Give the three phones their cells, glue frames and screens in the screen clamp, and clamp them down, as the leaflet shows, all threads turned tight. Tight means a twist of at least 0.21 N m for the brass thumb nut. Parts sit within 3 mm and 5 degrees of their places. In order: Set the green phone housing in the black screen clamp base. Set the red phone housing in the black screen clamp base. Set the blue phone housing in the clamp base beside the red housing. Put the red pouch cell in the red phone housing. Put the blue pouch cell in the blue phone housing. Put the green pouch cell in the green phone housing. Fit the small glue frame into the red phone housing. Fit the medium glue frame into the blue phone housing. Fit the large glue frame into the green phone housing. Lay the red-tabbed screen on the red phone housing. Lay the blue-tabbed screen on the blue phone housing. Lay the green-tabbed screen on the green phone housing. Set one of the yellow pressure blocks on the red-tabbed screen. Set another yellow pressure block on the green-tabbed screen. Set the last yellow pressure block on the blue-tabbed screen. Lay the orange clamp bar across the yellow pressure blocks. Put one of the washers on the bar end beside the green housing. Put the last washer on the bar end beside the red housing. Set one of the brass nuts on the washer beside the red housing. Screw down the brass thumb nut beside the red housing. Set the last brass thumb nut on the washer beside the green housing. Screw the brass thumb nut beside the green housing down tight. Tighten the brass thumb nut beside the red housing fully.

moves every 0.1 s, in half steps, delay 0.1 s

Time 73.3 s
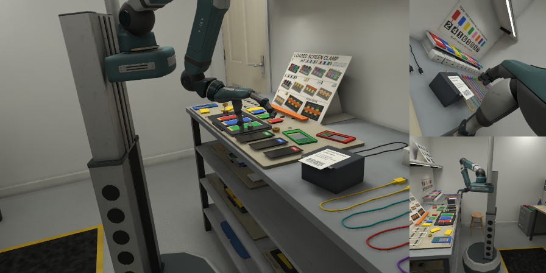C519 R527570471541588475571452448096t515488623i521606624m504606625e508455478

hold
Rm500498500
Ri498500500m500481499
Ri496500500m500456485
Ri495500500m501446462
Rm502461457
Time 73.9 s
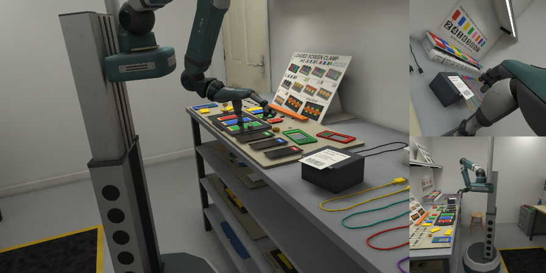C519 R527570471541588475571452448085t515488623i518605624m504571616e508455478

Ri498500500m502484470
Rm501496488
Rm500499493
hold
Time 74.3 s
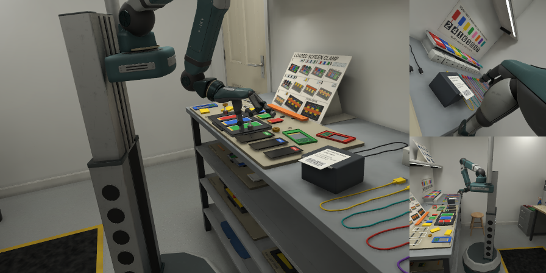C519 R527570471541588475571452448072t515488623i516605624m506544578e508455478

Rm500500497 B500500498
B499500492
B498500483
B497500474
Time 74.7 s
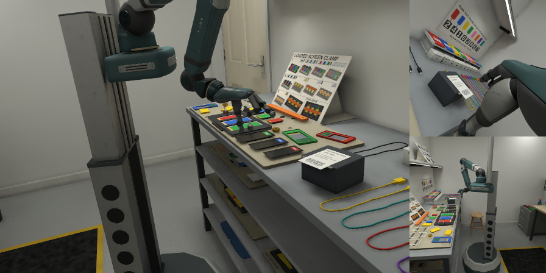C519 R526570469541588475570452447072t515488623i516606624m506544574e507455478

R499500498 B496500466
B495500458
B494500451
B493500444
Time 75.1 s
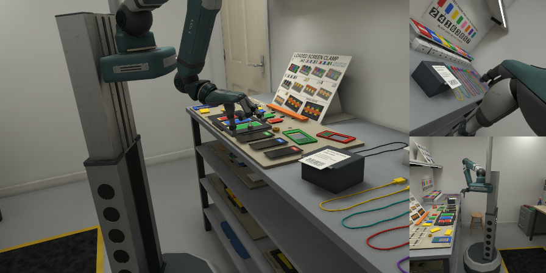C519 R518570459538588471564452440072t515488623i516606624m506544574e501455470

B493500438
B492501432
R499500498 B492501427
B491501423
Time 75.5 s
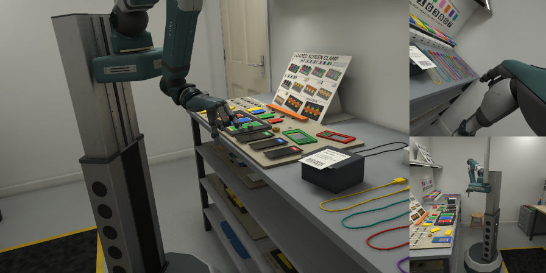C519 R502570444532588464552452429072t515488623i516606624m506544574e488455459

B491501420
R498500501500500500500 B490501418
B490501416
B490501415
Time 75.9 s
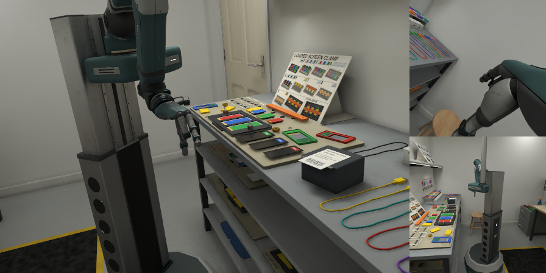C519 R477570429522588458534452419072t515488623i515606624m506544574e467455447

B490501414
B490501415
B490501417
B490501420
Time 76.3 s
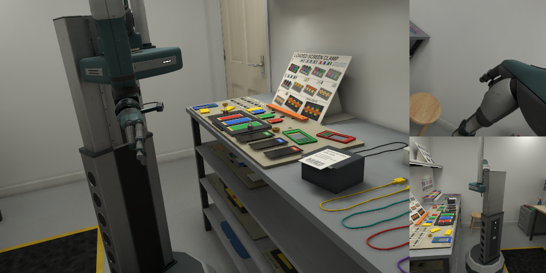C519 R448570421511588453513452413072t515488623i515606624m506544574e443455440

B491501423
B492501428
B492501432
B493501437
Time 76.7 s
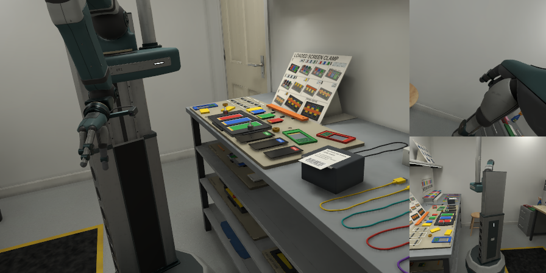C519 R421570419500588452493452412072t515488623i515606624m506544574e421455439

R500498500 B494501445
B494500451
R502500499 B495500458
B496500465
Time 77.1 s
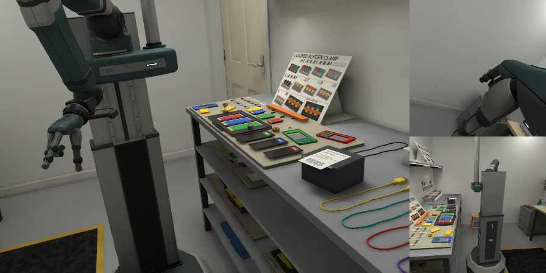C519 R402570422493588453479452415072t515488623i515606624m506544574e404454442

B497500474
B498500483
R502500499 B499500491
hold
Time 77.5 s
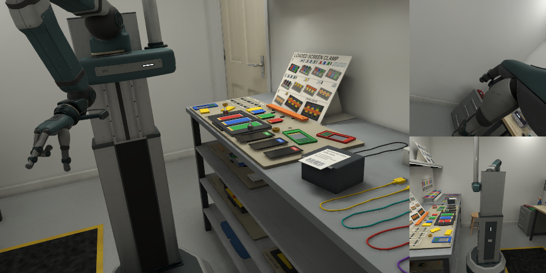C519 R394570424490588453474452416072t515488623i515606624m506544574e396454444

hold
hold
B503500500
B510500500
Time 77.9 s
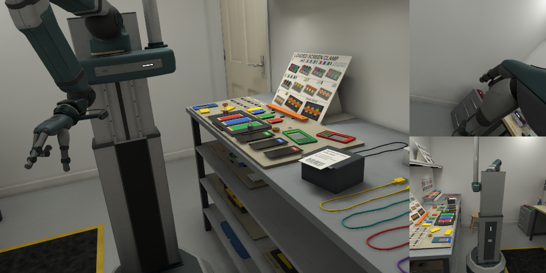C519 R394570424490588453473452416072t515488623i515606624m506544574e396454444

B520500500
B530500499
B540500498
B548500498
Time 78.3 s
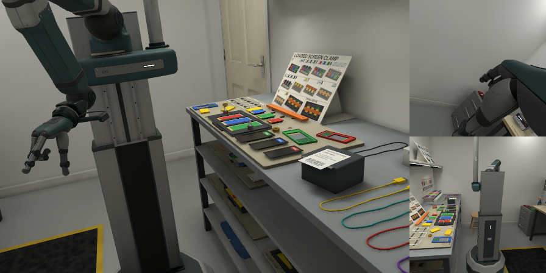C519 R397570415490588453474452416072t515488623i515606624m506544574e398455437

B555500498
B561500499
B566500499
B569500499
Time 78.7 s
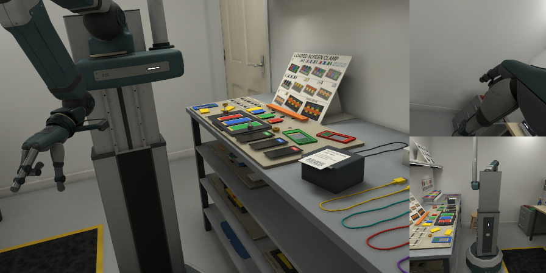C519 R404570392490588453473452416072t515488623i515606624m506544574e405454416

B571500499
B571500499
B569500499
B567500499
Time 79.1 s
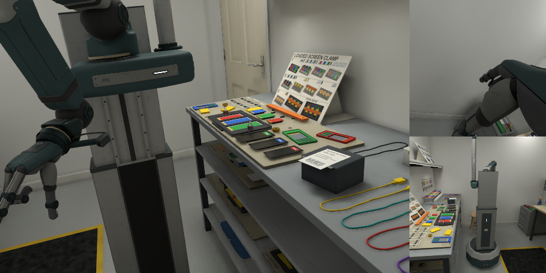C519 R413570364490588453473452416072t515488623i515606624m506544574e413454388

B562500500
B556500500
B549500500
B541500499
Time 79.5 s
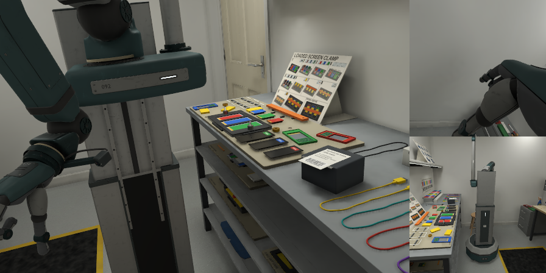C519 R420570339489588453473452416072t515488623i515606624m506544574e421454362

B532500500
B522500500
B512500500
B503500505
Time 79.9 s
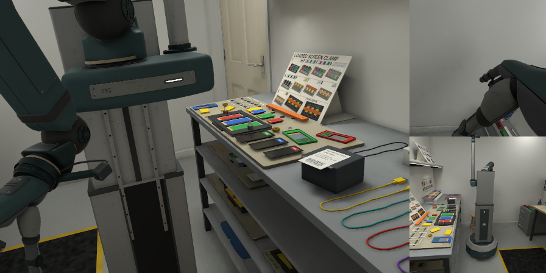C519 R423570327489588453473452416072t515488623i515606624m506544574e425454349

B500500519
B499500539
R504500498 B500500554
R504500498500500500500 B500500559
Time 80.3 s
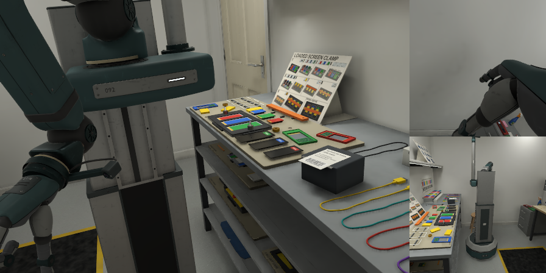C519 R431570326493588453479452415072t515488623i515606624m506544574e429454347

B500500555
B500500544
B500500526
hold
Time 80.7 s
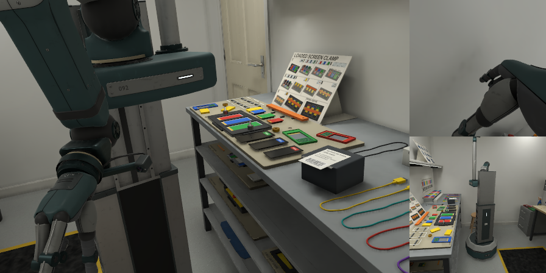C519 R448570326500588452492452413072t515488623i515606624m506544574e444454346

R497500499
R498500501
hold
hold
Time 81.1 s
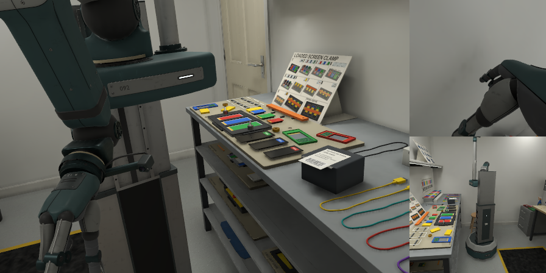C519 R448570326500588452492452413072t515488623i515606624m506544574e445454346

hold
R524500495502494499500t500511501i500489501
R553502491503486496500
R583504488505480496500t500514501i500486501
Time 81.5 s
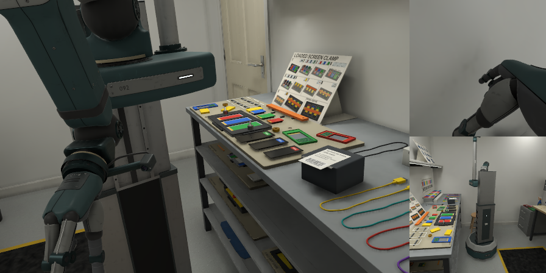C519 R451570325502588453494453412062t515494624i515598625m506544574e446454347

R600504487505476496500t500512500i500494500
R609502487506472495500t500505500i500494500
R613502491506472495500t500505500i500495500
R614500498506474495500t500504500
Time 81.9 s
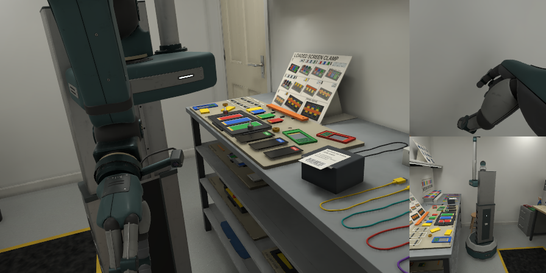C519 R472571323513590458509456411045t515506624i516588625m506544574e461451349

R614500504506474495500t500511500i500490500m500500497
R614498508506474495500t500502500i500497500m500500499
R613498516506476495500t500498500i500502500m500500501
R613496524509476496500
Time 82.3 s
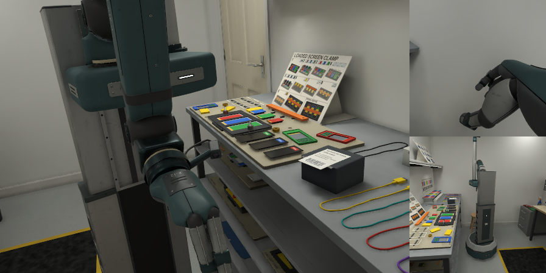C519 R496571323523591465524460412035t515512625i516581625m506544573e476448354

R611496530507476497500
R609494535507476497500
R605494541508476498500
R604492548508476498500
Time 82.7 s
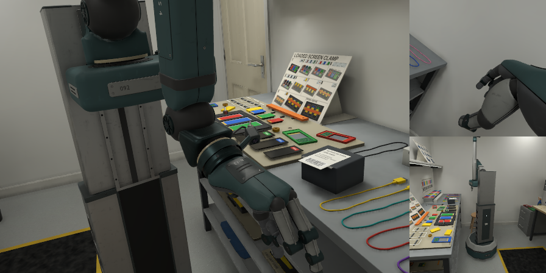C519 R519571330531592475538464415040t515509625i515585625m506544575e488445363

R602490552506476499500
R600490557506476499500
R595490562508478498500
R593488567508478498500
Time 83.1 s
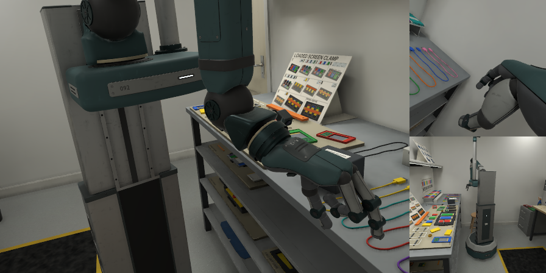C519 R539569341534593485553468421040t515509625i516585625m506544575e498442373

R589488573506478499500
R585488577506478499500
R582486581507478501500
R579486584507478501500
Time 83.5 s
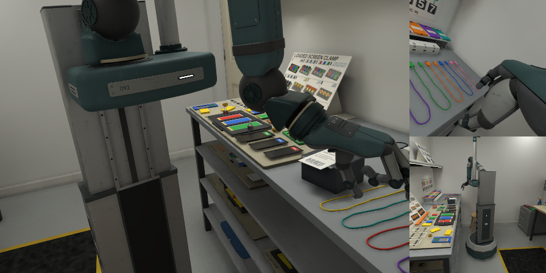C519 R558566356536593495564472429040t515509625i516585625m506544575e505440383

R572486588507480501500
R567484590507480501500
R564482594507480501500
R559484598505480502500
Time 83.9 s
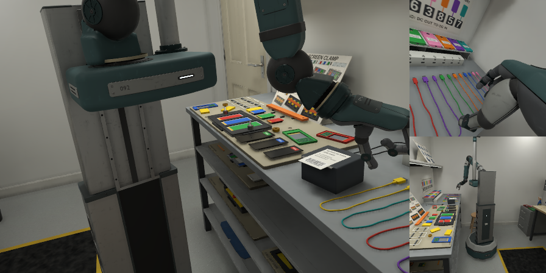C519 R572563374534594505575476438040t515509625i516585625m506544575e510437395

R556484602505480502500
R550482602505480502500
R545480605505480502500
R539480608506480504500
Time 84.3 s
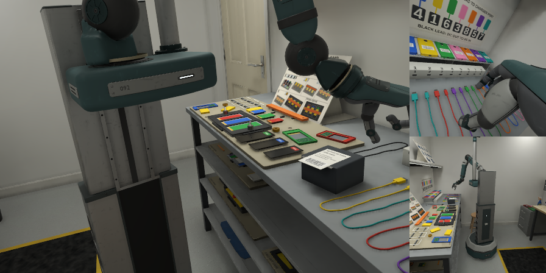C519 R584560395532594513583479449040t515509625i516585625m506544575e512435406

R536480609506480504500
R531480609505480502500
R525480610505482502500
R519478612506482504500
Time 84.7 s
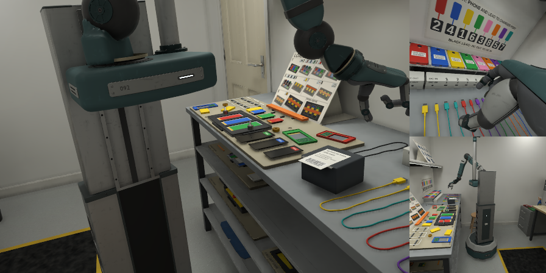C519 R591556417527594520590483460040t515509625i516585625m506544575e512432417

R515478612504482505500
R510478612504480503500
R505478615504480503500
R499476615504482505500
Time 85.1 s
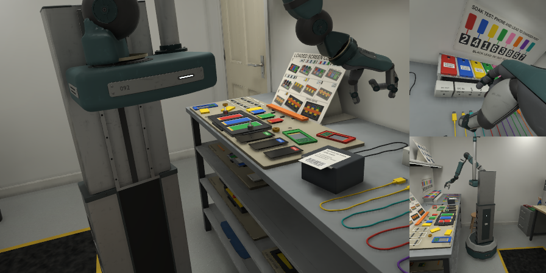C519 R593551440521594526595486473040t515509625i516585625m506544575e511430427

R494476615504482505500
R489476613504482505500
R484476611504482505500
R479474611503482505500
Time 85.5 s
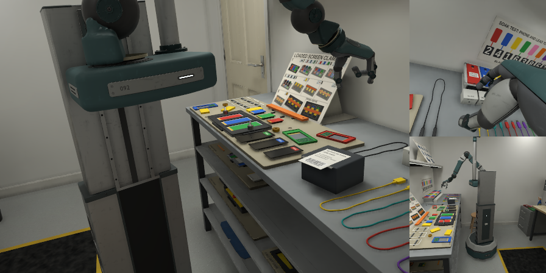C519 R592546463514594531598490485040t515509625i516585625m506544575e508428436

R474474609503482505500
R469474609502482504500
R464476607502482504500
R461474606503484505500
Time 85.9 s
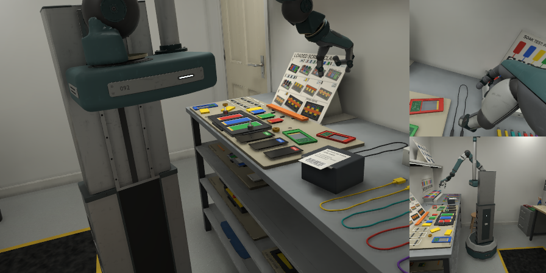C519 R587541486507594533600494498040t515509625i516585625m506544575e503426444

R460472607503484505500
R457474606503482505500
R455474603502484504500
R457476593502486504500
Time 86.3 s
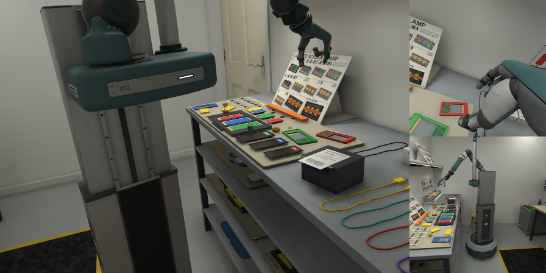C519 R578536507499594535599497510040t515509625i516585625m506544575e498425451

R461478578502488504500
R476488547501492502500
R490496520
hold
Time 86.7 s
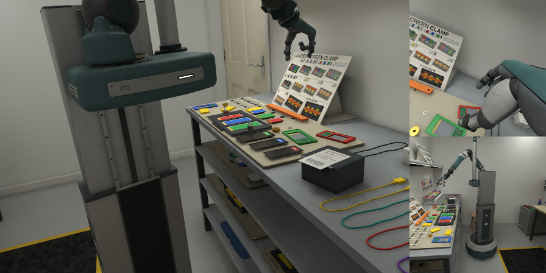C519 R572532520495593535598499518040t515509625i516585625m506544575e495424456

hold
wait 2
R499502498
R501510497e500510500
R500520500e500522500
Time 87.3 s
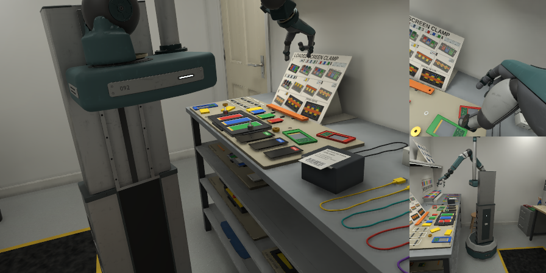C519 R572532521495593536598499518040t515509625i516585625m506544575e495424457

R500532500e499534498
R500540500e500542500
R499550498e503548501
R500556500e504550505
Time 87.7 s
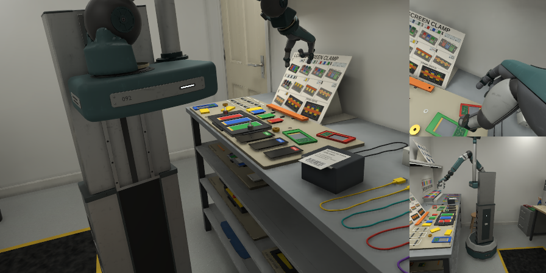C519 R572539521495593535598499518040t515509625i516585625m506544575e495431457

R500550500e504546503
R500544500e501542502
R499538498e499540498
R499540498e499542498
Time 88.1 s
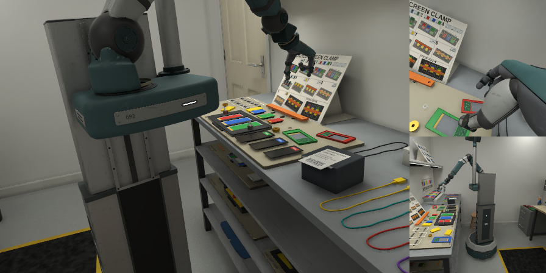C519 R572550521495593535598499518040t515509625i516585625m506544575e495441457

R500542500e500544500
R500544500e500544500
R500544500e500544500
R500544500e500544500
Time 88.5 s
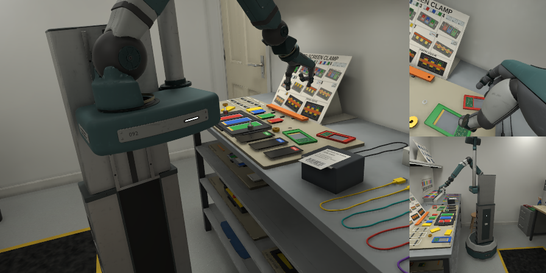C519 R572559521495593535598499518040t515509625i516585625m506544575e495450457

R500542500e500544500
R498540501e499542498
R498542501e500542500
R499540498e500540500
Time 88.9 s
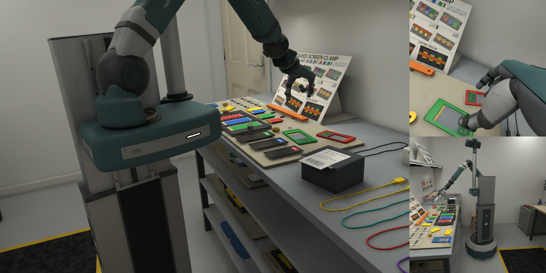C519 R572568521495593536598499518040t515509625i516585625m506544575e495459457

R499540498e500542500
R500540500e500542500
R500540500e500542500
R500534500e496538497
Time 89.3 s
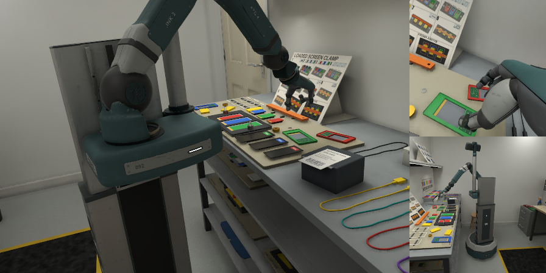C519 R572577521495593536598499518040t515509625i516585625m506544575e495468457

R500524500e494532496
hold
hold
R500500500
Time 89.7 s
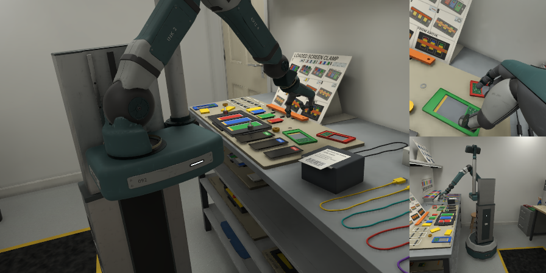C519 R572582521495593536598499518040t515509625i516585625m506544575e494474456

hold
hold
R502520504
R504542509501500502500
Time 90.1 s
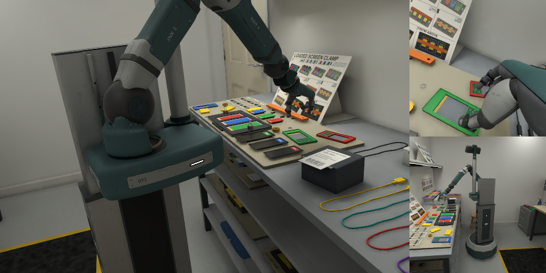C519 R572582521495593536598499518040t515509625i516585625m506544575e495474456

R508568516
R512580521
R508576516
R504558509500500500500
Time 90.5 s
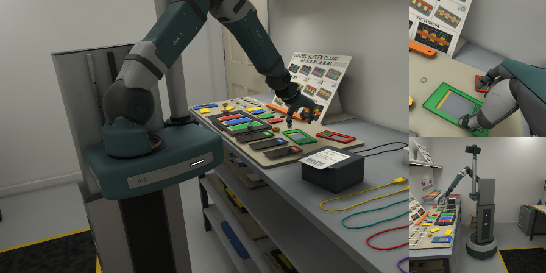C519 R574594524494593536598500518040t515509625i516585625m506544575e501482462

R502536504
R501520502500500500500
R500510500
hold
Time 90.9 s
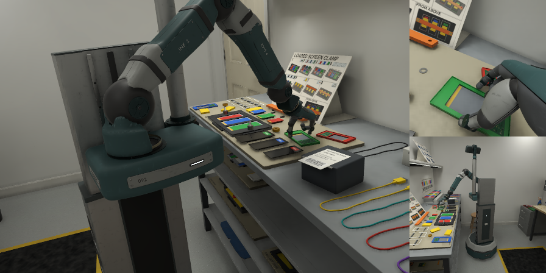C519 R574603525493593536598500518041t515509625i515585625m506544575e504488465

hold
Ri499499500
R499500498
R500488496
R503478492497498499500i500499500
R504488489
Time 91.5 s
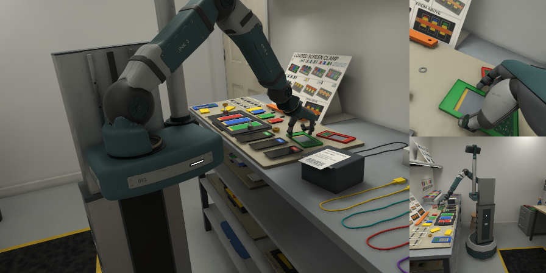C519 R574603525493593536598500518041t515509624i515585625m506544575e504487464

R502508490496498500500
R502516495
R502512499
R500506500
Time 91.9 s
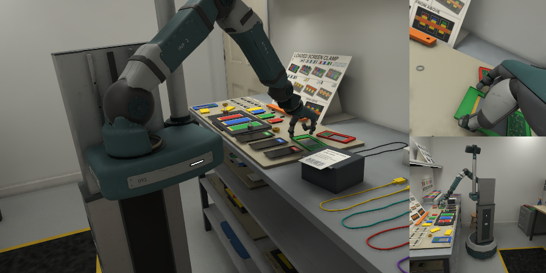C519 R575603523493594533598500519041t515509625i515584625m506544575e504487464

hold
hold
R496490497
R492480493i501501500
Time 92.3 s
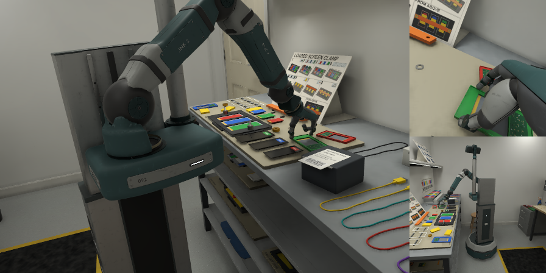C519 R575603523493594533598500519041t515508625i515585625m506544575e505487464

R486480484
R481488478497498499500
R484494485
Ri499499500
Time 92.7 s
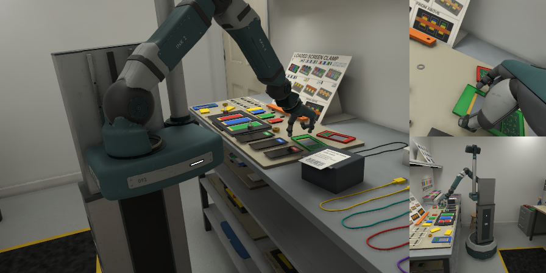C519 R572600520494594533598500520041t515509625i516585625m506544575e502483462

hold
hold
B501500500
B510500500
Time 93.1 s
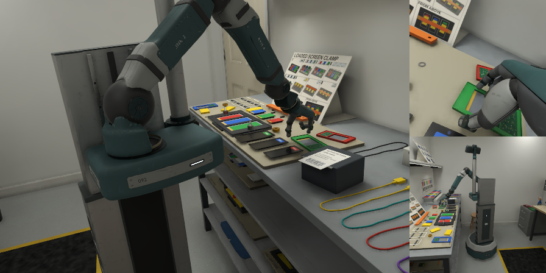C519 R572600520493594532598500520041t515509625i515585625m506544575e502483461

B523500500
B533500500
B533500500
B521500500
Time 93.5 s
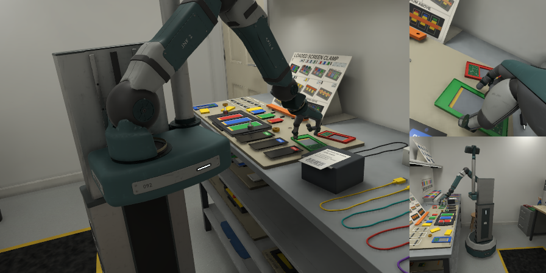C519 R577600511493594532598500520041t515509625i515584625m506544575e506483455

hold
hold
hold
hold
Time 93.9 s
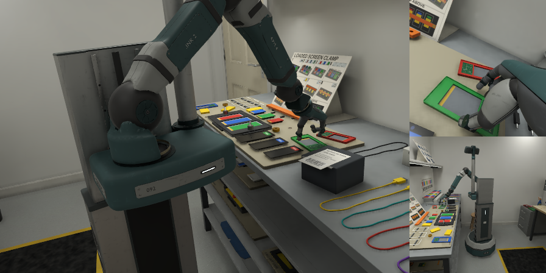C519 R578600509493595532598500520041t515509625i515584625m506544575e508483450

hold
hold
hold
hold
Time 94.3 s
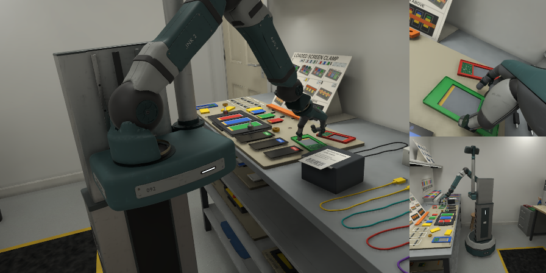C519 R578600508493594532598500520041t515509625i515584625m506544575e508483450

R500508500
R500518500
R500518500
R500512500
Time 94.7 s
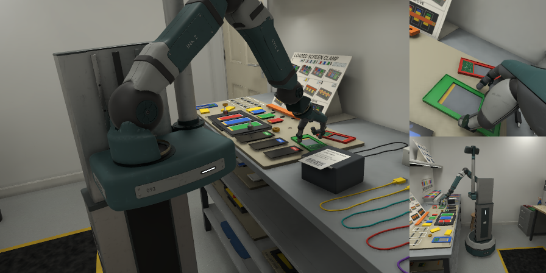C519 R578602508493595532598500520041t515509625i515584625m506544575e509484451

R500506500
hold
hold
Rt500505500i500494500
Rt500501500i501498500
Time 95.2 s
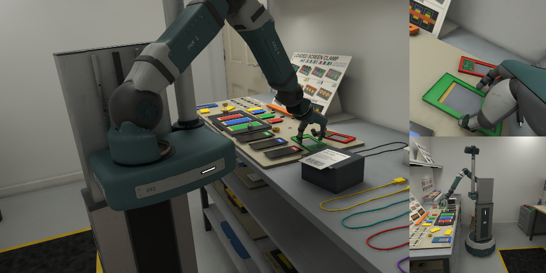C519 R578603508493594532598500520040t515509625i515584625m506544575e510485451

Rt500506500i501494500m500500498
Rt500511499i501490499m500500497
Rt500513499i500488499m500500497
Ri500489499m500500497
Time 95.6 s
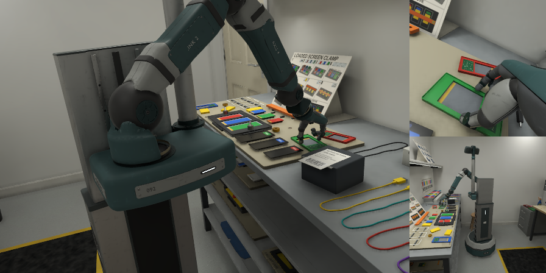C519 R578603508493594532598500520034t515513624i515580625m506544572e510485451

Rm500500497
R499502498m500500497
Rm500500497
R499500498
R499482498m500500497
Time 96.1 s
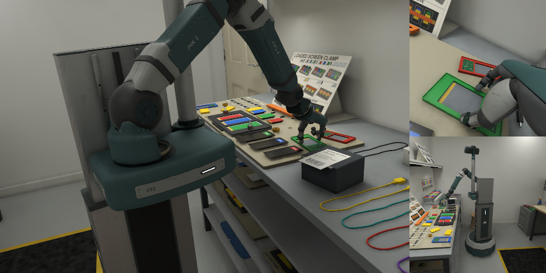C519 R578603508493594532598500520034t515513625i515580625m506544568e510485451

R499460498
R493432494m500500497
R485416487
R470416474502502499500
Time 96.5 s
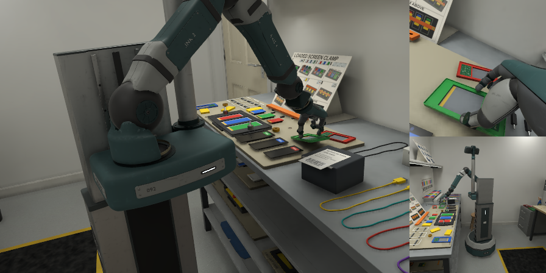C519 R578596508493594532598500520034t515513625i515580625m506544565e506480449

R459426464503504501500m500501499
R454440462
R460454466501502502500
R475474479
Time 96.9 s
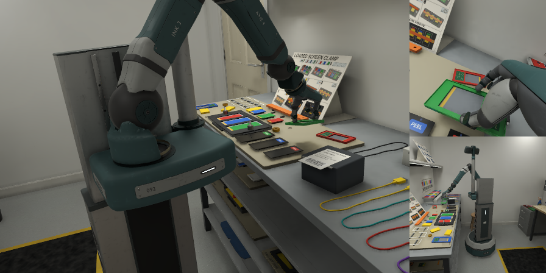C519 R570580501494594534598500518034t515513625i515580625m506545563e495468440

R490492493500500500500
R498500501
hold
B500500499
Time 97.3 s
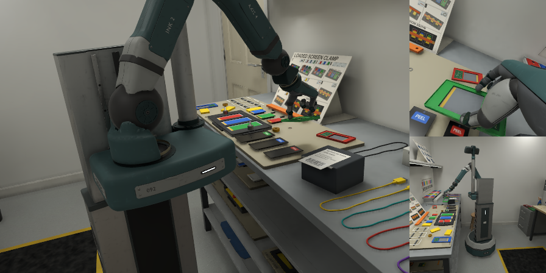C519 R567577499494594534598500518034t515513625i515580625m506545563e492465438

B500500489
B500500472
R501500497 B500500454
B500500443
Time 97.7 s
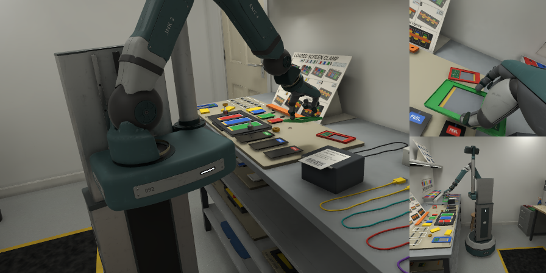C519 R569577495495594534599500514034t515513625i515580625m506545563e492465436

R501498497 B500500442
B500500450
B500500467
R498500501 B500500486
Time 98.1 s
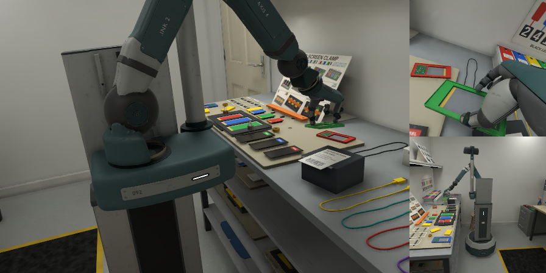C519 R579577474501594534600500498034t515513625i515580625m506545563e493465429

R497500504 B497500498
B492500502
B486500502
B481500501
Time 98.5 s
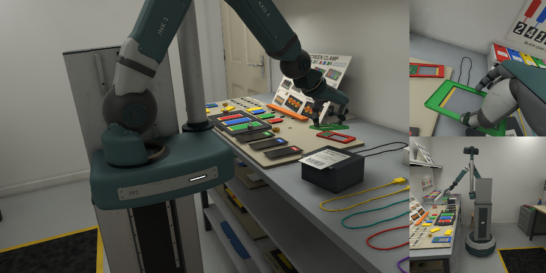C519 R580577472502594534600500496034t515513625i515580625m506545563e493465429

B476500500
B471500500
B466500500
B461500500
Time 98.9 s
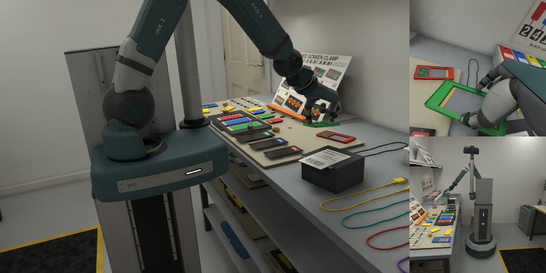C519 R577577481502594534600500496034t515513625i515580625m506545563e490465438

B456500500
B452500500
B447500500
B444500501
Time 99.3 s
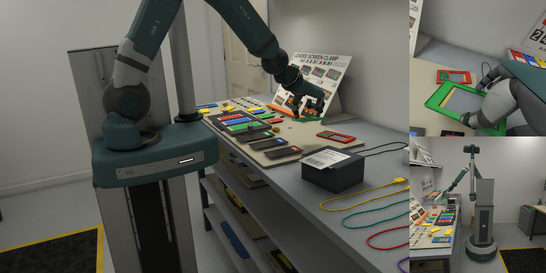C519 R571577499502594534600500496034t515513625i515580625m506545563e485465456

B440500501
B437500500
B434500500
B432500500
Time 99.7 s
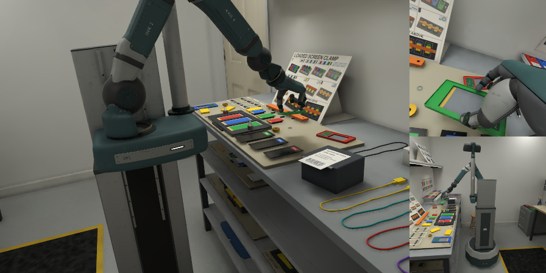C519 R564577523502594534600500496034t515513625i515580625m506545563e477465479

B429500500
B427500500
B426500501
B424500501
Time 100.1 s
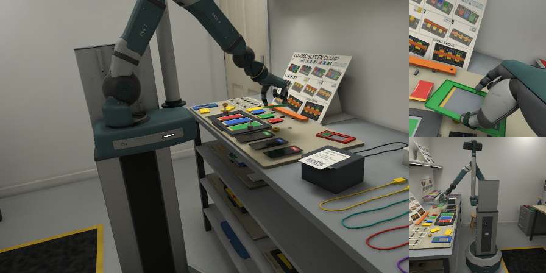C519 R555577551502594534600500496034t515513625i515580625m506545563e468465508

B424500500
B423500500
B423500500
B423500501
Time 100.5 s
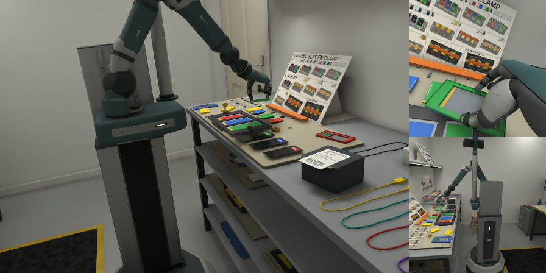C519 R546577582502594534600500496034t515513625i515580625m506545563e459465538

B423500500
B425500500
B426500500
B428500501
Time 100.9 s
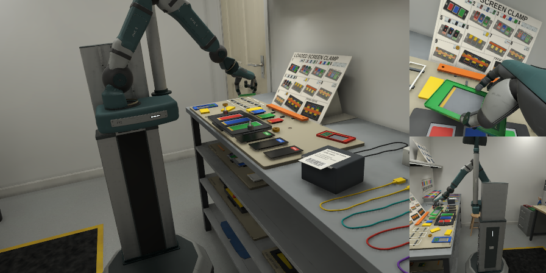C519 R536577613502594534600500496034t515513625i515580625m506545563e449465569

B431500501
B433500500
B436500500
B439500500
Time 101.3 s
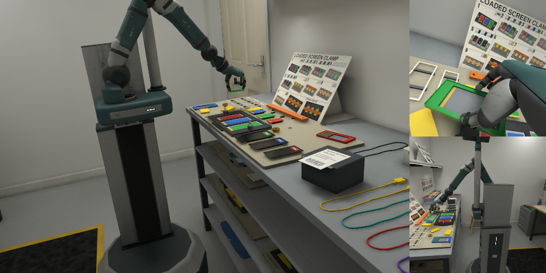C519 R527577641502594534600500496034t515513625i515580625m506545563e440465598

B442500500
B446500500
B451500500
B455500501
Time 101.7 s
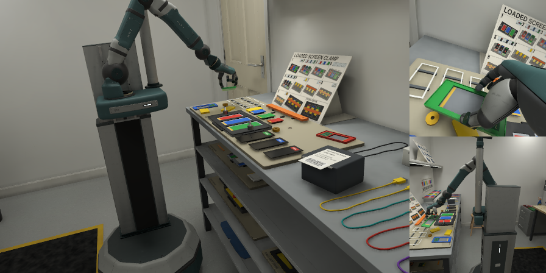C519 R520577665502594534600500496034t515513625i515580625m506545563e433465621

B459500500
B464500500
B469500500
B474500500
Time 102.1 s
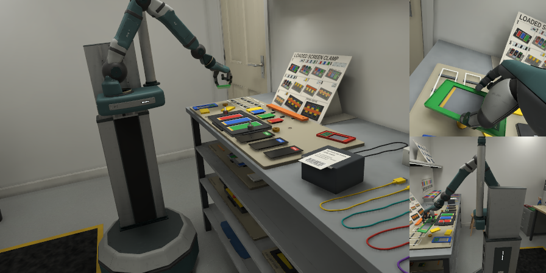C519 R514577682502594534600500496034t515513625i515580625m506545563e428465638

B479500500
B484500500
B490500500
hold
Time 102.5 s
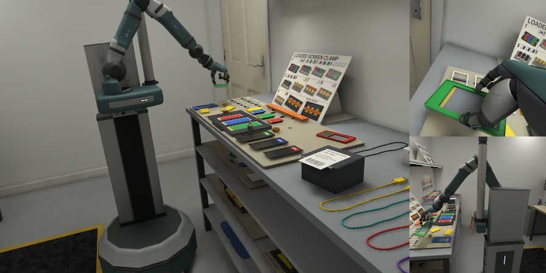C519 R512577691502594534600500497034t515513625i515580625m506545563e425465647

hold
hold
hold
hold
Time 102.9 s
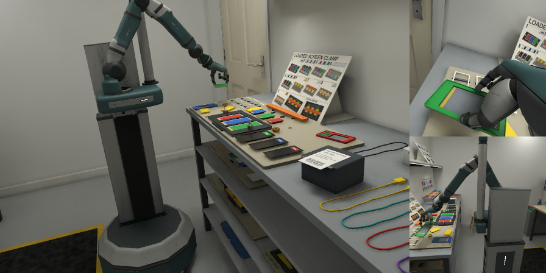C519 R511577691501594534600500496034t515513625i515580625m506545563e425465648

R501500473502508499500
R504502443506516499500
R507502415508524498500
R506504400507528497500
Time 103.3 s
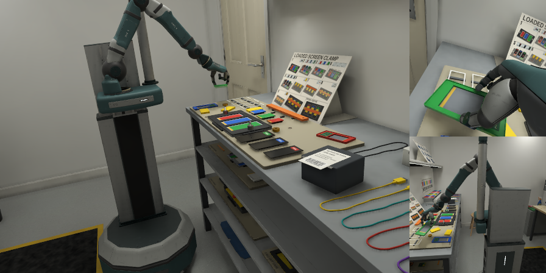C519 R512577686504593536600499491034t515513625i515580625m506545563e424465646

R506504391509530496500
R507506388509532496500
R509506388509532496500
R509506388507532497500
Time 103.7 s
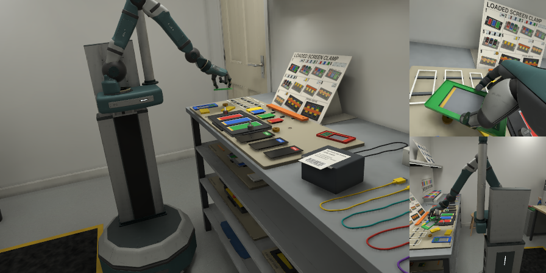C519 R513578665514591540595498470034t515513625i515580625m506545563e424463639

R507504387507532497500
R507504387509534496500
R507504388508532494500
R507506387508532494500
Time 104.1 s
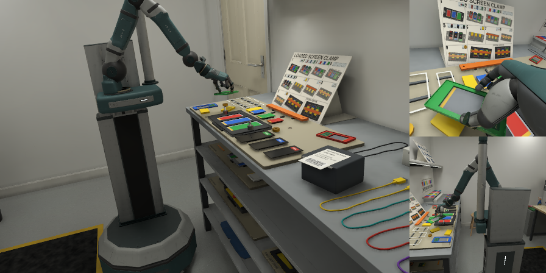C519 R515579643526587541586499448034t515513625i515580625m506545563e424463632

R507506387508532494500
R507506387508532494500
R507506387506530493500
R505506387506530493500
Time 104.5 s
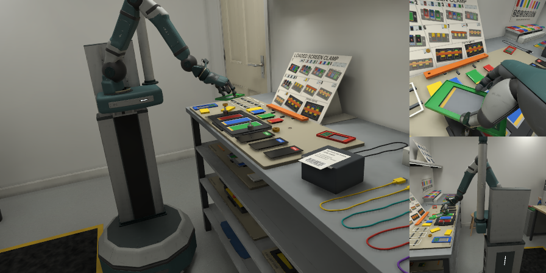C519 R517580620539583539571499430034t515513625i515580625m506545563e426465625

R506506389507530492500
R506506389507530492500
R505506398506526493500
R506504413504522494500
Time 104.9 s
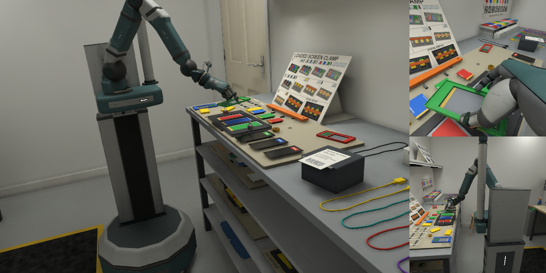C519 R519581598551579534555500416034t515513625i515580625m506545563e429467617

R501502446
hold
R497498495500502500500
hold
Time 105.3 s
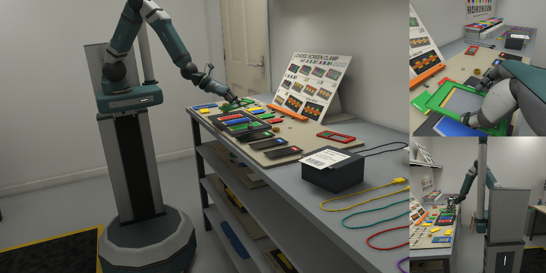C519 R520582586557577530546500411034t515513625i515580625m506545563e430469612

hold
R502526495499500498500
R505554491499502498500
R507576488501502497500
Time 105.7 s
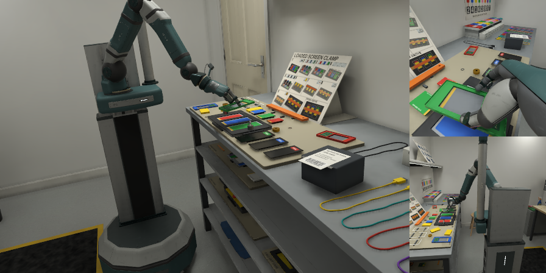C519 R520583585557577529546500411034t515513625i515580625m506545563e432470612

R507578490501502497500
R502560495
R501534497
R497514499
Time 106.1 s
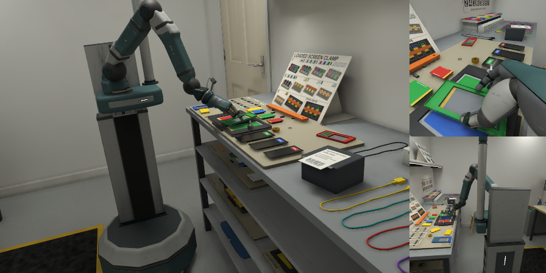C519 R522598584559576529545500411034t515513625i515580625m506545563e442480607

R497504499
hold
hold
R500500500500500500500
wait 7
Ri501489499
Rt500506499i501494499m500499503
Rt500499500i501501500m500498507
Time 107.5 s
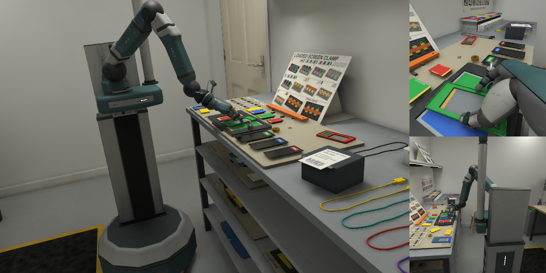C519 R521600584559576529545500410034t516513625i515580625m506545563e443482606

Rt500495500i500506500m500499507
Rt499494500i499507500m500500506
Rt499494500m500500505
Rt499496500i500502500
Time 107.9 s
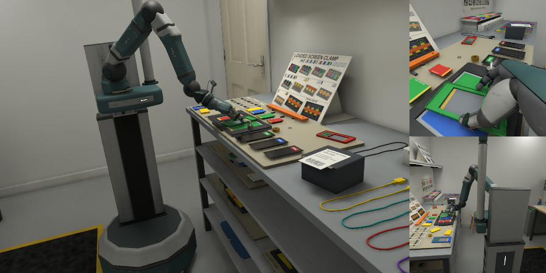C519 R521600584559576529545500410039t516510625i515584625m506543571e443482606

Rt500499500m500500502
hold
Rt500501500
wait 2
R500482500
R500464500
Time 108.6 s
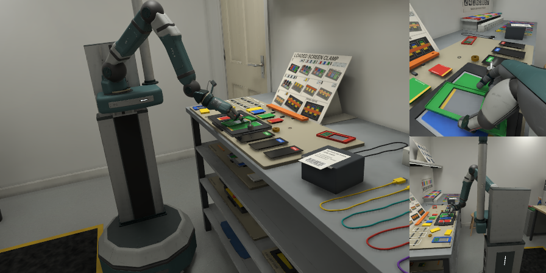C519 R521600584559576529545500410043t515507625i515586625m506543574e443482606

R500448500
R499446498
R500464500
R500486500
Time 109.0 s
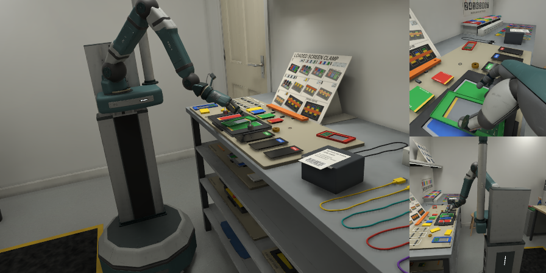C519 R521591583559576529544499410043t515507625i515586625m506543574e437475609

hold
R500500500
hold
Rt500498500i500503500
Rt500492500i500509500
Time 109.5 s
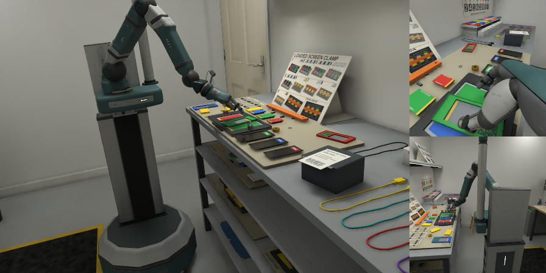C519 R521589583559576529545500410043t515507625i515586625m506543574e436474609

Rt500486500i500512500
Rt500484498i500515498
Rt500489498
hold
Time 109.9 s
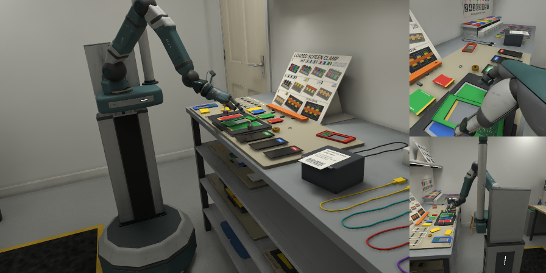C519 R521589584559576529545500410063t515493624i515600625m506543574e436474609

hold
hold
hold
R489500523495492504500t500512502i500488502
R479500550493484508500t500516500i500482498
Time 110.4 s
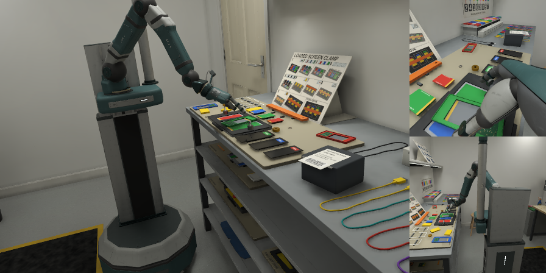C519 R521589584558576529545499411071t515488623i515605624m506543574e436474609

R468500573487476510500t500514498i500485496
R464500583486472513500t500510493i500487485
R463500590484468514500t500511486i500496492
R463502590484466512500t500509487i500497492
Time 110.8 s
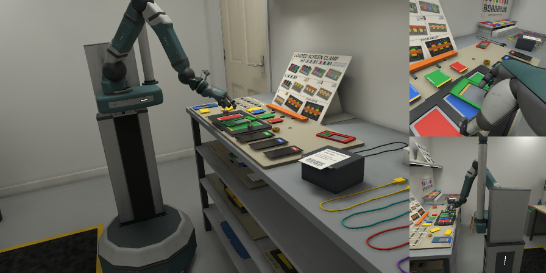C519 R514589599546583531560496420040t515508620i515581615m506543574e433471615

R465502589485466511500i500498495
R466500589485468511500t500502500i501495497m500500499
R466500587485466511500t500500499i500499499m500501500
R465502585485466509500m500500501
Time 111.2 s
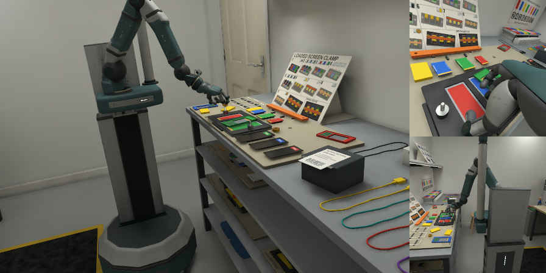C519 R506590617532590530578493438031t515515610i516578610m506543574e429466622

R466502584486466509500m500500501
R468502583486466509500
R469500581487466506500
R467500581487466506500
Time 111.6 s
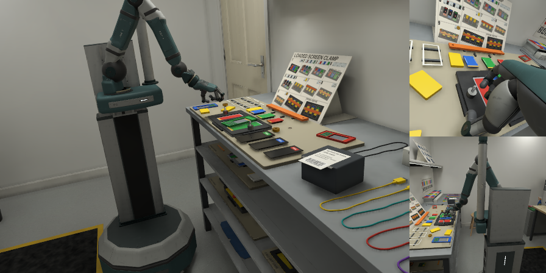C519 R498591633519595526591493460032t515515608i515579610m506544575e425464628

R467502580487464506500
R468502577487464506500
R469502576486464504500
R469500576488464503500
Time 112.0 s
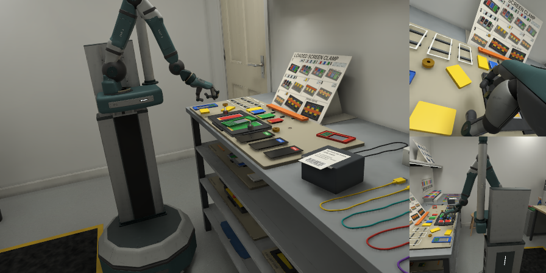C519 R491591648510598520599493485032t515515608i515579610m506544575e422462634

R469500576488466503500
R469502574488464503500
R469502574488464503500
R468502573488464503500
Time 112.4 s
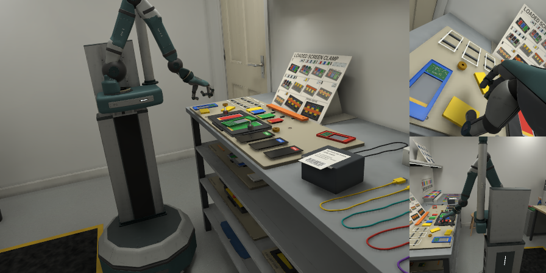C519 R485591663503599512599495511032t515515608i515579610m506544575e419461639

R468502573487464501500
R468502573489466501500
R471500566489468501500
R474500558491472500500
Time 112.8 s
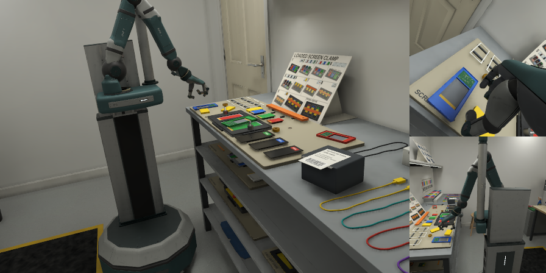C519 R479592676500600503593498536032t515515608i515579610m506544575e417461644

R484500536496484500500
R492500515498494501500
hold
R499500503
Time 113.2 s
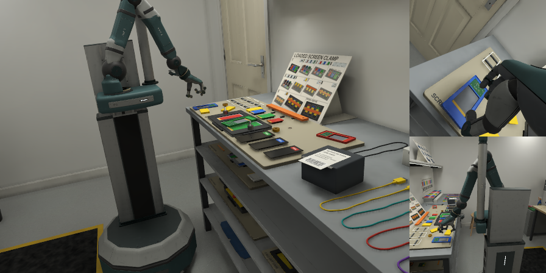C519 R476592682500600500589500546032t515515608i515579610m506544575e416461647

B501500500
B507500501
B520500503
B534500505
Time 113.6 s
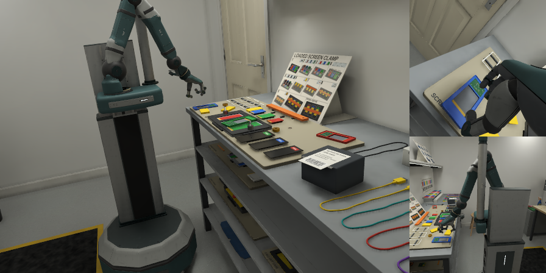C519 R476592681500600500589500546032t515515608i515579610m506544575e416461646

B547500506
B556500507
B561501509
B563501510
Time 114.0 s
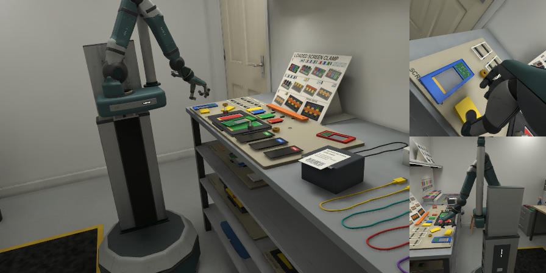C519 R482592663500600500588500548032t515515608i515579610m506544575e422461630

B561501508
B556500505
B547500505
B535500505
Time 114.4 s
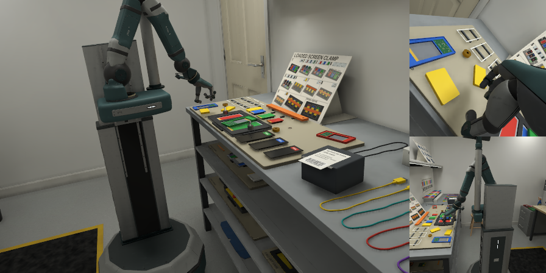C519 R489592642500600500587500550032t515515608i515579610m506544575e430461607

B522500504
B510500501
B510500498
B521500496
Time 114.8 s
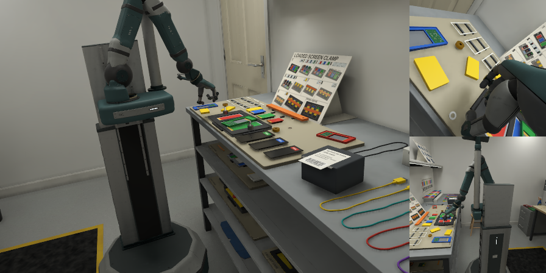C519 R492592635500600500586500550032t515515608i515579610m506544575e434461597

B537500493
B549500490
B557499489
B562499488
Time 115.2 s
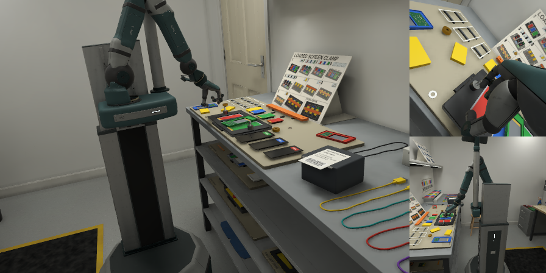C519 R498592618500600500587500549032t515515608i515579610m506544575e438461584

B563499489
B560499490
B554500491
B544500493
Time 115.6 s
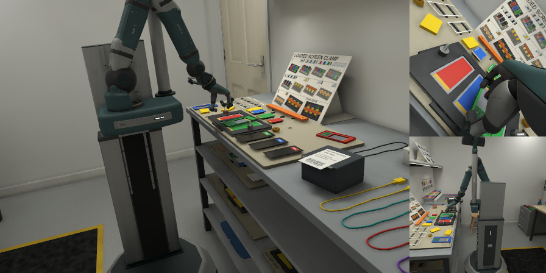C519 R508592590500600500589500546032t515515608i515579610m506544575e447461558

B531500494
B517500496
hold
hold
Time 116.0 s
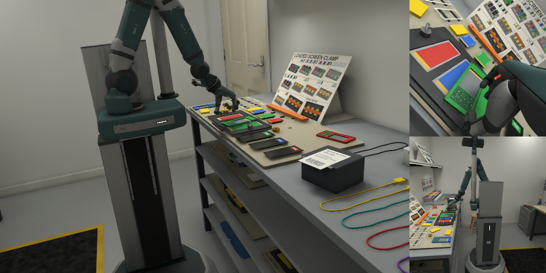C519 R511592578500600500590500544032t515515608i515579610m506544575e451461544

hold
hold
hold
hold
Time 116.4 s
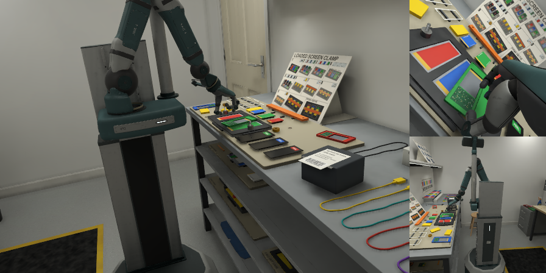C519 R511592578500600500590500544032t515515608i515579610m506544575e451461544

R504522505
R509544509
R510556511500498500500
R507554510
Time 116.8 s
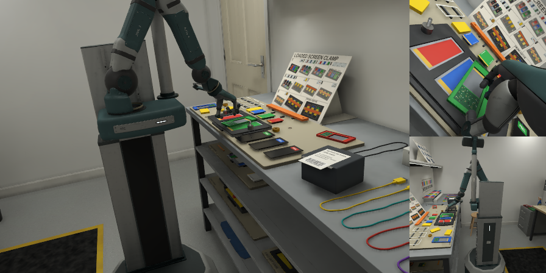C519 R513598579500600500589500545032t515515608i515579610m506544575e455464546

R503540505
R501524502
R500512500
hold
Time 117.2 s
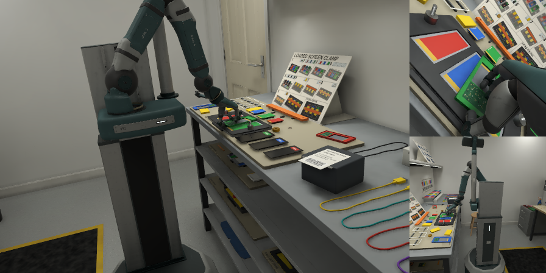C519 R513605580500600500589500545032t515515608i516579609m506544575e463469551

Ri500501500
hold
Rt501504498i501496499
Rt501505498i501495499
Rt500499500
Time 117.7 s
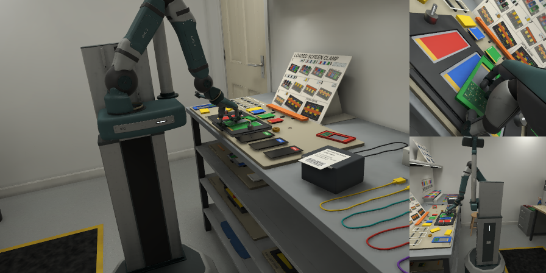C519 R513605580500600500589500545029t516516607i516577608m506544575e464470551

Rt500502499
Rt500506499i500495499m500500497
Ri500497499
Ri501496499m500500497
Rt501506499i501495499m500500497
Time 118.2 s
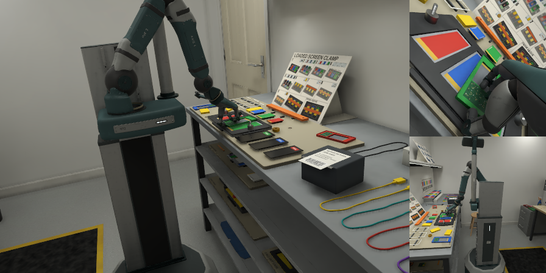C519 R513606580500600500589500545027t516517607i516576607m506544572e464470551

Ri501494499m500500497
hold
Rt501507498i501493498m500500497
hold
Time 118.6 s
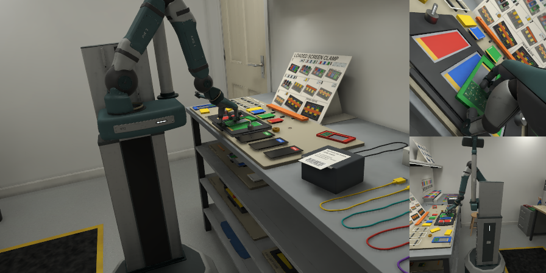C519 R513606580500600500589500545027t516518607i517576607m506544569e464470551

Rt500509498i501491498m500500497
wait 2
Rt500510498i501489497m500501498
hold
R500498500
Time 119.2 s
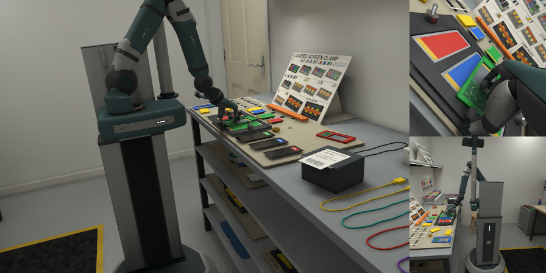C519 R513606580500600500589500545027t516518607i516576607m506544564e464470551

R500484500
R500466500
R499442498
R499426498
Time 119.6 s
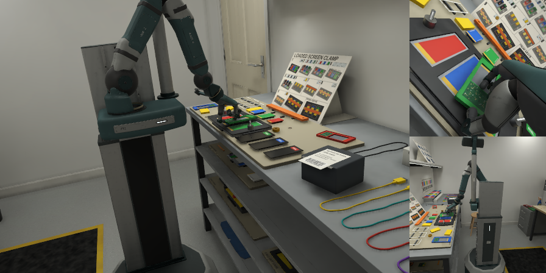C519 R513601580500600500589500545027t516518607i516576608m506545564e461467549

R500420500
R500428500
R500456500
R500484500
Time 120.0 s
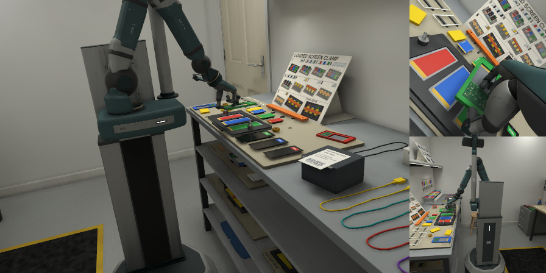C519 R513586580500600500589500545027t516518607i516576608m506545564e448460543

hold
hold
R503496501494494501500
R507494501487486501500
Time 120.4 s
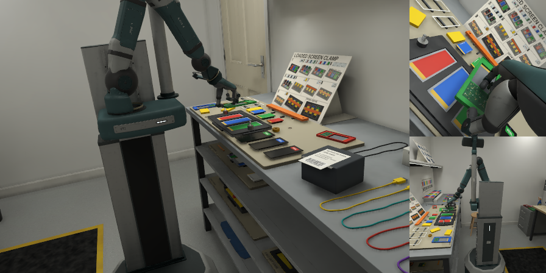C519 R513585580500600500589500546027t516518607i516576608m506545564e446459542

R512492503482478504500
R514492502478472504500
R514490502476470505500
R514490502478470506500
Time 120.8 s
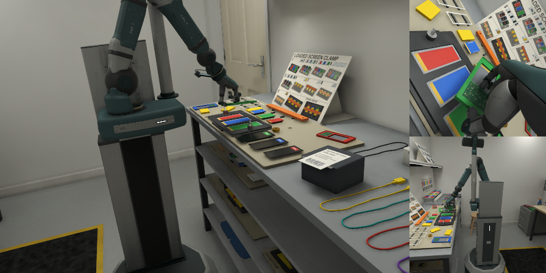C519 R516583580498599485580510559027t516518607i516576608m506545564e447459542

R513488500478470506500m500500499
R515488500478468506500
R515486500479468508500
R513486500479468508500i502488495
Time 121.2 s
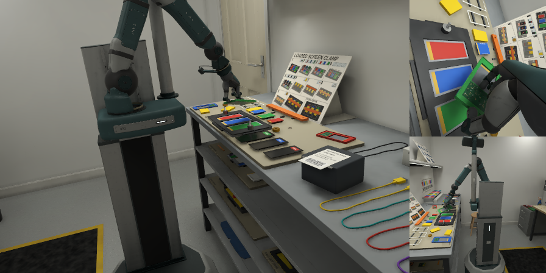C519 R519581579499595469564524573027t516518607i516576608m506545563e449460543

R513486500481466507500
R515484500482466508500
R514484498482468508500
R514486498485466509500
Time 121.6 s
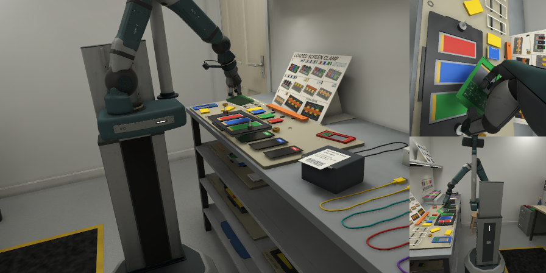C519 R522578579503590456542539582027t516518607i516576608m506545563e451462545

R514486498485466509500
R513486499485466509500
R513488499487466510500
R513490499487464510500
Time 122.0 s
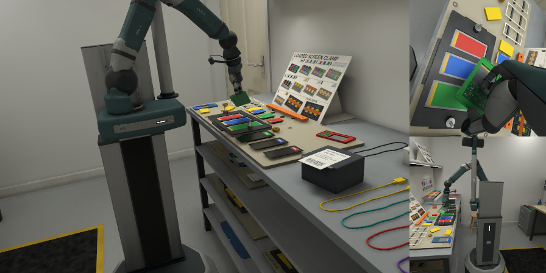C519 R525575578509585448518550585027t516518607i516576608m506545563e455464547

R513492499488464512500
R515494500488466512500
R513496499491466513500
R513496499491466513500
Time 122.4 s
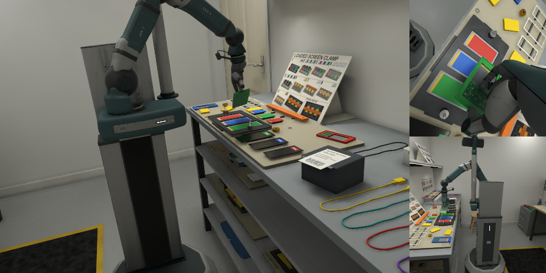C519 R528573578515581444492558581027t516518607i516576608m506545563e459466549

R511498499493464512500
R512500501493464514500
R512500501493464514500
R512502501494464516500
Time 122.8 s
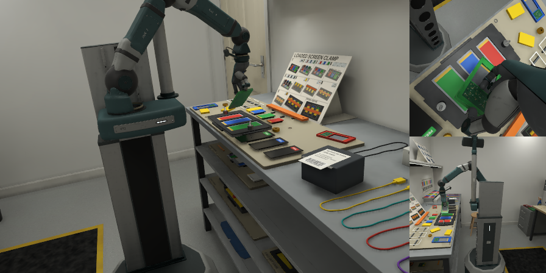C519 R531573578522580444465560572027t516518607i516576608m506545563e464470552

R512502501496466515500
R510502502496466515500
R510504502497466517500
R511506504497466517500
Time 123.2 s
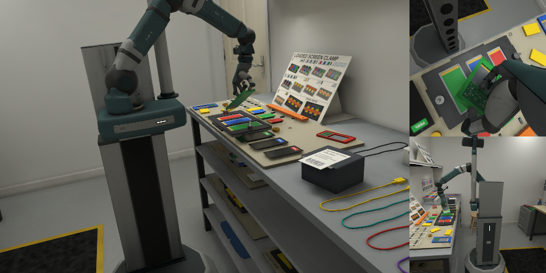C519 R534573578527581448442557558027t516518607i516576608m506545563e468474554

R511510504500464518500
R511510504500464518500
R511510504500466518500
R509512505502466519500
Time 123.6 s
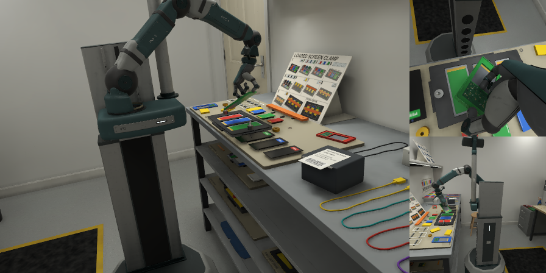C519 R536576579529584454422548540027t516518607i516576608m506545563e474480557

R510516507502466519500
R510516507502468519500
R509518509505468520500
R509518509505468520500
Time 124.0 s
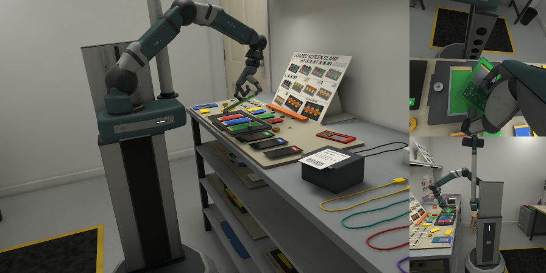C519 R538579581527589463409536520027t516518607i516575608m506545563e479487559

R508520512506468522500
R508522512506468522500
R507524514508468521500
R507524514508468521500
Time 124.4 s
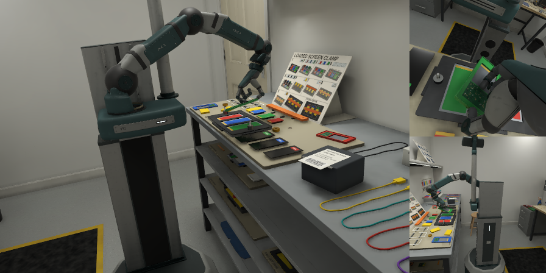C519 R540584583520594473402520498027t516518607i516575608m506545563e484495563

R507524514508470523500t499511497
R507526514508470523500
R507526514509474520500
R503520512508478518500
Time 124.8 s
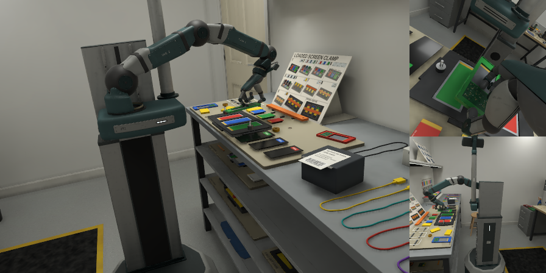C519 R541589587509598482403505477027t515518607i516576608m506545563e488507566

R501512506505486511500
hold
hold
hold
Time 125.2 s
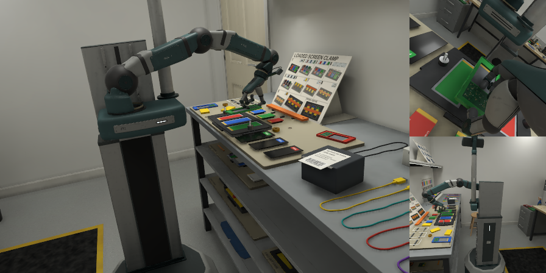C519 R541592588504599486405500470027t515518607i516576608m506545563e491513567

R500498500
B501500500
B509500500
B522500500
B531500499
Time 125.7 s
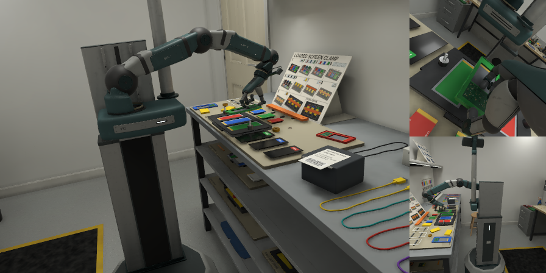C519 R541592588504599486405500470027t515518607i516576608m506545563e491513566

B528500499
B515500499
hold
hold
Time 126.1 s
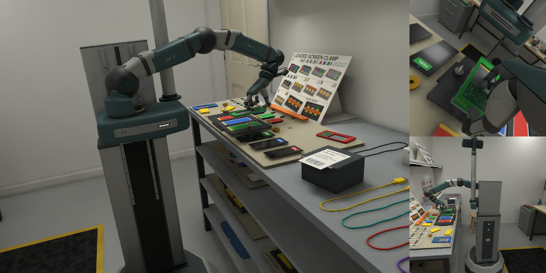C519 R545592576504599486405500470027t515518607i516576608m506545563e494513556

hold
hold
hold
hold
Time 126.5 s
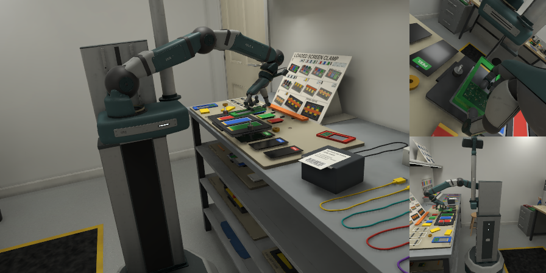C519 R544592577504599486405500470027t515518607i516576608m506545563e494513556

R491518495
R484536490499502498500
R480550490
R482552491
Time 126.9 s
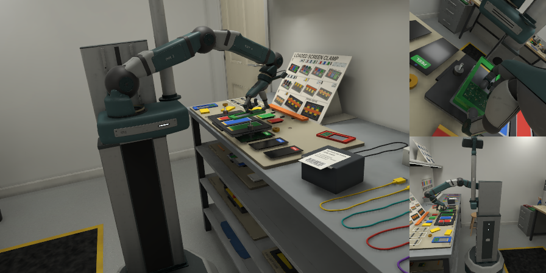C519 R543596577505599486405500470027t515518607i516576608m506545563e493512556

R489542494
R496526497
hold
hold
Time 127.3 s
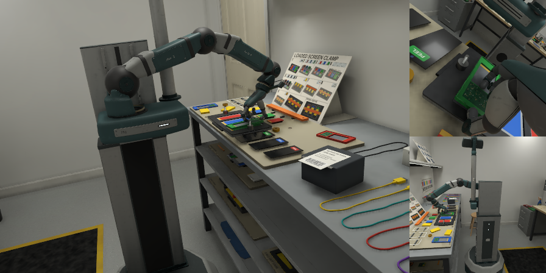C519 R541604576505599486404501471027t515518607i516576608m506545563e494514557

R497498499
hold
R496500502498500501500
R495500503
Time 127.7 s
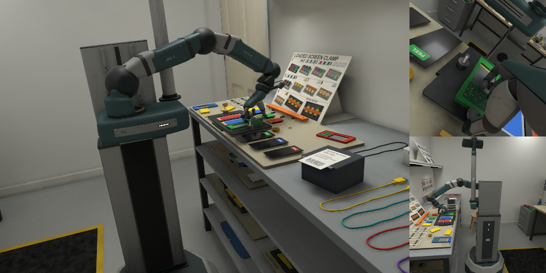C519 R540605575505599486404501471027t515518607i516576608m506545563e494514557

Rt501510498
hold
hold
R498498501t500506499i501494498
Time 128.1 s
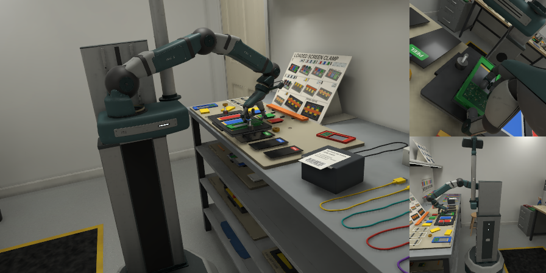C519 R540605576505599485404500471027t516518607i516575608m506545563e494514557

Rt500501500i500501500
Rt499498500i500503500
Rt499498501
Rt500498500m500499502
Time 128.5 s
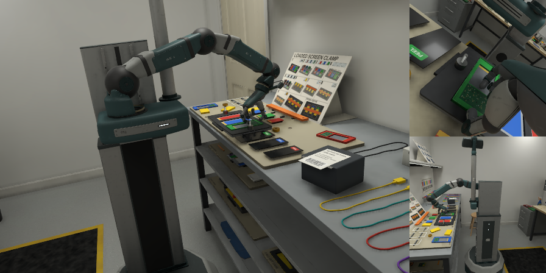C519 R540605576505599485404500470029t515517607i516577608m506545563e494514557

Rm500499506
Rm500498507
Rm500500506
Rm500500505
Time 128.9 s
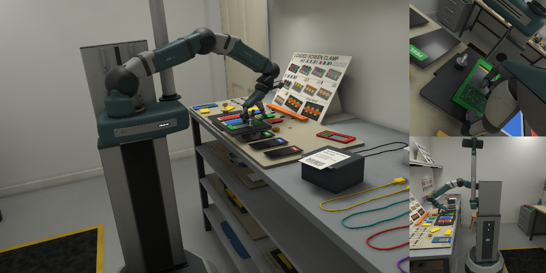C519 R540605576505599485404500471030t516515607i516578608m506543569e494514557

Rm500501504
hold
R500486500
R500462500
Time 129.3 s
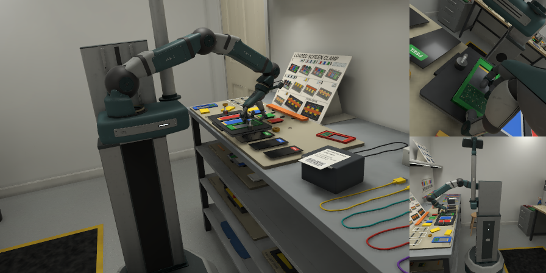C519 R540604576505599485404500471030t516515607i516578608m506544574e494514557

R499436498
R499422498
R500434500
R500468500
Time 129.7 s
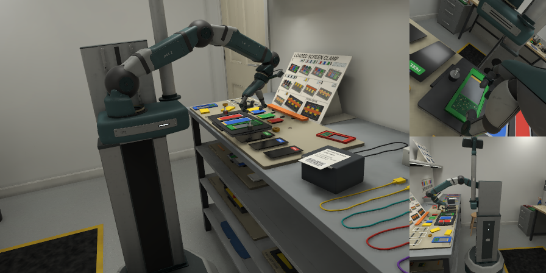C519 R540591576505599485404500471031t516515607i516578608m506544574e491507556

hold
hold
R498500501
Rt501499503i499503505
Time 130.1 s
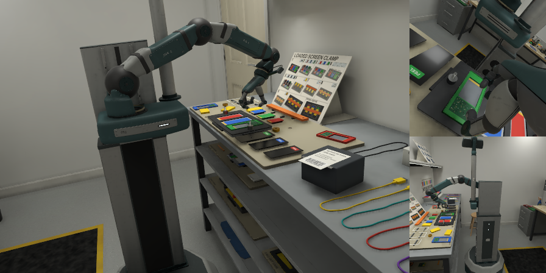C519 R540589576505599485404500471031t516515607i516578608m506544574e491505555

Rt502492512i498512514
Rt501482515i499521515
R500500500t499478511i500522508
Rt499483504i501512502
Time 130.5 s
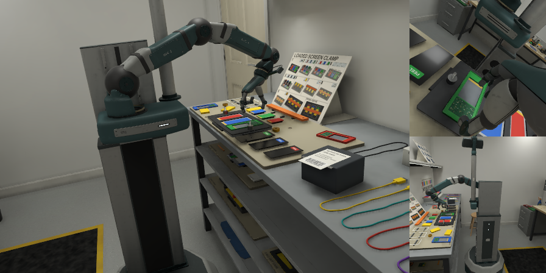C519 R540589576505599485404500471053t517502622i514597623m506544574e491505555

Rt501491500i501505500
Rt499497500
Rt498497499
hold
R500500500499502498500t500510501i500494502
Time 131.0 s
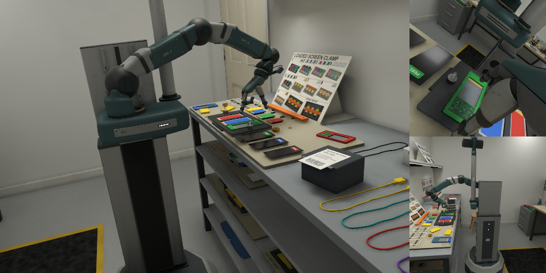C519 R540589576505599485404500471071t516489623i516606624m506544574e491505556

R506500499497508493500t500517502i500488502
R510500498496514486500t500515501i500488501
R516500497494522483500t500505500i500489500
R518500496492528479500t500503500i500497500
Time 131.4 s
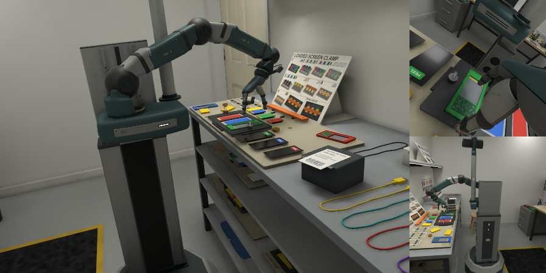C519 R541589576509598483403504476051t515503625i516594626m506544574e491505555

R521500497492530477500t500503500
R521500497492532477500t500507500i500497500m500500499
R522500499493532477500t499500500i500498500m500500501
R522500499493532477500t500503500i500497500m500499500
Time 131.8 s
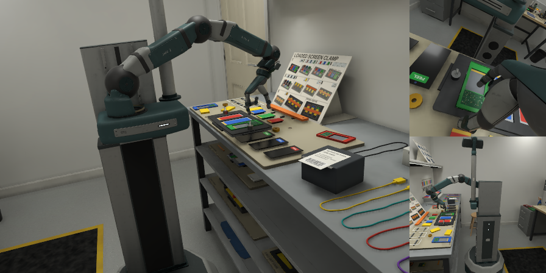C519 R545589575519595474402519496045t515507625i516590626m506544574e490503554

R521500501494532478500t500497500i499500500m500500501
R520500504496532478500
R519500507496532478500
R519500507497532479500
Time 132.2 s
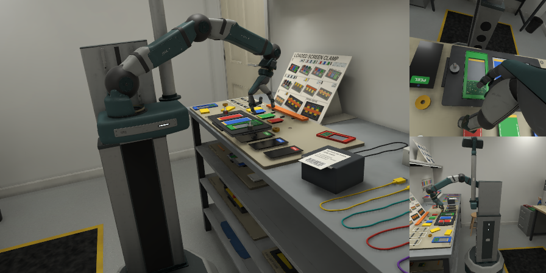C519 R550589575527589464408535518045t515506625i515588626m506544574e490502553

R519500507498534481500
R519500509500534480500
R518500509500534480500
R516500510501534479500
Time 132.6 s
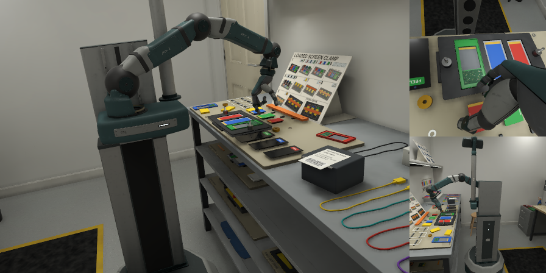C519 R554589576529585455421548538046t515505625i515588626m506544575e490501553

R517502512502534481500
R518500511503534483500
R518500511503534483500
R517500512505536482500
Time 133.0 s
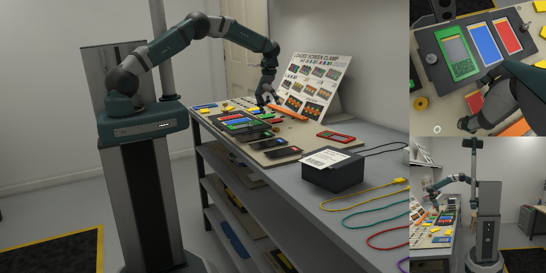C519 R558589578528581449440557556046t515505625i515588626m506544575e489500553

R517500512506536484500
R518500514506534484500
R518500514508534483500
R516498515508534485500
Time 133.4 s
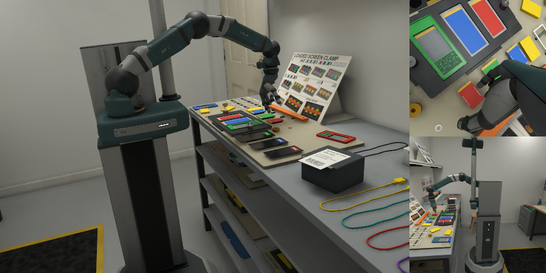C519 R562589581524580445464560571046t515505625i515588626m506544575e489499552

R516498515508536485500
R517500517511536486500
R517500517511534486500
R514498516512534488500
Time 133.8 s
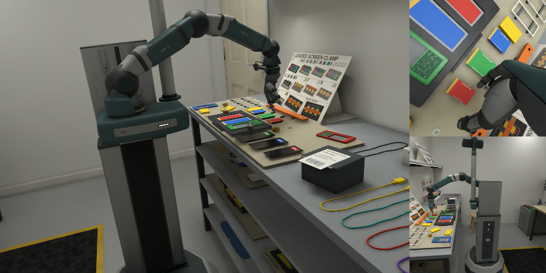C519 R565589584518581444490558581046t515505625i515588626m506544575e489498552

R514498516514534487500
R515498517514534487500
R515498517515534489500
R515498517515534489500
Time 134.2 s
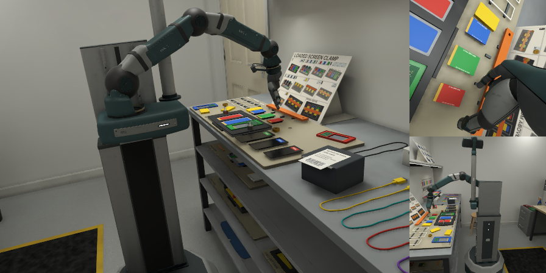C519 R568589588512585448516550585046t515505625i515588626m506544575e488497552

R515498517517534490500
R512498516517534490500
R512498516519534489500
R514498516520532491500
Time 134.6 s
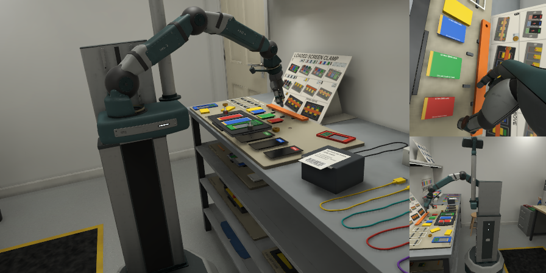C519 R571589592506590457541537583046t515505625i515588626m506544575e487495551

R514500516520532491500
R514500516521532492500
R512498516523532492500
R514498516523532492500
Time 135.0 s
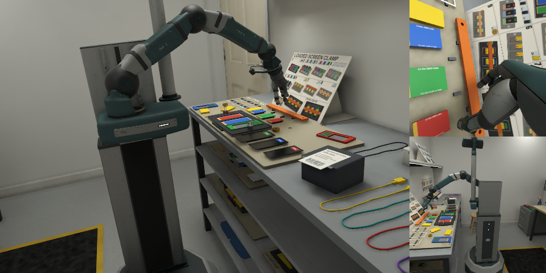C519 R574589595503595469562523575046t515505625i515588626m506544575e487494551

R513498514523530493500
R513500514523530493500
R510500513522526494500
R509500509520522495500
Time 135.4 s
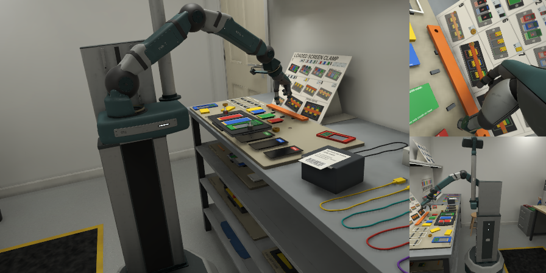C519 R577589599502599485578507562046t515505625i515588626m506544575e486493550

R504500505512512497500
hold
R499498503500500500500
hold
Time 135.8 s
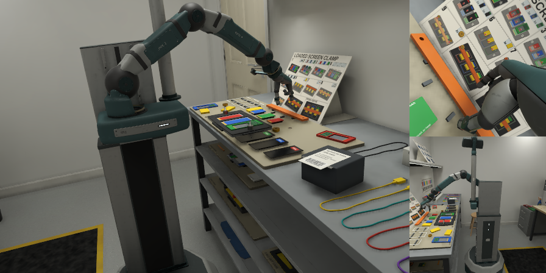C519 R578589601504600494584500554046t515505625i515588626m506544575e486492550

R500500500
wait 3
R499498498
hold
hold
R500500500
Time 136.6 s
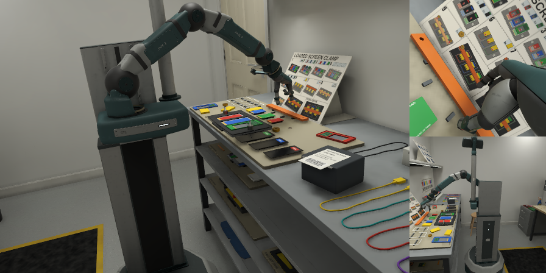C519 R578589601503600494584500554046t515505625i515588626m506544575e486492550

hold
B502500499
B510500499
B521500500
B533500500
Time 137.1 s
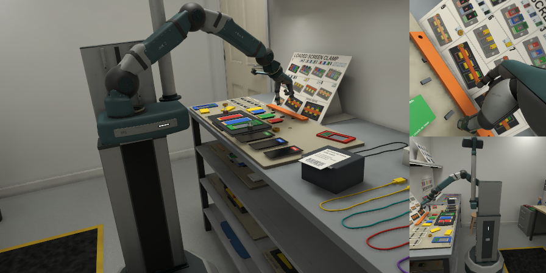C519 R579589599504600494584500554046t515505625i515588626m506544575e486492549

B543500499
B551500499
B558500499
B564500499
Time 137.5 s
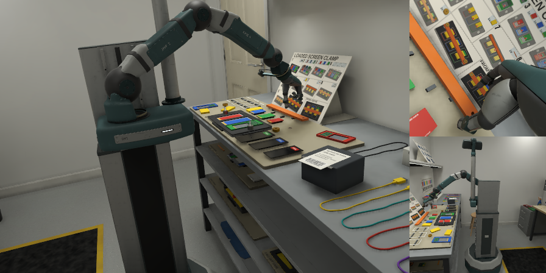C519 R584589580503600494584500554046t515505625i515588626m506544575e491492532

B568500499
B569500500
B569500500
B566500499
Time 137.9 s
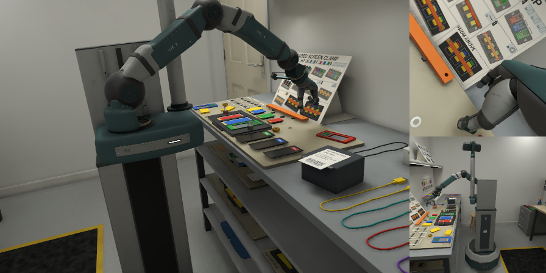C519 R593589552503600494585500553046t515505625i515588626m506544575e499492506

B562500499
B556500499
B548500500
B539500500
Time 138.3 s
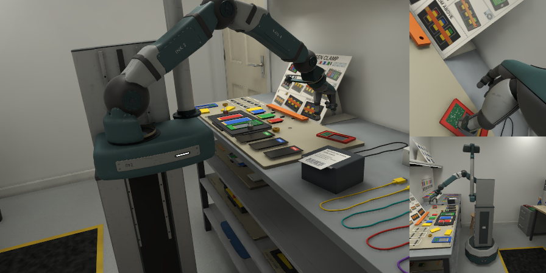C519 R600589527503600494585500553046t515505625i515588626m506544575e506492480

B529500500
B518500500
hold
hold
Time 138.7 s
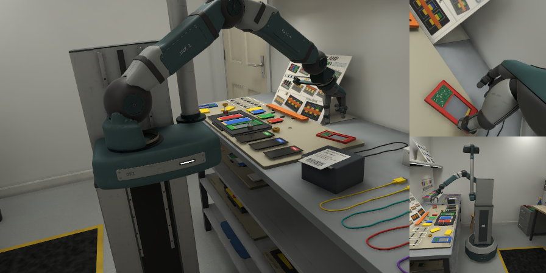C519 R603589517503600494585500553046t515505625i515588626m506544575e510492468

R499504503 B500500500
R500524500
R502546499
R504564503
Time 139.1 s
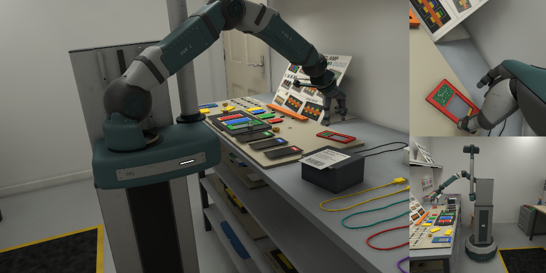C519 R603592517503600494585500553046t515505625i515588626m506544575e511493467

R502564504
R500548500
R500528500
R500512500
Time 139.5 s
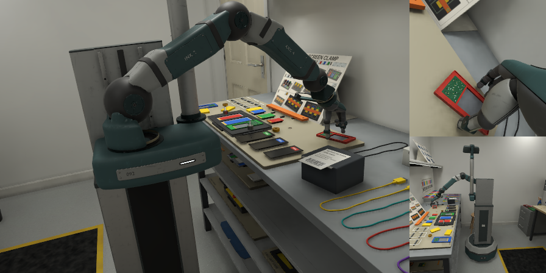C519 R603604518503600494585500553046t515505625i515588626m506544575e514500469

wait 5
R498498501
hold
hold
hold
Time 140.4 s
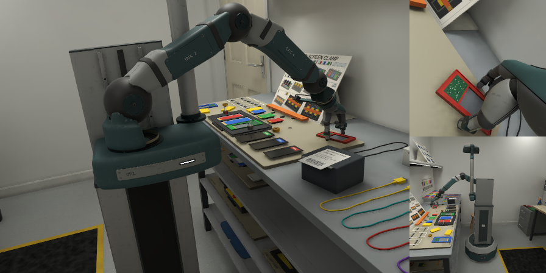C519 R603604518503600494585500553046t515505625i515588626m506544575e514501469

R500500500t500510500i500491500
hold
Rt500499500i501501500
Rt500502500i501499500m500500499
Rt500506499i501494499m500500497
Rt500508499
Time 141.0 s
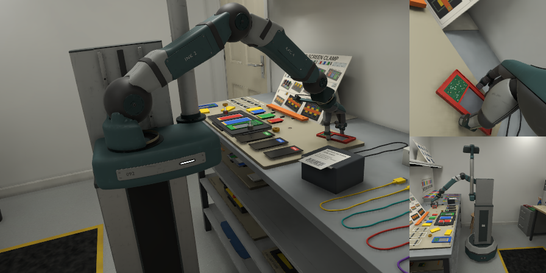C519 R603604518503600494585500553039t515510625i515584626m506544574e515501470

Rt500508499i500492499m500500497
Rt500509500m500500497
Rm500500497
Rt501508500i501492500m500500497
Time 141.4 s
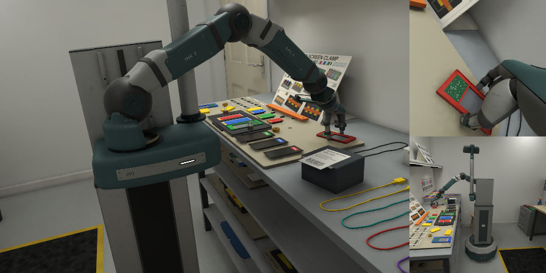C519 R603604518503600494585500553035t515513624i515582625m506544570e515501470

Rm500500497
hold
Rm500500497
R500500500503506501500
R501500497511516504500m500500497
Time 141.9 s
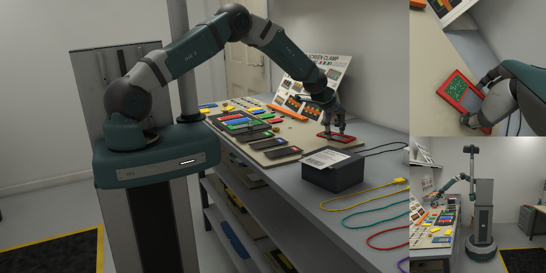C519 R603604518503600494585500553035t515513625i516582625m506544566e515501469

R501500497515524508500
R500500496518528509500
R500500496519528507500
R500500496519528507500
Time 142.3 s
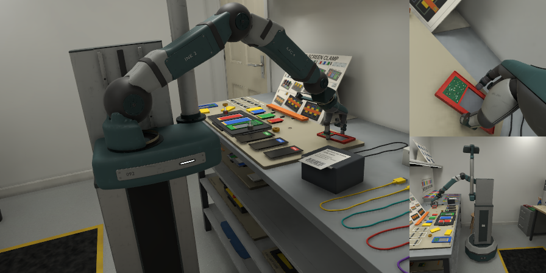C519 R603604518498600503592500540035t514513625i516582626m506544563e515501469

R500500496519528507500
R502500495520528504500
R502500495521526503500
R499500494521526503500
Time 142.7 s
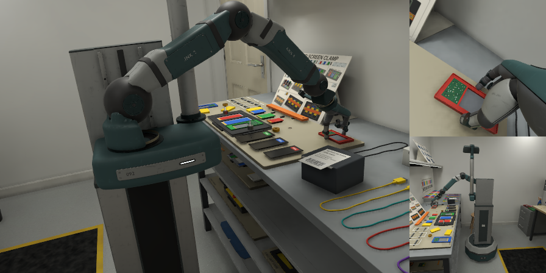C519 R603604518496598518598500521035t514513625i516582626m506544563e515500468

R497502495521526503500
R497502495522524501500
R497502495522524501500
R498502496524524500500
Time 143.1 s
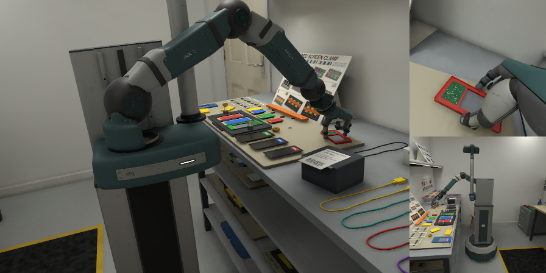C519 R603604517499594534600500502035t514513625i516582626m506544563e514499467

R500502496525524497500
R497502495525522497500
R497502495524520495500
R497504495526520494500t503508499i500492499m500501499
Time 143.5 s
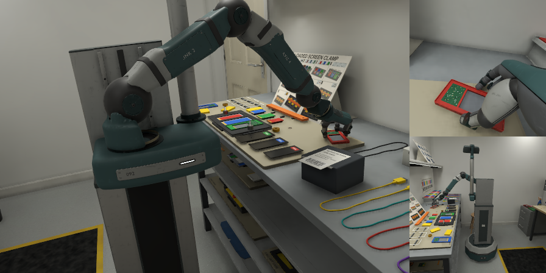C519 R603604517507587549599500485035t515513625i516582626m506544563e514498466

R497504495528520494500
R496504495528518494500
R496504495529516491500
R496504497528516489500t500508500
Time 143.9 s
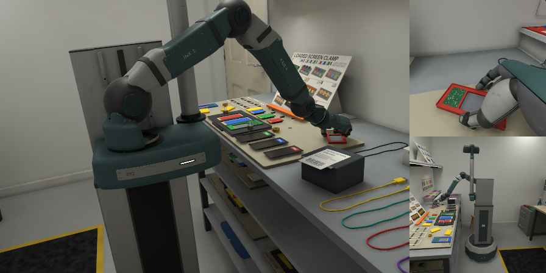C519 R603605517519575563596500471035t517513624i515582625m506545562e515499466

R498506496523512492500
hold
Rt498506499i500493500m500500502
Rt497504499i499495500
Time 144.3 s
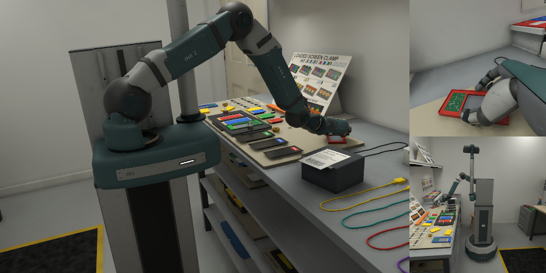C519 R603604517528563572593500464028t518518624i516578625m506545562e516501467

Rt497502499i499498500m500500503
R500500500500500500500m500499503
Rt498502500m500499503
hold
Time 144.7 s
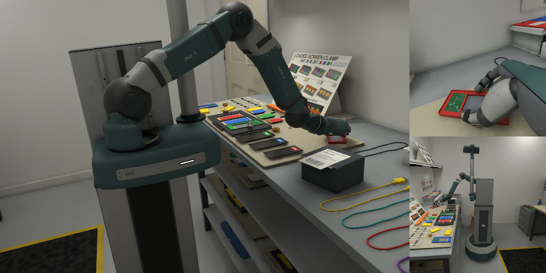C519 R603604517529563573593500464026t517518624i516575625m506544566e516501467

R500502500
R500500500500500500500
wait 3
Rt499501500i500499500m500500501
Rt499499500i500502500m500500503
Rt499494500i500506500m500500505
Rt499492500i500508500m500500506
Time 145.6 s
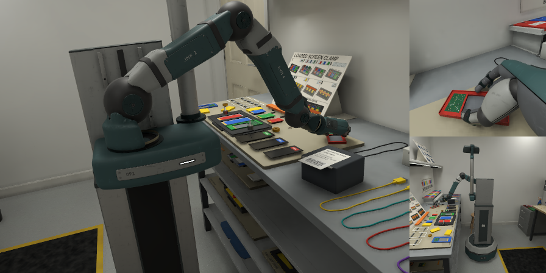C519 R603604517529562573593500464026t516519624i515575625m506544569e516501467

Rt499492500i500507500
Rt499493500
Rt499497500i500501500
hold
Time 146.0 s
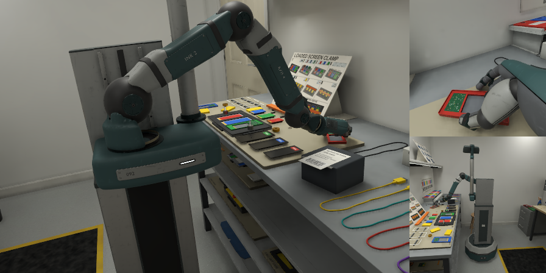C519 R603604517529562573593500464039t516510624i515584625m506544574e516501467

Rt500501500
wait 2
R499488503498498501500t500505500i500495500
R497478508495498503500
R493478523491492504500t500504500
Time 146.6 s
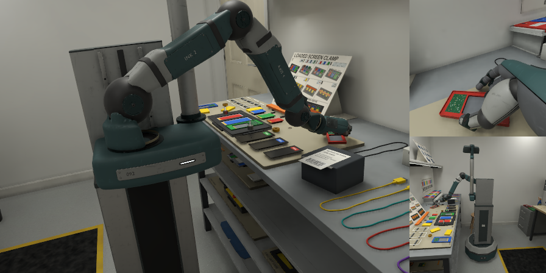C519 R603602517528563572593500464035t515512624i515581625m506544574e515500466

R490486540486486504500t500502500i500497500m500500499
R491490546485486505500t500508499i500492499m500500497
R491494537487488506500t500501500i500498500m500499500
R495496522i500502500m500500501
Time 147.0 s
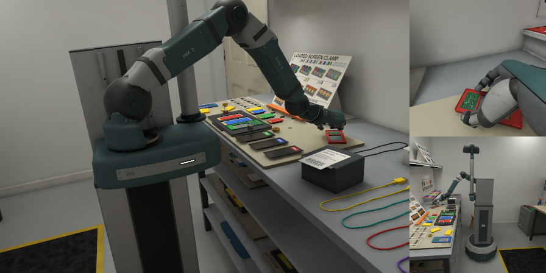C519 R601600525520571568596500472026t515518624i515574625m506544573e513497468

R497498508498498501500i500504501
hold
hold
B504500500
B515500500
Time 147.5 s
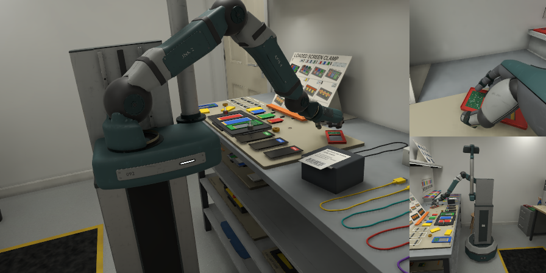C519 R600600526518572567597500474030t515516624i515578626m506544574e512497469

B526500500
B528500500
B518500500
hold
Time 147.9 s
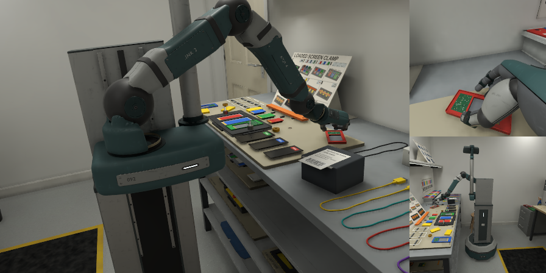C519 R603599517518572567597501474030t515515624i515578626m506544574e514497461

hold
hold
hold
hold
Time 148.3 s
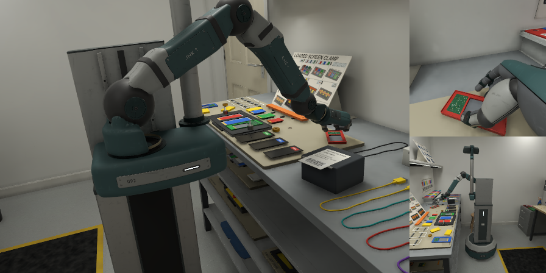C519 R603600517518572567597500474030t515515624i515578626m506544574e515497460

hold
R499510498
R500518496
R501520497
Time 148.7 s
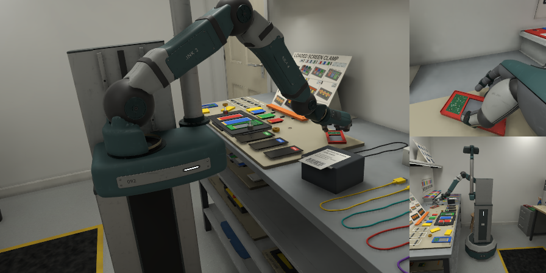C519 R603600517518572567597500474030t515515624i515578626m506544574e515497460

R500514500
hold
hold
R499500498
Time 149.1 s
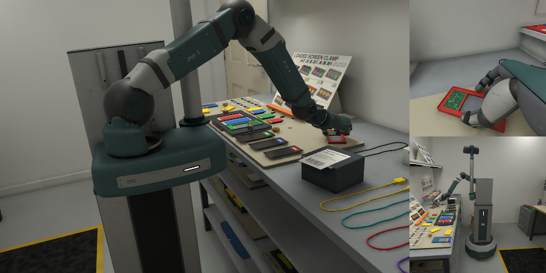C519 R603603516518572567597500474030t515516624i515578626m506544574e516499460

hold
Rt500506500i500495500
hold
R500502500i500495500
Rt499500500i500494500
Rt500503499i500496499
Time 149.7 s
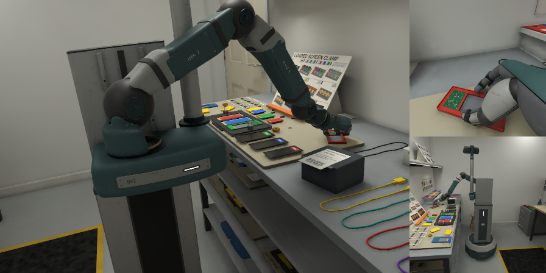C519 R603603516518572567597500474026t515518625i515574626m506544574e516499460

Rt500510498i501490498m500500498
Rt501516497i502485496m500500497
Rt501517497i502484496m500500497
Ri501484496m500500497
Rm500500497
Rm500500497
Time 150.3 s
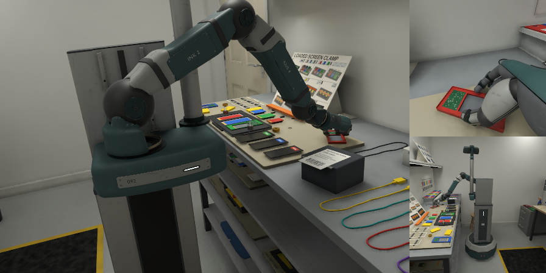C519 R603603516518572567597500474026t516518624i516574625m506544570e516500460

hold
Rm500500497
hold
Rm500500497
R499498498
R499482498m500501498
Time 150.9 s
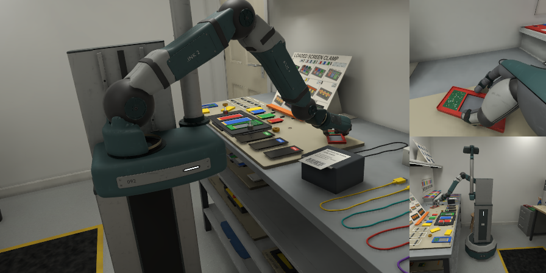C519 R603603516518572567597500474026t516518624i515574625m506544565e516499460

R496460497t500515497i501486497m500501498
R482440489t500510499i501491499
R462436476t500508499i501493499
R441450464t500510499i501491499
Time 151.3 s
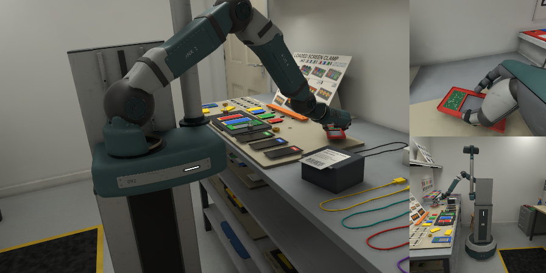C519 R602597515518572567597500474026t515518624i515574625m506545563e513494459

R426470455500502500500t501511498i501489498
R420484451t501513498i501487498
R420486451t501514497i501486497
R428488459t501516497i502484497
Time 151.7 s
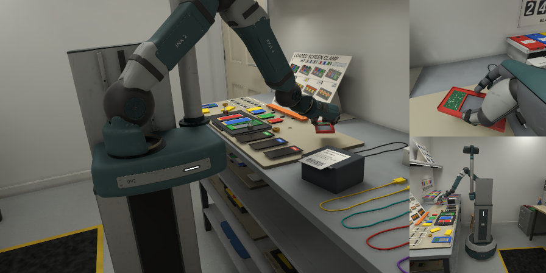C519 R588589506519572567596500473026t515519625i515574626m506545563e505481454

R438490467i502483496
R463494482501500502500t501517497
R486498493
hold
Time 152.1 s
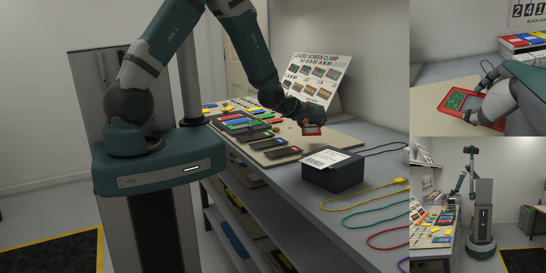C519 R575587499519572567596500472026t515519625i515574626m506545563e499474450

R501500502500500500500
hold
hold
B499500500
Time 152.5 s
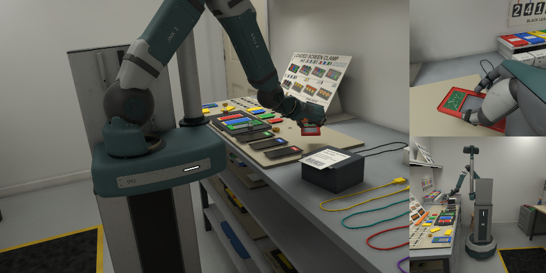C519 R575587499519572567596501472026t515518625i515574626m506545563e499474450

B496500500
B491500500
R498500501 B486500500
B482500500
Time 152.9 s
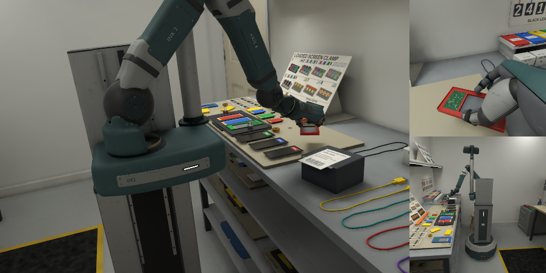C519 R575587501519572567596501472026t515518625i515574626m506545563e498474452

B477500500
B472500500
B468500501
B464500501
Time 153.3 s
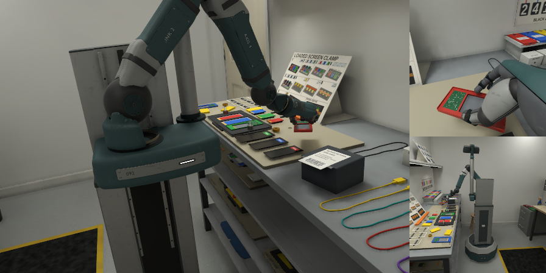C519 R572587511519572567596501472026t515518625i515574626m506545563e496474461

B459500501
B455500500
B451500500
B448500500
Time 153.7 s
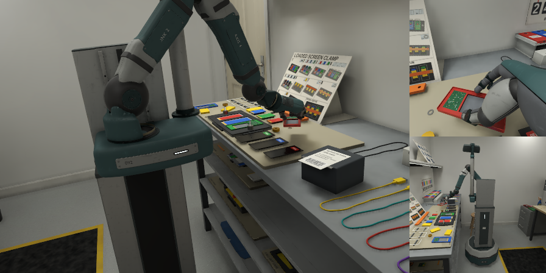C519 R567587528519572567596501472026t515518625i515574626m506545563e491474477

B445500501
B442500501
B438500501
B435500500
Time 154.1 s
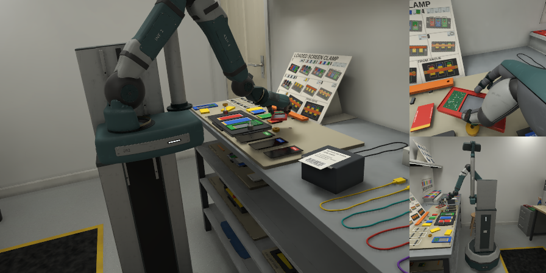C519 R560587551519572567596501472026t515518625i515574626m506545563e485474499

B433500500
B430500500
B429500501
B427500501
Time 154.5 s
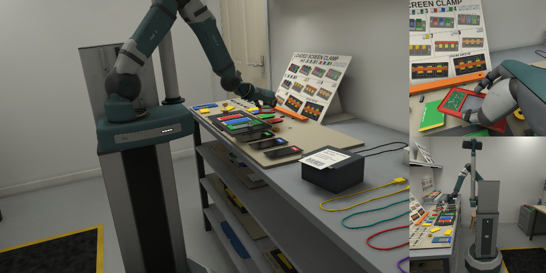C519 R552587579519572567596501473026t515518625i515574626m506545563e477474526

B425500501
B424500501
B423500501
B423500500
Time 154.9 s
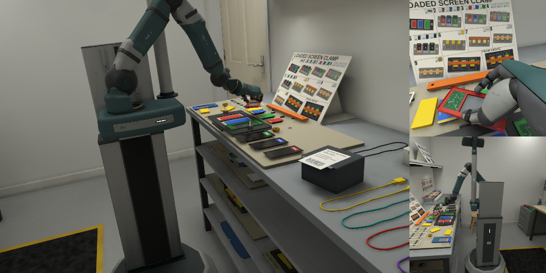C519 R543587609519572567596501473026t515518625i515574626m506545563e468474556

B422500500
B422500501
B422500501
B423500501
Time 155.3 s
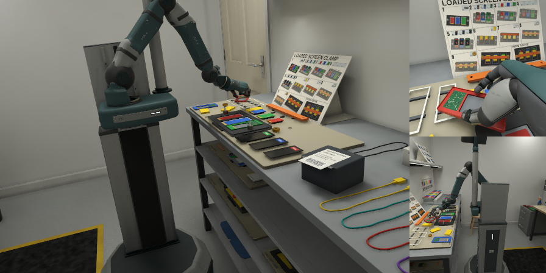C519 R533587641518572567596501473026t515518625i515574626m506545563e459474588

B424500500
B425500501
B426500501
B428500501
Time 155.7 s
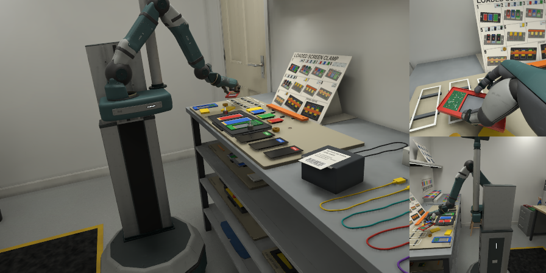C519 R524587672518572567596501473026t515518625i515574626m506545563e449474619

B430500500
B432500500
B434500500
B437500501
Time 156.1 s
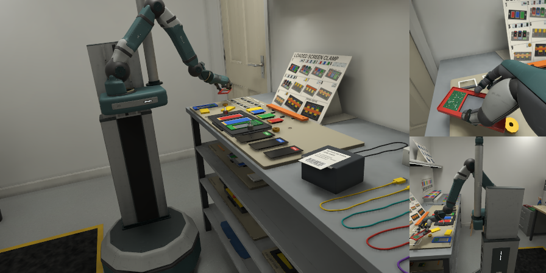C519 R516587700518572567596501473026t515518625i515574626m506545563e441474647

B440500501
B444500501
B447500500
B451500500
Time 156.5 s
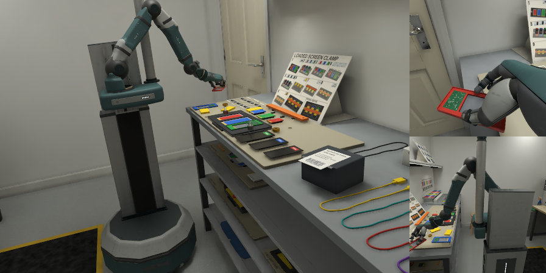C519 R508587724518572567596501473026t515518625i515574626m506545563e433474672

B454500500
B459500501
B462500500
B467500500
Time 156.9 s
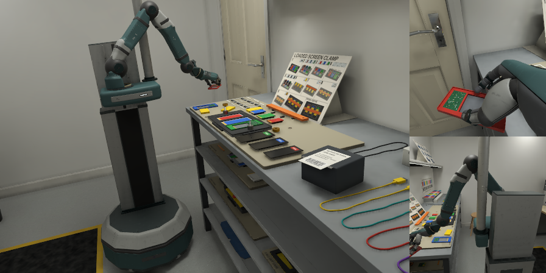C519 R503587742518572567596501473026t515518625i515574626m506545563e428474691

B471500500
B476500501
B480500500
B485500500
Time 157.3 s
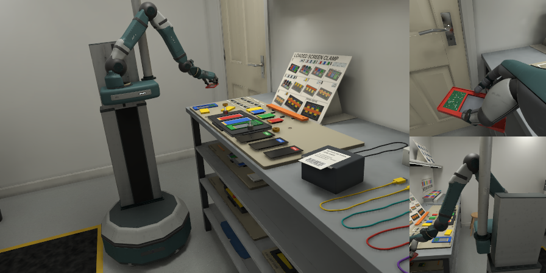C519 R499587754518572567596501474026t515518625i515574626m506545563e424474703

B490500500
B495500500
hold
hold
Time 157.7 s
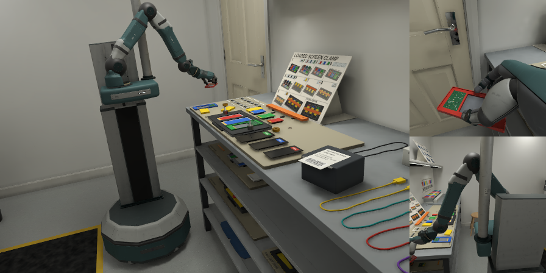C519 R498587757518572567596501474026t515518625i515574626m506545563e423474707

hold
hold
R499500470500506500500
R501500436500512500500
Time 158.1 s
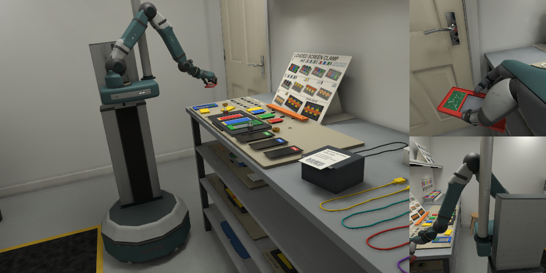C519 R498587757518572567596501473026t515518625i515574626m506545563e423474707

R501498407501518502500
R499498394499520503500
R500500387498522501500
R501500385498524501500
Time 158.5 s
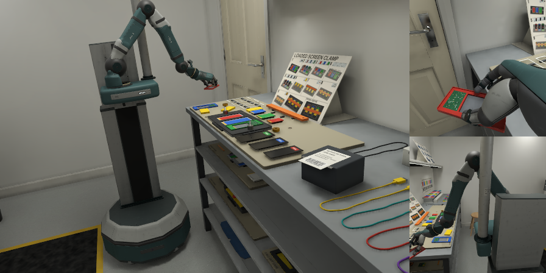C519 R498587737526572564592502461026t515518625i515574626m506545563e422471700

R503500384501524502500
R503500384501526502500
R502500382498526501500
R502500382498526501500
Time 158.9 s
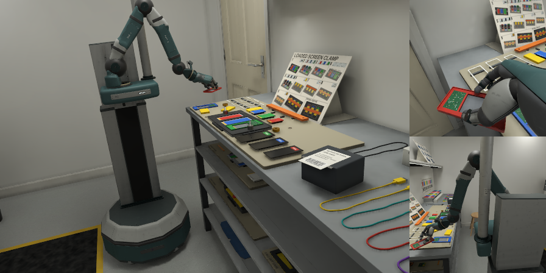C519 R499587713536572559584503445026t515518625i515574626m506545563e422469691

R500500383499526503500
R500500383499526503500
R501500380500526500500
R501500380500528500500
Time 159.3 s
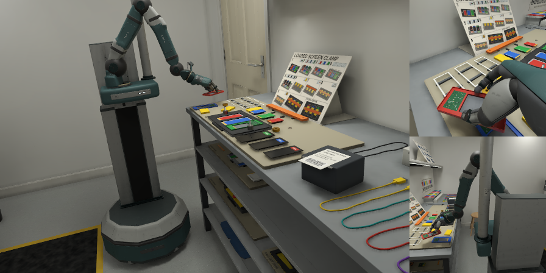C519 R499587690545573551572503431026t515518625i515574626m506545563e421468682

R501500380501528502500
R501500380499526503500
R501500380499526503500
R502500382501526502500
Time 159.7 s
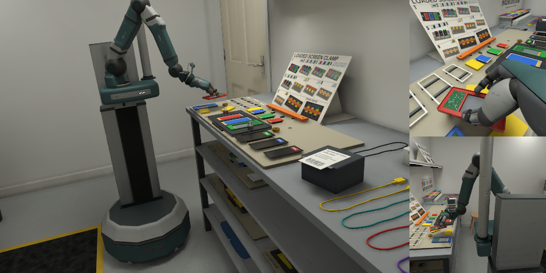C519 R500587666554573542558504419026t515518625i515574626m506545563e420468673

R500500381500526500500
R500500381498524501500
R500500381499524503500
R501498380501524502500
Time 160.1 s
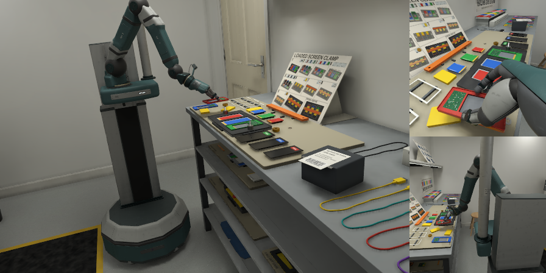C519 R501587642560573532543505410026t515518625i515574626m506545563e420469664

R501498380500522500500
R500498383500520500500
R500500392500518500500
R498500406500516500500
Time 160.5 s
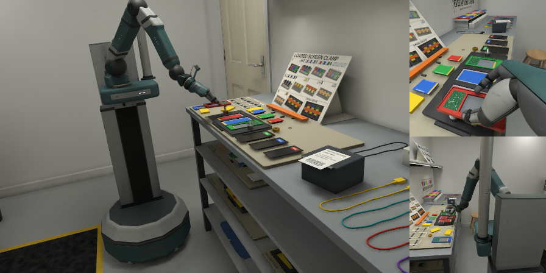C519 R501587618564574523528506404026t515518625i515574626m506545563e419472656

R497500442
R498498477500504500500
R497498495
hold
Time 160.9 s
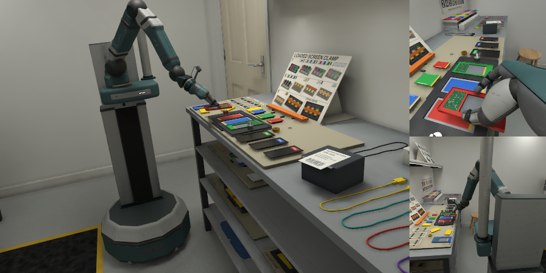C519 R501587608565574520522506403026t515518625i515574626m506545563e419474651

hold
hold
R513508505500498500500
R529520511500496500500
R547534516500494500500
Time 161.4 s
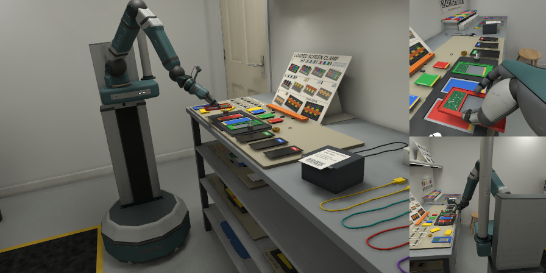C519 R502587608565574520523506403026t515518625i515574626m506545563e420474651

R555540518501492497500
R546542518
R532538512500496500500
R516528506500498500500
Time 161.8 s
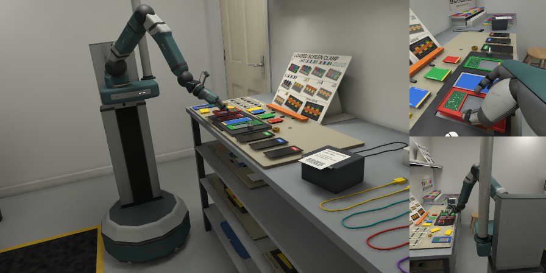C519 R512595612564573523527507404026t515518625i515574626m506545563e428482649

R505518502t501512498i501488498
R500508500t501508499i501493499
hold
Ri501492498
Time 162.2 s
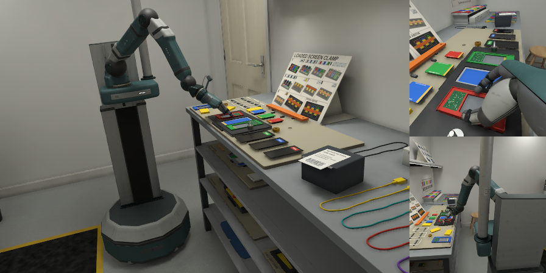C519 R514600612564573524528507404026t515519625i515574626m506545563e431486648

R502500499t501510498i501490498
R504500498t501512498i501488498
R505500497t501514497i501487497
Rt501515497i501485497
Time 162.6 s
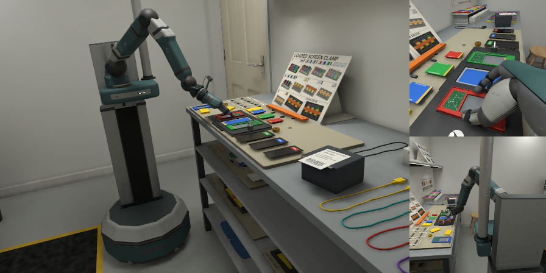C519 R515600612564573524528507404026t515518625i515574625m506545563e432486648

Rt501517496i501484496
R499498498
hold
Rt502518497i502484497
hold
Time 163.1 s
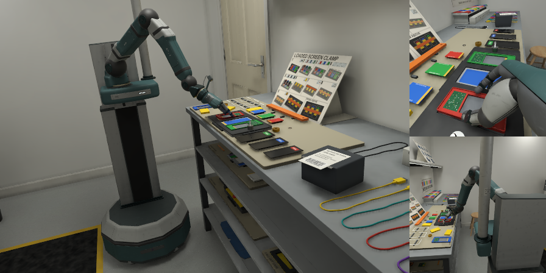C519 R515600612564573524528507404026t514518624i515573625m506545563e432486648

Rt502516497i502486497m500500501
Rt501508499i501494499m500499505
Rt501500500i501503500m500499509
Rt500497500i500506500m500501507
Rt501496500i500507500m500500506
Rt500497500
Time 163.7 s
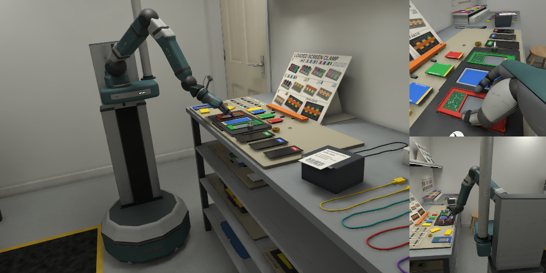C519 R515600612564573524528507404028t515517625i515575625m506544571e432486648

Ri500501500
Rm500500501
R499500503
R497500504
R497500504
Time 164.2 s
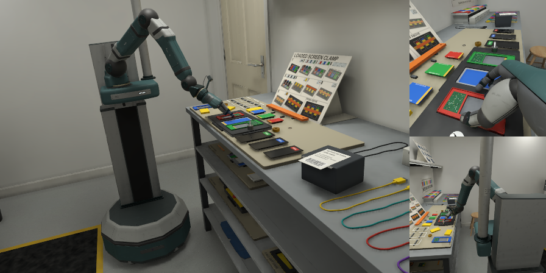C519 R515600612564573524528507404032t515514625i515579625m506544574e432486648

R499500503500500500500
hold
hold
hold
R497474499t500498500i500502500
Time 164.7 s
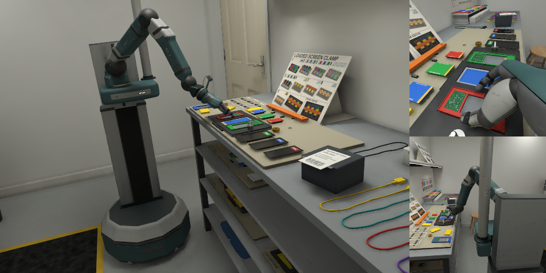C519 R515600612564573524528507404033t515514625i515579625m506544574e432486649

R489450496499502498500
R458444486497506493500
R425456476495512489500
R414476472494514487500
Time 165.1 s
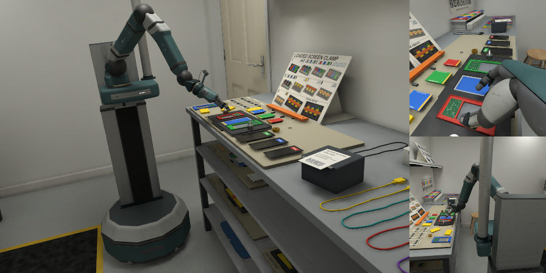C519 R509591610567571521526504403035t515512625i515581625m506544574e427480650

R419492474495514489500
R450502483497510493500
hold
hold
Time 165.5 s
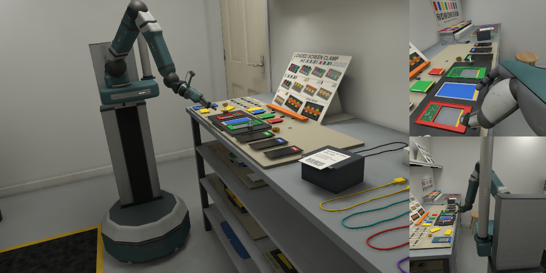C519 R496589606573567513518500402035t515512625i515581625m506544574e420476648

hold
hold
B494500500
B484500500
B471500501
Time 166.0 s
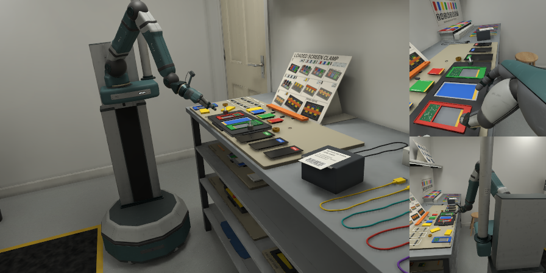C519 R496589606573567513518500402035t515512625i515581625m506544574e420476648

R497496504 B460500501
B451500501
B444500500
B438500501
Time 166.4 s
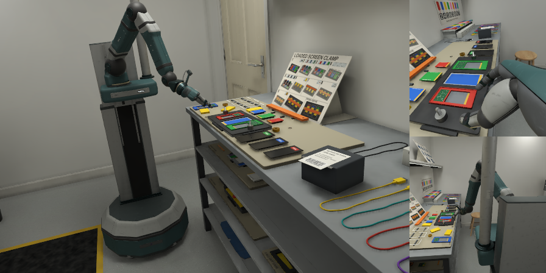C519 R491589621573567513518500402035t515512625i515581625m506544574e416476663

B434500501
B432500501
B432500501
B435500501
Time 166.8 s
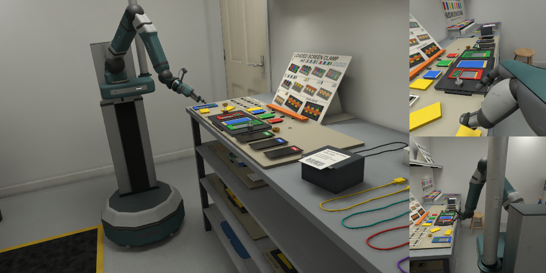C519 R484589648573567513518500402035t515512625i515581625m506544574e408476689

B441500501
B449500500
B457500500
B467500500
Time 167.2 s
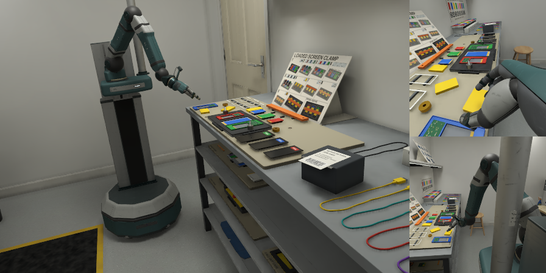C519 R476589672573567513518500402035t515512625i515581625m506544574e400476714

B479500501
B491500500
hold
hold
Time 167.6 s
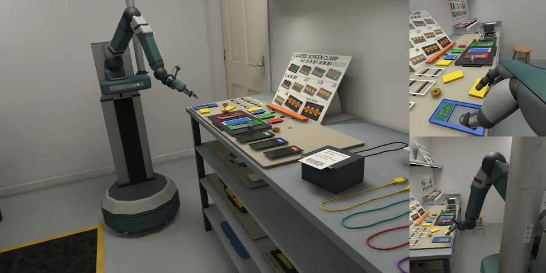C519 R473589682573567513518500402035t515512625i515581625m506544574e397476723

hold
hold
hold
hold
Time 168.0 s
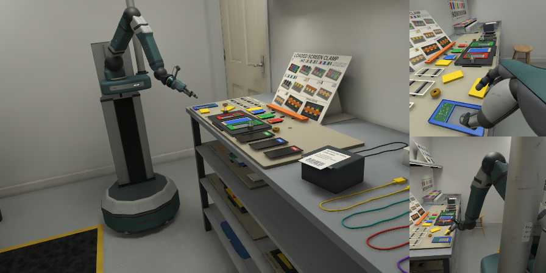C519 R473589681573567513518500402035t515512625i515581625m506544574e398476723

R512512503500498500500
R529526504500496500500
R545542506501494502500
R552548507499492503500
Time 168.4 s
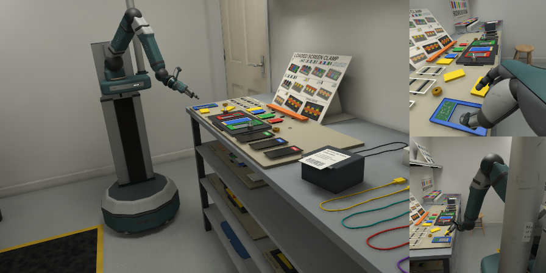C519 R476591682573567515520500402035t515512625i515581625m506544574e400478722

R541546507
R524540504500496500500
R510528502
R501516502
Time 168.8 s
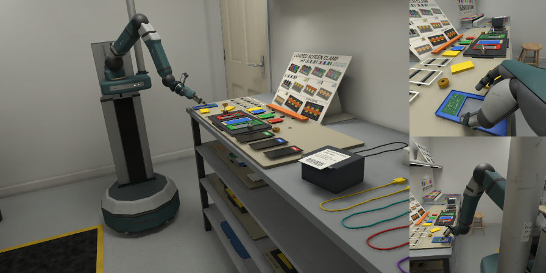C519 R484601683571568517524500403035t515512625i515581625m506544574e408487720

R498506501
hold
R499500498
hold
Rt500505500i500495500
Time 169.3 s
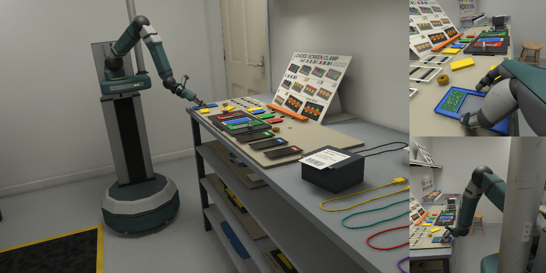C519 R485603683571568518524500403035t515512625i515581625m506544574e409489720

R500502500
Rt500505500i500495500
Rt500504500i500495500
Rt500502500i500497500
Rt500508499i501491499m500500498
Rt500514497i501485497m500500497
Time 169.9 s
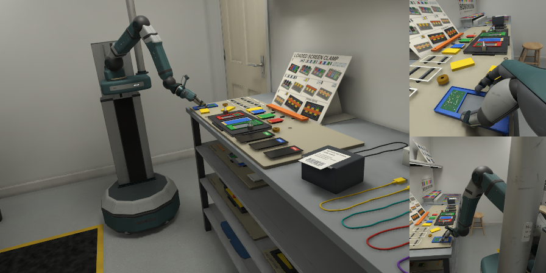C519 R485603683571568518524500403029t515516625i515577626m506544573e409489719

Rt501516497i502483497m500500497
Rm500500497
Rm500500497
Rm500500497
Rm500500497
hold
Rm500500497
hold
Rm500500497
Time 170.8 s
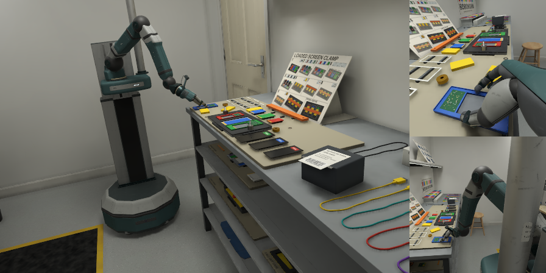C519 R485603683571568517524500403030t516515624i516576626m506544565e409489719

hold
hold
R501500502
hold
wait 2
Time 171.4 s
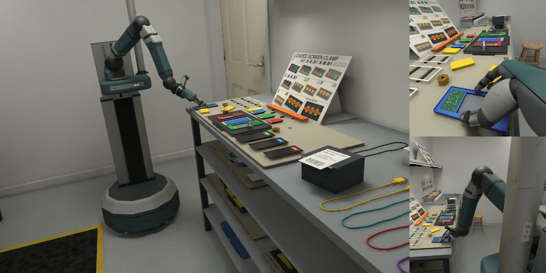C519 R485603683571568518524500403030t516516624i516576626m506544563e409489720

R500482500
R498462501
R487440506501500502500
R475430512504502505500
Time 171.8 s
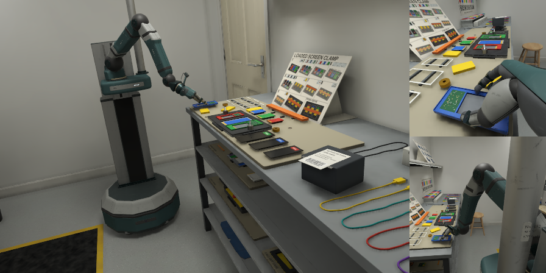C519 R485598684571568518524500403030t516516624i516576626m506544563e407486721

R465436519507502506500
R461456520507502506500
R474478515504502505500
hold
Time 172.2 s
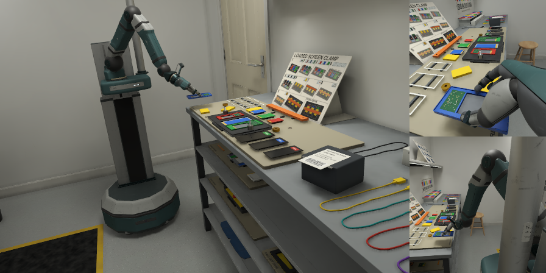C519 R477587687569570519522505403030t515516624i516576626m506544563e398475726

hold
hold
hold
B505500500
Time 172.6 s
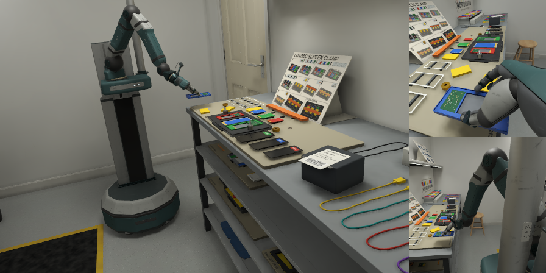C519 R477587687568570520522506403030t515516624i516576626m506544563e397473727

B514500500
B524500500
B534500499
B543500499
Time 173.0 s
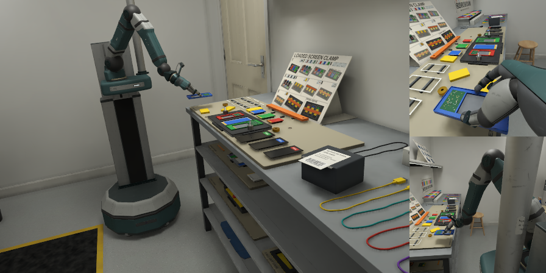C519 R479587681568570520522506403030t515516624i516576626m506544563e398473722

B551500498
B557500498
B563500498
B567500499
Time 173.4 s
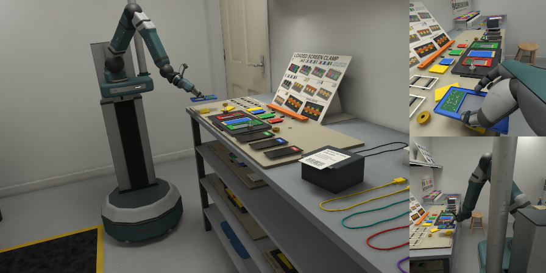C519 R485587659569570519522506403030t515516624i516576626m506544563e404473702

B570500498
B571500498
B571500498
B568500498
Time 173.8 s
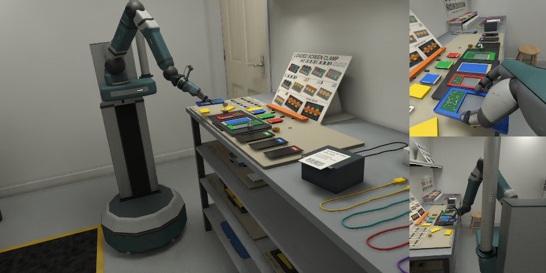C519 R493587630569570519521506403030t515516624i516576626m506544563e412473674

B565500498
B561500499
B554500499
B547500499
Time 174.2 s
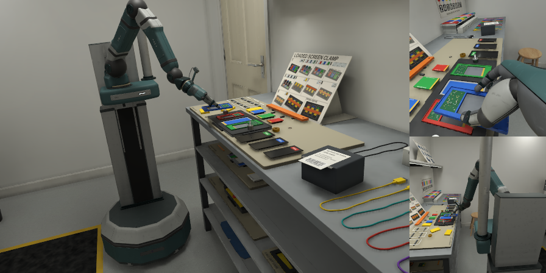C519 R501587604569570519521506402030t515516624i516576626m506544563e420473648

B539500499
B530500499
B520500499
B510500500
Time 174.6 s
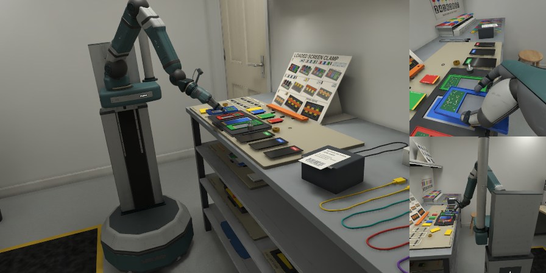C519 R505587589569570519521506402030t515516624i516576626m506544563e425473631

hold
hold
hold
hold
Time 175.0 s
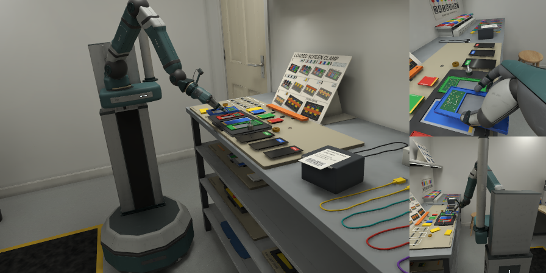C519 R505587588569570519521506402030t515516624i516576626m506544563e425473628

R515508504500498500500
R532520512502496499500
R552532517503494501500
R560540520503492501500
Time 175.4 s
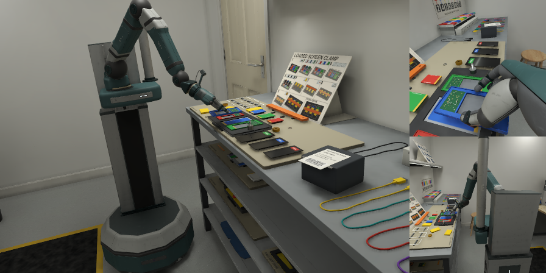C519 R510590589568570521523507403030t515516624i516576626m506544563e428475628

R552542517503492501500
R537540514
R519530507
R505518502
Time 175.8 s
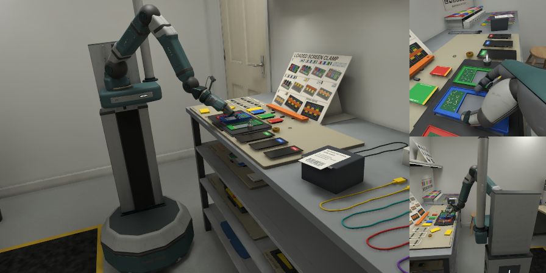C519 R520598593567570525527508404030t515516624i516576626m506544563e436483627

R500508500
hold
R500500500
R502500499
R504500498
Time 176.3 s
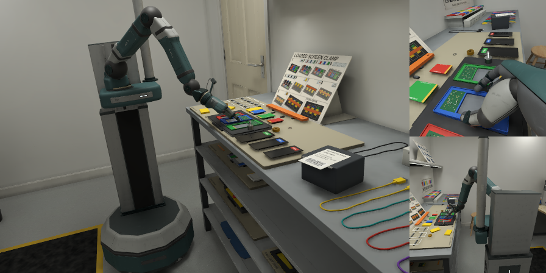C519 R520600593567570525527508404030t515516624i516576626m506544563e438486627

R505500497
hold
hold
Ri501484497m500501500
Rt500512498i500489498m500500502
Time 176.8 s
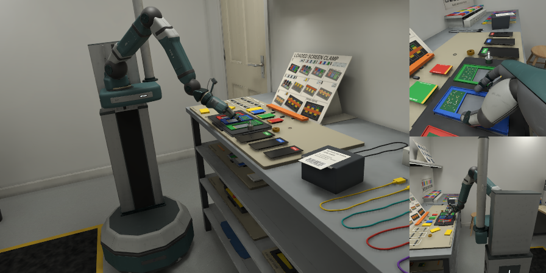C519 R521600592567570525527508404030t515515624i516576626m506544563e438486626

Rt500503499i500498499m500500506
Rt500498500i499505500
Rt501497500i500506500m500500506
Rt501496500m500500506
Rt500498500i500502500
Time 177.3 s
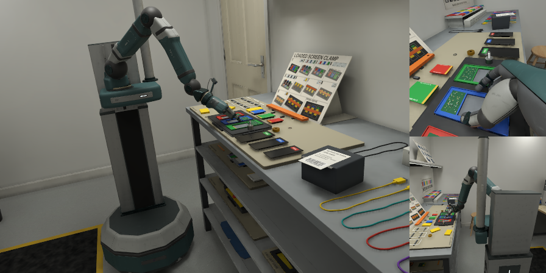C519 R521600592567570525527508404033t515514624i515580626m506544570e438486626

hold
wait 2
R499500503
hold
hold
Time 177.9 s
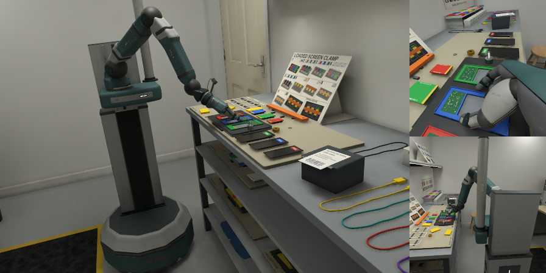C519 R521600592567570525527508404036t515512624i515582626m506544574e438486626

hold
hold
hold
R497498499
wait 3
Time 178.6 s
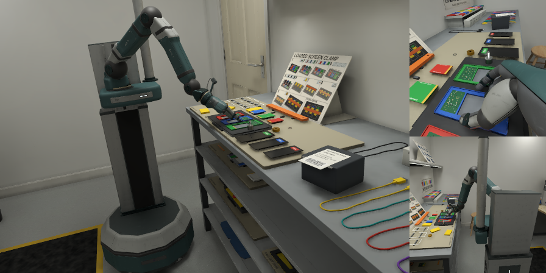C519 R520600592567570525527508404036t515512624i515582626m506544574e438486627

R504474498t500507500i500494500
R511448495499500498500t500513500i500488500
R537444480497500493500t500504500i500495500
R569458463497502488500t501508499i501493499m500500499
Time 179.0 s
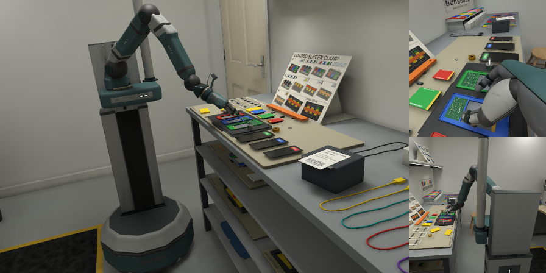C519 R522593592568569524527507404024t515520624i515574626m506544574e436483628

R590482451498504486500t500502500i500496500m500499500
R597494448498504481500t500503500
R588500452496504482500t500503500i500496500
R575502458497502484500t501514497i502486496m500500498
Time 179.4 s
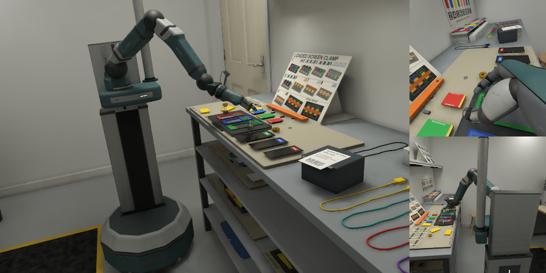C519 R541589582575562522526503403018t516523624i515570626m506543574e441490625

R545502473t500502500i500496499m500501500
Rt499497501i499505501
R498498496
Rm500500501
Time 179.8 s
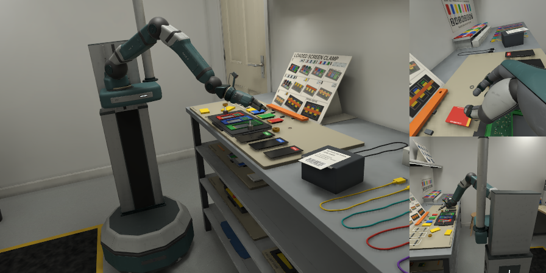C519 R549589577579558520525500403014t515526624i515567625m506544574e445498623

Ri500501500
hold
hold
R499500498500500500500
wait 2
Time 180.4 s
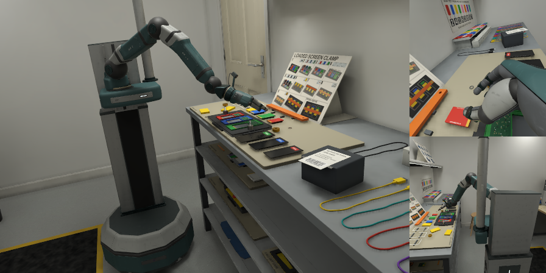C519 R549589577579558520525500403017t515525625i515569625m506544574e445498623

hold
R512512503
R528524509500496500500
R546538514500494500500
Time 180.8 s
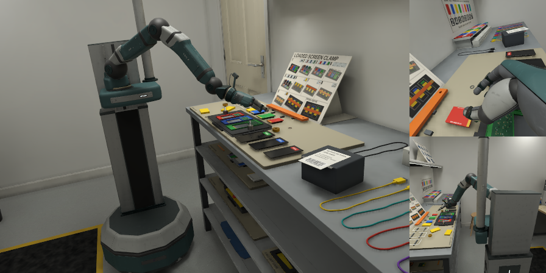C519 R551591577579558521525500403017t515525625i515569625m506544574e446499623

R553544515500494500500
R541544512
R523538507500498500500
R509526500
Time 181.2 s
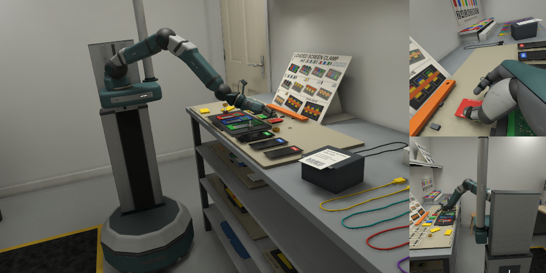C519 R560600580578558523529500404017t515525625i515569625m506544574e451510623

R502516499
hold
hold
R500500500
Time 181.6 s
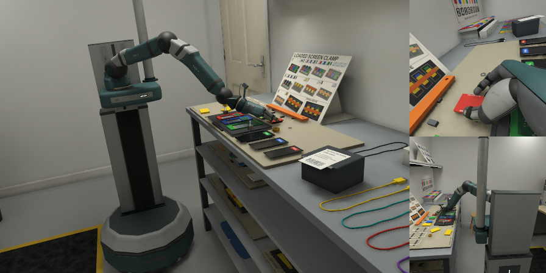C519 R561603580578558524529500404017t515525625i515569625m506544574e453514623

hold
Rt500506500i500494500
Ri500490500
Rt500506500i500495500
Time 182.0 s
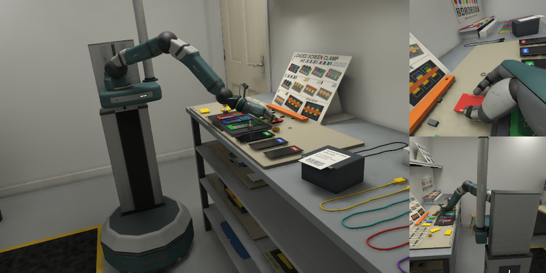C519 R561603580578558524529500404013t515527625i515566626m506544574e453514623

Rt500502499i500498499
Rt500507498i501494498m500500498
Rt500508498i501493498m500500497
Rm500500497
Rm500500497
Rm500500497
Rm500500497
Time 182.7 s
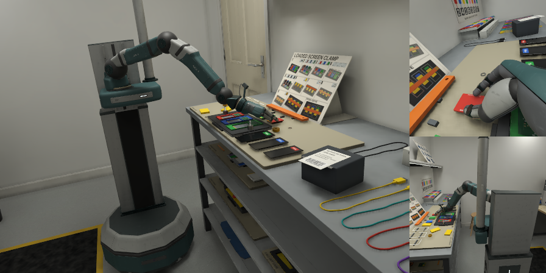C519 R561603580578558524529500404013t516527625i515566626m507544570e453514623

Rt500506499i501495499m500500497
R500496500t500505499
R497474499i500495499
R492452502
R463442511m500500501
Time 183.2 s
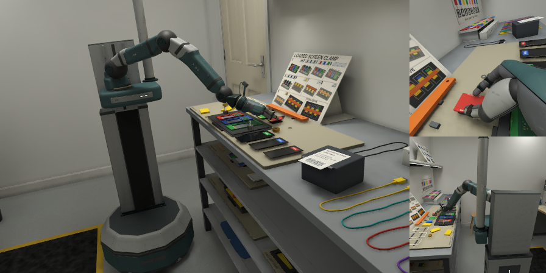C519 R561599580578558524529500404013t515527625i515566626m507544567e452512623

R434446520501502502500
R412464528504502503500
R400484531504504505500
R394494534t500506498
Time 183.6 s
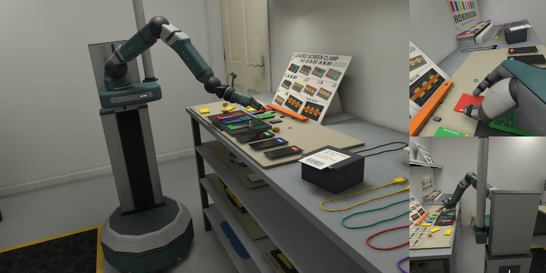C519 R546590584577559523527502404012t515527625i515566626m507544568e446496625

R395496536502502504500i501494498m500500499
R395496536503504505500t500507498i501493498
R394496534504504505500t500508498i501492498m500500498
R394496534504504505500
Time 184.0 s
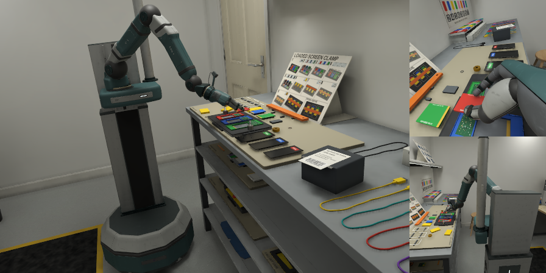C519 R524589591576561522525504403013t515527624i515566626m507544567e437484628

R397496535504504503500m500500498
R407496532504504503500
R420496527502504504500
R452498516
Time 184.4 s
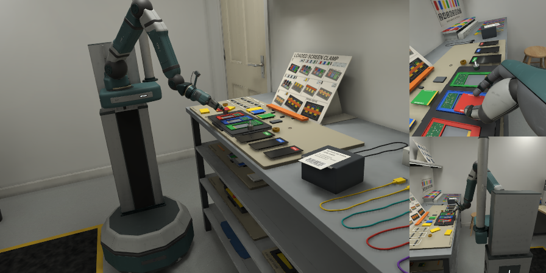C519 R503588598576562521521506402013t515527624i515566626m507544565e429475630

R483500506
R499502503t501507499i501493499
Rt501505499i501495499m500500501
Rm500500502
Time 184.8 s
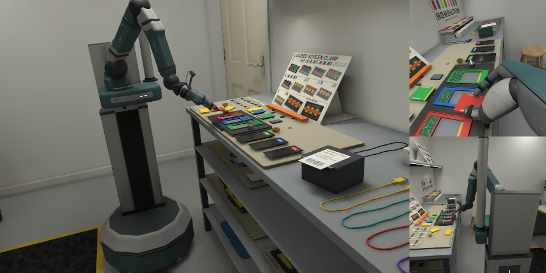C519 R499588599576562520521507402012t515527624i515566626m507544565e426473631

hold
Rm500500502 B496500500
B486500500
B475500499
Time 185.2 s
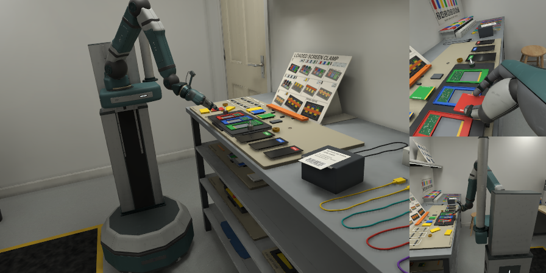C519 R499588600575562520521507402012t515527624i515566626m507544567e426473631

R498498505500500500500 B474500500
B484500500
hold
hold
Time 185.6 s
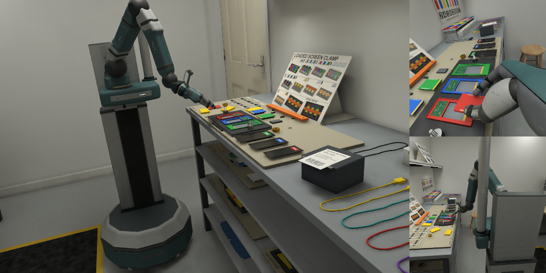C519 R496588609576562520521507402012t515527624i515566626m507544567e424473640

hold
R499498503
hold
hold
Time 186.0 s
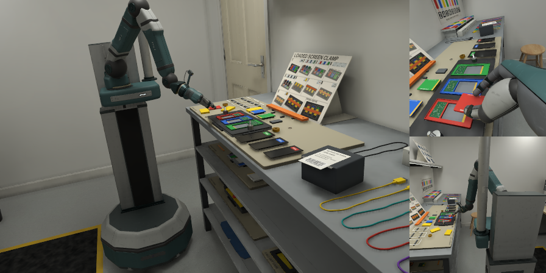C519 R496588608575562520521507402012t515527624i515566626m507544567e424473640

hold
hold
R515508504501498502500
R532518507501496502500
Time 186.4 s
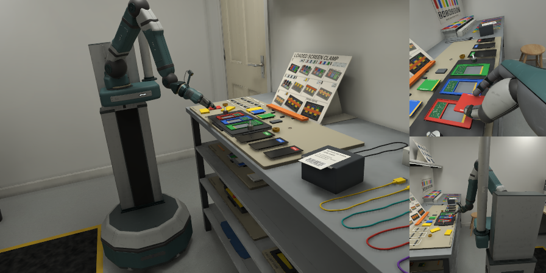C519 R497588608575562520521507402012t515527624i515566626m507544567e424473640

R552528511502492504500
R560536514502492504500
R552538513502492504500
R535536508
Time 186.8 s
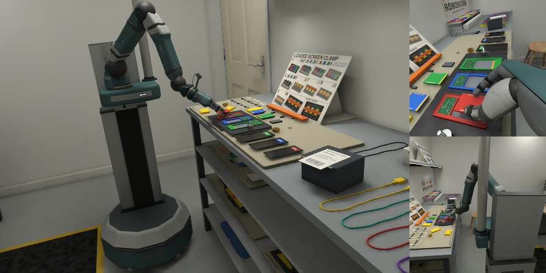C519 R507595611573564525526509404012t515527624i515566626m507544567e430478639

R518528505501498502500t500506499
R505518502t500505499
hold
R499502498
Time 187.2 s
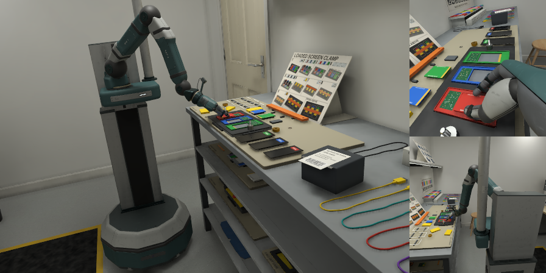C519 R511600612571565527527510404012t515527625i515566626m507544567e435484638

R501500497
R503500496
hold
R504500498
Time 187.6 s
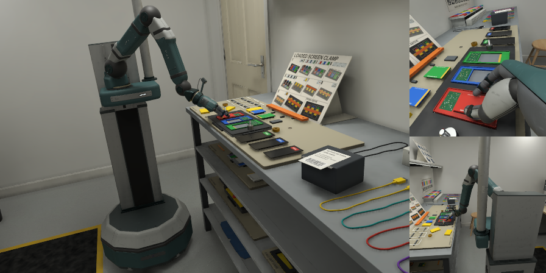C519 R511600611571565527527510404012t515527625i515566626m507544567e435484638

hold
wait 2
Rt501505499i500496499m500500501
Rt501502499i500499499m499500502
Rt501498500i500503500m499501504
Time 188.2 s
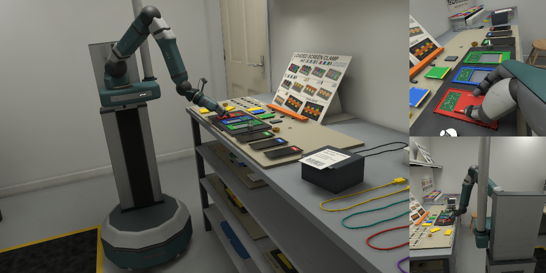C519 R512600611571565527527510404013t515527625i515565626m507544568e436484638

Rt501497500i500504500m500501504
Rt500497500m500500502
Rm500500502
Rm500500502
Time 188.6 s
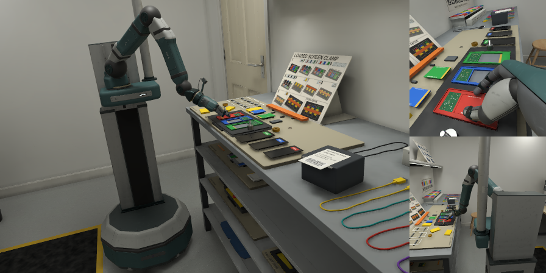C519 R512600611571565527527510404018t515524624i515569625m506544572e436484638

hold
Rm500500501
Rm500499501
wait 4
Ri499501500
hold
hold
R502474499t500498500i500504500
R506450495i500505500
R529442473497500499500t500498500i500503500
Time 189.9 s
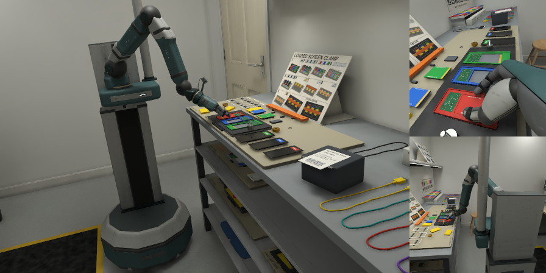C519 R512599611571565527527510404019t515523624i515570625m506543574e435483639

R554452450496502500500i501500500
R574472432496502500500i500499500
R581490427494502501500
R581498422493502499500
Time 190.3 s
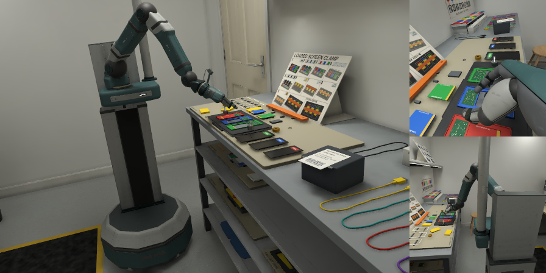C519 R522589602572565525526508404021t515522624i515573625m506543574e432481638

R580500421493502499500
R580500421493502499500
R578500422
R572500427494502501500
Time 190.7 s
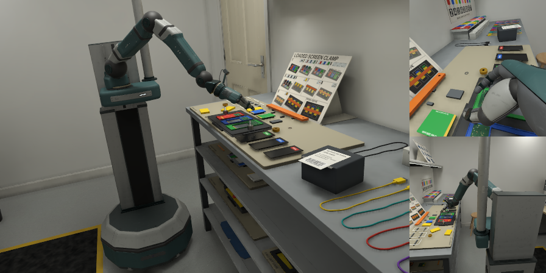C519 R539589586572566521526503403021t515522624i515573625m506543574e439492632

R562500438
R535500462496500500500
hold
hold
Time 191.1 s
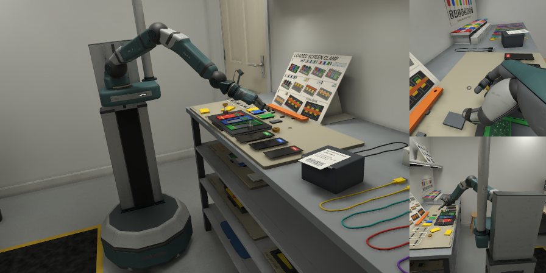C519 R552589574571568519525501403021t515522624i515573625m506543574e444503628

hold
B499500500
B492500500
B480500500
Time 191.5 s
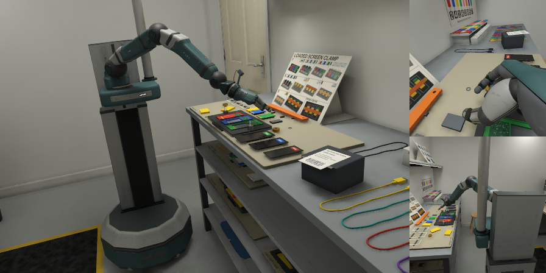C519 R552589574571567519525500403021t515522624i515573625m506543574e444504627

R499498503499500498500 B465500500
B452500500
B443500500
R498498501 B438500500
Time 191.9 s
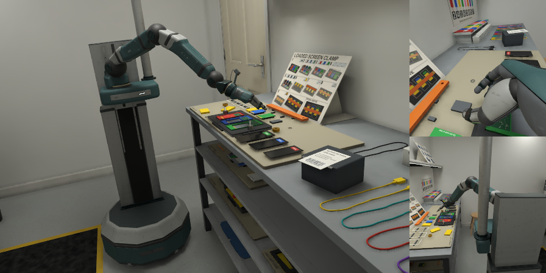C519 R548589586572567519525500403021t515522624i515573625m506543574e440504640

B438500499
B442500499
B450500500
B462500500
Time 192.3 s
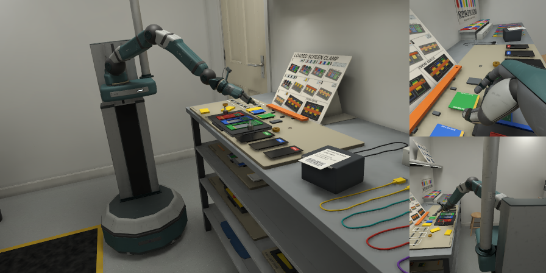C519 R541589611572567518525499403021t515522624i515573625m506543574e433504664

B476500500
hold
hold
hold
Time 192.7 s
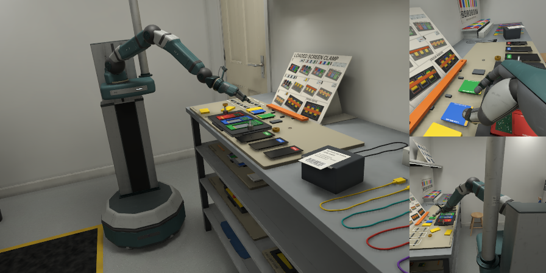C519 R537589621572567518525499403021t515522624i515573625m506543574e429504675

hold
hold
hold
hold
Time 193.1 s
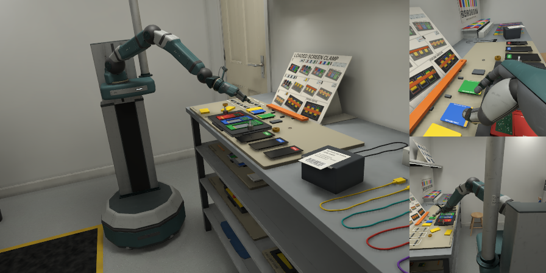C519 R537589621572567518525500403021t515522624i515573625m506543574e430504675

hold
R503500501
R512510503
R528524507500498500500
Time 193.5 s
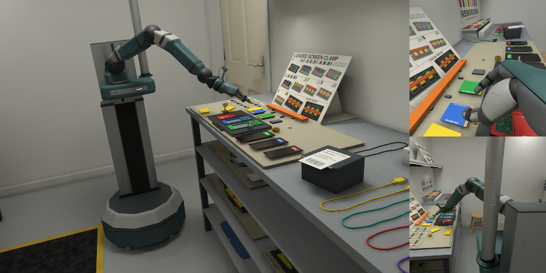C519 R538589621572567518525500403021t515522624i515573625m506543574e430504675

R544538513500496500500
R552544513500494500500
R540544510
R525538506499498498500
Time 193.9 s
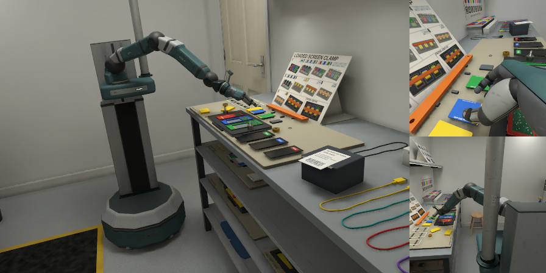C519 R546596623571567521528500404021t515522624i515573625m506543574e434514675

R510526502
R503516501
R499508498
hold
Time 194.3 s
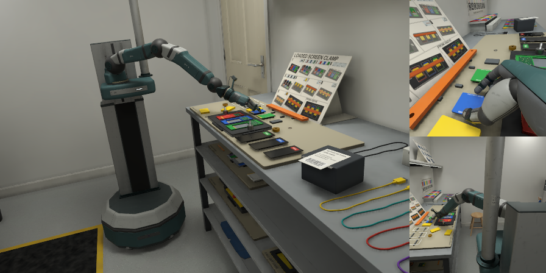C519 R549602624571567521529500404021t515522624i515573625m506543574e436522675

hold
R498500501
hold
Rt500505500i500494500
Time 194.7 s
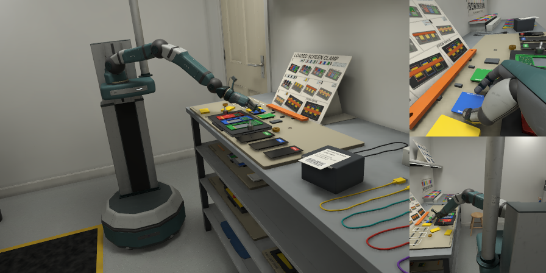C519 R549603624572567521529499404021t515522624i515573625m506543574e436522675

Ri500490500
Ri500495500
Rt500501500
R500500500t500505499i501495498m500500499
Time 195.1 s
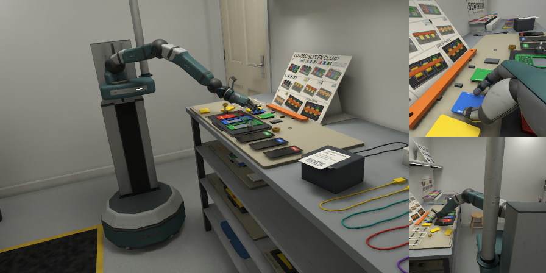C519 R549603624572567521529499404017t515524625i515568626m506543574e436522675

Rt500507498i501493498m500500497
hold
Rm500500497
Rm500500497
Rm500500497
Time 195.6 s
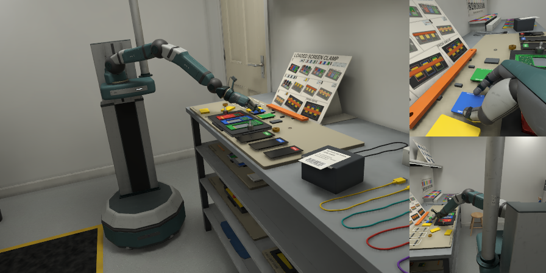C519 R549603624572567521529499404017t515523624i515568625m507543570e436522675

hold
R500496500m500500497
R498474501
R490450502
R462440513501502502500m500501498
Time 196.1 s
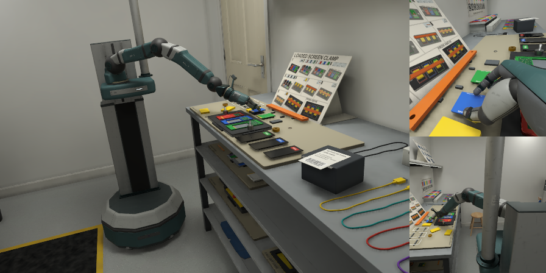C519 R549599624572566521529499404017t515523624i515568625m507543566e436520675

R431446523502502504500
R409464532502502504500
R398484537502502504500
R394494538504504503500
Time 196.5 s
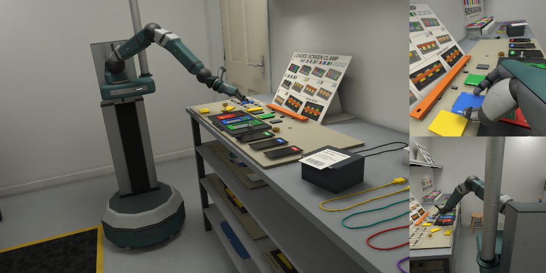C519 R534590629571567521527501404018t515523624i515568625m507544565e430501677

R394496538504504505500
R392496539504504505500
R392496539503504505500
R392496539502504504500
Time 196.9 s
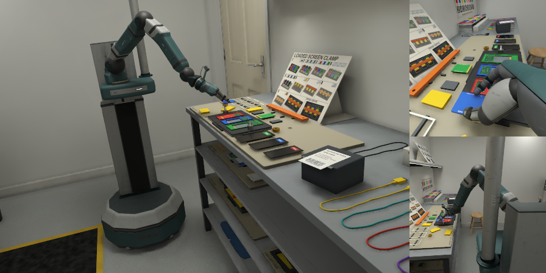C519 R511589637570568520524503403018t515523624i515568625m507544565e421486681

R394496538502504504500
R403496534504504503500
R419498529504504505500
R451500518
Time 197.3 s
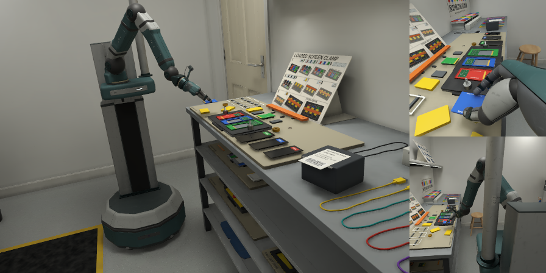C519 R490588644569570519521505402018t515523624i515568625m507544565e411476684

hold
R498502501500500500500
hold
hold
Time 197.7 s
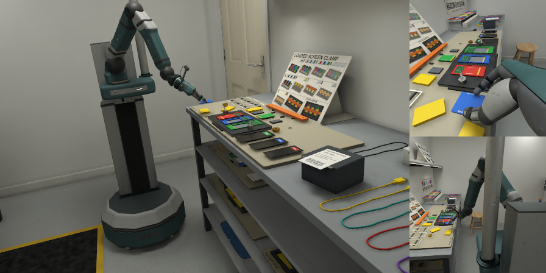C519 R486588646569570519520506402018t515523624i515568625m507544565e409473685

B501500500
B507500500
B520500500
R501500497 B534500500
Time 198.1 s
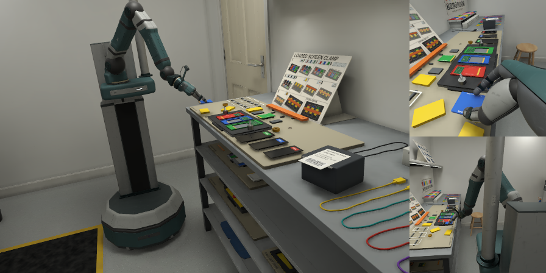C519 R487588644569570519520506402018t515523624i515568625m507544565e409473684

B547500500
B556500500
B561500500
B563500500
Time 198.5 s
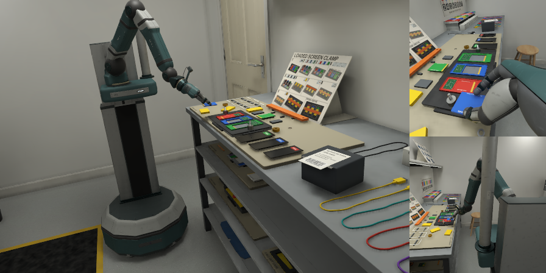C519 R493588624569570519520506402018t515523624i515568625m507544565e414473667

B562500500
B556500501
B546500501
B534500500
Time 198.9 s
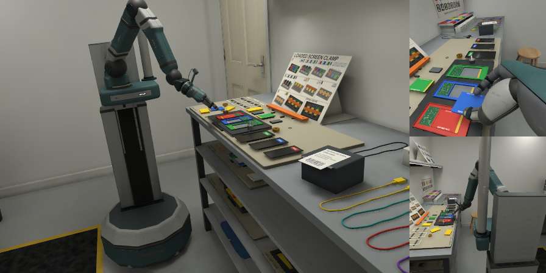C519 R500588600569570519521506402018t515524624i515568625m507544565e421473642

B520500500
hold
hold
hold
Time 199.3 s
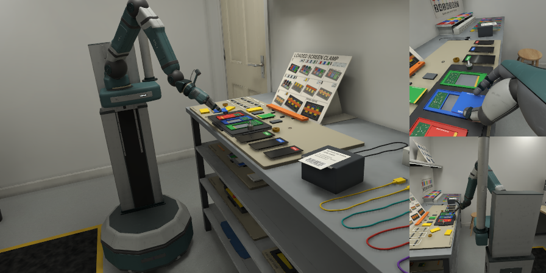C519 R502588594569570519521506402018t515523624i515568625m507544565e424473633

hold
hold
hold
hold
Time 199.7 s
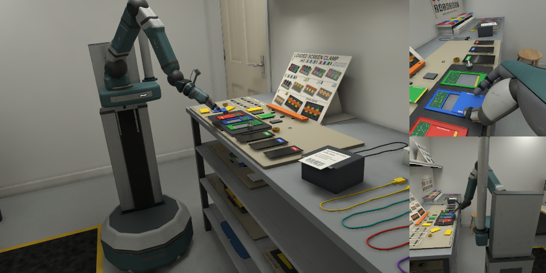C519 R502588594569570519521506402018t515523624i515568625m507544565e424473633

hold
R516508497501498502500
R535518495499496503500
R557528493500494504500
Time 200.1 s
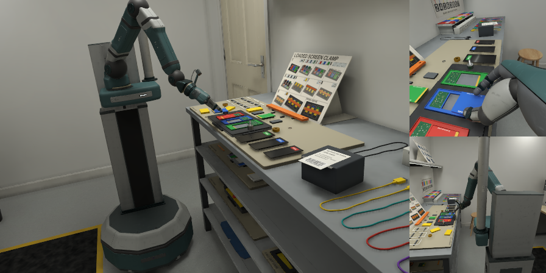C519 R504589594568571520521506403018t515523624i515568625m507544565e425474633

R565536492500492504500
R557538493500494504500
R540536495499496503500
R521528497
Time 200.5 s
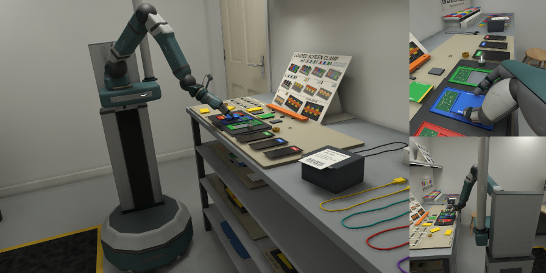C519 R516597592565573523526507404018t515524624i515568625m507544565e433482630

R506518499500500500500
R500508500
hold
R501500497
R503500496
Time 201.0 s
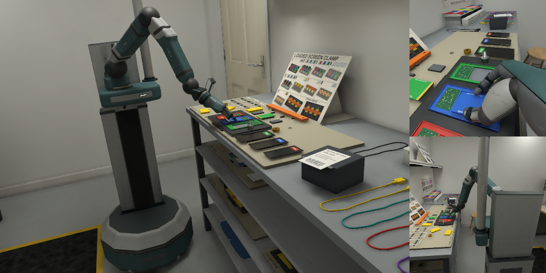C519 R517600592564573523526507404018t515524624i515568625m507544565e436486629

R503500496
R504500498
hold
hold
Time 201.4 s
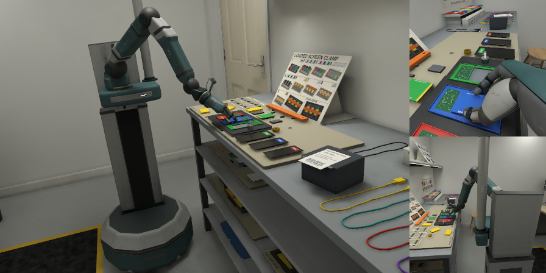C519 R518600591564573523526507404018t515523624i515568625m507544565e436486629

hold
Rt501507499i501494499m500500501
Rt501503500i500499500m500499504
Rt501498500i500504500m500500506
Rt501497500i500506500m500500504
Rm500500502
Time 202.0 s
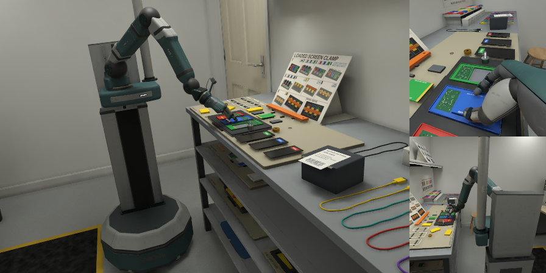C519 R518600591564573523526507404018t514523624i515568625m507544568e436486629

Rm500500502
Rm500500504
hold
hold
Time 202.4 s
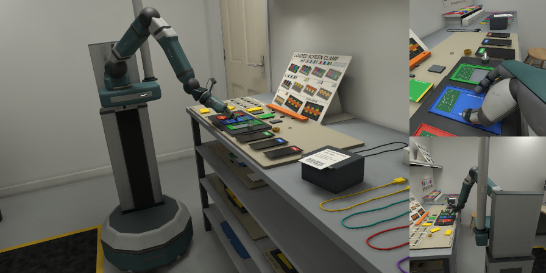C519 R518600591564573523526507404023t515520624i515573625m507544573e436486629

R499500503
hold
R499498503
R498498501500500500500
hold
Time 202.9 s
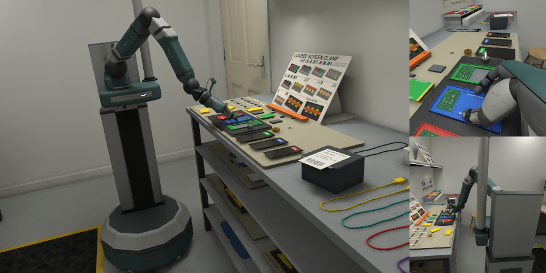C519 R518600592564573523526507404023t515520624i515573625m507544574e436486629

R500500500
R502488499t500498500i500502500
R502464499
R516448488499500498500
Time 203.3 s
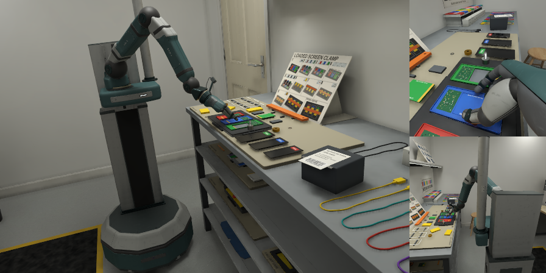C519 R518598592564573523526507404025t515520624i515575626m507544574e436485629

R544448471498500496500
R570462452497502495500
R584484443497502493500
R588496439496502491500
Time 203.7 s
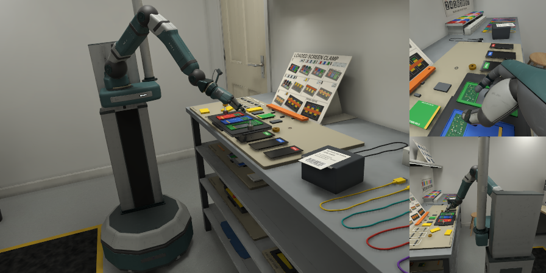C519 R529589585567571522526505404026t515519624i515575626m507544574e434484630

R588500437496502491500
R582500440496502491500
R574500446497502493500
R552500460497502495500
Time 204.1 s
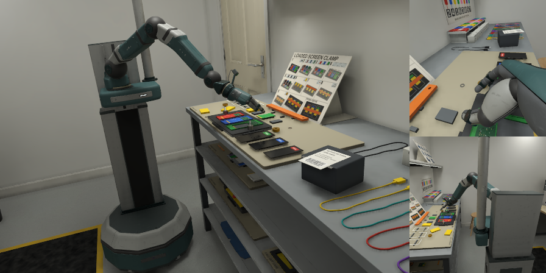C519 R547589572571568519525501403026t515519624i515575626m507544574e442497625

R525500477
hold
hold
hold
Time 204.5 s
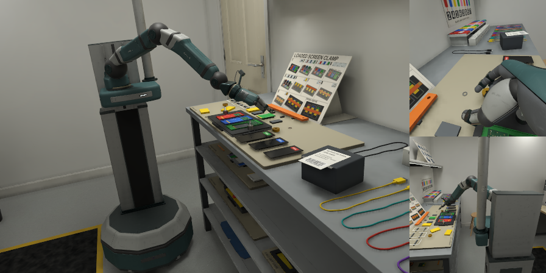C519 R552589569572567518525500403026t515519624i515575626m507544574e445503623

hold
B499500500
B491500500
B476500500
R498498505 B461500500
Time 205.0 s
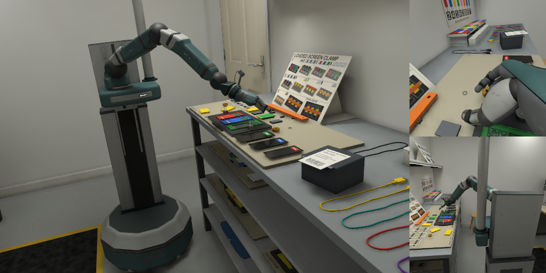C519 R552589570572567519524501403026t515519624i515575626m507544574e444503624

B450500501
B446500501
R499500498 B450500500
B460500500
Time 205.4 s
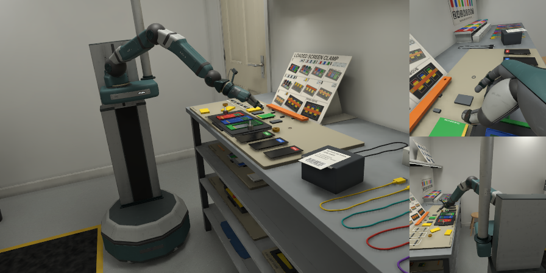C519 R546589591572567518525500403026t515519624i515575626m507544574e439503642

B476500500
R500504496500500500500
hold
R501502497
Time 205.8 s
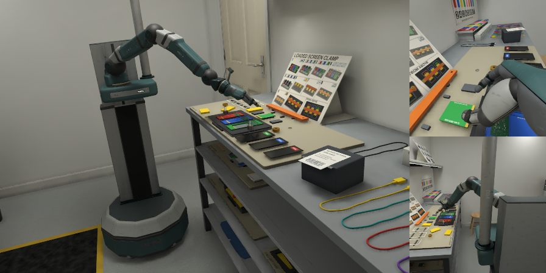C519 R543589599572567518525500403026t515519624i515575626m507544574e436503653

hold
hold
hold
hold
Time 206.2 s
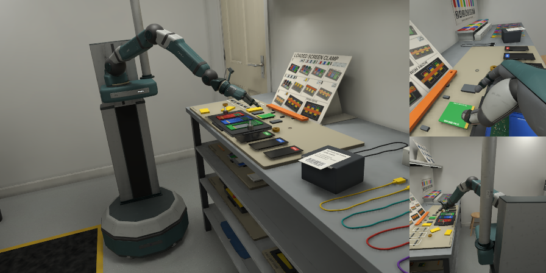C519 R543589599572567518525500403026t515519624i515575626m507544574e436503653

hold
R513510505500498500500
R528524507
R544538510500496500500
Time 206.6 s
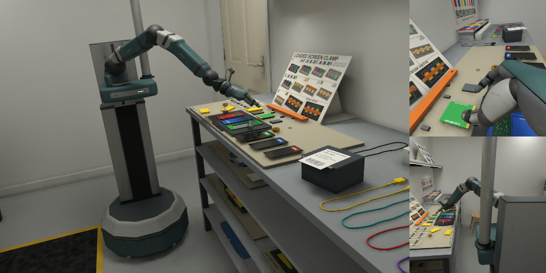C519 R545590599572567519525500403026t515519624i515575626m507544574e436504653

R552544513500494500500
R543546511
R525538506499498498500
R510526502
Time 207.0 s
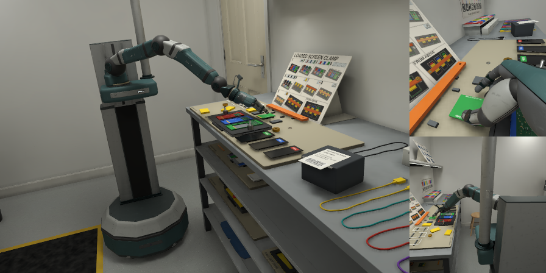C519 R554600602571567521528500404026t515519624i515575626m507544574e441517653

R503516501
hold
R498502501
hold
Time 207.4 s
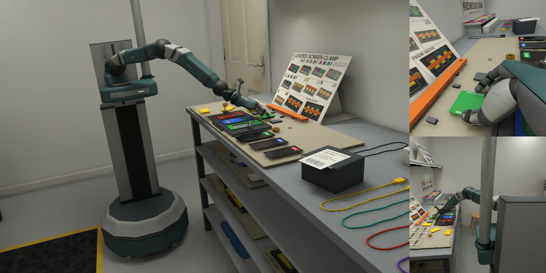C519 R555603602571567521529500404026t515519624i515575626m507544574e442522653

hold
Rt500505500i500495500
hold
Rt500505500i500495500
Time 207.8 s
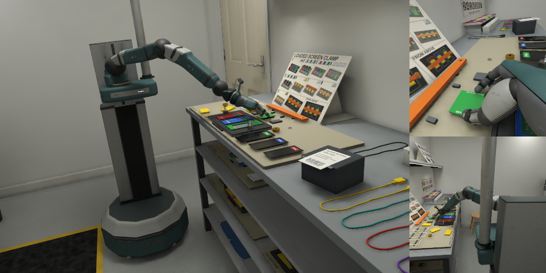C519 R555603602571567521529500404022t515521624i515573626m507544574e442521653

Rt500499500i500499500
Rt500504499i500495499
Rt500507499i500493499m500500497
hold
Rm500500497
Rm500500497
Rm500500497
Rm500500497
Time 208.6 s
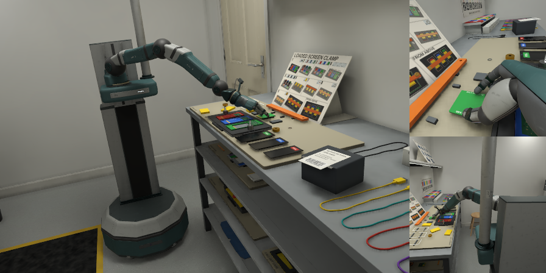C519 R555602602571567521529500404021t515522625i515572626m507544569e442521653

R500496500
R498474501m500500497
R492450502
R462440513501502502500
R430446526
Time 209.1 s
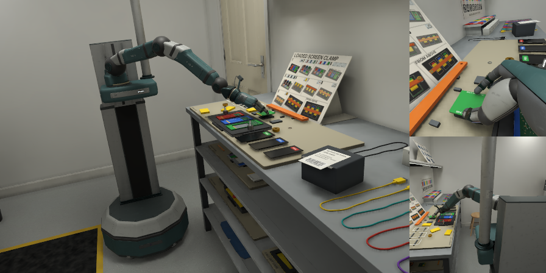C519 R554598602571567521529500404021t515522625i515572626m507544565e441517653

R408464534502502504500
R399484538503502505500
R395494540504504505500
R393496541504504503500
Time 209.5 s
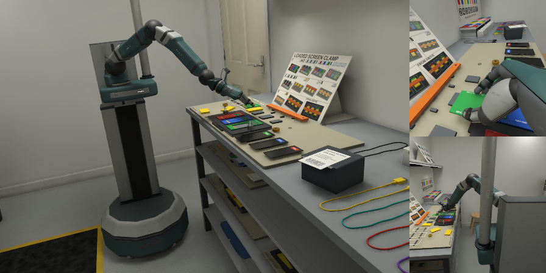C519 R537590608570568521527501404021t515522625i515572626m507544565e434496656

R392496542502504504500
R393496541503504505500
R395496540504504505500
R395494540504504505500
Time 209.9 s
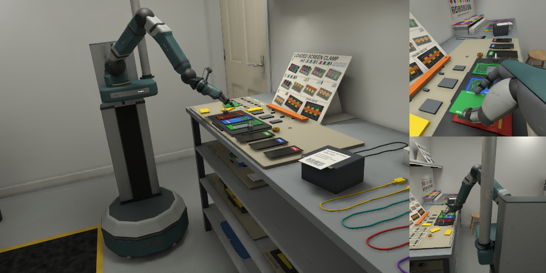C519 R514589616570569520524504403021t515522625i515572626m507544565e424483660

R402496537502504504500
R418496532502504504500
R452498520
R484500508
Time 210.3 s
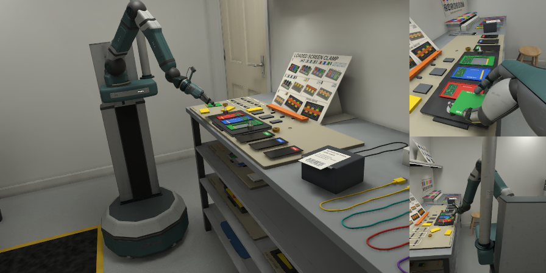C519 R494588624569570519521506402021t515522625i515572626m507544565e416473663

hold
hold
B501500500
B507500500
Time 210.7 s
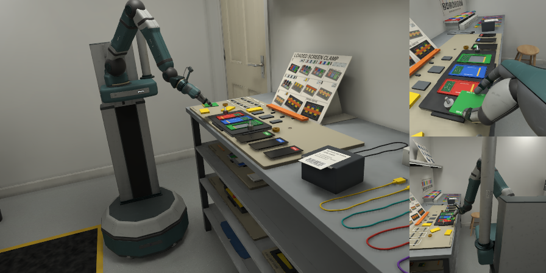C519 R492588625568570519521507402021t515522625i515572626m507544565e415473664

R500500500 B517500500
B530500500
B543500500
B553500500
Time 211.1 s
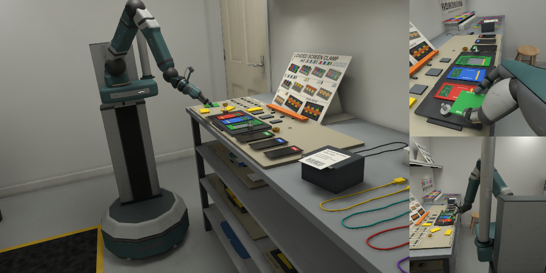C519 R494588619568570519521506402021t515522625i515572626m507544565e416473658

B560500500
B564500500
B566500501
B565500501
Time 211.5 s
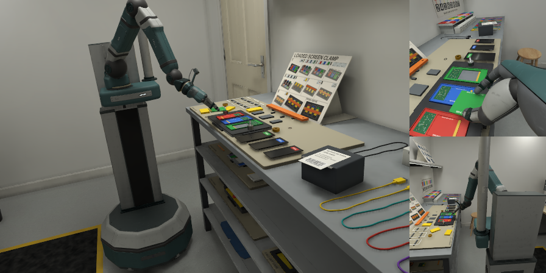C519 R501588596568570519521506402021t515522625i515572626m507544565e423473634

B562500500
R499498503500500500500 B556500500
B547500500
B536500500
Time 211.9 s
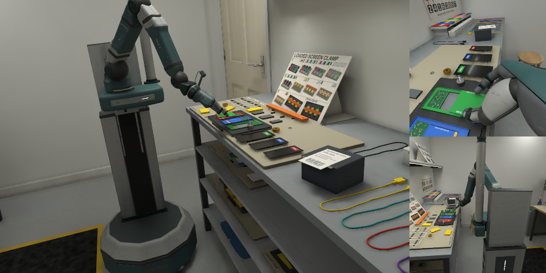C519 R508588570568570520521507402021t515522625i515572626m507544565e431473610

B524500500
R498498501 B512500500
hold
hold
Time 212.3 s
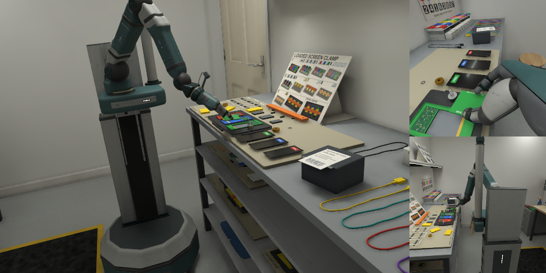C519 R512588560568570520521507402021t515522625i515572626m507544565e434472599

hold
hold
R511508510500498500500
R525518526501494497500
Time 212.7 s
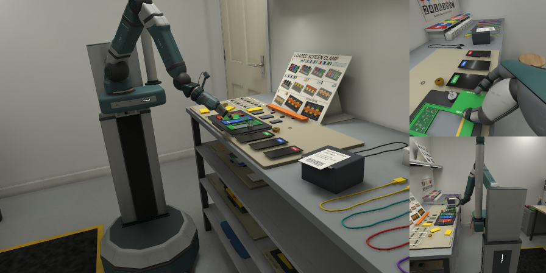C519 R512588560568570520521507402021t515522625i515572626m507544565e434473599

R540530539501492497500
R547536544503490496500
R541540540501490497500
R530538530501494497500
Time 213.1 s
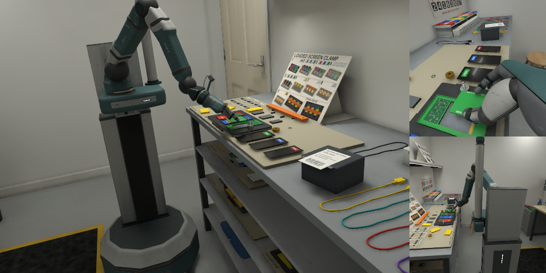C519 R519593567568569524526507404021t515522625i515572626m507544565e441477599

R517530517
R505518506
R499508503500500500500
hold
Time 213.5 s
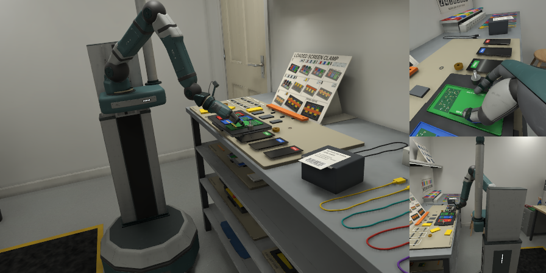C519 R523600571568568527529508405021t515522625i515572626m507544565e446483599

R502500499
R503500496
R505500496
hold
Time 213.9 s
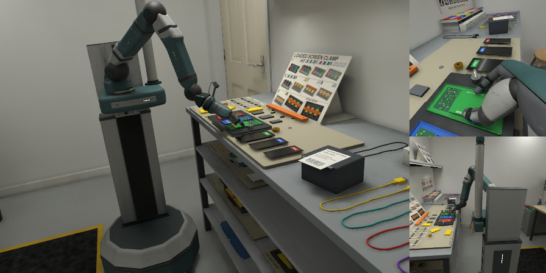C519 R523600571568568527529508405021t515522625i515572626m507544565e447483599

R502498499
R502498499
hold
hold
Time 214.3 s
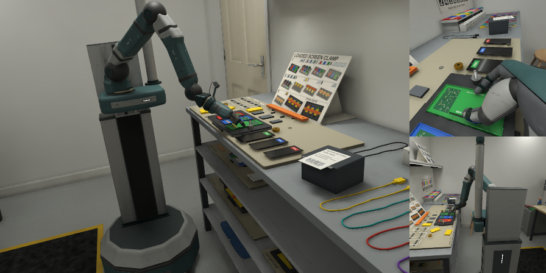C519 R524600570568568527529508405021t515522625i514571626m507544565e447483599

R500500500m500501499
Rt500505499i501496499m500500502
Rt500501499i501500499m500500506
Rt500498500i500503500
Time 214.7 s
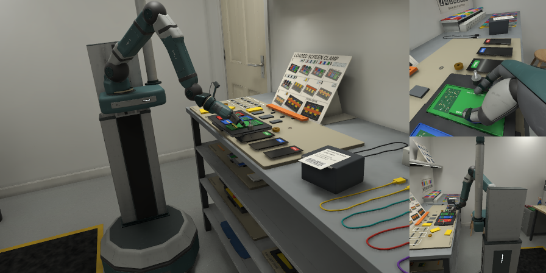C519 R524600570568568527529508405021t515521625i515571626m507544565e447483599

Ri500503500m499500506
Rt500498500m499500505
Rm500500502
Rm500500501
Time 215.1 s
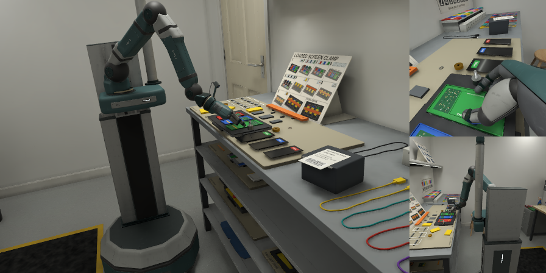C519 R524600570568568527529508405024t515520625i515574625m506544573e447483599

hold
hold
R500476500t500497500i500503500
R505454496
R527444478
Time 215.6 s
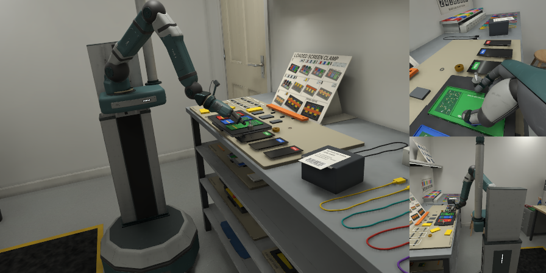C519 R524597570568568526529508405027t515518624i515576625m506544574e446482599

R551452458499502498500
R570472443496502497500
R579490437496502495500
R581498433497504495500
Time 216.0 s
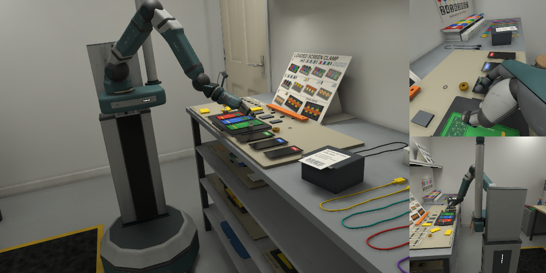C519 R536589561569568525528506404029t515516624i515578625m506544574e444480599

R581500431497504495500
R580502430
R580502430496502497500
R580502430496502495500
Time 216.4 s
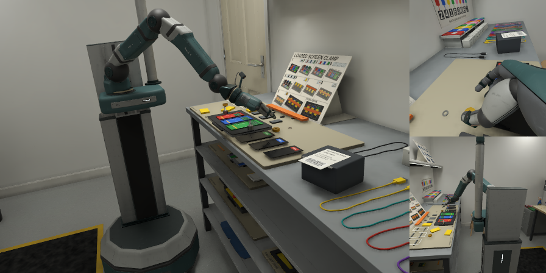C519 R553589547571566522526504404029t515516624i515578625m506544574e451491594

R578500430496502495500
R571500436497502495500
R559500446497502495500
R533502467
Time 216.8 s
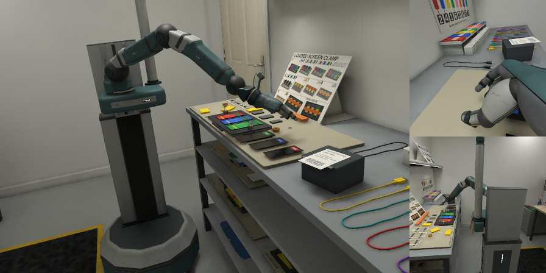C519 R569589534573565520525501403029t515516624i515578625m506544574e457506589

hold
hold
R498500496
R501500497500500500500
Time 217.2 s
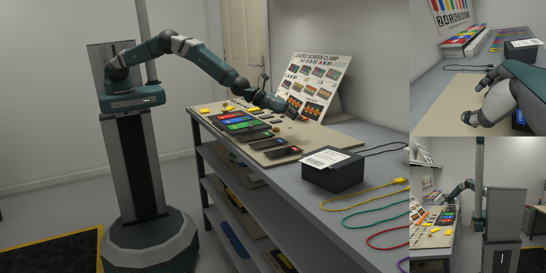C519 R572589531574564519525500403029t515516624i515578625m506544574e459512587

hold
R498500501
B496500500
B489500500
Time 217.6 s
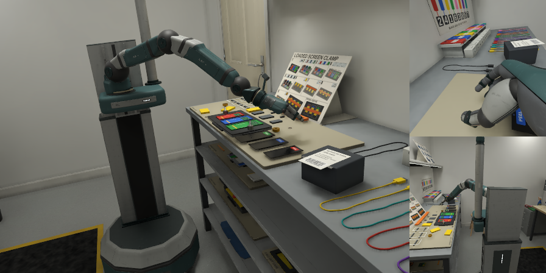C519 R572589531574564519525500403029t515516624i515578625m506544574e459512587

B480500500
B471500500
B463500500
B456500501
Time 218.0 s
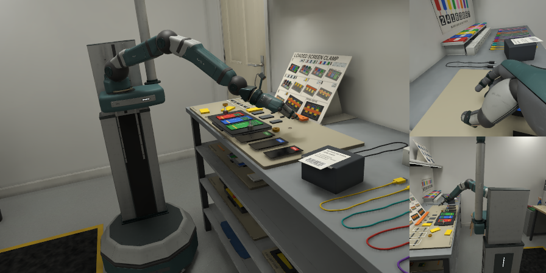C519 R569589540574564519525500403029t515516624i515578625m506544574e456512594

B450500501
B444500501
B439500500
B434500500
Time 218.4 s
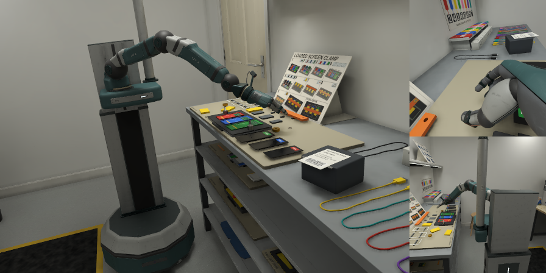C519 R563589561574564519525500403029t515516624i515578625m506544574e451512614

B431500500
B429500501
B427500501
B426500501
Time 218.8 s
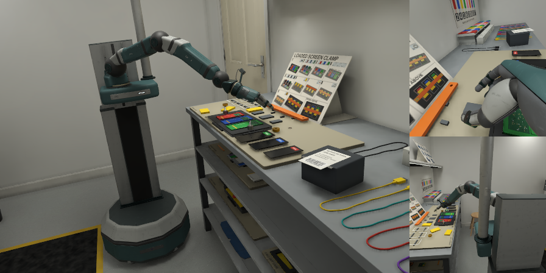C519 R555589590574564519525500403029t515516624i515578625m506544574e443512641

B427500500
B429500500
B431500500
B435500501
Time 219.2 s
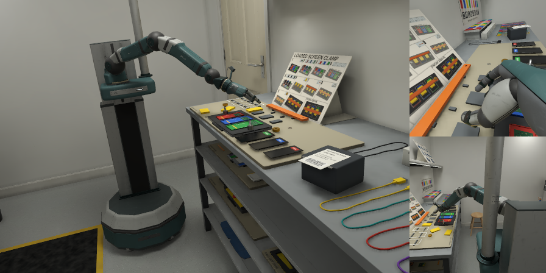C519 R546589619574564519525500403029t515516624i515578625m506544574e434512671

B439500501
B445500500
B451500500
B458500500
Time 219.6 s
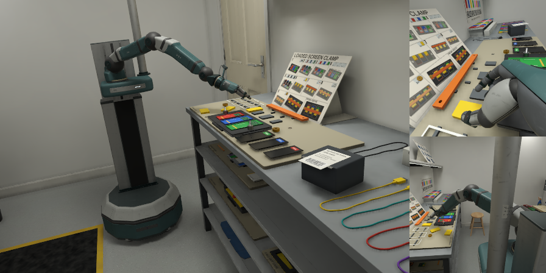C519 R539589643574564519525500403029t515516624i515578625m506544574e426512696

B464500501
B472500500
B481500500
B490500500
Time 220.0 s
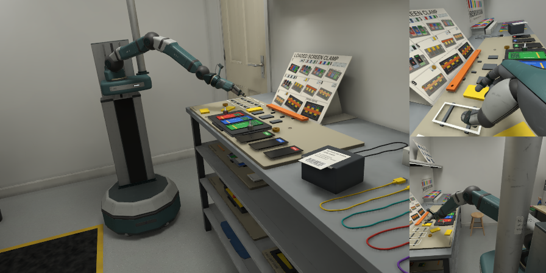C519 R535589657574564519525500403029t515516624i515578625m506544574e422512711

hold
hold
hold
hold
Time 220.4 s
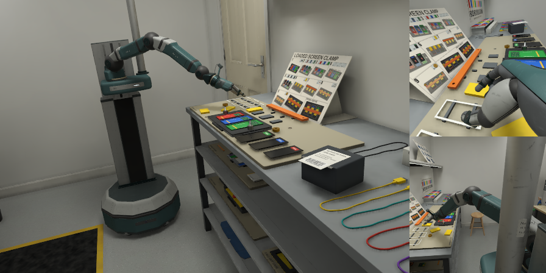C519 R535589658574564519525500403029t515516624i515578625m506544574e421512713

hold
R513512500
R529526502500498500500
R546540505499496503500
R553546504499494503500
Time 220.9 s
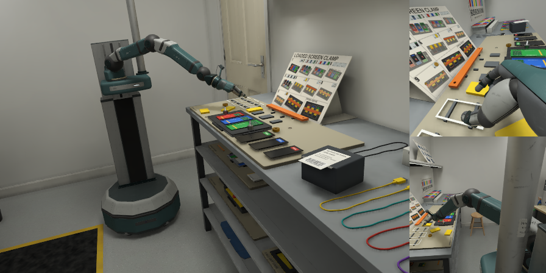C519 R538591658574564520526500403029t515516624i515578625m506544574e423517713

R541546503
R525540502
R511528499
R502518499
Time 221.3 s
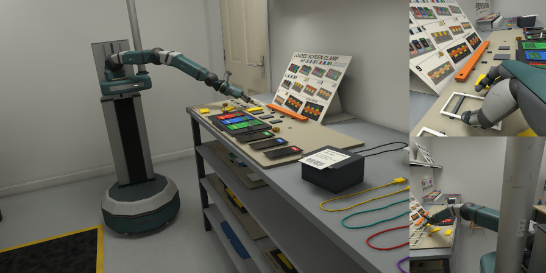C519 R546601659572566522529500404029t515516624i515578625m506544574e426535713

hold
hold
hold
R500500500t500511500i500489500
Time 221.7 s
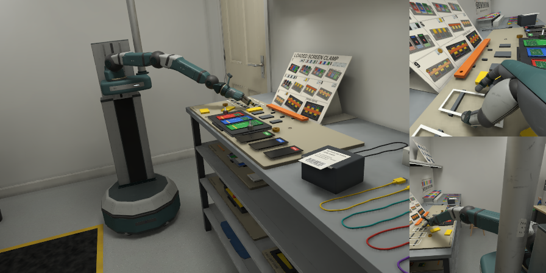C519 R547603659572565522529500404029t515516624i515578625m506544574e426538713

R500502500t501505500i501496500
Rt500504500i500496500
Ri500496499
Rt500505499i500493499m500500498
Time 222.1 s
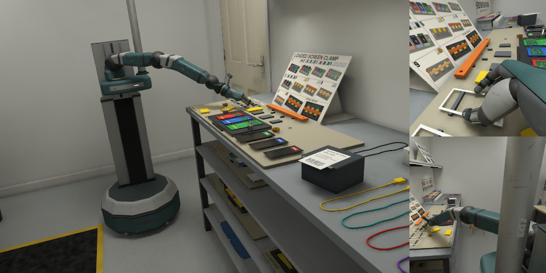C519 R547603659572565522529500404022t515521625i515573626m506544574e426539713

Rm500500497
Rm500500497
Rm500500497
Rm500500497
Rm500500497
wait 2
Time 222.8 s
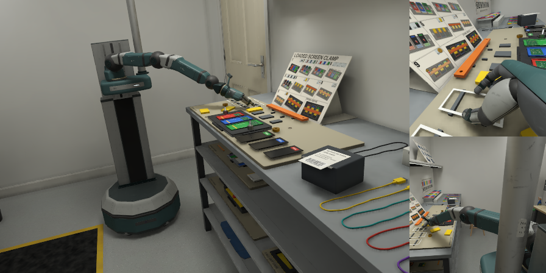C519 R547603659573565522529500404022t515521624i515572626m506544568e426539713

R498472501
R491448504
R466438516
R438450529t501504499i501495499
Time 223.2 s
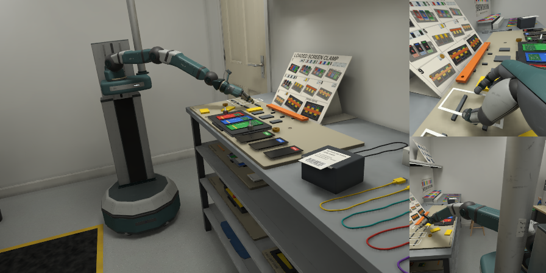C519 R545597660573565522529500404022t515521624i515572626m506544567e426532713

R415464540502502499500
R401484548504502500500
R396494551504502500500
R394496552504502500500
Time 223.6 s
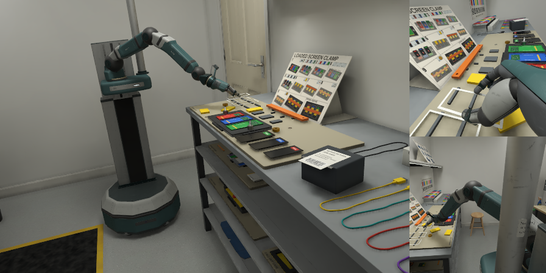C519 R527591668573564521527501404023t515520624i516572625m506544567e420505716

R394496552504502498500t500506499i500495499
R397496553504502498500i500494499
R397498553503502501500
R396498551503502501500m500500499
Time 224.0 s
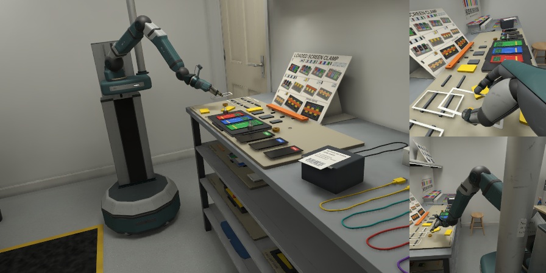C519 R505590679575563521525503403023t515520624i515572625m506544567e412489720

R396496551504504500500
R396496551
R403498548502502499500
R416498542502502499500
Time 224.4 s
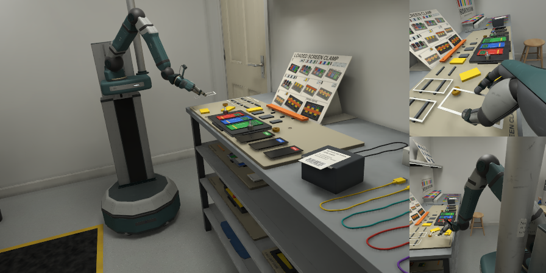C519 R483589689575562520523504403023t515520624i515572625m506544566e403478724

R447498529
R480500514502500499500
hold
hold
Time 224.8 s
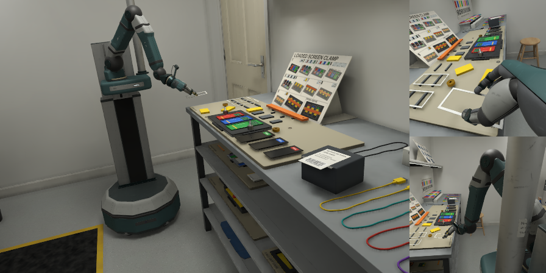C519 R473588694576562520522505403023t515520624i515572625m506544566e399474726

hold
hold
B502500500
B508500500
B517500500
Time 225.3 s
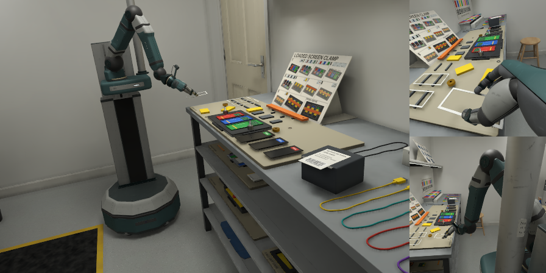C519 R474588694576562520522505403023t515520624i515572625m506544566e400474726

B528500501
B539500501
B548500501
B555500501
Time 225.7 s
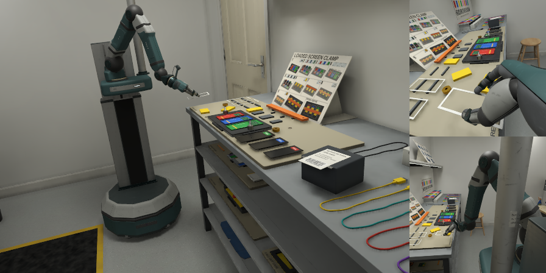C519 R477588684576562520522505403023t515520624i515572625m506544566e403474715

B562500501
B567500501
B569500501
B570500501
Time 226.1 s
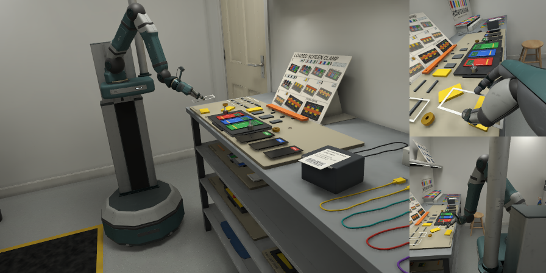C519 R484589660576562521522505403023t515520624i515572625m506544566e410474691

B569500501
B568500501
B564500501
B557500501
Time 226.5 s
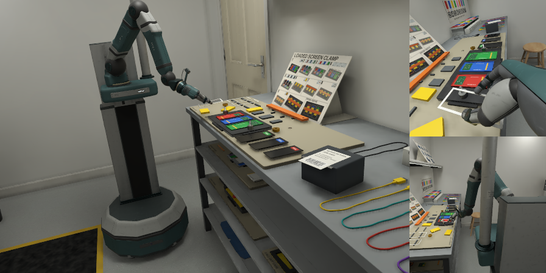C519 R493589632576562521522505403023t515520624i515572625m506544566e419474664

R498498501500500500500 B550500501
B542500501
B533500500
B522500500
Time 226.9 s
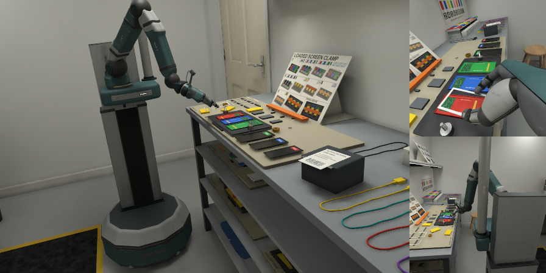C519 R500588611576562521523506403023t515520624i515572625m506544566e425474643

B512500500
hold
hold
hold
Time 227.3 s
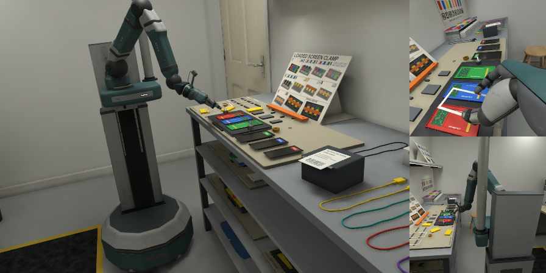C519 R502589606576562521523506403023t515520624i515572625m506544566e427474637

hold
R503502501
R521512512500496500500
R541524523500492500500
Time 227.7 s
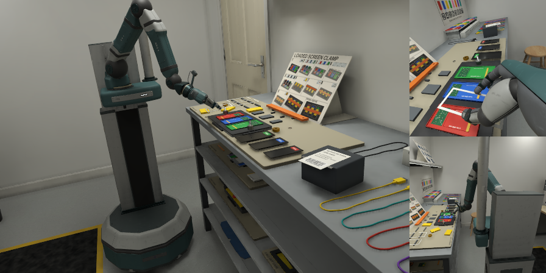C519 R502589606576562521523506403023t515520624i515572625m506544566e427474637

R557540528499488498500
R558548530499488498500
R538542520
R515530508
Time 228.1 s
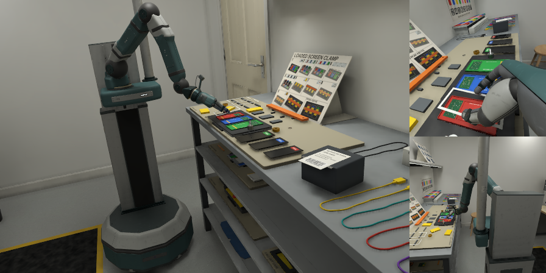C519 R512596611575561526529505405023t515520624i515572625m506544566e436482637

R501514502
hold
R499500498498500501500
R498500496
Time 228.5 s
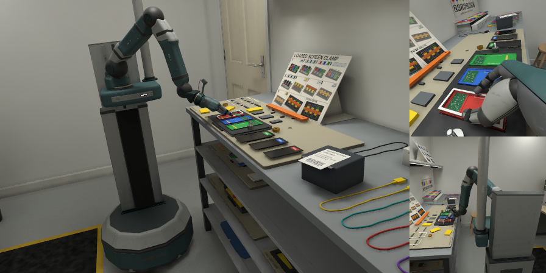C519 R514600612574561527531505405023t515520624i515572625m506544566e439485637

R497500495499500503500
R497498495
hold
hold
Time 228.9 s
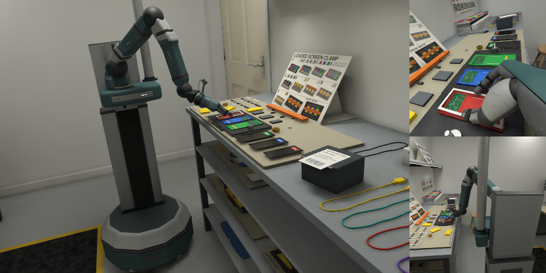C519 R514600612573562527531505405023t515520624i515571625m506544566e439485636

hold
Ri501496499
Rt500503500i501500500m500500503
Rt500499500i500504500m500500506
Rt500497500i500506500m500500506
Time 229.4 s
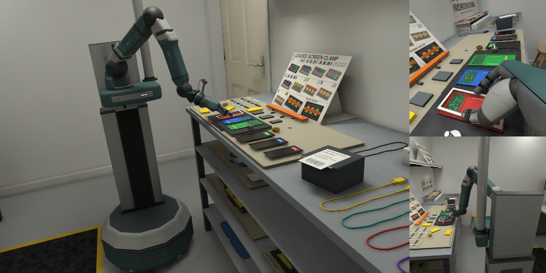C519 R514600612573562527531505405023t516519624i515571625m506544567e439485636

Rt499497500m500500505
hold
R498500501
R499500503
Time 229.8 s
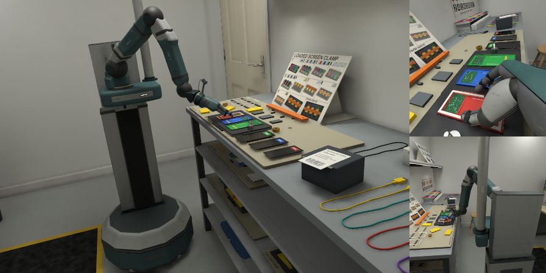C519 R514600611573562527530505405028t515517624i515577625m506544574e439485636

R499500503
hold
hold
R508492503501500493500t500507500i500494500
R519486507502502486500t500513500i500488500
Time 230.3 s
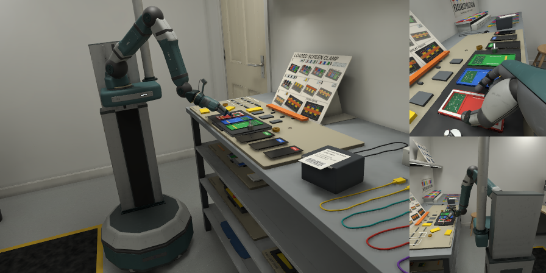C519 R514600612573562527531505405029t515517624i515577625m506544574e439485636

R532492512504502476500t500513500i500488500
R542502514504502467500t500503499i500497499
R547510516507502464500t501511497i501489497m500500498
R544510515507502464500t500502499i500496499m500500499
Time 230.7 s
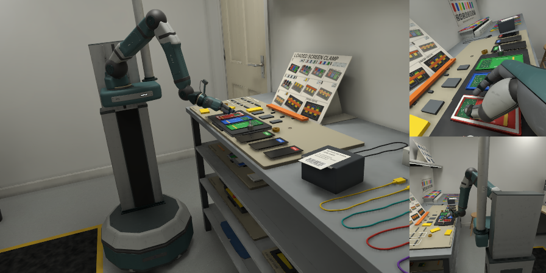C519 R520598614583549527530502405011t515529624i516566625m506544574e443490637

R537508514507500468500t501511497i501488497m500500498
R527506510507500477500t502517494i503483494m500500497
R513504505503500488500t502520492i503481492m500500497
Rt499493503i498507503m500500502
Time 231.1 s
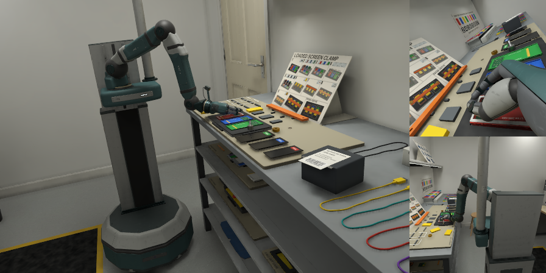C519 R529599616592529528529500404000t516540621i517552621m506544572e450502637

R500500500m500500501
Rt499491504i498510504m500500502
Rm500500502
Rt500497501
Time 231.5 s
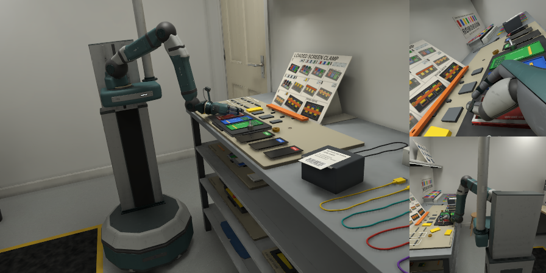C519 R529599617592527528530500404002t515534624i516559625m506544572e451503637

Ri500501500
R500508500
R500514500
R500514500
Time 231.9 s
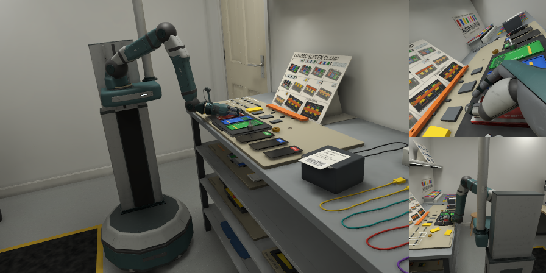C519 R529600617592527528530500404006t515531625i515562625m506544574e451503637

hold
R496504500
R492504497502502499500
R488504497
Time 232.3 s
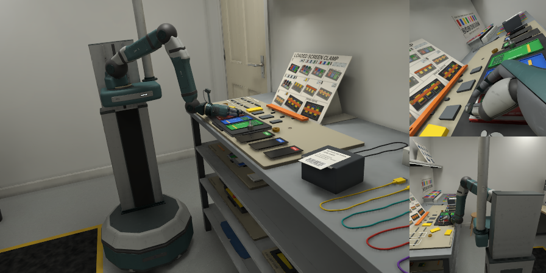C519 R529601617592527528530499404006t515531625i515562625m506544574e452505636

R488504497
hold
R497502499
R501498502
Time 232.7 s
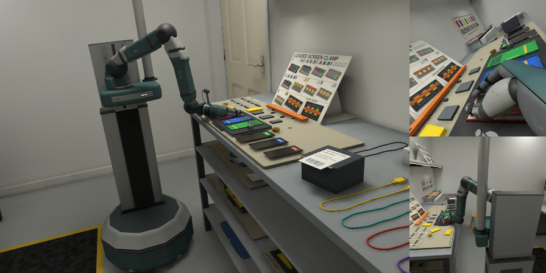C519 R527601616592526528529499404006t515531625i515562625m506544574e452505636

R505492502
hold
hold
hold
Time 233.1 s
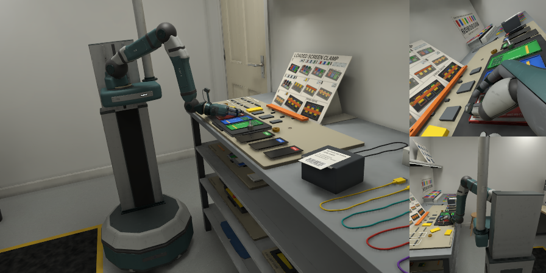C519 R528600616592526528529500404007t515531625i515562625m506544574e451504636

R487496495497500508500t500489500i500511500
R470492492494500516500t500484500i500517500
R454488486492502526500
R446486483490500531500
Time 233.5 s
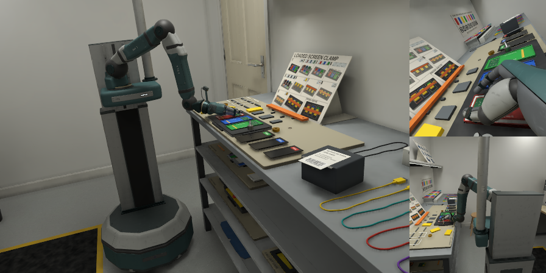C519 R524600615590534527529500404024t515520625i515575626m506544574e449500636

R451488485491500528500
R461492487494500520500
R480496494497500512500t500499500
hold
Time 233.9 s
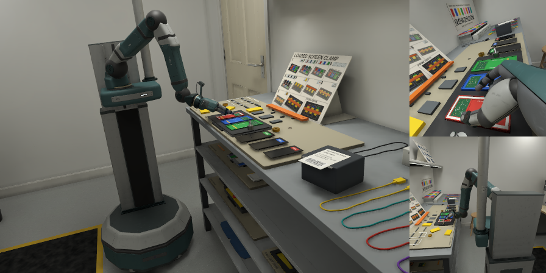C519 R514598612583551525528500404031t515515625i515579625m506544574e442489636

R500500500
hold
hold
hold
R503476496t500498500i500502500
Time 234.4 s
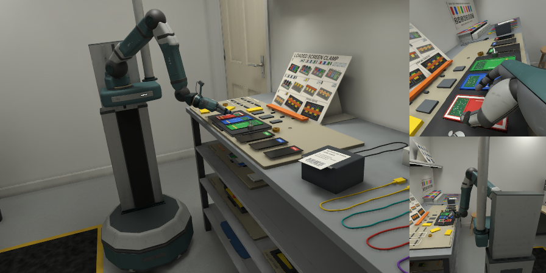C519 R514598612582552525529500404031t515515625i515579625m506544574e441488636

R509454491
R534452473499502503500
R559464451498502505500
R578480435497502508500
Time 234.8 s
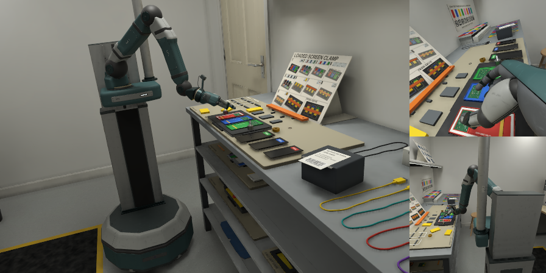C519 R519591608581553524528500404034t515513625i515581625m506544574e438484637

R581492431497502508500
R582498431496502506500
R582498429498502505500
R581500427499502507500
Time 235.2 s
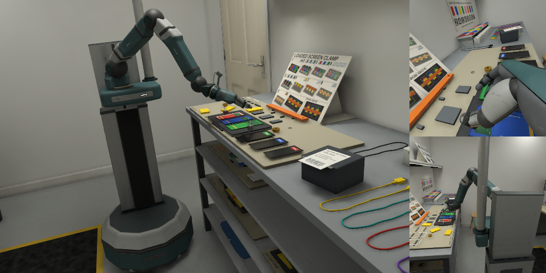C519 R536589594579558522527500404034t515513625i515581625m506544574e440488633

R581498427497502508500
R581498427496502506500
R579500428498502505500
R571500434498502505500
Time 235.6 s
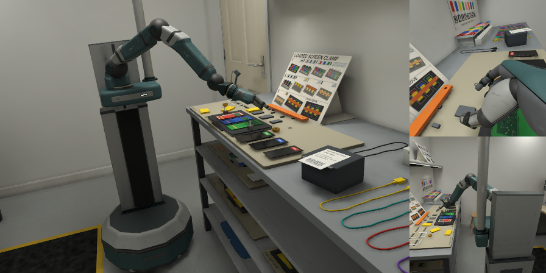C519 R554589580576562521526500404034t515513625i515581625m506544574e445499628

R560500443498500505500
R534500464
hold
R500500496
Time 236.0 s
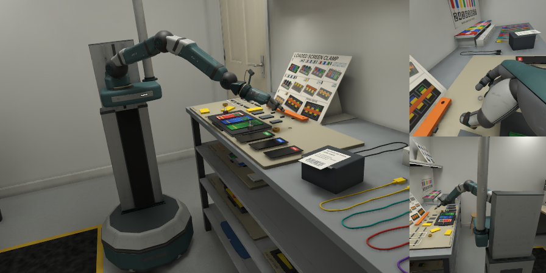C519 R564589570574565520526500403034t515513625i515581625m506544574e449512625

hold
hold
hold
B496500500
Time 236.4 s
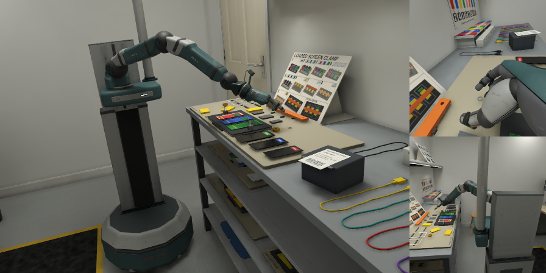C519 R564589570574564520526500403034t515513625i515581625m506544574e449513624

B489500500
B480500500
B472500500
B465500500
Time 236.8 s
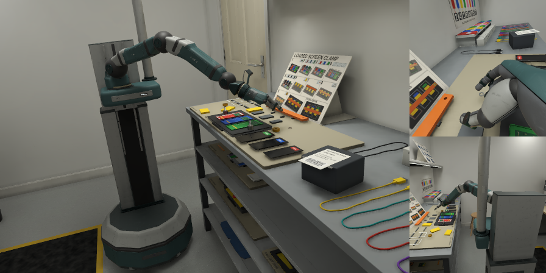C519 R562589575574564520526500403034t515513625i515581625m506544574e448513628

B458500500
B451500500
B445500500
B440500500
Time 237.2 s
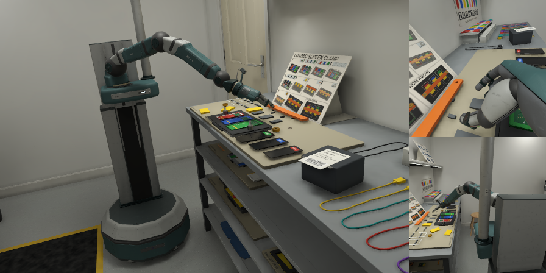C519 R557589593574564520526500403034t515513625i515581625m506544574e443513645

B436500499
B433500499
B430500499
B427500500
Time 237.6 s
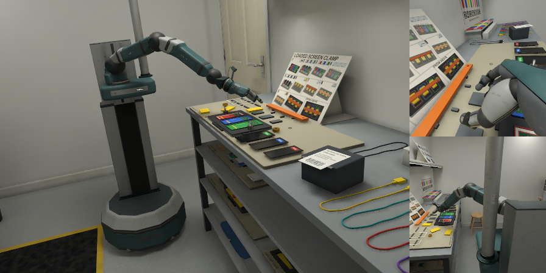C519 R548589619574564520526500403034t515513625i515581625m506544574e435513670

B426500500
B426500500
B427500500
B430500499
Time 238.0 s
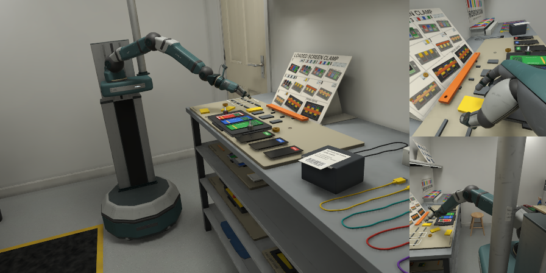C519 R539589649574564520526500403034t515513625i515581625m506544574e426513699

B432500499
B436500499
B440500500
B445500500
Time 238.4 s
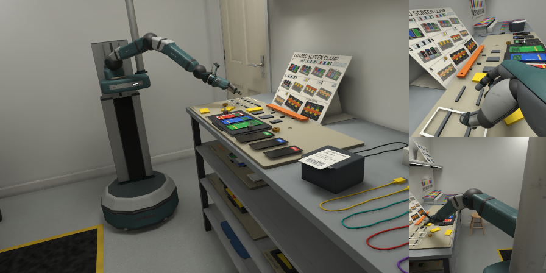C519 R531589675574564520526500403034t515513625i515581625m506544574e417513727

B451500500
B458500500
B465500500
B473500500
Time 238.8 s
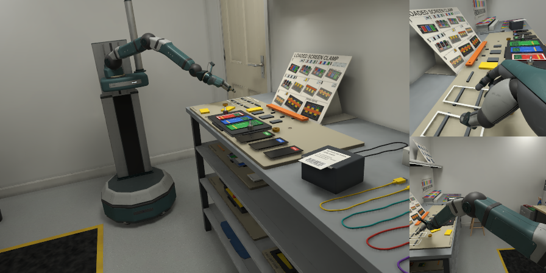C519 R525589694574564520526500403034t515513625i515581625m506544574e411513747

B481500500
B489500500
hold
hold
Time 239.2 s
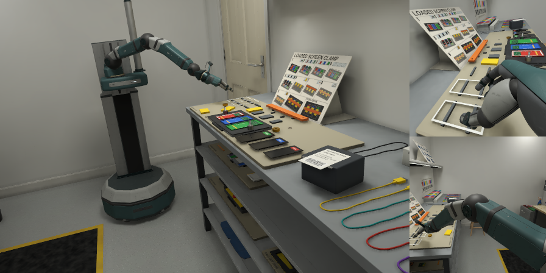C519 R522589701574564519526500403034t515513625i515581625m506544574e408513755

hold
hold
hold
hold
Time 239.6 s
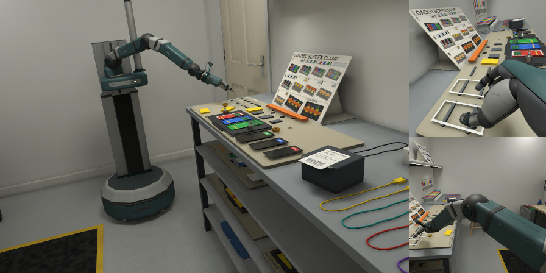C519 R523589701574564520526500403034t515513625i515581625m506544574e408513755

R512512503
R527526505500498500500
R544542508500496500500
R551548509500496500500
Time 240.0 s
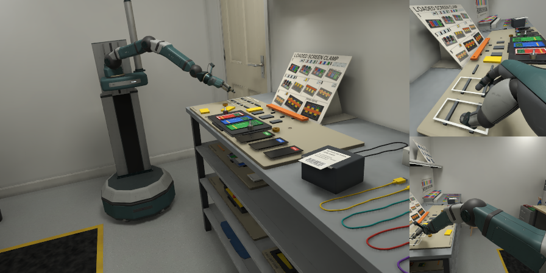C519 R526592702574564521527500404034t515513625i515581625m506544574e410517755

R539548508
R522540505499498498500
R510526502
R502516499
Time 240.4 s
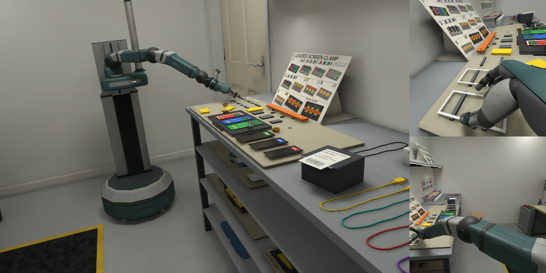C519 R534602703573564522529500404034t515513625i515581625m506544574e413534756

R499508498
hold
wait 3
Rt500507500i500494500
Rt500502500i500498500
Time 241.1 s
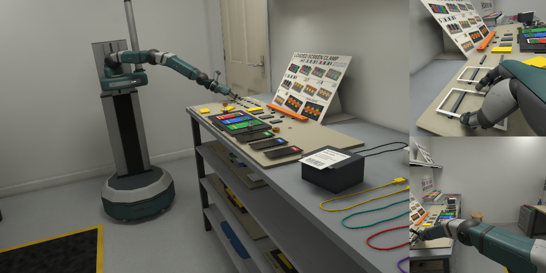C519 R534603703573564522529500404034t515513625i515581625m506544574e413537756

Rt500506499i500495499m500500498
Rt500505500i500495500m499500500
Rt500504500m500500501
Rt500501500i500499500m500500501
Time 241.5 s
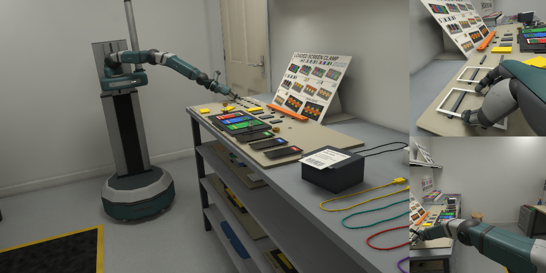C519 R534603703574564522529500404026t515518625i515576625m506544574e413537756

Rt500504499i500496499m500500498
Rm500500497
Rm500500497
Rm500500497
Rm500500497
Rm500500497
hold
R500496500m500500498
R500476500
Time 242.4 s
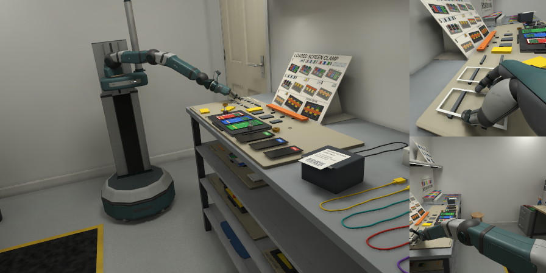C519 R534603703574564522529500404026t515518624i515576625m506544568e413537756

R493454499
R465442496500502500500
R435444493500506500500
R411462489502508499500
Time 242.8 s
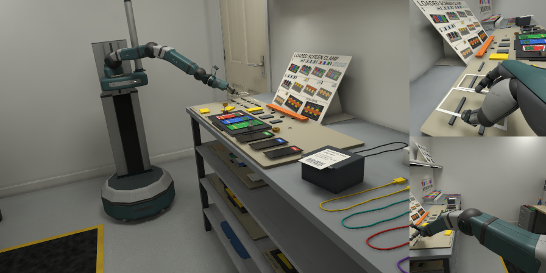C519 R529594702574564521528500404027t515518624i515576625m506544567e412526756

R397482487503510501500
R395494487501510502500
R393496488501510502500
R392496486500510500500
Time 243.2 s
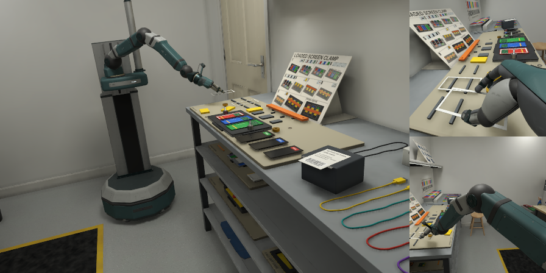C519 R508590700576563516521500402027t515518624i515576625m506544567e404504755

R391496485500512500500
R394496486501512502500
R395496487503512501500
R404498488503512501500
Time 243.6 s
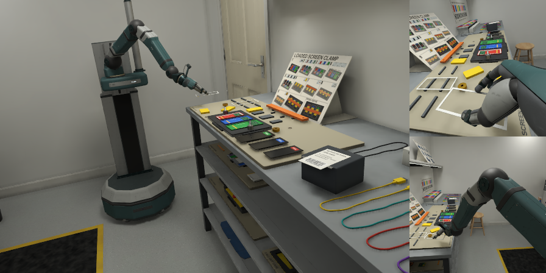C519 R486589697577563510513500401027t515518624i515576625m506544567e395492754

R418498490500510500500
R452500492500506500500
R483500497
hold
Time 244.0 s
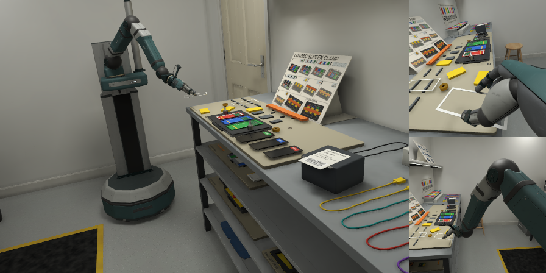C519 R472588695577563506507501400027t515518624i515576625m506544567e389485753

R500500500
hold
B504500500
B510500500
B518500500
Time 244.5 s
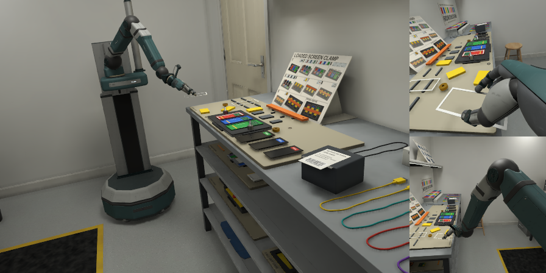C519 R472588695577563506507501400027t515518624i515576625m506544567e389485752

B525500500
B533500500
B540500500
B546500501
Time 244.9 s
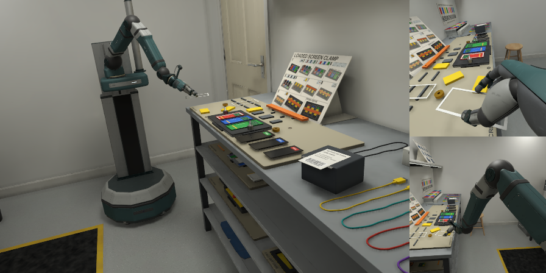C519 R475588685577563506507501400027t515518624i515576625m506544567e392485743

B551500501
B556500501
B561500500
B566500500
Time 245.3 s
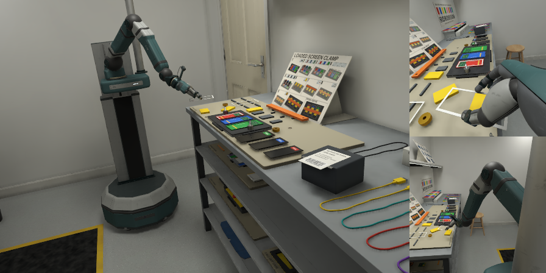C519 R482588665577563506507501400027t515518624i515576625m506544567e398485723

B569500500
B572500501
B573500501
B575500501
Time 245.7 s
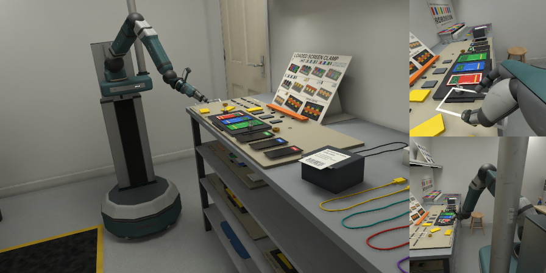C519 R490588638577563506507501400027t515518624i515576625m506544567e407485696

B575500500
B574500500
B572500500
B571500501
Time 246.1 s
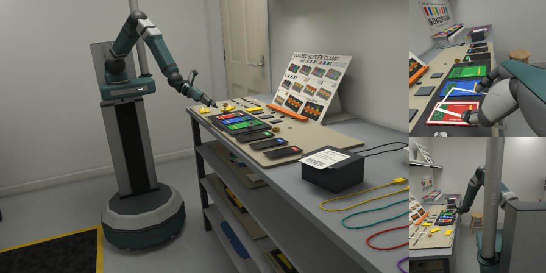C519 R500588608577563506507501400027t515518624i515576625m506544567e416485666

B569500501
B565500501
B560500500
B556500500
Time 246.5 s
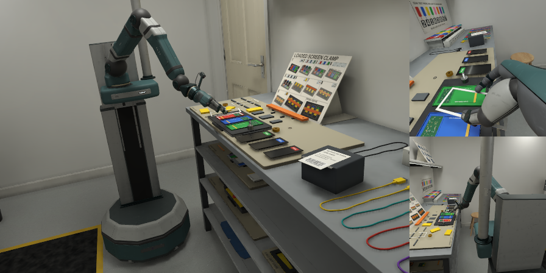C519 R509589580577563507508501400027t515518624i515576625m506544567e425485638

B550500500
B544500500
B538500500
B531500500
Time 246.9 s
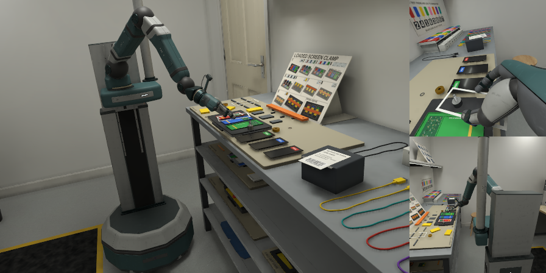C519 R515588560577563507508501400027t515518624i515576625m506544567e431485618

B523500501
B516500500
B509500500
hold
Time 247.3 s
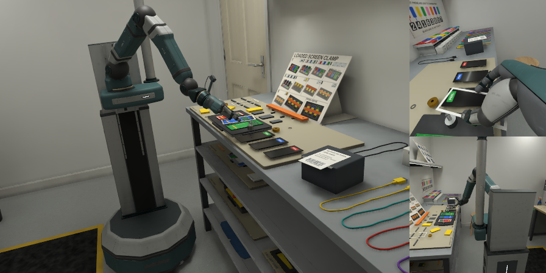C519 R519588550577563507508501400027t515518624i515576625m506544567e435485608

hold
hold
hold
hold
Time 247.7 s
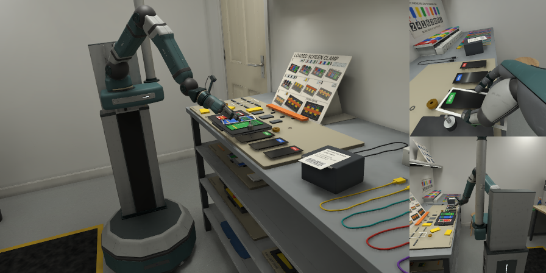C519 R519588550577563506508501400027t515518624i515576625m506544567e435485607

R492500521500498500500
R485500544502496499500
R479500567504494498500
R475500583504492498500
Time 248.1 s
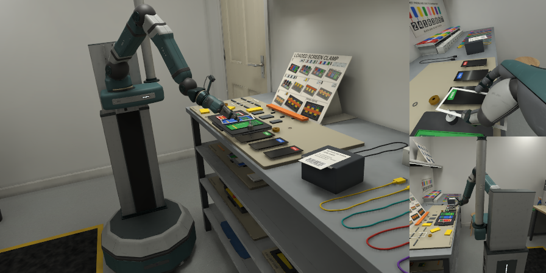C519 R517588554577563508509501400027t515518624i515576625m506544567e434484608

R473500592504492498500
R472500595504490498500
R472502597504490498500
R474502596504490498500
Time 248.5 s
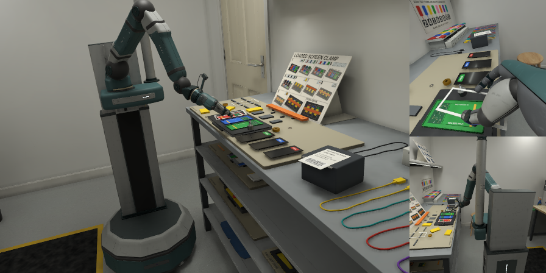C519 R511588572577562513514503401027t515518624i515576625m506544567e433478615

R476500586504490498500
R480500571504490498500
R492500544
hold
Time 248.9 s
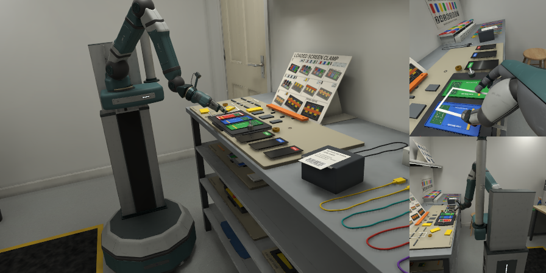C519 R506588589577560520521505402027t515518624i515576625m506544567e432474621

R502500504
hold
hold
B505500500
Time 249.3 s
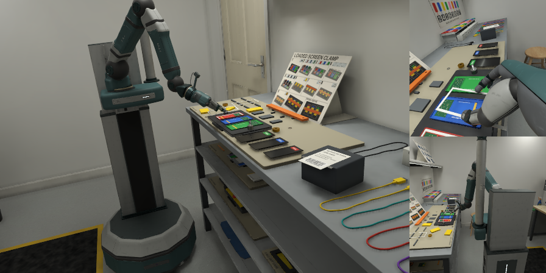C519 R506588591577560521522506403027t515518624i515576625m506544567e432474622

B510500500
B510500500
hold
hold
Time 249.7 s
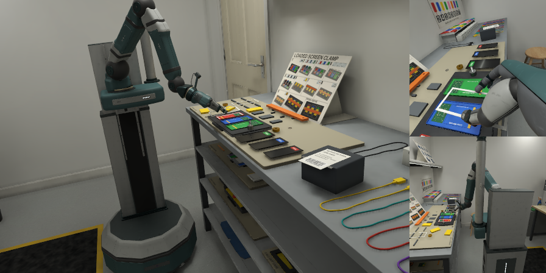C519 R507589588577560521522506403027t515518624i515576625m506544567e433474619

hold
hold
hold
hold
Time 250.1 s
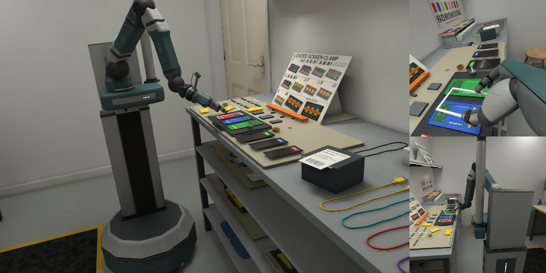C519 R507588588577560521522506403027t515518624i515576625m506544567e433474619

hold
hold
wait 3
R515508504500498500500
R531516510500494500500
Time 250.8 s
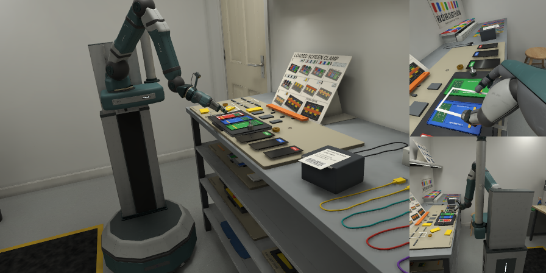C519 R507588589577560521522506403027t515518624i515576625m506544567e433474619

R550528517500492500500
R558534519499490498500
R551538518499492498500
R535536513500494500500
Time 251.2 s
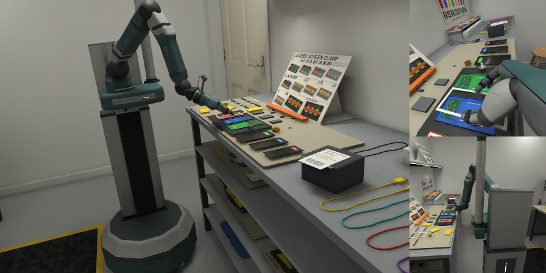C519 R516594592576560525527505404027t515518624i515576625m506544567e440480619

R516528506
R503518501
hold
hold
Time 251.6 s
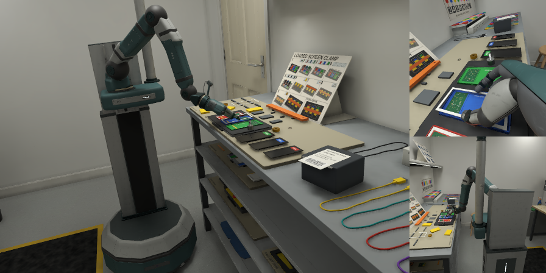C519 R520600593575560527529505405027t515518624i515576625m506544567e445486618

R499500498
R498500496
R497500495498500501500
R497498495
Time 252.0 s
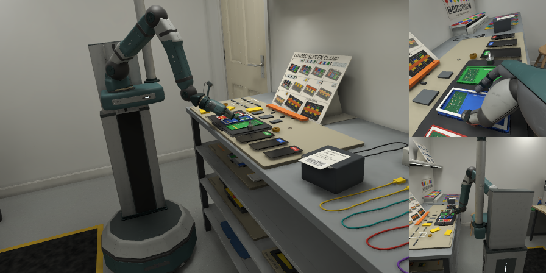C519 R520600593575560526529505405027t515518624i515576625m506544567e445486618

hold
R499500498
hold
hold
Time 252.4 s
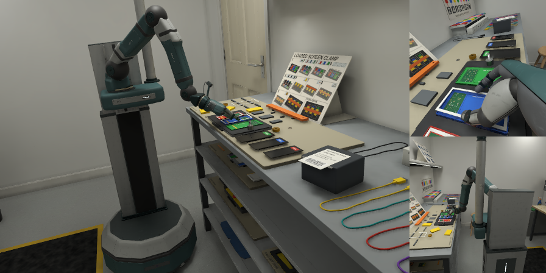C519 R520600592575561526529505404027t515518624i515575625m506544567e445486618

hold
Rt500503500i500498500m500500501
Rt500499500i500502500m500500505
Rt500496500i500505500m500500506
Rt500495500m500500506
hold
Rt500499500
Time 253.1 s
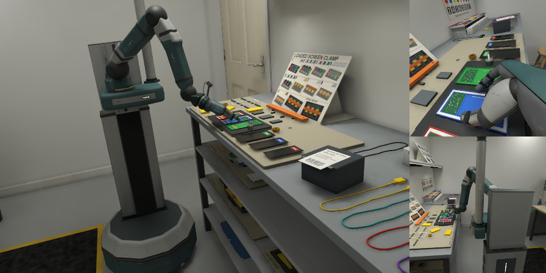C519 R520600592575561526529505404032t515515624i515579625m506543573e445486618

hold
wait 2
R500476500t500496500i500504500
R506452495
R527444478498500501500t500497500
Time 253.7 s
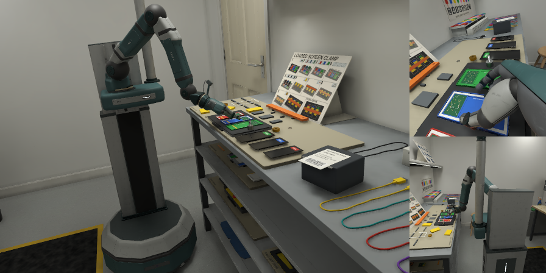C519 R520597592575561526529504404036t515512624i515582625m506543574e444485618

R553452458498502501500
R574472441498502501500
R582490435498502501500
R583498432496502502500
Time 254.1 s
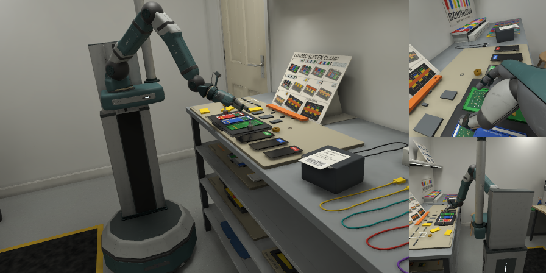C519 R532589583575562524528504404039t515510624i515584625m506543574e441482618

R582498431
R582500429496502502500
R582500431
R582500431498502501500
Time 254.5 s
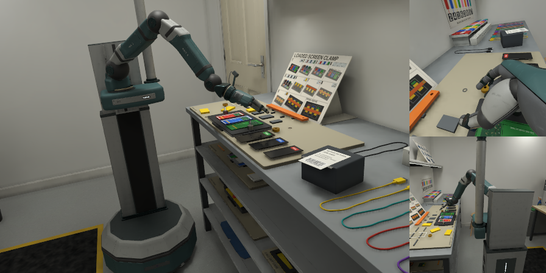C519 R550589569574563522527502404039t515510624i515584625m506543574e447491613

R581500431497502499500
R571502436496502500500
R560502445
R535500466
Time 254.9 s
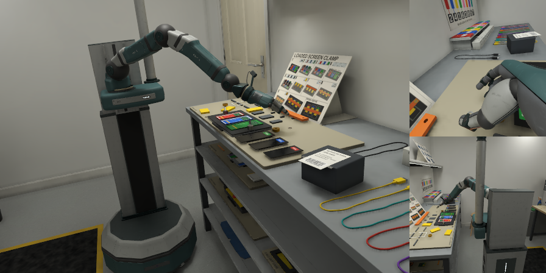C519 R566589556574564521526501404039t515510624i515584625m506543574e453506608

R511500486
hold
hold
hold
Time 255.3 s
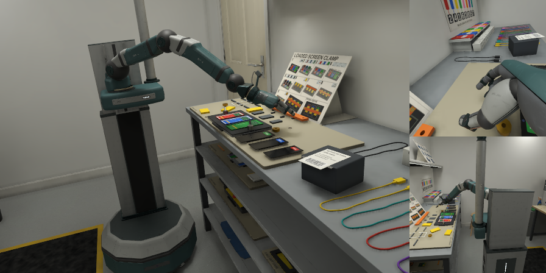C519 R569589553574564520526500403039t515510624i515584625m506543574e455512607

hold
B498500500
B493500500
B485500500
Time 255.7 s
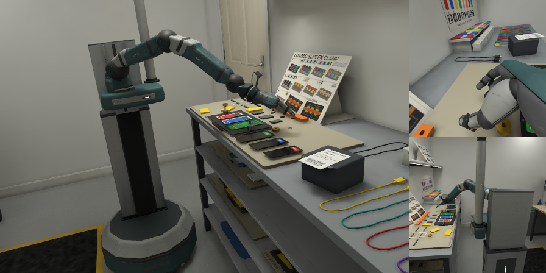C519 R569589553574564520526500403039t515510624i515584625m506543574e455512607

B476500500
B467500500
R498498501 B460500499
B453500499
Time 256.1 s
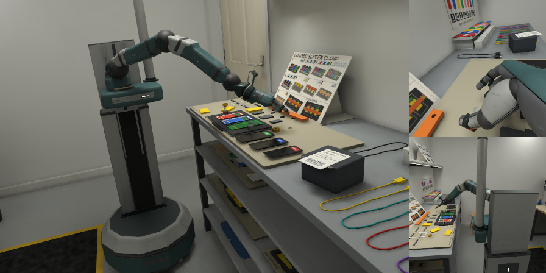C519 R566589564574564520526500403039t515510624i515584625m506543574e452512616

B447500499
B441500499
B436500499
B432500499
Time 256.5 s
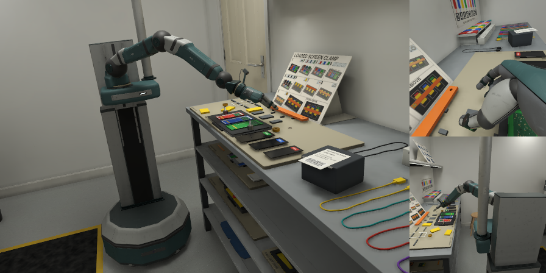C519 R559589585574564520526500403039t515510624i515584625m506543574e446512636

B430500499
B428500499
B427500499
B427500499
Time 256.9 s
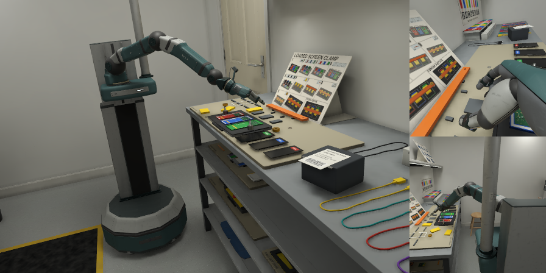C519 R549589613574564520525500403039t515510624i515584625m506543574e437512664

B428500499
B429500499
B432500499
B437500499
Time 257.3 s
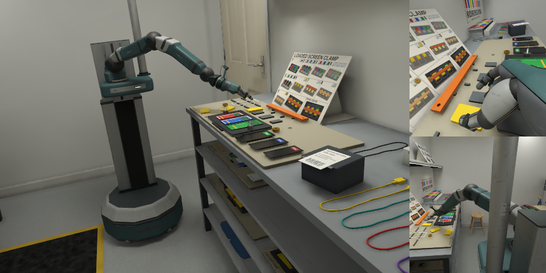C519 R540589642574564519525500403039t515510624i515584625m506543574e428512693

B441500499
B447500500
B454500500
B461500500
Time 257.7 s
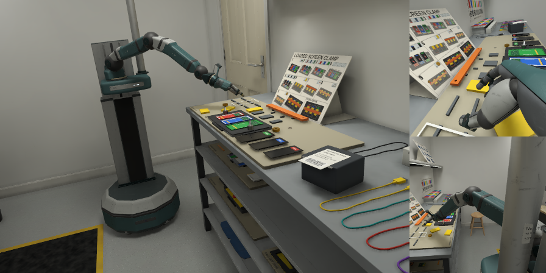C519 R533589664574564519525500403039t515510624i515584625m506543574e420512717

B468500499
B475500499
B484500500
B493500500
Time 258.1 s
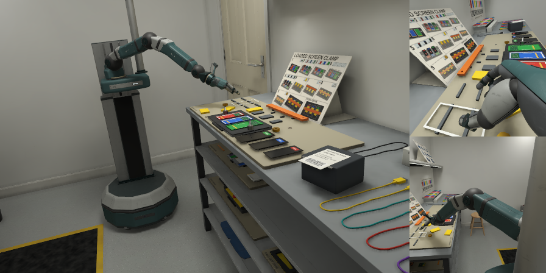C519 R529589676574564519525500403039t515510624i515584625m506543574e416512730

hold
hold
hold
hold
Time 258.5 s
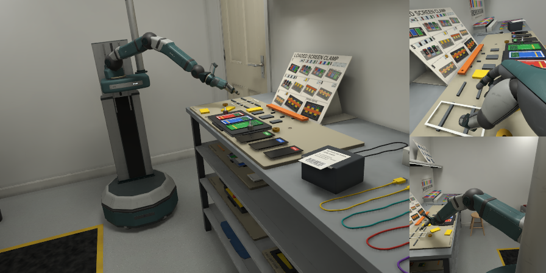C519 R529589677574564519525500403039t515510624i515584625m506543574e415512732

R513512505500498500500
R528526509
R543542515500496500500
R551548518499496498500
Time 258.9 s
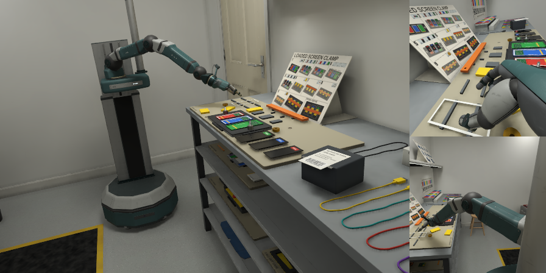C519 R533592678574564520526500404039t515510624i515584625m506543574e417516732

R540546514499496498500
R524540509
R511528504
R503518501
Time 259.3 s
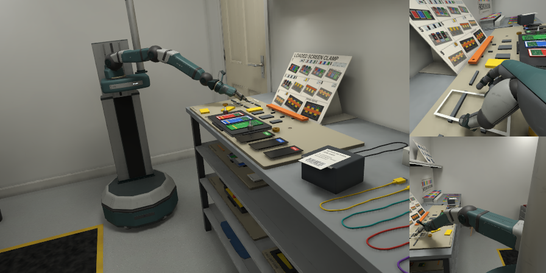C519 R540602681574564522529500404039t515510624i515584625m506543574e420531733

hold
hold
R499500498500500500500
hold
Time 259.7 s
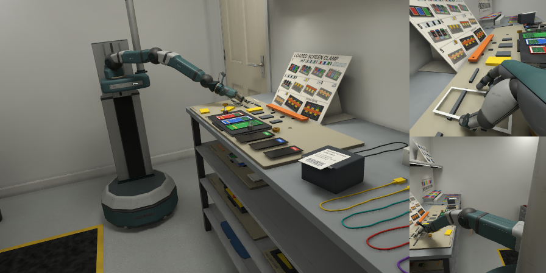C519 R540603681574564522529500404039t515510624i515584625m506543574e421534733

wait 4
R500498500
hold
hold
hold
Rt500511500i500488500
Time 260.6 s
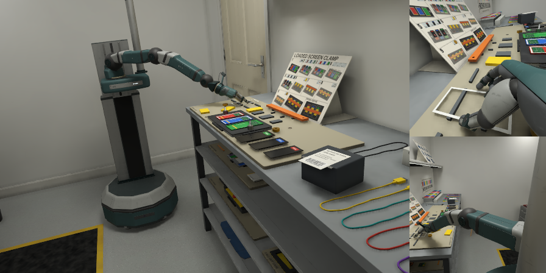C519 R540603681574564522529500404039t515510624i515584625m506543574e421534733

Rt500504500i500496500m500500499
Rt500503500i500497500m500501500
Ri500498500m501500500
Rt501504500i501494500m500500498
Rm500500497
Rt500505499m500500497
Rm500500497
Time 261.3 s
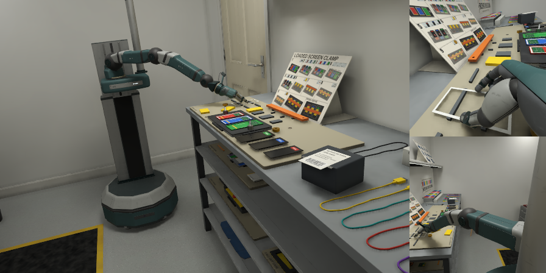C519 R540603681574564522529500404031t516514625i515577626m506544572e421534733

Rm500500497
Rm500500497
hold
hold
R496474500
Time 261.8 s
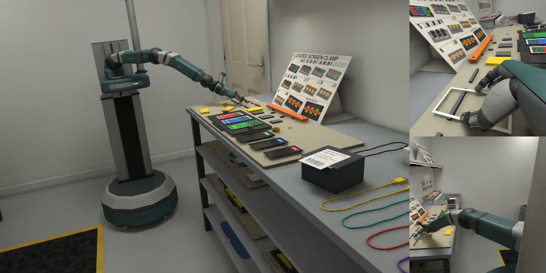C519 R540603681574564522529500404031t515514624i516577626m506544568e421534733

R489448501m500500499
R460436508502502499500
R424448516502504499500
R397466521502506499500
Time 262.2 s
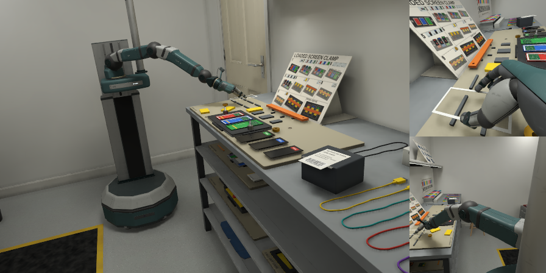C519 R537595681574563522528500404031t515514624i516577626m506544567e419522733

R388486526503506501500
R387494527503506501500
R388496526502506499500
R387496527502506499500
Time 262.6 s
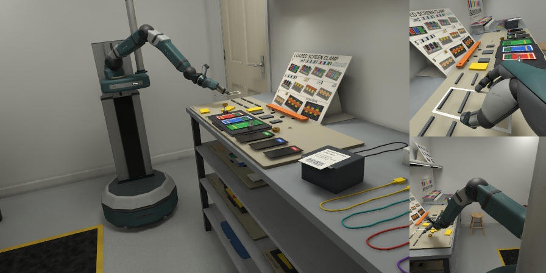C519 R515590686576562519524501403031t515514624i516577626m506544567e411499735

R387496527503508501500
R384496526503508501500
R387496527503508501500
R396496524502508499500
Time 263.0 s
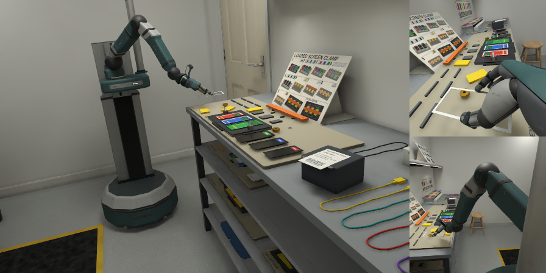C519 R491589691577562516519502402031t515514624i516577626m506544567e401485737

R414496520502508499500
R449500513
hold
hold
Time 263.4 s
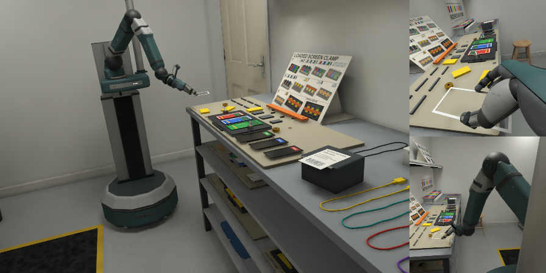C519 R473588695578561513514503401031t515514624i516577626m506544567e395478738

R502500499
hold
B504500500
B510500500
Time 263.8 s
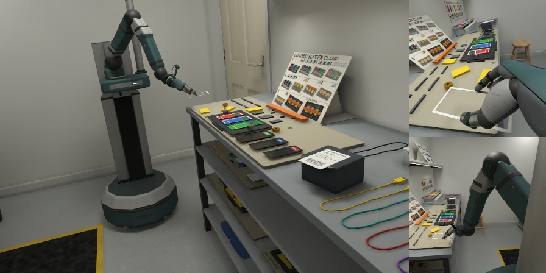C519 R473588695578561513514503401031t515514624i516577626m506544567e395478738

B518500500
B526500499
B534500500
B540500500
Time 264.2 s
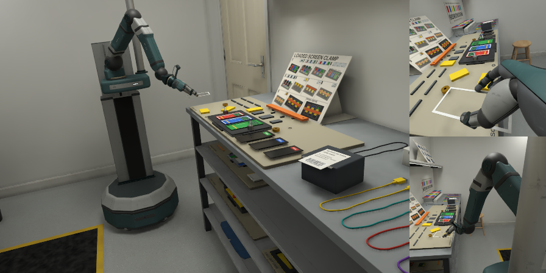C519 R475588688578561513514503401031t515514624i516577626m506544567e397478731

B546500500
B552500499
B558500500
B562500500
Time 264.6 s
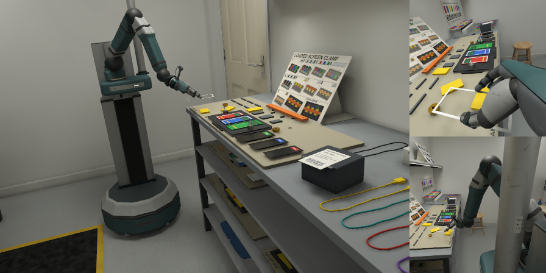C519 R480588670578561513514503401031t515514624i516577626m506544567e402478713

B566500500
B569500499
B572500500
B574500500
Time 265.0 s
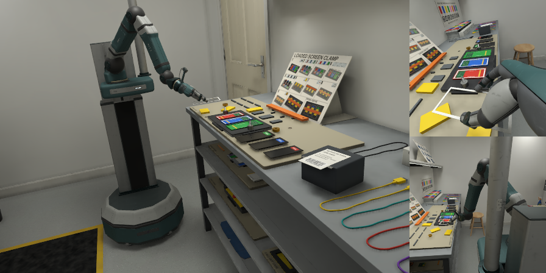C519 R488588644578561513514503401031t515514624i516577626m506544567e410478687

B575500500
B575500499
B574500499
B573500499
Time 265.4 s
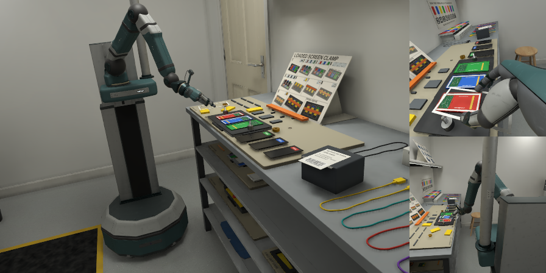C519 R497588614578561513514503401031t515514624i516577626m506544567e419478657

B569500500
B567500500
B563500500
B559500500
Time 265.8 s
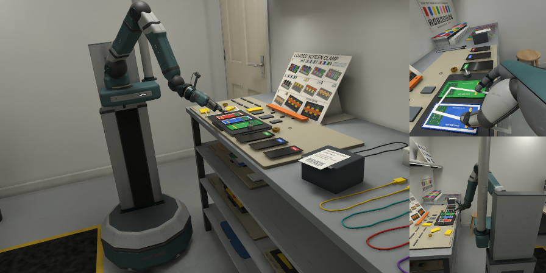C519 R505588585578561513514503401031t515514624i516577626m506544567e427478629

B554500500
B548500500
B542500499
B534500499
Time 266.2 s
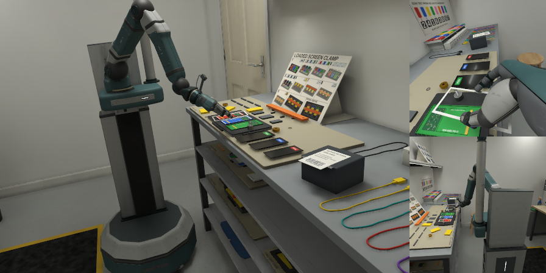C519 R512588563578561513514503401031t515514624i516577626m506544567e434478607

B528500500
B520500500
B513500500
hold
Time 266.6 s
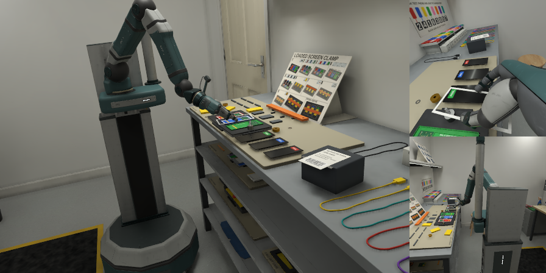C519 R515588551578561513513503401031t515514624i516577626m506544567e437478595

hold
hold
R495500518500498500500 B501500500
R488500536502496499500
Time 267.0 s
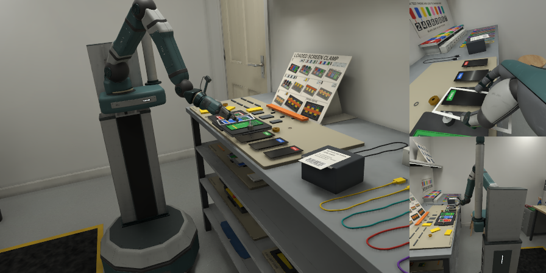C519 R516588550578561513513503401031t515514624i516577626m506544567e438478594

R481500559502494499500
R477500575504492498500
R479500574504492498500
R483500563502492499500
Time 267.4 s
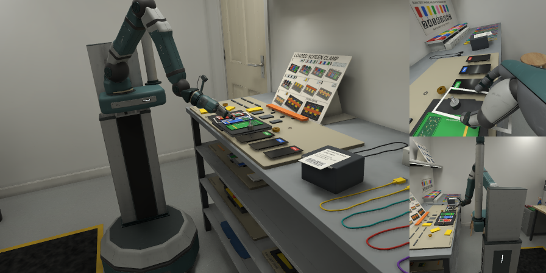C519 R512588561578560517517505402031t515514624i516577626m506544567e437476597

R492500539502494499500
R497500517
hold
hold
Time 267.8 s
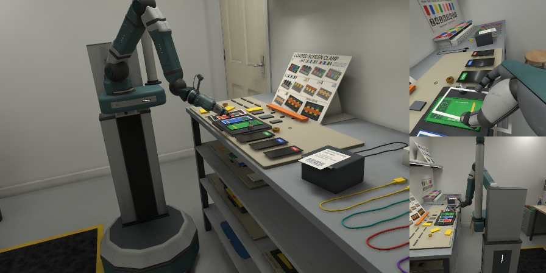C519 R510588569578560520521506402031t515514624i516577626m506544567e437474600

hold
hold
R501500502
R501502502
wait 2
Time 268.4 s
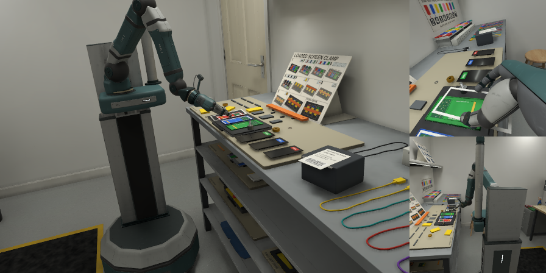C519 R510588570578560520521506402031t515514624i516577626m506544567e437474600

hold
R517506503500498500500
R537516505500496500500
R559528508500492500500
R569534510500492500500
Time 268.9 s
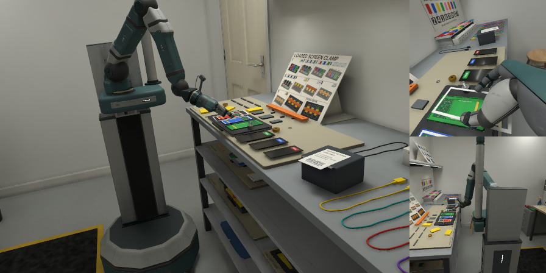C519 R514590570577560522523506403031t515514624i516577626m506544567e440476600

R561536507500494500500
R542536505500496500500
R521528503
R507518501
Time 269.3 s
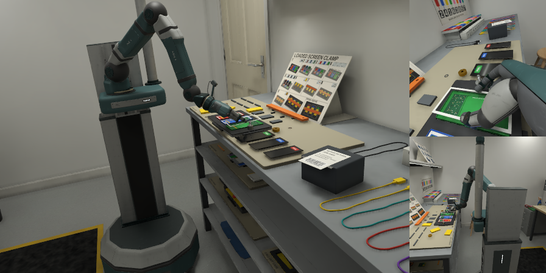C519 R526597572576560526528506404031t515514624i516577626m506544567e448485599

hold
R497502499500500500500
hold
R498500496
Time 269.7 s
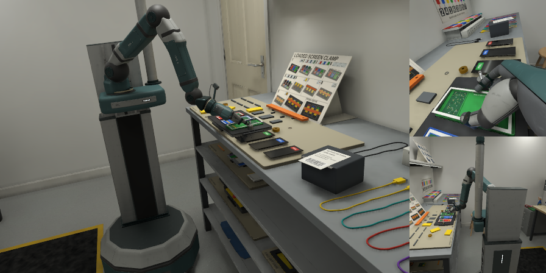C519 R527600572576559526528506404031t515514624i516577626m506544567e450487599

R497500495499500503500
R497500495
hold
hold
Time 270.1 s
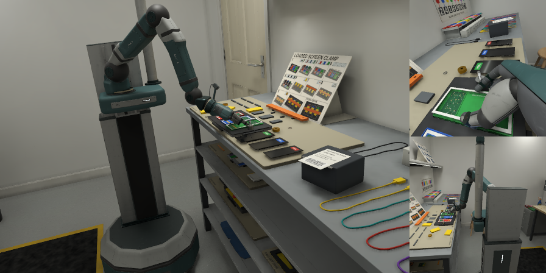C519 R526600571575561526528506404031t515514624i516577626m506544567e449486598

hold
Rt500504500i500496499
Rt500501500i500499500m500500503
Rt500498500i500504500m500500506
Rt500497500i500505500m500500506
Rm500500504
Rm500500502
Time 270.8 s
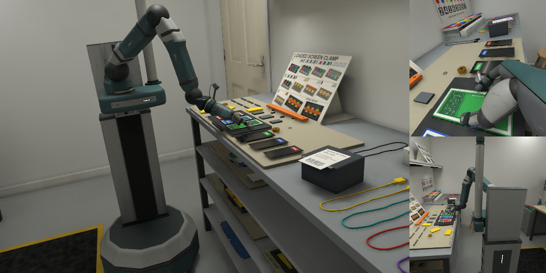C519 R526600571575561525528506404034t515513624i516580626m506544572e449486598

hold
R498498501
R499498503
hold
hold
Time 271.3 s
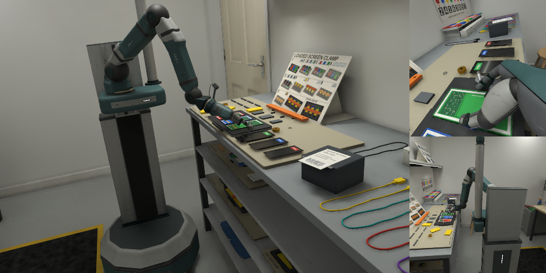C519 R526600571575561526528506404036t515511624i516582625m506544574e449486598

hold
R499478498t500503500i500497500
R496456495498500501500t501512499i501489499m500500498
R482446475495502503500t500504500i500496500m499500500
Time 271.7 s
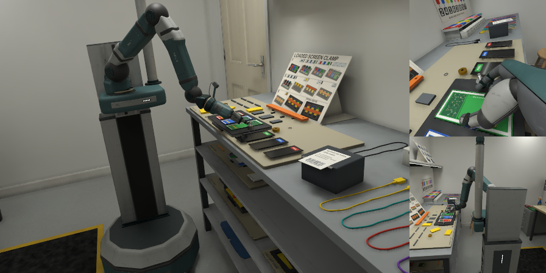C519 R526597571575561525528506404034t515513624i516580625m506544574e448485599

R465452453492506506500t501513498i501488498m500500498
R459470440491506509500t500497500i499503500m500500501
R460488443491506509500
R474498464494504505500
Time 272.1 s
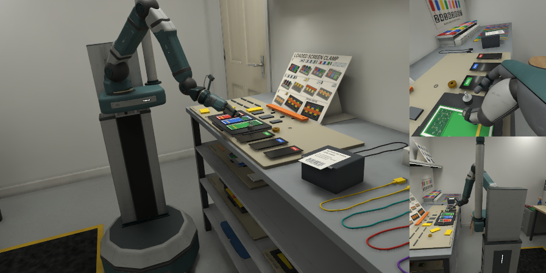C519 R519589562573565519524501403023t516520624i516574625m506544573e440477598

hold
hold
hold
B502500500
B511500500
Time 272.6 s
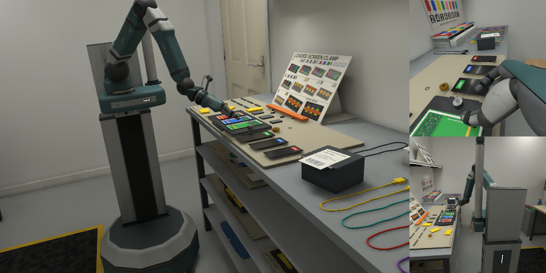C519 R517589559572567517523500403030t515516624i515578625m506544574e438477597

B523500500
B536500500
B546500499
B555500499
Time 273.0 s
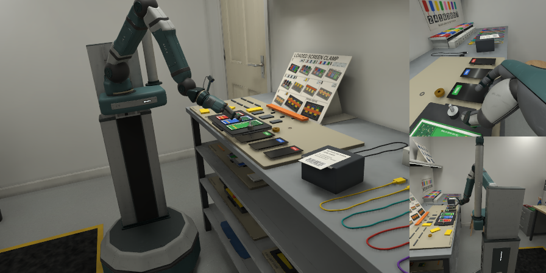C519 R519589550573567517523500403030t515516624i515578625m506544574e441477589

B561500499
B565500500
B567500500
B567500500
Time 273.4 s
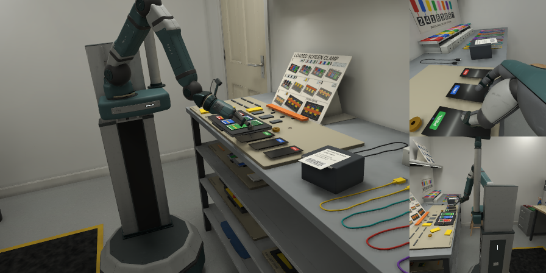C519 R526589526573567517523500403030t515516624i515578625m506544574e448477565

B563500499
B556500499
B548500499
B537500500
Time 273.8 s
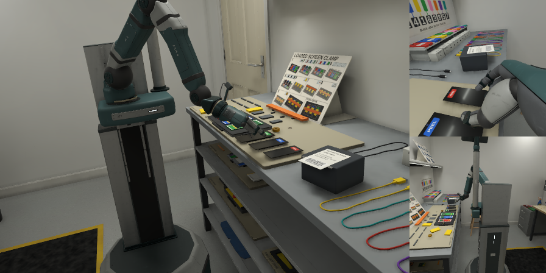C519 R534589500573567517523500403030t515516624i515578625m506544574e455477539

B526500500
B513500500
hold
hold
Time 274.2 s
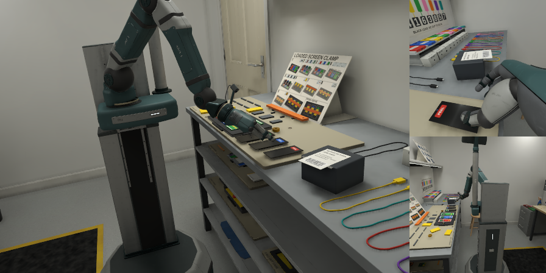C519 R537589489573567517523500403030t515516624i515578625m506544574e458477528

hold
hold
hold
hold
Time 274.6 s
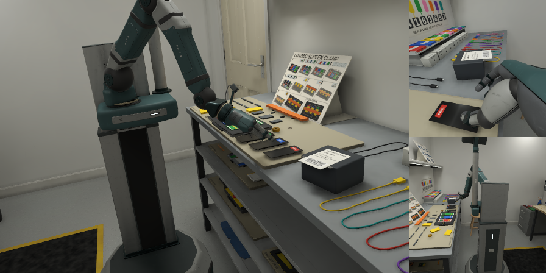C519 R537589489573567517523500403030t515516624i515578625m506544574e458477528

R513510505500498500500
R530524508500496500500
R547540511500492500500
R555546514499492503500
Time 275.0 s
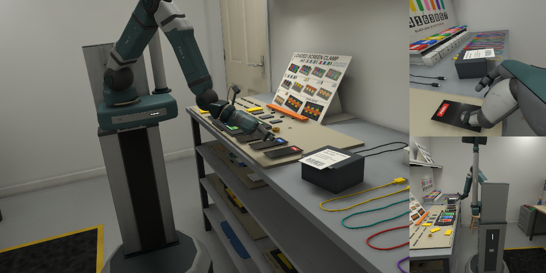C519 R540591490572567518524500403030t515516624i515578625m506544574e461479528

R544546513501494502500
R526540508500496500500
R511528504
R504516500
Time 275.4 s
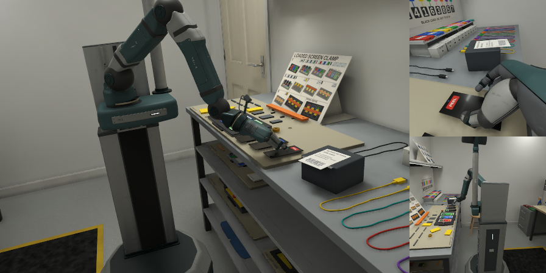C519 R549601493571567521529500404030t515516624i515578625m506544574e469488526

R500508500
hold
hold
hold
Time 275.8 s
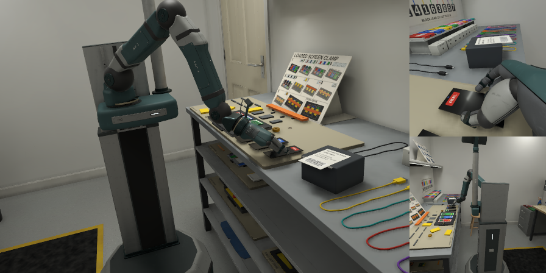C519 R549603493571567521529500404030t515516624i515578625m506544574e470490526

hold
R499498498
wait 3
Rt500511500i500489500
Rt500504500i500497500
Rt500503500i500497500
Rt500501500i500498500
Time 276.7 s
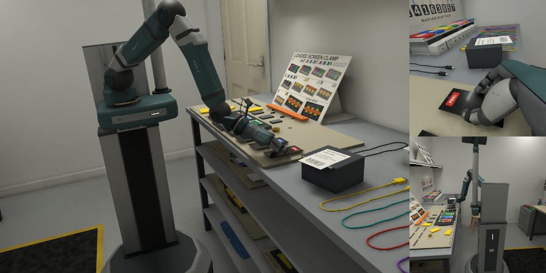C519 R549603493571567521529500404023t515521624i515573625m506544574e470490526

Rt500505499i501493499m500500499
Rt500509498i501490498m500500497
Rt500510498i501489498
Rm500500497
Rm500500497
Rm500500497
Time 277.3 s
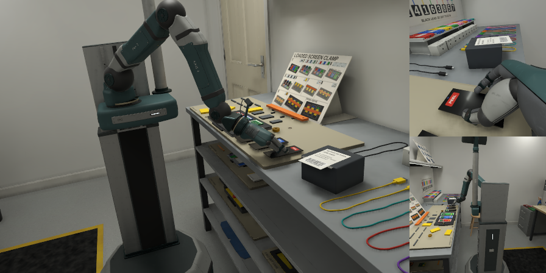C519 R549603493571567521529500404023t515520624i515572625m506544570e470490526

Rm500500497
R498488501
R498466501m500500497
R483446501502502499500
R455436503504506500500m500500497
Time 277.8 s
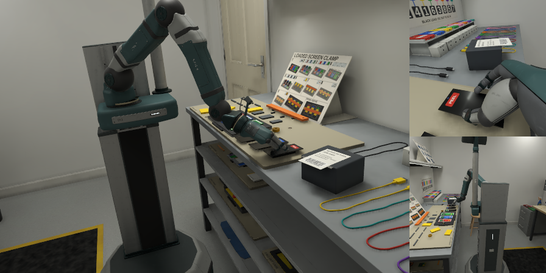C519 R549600493571567521529500404023t515520624i515572625m506544566e468487527

R434444505507510501500
R426466506509510500500
R441486506507508501500m500501499
R470496503
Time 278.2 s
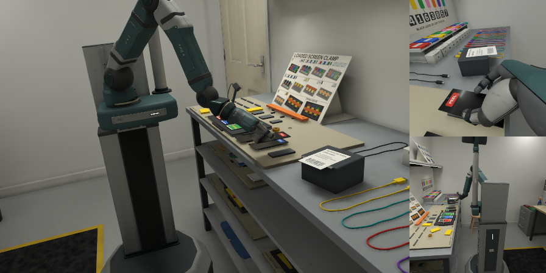C519 R537589494572566520523504403023t515520624i515572625m506544563e458476530

hold
hold
hold
R500500500
B498500500
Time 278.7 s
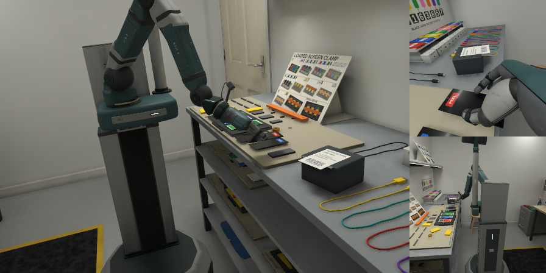C519 R533589494572567520521506402023t515520624i515572625m506545563e456474530

B492500500
B483500500
B474500500
B466500500
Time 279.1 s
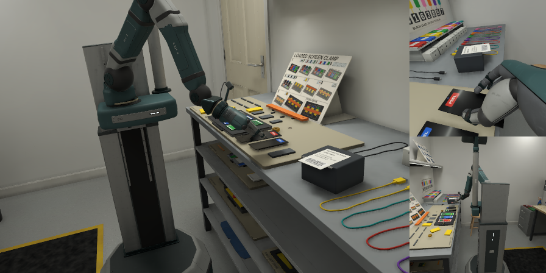C519 R532589498572567520521506402023t515520624i515572625m506545563e455474533

B458500500
B450500501
B444500501
B438500501
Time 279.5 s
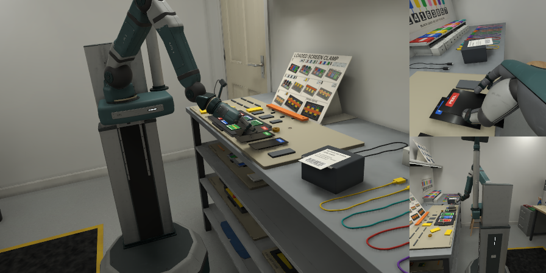C519 R527589516572567520522506403023t515520624i515572625m506545563e451474550

B434500500
B431500500
B430500500
B427500501
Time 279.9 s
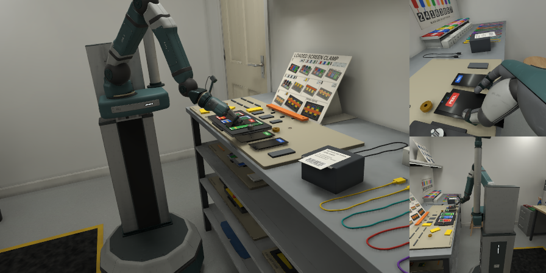C519 R519589543572566520522506403023t515520624i515572625m506545563e443474576

B428500501
B428500501
B431500501
B435500500
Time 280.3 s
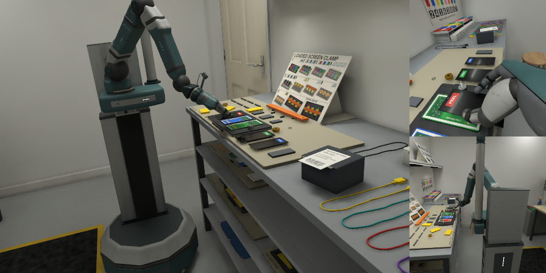C519 R511589573572566520522506403023t515520624i515572625m506545563e435474605

B440500500
B445500500
B451500501
R500500500 B459500501
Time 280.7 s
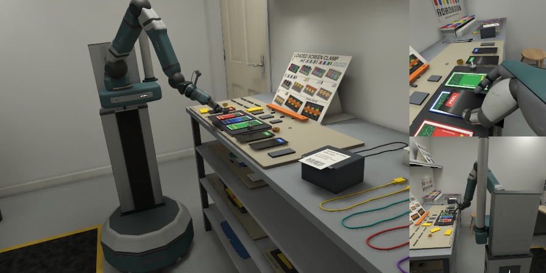C519 R504589597572566520522506403023t515520624i515572625m506545563e427474630

B467500500
B475500500
B484500500
hold
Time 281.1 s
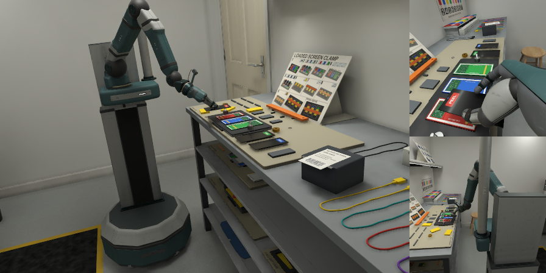C519 R500589609572566520522506403023t515520624i515572625m506545563e423474644

hold
hold
hold
hold
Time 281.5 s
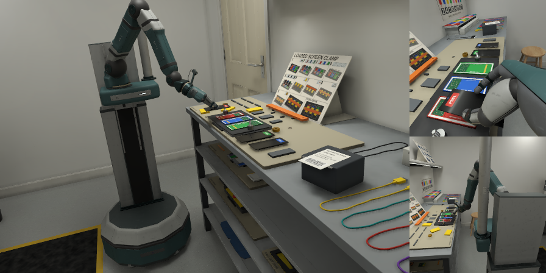C519 R500589610572566520522506403023t515520624i515572625m506545563e423474646

R514508502500498500500
R533518504500496500500
R553528510500494500500
R563532512500492500500
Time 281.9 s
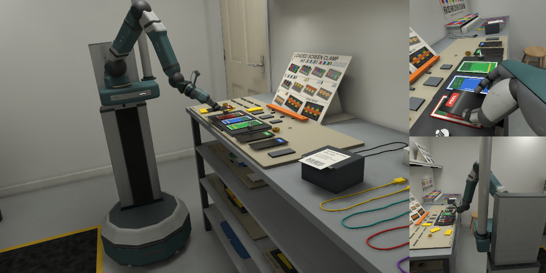C519 R504591611572566522524506403023t515520624i515572625m506545563e425476645

R553536510500494500500
R536536507500496500500
R519528502
R507518501
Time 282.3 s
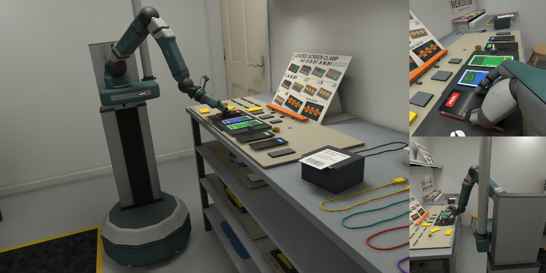C519 R514599613570567525528506404023t515520624i515572625m506545563e433484644

R500508500
hold
R496500497501500502500
R497500495
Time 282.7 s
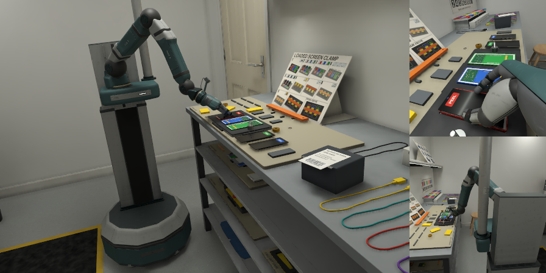C519 R515600612571566525528506404023t515520624i515572625m506545563e435486644

R497500495499500503500
R497500495
hold
hold
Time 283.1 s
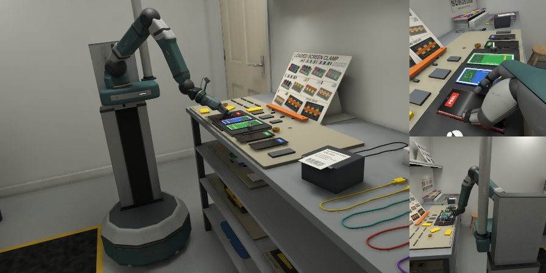C519 R514600612569568525528506404024t515519624i515571625m506545563e434486643

hold
Rt501510498i501492498m500500501
Rt500505499i500498499m500499505
Rt500499500i500504500m500499509
Rt500498500i500506500m500501507
Rm500500506
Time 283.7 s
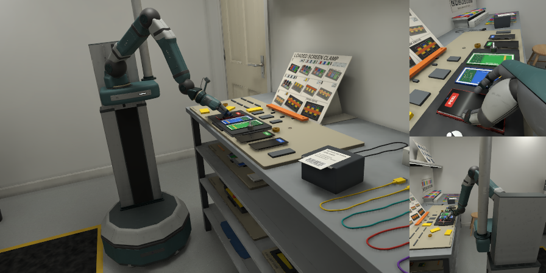C519 R514600612569568525528506404025t515518624i515573625m506544570e434486643

hold
hold
Rm500500501
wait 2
R500480500t500496500i500504500
R495460498
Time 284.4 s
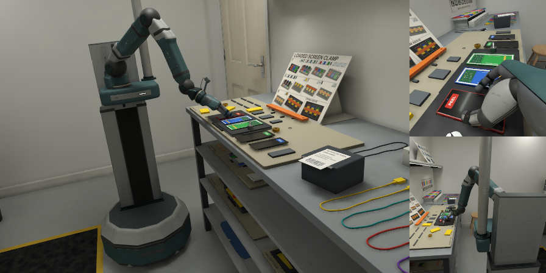C519 R514600611570568524528506404028t515517624i515577625m506544574e434486643

R473446490497502499500
R449448482495506498500
R437466479492506497500
R440488480492506497500
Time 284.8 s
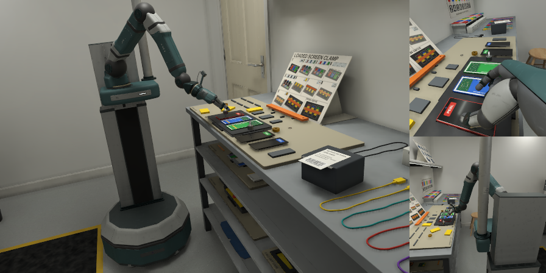C519 R509591609571567522526504404034t515513624i515580625m506544574e427478645

R463498486
R486500493
hold
hold
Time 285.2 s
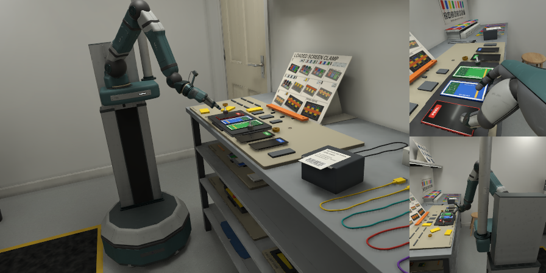C519 R501589606572567517523500403034t515513624i515581625m506544574e423476644

R500500500499500498500 B502500500
B509500500
B519500500
B530500500
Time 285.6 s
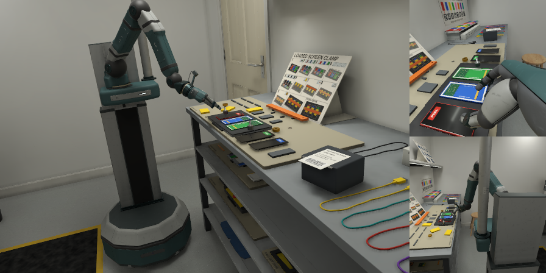C519 R501589605572567517523499403034t515513624i515581625m506544574e424476643

B540500500
B548500500
B556500500
B562500500
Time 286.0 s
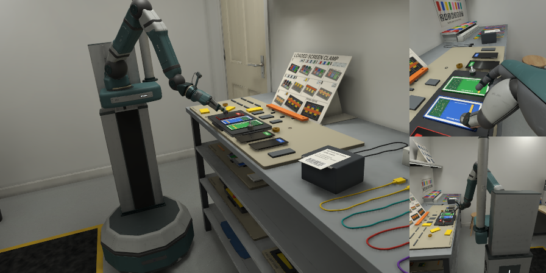C519 R506589588572567517523499403034t515513624i515581625m506544574e428476628

B566500500
B569500500
B570500500
B571500501
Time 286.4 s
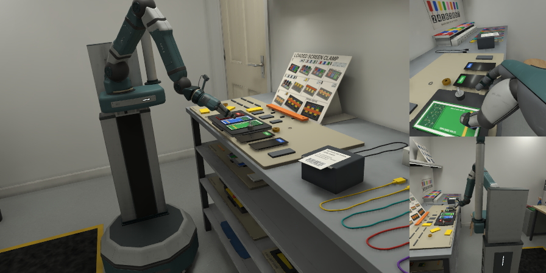C519 R515589561572567517523499403034t515513624i515581625m506544574e436476602

R500500500 B569500501
B566500500
B560500500
B554500500
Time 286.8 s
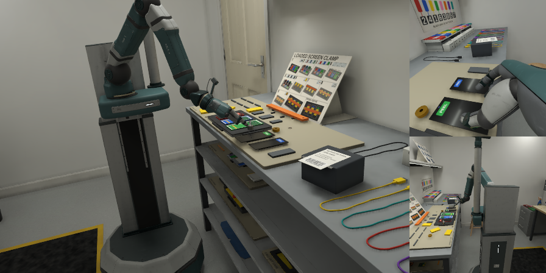C519 R523589533572567517523500403034t515513624i515581625m506544574e445476574

B546500500
B539500500
B529500500
B518500500
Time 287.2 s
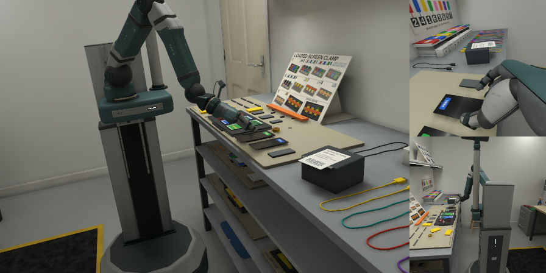C519 R528589515572567517523500403034t515513624i515581625m506544574e451476554

B508500500
hold
hold
hold
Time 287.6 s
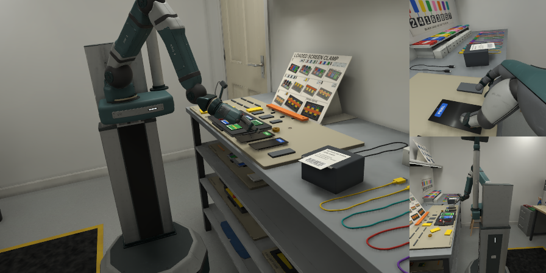C519 R529589512572567517523499403034t515513624i515581625m506544574e452476550

hold
R512512503500498500500
R529524506500496500500
R546538509500494500500
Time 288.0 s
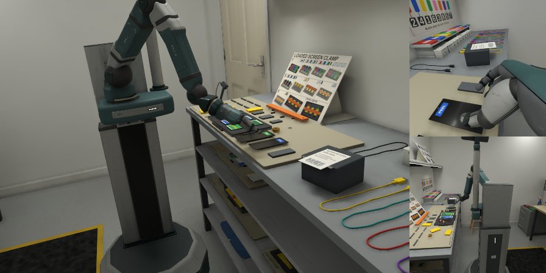C519 R531590513572567518524499403034t515513624i515581625m506544574e453477549

R553546510500492500500
R542546509
R525540506500496500500
R510528502
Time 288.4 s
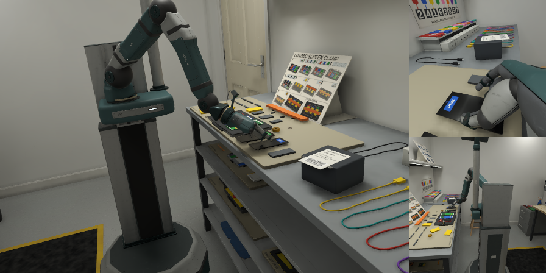C519 R540600515571567521528500404034t515513624i515581625m506544574e461485548

R503516501
R498508501500500500500
hold
hold
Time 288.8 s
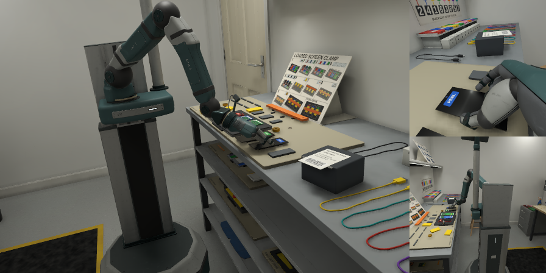C519 R541603515571567521529499404034t515513624i515581625m506544574e464489547

hold
Rt500511500i500489500
Rt500505500i500496500
Rt500504500i500497500
Ri500498500
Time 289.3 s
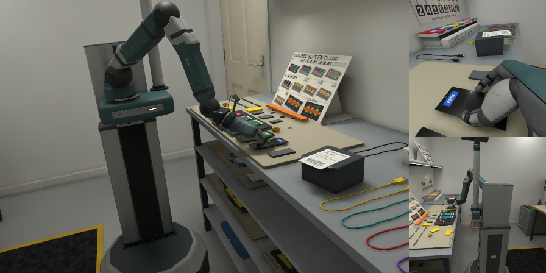C519 R541603515571567521529499404027t515518624i515575625m506544574e464489547

Rt500505499i500494499m500500499
Rt501509499i501490499m500500497
Rt501511498i501489498
Rm500500497
Rm500500497
Rm500500497
Rm500500497
R500488500
R500470500m500500497
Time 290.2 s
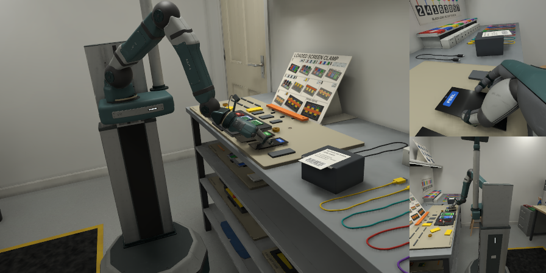C519 R541603515571567521529500404027t515518624i515575625m506544568e464489547

R487450500502502499500
R465436501504506500500m500500497
R447442500507508501500
R436462501507510501500
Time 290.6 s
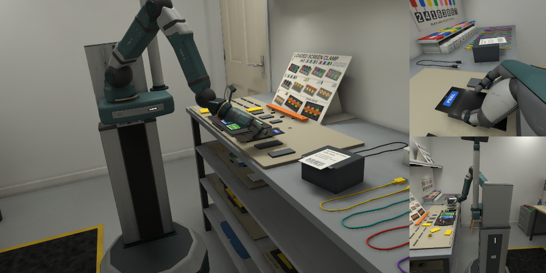C519 R536592515572567521526501404027t515518624i515575625m506544564e458481549

R448482502506508499500m500501499
R475494503
hold
hold
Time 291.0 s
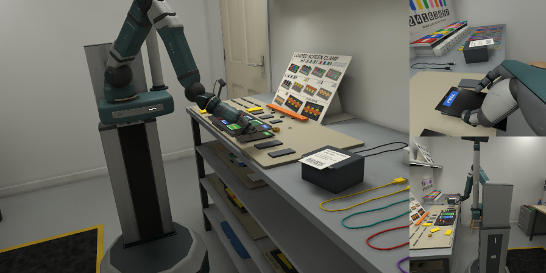C519 R528589516573566520522505403027t515518624i515575625m506545563e451474551

hold
R499500498
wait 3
B497500500
B489500500
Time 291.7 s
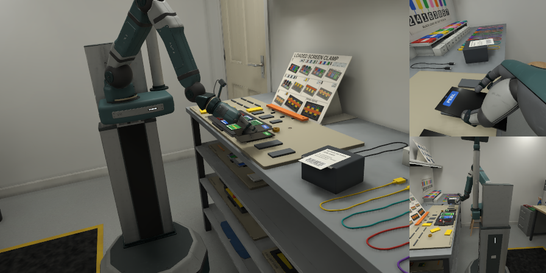C519 R528589515573566519522505403027t515518624i515575625m506545563e451474551

R500500500500500500500 B478500500
B466500500
B455500500
B446500500
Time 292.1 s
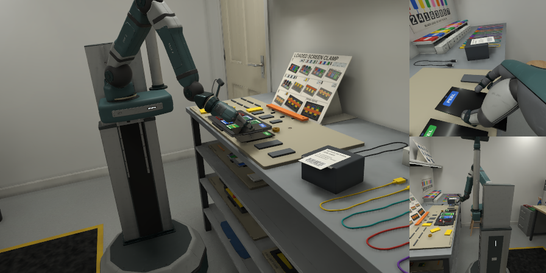C519 R526589523572566520522505403027t515518624i515575625m506545563e449475559

B439500500
B434500500
B432500500
B434500500
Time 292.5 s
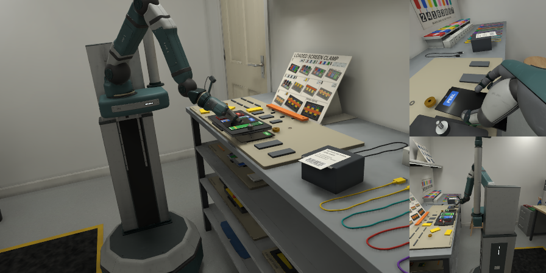C519 R519589547572566519522505403027t515518624i515575625m506545563e442475583

B436500500
B440500500
B447500500
B457500500
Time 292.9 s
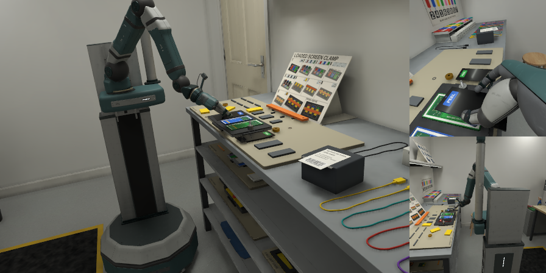C519 R511589573573566519522505403027t515518624i515575625m506545563e434475609

B467500500
B478500500
B490500500
hold
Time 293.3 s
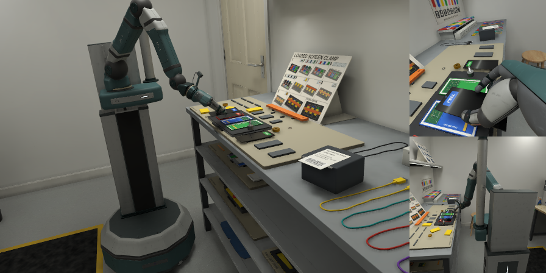C519 R506589587573566519522504403027t515518624i515575625m506545563e430475623

hold
hold
hold
hold
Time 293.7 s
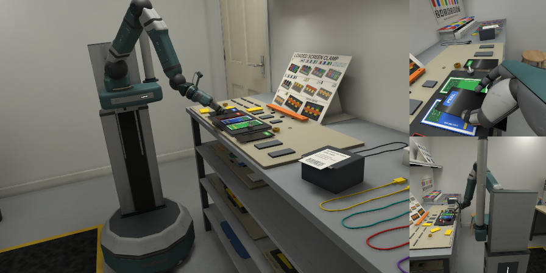C519 R506589587573566519522505403027t515518624i515575625m506545563e429475623

hold
R514508507500498500500
R533516513500494500500
R551526518500492500500
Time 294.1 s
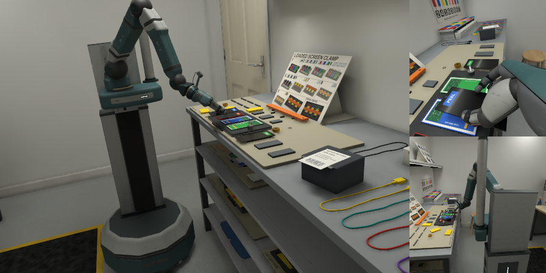C519 R507589588572566520522505403027t515518624i515575625m506545563e430475623

R559532523502490499500
R551536520502492499500
R535536514500494500500
R517528508
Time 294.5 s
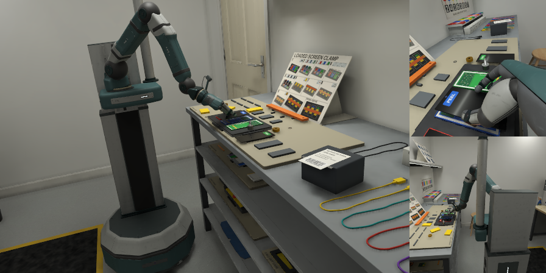C519 R518596592571566525528505404027t515518624i515575625m506545563e438482623

R506516504
hold
R500502500
R498500496
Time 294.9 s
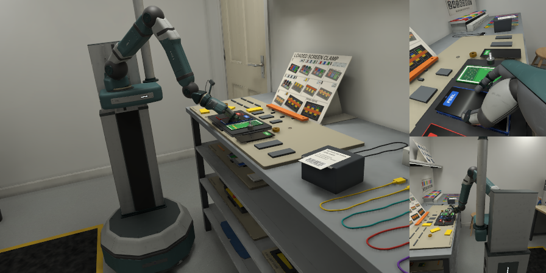C519 R521600593571566525529505405027t515518624i515575625m506545563e441486623

R497500495
R497500495
R497500495498500501500
hold
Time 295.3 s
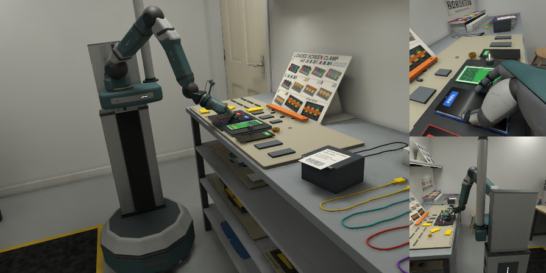C519 R520600592571566525529505404027t515518624i515575625m506545563e441486622

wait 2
Rt500510499i501492499
Rt500505500i500497500m500499504
Rt500499500i500504500m500500506
Rt500497500i500506500m500498508
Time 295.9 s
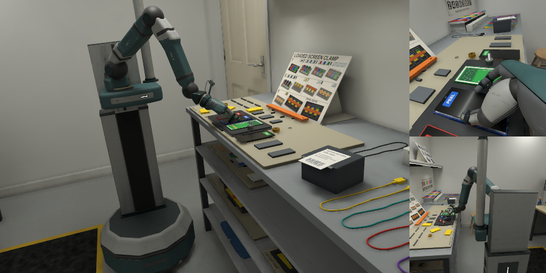C519 R520600592570567525529504404028t515516625i515574625m506544565e441486622

Rt500497500i500506500m500499507
Rm500500505
hold
hold
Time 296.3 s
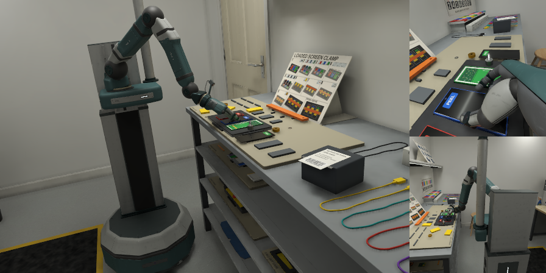C519 R520600592571566525529504404033t515514625i515580625m506544574e441486622

hold
R499500503
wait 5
R499498503
hold
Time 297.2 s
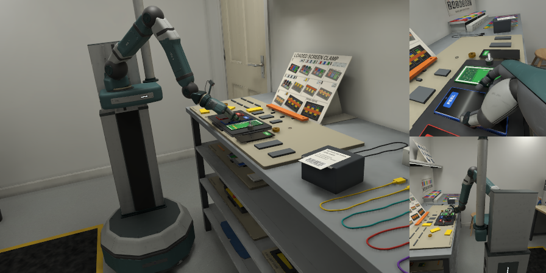C519 R520600592570566525529504405033t515514625i515580625m506544574e441486622

hold
hold
R500478500t500496500i500504500
R492456497
R468446488497504499500
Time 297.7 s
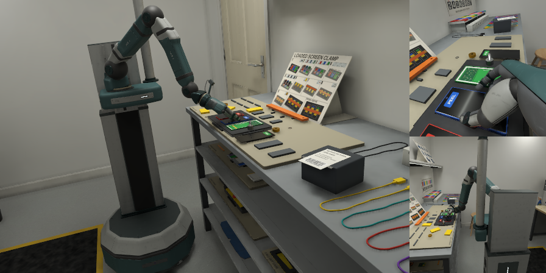C519 R520599592570566525529505405035t515513625i515581625m506544574e440485623

R442450476495506498500
R431470470493508499500
R434488473493508499500
R458500482
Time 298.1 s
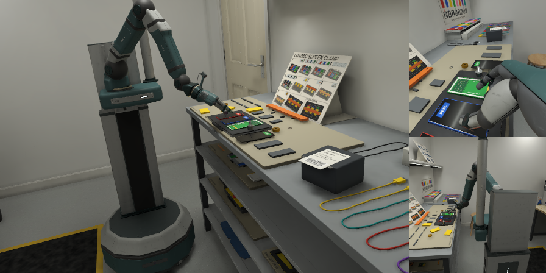C519 R510589588572567520526501403039t515510625i515584625m506544574e431476623

R483500492
hold
R500500500
B501500500
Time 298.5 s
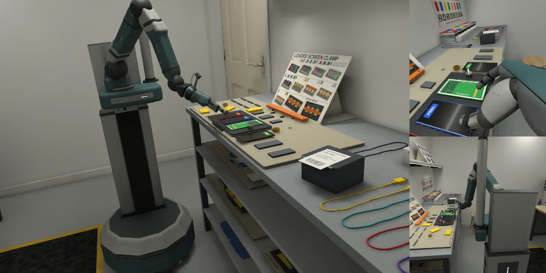C519 R505589586572567517523499403039t515510625i515584625m506544574e429475622

B507500500
B520500500
B534500499
B547500499
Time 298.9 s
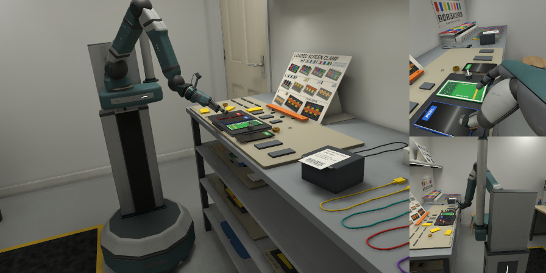C519 R506589584572567517523499403039t515510625i515584625m506544574e430475619

B555500498
B561500499
B563500498
B561500499
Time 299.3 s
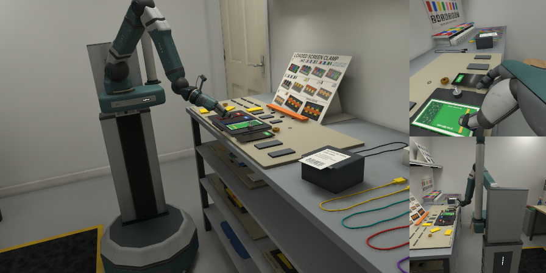C519 R512589561572567517523499403039t515510625i515584625m506544574e436475598

B555500498
R499498503500500500500 B546500499
B535500499
B520500500
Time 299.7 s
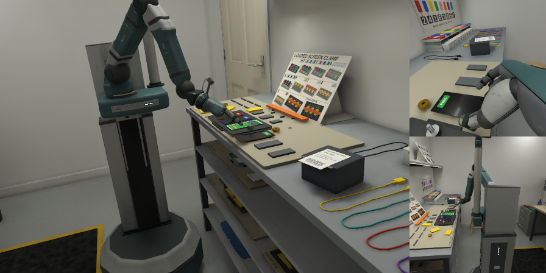C519 R518589538572567517523499403039t515510625i515584625m506544574e443475575

hold
hold
hold
hold
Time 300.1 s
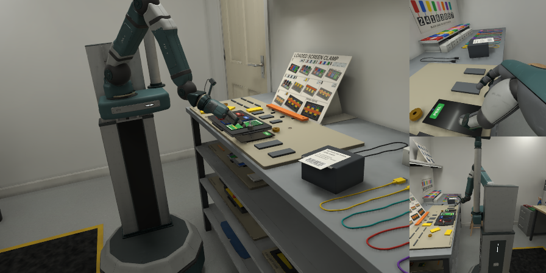C519 R520589534572567516523499403039t515510625i515584625m506544574e444475570

hold
hold
R513510505500498500500
R530524508500496500500
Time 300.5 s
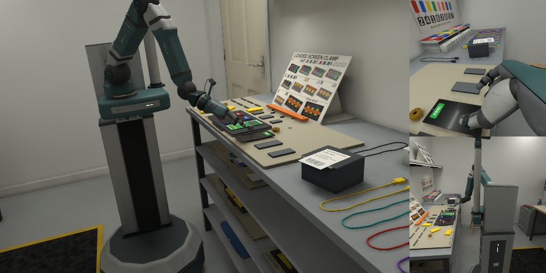C519 R520589534573567516523499403039t515510625i515584625m506544574e444475570

R550538512500492500500
R558546515500492500500
R546546514500494500500
R528540507500496500500
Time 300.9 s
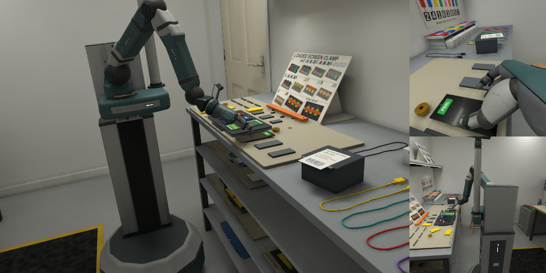C519 R529596536572567520527500404039t515510625i515584625m506544574e452482569

R512528503
R504518503
hold
hold
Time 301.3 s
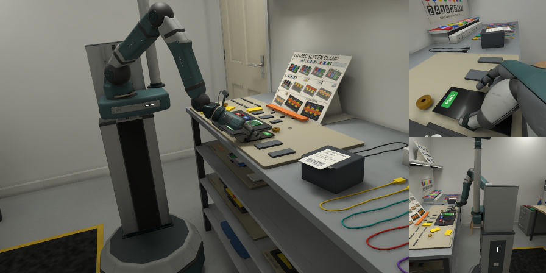C519 R532603537571567521529500404039t515510625i515584625m506544574e457488568

hold
R499500498
hold
R499500498
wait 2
Rt500506500i500494500
Rt500502500i500498500
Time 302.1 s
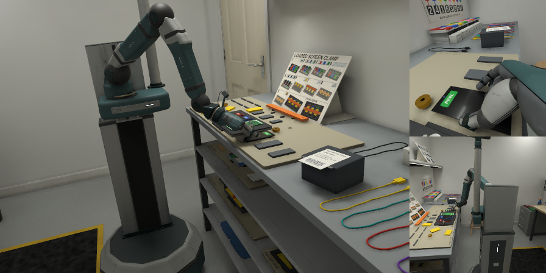C519 R532603537571567521529500404039t515510625i515584625m506544574e457488568

Rt500506500i500494500m500500499
Ri500495500m500500501
Rm500500501
Rt500500499i500499500
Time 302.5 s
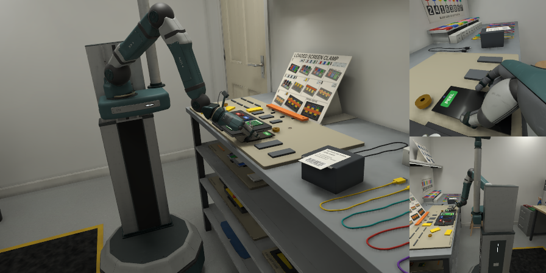C519 R532603537571567521529500404031t515515625i515578625m506544574e457488568

Rt500504499i500495499m500500499
Rt500508499i501491499m500500497
Rt500511499i501489499
Rm500500497
Rm500500497
Rm500500497
Rm500500497
R500498500
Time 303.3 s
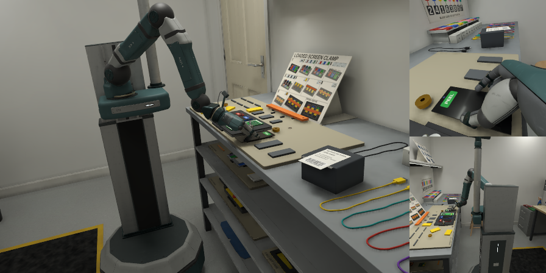C519 R532603537571567521529500404031t515514624i515577626m506544569e457488568

R500482500m500500497
R496462500
R481442498503504501500m500500497
R465436496505506502500
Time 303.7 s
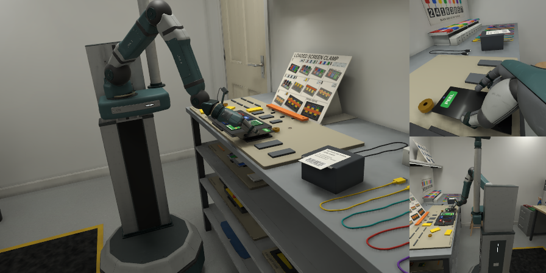C519 R532598537571567521529500404031t515514624i515577626m506544566e455485569

R451448494507510501500m500501498
R446470494508510498500
R465488496506508499500
R487496500
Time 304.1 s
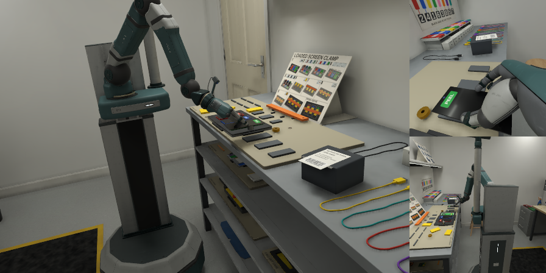C519 R522589536573566519522504403032t515514624i515577626m506545564e445475572

hold
hold
B499500500
B491500500
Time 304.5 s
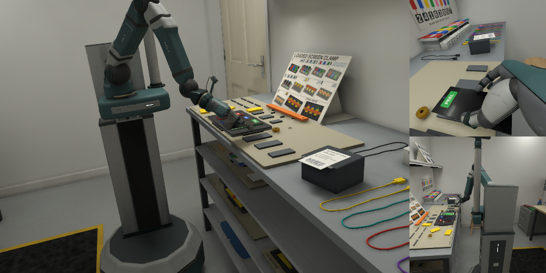C519 R521588536573566520521505402032t515514624i515577626m506545563e444474572

B476500500
B460500500
B449500501
B445500501
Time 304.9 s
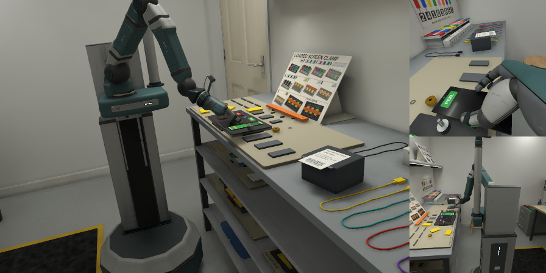C519 R518588547572566520522505402032t515514624i515577626m506545563e442474580

B447500501
B455500500
B468500500
B485500500
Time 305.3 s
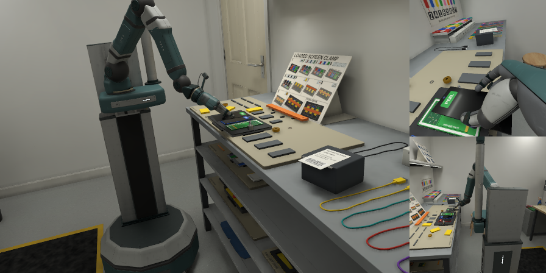C519 R512588568573566520522505403032t515514624i515577626m506545563e436474601

hold
hold
hold
hold
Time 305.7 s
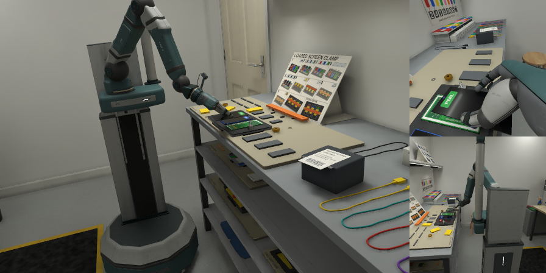C519 R512589569572566520522505403032t515514624i515577626m506545563e435474605

hold
hold
R500500500
hold
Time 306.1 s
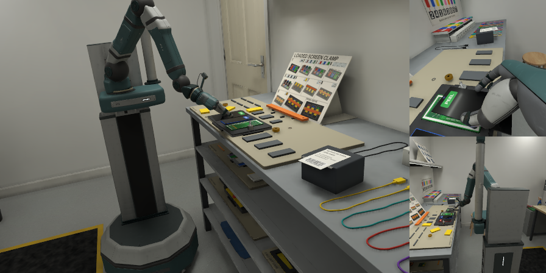C519 R512588569572566520522505403032t515514624i515577626m506545563e435474605

hold
R514508502500498500500
R534516506500496500500
R553528510502494499500
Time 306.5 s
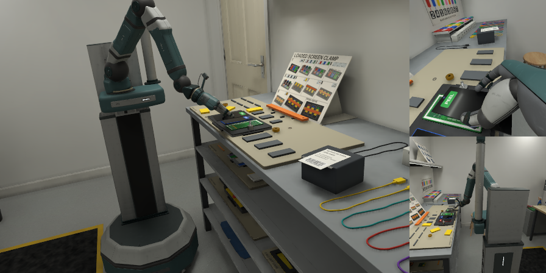C519 R514590569572566520523505403032t515514624i515577626m506545563e435475605

R563534512502494499500
R555536510502494499500
R539534508500496500500
R518526505
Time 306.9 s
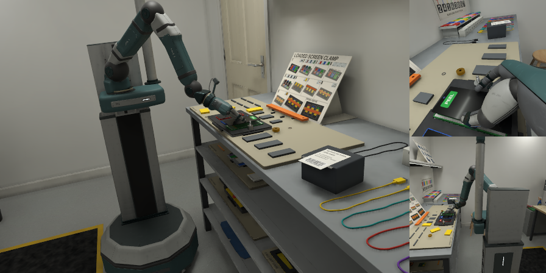C519 R526597572571566524527506404032t515514624i515577626m506545563e444482604

R505518502
hold
R499502498
hold
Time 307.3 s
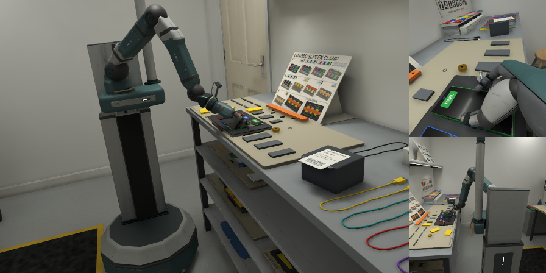C519 R527600572571566525527506404032t515514624i515577626m506545563e447486603

R498500496
R497500495498500501500
R497500495
hold
R498498496501500502500
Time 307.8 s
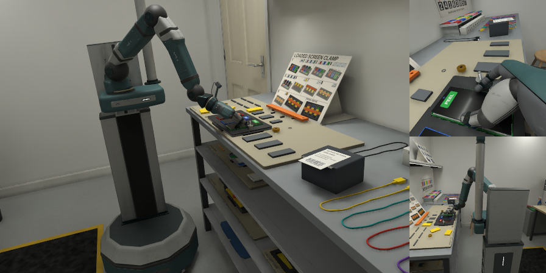C519 R527600571571566524527506404032t515514624i515577626m506545563e446486603

hold
R499500498500500500500
hold
hold
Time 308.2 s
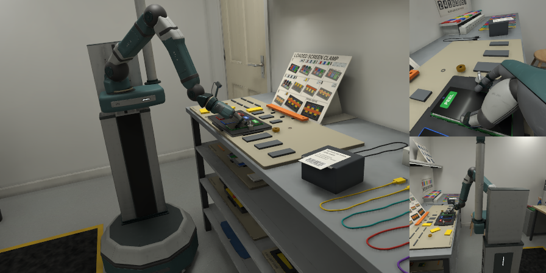C519 R527600571571566524527506404032t515514624i515576626m506545563e446486603

Rm500500499
Rt501508499i501494499m500500502
Rt501503500i500501500m500499507
Rt500499500i499505500m500500508
Rt500499500i499506500m500500506
Rt500498500m500500505
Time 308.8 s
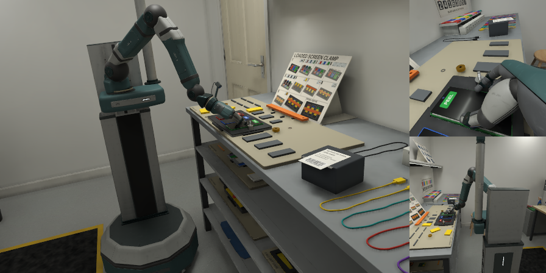C519 R527600571571566524527506404033t515513625i515578626m506544569e446486603

Rt500499500m500499503
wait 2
R499500503
R498498505
hold
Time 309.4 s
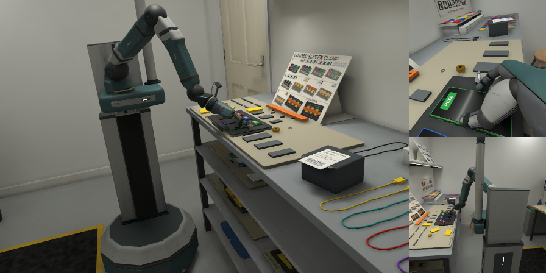C519 R527600571571566524527506404036t515512625i515582625m506543574e446486603

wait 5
R501500502
hold
hold
hold
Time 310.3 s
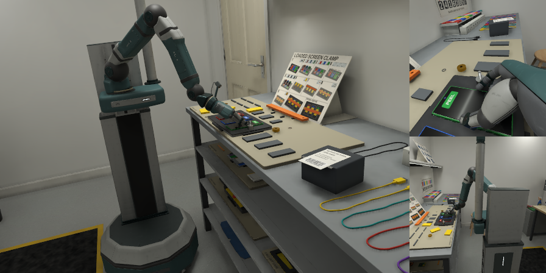C519 R527600572571566525528506404036t515512625i515582625m506543574e446486603

R499474503t500488500i500512500
R501450506498496501500t500483500i500516500
R508442523490488507500i500513500
R515452542484478514500
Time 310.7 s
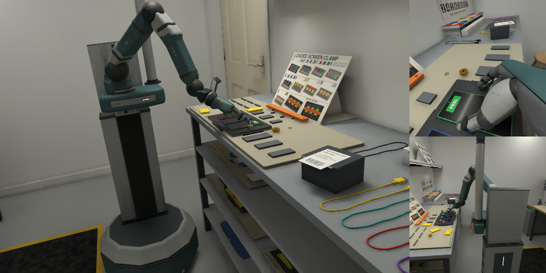C519 R527593573570567525529505405056t515499625i515596626m506543574e444482604

R520472552482472517500
R519488555481470516500
R521496554481470516500
R521498554481470516500
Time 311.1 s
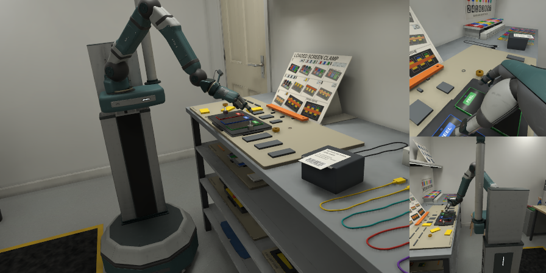C519 R530589583556578527548497412061t515495624i515598626m506543574e441477610

R520498557480470514500
R520498557480468514500
R520498557480468514500
R519498555480470514500
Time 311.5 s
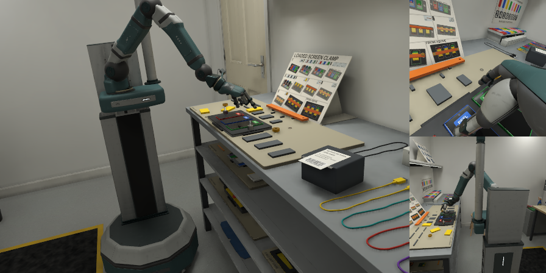C519 R534589594541588526567491426061t515495624i515598626m506543574e441476615

R519498555481470511500
R520496557481468511500
R518498558481468511500
R518498558481468511500
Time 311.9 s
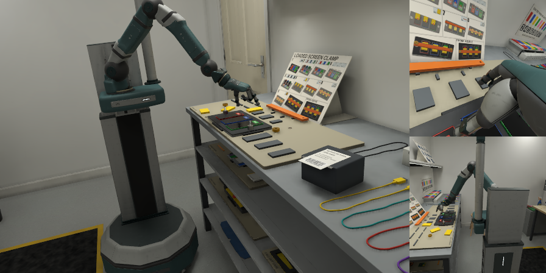C519 R537589605527594520582488445061t515495624i515598626m506543574e443476620

R517500556481468511500
R519498555480468509500
R518498558480468509500
R517498556482468508500
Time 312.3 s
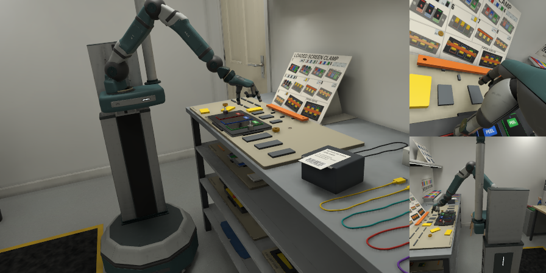C519 R541589616516598512594488467061t515495624i515598626m506543574e444476624

R517500556482468508500
R517500556482466508500
R517500556481466507500
R516500557481466507500
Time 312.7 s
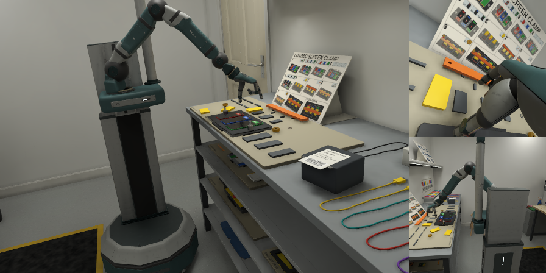C519 R544589627508600500599492492061t515495624i515598626m506543574e446478629

R516500557481466507500
R516498557483468506500
R513498551485470505500
R511500543486474504500
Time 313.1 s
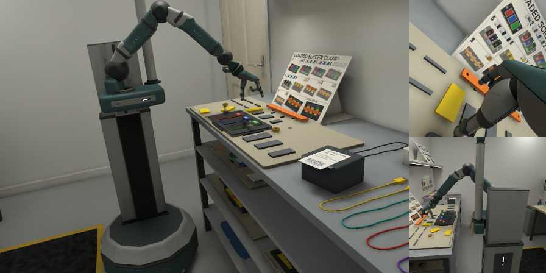C519 R547589638505599488599497517061t515495624i515598626m506543574e449480634

R507500525
R503500512498496501500
hold
hold
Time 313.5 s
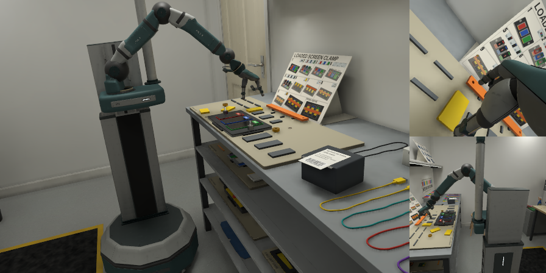C519 R549589642504599484597500526061t515495624i515598626m506543574e450482637

R500524496
R499548489
R500566487500502500500
R501566488
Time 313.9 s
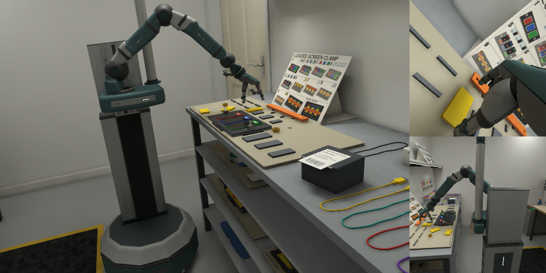C519 R549595641504599484597500525061t515495624i515598626m506543574e452484636

R501548493
R499526498
R498512501
hold
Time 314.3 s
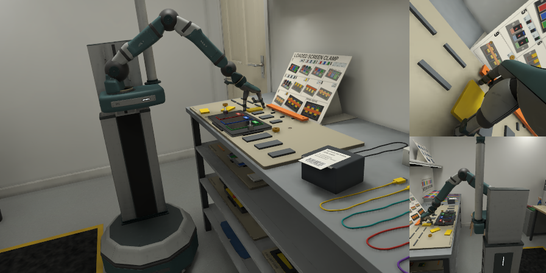C519 R549604640504599484597500525061t515495624i515598626m506543574e457490636

R500500500
hold
Rt500506500i500496500
Rt500512500i500489500
Rt500511500
Rt500499500i500499500
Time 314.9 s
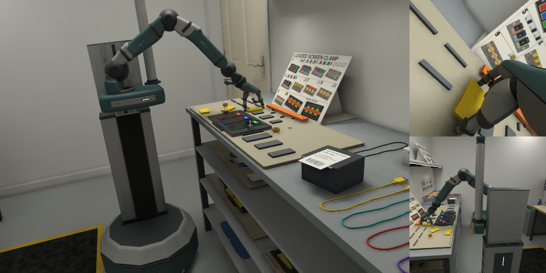C519 R549604640504599484597500525052t515501625i515593626m506543574e457490636

Rt500501500i501500500m500500499
Rt500506501i501495501m500500497
Rt500511500i501491500
Rm500500497
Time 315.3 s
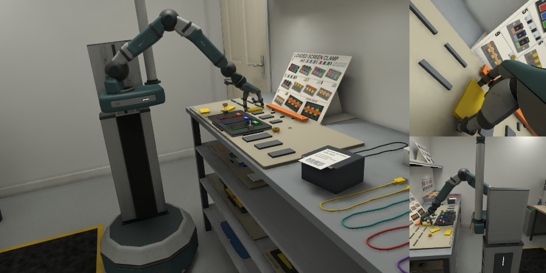C519 R549604640504599484597500525049t515503625i515591626m506543573e457490636

Ri500491500m500500497
Rt500510500i500489500m500500497
Rm500500497
R500494500m500500497
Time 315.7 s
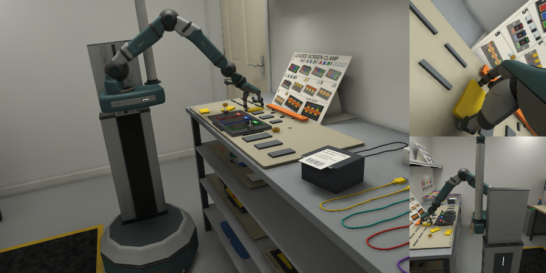C519 R549604640504599484597500525048t515504625i515590625m506544569e457490636

R499472498
R494448496t501511500m500500497
R472432482497498499500
R449430466492496497500
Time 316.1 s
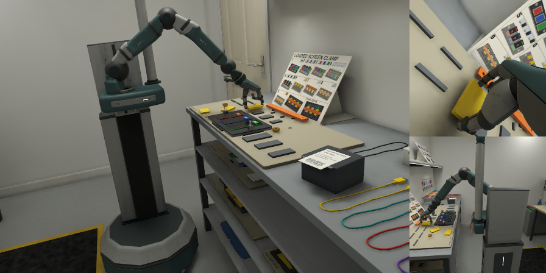C519 R548599640504599484597500525048t515504625i515590625m506544565e454487636

R424452451489494496500m500501498
R411478442487494495500
R405494438485494496500
R405496438486494498500
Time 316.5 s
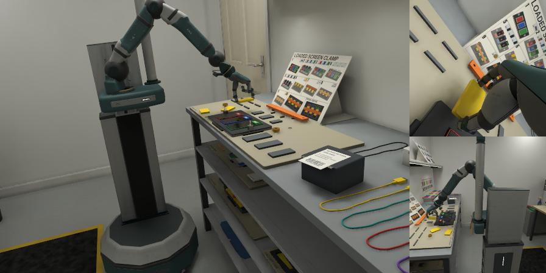C519 R534589631508597477596499528048t516504624i515590625m506544563e442474633

R411496442486496498500
R426496451488498499500
R456498468
R484500485496500502500
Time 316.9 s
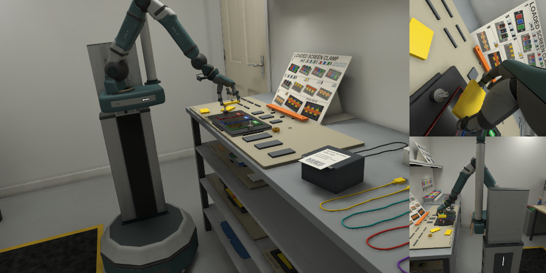C519 R516588619512594468595499531048t516504624i515590625m506545563e432467629

hold
hold
hold
R500498500
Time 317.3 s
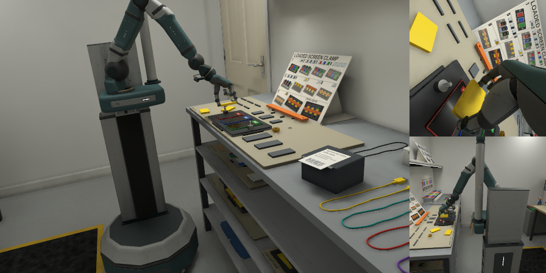C519 R514588617511594467595500531048t516504624i515590625m506545563e431466629

hold
R502498499
hold
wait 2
R500514491500502500500
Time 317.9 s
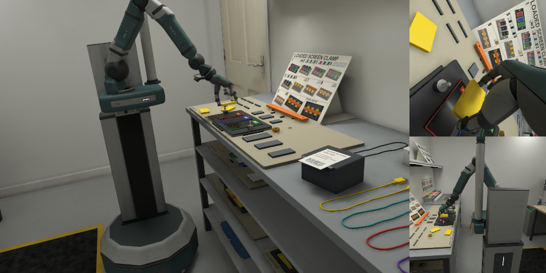C519 R515588617511594466595500531048t516504624i515590625m506545563e431466629

R503530483
R504544480499502498500
R504548485499502498500
R500540491
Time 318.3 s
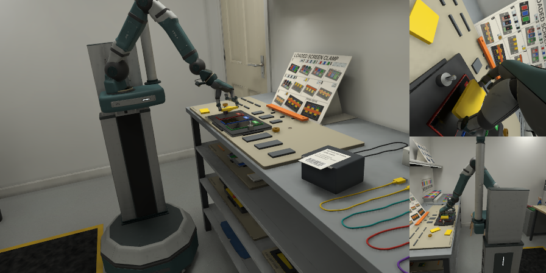C519 R515595614511593466595500530048t516504624i515590625m506545563e435469627

R501526497
R500512500500500500500
hold
hold
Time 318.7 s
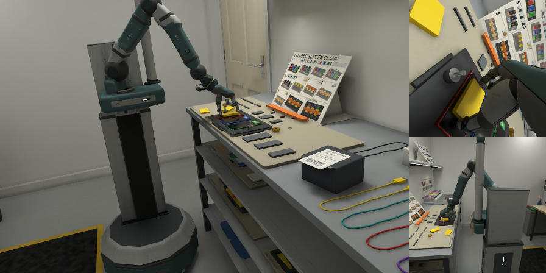C519 R516600614511593466596500529048t516504624i515590625m506545563e440473626

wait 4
R497502499t500505500i501495500
Rt499500500i500499500
R500500500t500498500i500502500
Rt500496500i499504500
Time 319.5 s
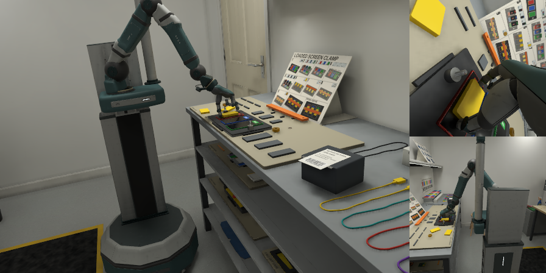C519 R515600614511593466596500529049t515503624i515591625m506545563e440473626

Ri500504500
Ri500502500m500500502
Rt500499500m500499506
Rt500499500
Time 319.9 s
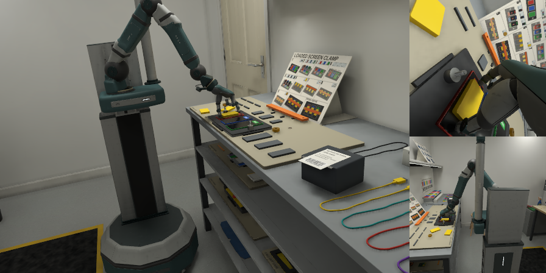C519 R515600614511593466596500529055t515500624i515595625m506544564e440473626

Rm500500506
Rm500500506
hold
Rm500500503
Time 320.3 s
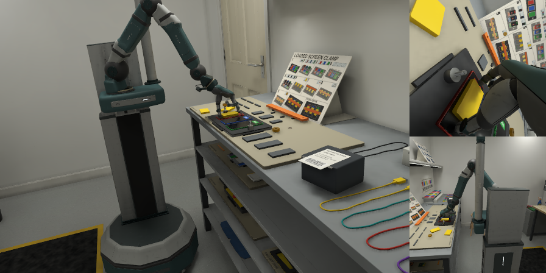C519 R515600614511593466596500529055t515499624i515595625m506544572e440473626

hold
R498486501t500511500i500489500
R498462501t500508501i500492501
R488448517504502500500t500503500i500497500
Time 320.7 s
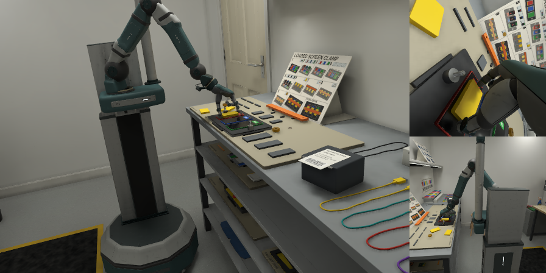C519 R515598614511593466596500529047t515504625i515589625m506544574e440472626

R468448544514508502500t500503500i500497500
R451464569521510501500t500502500
R444482584523512502500t500503500i500497500
R440496588526512503500t500502500i500497500
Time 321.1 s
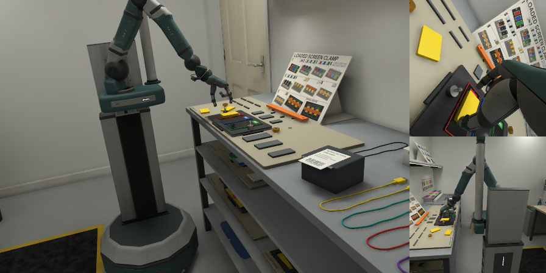C519 R508589624509596475597497524042t515508625i515585626m506544574e429465630

R439500591527512505500t500512499i501487499m500500498
R439500592525510506500t500501500i500497500m499500500
R438500593526508508500i500504500m500500501
R442500589524508509500
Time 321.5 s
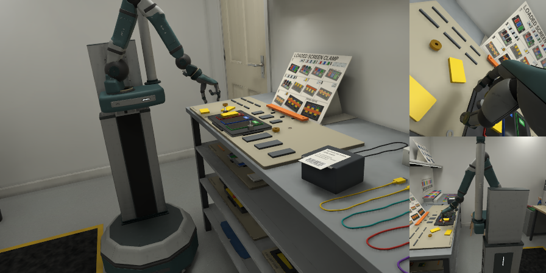C519 R495589643504600493599497516033t515513625i515578625m506544573e422461635

R448500582521506508500
R462500560516504506500
R481500531
R494500511
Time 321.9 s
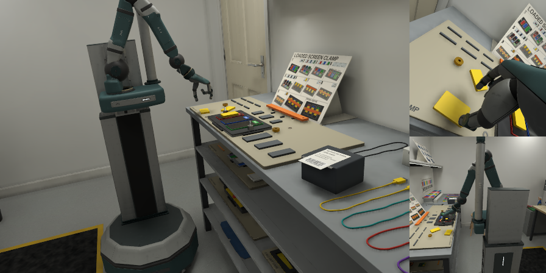C519 R486589657500600505599500512039t515510625i515584625m506544574e417459639

hold
hold
hold
R500524500
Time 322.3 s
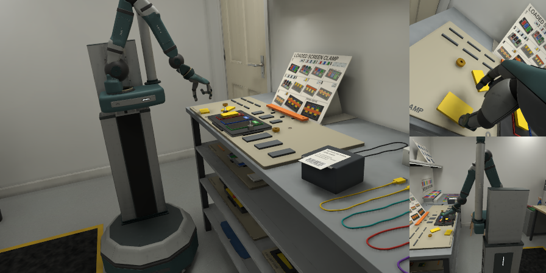C519 R485589658500600506599500512039t515510625i515584625m506544574e416459640

R499550503
R499566503500498500500
R498564501
R497548499
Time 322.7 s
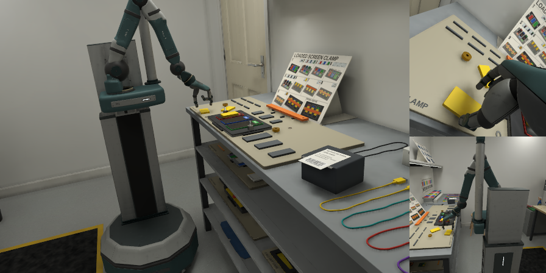C519 R485599659499600506599500512039t515510625i515584625m506544574e425463642

R497528499500500500500
R498512501
hold
hold
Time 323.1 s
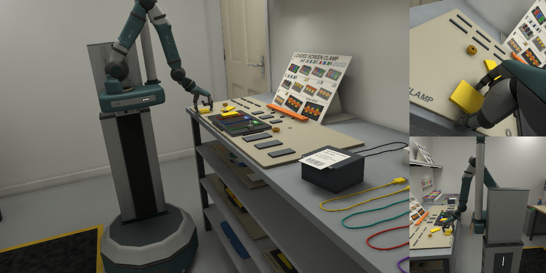C519 R485604659499600506599500513039t515510625i515584625m506544574e433467643

hold
Rt500511500i500488500
hold
Rt500511500i500490500
Rt500500499i500499499
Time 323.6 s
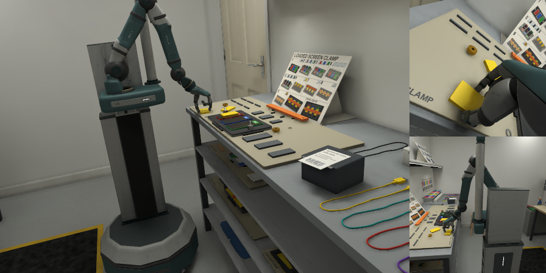C519 R485604659499600506599500513027t515517625i515575626m506544574e433467643

Rt500503499i501495499m500500498
Rt500507498i501491498m500500497
Rt501509499i501490499m500500497
Rt501511498i501489498m500500497
Rm500500497
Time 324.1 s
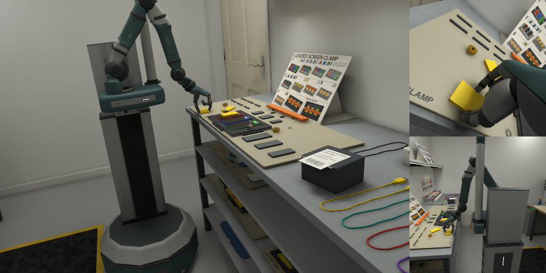C519 R485604659499600506599500512026t515517624i515574625m506544571e433467643

Rm500500497
Rm500500497
R500486500
R501462497m500500497
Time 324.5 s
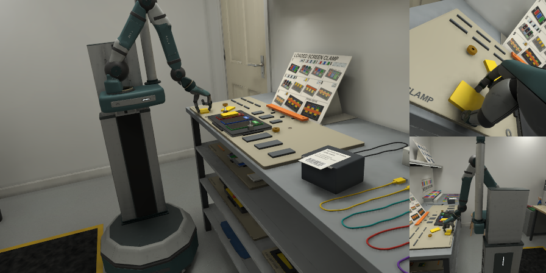C519 R485604659499600506599500513026t515517624i515573625m506544567e433467643

R504440485502506499500
R512430464506518499500m500500497
R522442443508526498500
R528466427510532498500
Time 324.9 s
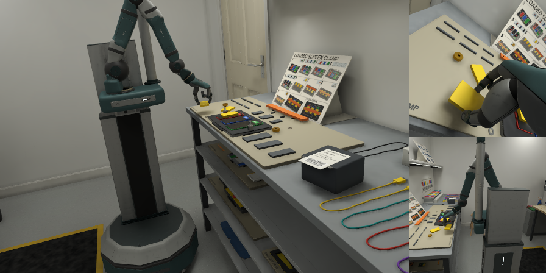C519 R487592654501600508600499504026t515517624i515573625m506544564e422461640

R529486420509536496500m500501499
R530494418511536495500
R531496415511536495500
R529498411510536493500
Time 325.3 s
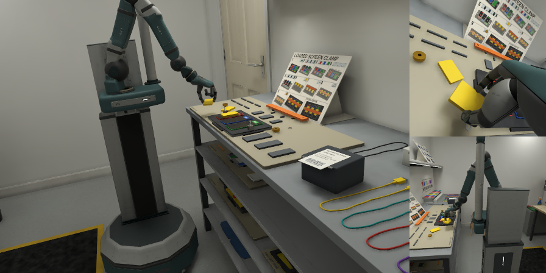C519 R493589639506599515598497479027t515517624i515573625m506545563e420460634

R530498409510536493500
R530496409510536493500
R531494406512536492500
R532496403511536490500
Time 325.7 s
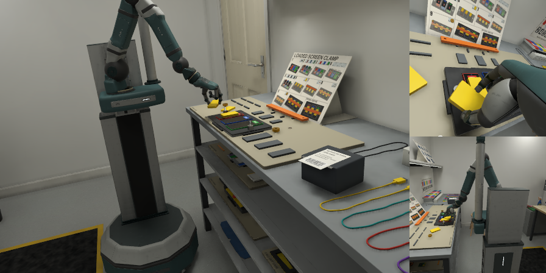C519 R500588621516597520589495454027t515517624i515573625m506545563e423461628

R533496401511536490500
R534496398511536490500
R533496396510534489500
R532496394510534489500
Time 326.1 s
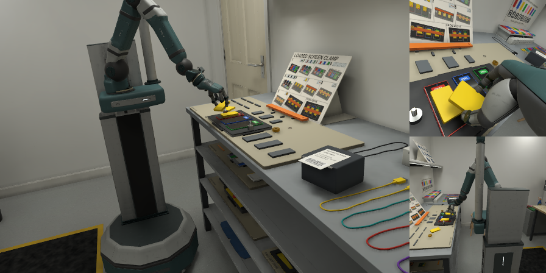C519 R508587601528593523573495432027t515517624i515573625m506545563e426464621

R534496394511534486500
R536496393511534486500
R536496393511532486500
R535496391511530486500
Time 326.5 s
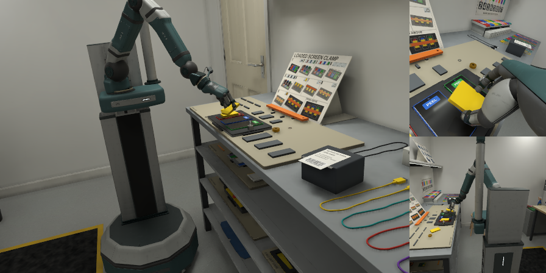C519 R516586580542588523554496416027t515517624i515573625m506545563e431469613

R535496391511530486500
R536496393510528484500
R534496398508526485500
R530496409507522486500
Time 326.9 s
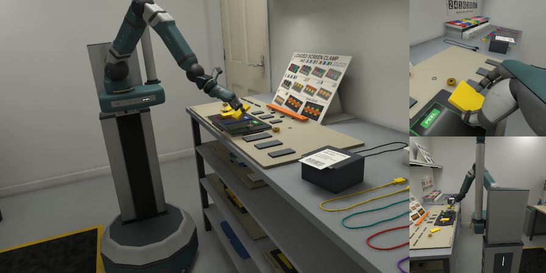C519 R524585558555581519535499406027t515517624i515573625m506545563e435475604

R521498433507516490500
R508498465
hold
R497498499499500498500
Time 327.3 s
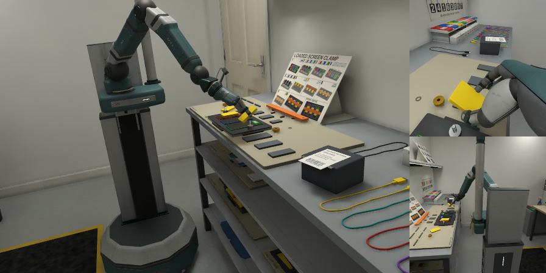C519 R528584547561578517526501403027t515517624i515573625m506545563e438480599

hold
hold
B496500500
B484500500
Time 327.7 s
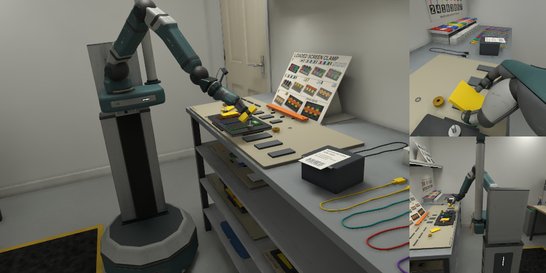C519 R528584547561577517526500403027t515517624i515573625m506545563e437480599

B467500500
B455500500
B451500500
R499500498 B456500500
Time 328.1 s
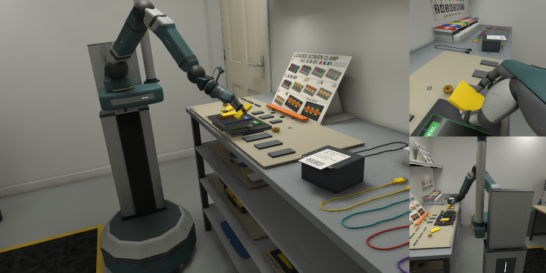C519 R524584561561577517526500403027t515517624i515573625m506545563e434480610

B469500500
B486500500
hold
hold
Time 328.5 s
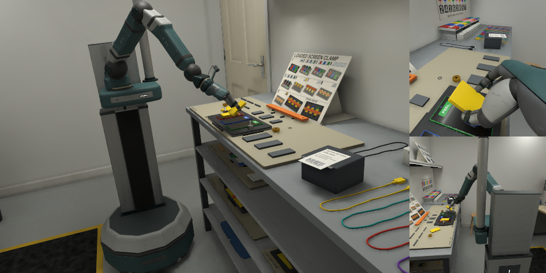C519 R521584571561577516526500403027t515517624i515573625m506545563e430480623

hold
hold
hold
hold
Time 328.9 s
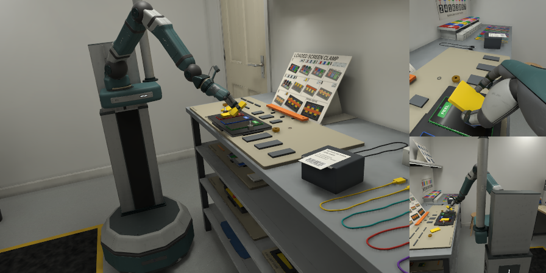C519 R521584571561577516526500403027t515517624i515573625m506545563e430480622

hold
hold
R512514503500498500500
R526530503500496500500
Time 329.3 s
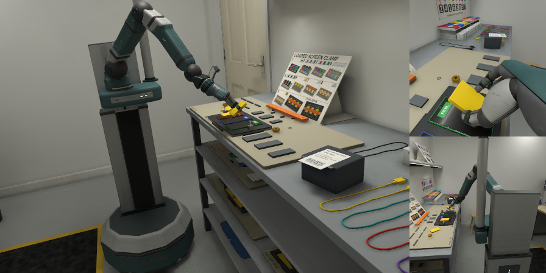C519 R521584571561577517526500403027t515517624i515573625m506545563e430480622

R531550505501496502500
R525560506501496502500
R513552505
R504538500
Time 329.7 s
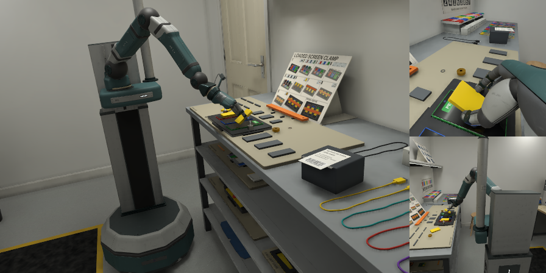C519 R527595572560578519529501404027t515517624i515573625m506545563e436487620

R499524498
R497518499
R498512501
hold
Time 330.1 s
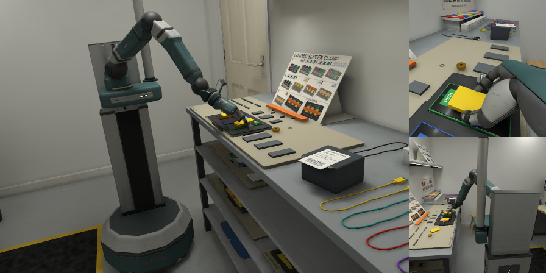C519 R527600572560578518529501404027t515517624i515573625m506545563e439491619

hold
hold
Rt501506499i500495499
Rt499500500i500499500
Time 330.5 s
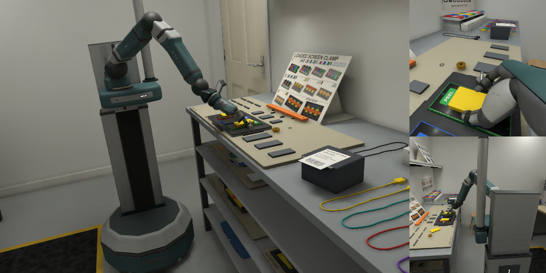C519 R527600572560578518529500404027t515517624i515573625m506545563e439492619

Rt500498500i500502500
Rt500496500i500504500
hold
Ri500503500m500500501
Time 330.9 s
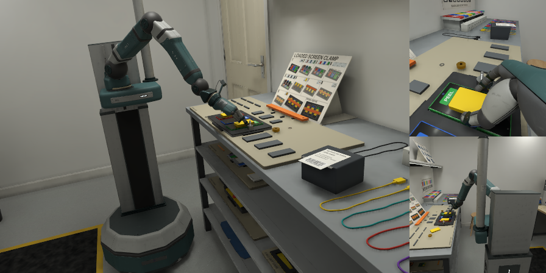C519 R527600572560578518529501404032t515514624i515577625m506545563e439492619

Ri500502500m500499505
Ri500502500m500498507
Rm500499507
Rm500500506
hold
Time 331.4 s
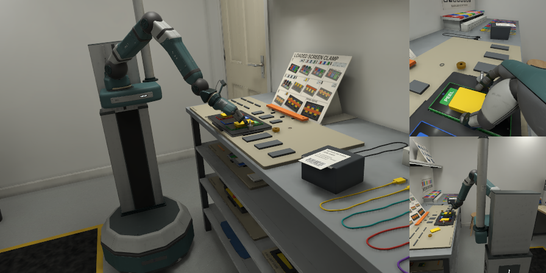C519 R527600572560578518529501404033t515513624i515580625m506543570e439492619

hold
R501474502t500497500i500504500m500500501
R498448510498498501500
R491442542496492502500
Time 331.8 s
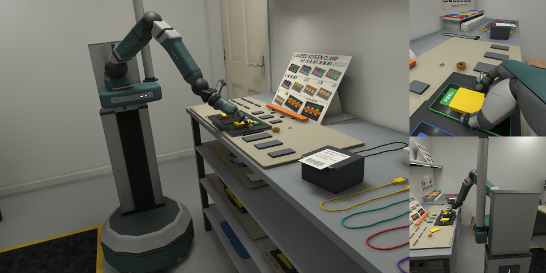C519 R527598572560578519529501404035t515512624i515581625m506543573e439490619

R485456577498486505500
R483474601498482505500
R481490610498480505500
R481498615497478508500
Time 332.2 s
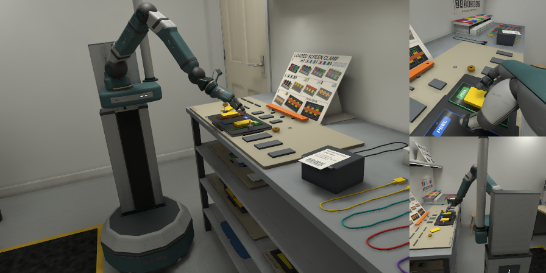C519 R524589585556580522537499407038t515510624i515584625m506543574e434480627

R484500616497476508500
R482500617496476506500
R482500617498476505500
R483500619498476505500
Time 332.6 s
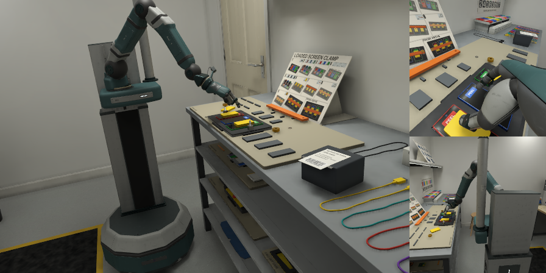C519 R520589609548583528552499414038t515510624i515584625m506543574e431474636

R483500619496474506500
R482500617496472506500
R484498616496472506500
R484498607498474505500
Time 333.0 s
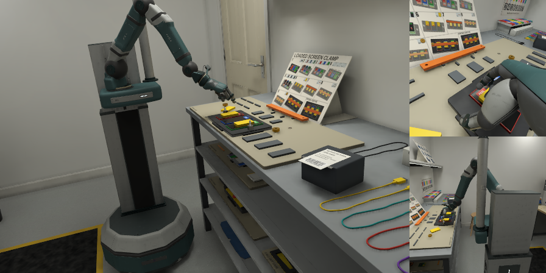C519 R515589633539586534566499425038t515510624i515584625m506543574e429470645

R487500590498478505500
R491500557499486503500
hold
hold
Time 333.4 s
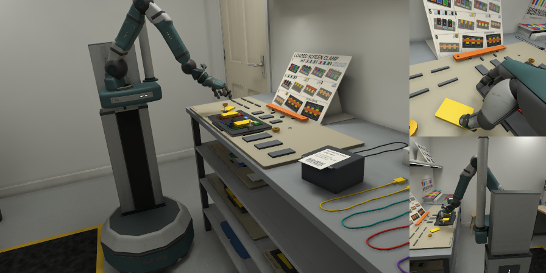C519 R512589650531588537577500436038t515510624i515584625m506543574e428468652

hold
hold
hold
R507524510500498500500
R516548519500496500500
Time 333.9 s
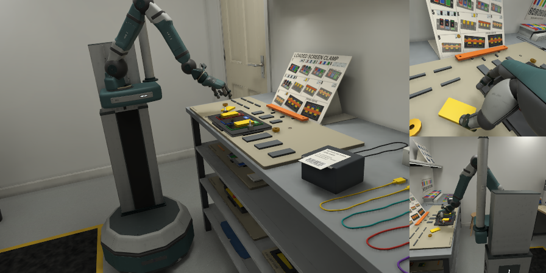C519 R512589651531587538577500436038t515510624i515584625m506543574e428468652

R521564526500494500500
R517566523500494500500
R509550514
R503530505
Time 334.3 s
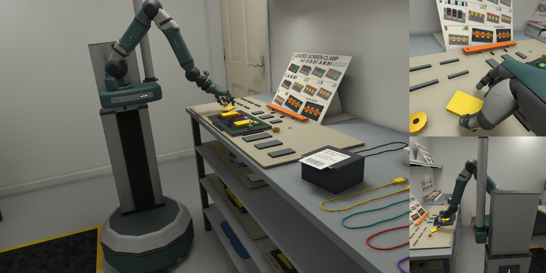C519 R516601655529588539580500439038t515510624i515584625m506543574e438477653

hold
hold
R499500498
hold
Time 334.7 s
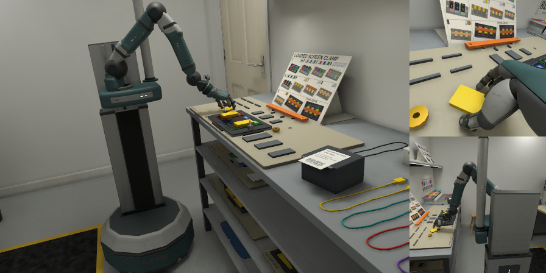C519 R516605656529587539580500440038t515510624i515584625m506543574e441479653

R500500500t500507500i500493500
Rt500513500i500487500
Rt500504500i500495500
Rt500504500i500497500
Rt500506499i501495499m500500497
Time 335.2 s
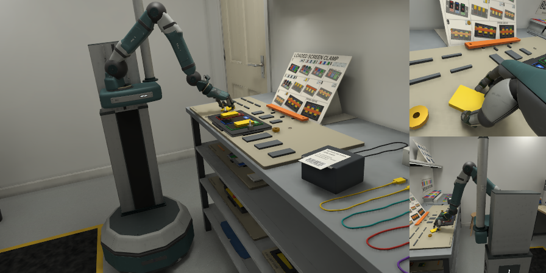C519 R516605656529587539580500440028t515517624i515576625m506543574e441479653

Rt500509499i501492499
Rm500500497
Rt501511499i501490499m500500497
Rm500500497
Rm500500497
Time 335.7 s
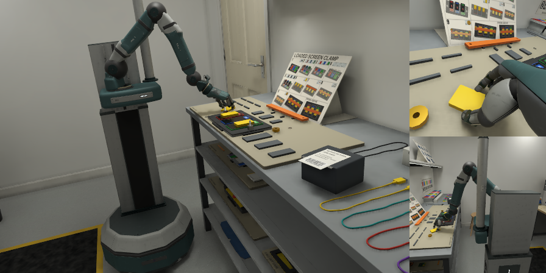C519 R516605656529587539580500440026t515518624i515575625m506543569e441479653

Ri501489498m500500497
R499496498
R499474498m500500497
R499448494500502500500
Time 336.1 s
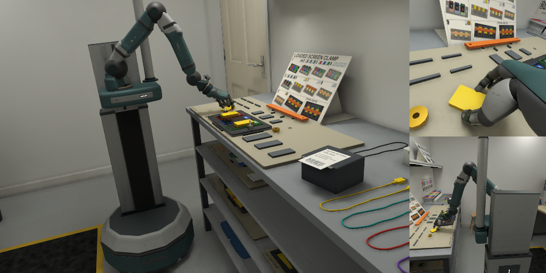C519 R516604656529587539580500440025t515518624i515575625m507543566e441479653

R496432469503510496500
R495432438506520493500i501490498m500501498
R494454412508528489500
R493478395511534486500
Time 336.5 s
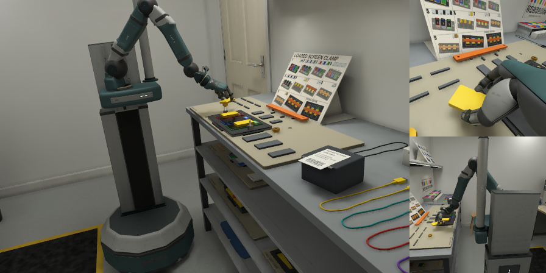C519 R516590647536585538573499432026t515518624i515574625m507544563e432472651

R491492387511536486500
R492494384511534486500
R492494384508534485500
R491496383508534483500
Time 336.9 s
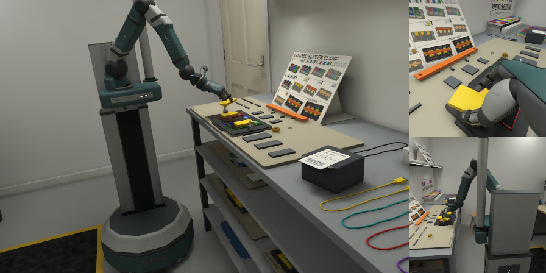C519 R515588624554578534554499416026t515518624i515574625m507544563e430471643

R490496383509534482500
R490494383509532482500
R492494393507528486500
R493496409505524487500
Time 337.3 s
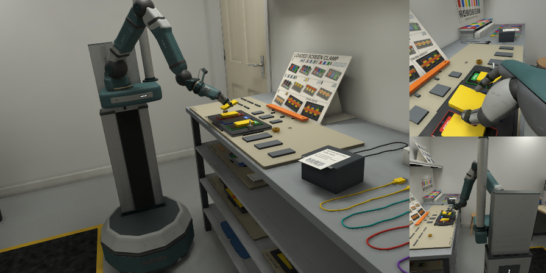C519 R514586601569568524533499406026t515518624i515574625m507544563e430474634

R493498443503514492500
hold
hold
hold
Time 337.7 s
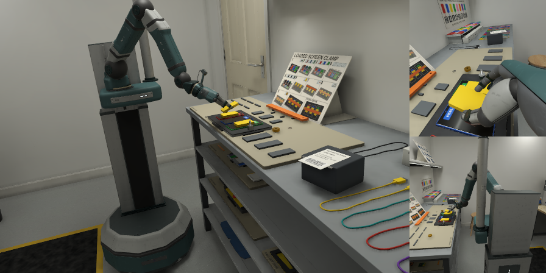C519 R513586591574564519525500403026t515518624i515574625m507544563e430476629

R499500498
hold
R512508501
R532524507500496500500
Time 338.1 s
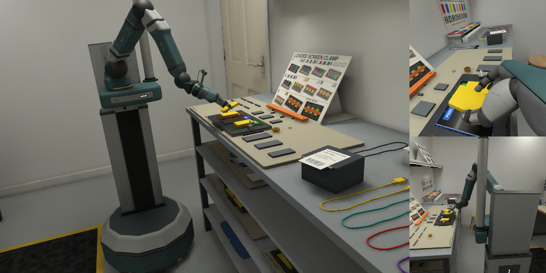C519 R513586591574564519525500403026t515518624i515574625m507544563e430476629

R540544510500494500500
R531560510
R516556506500498500500
R505540502
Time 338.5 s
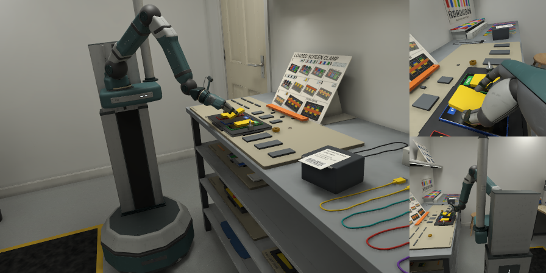C519 R520596593573565522528500404026t515518624i515574625m507544563e437484627

R500520500
R500508500
hold
hold
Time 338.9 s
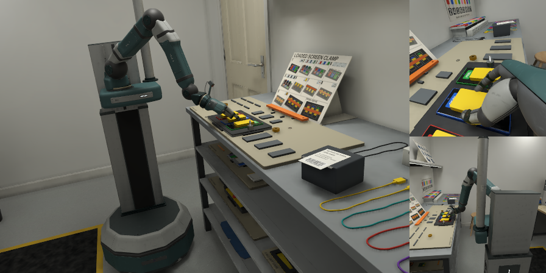C519 R521600593573564522528500404026t516518624i515574625m507544563e440488625

hold
Rt500506499i500495499
Rt499500500i500499500
Rt500498500i500502500
Rt500496500i500504500
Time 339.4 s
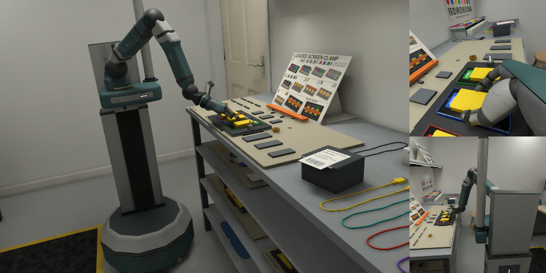C519 R521600593573565522528500404028t515517625i515575625m507544563e440488625

hold
Rt500497500m500500501
Rm500499506
Rm500499508
Ri500501500m500499507
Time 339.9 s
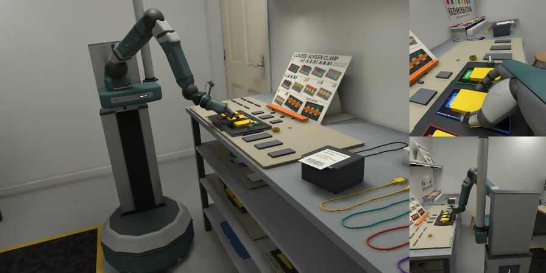C519 R521600593573564522528500404033t515514625i515579625m507544565e440488625

Rm500500505
Rm500500504
hold
hold
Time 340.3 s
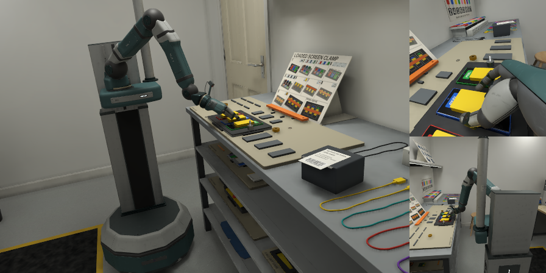C519 R521600593573564522528500404033t515513625i515580625m507543573e440488625

R500482500
R500462500
R498446501
R498446501
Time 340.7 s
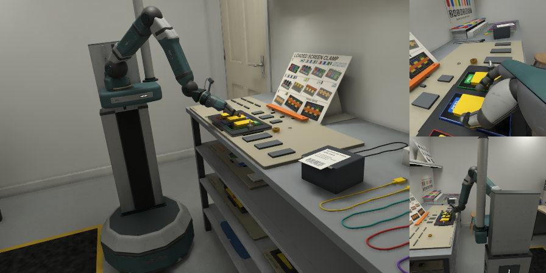C519 R521595593573564522528500404033t515513625i515580625m506543574e439486626

R500464500
hold
hold
hold
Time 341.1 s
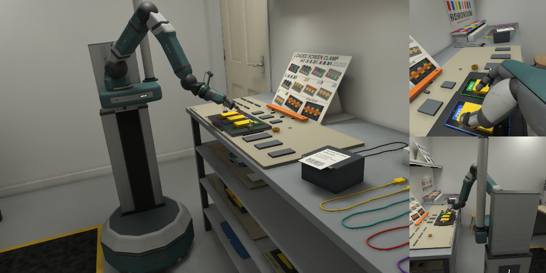C519 R521589593573564522528500404033t515513625i515580625m506543574e435480628

hold
Rt500498500i501504501m499500504
Rt500490501i502510502m499503520
Rt500481500i504520500m498524542
Rt500479499i505519499m498555544
Rt500485497m499552527
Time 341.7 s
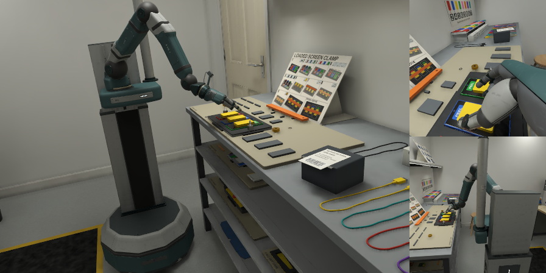C519 R521589593573564522528500404052t515503625i517592627m505548599e435480628

Rt500493498i502506498m500536507
Ri501503499m500517500
hold
hold
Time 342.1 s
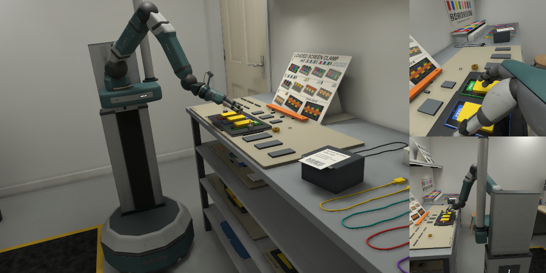C519 R521589593573564522528500404096t515489623i521605624m504603626e435480628

R505498524495492504500t500508501i500494501m500496499
R512498550492482511500t500517502i500483502m500488500
R519498573487476515500t500515501i500485501m500488500
R521496587485470516500t500512500i500488500m500488500
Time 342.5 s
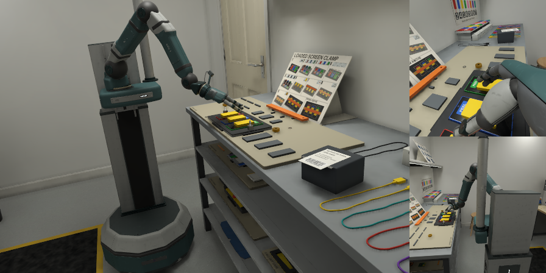C519 R522589598570568524534498406087t515497624i521598625m504600625e435479631

R522496594484468514500t500510500i500490500m500488500
R523498595484468514500t500513500i500489500m500488500
R524498595484468514500i500490500m500488500
R524496595484468514500t500503500i500495500m500495500
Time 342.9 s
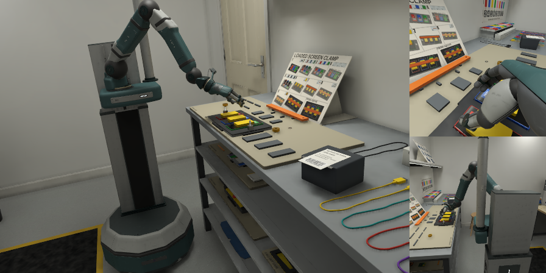C519 R526589616556578529554493416056t515512625i521581626m504584625e436477638

R524496593484468514500t500502500i500497500m500495500
R524498593484466512500i500497500m500499500
R522498594484466512500t500508499i500494499m500497500
R523498595485466511500t500502500i500498500m500499500
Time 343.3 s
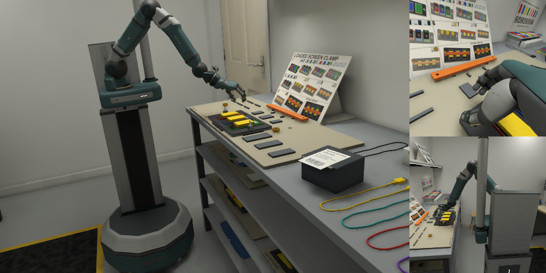C519 R530589635540586531573490432044t515517625i521575626m504577625e436476646

R522498594485468509500t500499500i500502500m500499500
R522498594485466509500
R522498594485466509500
R522498594484466508500
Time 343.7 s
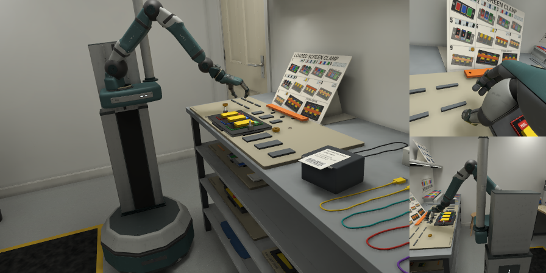C519 R534589654526592528588490453041t515519625i521574625m504576625e438477653

R520498594484466508500
R520498594484466508500
R520498594484466508500
R520500594483466506500
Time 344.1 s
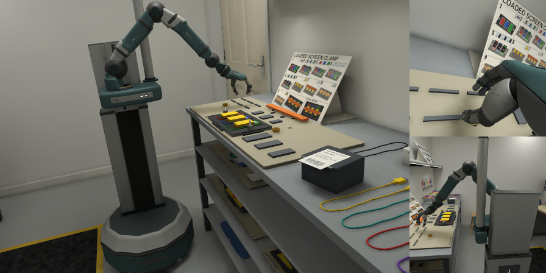C519 R538589673514597521597491478042t515518625i521575625m504576625e440479661

R520498594485466505500
R520498594485466505500
R521498596485466505500
R518500595485466505500
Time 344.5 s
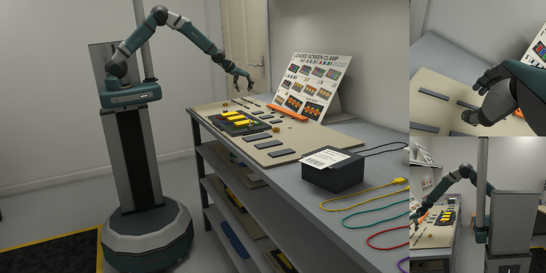C519 R543589692505599511600495504042t515518625i521575625m504576625e444483669

R516500590485468505500
R514498577488472503500
R509498547494484501500
hold
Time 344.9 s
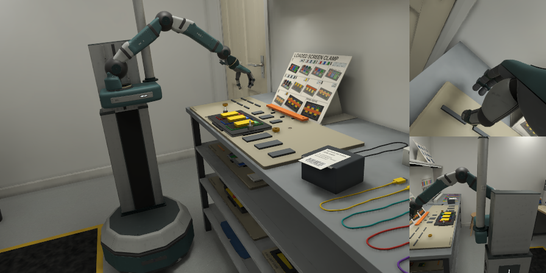C519 R546589709500600501596500527042t515518625i521575625m504576625e447490677

R497500504
hold
hold
hold
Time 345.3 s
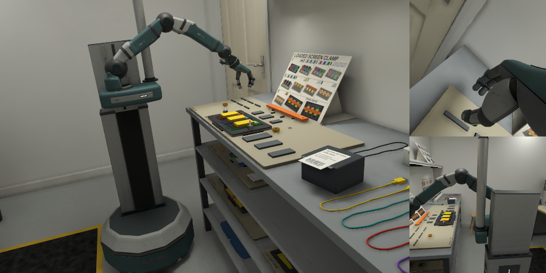C519 R547589712500600500596500529042t515518625i521575625m504576625e447491678

B502500500
B509500500
B518500500
B528500500
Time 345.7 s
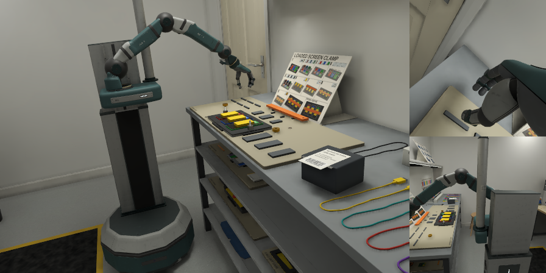C519 R547589711500600500596500529042t515518625i521575625m504576625e448491677

B537500500
B545500501
B553500501
B559500500
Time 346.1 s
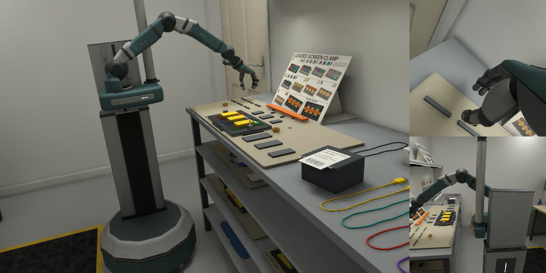C519 R551589697500600500596500529042t515518625i521575625m504576625e452491663

R501500497 B564500500
B568500501
B571500501
B571500500
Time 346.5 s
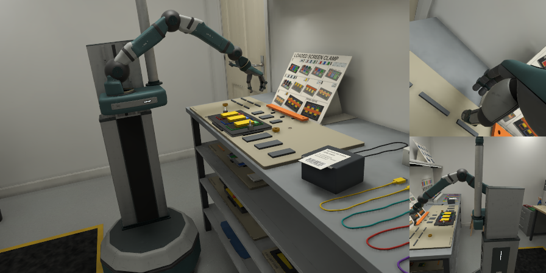C519 R559589671500600500596500529042t515518625i521575625m504576625e459491638

B571500500
B569500501
B567500501
B563500501
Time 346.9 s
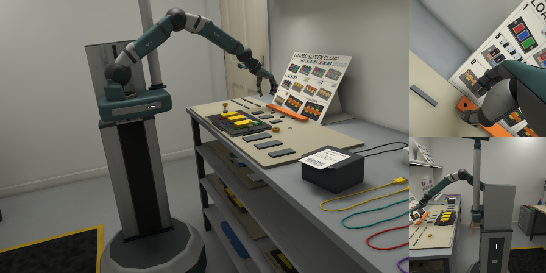C519 R567589643500600500596500529042t515518625i521575625m504576625e468491609

B557500500
B550500500
B542500500
B534500500
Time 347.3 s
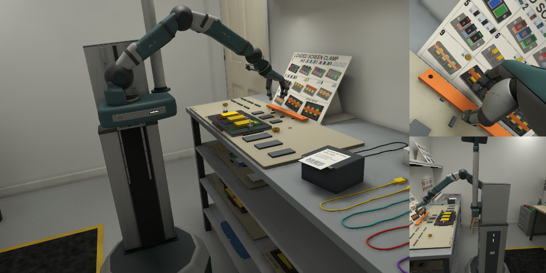C519 R574589620500600500596500529042t515518625i521575625m504576625e475491586

B525500500
B515500500
B506500500
hold
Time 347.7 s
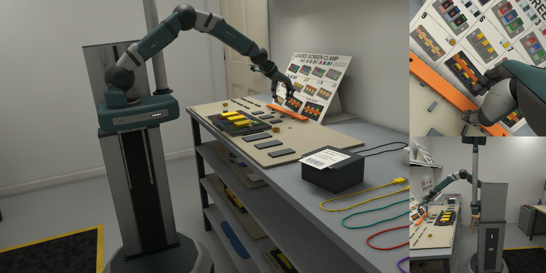C519 R577589609500600500596500529042t515518625i521575625m504576625e478491575

hold
hold
R502504499
R505522502
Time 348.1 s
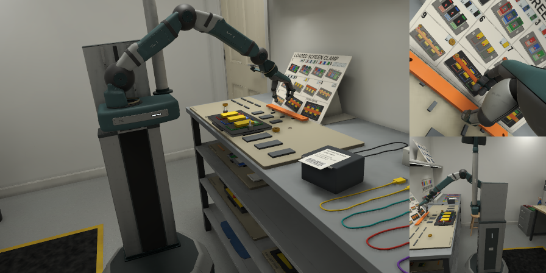C519 R577589609500600500596500529042t515518625i521575625m504576625e478491575

R511542504
R515556504
R514560502
R507546501
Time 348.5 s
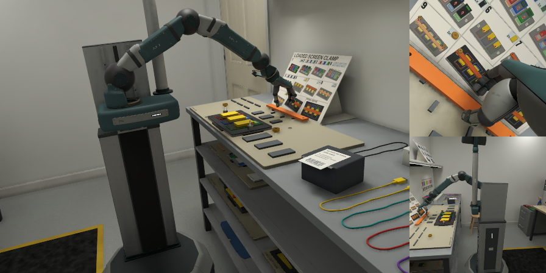C519 R579596609500600500596500529042t515518625i521575625m504576625e482496576

R503526501
R500510500
hold
hold
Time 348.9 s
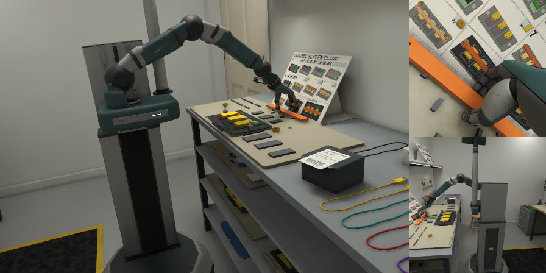C519 R581603610500600500596500529042t515518625i521575625m504576625e484501576

hold
Rt500505500i500495500m500494500
Rm500489500
Rt500505500i500495500m500495500
Rt500505500i500495500m500501500
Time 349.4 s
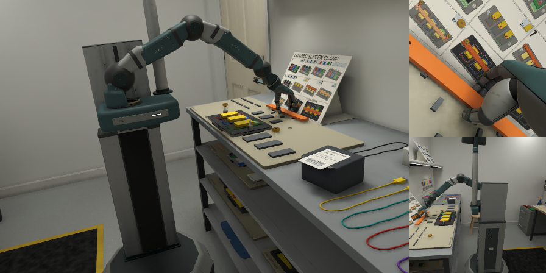C519 R580603610500600500596500529035t515522625i521572625m504571626e484501576

Rt500504500i500495500
Rt500504499i500497499m500497499
Rt501514496i500491497m500492498
Rt502524492i499485495m500490497
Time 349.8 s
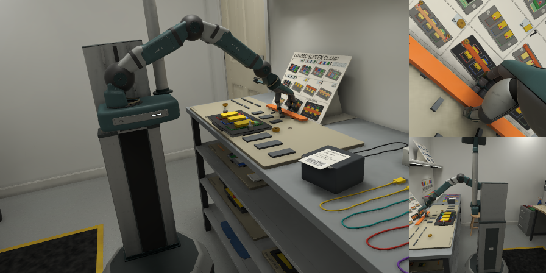C519 R580603610500600500596500529030t515524625i521568626m504570625e484501576

hold
Rt502523493i499485496m501491498
Rt502522493
hold
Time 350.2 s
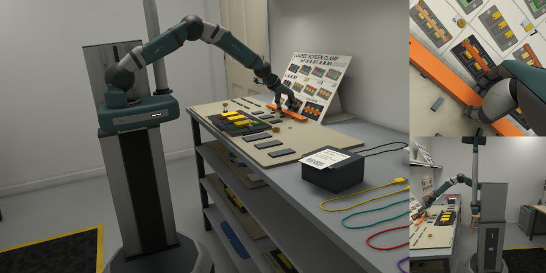C519 R580603610500600500596500529026t515526624i520567625m504568625e484501576

Rt502520494i500487496m500492497
R500494500t501518495i500488497m500493498
R500474500t501517495i500489497m500494498
R495450498t501516496i500490497
R472432493t501515496
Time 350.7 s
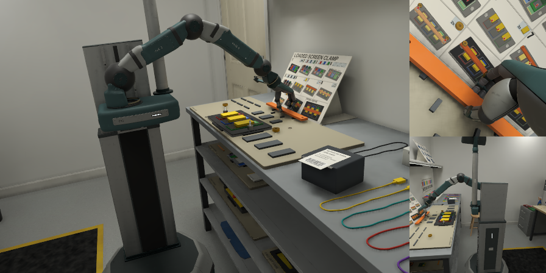C519 R581600610500600500596500529027t515526624i521567625m504568626e483500576

R447428485
R421450477t501515496i499491498
R403476472
R395494470501502502500
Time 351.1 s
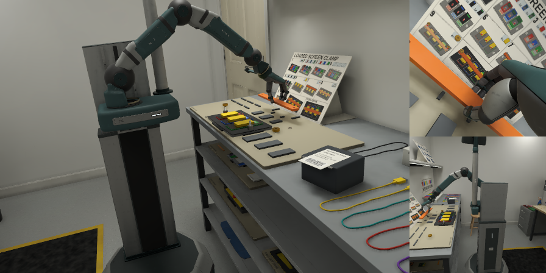C519 R568589606501600500596499529027t515525624i521567625m504568626e475486574

R395498470
R394500468
R395498470
R395498470
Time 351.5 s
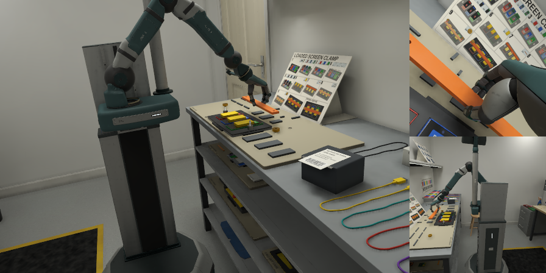C519 R546589600500600501596499528027t515526624i521567625m504568626e463473570

R398500470
R411500475
R429502480501500502500
R457506489
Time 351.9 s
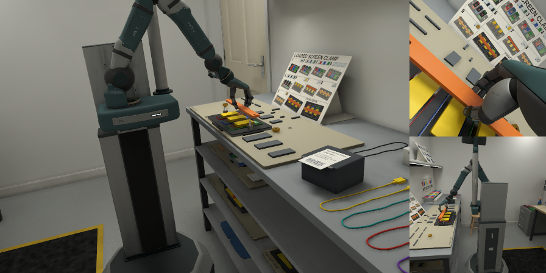C519 R526588594500600501596499528027t515526624i521567625m504568626e452465567

R482508495
R495510498t500514497
R499508498
hold
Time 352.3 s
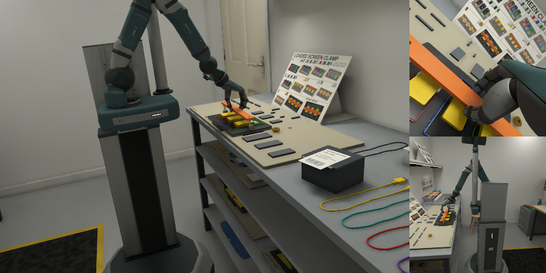C519 R522591593500600501596500528027t515525624i521567625m504567626e450464566

hold
R500498500
Rt501513497i500492498m500495498
hold
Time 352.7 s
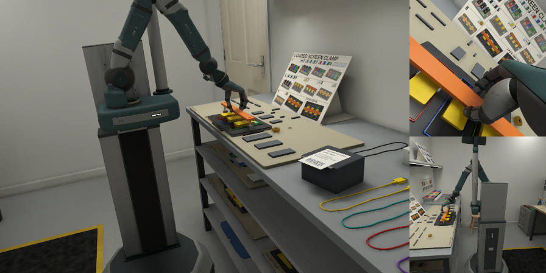C519 R522591593500600501596500528027t515525624i521567625m504567626e450464567

hold
R499500498
R499500498500498500500
R499502498
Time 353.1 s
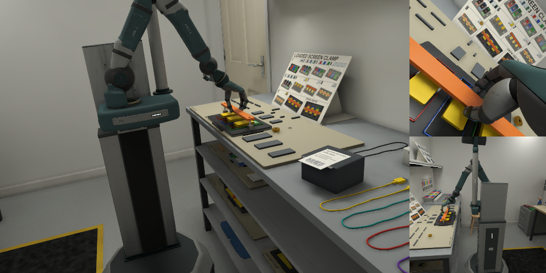C519 R522591593500600501596500528027t515525624i521567625m504567625e451464567

R500504500
R500506500500500500500
R498508501
R497510499
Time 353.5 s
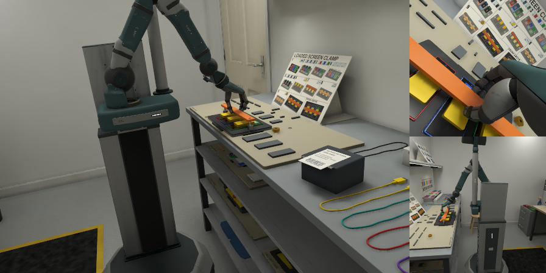C519 R522593593500600501596500529027t515525624i521567625m504567625e452465567

R499510498
R500508500
R500508500
R500508500
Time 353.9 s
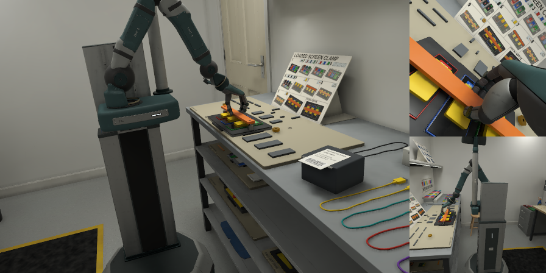C519 R522595593500600501596500529027t515525624i521567625m504567625e453466567

R500508500
R500508500
hold
hold
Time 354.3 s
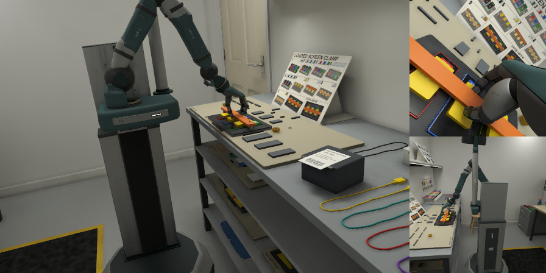C519 R522597593500600501596500529027t515525624i521567625m504567625e455467568

hold
R497500499t501507499i500496499m500497499
Rt499500500i500499500m500499500
Rt500498500i500502500m500502500
R500498500t500496500i500504500m500505500
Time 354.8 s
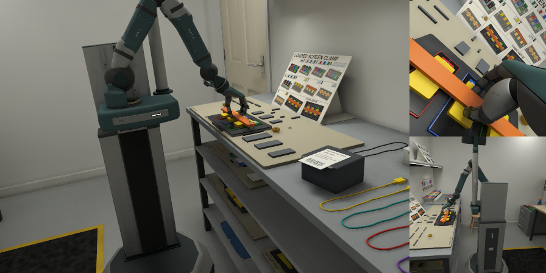C519 R522597593500600501596500529029t515524625i521567626m504568626e455467568

Rt500496500i500505500m500505500
hold
Rt500499500
hold
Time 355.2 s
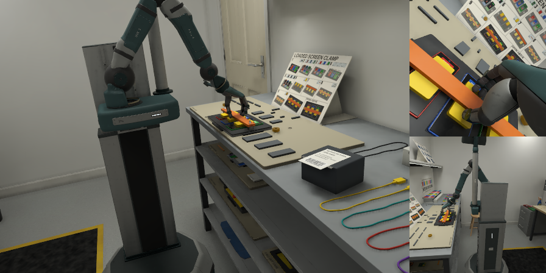C519 R522597593500600501596500529038t515520625i521572626m504573626e455467568

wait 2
R500486500t501501500
R500472500
R500460500
R499458498
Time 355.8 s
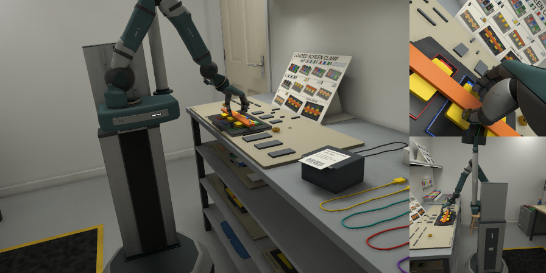C519 R522594593500600501596500529038t515520625i521573626m504573626e453466567

R500472500
hold
hold
R500500500
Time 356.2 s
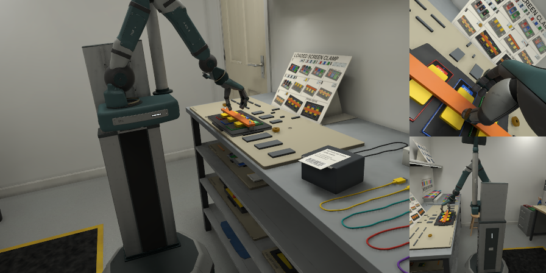C519 R522589593500600501596500529038t515520625i521573626m504573626e449463566

hold
Rt500496500i500505501m500496498
Rt500487501i498516501m501482487
Rt500477501i496525500m501473469
Rt500475499i495524498m502477460
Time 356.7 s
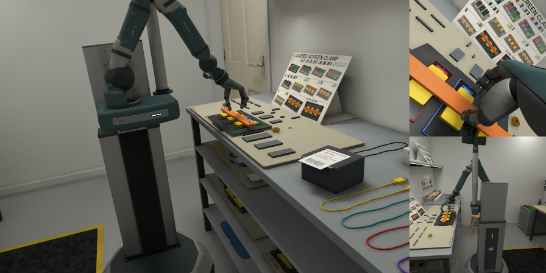C519 R522589593500600501596500529042t515516625i521580627m504566621e449463566

Rt500481497i496516497m501489468
Rm501498484
Rm500499494
Rm500500495
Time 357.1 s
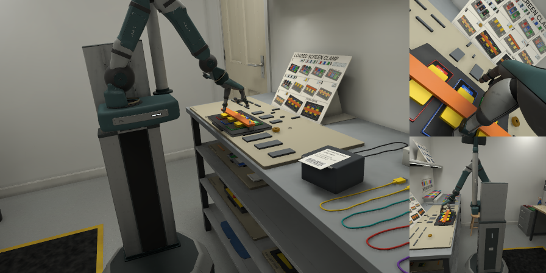C519 R522589593500600501596500529069t515490624i516604624m506543579e449463566

hold
R505500496t500506501i500488502
R523502483500504500500t500511501i500482497
R546502467500510500500t500513500i500484495
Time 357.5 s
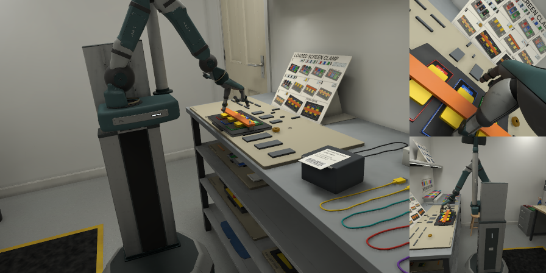C519 R523589593500600501596500529068t515490624i515602624m506543574e449463566

R570504452500514500500t500511496i500486484
R584506439500516500500t500511490i501488486
R589506434499518498500t500513484i501490491
R589506432499516498500t500511486i501490497
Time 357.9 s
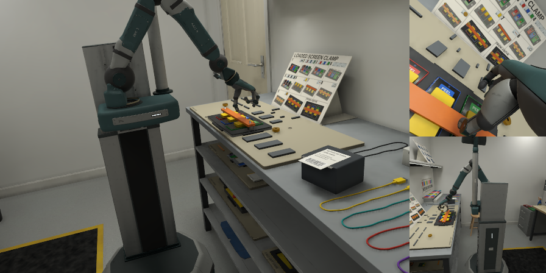C519 R536590584500600500598500520039t516507620i516578611m506543574e456467564

R591506431499516498500t501512492i502487500
R592506433500514500500t501510497i501495500
R590506433500514500500t502511499i501495500
R587504435499512498500
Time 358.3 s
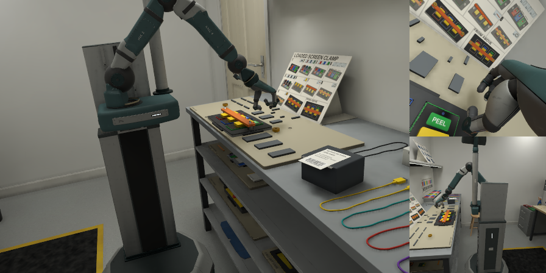C519 R555591570499600500600501508017t516522607i518566608m506543574e466474559

R579504439499510498500t501505500
R567504449499508498500t499497500i500497499
R538502469t500502498i501492497m500500498
R512500488499502498500t500502500i500499500m500501500
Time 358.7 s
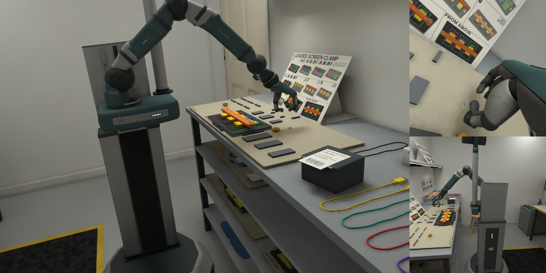C519 R571592558499600500600501500009t518529607i518563608m506543574e475483554

hold
Rt500501501m500500501
R500506500
R500528500
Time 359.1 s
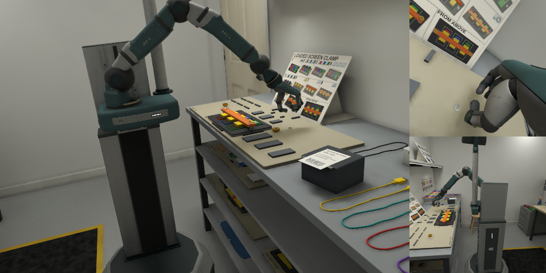C519 R573592557500600500600500499007t518531607i518562608m506544574e476484554

R498554501
R497572499i500501500
R499574498
R500554500
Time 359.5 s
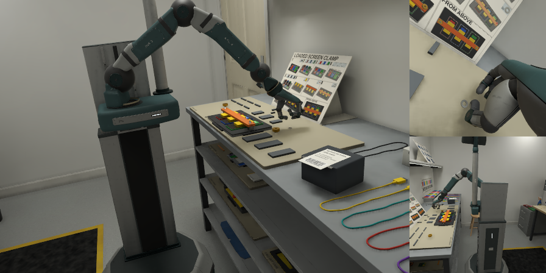C519 R573602557500600500600500500007t518531607i518562608m506543574e480489554

R500530500
hold
hold
hold
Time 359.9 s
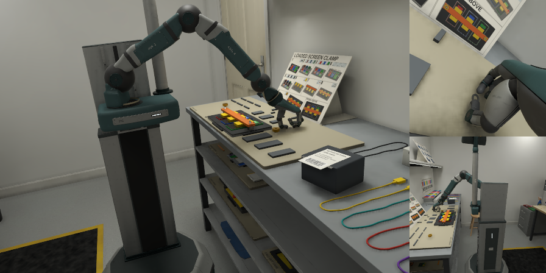C519 R573609557500600500600500500007t518531607i518563608m506543574e483493554

Rt500505500i500495500
hold
Ri500495500
Rt500498500i500499500
Rt500500498i500498498m500500499
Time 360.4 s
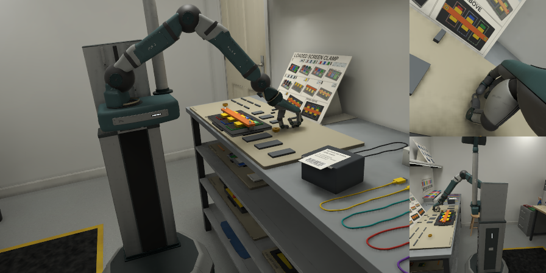C519 R573609557500600500600500499002t517534607i518560608m506543574e483493554

Rt501501498i501497498m500500497
R498502501t501503499i501496499m500500497
Rt500503499m500500497
Rm500500497
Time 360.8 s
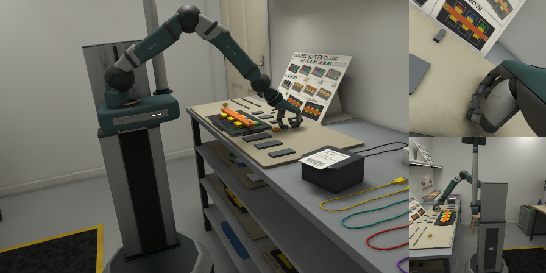C519 R573609557500600500600500499003t518533606i519559607m506543571e483493554

R500502500m500500497
Rm500500497
Rm500500497
R500494500
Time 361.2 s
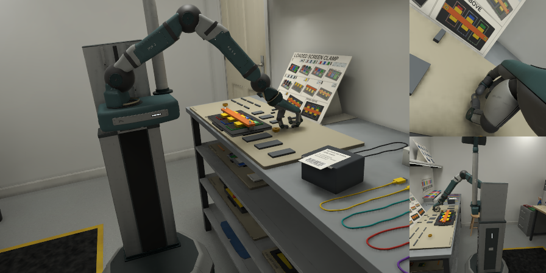C519 R573609557500600500600500499003t518533606i519559608m506543568e483493554

R498484501
R500468500t500504498m500501499
R497452499
R488432499
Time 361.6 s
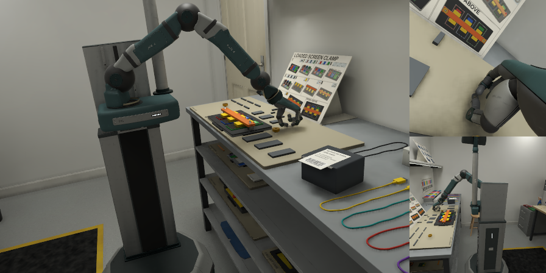C519 R573606557500600500600500500003t518533606i519559608m506544565e482491554

R470424497
R440444495500502500500
R417474492
R405492491501502502500
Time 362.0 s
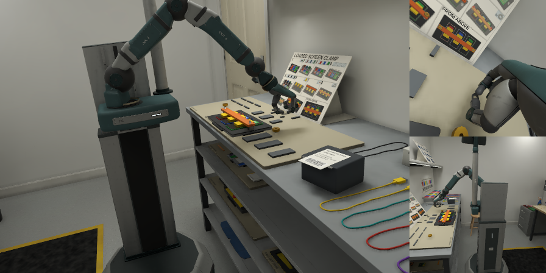C519 R566593556501600500600499499003t518534606i519559608m506544565e473480554

R403500490501502502500
R401502491501502502500
R405502491501502502500
R417502492
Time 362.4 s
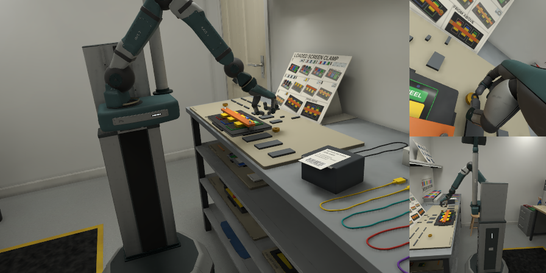C519 R546592554501600500600499497003t518534606i519559608m506544565e462471553

R436502495500502500500
R465502496
hold
R499500498499500503500
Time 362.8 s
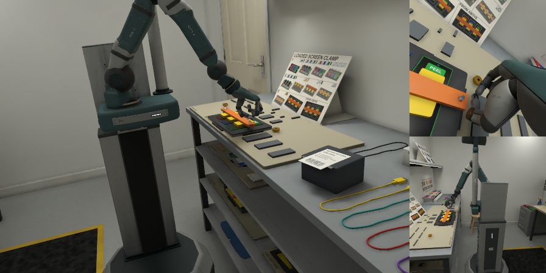C519 R533592553501600500600499496003t518534606i519559608m506544565e456466553

hold
hold
R501508513500498500500
R502518523500494500500
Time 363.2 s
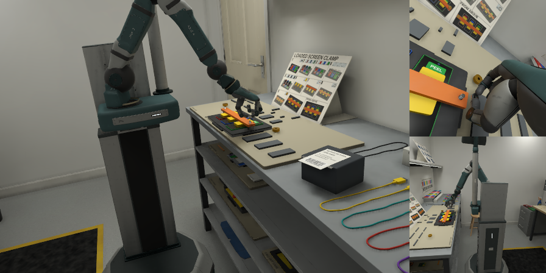C519 R532592553500600500600500496003t518534606i519559608m506544565e455466552

R502522519
R501518511
R501510502
R500506500
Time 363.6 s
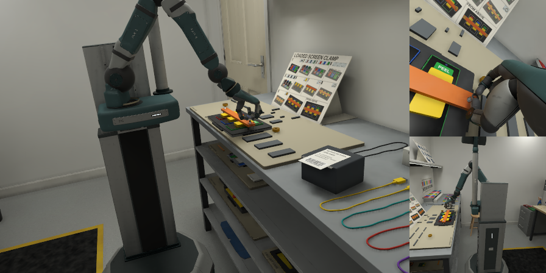C519 R533596557500600500600500499003t518534606i519559608m506544565e459468554

hold
R501502502
R499500503
Rt501503499i501496498
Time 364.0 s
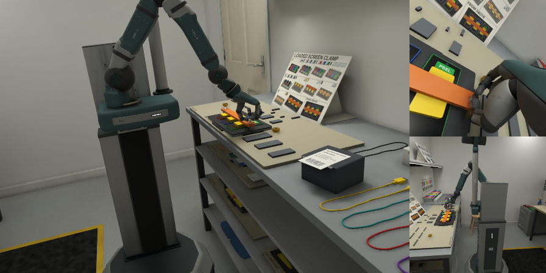C519 R533597557500600500600500499003t518534606i519559608m506544565e459469554

R497500499
hold
R499502498
R500502500
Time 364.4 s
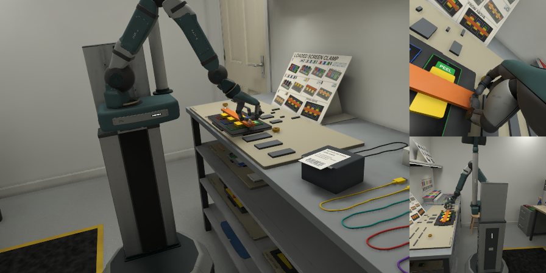C519 R533597557500600500600500499003t518533606i519559608m506544565e459469554

R500504500
R500506500
R500508500
R500508500
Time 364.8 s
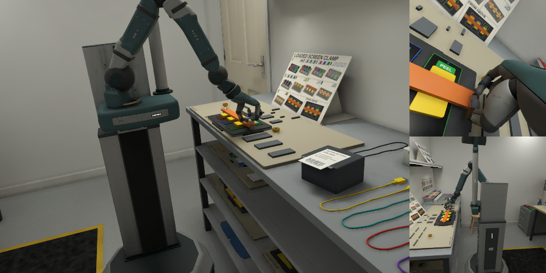C519 R533598557500600500600500499003t518533607i519558608m506544565e460469554

hold
hold
hold
Rt500502499i500498499
Rt500501500i500499500
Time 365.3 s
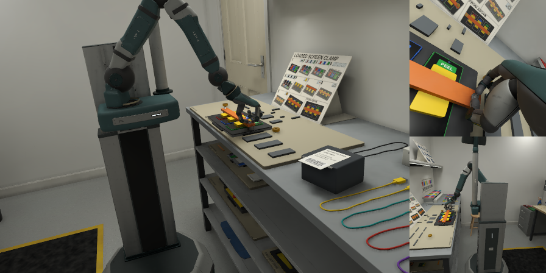C519 R533599557500600500600500499003t518533607i519558608m506544565e461470554

Rt500497501i500502500
Rt500496500i500504500
Rt500498500i500505500m500500501
Ri499503500m500499505
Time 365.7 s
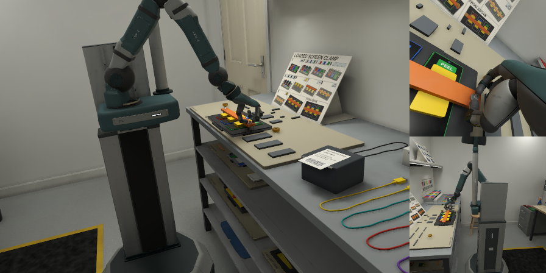C519 R533599557500600500600500499007t518530607i519561608m506544565e461470554

Rm500500506
Rm500500506
Rm500500504
Rm500500503
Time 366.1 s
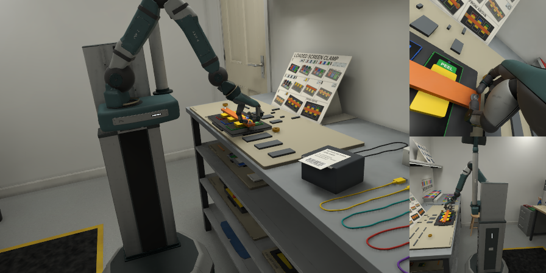C519 R533599557500600500600500499008t518531607i518563608m506544572e461470554

hold
R500490500
R498474501
R486460493
R466454483500504500500
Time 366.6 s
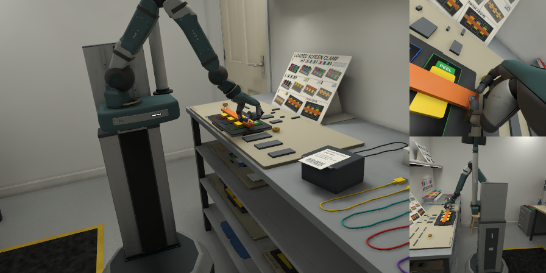C519 R533597557500600500600500499008t518531607i518563608m506544574e459468554

R444466471500508500500
R428488463500510500500
R427506461500510500500
R436510466500510500500
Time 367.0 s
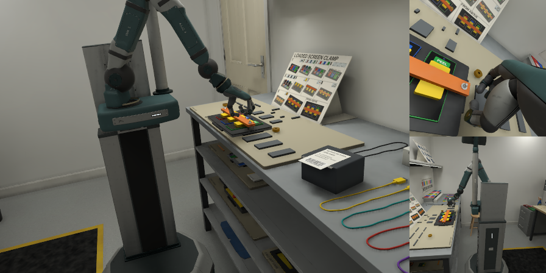C519 R522590552501600500600499494008t518531607i518563608m506544574e448462552

R455508475501508502500
R479504488
hold
hold
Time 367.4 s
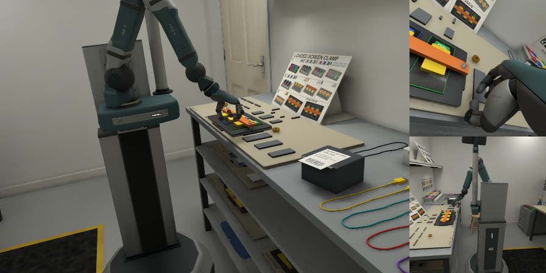C519 R513592547500600500599500489008t518531607i518563608m506544574e445460551

hold
B498500500
B490500500
B479500500
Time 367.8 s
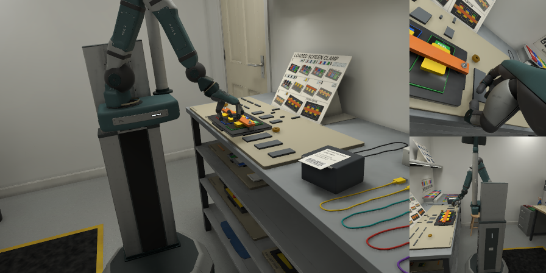C519 R513592547500600500599500489008t518531607i518563608m506544574e445460551

B468500500
B458500500
B449500500
B442500500
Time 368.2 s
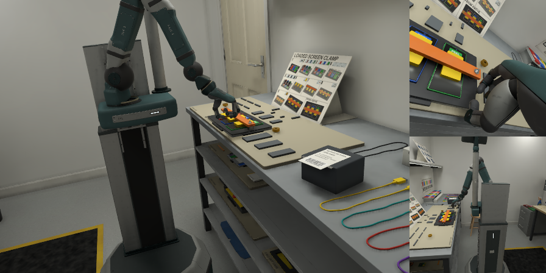C519 R509592559500600500599500489008t518531607i518563608m506544574e441460562

B436500500
B432500500
B430500500
B431500500
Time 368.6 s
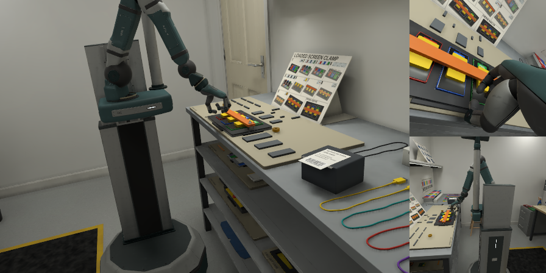C519 R502592584500600500599500489008t518531607i518563608m506544574e434460587

B433500500
B437500500
B442500500
B449500500
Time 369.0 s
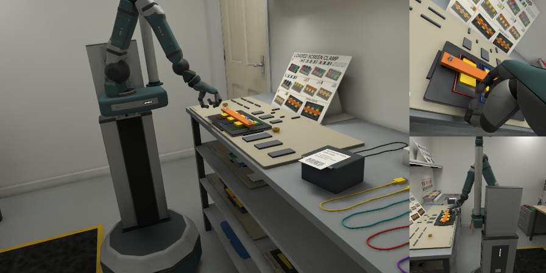C519 R493592611500600500599500489008t518531607i518563608m506544574e425460615

B458500500
B468500500
B479500500
B490500500
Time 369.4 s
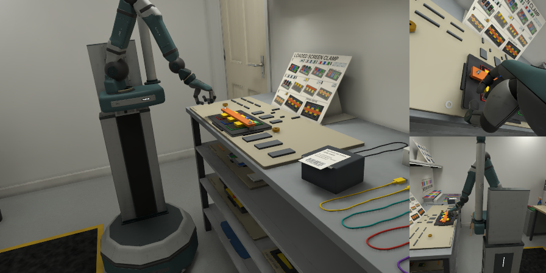C519 R488592629500600500599500489008t518531607i518563608m506544574e420460632

hold
hold
hold
hold
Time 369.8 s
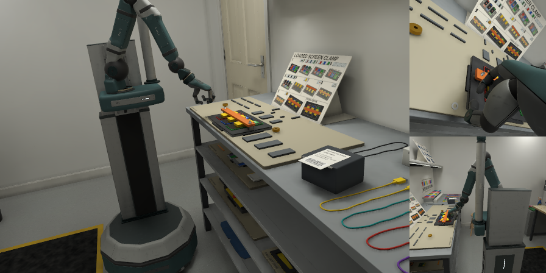C519 R487592631500600500599500489008t518531607i518563608m506544574e419460635

hold
hold
R499526503
R499554507500498500500
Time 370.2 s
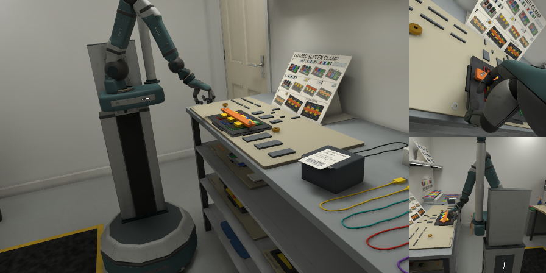C519 R487592631500600500599500489008t518531607i518563608m506544574e419460635

R501574506
R501574506500498500500
R498556505
R499532503
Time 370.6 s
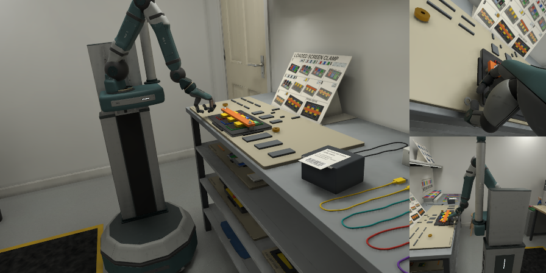C519 R487605632500600500599500490008t518531607i518563608m506544574e433468634

R498514501
hold
Rt499501499i499500500
Ri499499500
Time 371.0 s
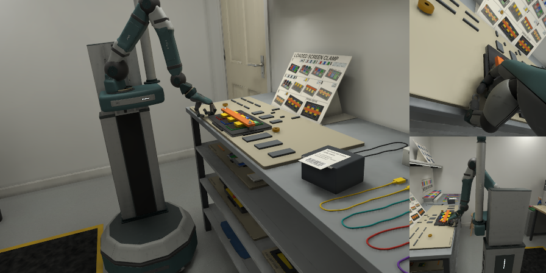C519 R487609632500600500599500490008t518531607i518563607m506544574e438471633

Rt499505500i500495501
hold
hold
Ri500496500
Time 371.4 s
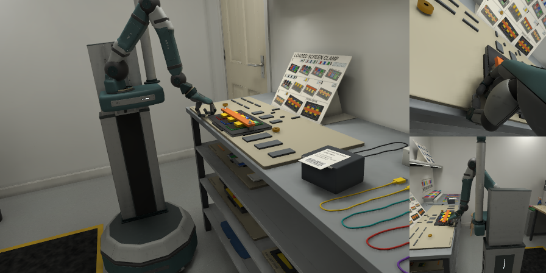C519 R488609632501600500599499490002t517535606i518561608m506544574e437471633

Rt501499499i501498499
Rt501501498i501496498m500500497
hold
Ri500496499m500500497
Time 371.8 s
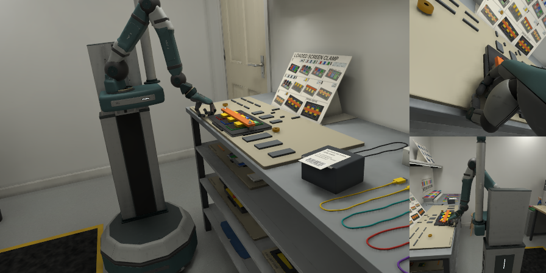C519 R488609632500600500599500490003t518534606i519560607m506544572e438471633

Rm500500497
Rt500503499m500500497
Rm500500497
R497502499m500500497
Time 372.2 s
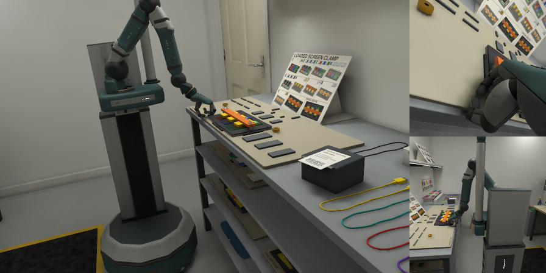C519 R488609632500600500599500490003t518534606i518559608m506544568e438471633

R497496499
R497486499m500501498
R497466499
R502444499
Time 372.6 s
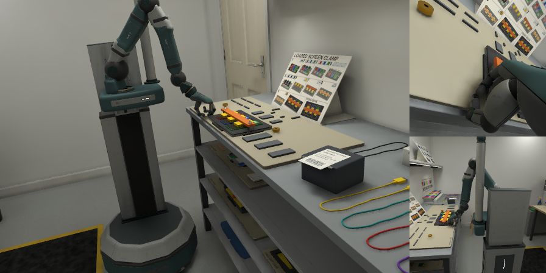C519 R487608632500600500599500490003t518534606i518559608m506544565e436470633

R519428493
R543424484500502500500
R571448473500504500500
R590480467500506500500
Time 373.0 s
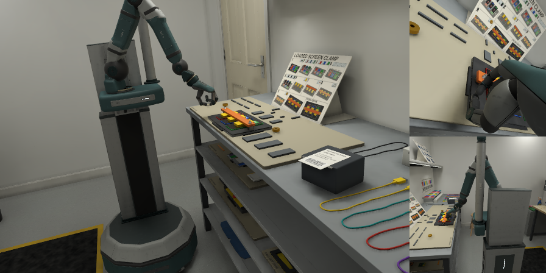C519 R493593630500600500599500489003t518534606i518559608m506545565e424463634

R590500467500506500500
R575502472500504500500
R543500482
hold
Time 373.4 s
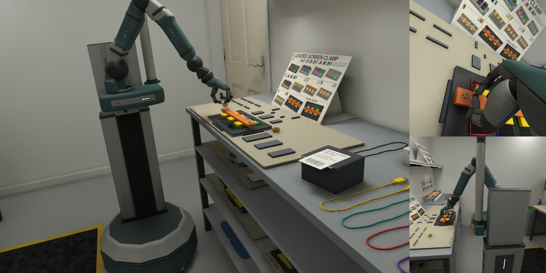C519 R510592624499600500599501485003t518534606i518559608m506545565e431467632

hold
hold
R501508511499498498500
R503516521499496498500
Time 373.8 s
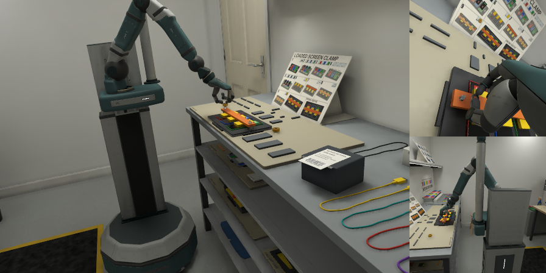C519 R511593624500600500599500486003t518534606i518559608m506545565e432468631

R502520519500496500500
R501518511
R499510503
R500504500
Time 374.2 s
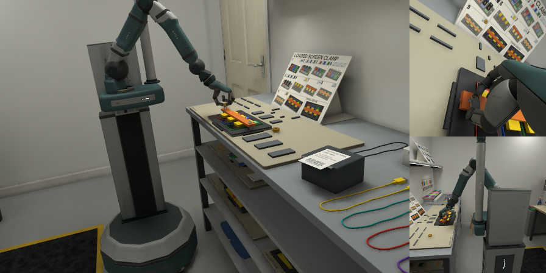C519 R511596627500600500599500488003t518534606i518559608m506545565e435469632

R500502500
R501502502
R499502503
hold
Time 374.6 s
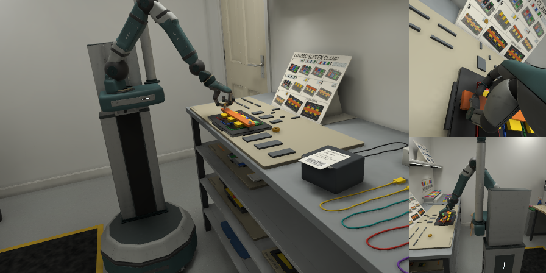C519 R512597627500600500599500488003t518534606i518559608m506545565e435470632

hold
R497500499
hold
R500502500
R500506500
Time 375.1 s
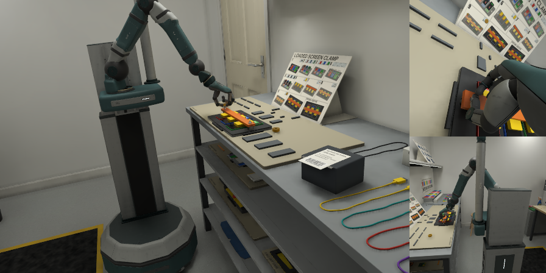C519 R511597627500600500599500488003t518534606i518559608m506545565e435470632

R500508500
R500508500
R500506500
R500504500
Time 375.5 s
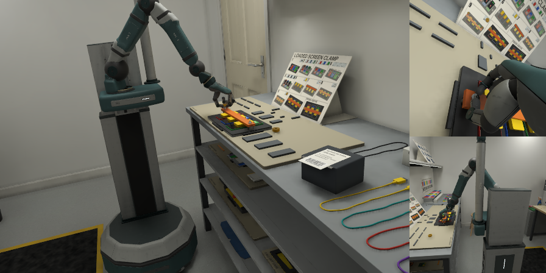C519 R511598627500600500599500488003t518534606i518559608m506545565e437471632

hold
hold
hold
Rt500502499i501498499
Rt500499500i500499500
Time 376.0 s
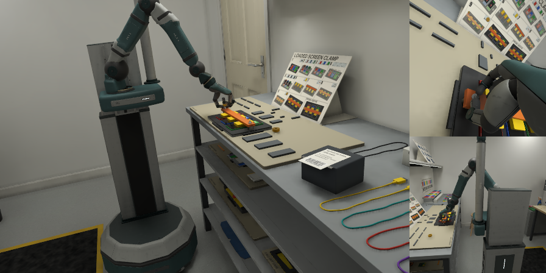C519 R511599627500600500599500488003t518534606i518559608m506545565e437471632

Rt500498500i500502500
Rt500496502i499504500
Rt500498500
Rt500499500i500503500m500499504
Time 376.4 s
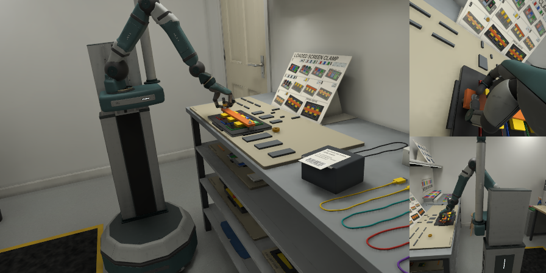C519 R511599627500600500599500488007t518531607i518562608m506545565e437471632

Ri500501500m500500506
Rt500499500m500500506
Rm500500505
hold
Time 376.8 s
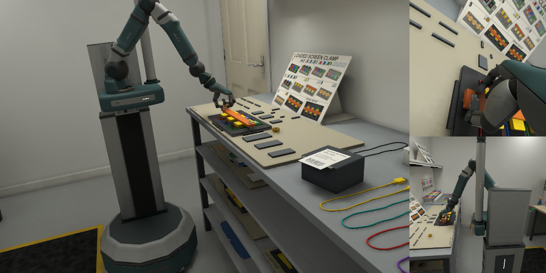C519 R511599627500600500599500488008t518531607i518563608m506544571e437471632

hold
R500484500m500500501
R500466500
R498452501
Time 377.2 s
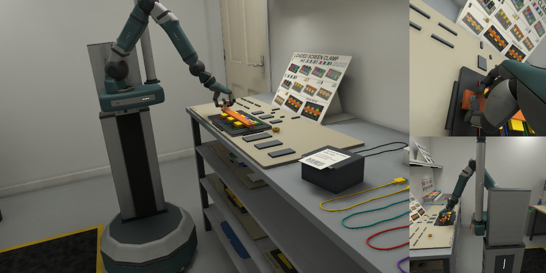C519 R512597627500600500599500488008t518530607i518563608m506544574e436470632

R498450501
R500466500
hold
hold
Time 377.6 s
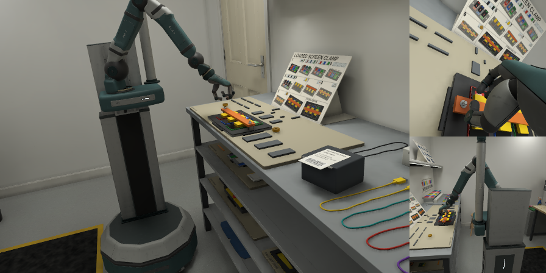C519 R511589627500600500599500488008t518530607i518563608m506544574e430466633

hold
hold
Rt501497504i499504506
Rt500487513i497517515
Rt502471517i497532515
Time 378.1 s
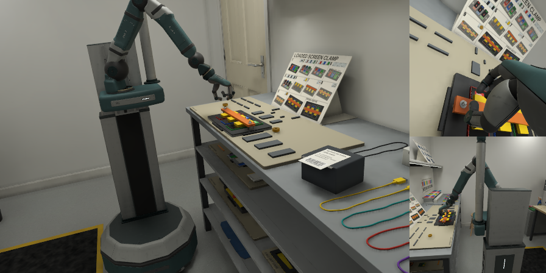C519 R511589627500600500599500488012t518528609i517567613m506544574e430466633

Rt500467512i499535507
Rt498476504
Rt497486499
Rt497492498
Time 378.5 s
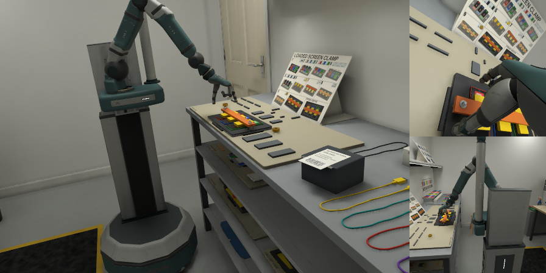C519 R511589627500600500599500488065t517494624i515604624m506544574e430466633

hold
hold
R501500526500494500500t500512502i500488502
R502500556500486500500t500517502i500483502
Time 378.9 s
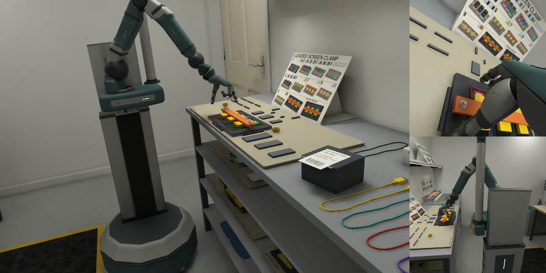C519 R512589627500600500599500488071t515488623i515605624m506544574e430466633

R503498587500480500500t500515501i500485501
R505498606500476500500t500510500i500489500
R507500614500476500500t500510500i500489500
R506500616500476500500t500512500i500489500
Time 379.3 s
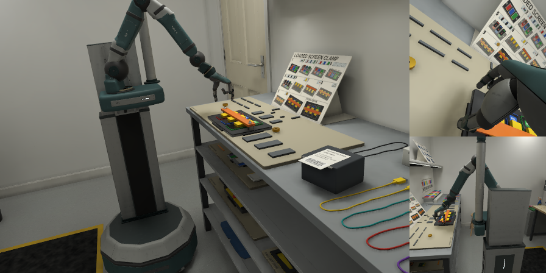C519 R513589646500600500600500503043t515507625i515585626m506544574e430466639

R505500619500476500500t500502500i500499500
R504500617500476500500t500511499i501490499m500500499
R504500608502478499500t500502500i500497500m500500501
R503500591502482499500t500503500
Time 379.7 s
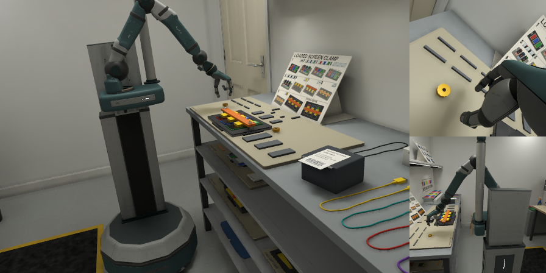C519 R514589669500600499598500521027t515517625i516574625m506544573e432468647

R500500557m500500501
Rt500501500
R498500505500500500500
hold
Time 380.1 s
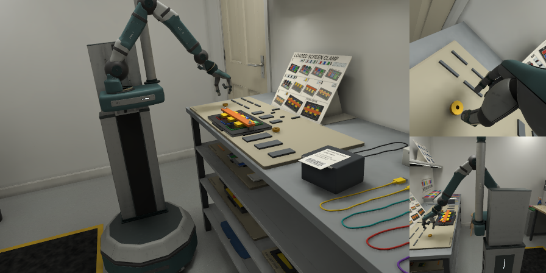C519 R515589678500600500596500527026t515518625i515575626m506544575e433469652

R501504502
R500522500
R499546498
R499564498
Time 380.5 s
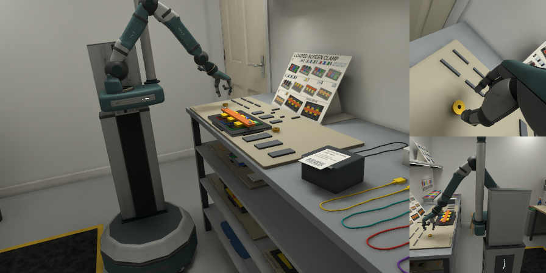C519 R515592679500600500596500527026t515518625i515575626m506544575e434470652

R499566498
R499548498
R500526500
R500510500
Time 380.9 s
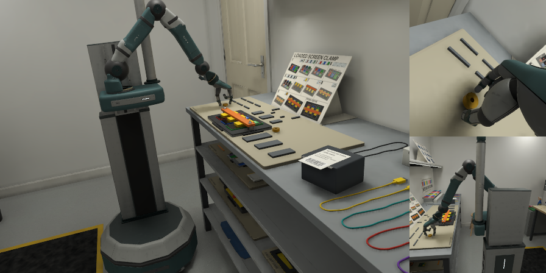C519 R515603678500600500596500527026t515518625i515575626m506544575e441476654

hold
hold
hold
Rt500512500i500488500
Rt500504499i500495499m500500499
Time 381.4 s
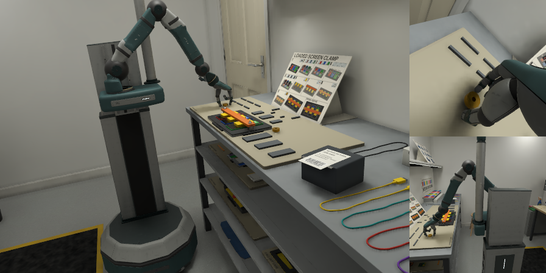C519 R515604678500600500596500527025t515519625i515575626m506544575e442477654

Rt500504500i500495500m500499500
Rt500505500i500495500
Rt500504500i500495500
Rt500501499i500498499
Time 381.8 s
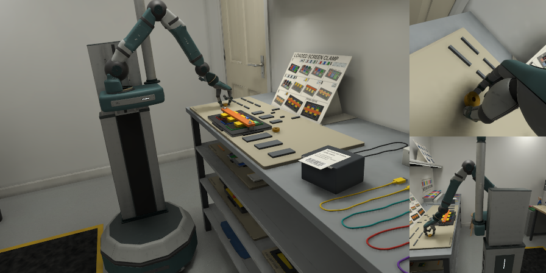C519 R515604678500600500596500527014t515526625i515567626m506543574e442477654

Rt500504498i501494498m500501499
Rt500509498i501491498m500500497
Rt501512498i501489498m500500497
Rt501511498m500500497
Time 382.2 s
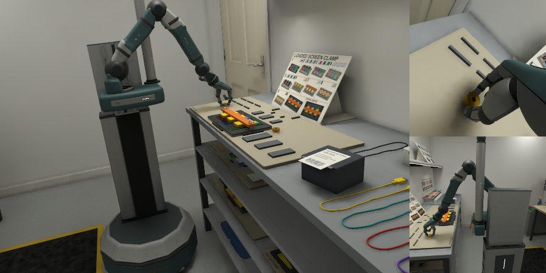C519 R515604678500600500596500527013t515526624i515565625m506543572e442477654

Rm500500497
Rm500500497
Ri502490497m500500497
hold
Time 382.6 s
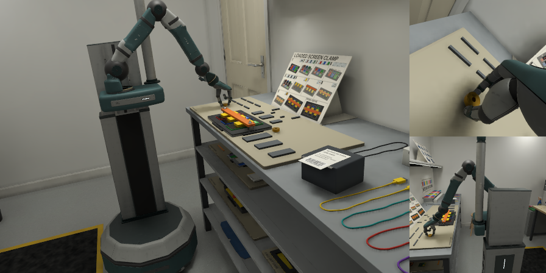C519 R515604678500600500596500527013t515526624i515565626m507543569e442477654

Rm500500497
R498496501
R498490501m500500497
R500476500
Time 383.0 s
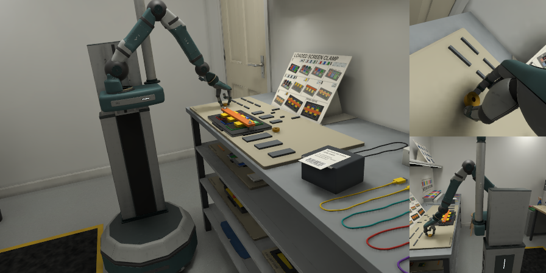C519 R514604678500600500596500527013t515526624i516565626m507543566e442477654

R500458500
R499440489500502500500m500501499
R497426470500506500500
R495438443500512500500
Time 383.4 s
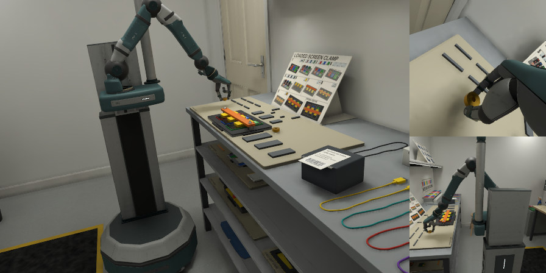C519 R514594677500600500597500526013t515526624i516565625m507544564e437472653

R494466417500518500500
R495490399500520500500
R494500392498522501500
R493502391498522501500
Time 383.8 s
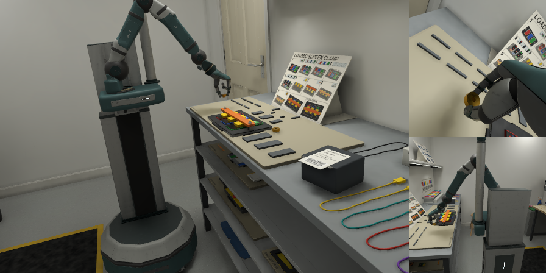C519 R513588660500600500599500513014t515526624i516565625m507544563e430467645

R493500391500524500500
R493500391500524500500t502511497i501490497m500501499
R495502390500524500500
R494502397498522501500
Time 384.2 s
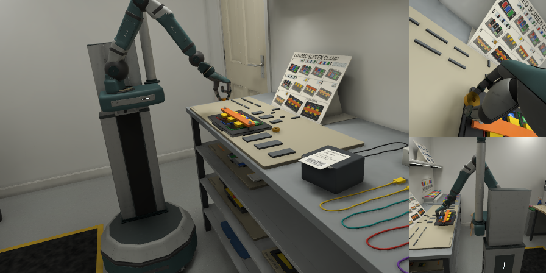C519 R512588638500600500600500496014t515526624i515565625m507545563e429465638

R493502410498518501500
R495500436498514501500
R497500466
hold
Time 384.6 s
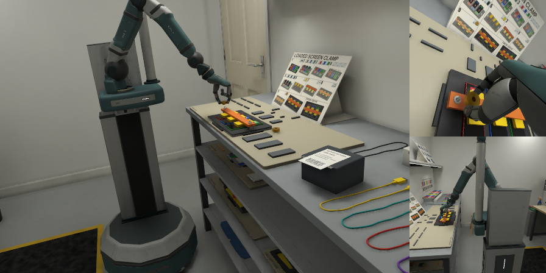C519 R511588623500600500599500484014t515527624i515565625m507545562e429465632

hold
hold
R503504516500496500500
R505510531500494500500
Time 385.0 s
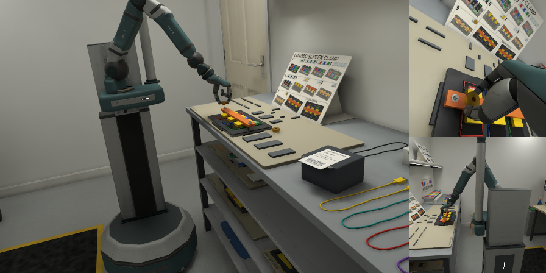C519 R511588622500600500599500484014t515527624i515565625m507545562e429466631

R505516529500494500500
R503516516
R501512506
R501506502
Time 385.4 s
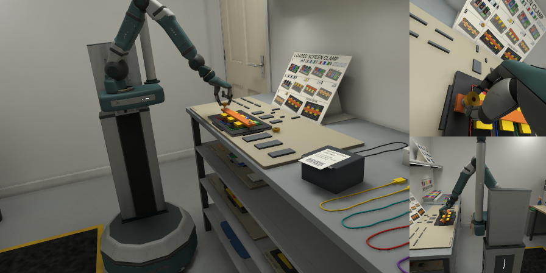C519 R512592627500600500599500488014t515527624i515565625m507545562e431467633

hold
R501500502
R499500503499498498500
hold
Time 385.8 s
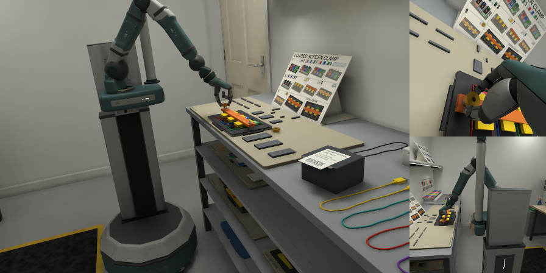C519 R512592627500600500599500488014t516526624i515565625m507545562e432467633

R498500501500500500500
R497500499
hold
R500502500
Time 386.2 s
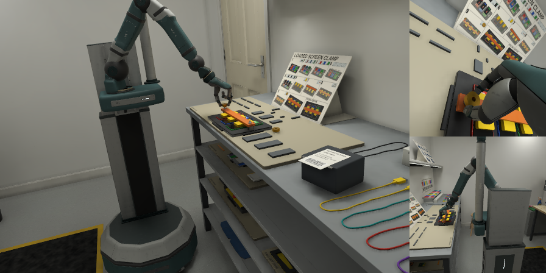C519 R511592627500600500599500488014t516527624i515565625m507545562e432467633

R500504500
R500506500
hold
hold
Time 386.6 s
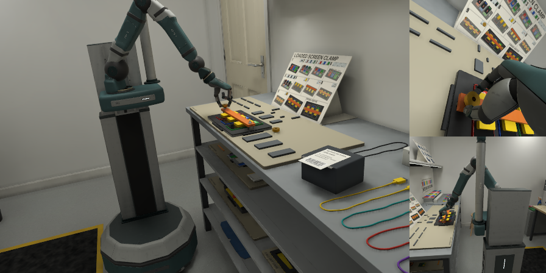C519 R512593627500600500599500488014t516527624i515565625m507545562e433468633

Rt501508498i501492498
Rt500503500i500497500
Rt500499500i500501500
Rt500497500i500503500
Rt500495500i500504500
hold
Rt500498500i500503500m500499503
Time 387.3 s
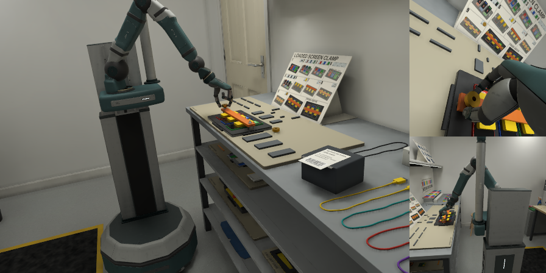C519 R511593627500600500599500488020t515522624i515569626m507545562e433468633

Rm500498507
Rm500498507
Ri500501500m500499507
Rm500500505
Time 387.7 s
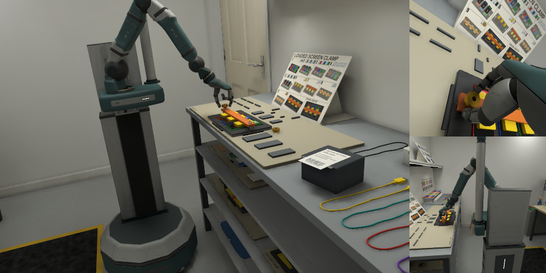C519 R511593627500600500599500488021t515521624i515572626m507543569e433468633

hold
hold
R501502517500496500500
R497504532500492500500m499500501
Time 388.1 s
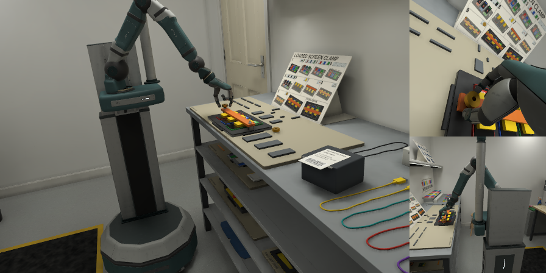C519 R511593627500600500599500488021t515521624i515572626m507543573e433468633

R479504532
R463500520
R476498491500502500500
R499500465500508500500
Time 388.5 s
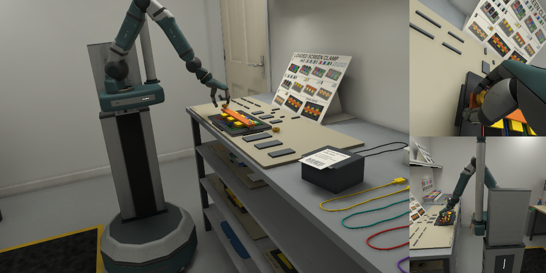C519 R507594633500600500600500492022t515521624i515573626m506543574e431467635

R497502451500512500500
R487502444500512500500i499495499
R518500454501508502500i499491498
R561500476i500490498
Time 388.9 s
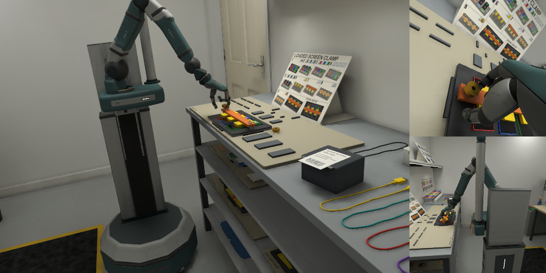C519 R507594624501600500599499485023t515521624i515576626m506543574e431467632

R554500508500496500500i500497500
R517500536500490500500i500501501
R502498552499488498500
R508500554499490498500t507503500
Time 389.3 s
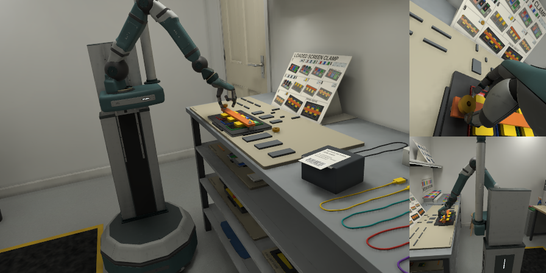C519 R515594626499600500599500489025t509517624i515572625m506543574e435469632

R476500538500494500500t508507500
R436500514t506509500
R446498483502504499500t501503500
R485498463500510500500t499500500
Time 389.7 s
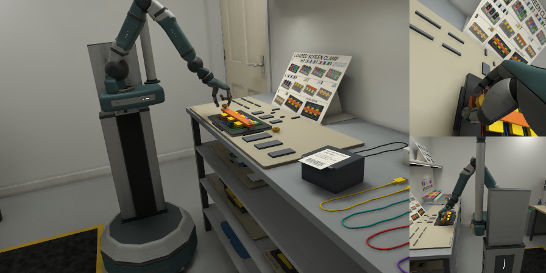C519 R507594632500600500600500493020t517522624i516573626m506543574e432467635

R497502451501512502500t498499500
R487502444500512500500
R518500454500508500500t499499500i498492499
R561500476i499491499
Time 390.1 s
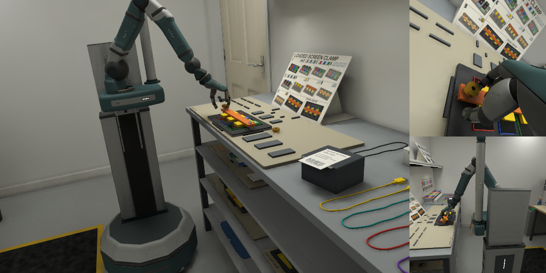C519 R507594624500600500599500485023t516522624i515576626m506543574e431467632

R555502510500496500500i500497500
R518500538500492500500i501500500
R502496552500488500500i500501500
R508498554500488500500t508504500
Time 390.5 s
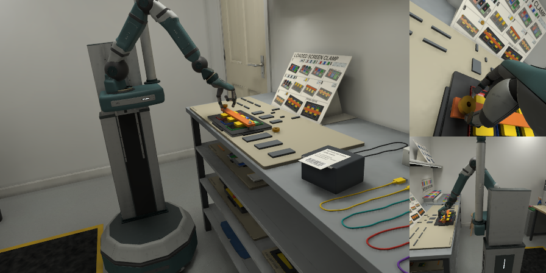C519 R515594626500600500599500488026t508517624i516572625m506543574e435470632

R476500538t509508500
R436500514t506509499
R447498485501504497500t501503500
R485500463500510500500t498500500
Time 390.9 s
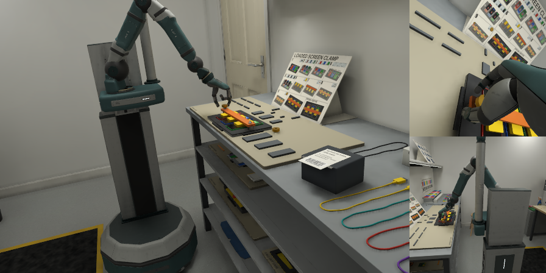C519 R507594632500600500600500492020t518523624i515573625m506543574e432467635

R497504451501512502500
R487502444501512502500t498499500i498495499
R517500457500508500500i499492499
R561500476i500491499
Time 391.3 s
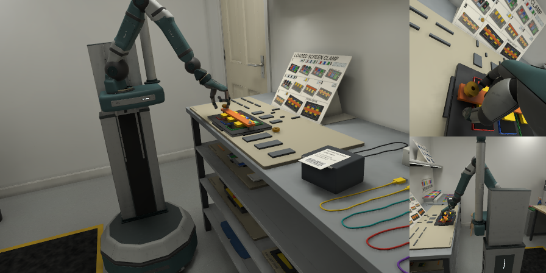C519 R507594624500600500599500485022t515522624i515575625m506543574e431467632

R555502510500496500500i500498500
R518500538500490500500
R502496552500488500500i500501500
R506498555500490500500t508503500
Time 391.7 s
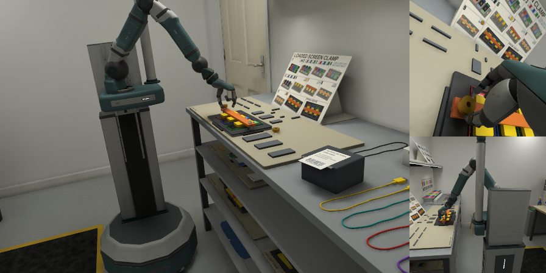C519 R515594626500600500599500489025t507517624i515572625m506543574e435470632

R476500538500494500500t510507500
R437500516t507509499
R447498485501504497500t502503500
R484498461500510500500t498500500
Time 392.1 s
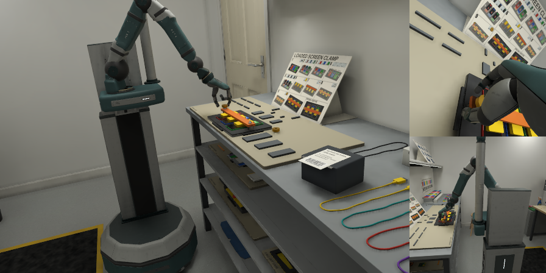C519 R507594633500600500600500493020t518522624i515572625m506543574e432467635

R497502451501512502500
R488502446501512502500
R517500457500508500500i499492499
R561500476i500491499
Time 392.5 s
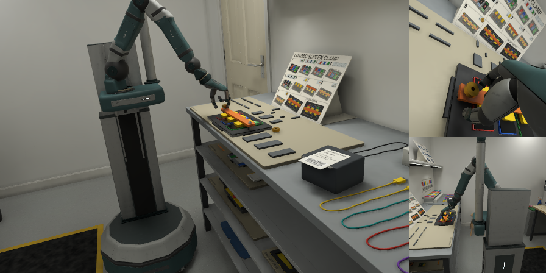C519 R507594624500600500599500485023t515522624i515576625m506543574e431467632

R555502510500496500500i500497500
R518500538500490500500i500500501
R502496552500488500500
R508500554500490500500t508503501
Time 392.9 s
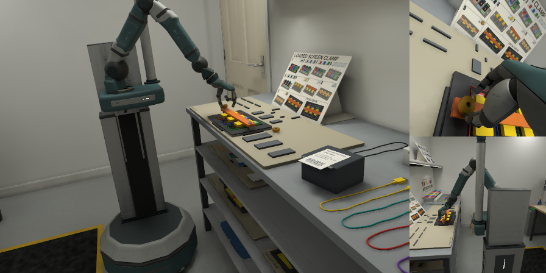C519 R515594626500600500599500489025t508517624i515572626m506543574e435469632

R476500538500494500500t509507500
R436500514t506509500
R445498486499504498500t501503500
R485500463500510500500t499500500
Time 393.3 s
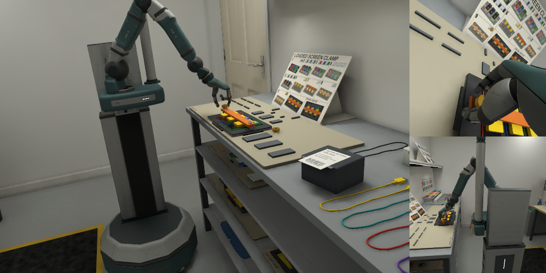C519 R507594632500600500600500493021t517522625i515573626m506543574e432467635

R497502451501512502500t498499500i499498499
R487502444501512502500
R518500454500508500500i499492499
R561500476i500491499
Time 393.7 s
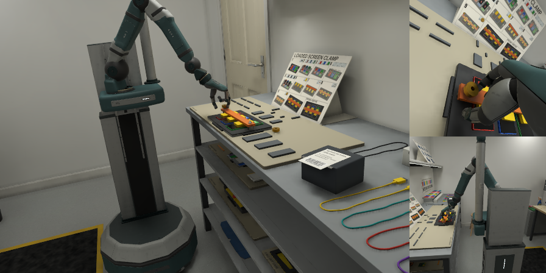C519 R507594624500600500599500485023t515522625i515576626m506543574e431467632

R555502510500496500500i500497500
R518500538500492500500i500501500
R503496554500488500500i500501500
R506498555500488500500t508503500
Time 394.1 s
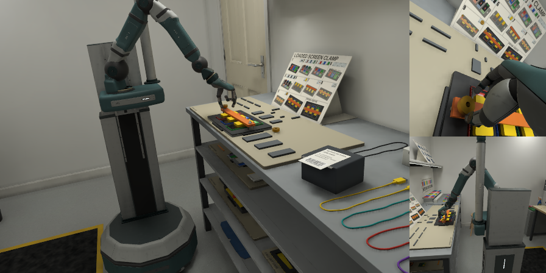C519 R515594626500600500599500488025t508517624i515572625m506543574e435470632

R476500538t510507500
R436500514t506509499
R447498485501504497500t501503499
R485500463500510500500t498500500
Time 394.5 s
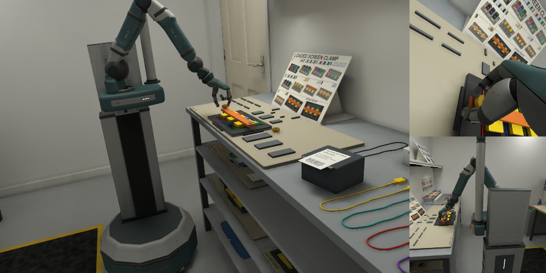C519 R507594632500600500600500493020t517522624i515572625m506543574e432467635

R497502451501512502500
R485502445501512502500
R497500460500508500500i498492499
R524500480i500491499
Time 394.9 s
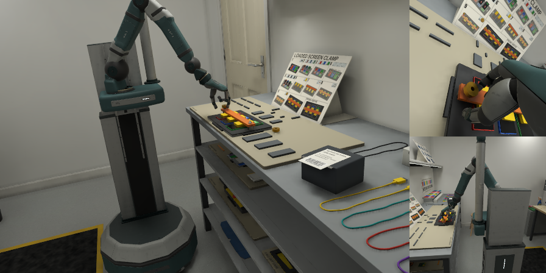C519 R506594624500600500599500485023t515522624i515576626m506543574e431467632

R530502493i500497500
Ri501500500
R499498498i500501500
hold
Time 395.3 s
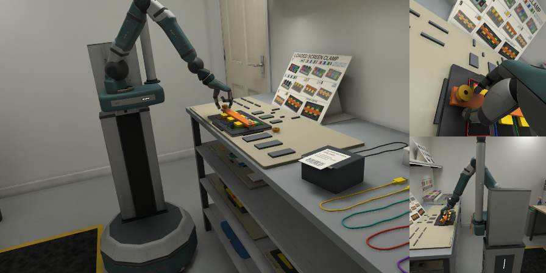C519 R510594622500600500599500484021t515521624i515572625m506543574e433468631

hold
hold
R520500495
R537500494
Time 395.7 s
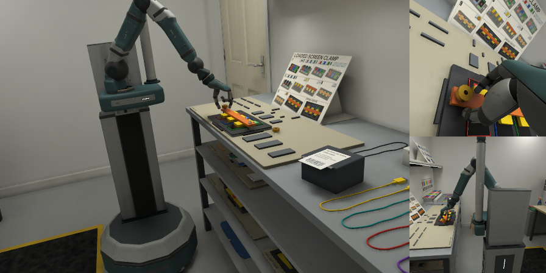C519 R511594622500600500599500484021t515522624i515572625m506543574e433468631

R526500514500496500500
R503500540500490500500
R502498556500488500500
R508500556500490500500t508501500
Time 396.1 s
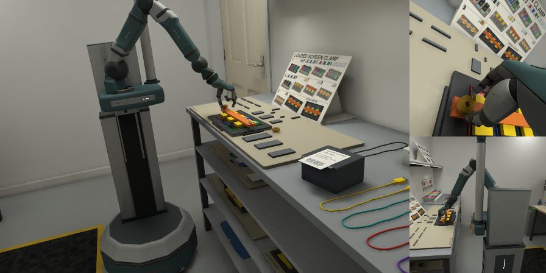C519 R515594626500600500599500489025t508518624i515573625m506543574e435470632

R476500538500494500500t510507500
R436500514t507509499
R447498485502504499500t501503500
R485498463500510500500t498500500
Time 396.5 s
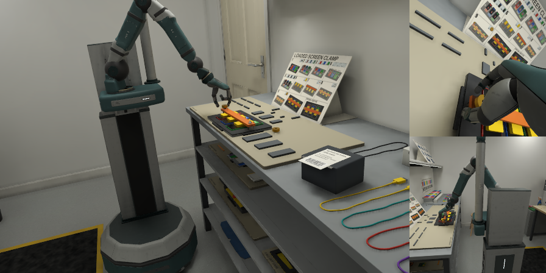C519 R507594632500600500600500493021t518522624i515573625m506543574e432467635

R497502451500512500500
R487502444500512500500i499495500
R518500454501508502500i499491499
R561500476i500491499
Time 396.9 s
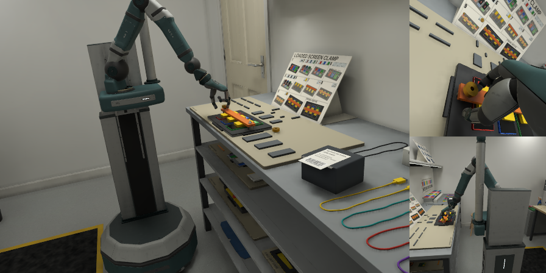C519 R507594623500600500599500485023t515522624i515576626m506543574e431467632

R555502510500496500500i500497500
R518500538499490498500i500501500
R503496554499488498500
R508498554500490500500t508502500
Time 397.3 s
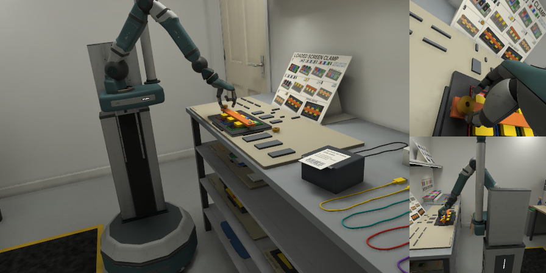C519 R515594626500600500599500489025t508517624i515572625m506543574e435470632

R476500538500494500500t509507500
R436500514t506509499
R447498485502504499500t501504500
R485500463500510500500t499500500
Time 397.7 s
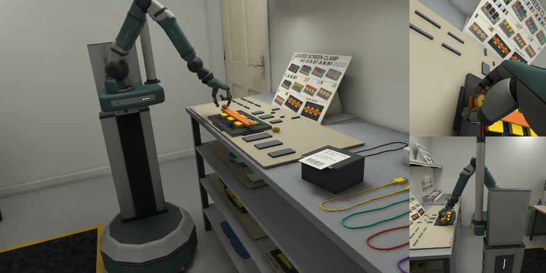C519 R507594632500600500600500493021t517522624i515572625m506543574e432467635

R497502451501512502500t498499500
R487502444501512502500i498495500
R518500454500508500500i499492499
R561500476i500491499
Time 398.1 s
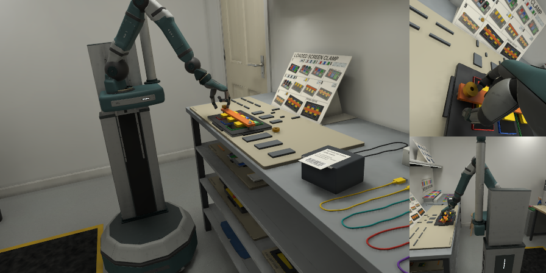C519 R507594623500600500599500485023t516522624i515576626m506543574e431467632

R555502510500496500500i500497500
R518500538500492500500i500500501
R503496554500488500500i500501500
R508500554500488500500t508503501
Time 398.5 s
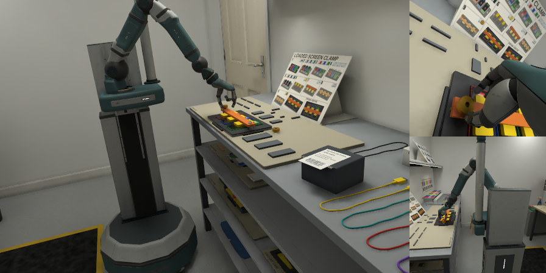C519 R515594626500600500599500488025t508517624i515572626m506543574e435470632

R476500538t509507501
R436500514t506509500
R444498484501506497500t501503499
R484500461500510500500t499500499
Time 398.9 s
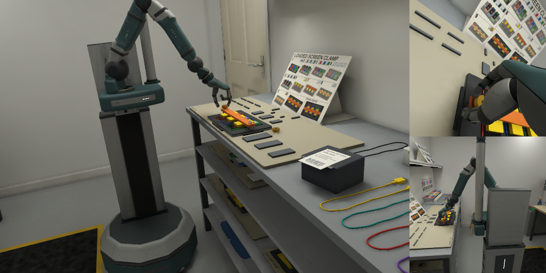C519 R507594632500600500600500492020t517522625i515572625m506543574e432467635

R499502450501512502500t498499500
R489502443501512502500i498496500
R517500452500508500500i498492499
R560500472i499491499
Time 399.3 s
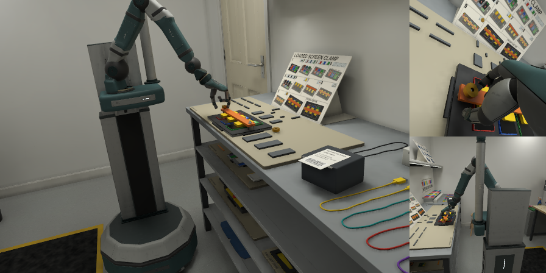C519 R507594624500600500599500485023t516521624i515576626m506543574e431467632

R555502510500496500500i500497500
R518500538500492500500i500501500
R502496552500488500500i500501500
R506498555500488500500t509501500
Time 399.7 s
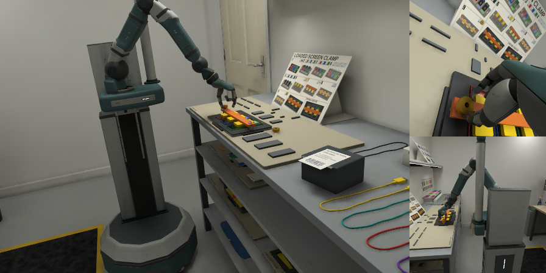C519 R515594626500600500599500488022t505520624i515572625m506543574e435470632

R474500543t513503501
R436498523t522508502
R447498485500506500500
R483500455500510500500t501501500
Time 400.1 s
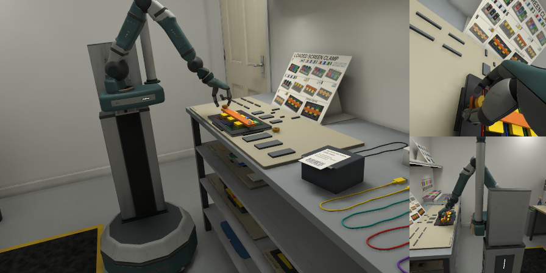C519 R508594633500600500600500493021t517521624i515572625m506543574e432467635

R497502446500512500500t497500500
R484502443501514502500t497499500i498496500
R496500453
R524500476i499491499
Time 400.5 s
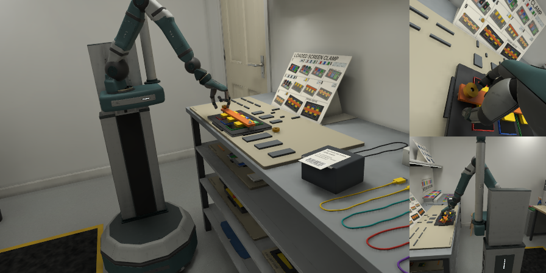C519 R506594624500600500599500485023t516522624i515576626m506543574e431467632

R531502495i499497499
Ri500499500
R499498498i500501500
hold
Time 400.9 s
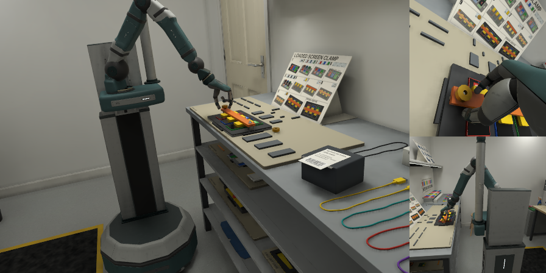C519 R510594622500600500599500484021t515521624i515572625m506543574e433468631

R501498502t500497500i500503500
R502482514500496500500i500503500
R502466532499492498500
R507470567499484498500
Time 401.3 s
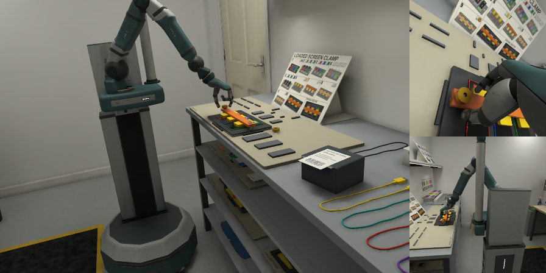C519 R511591624500600500599500486025t515519624i515575625m506543574e432467631

R510488597500478500500
R513496613500474500500
R511498618500474500500
R512498620502476499500
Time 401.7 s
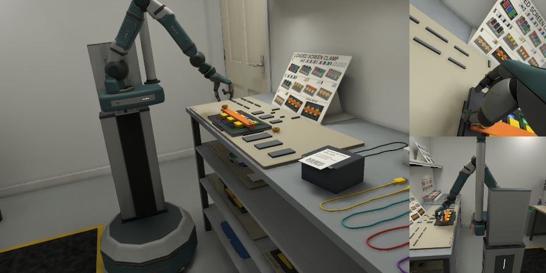C519 R513589643500600499600500502026t515518624i515575625m506543574e430466638

R512500620503476501500
R513502622501476502500
R509500619500476500500
R507500609502478499500
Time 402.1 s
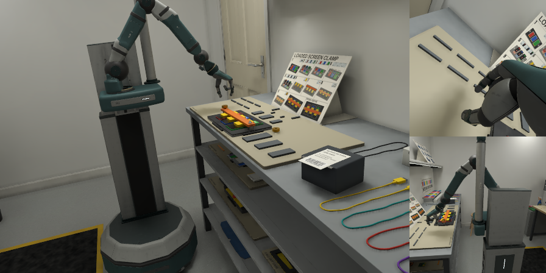C519 R516589667500600499598501520026t515518624i515575625m506543574e433468646

R506500594502482499500
R505500557
R502500523
hold
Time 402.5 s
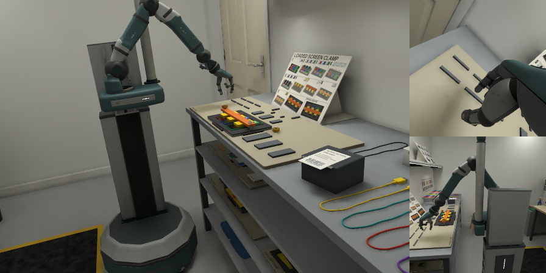C519 R518589683500600500596500530026t515518624i515575625m506543574e435471653

hold
hold
B504500500
B511500500
B520500500
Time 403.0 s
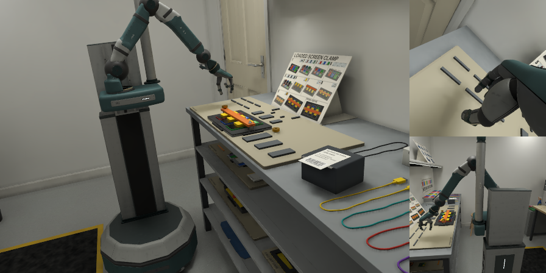C519 R518589683500600500596500529026t515518624i515575625m506543574e435471653

B528500500
B536500500
B543500500
B549500500
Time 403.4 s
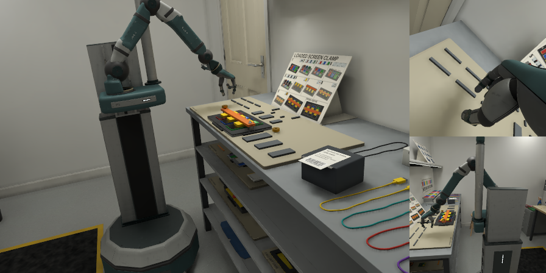C519 R521589672500600500596500529026t515518624i515575625m506543574e438471643

B556500500
B561500500
B565500500
B568500499
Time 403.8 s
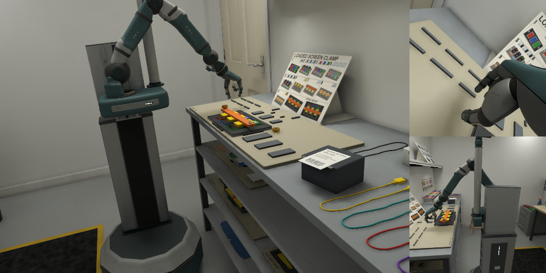C519 R527589650500600500596500529026t515518624i515575625m506543574e444471621

B572500499
B573500500
B574500500
B574500500
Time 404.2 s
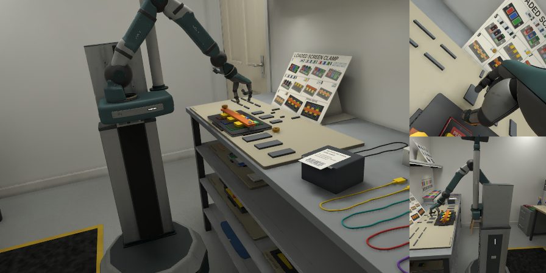C519 R536589622500600500596500529026t515518624i515575625m506543574e453471592

B573500500
B570500500
B567500500
B563500500
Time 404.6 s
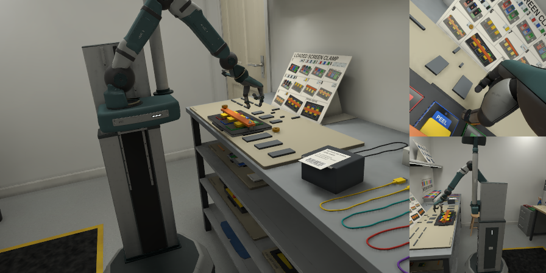C519 R545589592500600500596500529026t515518624i515575625m506543574e462471563

B558500500
B553500499
B547500499
B540500500
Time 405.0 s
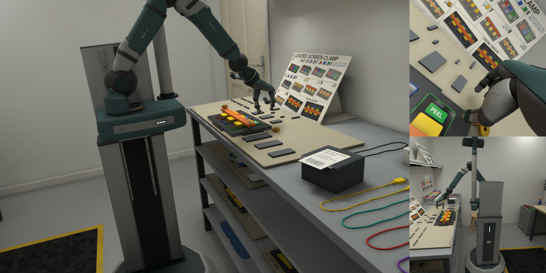C519 R552589568500600500596500529026t515518624i515575625m506543574e469471539

B532500500
B524500500
B516500500
B508500500
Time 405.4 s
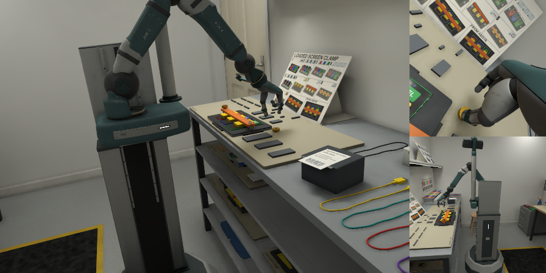C519 R556589555500600500596500529026t515518624i515575625m506543574e473471525

hold
hold
hold
hold
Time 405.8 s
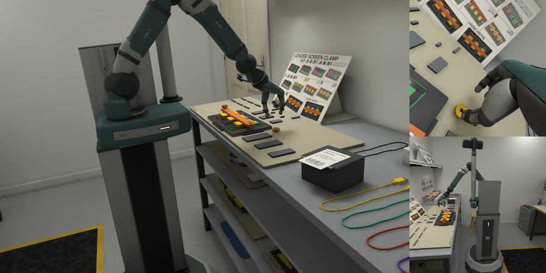C519 R556589553500600500596500529026t515518624i515575625m506543574e473471523

hold
hold
R502524495500502500500
R503548488
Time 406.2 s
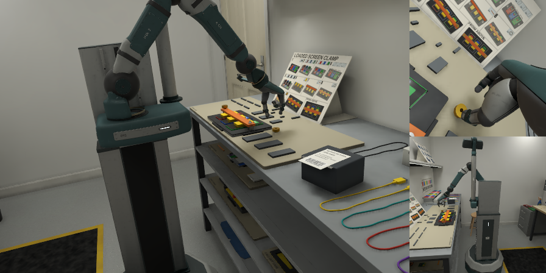C519 R556589553500600500596500529026t515518624i515575625m506543574e473471523

R504566485500502500500
R503564488500502500500
R501548493
R500528496
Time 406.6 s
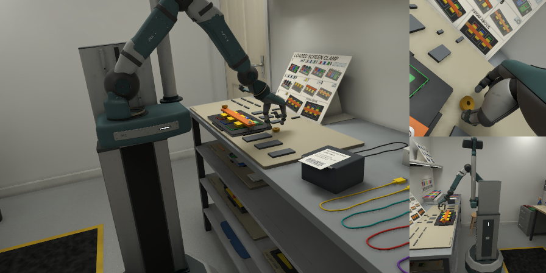C519 R557601550500600500596500527026t515518624i515575625m506543574e480477524

hold
hold
R500500500
hold
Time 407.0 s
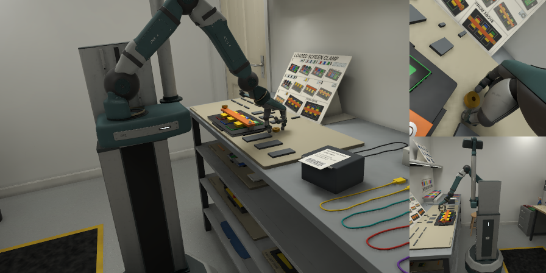C519 R557604550500600500596500527026t515518624i515575625m506543574e483479525

Rt500507500i500494500
Rt500503500i500498500
Rt500507499i500495499m500500499
Rt500505500i500495500m500501500
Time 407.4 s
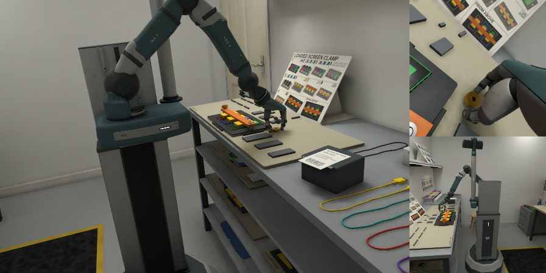C519 R557604550500600500596500527020t515522624i515572625m506543574e483479525

Ri500496500
Rt500503500i500497500m500500501
Rt500504500i500496500
Ri500498500
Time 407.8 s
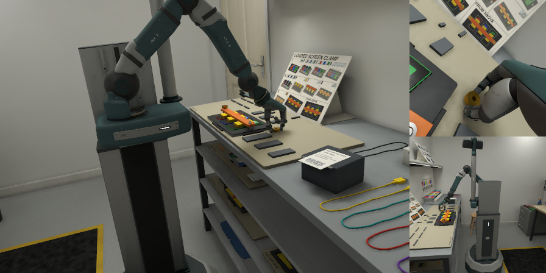C519 R557604550500600500596500527014t516527624i515568625m506543574e483479525

Rt500503499i500497499m500500499
Rt500506498i501493498m500500497
Rt500509497i501490497
Ri501491498m500500497
Rt501509498i501491498m500500497
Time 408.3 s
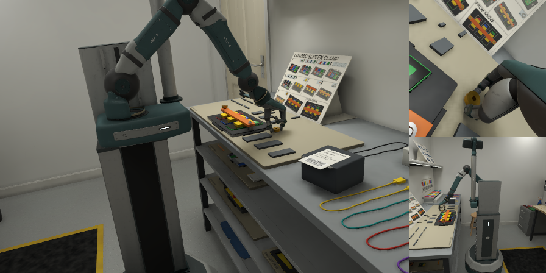C519 R557604550500600500596500527012t515528624i516567625m506543572e483479525

Rm500500497
Rm500500497
R500498500m500500497
R500492500
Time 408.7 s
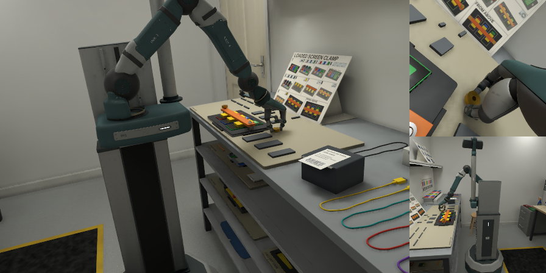C519 R557604550500600500596500527011t516529624i516567625m506543568e483479525

R500482500m500500497
R500466500
R498448496500502500500
R496432478500504500500m500501498
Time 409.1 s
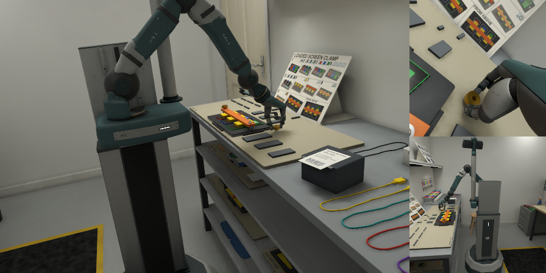C519 R557601550500600500596500527011t516529624i516567625m506543565e481477524

R493426452500508500500
R489450424500516500500
R487480402500520500500
R488498393500522500500
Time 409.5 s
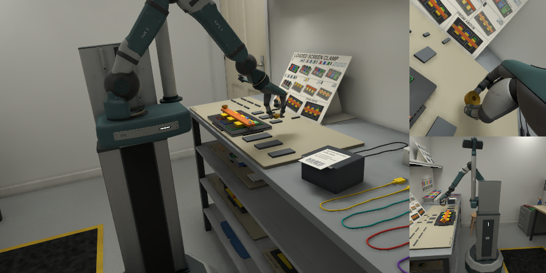C519 R556588541500600500598500521012t516529624i516567625m506544563e472469519

R488502389500522500500
R485502388498524501500
R487502387498524501500
R487502387500524500500
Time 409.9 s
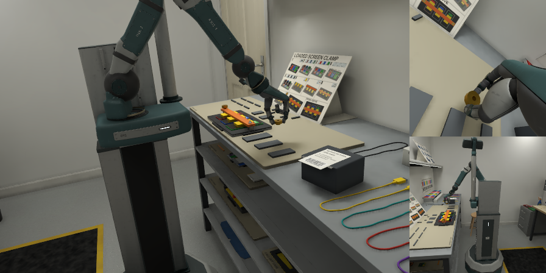C519 R553588519500600500600500505012t516529624i516567625m506544563e469466511

R486500390500524500500
R487500400498522501500
R491500418498516501500
R494502450498510501500
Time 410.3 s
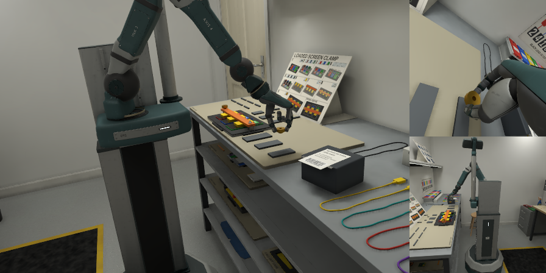C519 R550588498500600501599500488012t516529624i516567625m506544563e468465503

hold
R499500494
hold
hold
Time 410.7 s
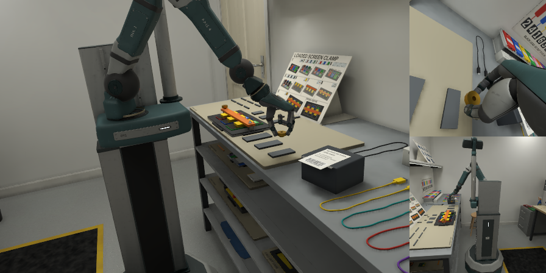C519 R549588491500600500599500483012t516529624i516567625m506544563e468466501

hold
B497500500
B489500500
B478500500
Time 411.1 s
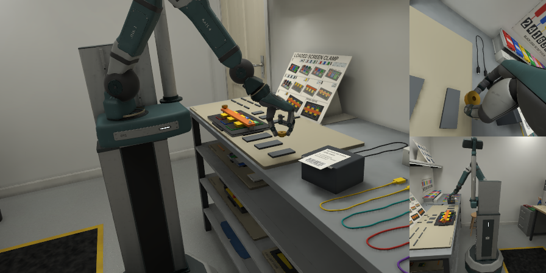C519 R549588491500600500599500483012t516529624i516567625m506544563e467466501

B466500500
B455500500
B446500500
R498498501 B439500500
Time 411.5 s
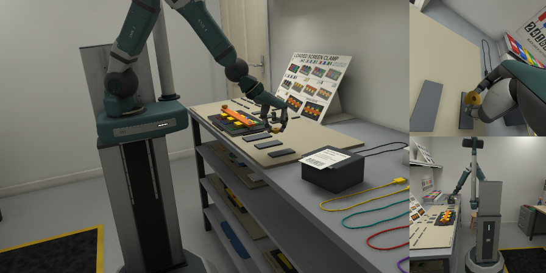C519 R546588504500600500599500483012t516529624i516567625m506544563e464466514

B435500499
B433500499
B432500500
B434500500
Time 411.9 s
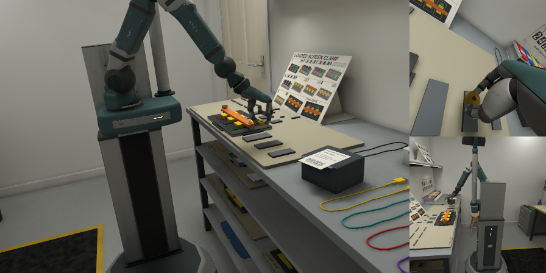C519 R538588529500600500599500483012t516529624i516567625m506544563e456465539

B439500500
B447500500
B455500500
B464500500
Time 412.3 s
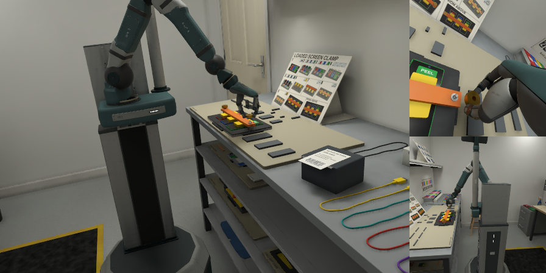C519 R531588554500600500599500483012t516529624i516567625m506544563e449465564

B476500500
B488500500
hold
hold
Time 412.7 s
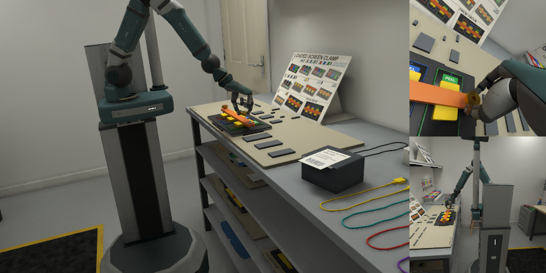C519 R527588565500600500599500483012t516529624i516567625m506544563e446465575

hold
hold
R506500480500504500500
R513500456500508500500
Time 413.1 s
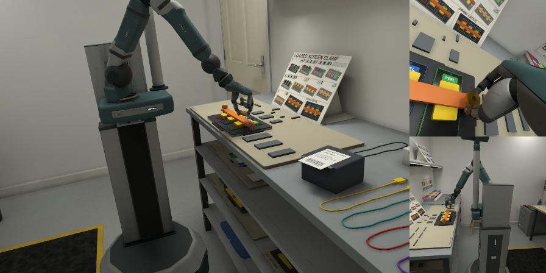C519 R527588565500600500599500483012t516529624i516567625m506544563e446465575

R519498441500512500500
R518498439500512500500
R510498460500508500500
R503500483
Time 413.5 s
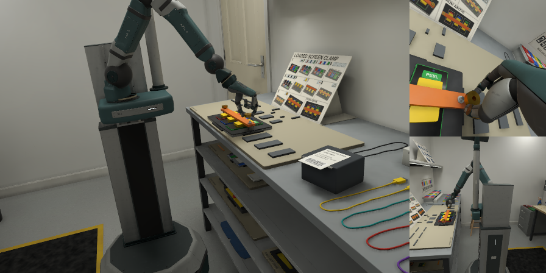C519 R531588554500600500597500476012t516529624i516567625m506544563e448467571

hold
hold
R502506514500496500500
R505512529500494500500
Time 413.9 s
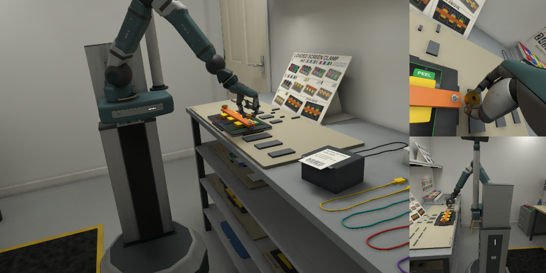C519 R531588552500600500597500475012t516529624i516567625m506544563e448468570

R505516529500494500500
R503516516
R503510505
R501504502
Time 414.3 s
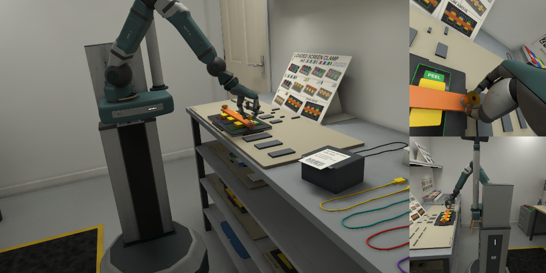C519 R532591557500600500598500478012t516529624i516567625m506544563e450469571

R501502502
hold
R499500503
R497500504
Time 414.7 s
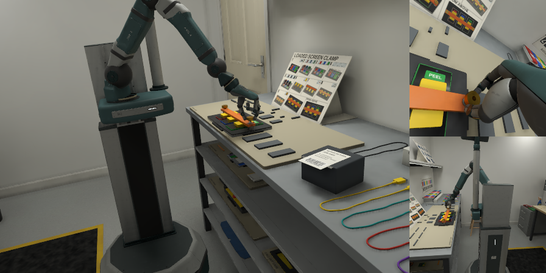C519 R533592557500600500598500478012t516529624i516567625m506544563e451469571

R496500500
hold
R499502498
R502502499
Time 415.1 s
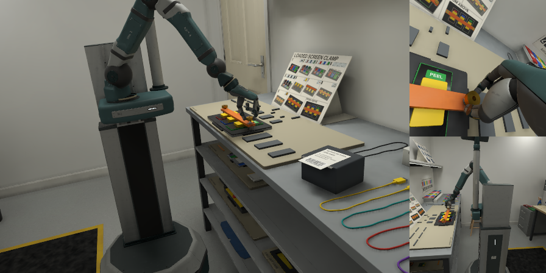C519 R532592557500600500598500478012t516529624i516567625m506544563e451469571

R502504499
R500506500
R500504500
hold
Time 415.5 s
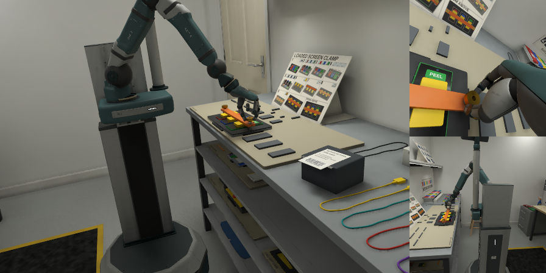C519 R532593557500600500598500478012t516529624i516567625m506544563e452470571

Rt499509498m500501500
hold
Rt499507498i501493498
Rt500502500i500498500m500499500
Rt500499500i500501500
Rt500497500i500503500
Rt500496500i500504500
hold
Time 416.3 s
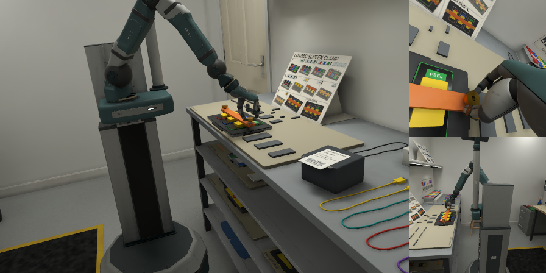C519 R532593557500600500598500478015t516527624i516569625m506544563e452470571

Rt500496500i500501500m500499504
Ri500501500m500499507
Rm500500508
Rt499499500m500500506
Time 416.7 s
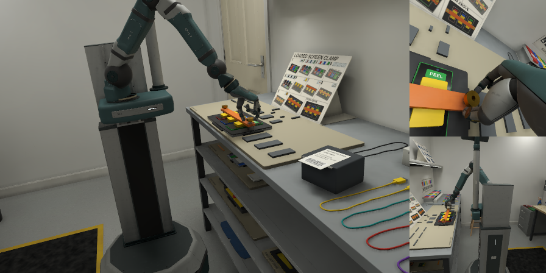C519 R532593557500600500598500478020t516523624i515571625m506543567e452470571

Rm500500504
hold
Rm500500502
R499502503
R503504516500496500500
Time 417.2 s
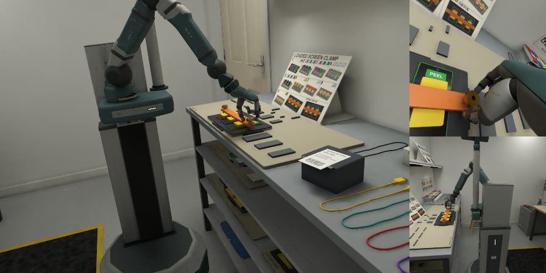C519 R532593557500600500598500478021t515522624i516572625m506543573e452470571

R504504531500492500500
R485502534
R466500522499496498500
R477500493499502498500
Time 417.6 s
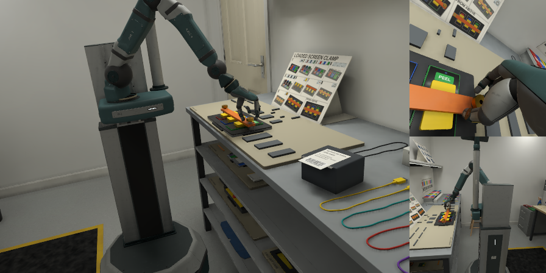C519 R532594562500600500598500482021t515522624i516572625m506543574e452470573

R496500464500508500500
R492502451501512502500
R482502447501512502500i498494499
R514500454500508500500i498491499
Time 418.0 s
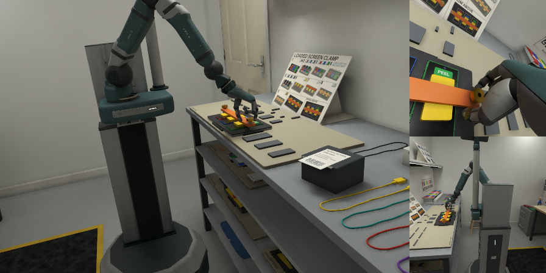C519 R529594558500600500598500478024t515522624i516579626m506543574e450469571

R559498470i499490499
R554500503500496500500i500498500
R521500535500492500500i500501500
R508498551500490500500
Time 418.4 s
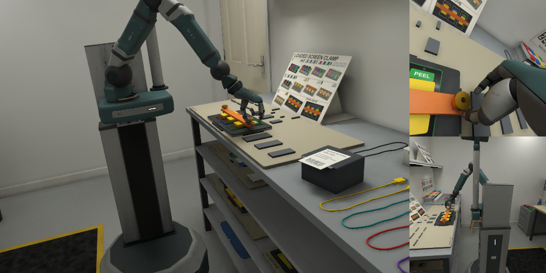C519 R536594553500600500597500476021t513521624i515570625m506543574e454472569

R512498554500490500500t507502500i500501500
R481500540t509506500
R439500520t507509499
R445498490499504498500t502503500
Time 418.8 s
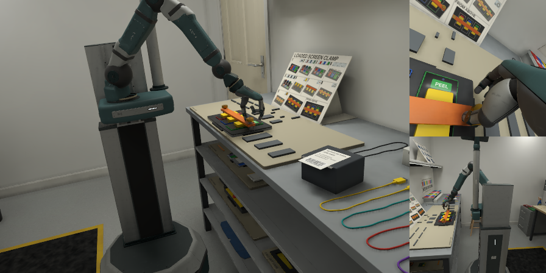C519 R536594562499600500598501483023t515519624i515572625m506543574e454471573

R481498465500508500500t499500500
R492502451501512502500i499498500
R483502444501512502500t498499500i498494499
R513500452500508500500i499491499
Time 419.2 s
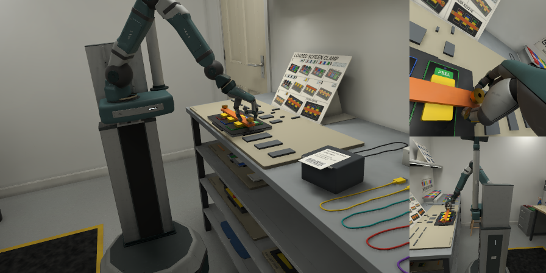C519 R529594558500600500598500478024t516522624i516579626m506543574e450469572

R559500470i500491499
R555502505500496500500i500498500
R521500536500492500500i500501500
R508496551499488498500
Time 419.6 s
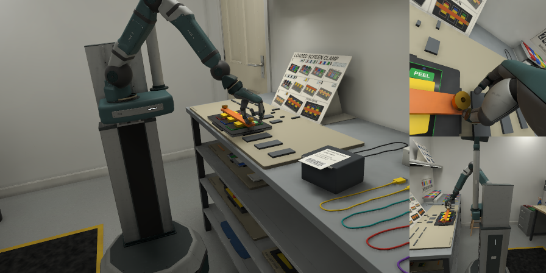C519 R536594553500600500597500476021t514521624i515570625m506543574e454472569

R512498554499490498500t507502500
R481500540500494500500t509507500
R439498522t506509500
R445496490500504500500t501503500
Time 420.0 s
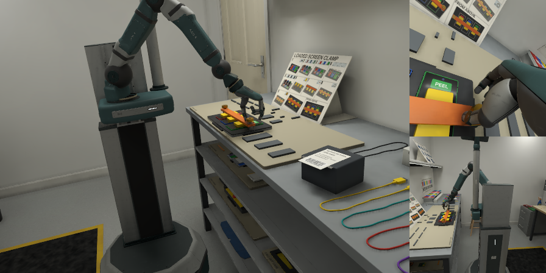C519 R536594562500600500599500483023t515519624i515572625m506543574e454471573

R480498463500510500500t499500500
R492504449500512500500t498499500
R482502447500512500500
R512500455500508500500i499492500
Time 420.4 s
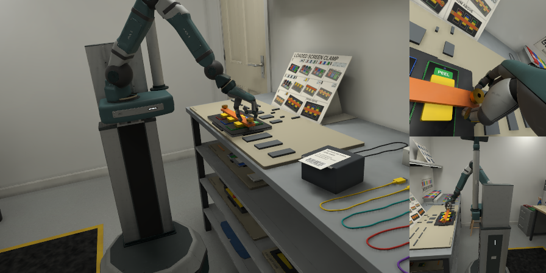C519 R529594558500600500598500478024t516522624i516579626m506543574e450469571

R559500470i500492500
R557502504501496502500i500498500
R521500536500492500500
R507496552499488498500i500501500
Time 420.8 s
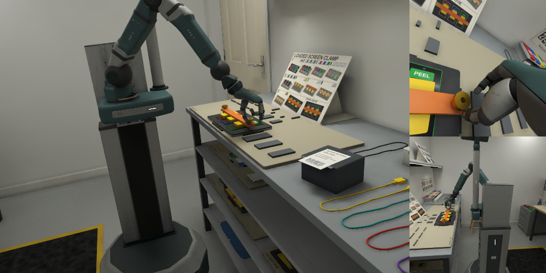C519 R536594553499600500597501476021t514521624i515571625m506543574e454472569

R512498554499490498500t507502500
R481500540500494500500t509506500
R439500522t506509500
R445498490500504500500t501503500
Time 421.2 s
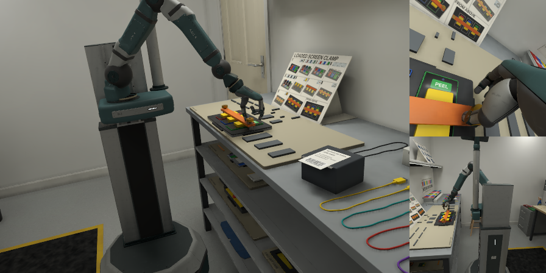C519 R536594562500600500598500483024t515519624i515572625m506543574e454471573

R480498463500510500500t499500500
R492502449500512500500t498499500
R484502446500512500500i499495499
R514500454i499491499
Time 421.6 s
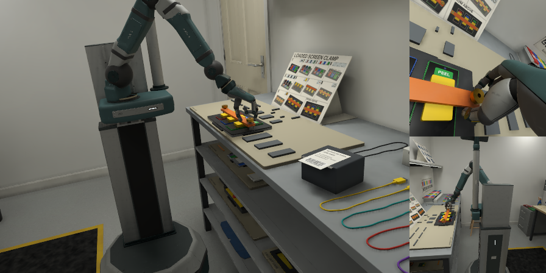C519 R529594558500600500598499478024t516522624i516579626m506543574e450469571

R559500470i500491499
R555502505501496502500i500498500
R521500536500492500500i500501500
R508496551499490498500
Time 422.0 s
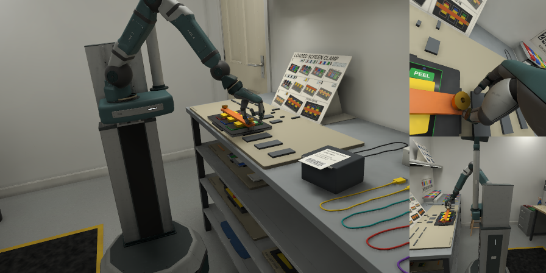C519 R536594553499600500597501476021t514521624i515570625m506543574e454472569

R512498554499490498500t508502500
R481498540500494500500t509507500
R439498522t507509499
R445498490500504500500t501503500
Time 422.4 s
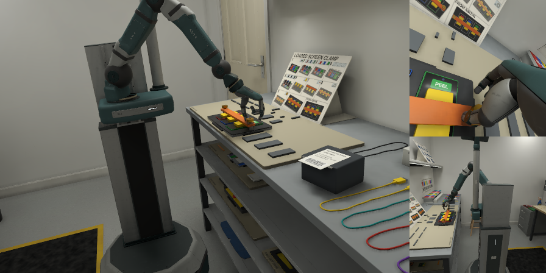C519 R536594562500600500599500483023t515519625i515572625m506543574e454471573

R480500463500508500500t499500500
R492502451500512500500t498499500
R482502447501512502500t498499500
R512500455500508500500i499492499
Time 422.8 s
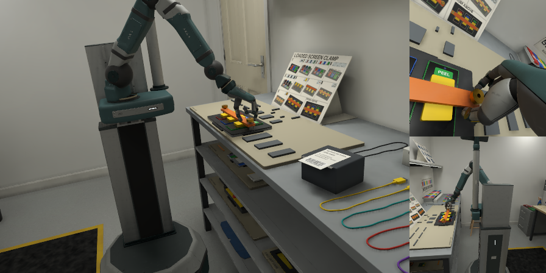C519 R529594558500600500598499479024t516522624i516579626m506543574e450469572

R559500470i500491499
R557502504500496500500i500498500
R521500536500492500500
R507496552500490500500t502501500i500501500
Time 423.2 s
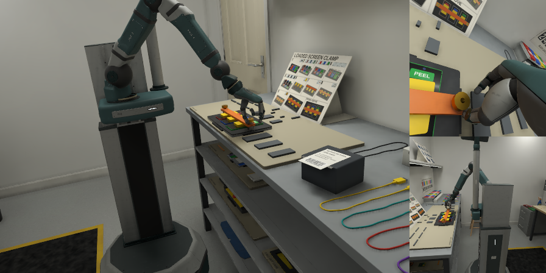C519 R536594553500600500597500476021t513520624i515571625m506543574e454472569

R511498552500490500500t508503500i500501500
R481500540t509507500
R439500522t506509499
R445498490499504498500t501503500
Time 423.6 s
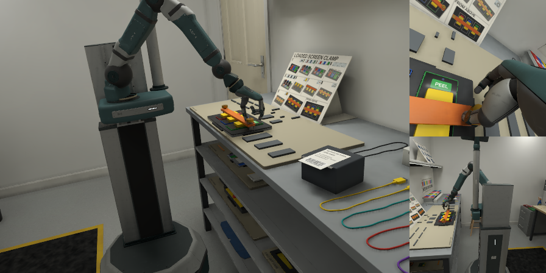C519 R536594562500600500598500483023t515519624i515572625m506543574e454471573

R480498463500508500500t499500500
R492502451501512502500t498499500
R480502448501512502500i498495499
R492500460500508500500t499499500i499491499
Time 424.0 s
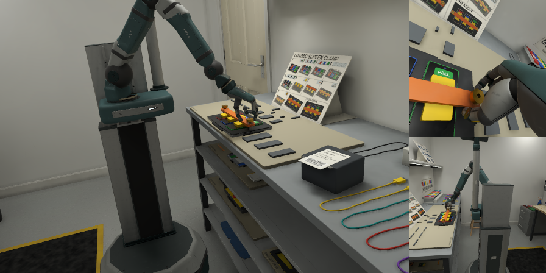C519 R529594558500600500598500478024t516522624i516579626m506543574e450469572

R522500476i500491499
R531500490i500497500
Ri500501500
hold
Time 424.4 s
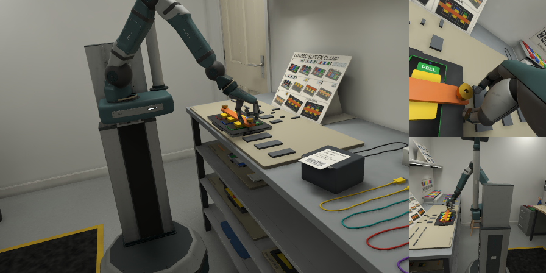C519 R531594553500600500597500475020t515521624i515571625m506543574e452470569

hold
R522502494
R536500492
R524500513500496500500
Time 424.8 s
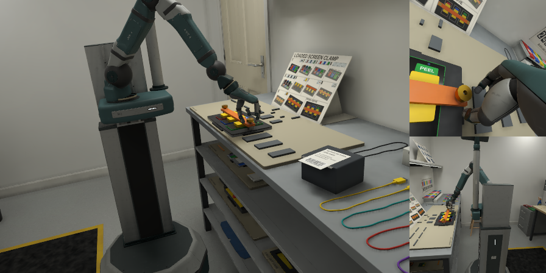C519 R533594552500600500597500475021t515521624i515572625m506543574e452471569

R506500541500490500500
R509498553500488500500
R514498553500490500500t506502501
R479500541t508507500
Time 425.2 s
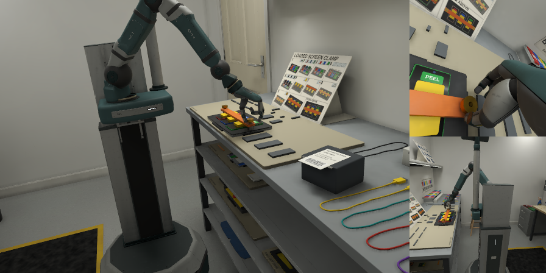C519 R536594558499600500598500480027t509516624i515572625m506543574e454472571

R438500523t506509500
R447498490499504498500t502503500
R480498463500508500500t499500500
R492502451501512502500i499498500
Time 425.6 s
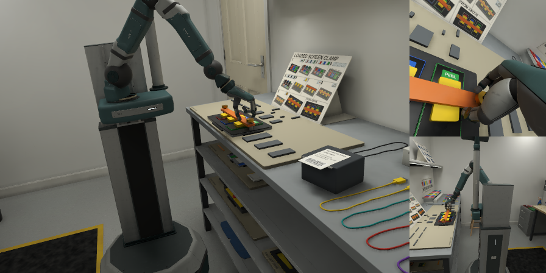C519 R529594562501600500598499482021t517523625i516574625m506543574e450469573

R484502446501512502500
R513500452500508500500i499491500
R558500468i500491500
R555502505500496500500i500497500
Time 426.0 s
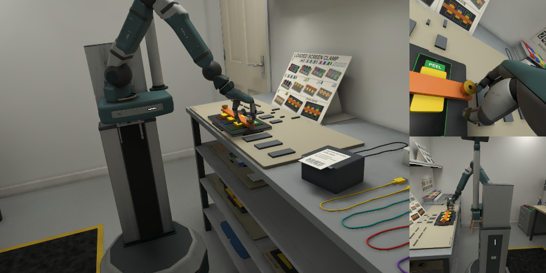C519 R529594553500600500597500475022t516522625i515574626m506543574e451470570

R521500536500492500500i500501500
R508496551499488498500
R514498553499490498500
R481500540500494500500t509507500
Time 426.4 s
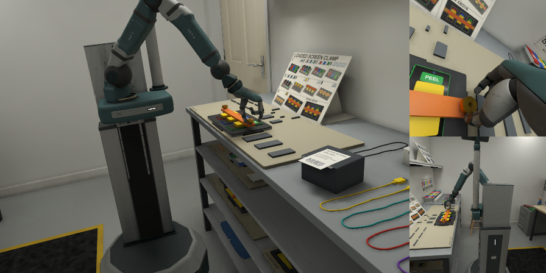C519 R536594558500600500598500480027t509516624i515572626m506543574e454472571

R437500521t506509499
R443498491500504500500t501503500
R481498465500510500500t499500500
R492502451500512500500t498499500i499498499
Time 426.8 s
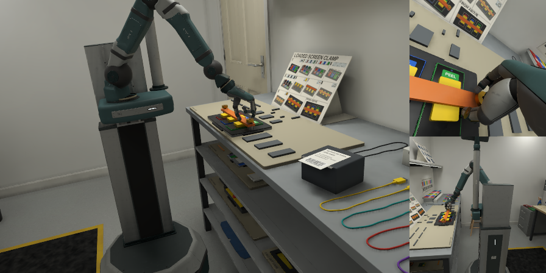C519 R528593562500600500598500482021t517523624i516574626m506543574e450469573

R483502444500512500500
R513500452500508500500i499491499
R559500470i500491499
R557502504501496502500i500498500
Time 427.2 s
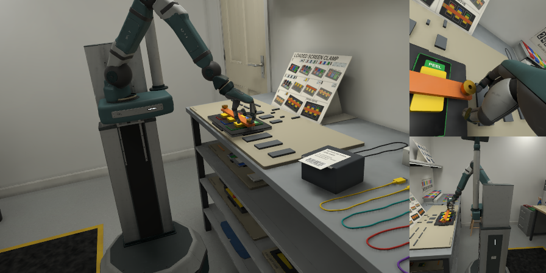C519 R529594553501600500597499475022t515522624i515573625m506543574e451469570

R521500536500492500500i500501500
R508496551499488498500
R511498552499490498500t508503500
R481500540500494500500t509507500
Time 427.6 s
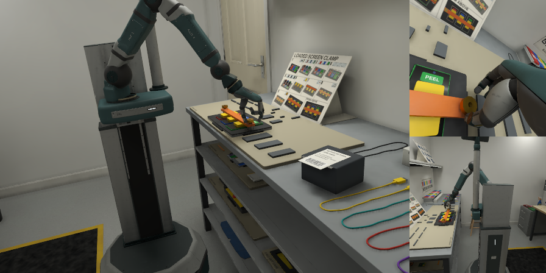C519 R536594558500600500598500480027t509516624i515572625m506543574e454472571

R439500522t506509499
R445498490500504500500t501503500
R480498463500510500500t499500500
R492502451500512500500t498499500
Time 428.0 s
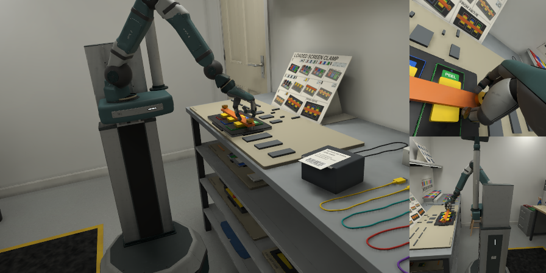C519 R529594562500600500598500482021t517523624i516573625m506543574e451469573

R484502446500512500500t498499500
R514498454500508500500i499492499
R556498469i499492499
R555502505501496502500i500498500
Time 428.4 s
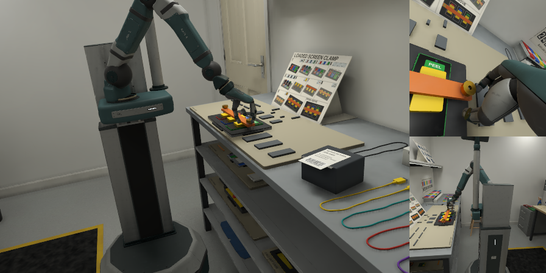C519 R529594553501600500597499475021t515522624i515573625m506543574e451469570

R521502536500492500500
R508496551499488498500i500501500
R513498551499490498500t508502500
R480500542500494500500t513505501
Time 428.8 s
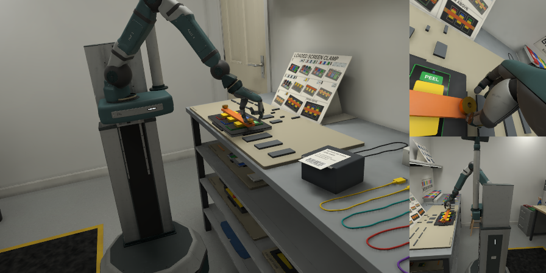C519 R536594557500600500598500480026t505517624i515572625m506543574e454472571

R439498526t514511500
R446498492500504500500t504505500
R481500460500510500500t499501500
R493502448500512500500t497499500
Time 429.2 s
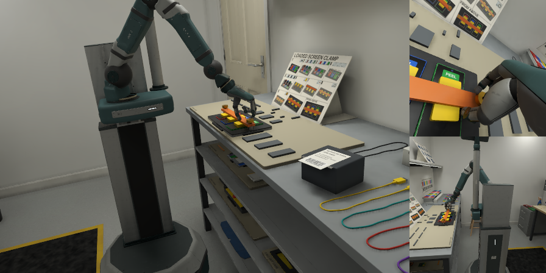C519 R528593563500600500598500482020t519522624i516573625m506543574e450469573

R481502440500514500500i497502501
R494502441
R517502450i494492499
R523500478i497493499
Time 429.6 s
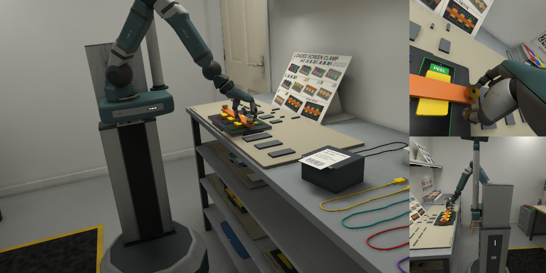C519 R528594555501600500597499476024t516522624i517578626m506543574e450469570

R512500497i499498499
Ri500499500
R499498498
R502500504500498500500t499499500i500501500
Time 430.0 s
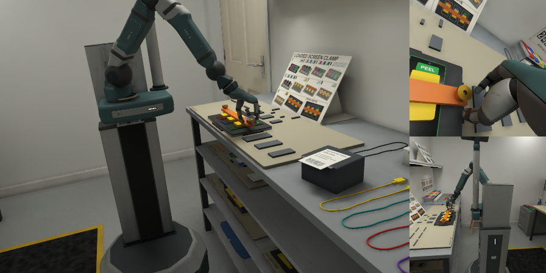C519 R531594552500600500597500475021t516521624i515572625m506543574e452470569

R502502508496494502500
R501500511492486502500
R503500516487480501500
R504500522486474502500
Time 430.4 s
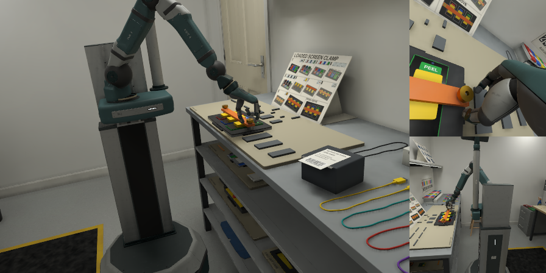C519 R531594554500600497598500480022t515521624i515573625m506543574e452470570

R503502521486476502500
R501500517489480501500
R501500511494488501500
hold
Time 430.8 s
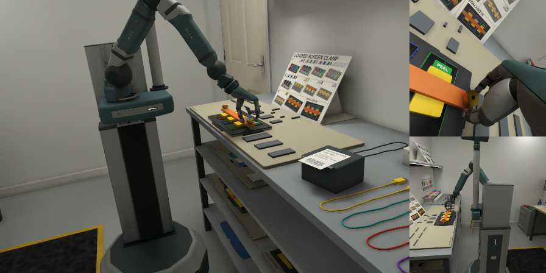C519 R532594557500599487600500496022t515521624i515573625m506543574e452470572

R501500502
hold
Rt500506500i500494500
Rt500503500i500497500
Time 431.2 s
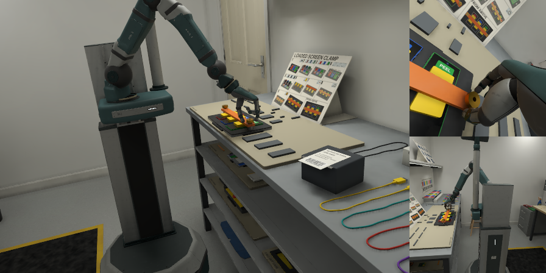C519 R532594558500599486600500498022t515521624i515573625m506543574e452470572

Rt501512498i502489498m500500498
Rt500504500i500495500m500501500
Ri500502500
Rt500505499i500494499
Rt501516495i502483495m500500497
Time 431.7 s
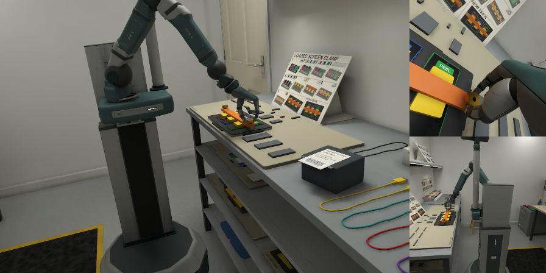C519 R532594558500599486600500498014t515527624i515568625m506544574e452470572

Rt503525491i504473490
Rm500500497
Rt502526491i504473490m500500497
R500500500502502499500m500500497
R499500498508512498500i505474491m500500497
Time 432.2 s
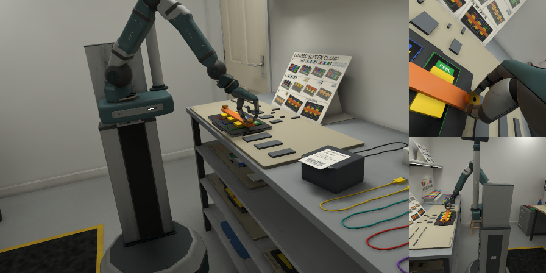C519 R532594558500599486600500498010t515529624i515566625m506544570e452470572

R500500496515522500500t503524491i505477491m500500497
R499500494519528498500t503522492i504478492m500500497
R498500496519528498500t503520493i500480492m500500497
R498500496518528496500i500480493m500500497
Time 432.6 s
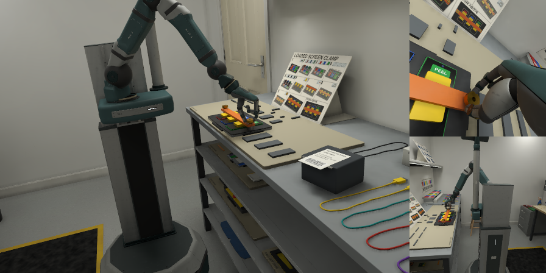C519 R532594557500600495599500485010t515529624i519565625m506544566e452470571

R497500495520528495500m500501498
R497500493519528493500t507520493
R497500493519528493500
R497500493518528492500
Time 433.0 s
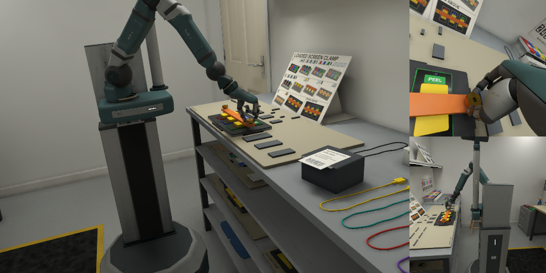C519 R532594558504600509594500466011t511529623i518566625m506545563e452470571

R494502492520528491500t511521494
R494502492519528489500
R494502492519528489500
R493502490518528487500t514520493i500479492
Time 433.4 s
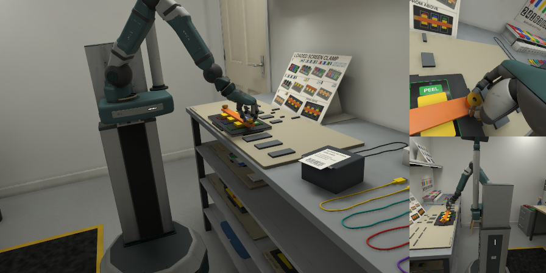C519 R532594558513597521585499448010t508530623i518566625m506545563e452470570

R493504490520528486500t516520494
R491504491519528484500
R489504492520528482500t517520494i501480493
R489506492519526480500
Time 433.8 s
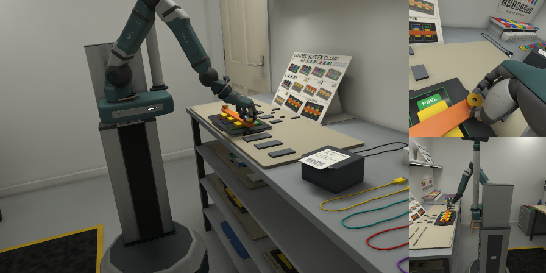C519 R532594558527592530574500433010t508530623i517566625m506545563e452471570

R492506493518524481500t517519494i502480493
R498504496512516488500
Rt514517495i503481494
hold
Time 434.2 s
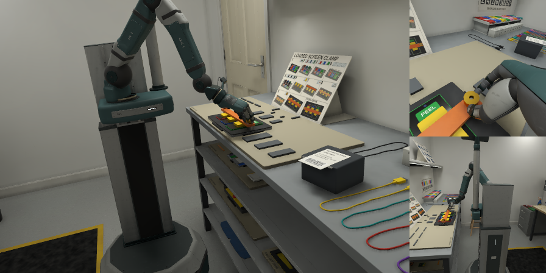C519 R531594557543584535563500422009t511531623i515566625m506545563e454472568

hold
R501500502500500500500
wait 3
Rt509510498i501488497
Rt501502500i500498500
Rt500498500i500502500
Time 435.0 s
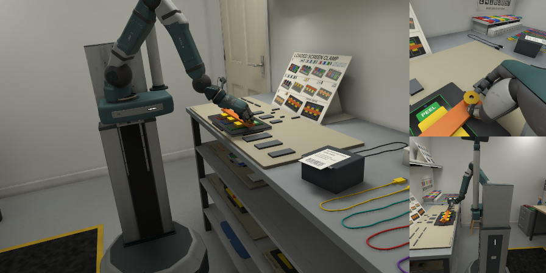C519 R531594557543583535563500422009t511532623i515568625m506545563e454472568

Rt501496500i500503500
R501502497t502491500i500505499m500500502
Rt504490501i500505500m500499505
Ri500502500m500500506
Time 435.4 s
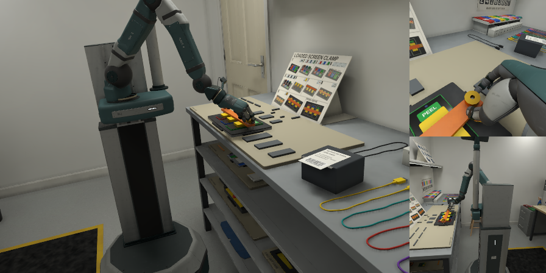C519 R531595557543583535563500422018t512526623i515573625m506545564e454472569

Rm500500506
Rt501499500m500500505
Rt501500500i500499500m500499504
Rm500500502
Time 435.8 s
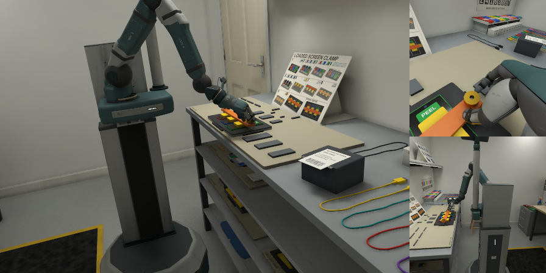C519 R531595557543583535563500422024t514520624i515574625m506544572e454472568

Rm500500502
hold
R500500500498498501500
R503500501493492503500
R504498500486486507500
R505498502481478511500
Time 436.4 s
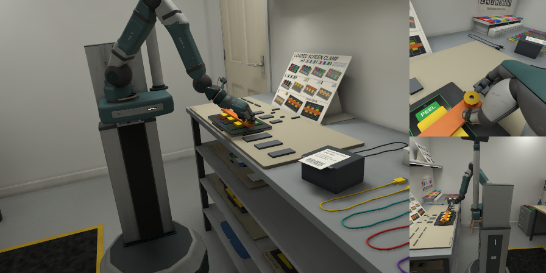C519 R531595557541585534564499423023t515520624i515573625m506544574e454472568

R505498502477474513500
R504496505475472514500
R504498505477472513500
R504498505477472513500
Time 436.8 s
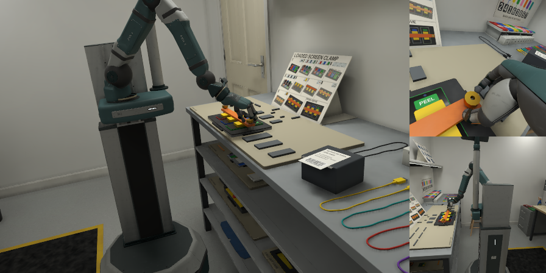C519 R531595557528592526577494436023t515520624i515573625m506544574e453471569

R504498505477472513500
R504496503477472513500
R502498504479472512500
R502498504479472512500
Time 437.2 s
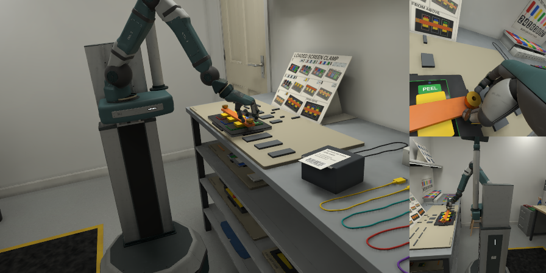C519 R532594557515598514589493455023t515520624i515573625m506544574e452470570

R504498505479470512500
R504498505480470514500
R503500505481472511500
R502500504485476509500
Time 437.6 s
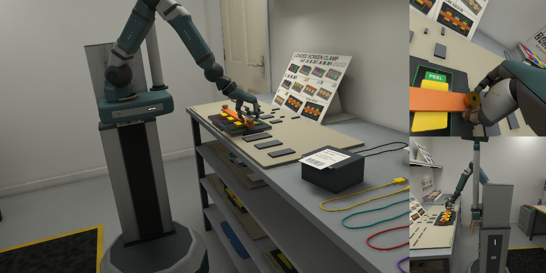C519 R532594557504600501597496475023t515520624i515573625m506544574e452470571

R502500504488482508500
R501498502493490503500
hold
R498500501500500500500
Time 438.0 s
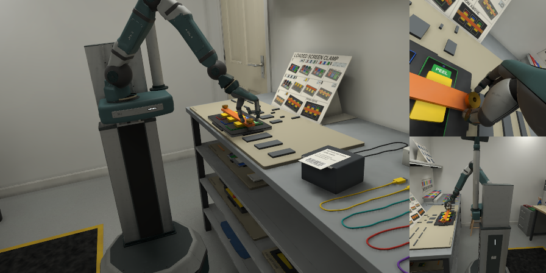C519 R532594558499600493599500489023t515520624i515573625m506544574e452470572

hold
Rt500509500i500490500
Rt501504500i501495500
Rt500501500i500497500
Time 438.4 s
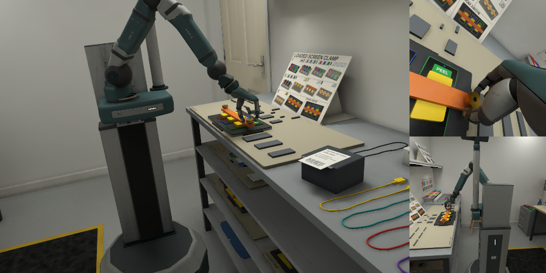C519 R532594558499600493599500489017t515525624i515569626m506544574e452470572

Rt500503500i500499499
Ri500499500
hold
Rt500504500i499500500
Rt501508498i501490497m500500499
Rt502518494i503480493m500500497
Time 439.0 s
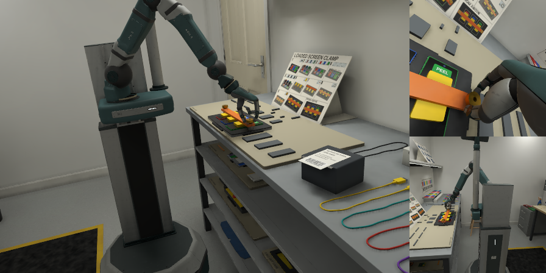C519 R532594558499600493599500489013t515528624i515569626m506544574e452470572

Rt502525490i504473490
Rt502525490m500500497
Rt502526490i505474490m500500497
R499498498504504498500t502525491m500500497
R501498497511516499500i504474491m500500497
R501498497517524499500
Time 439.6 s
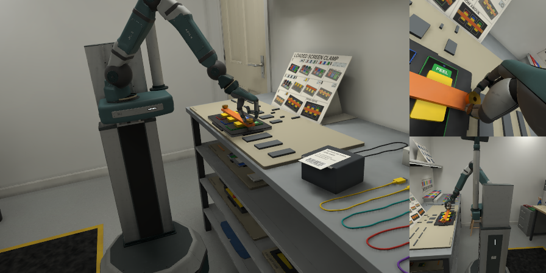C519 R532594558500600493599500488010t516530624i518566625m507544569e452470572

R499498498520528495500t502524491i503476491m500500497
R497500495519530493500t504522492i504478492m500500497
R497500493519530493500t505521493i503479493m500500497
R497500493519530493500t505520494i501480493m500501498
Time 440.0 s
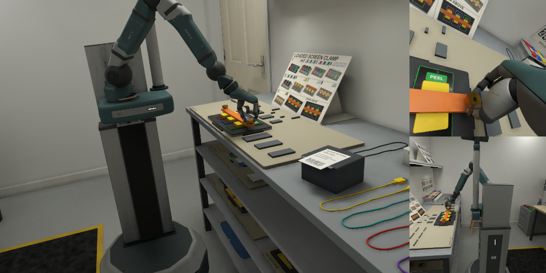C519 R532594558502600507595500469010t513530624i517566625m507544565e452470571

R497500493518530492500t507520494m500501498
R494500492520528491500i502481494
R494502492519528489500t510519494i502482494
R491502491518530487500
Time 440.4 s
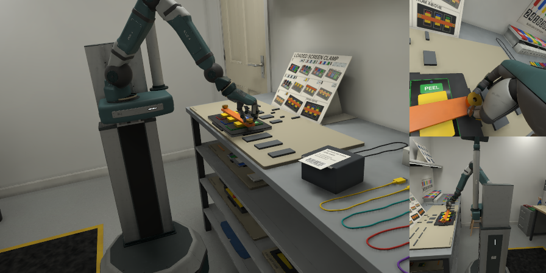C519 R532594558511598519587500451011t510530623i517566625m507545563e452470570

R491502491520528486500
R492502493516524488500t512519494i500480493
R495502494510514493500t514520494
R495502494
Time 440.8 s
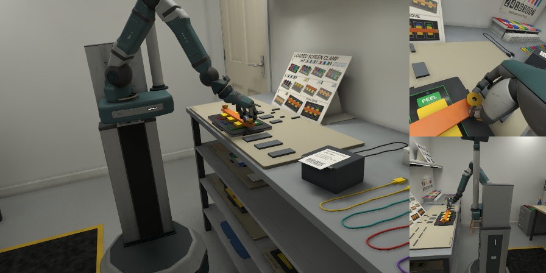C519 R532594558524593528576500435010t508531623i517567625m507545563e452471570

Rt516519494i502480493
hold
R502500504t512517494i503482494
hold
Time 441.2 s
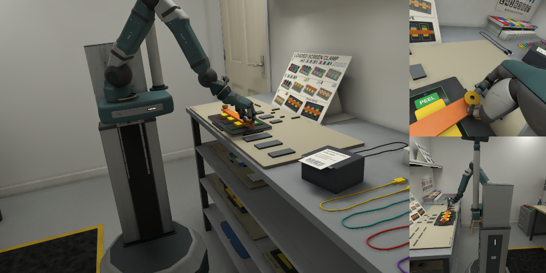C519 R531594557526592529575500433010t512531623i515566625m507545563e452471569

hold
hold
Rt509512497i502486496
Rt503503499i501496499
Rt500499500i500501500
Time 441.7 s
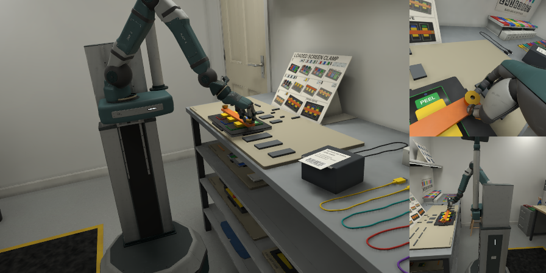C519 R531594557526592529575500433010t512531623i515567625m507545563e452471569

Rt501497500i500503500
Rt502493500i500504500m500500501
Rt503491501i500505500m500499505
R499500498t503492501m500498507
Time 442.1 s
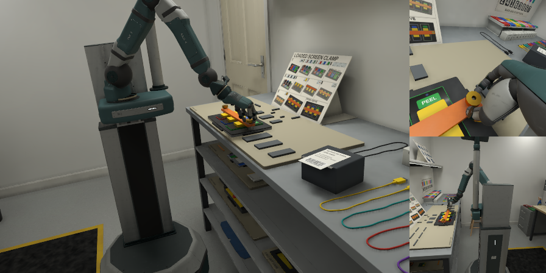C519 R532594558526592529575500433018t512526623i515572625m507545563e452471569

Rt502496501i500501500m500498508
Rm500500506
hold
Rm500501502
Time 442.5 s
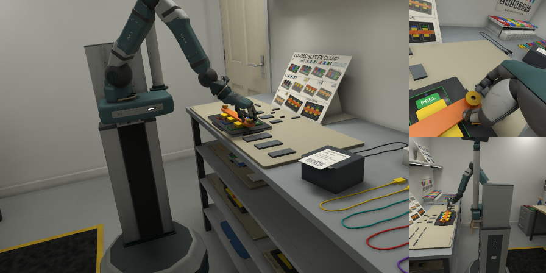C519 R531594557526592529575500433024t514520624i515574625m507543572e452471569

Rt501500500
hold
R501494502t500499500
R499478507498496501500t500499500
R495466518494490501500
R488472536488480503500
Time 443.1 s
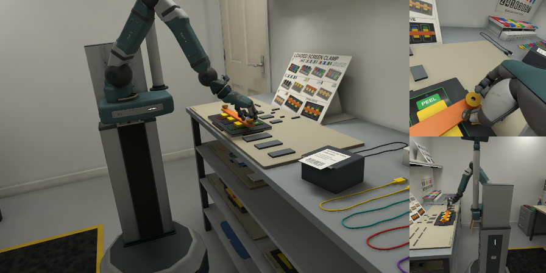C519 R532593558526592529575500434024t515519624i515574625m507544574e451469570

R487486552485472505500
R486496560482468504500
R485498562482466504500
R483498563482466504500
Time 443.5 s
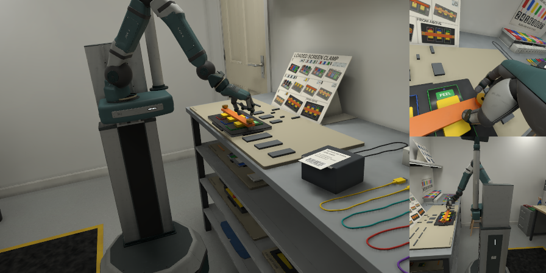C519 R529589567518596523586496449025t515519624i515574625m507544574e447466574

R485498562484466503500
R485500562483466501500
R485498562483466501500
R485498562483466501500
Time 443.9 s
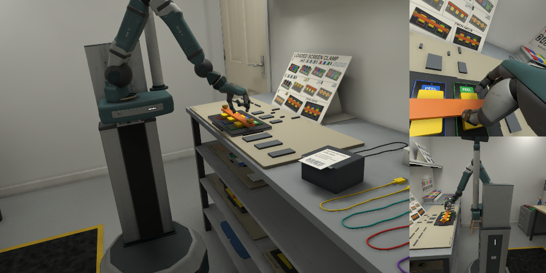C519 R525589579512598514596493473025t515519624i515574625m507544574e445465579

R483498563485466500500
R482500561485466500500
R484500560485466500500
R484500560485466500500
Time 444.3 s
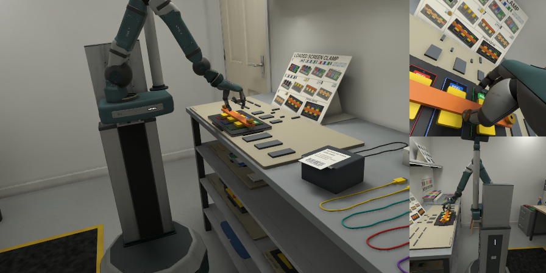C519 R522589591509600504600491498025t515519624i515574625m507544574e443463583

R482498561484466499500
R482498561484466499500
R481500559484466499500
R483500559484466499500
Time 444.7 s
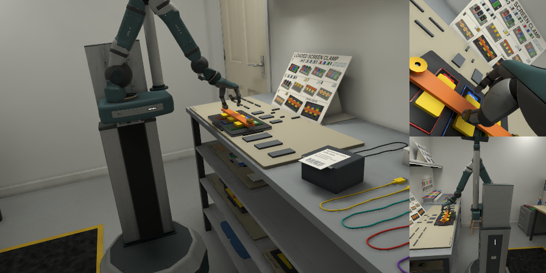C519 R518588602510599494597492524025t515519624i515574625m507544574e441463588

R481500559486466498500
R482500561485466496500
R481500559485466496500
R481500559485466496500
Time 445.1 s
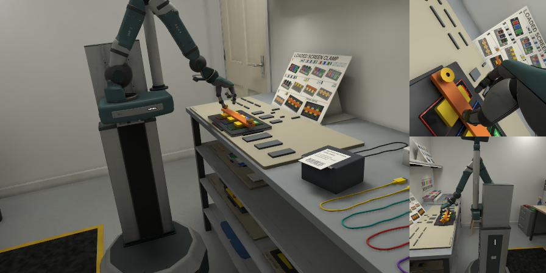C519 R515588614514598485588495548025t515519624i515574625m507544574e440463592

R481502558485466496500
R482512555487468495500
R485522544489474496500
R491528528495486498500
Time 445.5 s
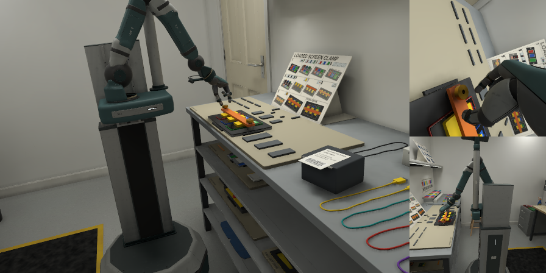C519 R512589625521595479573499568025t515519624i515574625m507544574e439463597

R496526511
R499516503500498500500
hold
hold
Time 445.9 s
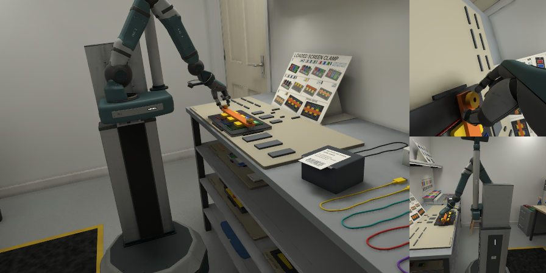C519 R511594628524594477568500573025t515519624i515574625m507544574e443466600

hold
R500498500503504501500t500507500i500493500
R500500500504506503500t500503500i500497500
R500500500504506503500t501512498i502489498m500500499
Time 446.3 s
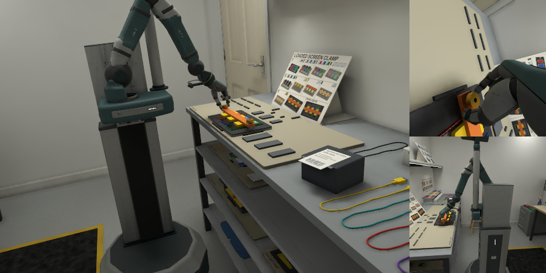C519 R511594628523595478569500572020t515522624i515571625m507544574e443466600

Rt500504500i500495500m499500501
Ri500500501
Rt500504499i500496499m500500501
Rt501515496i502484495m500500497
Rt502524491i504475490
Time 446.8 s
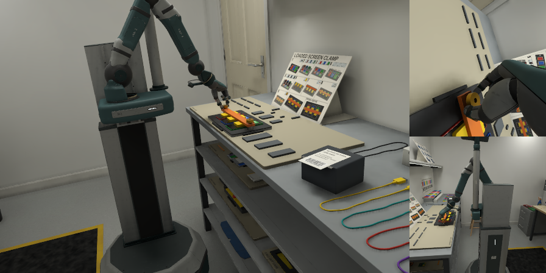C519 R511594628522595479571500571013t515527624i515568625m506544574e443466600

Rt502524491i504475490m500500497
R500498500501502502500t503525491i504474490m500500497
R500498500505510506500t502525491m500500497
R502498499511520510500m500500497
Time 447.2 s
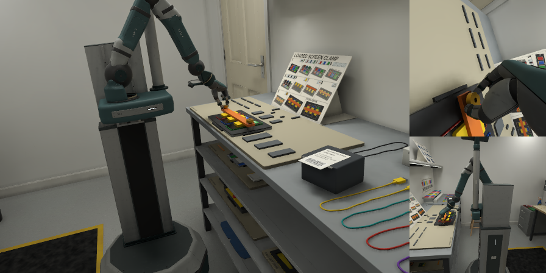C519 R511594628521595479571500570010t516529623i517566625m506544570e443466600

R501498497515526513500m500500497
R501498497517528512500
R503498496517528512500t504524492i501476491m500500497
R503498496517528512500
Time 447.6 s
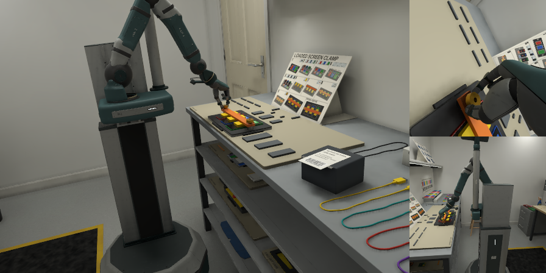C519 R511594628510598486582500557010t513529623i519565625m506544566e443466599

R502498495518528509500t507524492i501477491m500501497
R501498493517528508500t508523492i501478492
R502498490517528508500t510522493i501479493
R502500490519530507500i502480493
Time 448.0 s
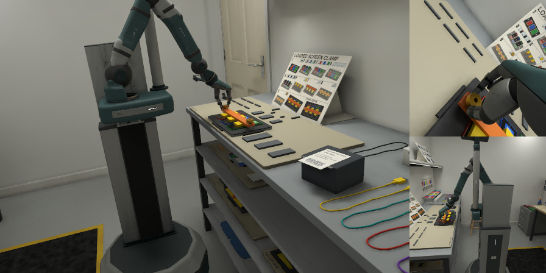C519 R511594628501600497592500540011t510529623i517565625m506545563e444466598

R501500488520530506500t511521493i502480493
R501500488520530504500t512520494i502481494
R501500488520528504500t512519494i501482494
R499500487520528504500t513519494
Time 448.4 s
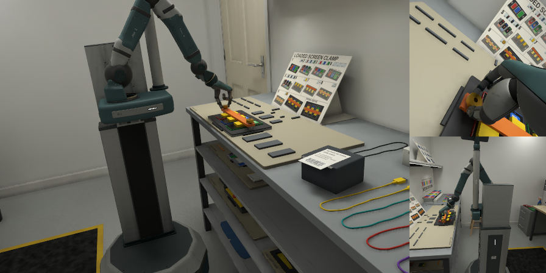C519 R511594628498599511598499520011t510529623i517565625m506545563e444466598

R499502487521528503500i501482494
R499502487521528501500t514518495
hold
R498500492505508502500t515519494
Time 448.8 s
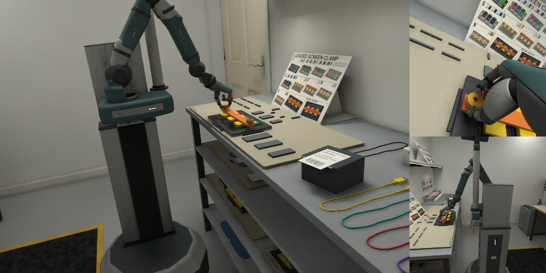C519 R511594628500597526600499501011t510529623i517566625m506545563e445466597

Rt508518494
R499500489t503516495
R499498498500500500500t502517494i501481493
hold
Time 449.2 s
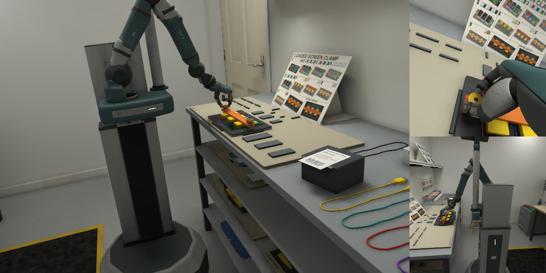C519 R511594628501596528600500498009t520531624i517566625m506545563e445466597

hold
hold
R499500498500500500500
hold
hold
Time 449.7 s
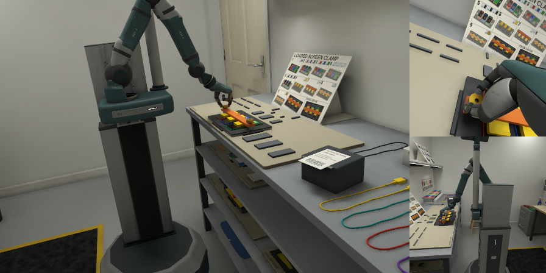C519 R512594629501596528600500499009t518531623i515565625m506545563e445466597

hold
R500500500
Rt503517495
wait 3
Rt502509497i502490497
R499500498t500501500i500499500
Rt500498500i500502500
Rt500496500i499503500
Rt500492500i500506500m500499502
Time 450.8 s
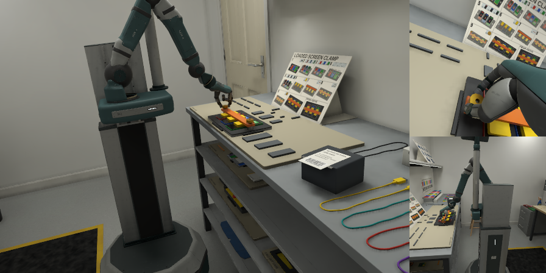C519 R511594629501596528600500499011t517529624i515566625m506545563e445466597

Rt499492500i500508500m500499506
Ri500504500m500498507
Rt499498500m500499507
Rm500500505
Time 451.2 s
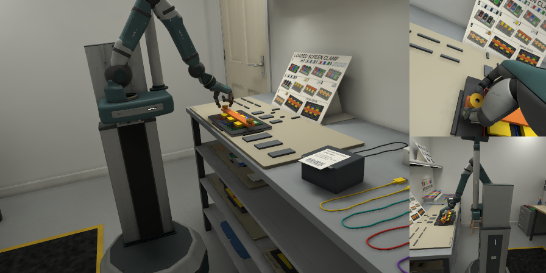C519 R511594629501596528600500499022t516521624i515574625m506543568e445466597

Rm500501504
Rt499500501
hold
hold
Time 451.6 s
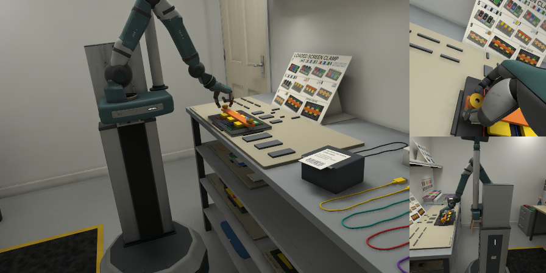C519 R511594629501596528600500499023t516521624i515573625m506543574e445466597

R498500492493494499500
R498500486488486497500
R499498489482478495500
R500498496480472494500
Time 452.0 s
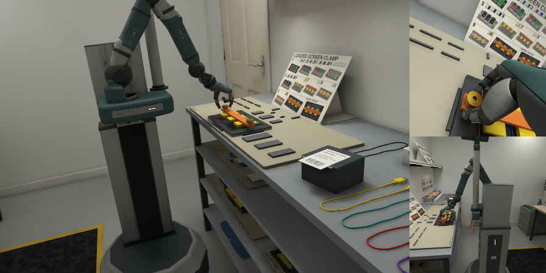C519 R511594627500597522600499505023t515521625i515573625m506543574e445466597

R500498500477470493500
R498500501477468493500
R498500501477468493500
R499498503477470493500
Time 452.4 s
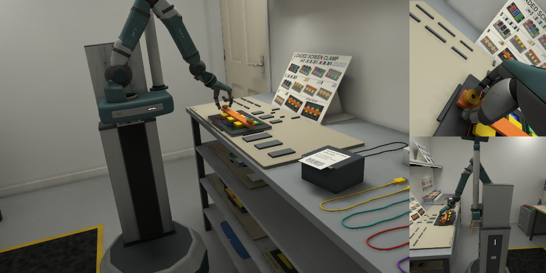C519 R511594626502600506596497528023t515521625i515573625m506543574e444466597

R499498503480470494500
R498500501480470494500
R498500501481472493500
R498500501485478496500
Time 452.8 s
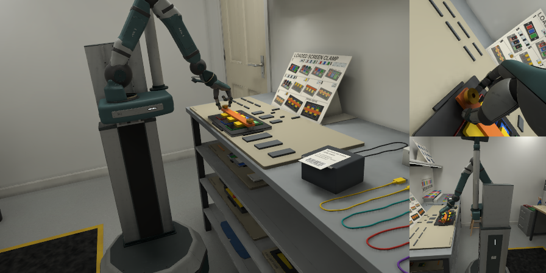C519 R511594626507599491587498548023t515521625i515573625m506543574e443466598

R498500501490488498500
hold
R500500500500500500500
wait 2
R499498507
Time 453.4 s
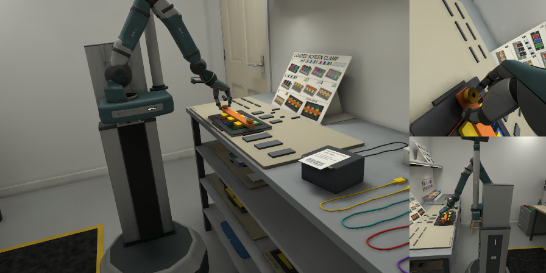C519 R511594626509599486583500555023t515521625i515573625m506543574e443465598

R500498513501498502500
R501498513
R501500506
hold
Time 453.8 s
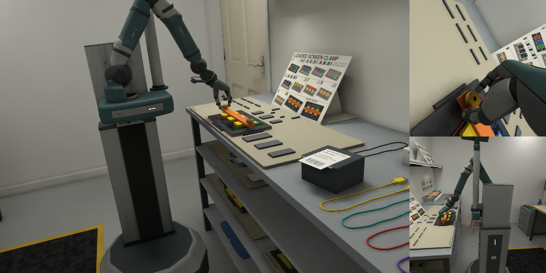C519 R511594628509599487583500556023t515521625i515573625m506543574e443466599

hold
Rt500506500i500495501
Ri500489501
Rt500506499i500493500
Rt500506499i501494499
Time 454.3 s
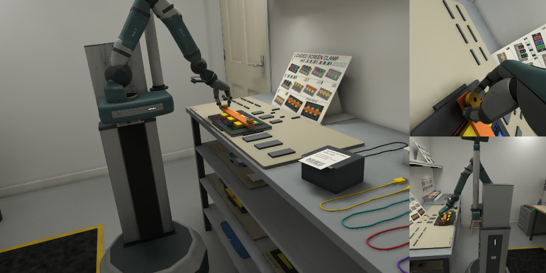C519 R511594628509599487583500556016t515525625i515569626m506543574e443466599

Rt500503499i501494498
Rt501509498i502487497m500500498
Rt501517495i503480494m500500497
Rt502521493i504476491m500500497
Ri504477492m500500497
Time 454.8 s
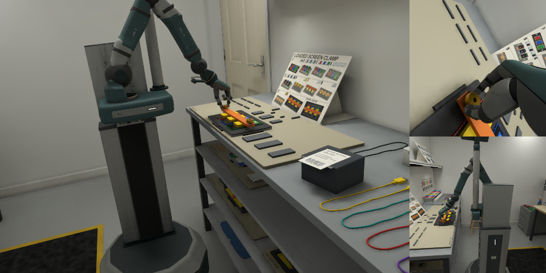C519 R511594628509599487583500556011t516529624i516566626m506544571e443466599

Rt502519494i503478492m500500497
Rm500500497
Rt501518495i502479493m500500497
R497498499502502499500t501517495m500500497
R499498498508512503500i503481494m500500497
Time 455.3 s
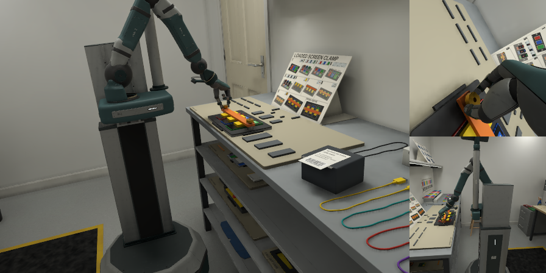C519 R511594628509599487583500556011t516529624i515565625m506544568e443466599

R500498496514522507500t502516495m500500497
R502498495518528509500t502515496i503482495
R502500495518530509500i502483495m500501498
R502500495518530509500t504514496
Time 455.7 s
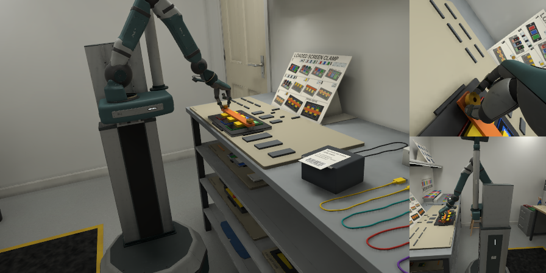C519 R511594628504600494590499544011t514529624i516566626m506544564e444466598

R501500493519530507500i501484495
R500500491518530505500t506513496
R500500491520528504500t507513497i501485496
R499500489520530504500t508513497
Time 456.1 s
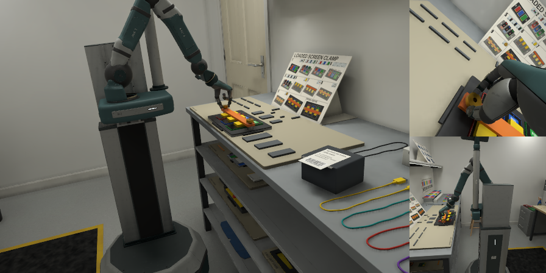C519 R512594628498600508597500525012t511528624i516565626m506545563e444466598

R499500489520530504500
R498502490521530503500t511513497i501485495
R497502488522528501500t512512497i501486495
R497502488522528501500i501487496
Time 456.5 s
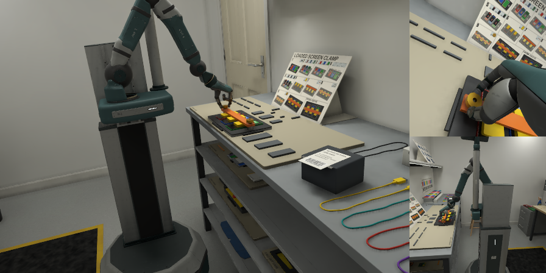C519 R512594628499597523600500505012t509528623i516566626m506545563e444466597

R497502488522526501500t513512497i501486496
R499502487515518500500t512516496i501482495
Rt504516495i502480493
hold
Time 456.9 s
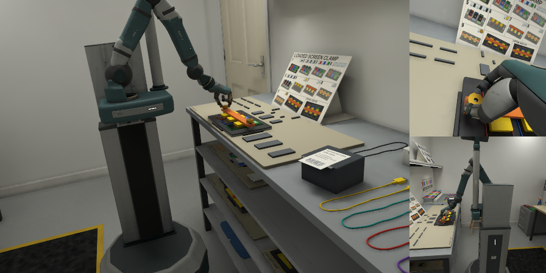C519 R512594628505593536599500488011t518529624i516565626m506545563e445467597

Ri501482494
R499500498500500500500
hold
hold
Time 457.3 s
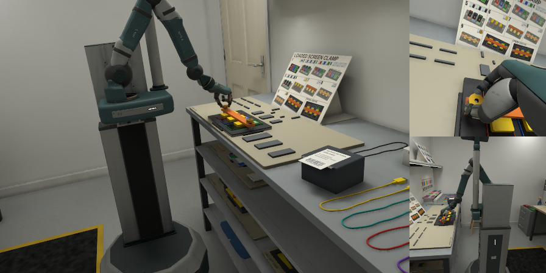C519 R512594629505593537599499488010t517530624i515565625m506545563e446467597

hold
hold
R499500498500500500500
hold
hold
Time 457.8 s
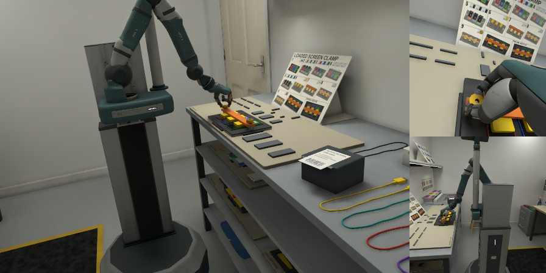C519 R512594629505593537599499489010t517530623i515564625m506545563e446467597

hold
Rt503511497i502487496
Rt501504499i501495499
Rt500499500i500501500
Rt500497500i500503500
Rt500495500i499505500
Rt500492500i500508499m500499505
Rt499494501i500506500m500498507
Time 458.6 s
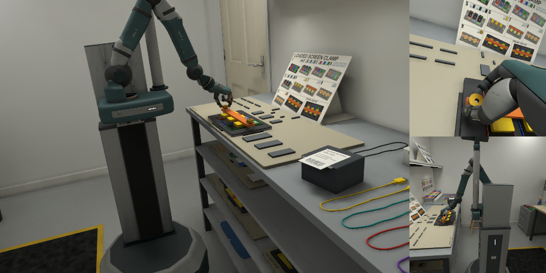C519 R512594629505593537599499488015t516526624i515568626m506545563e446467597

Ri500503500m500498507
Rm500500506
Ri500499500m500501504
Rm500501503
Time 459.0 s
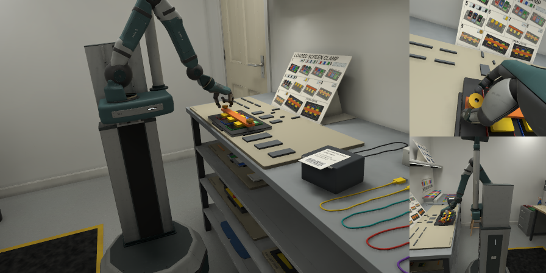C519 R512594629505593537599499488023t516520625i515574625m506543571e446467597

hold
hold
R498476492499502503500t499497500i500503500
R495452485496500502500
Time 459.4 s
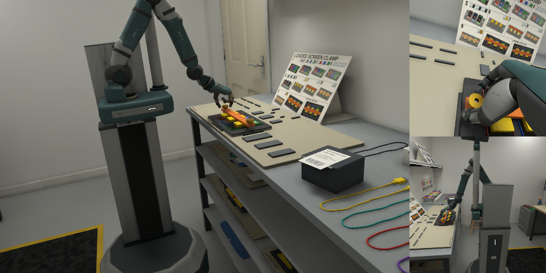C519 R512594628505593537599499488023t516520625i515574625m507543574e446467597

R490436487491492500500t500498500
R484434494484482499500
R481442498479474497500
R479454497477472498500
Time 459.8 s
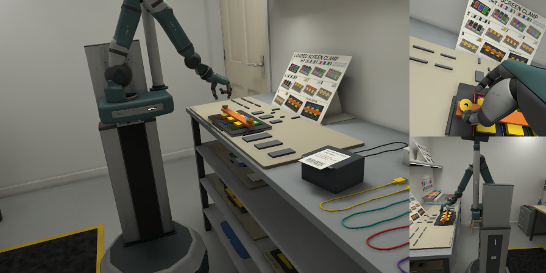C519 R509581626502596529600499496027t515518625i515576625m506544574e434460593

R477462498477470498500
R477462498477470498500
R477464498479470497500
R478464499479472499500
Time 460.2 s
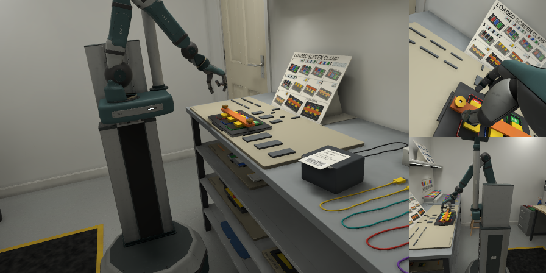C519 R504573624500599513598497518027t515518625i515576625m506544574e423456589

R482468500482474500500
R485474500486480498500
R491486500491488500500
hold
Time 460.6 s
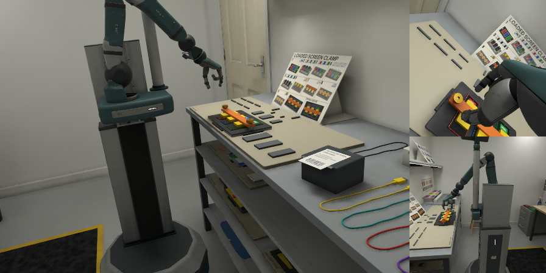C519 R501567624501600501594499535027t515518625i515576625m506544574e415454587

R500500500
hold
hold
hold
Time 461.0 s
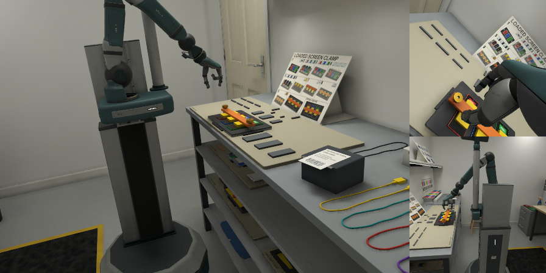C519 R501567624500600500593500536027t515518625i515576625m506544574e414454587

hold
hold
hold
hold
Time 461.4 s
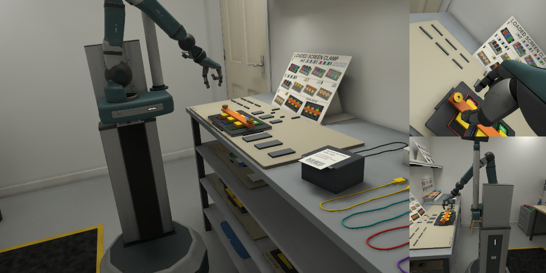C519 R501567624500600500594500535027t515518625i515576625m506544574e414454587

hold
hold
hold
hold
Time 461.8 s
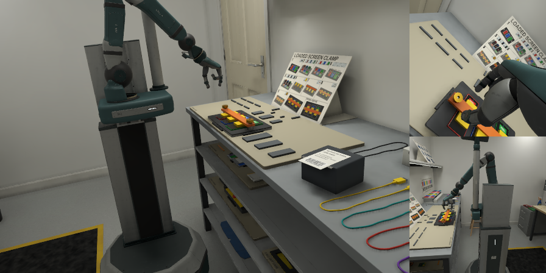C519 R501567624500600500594500535027t515518625i515576625m506544574e414454587

done
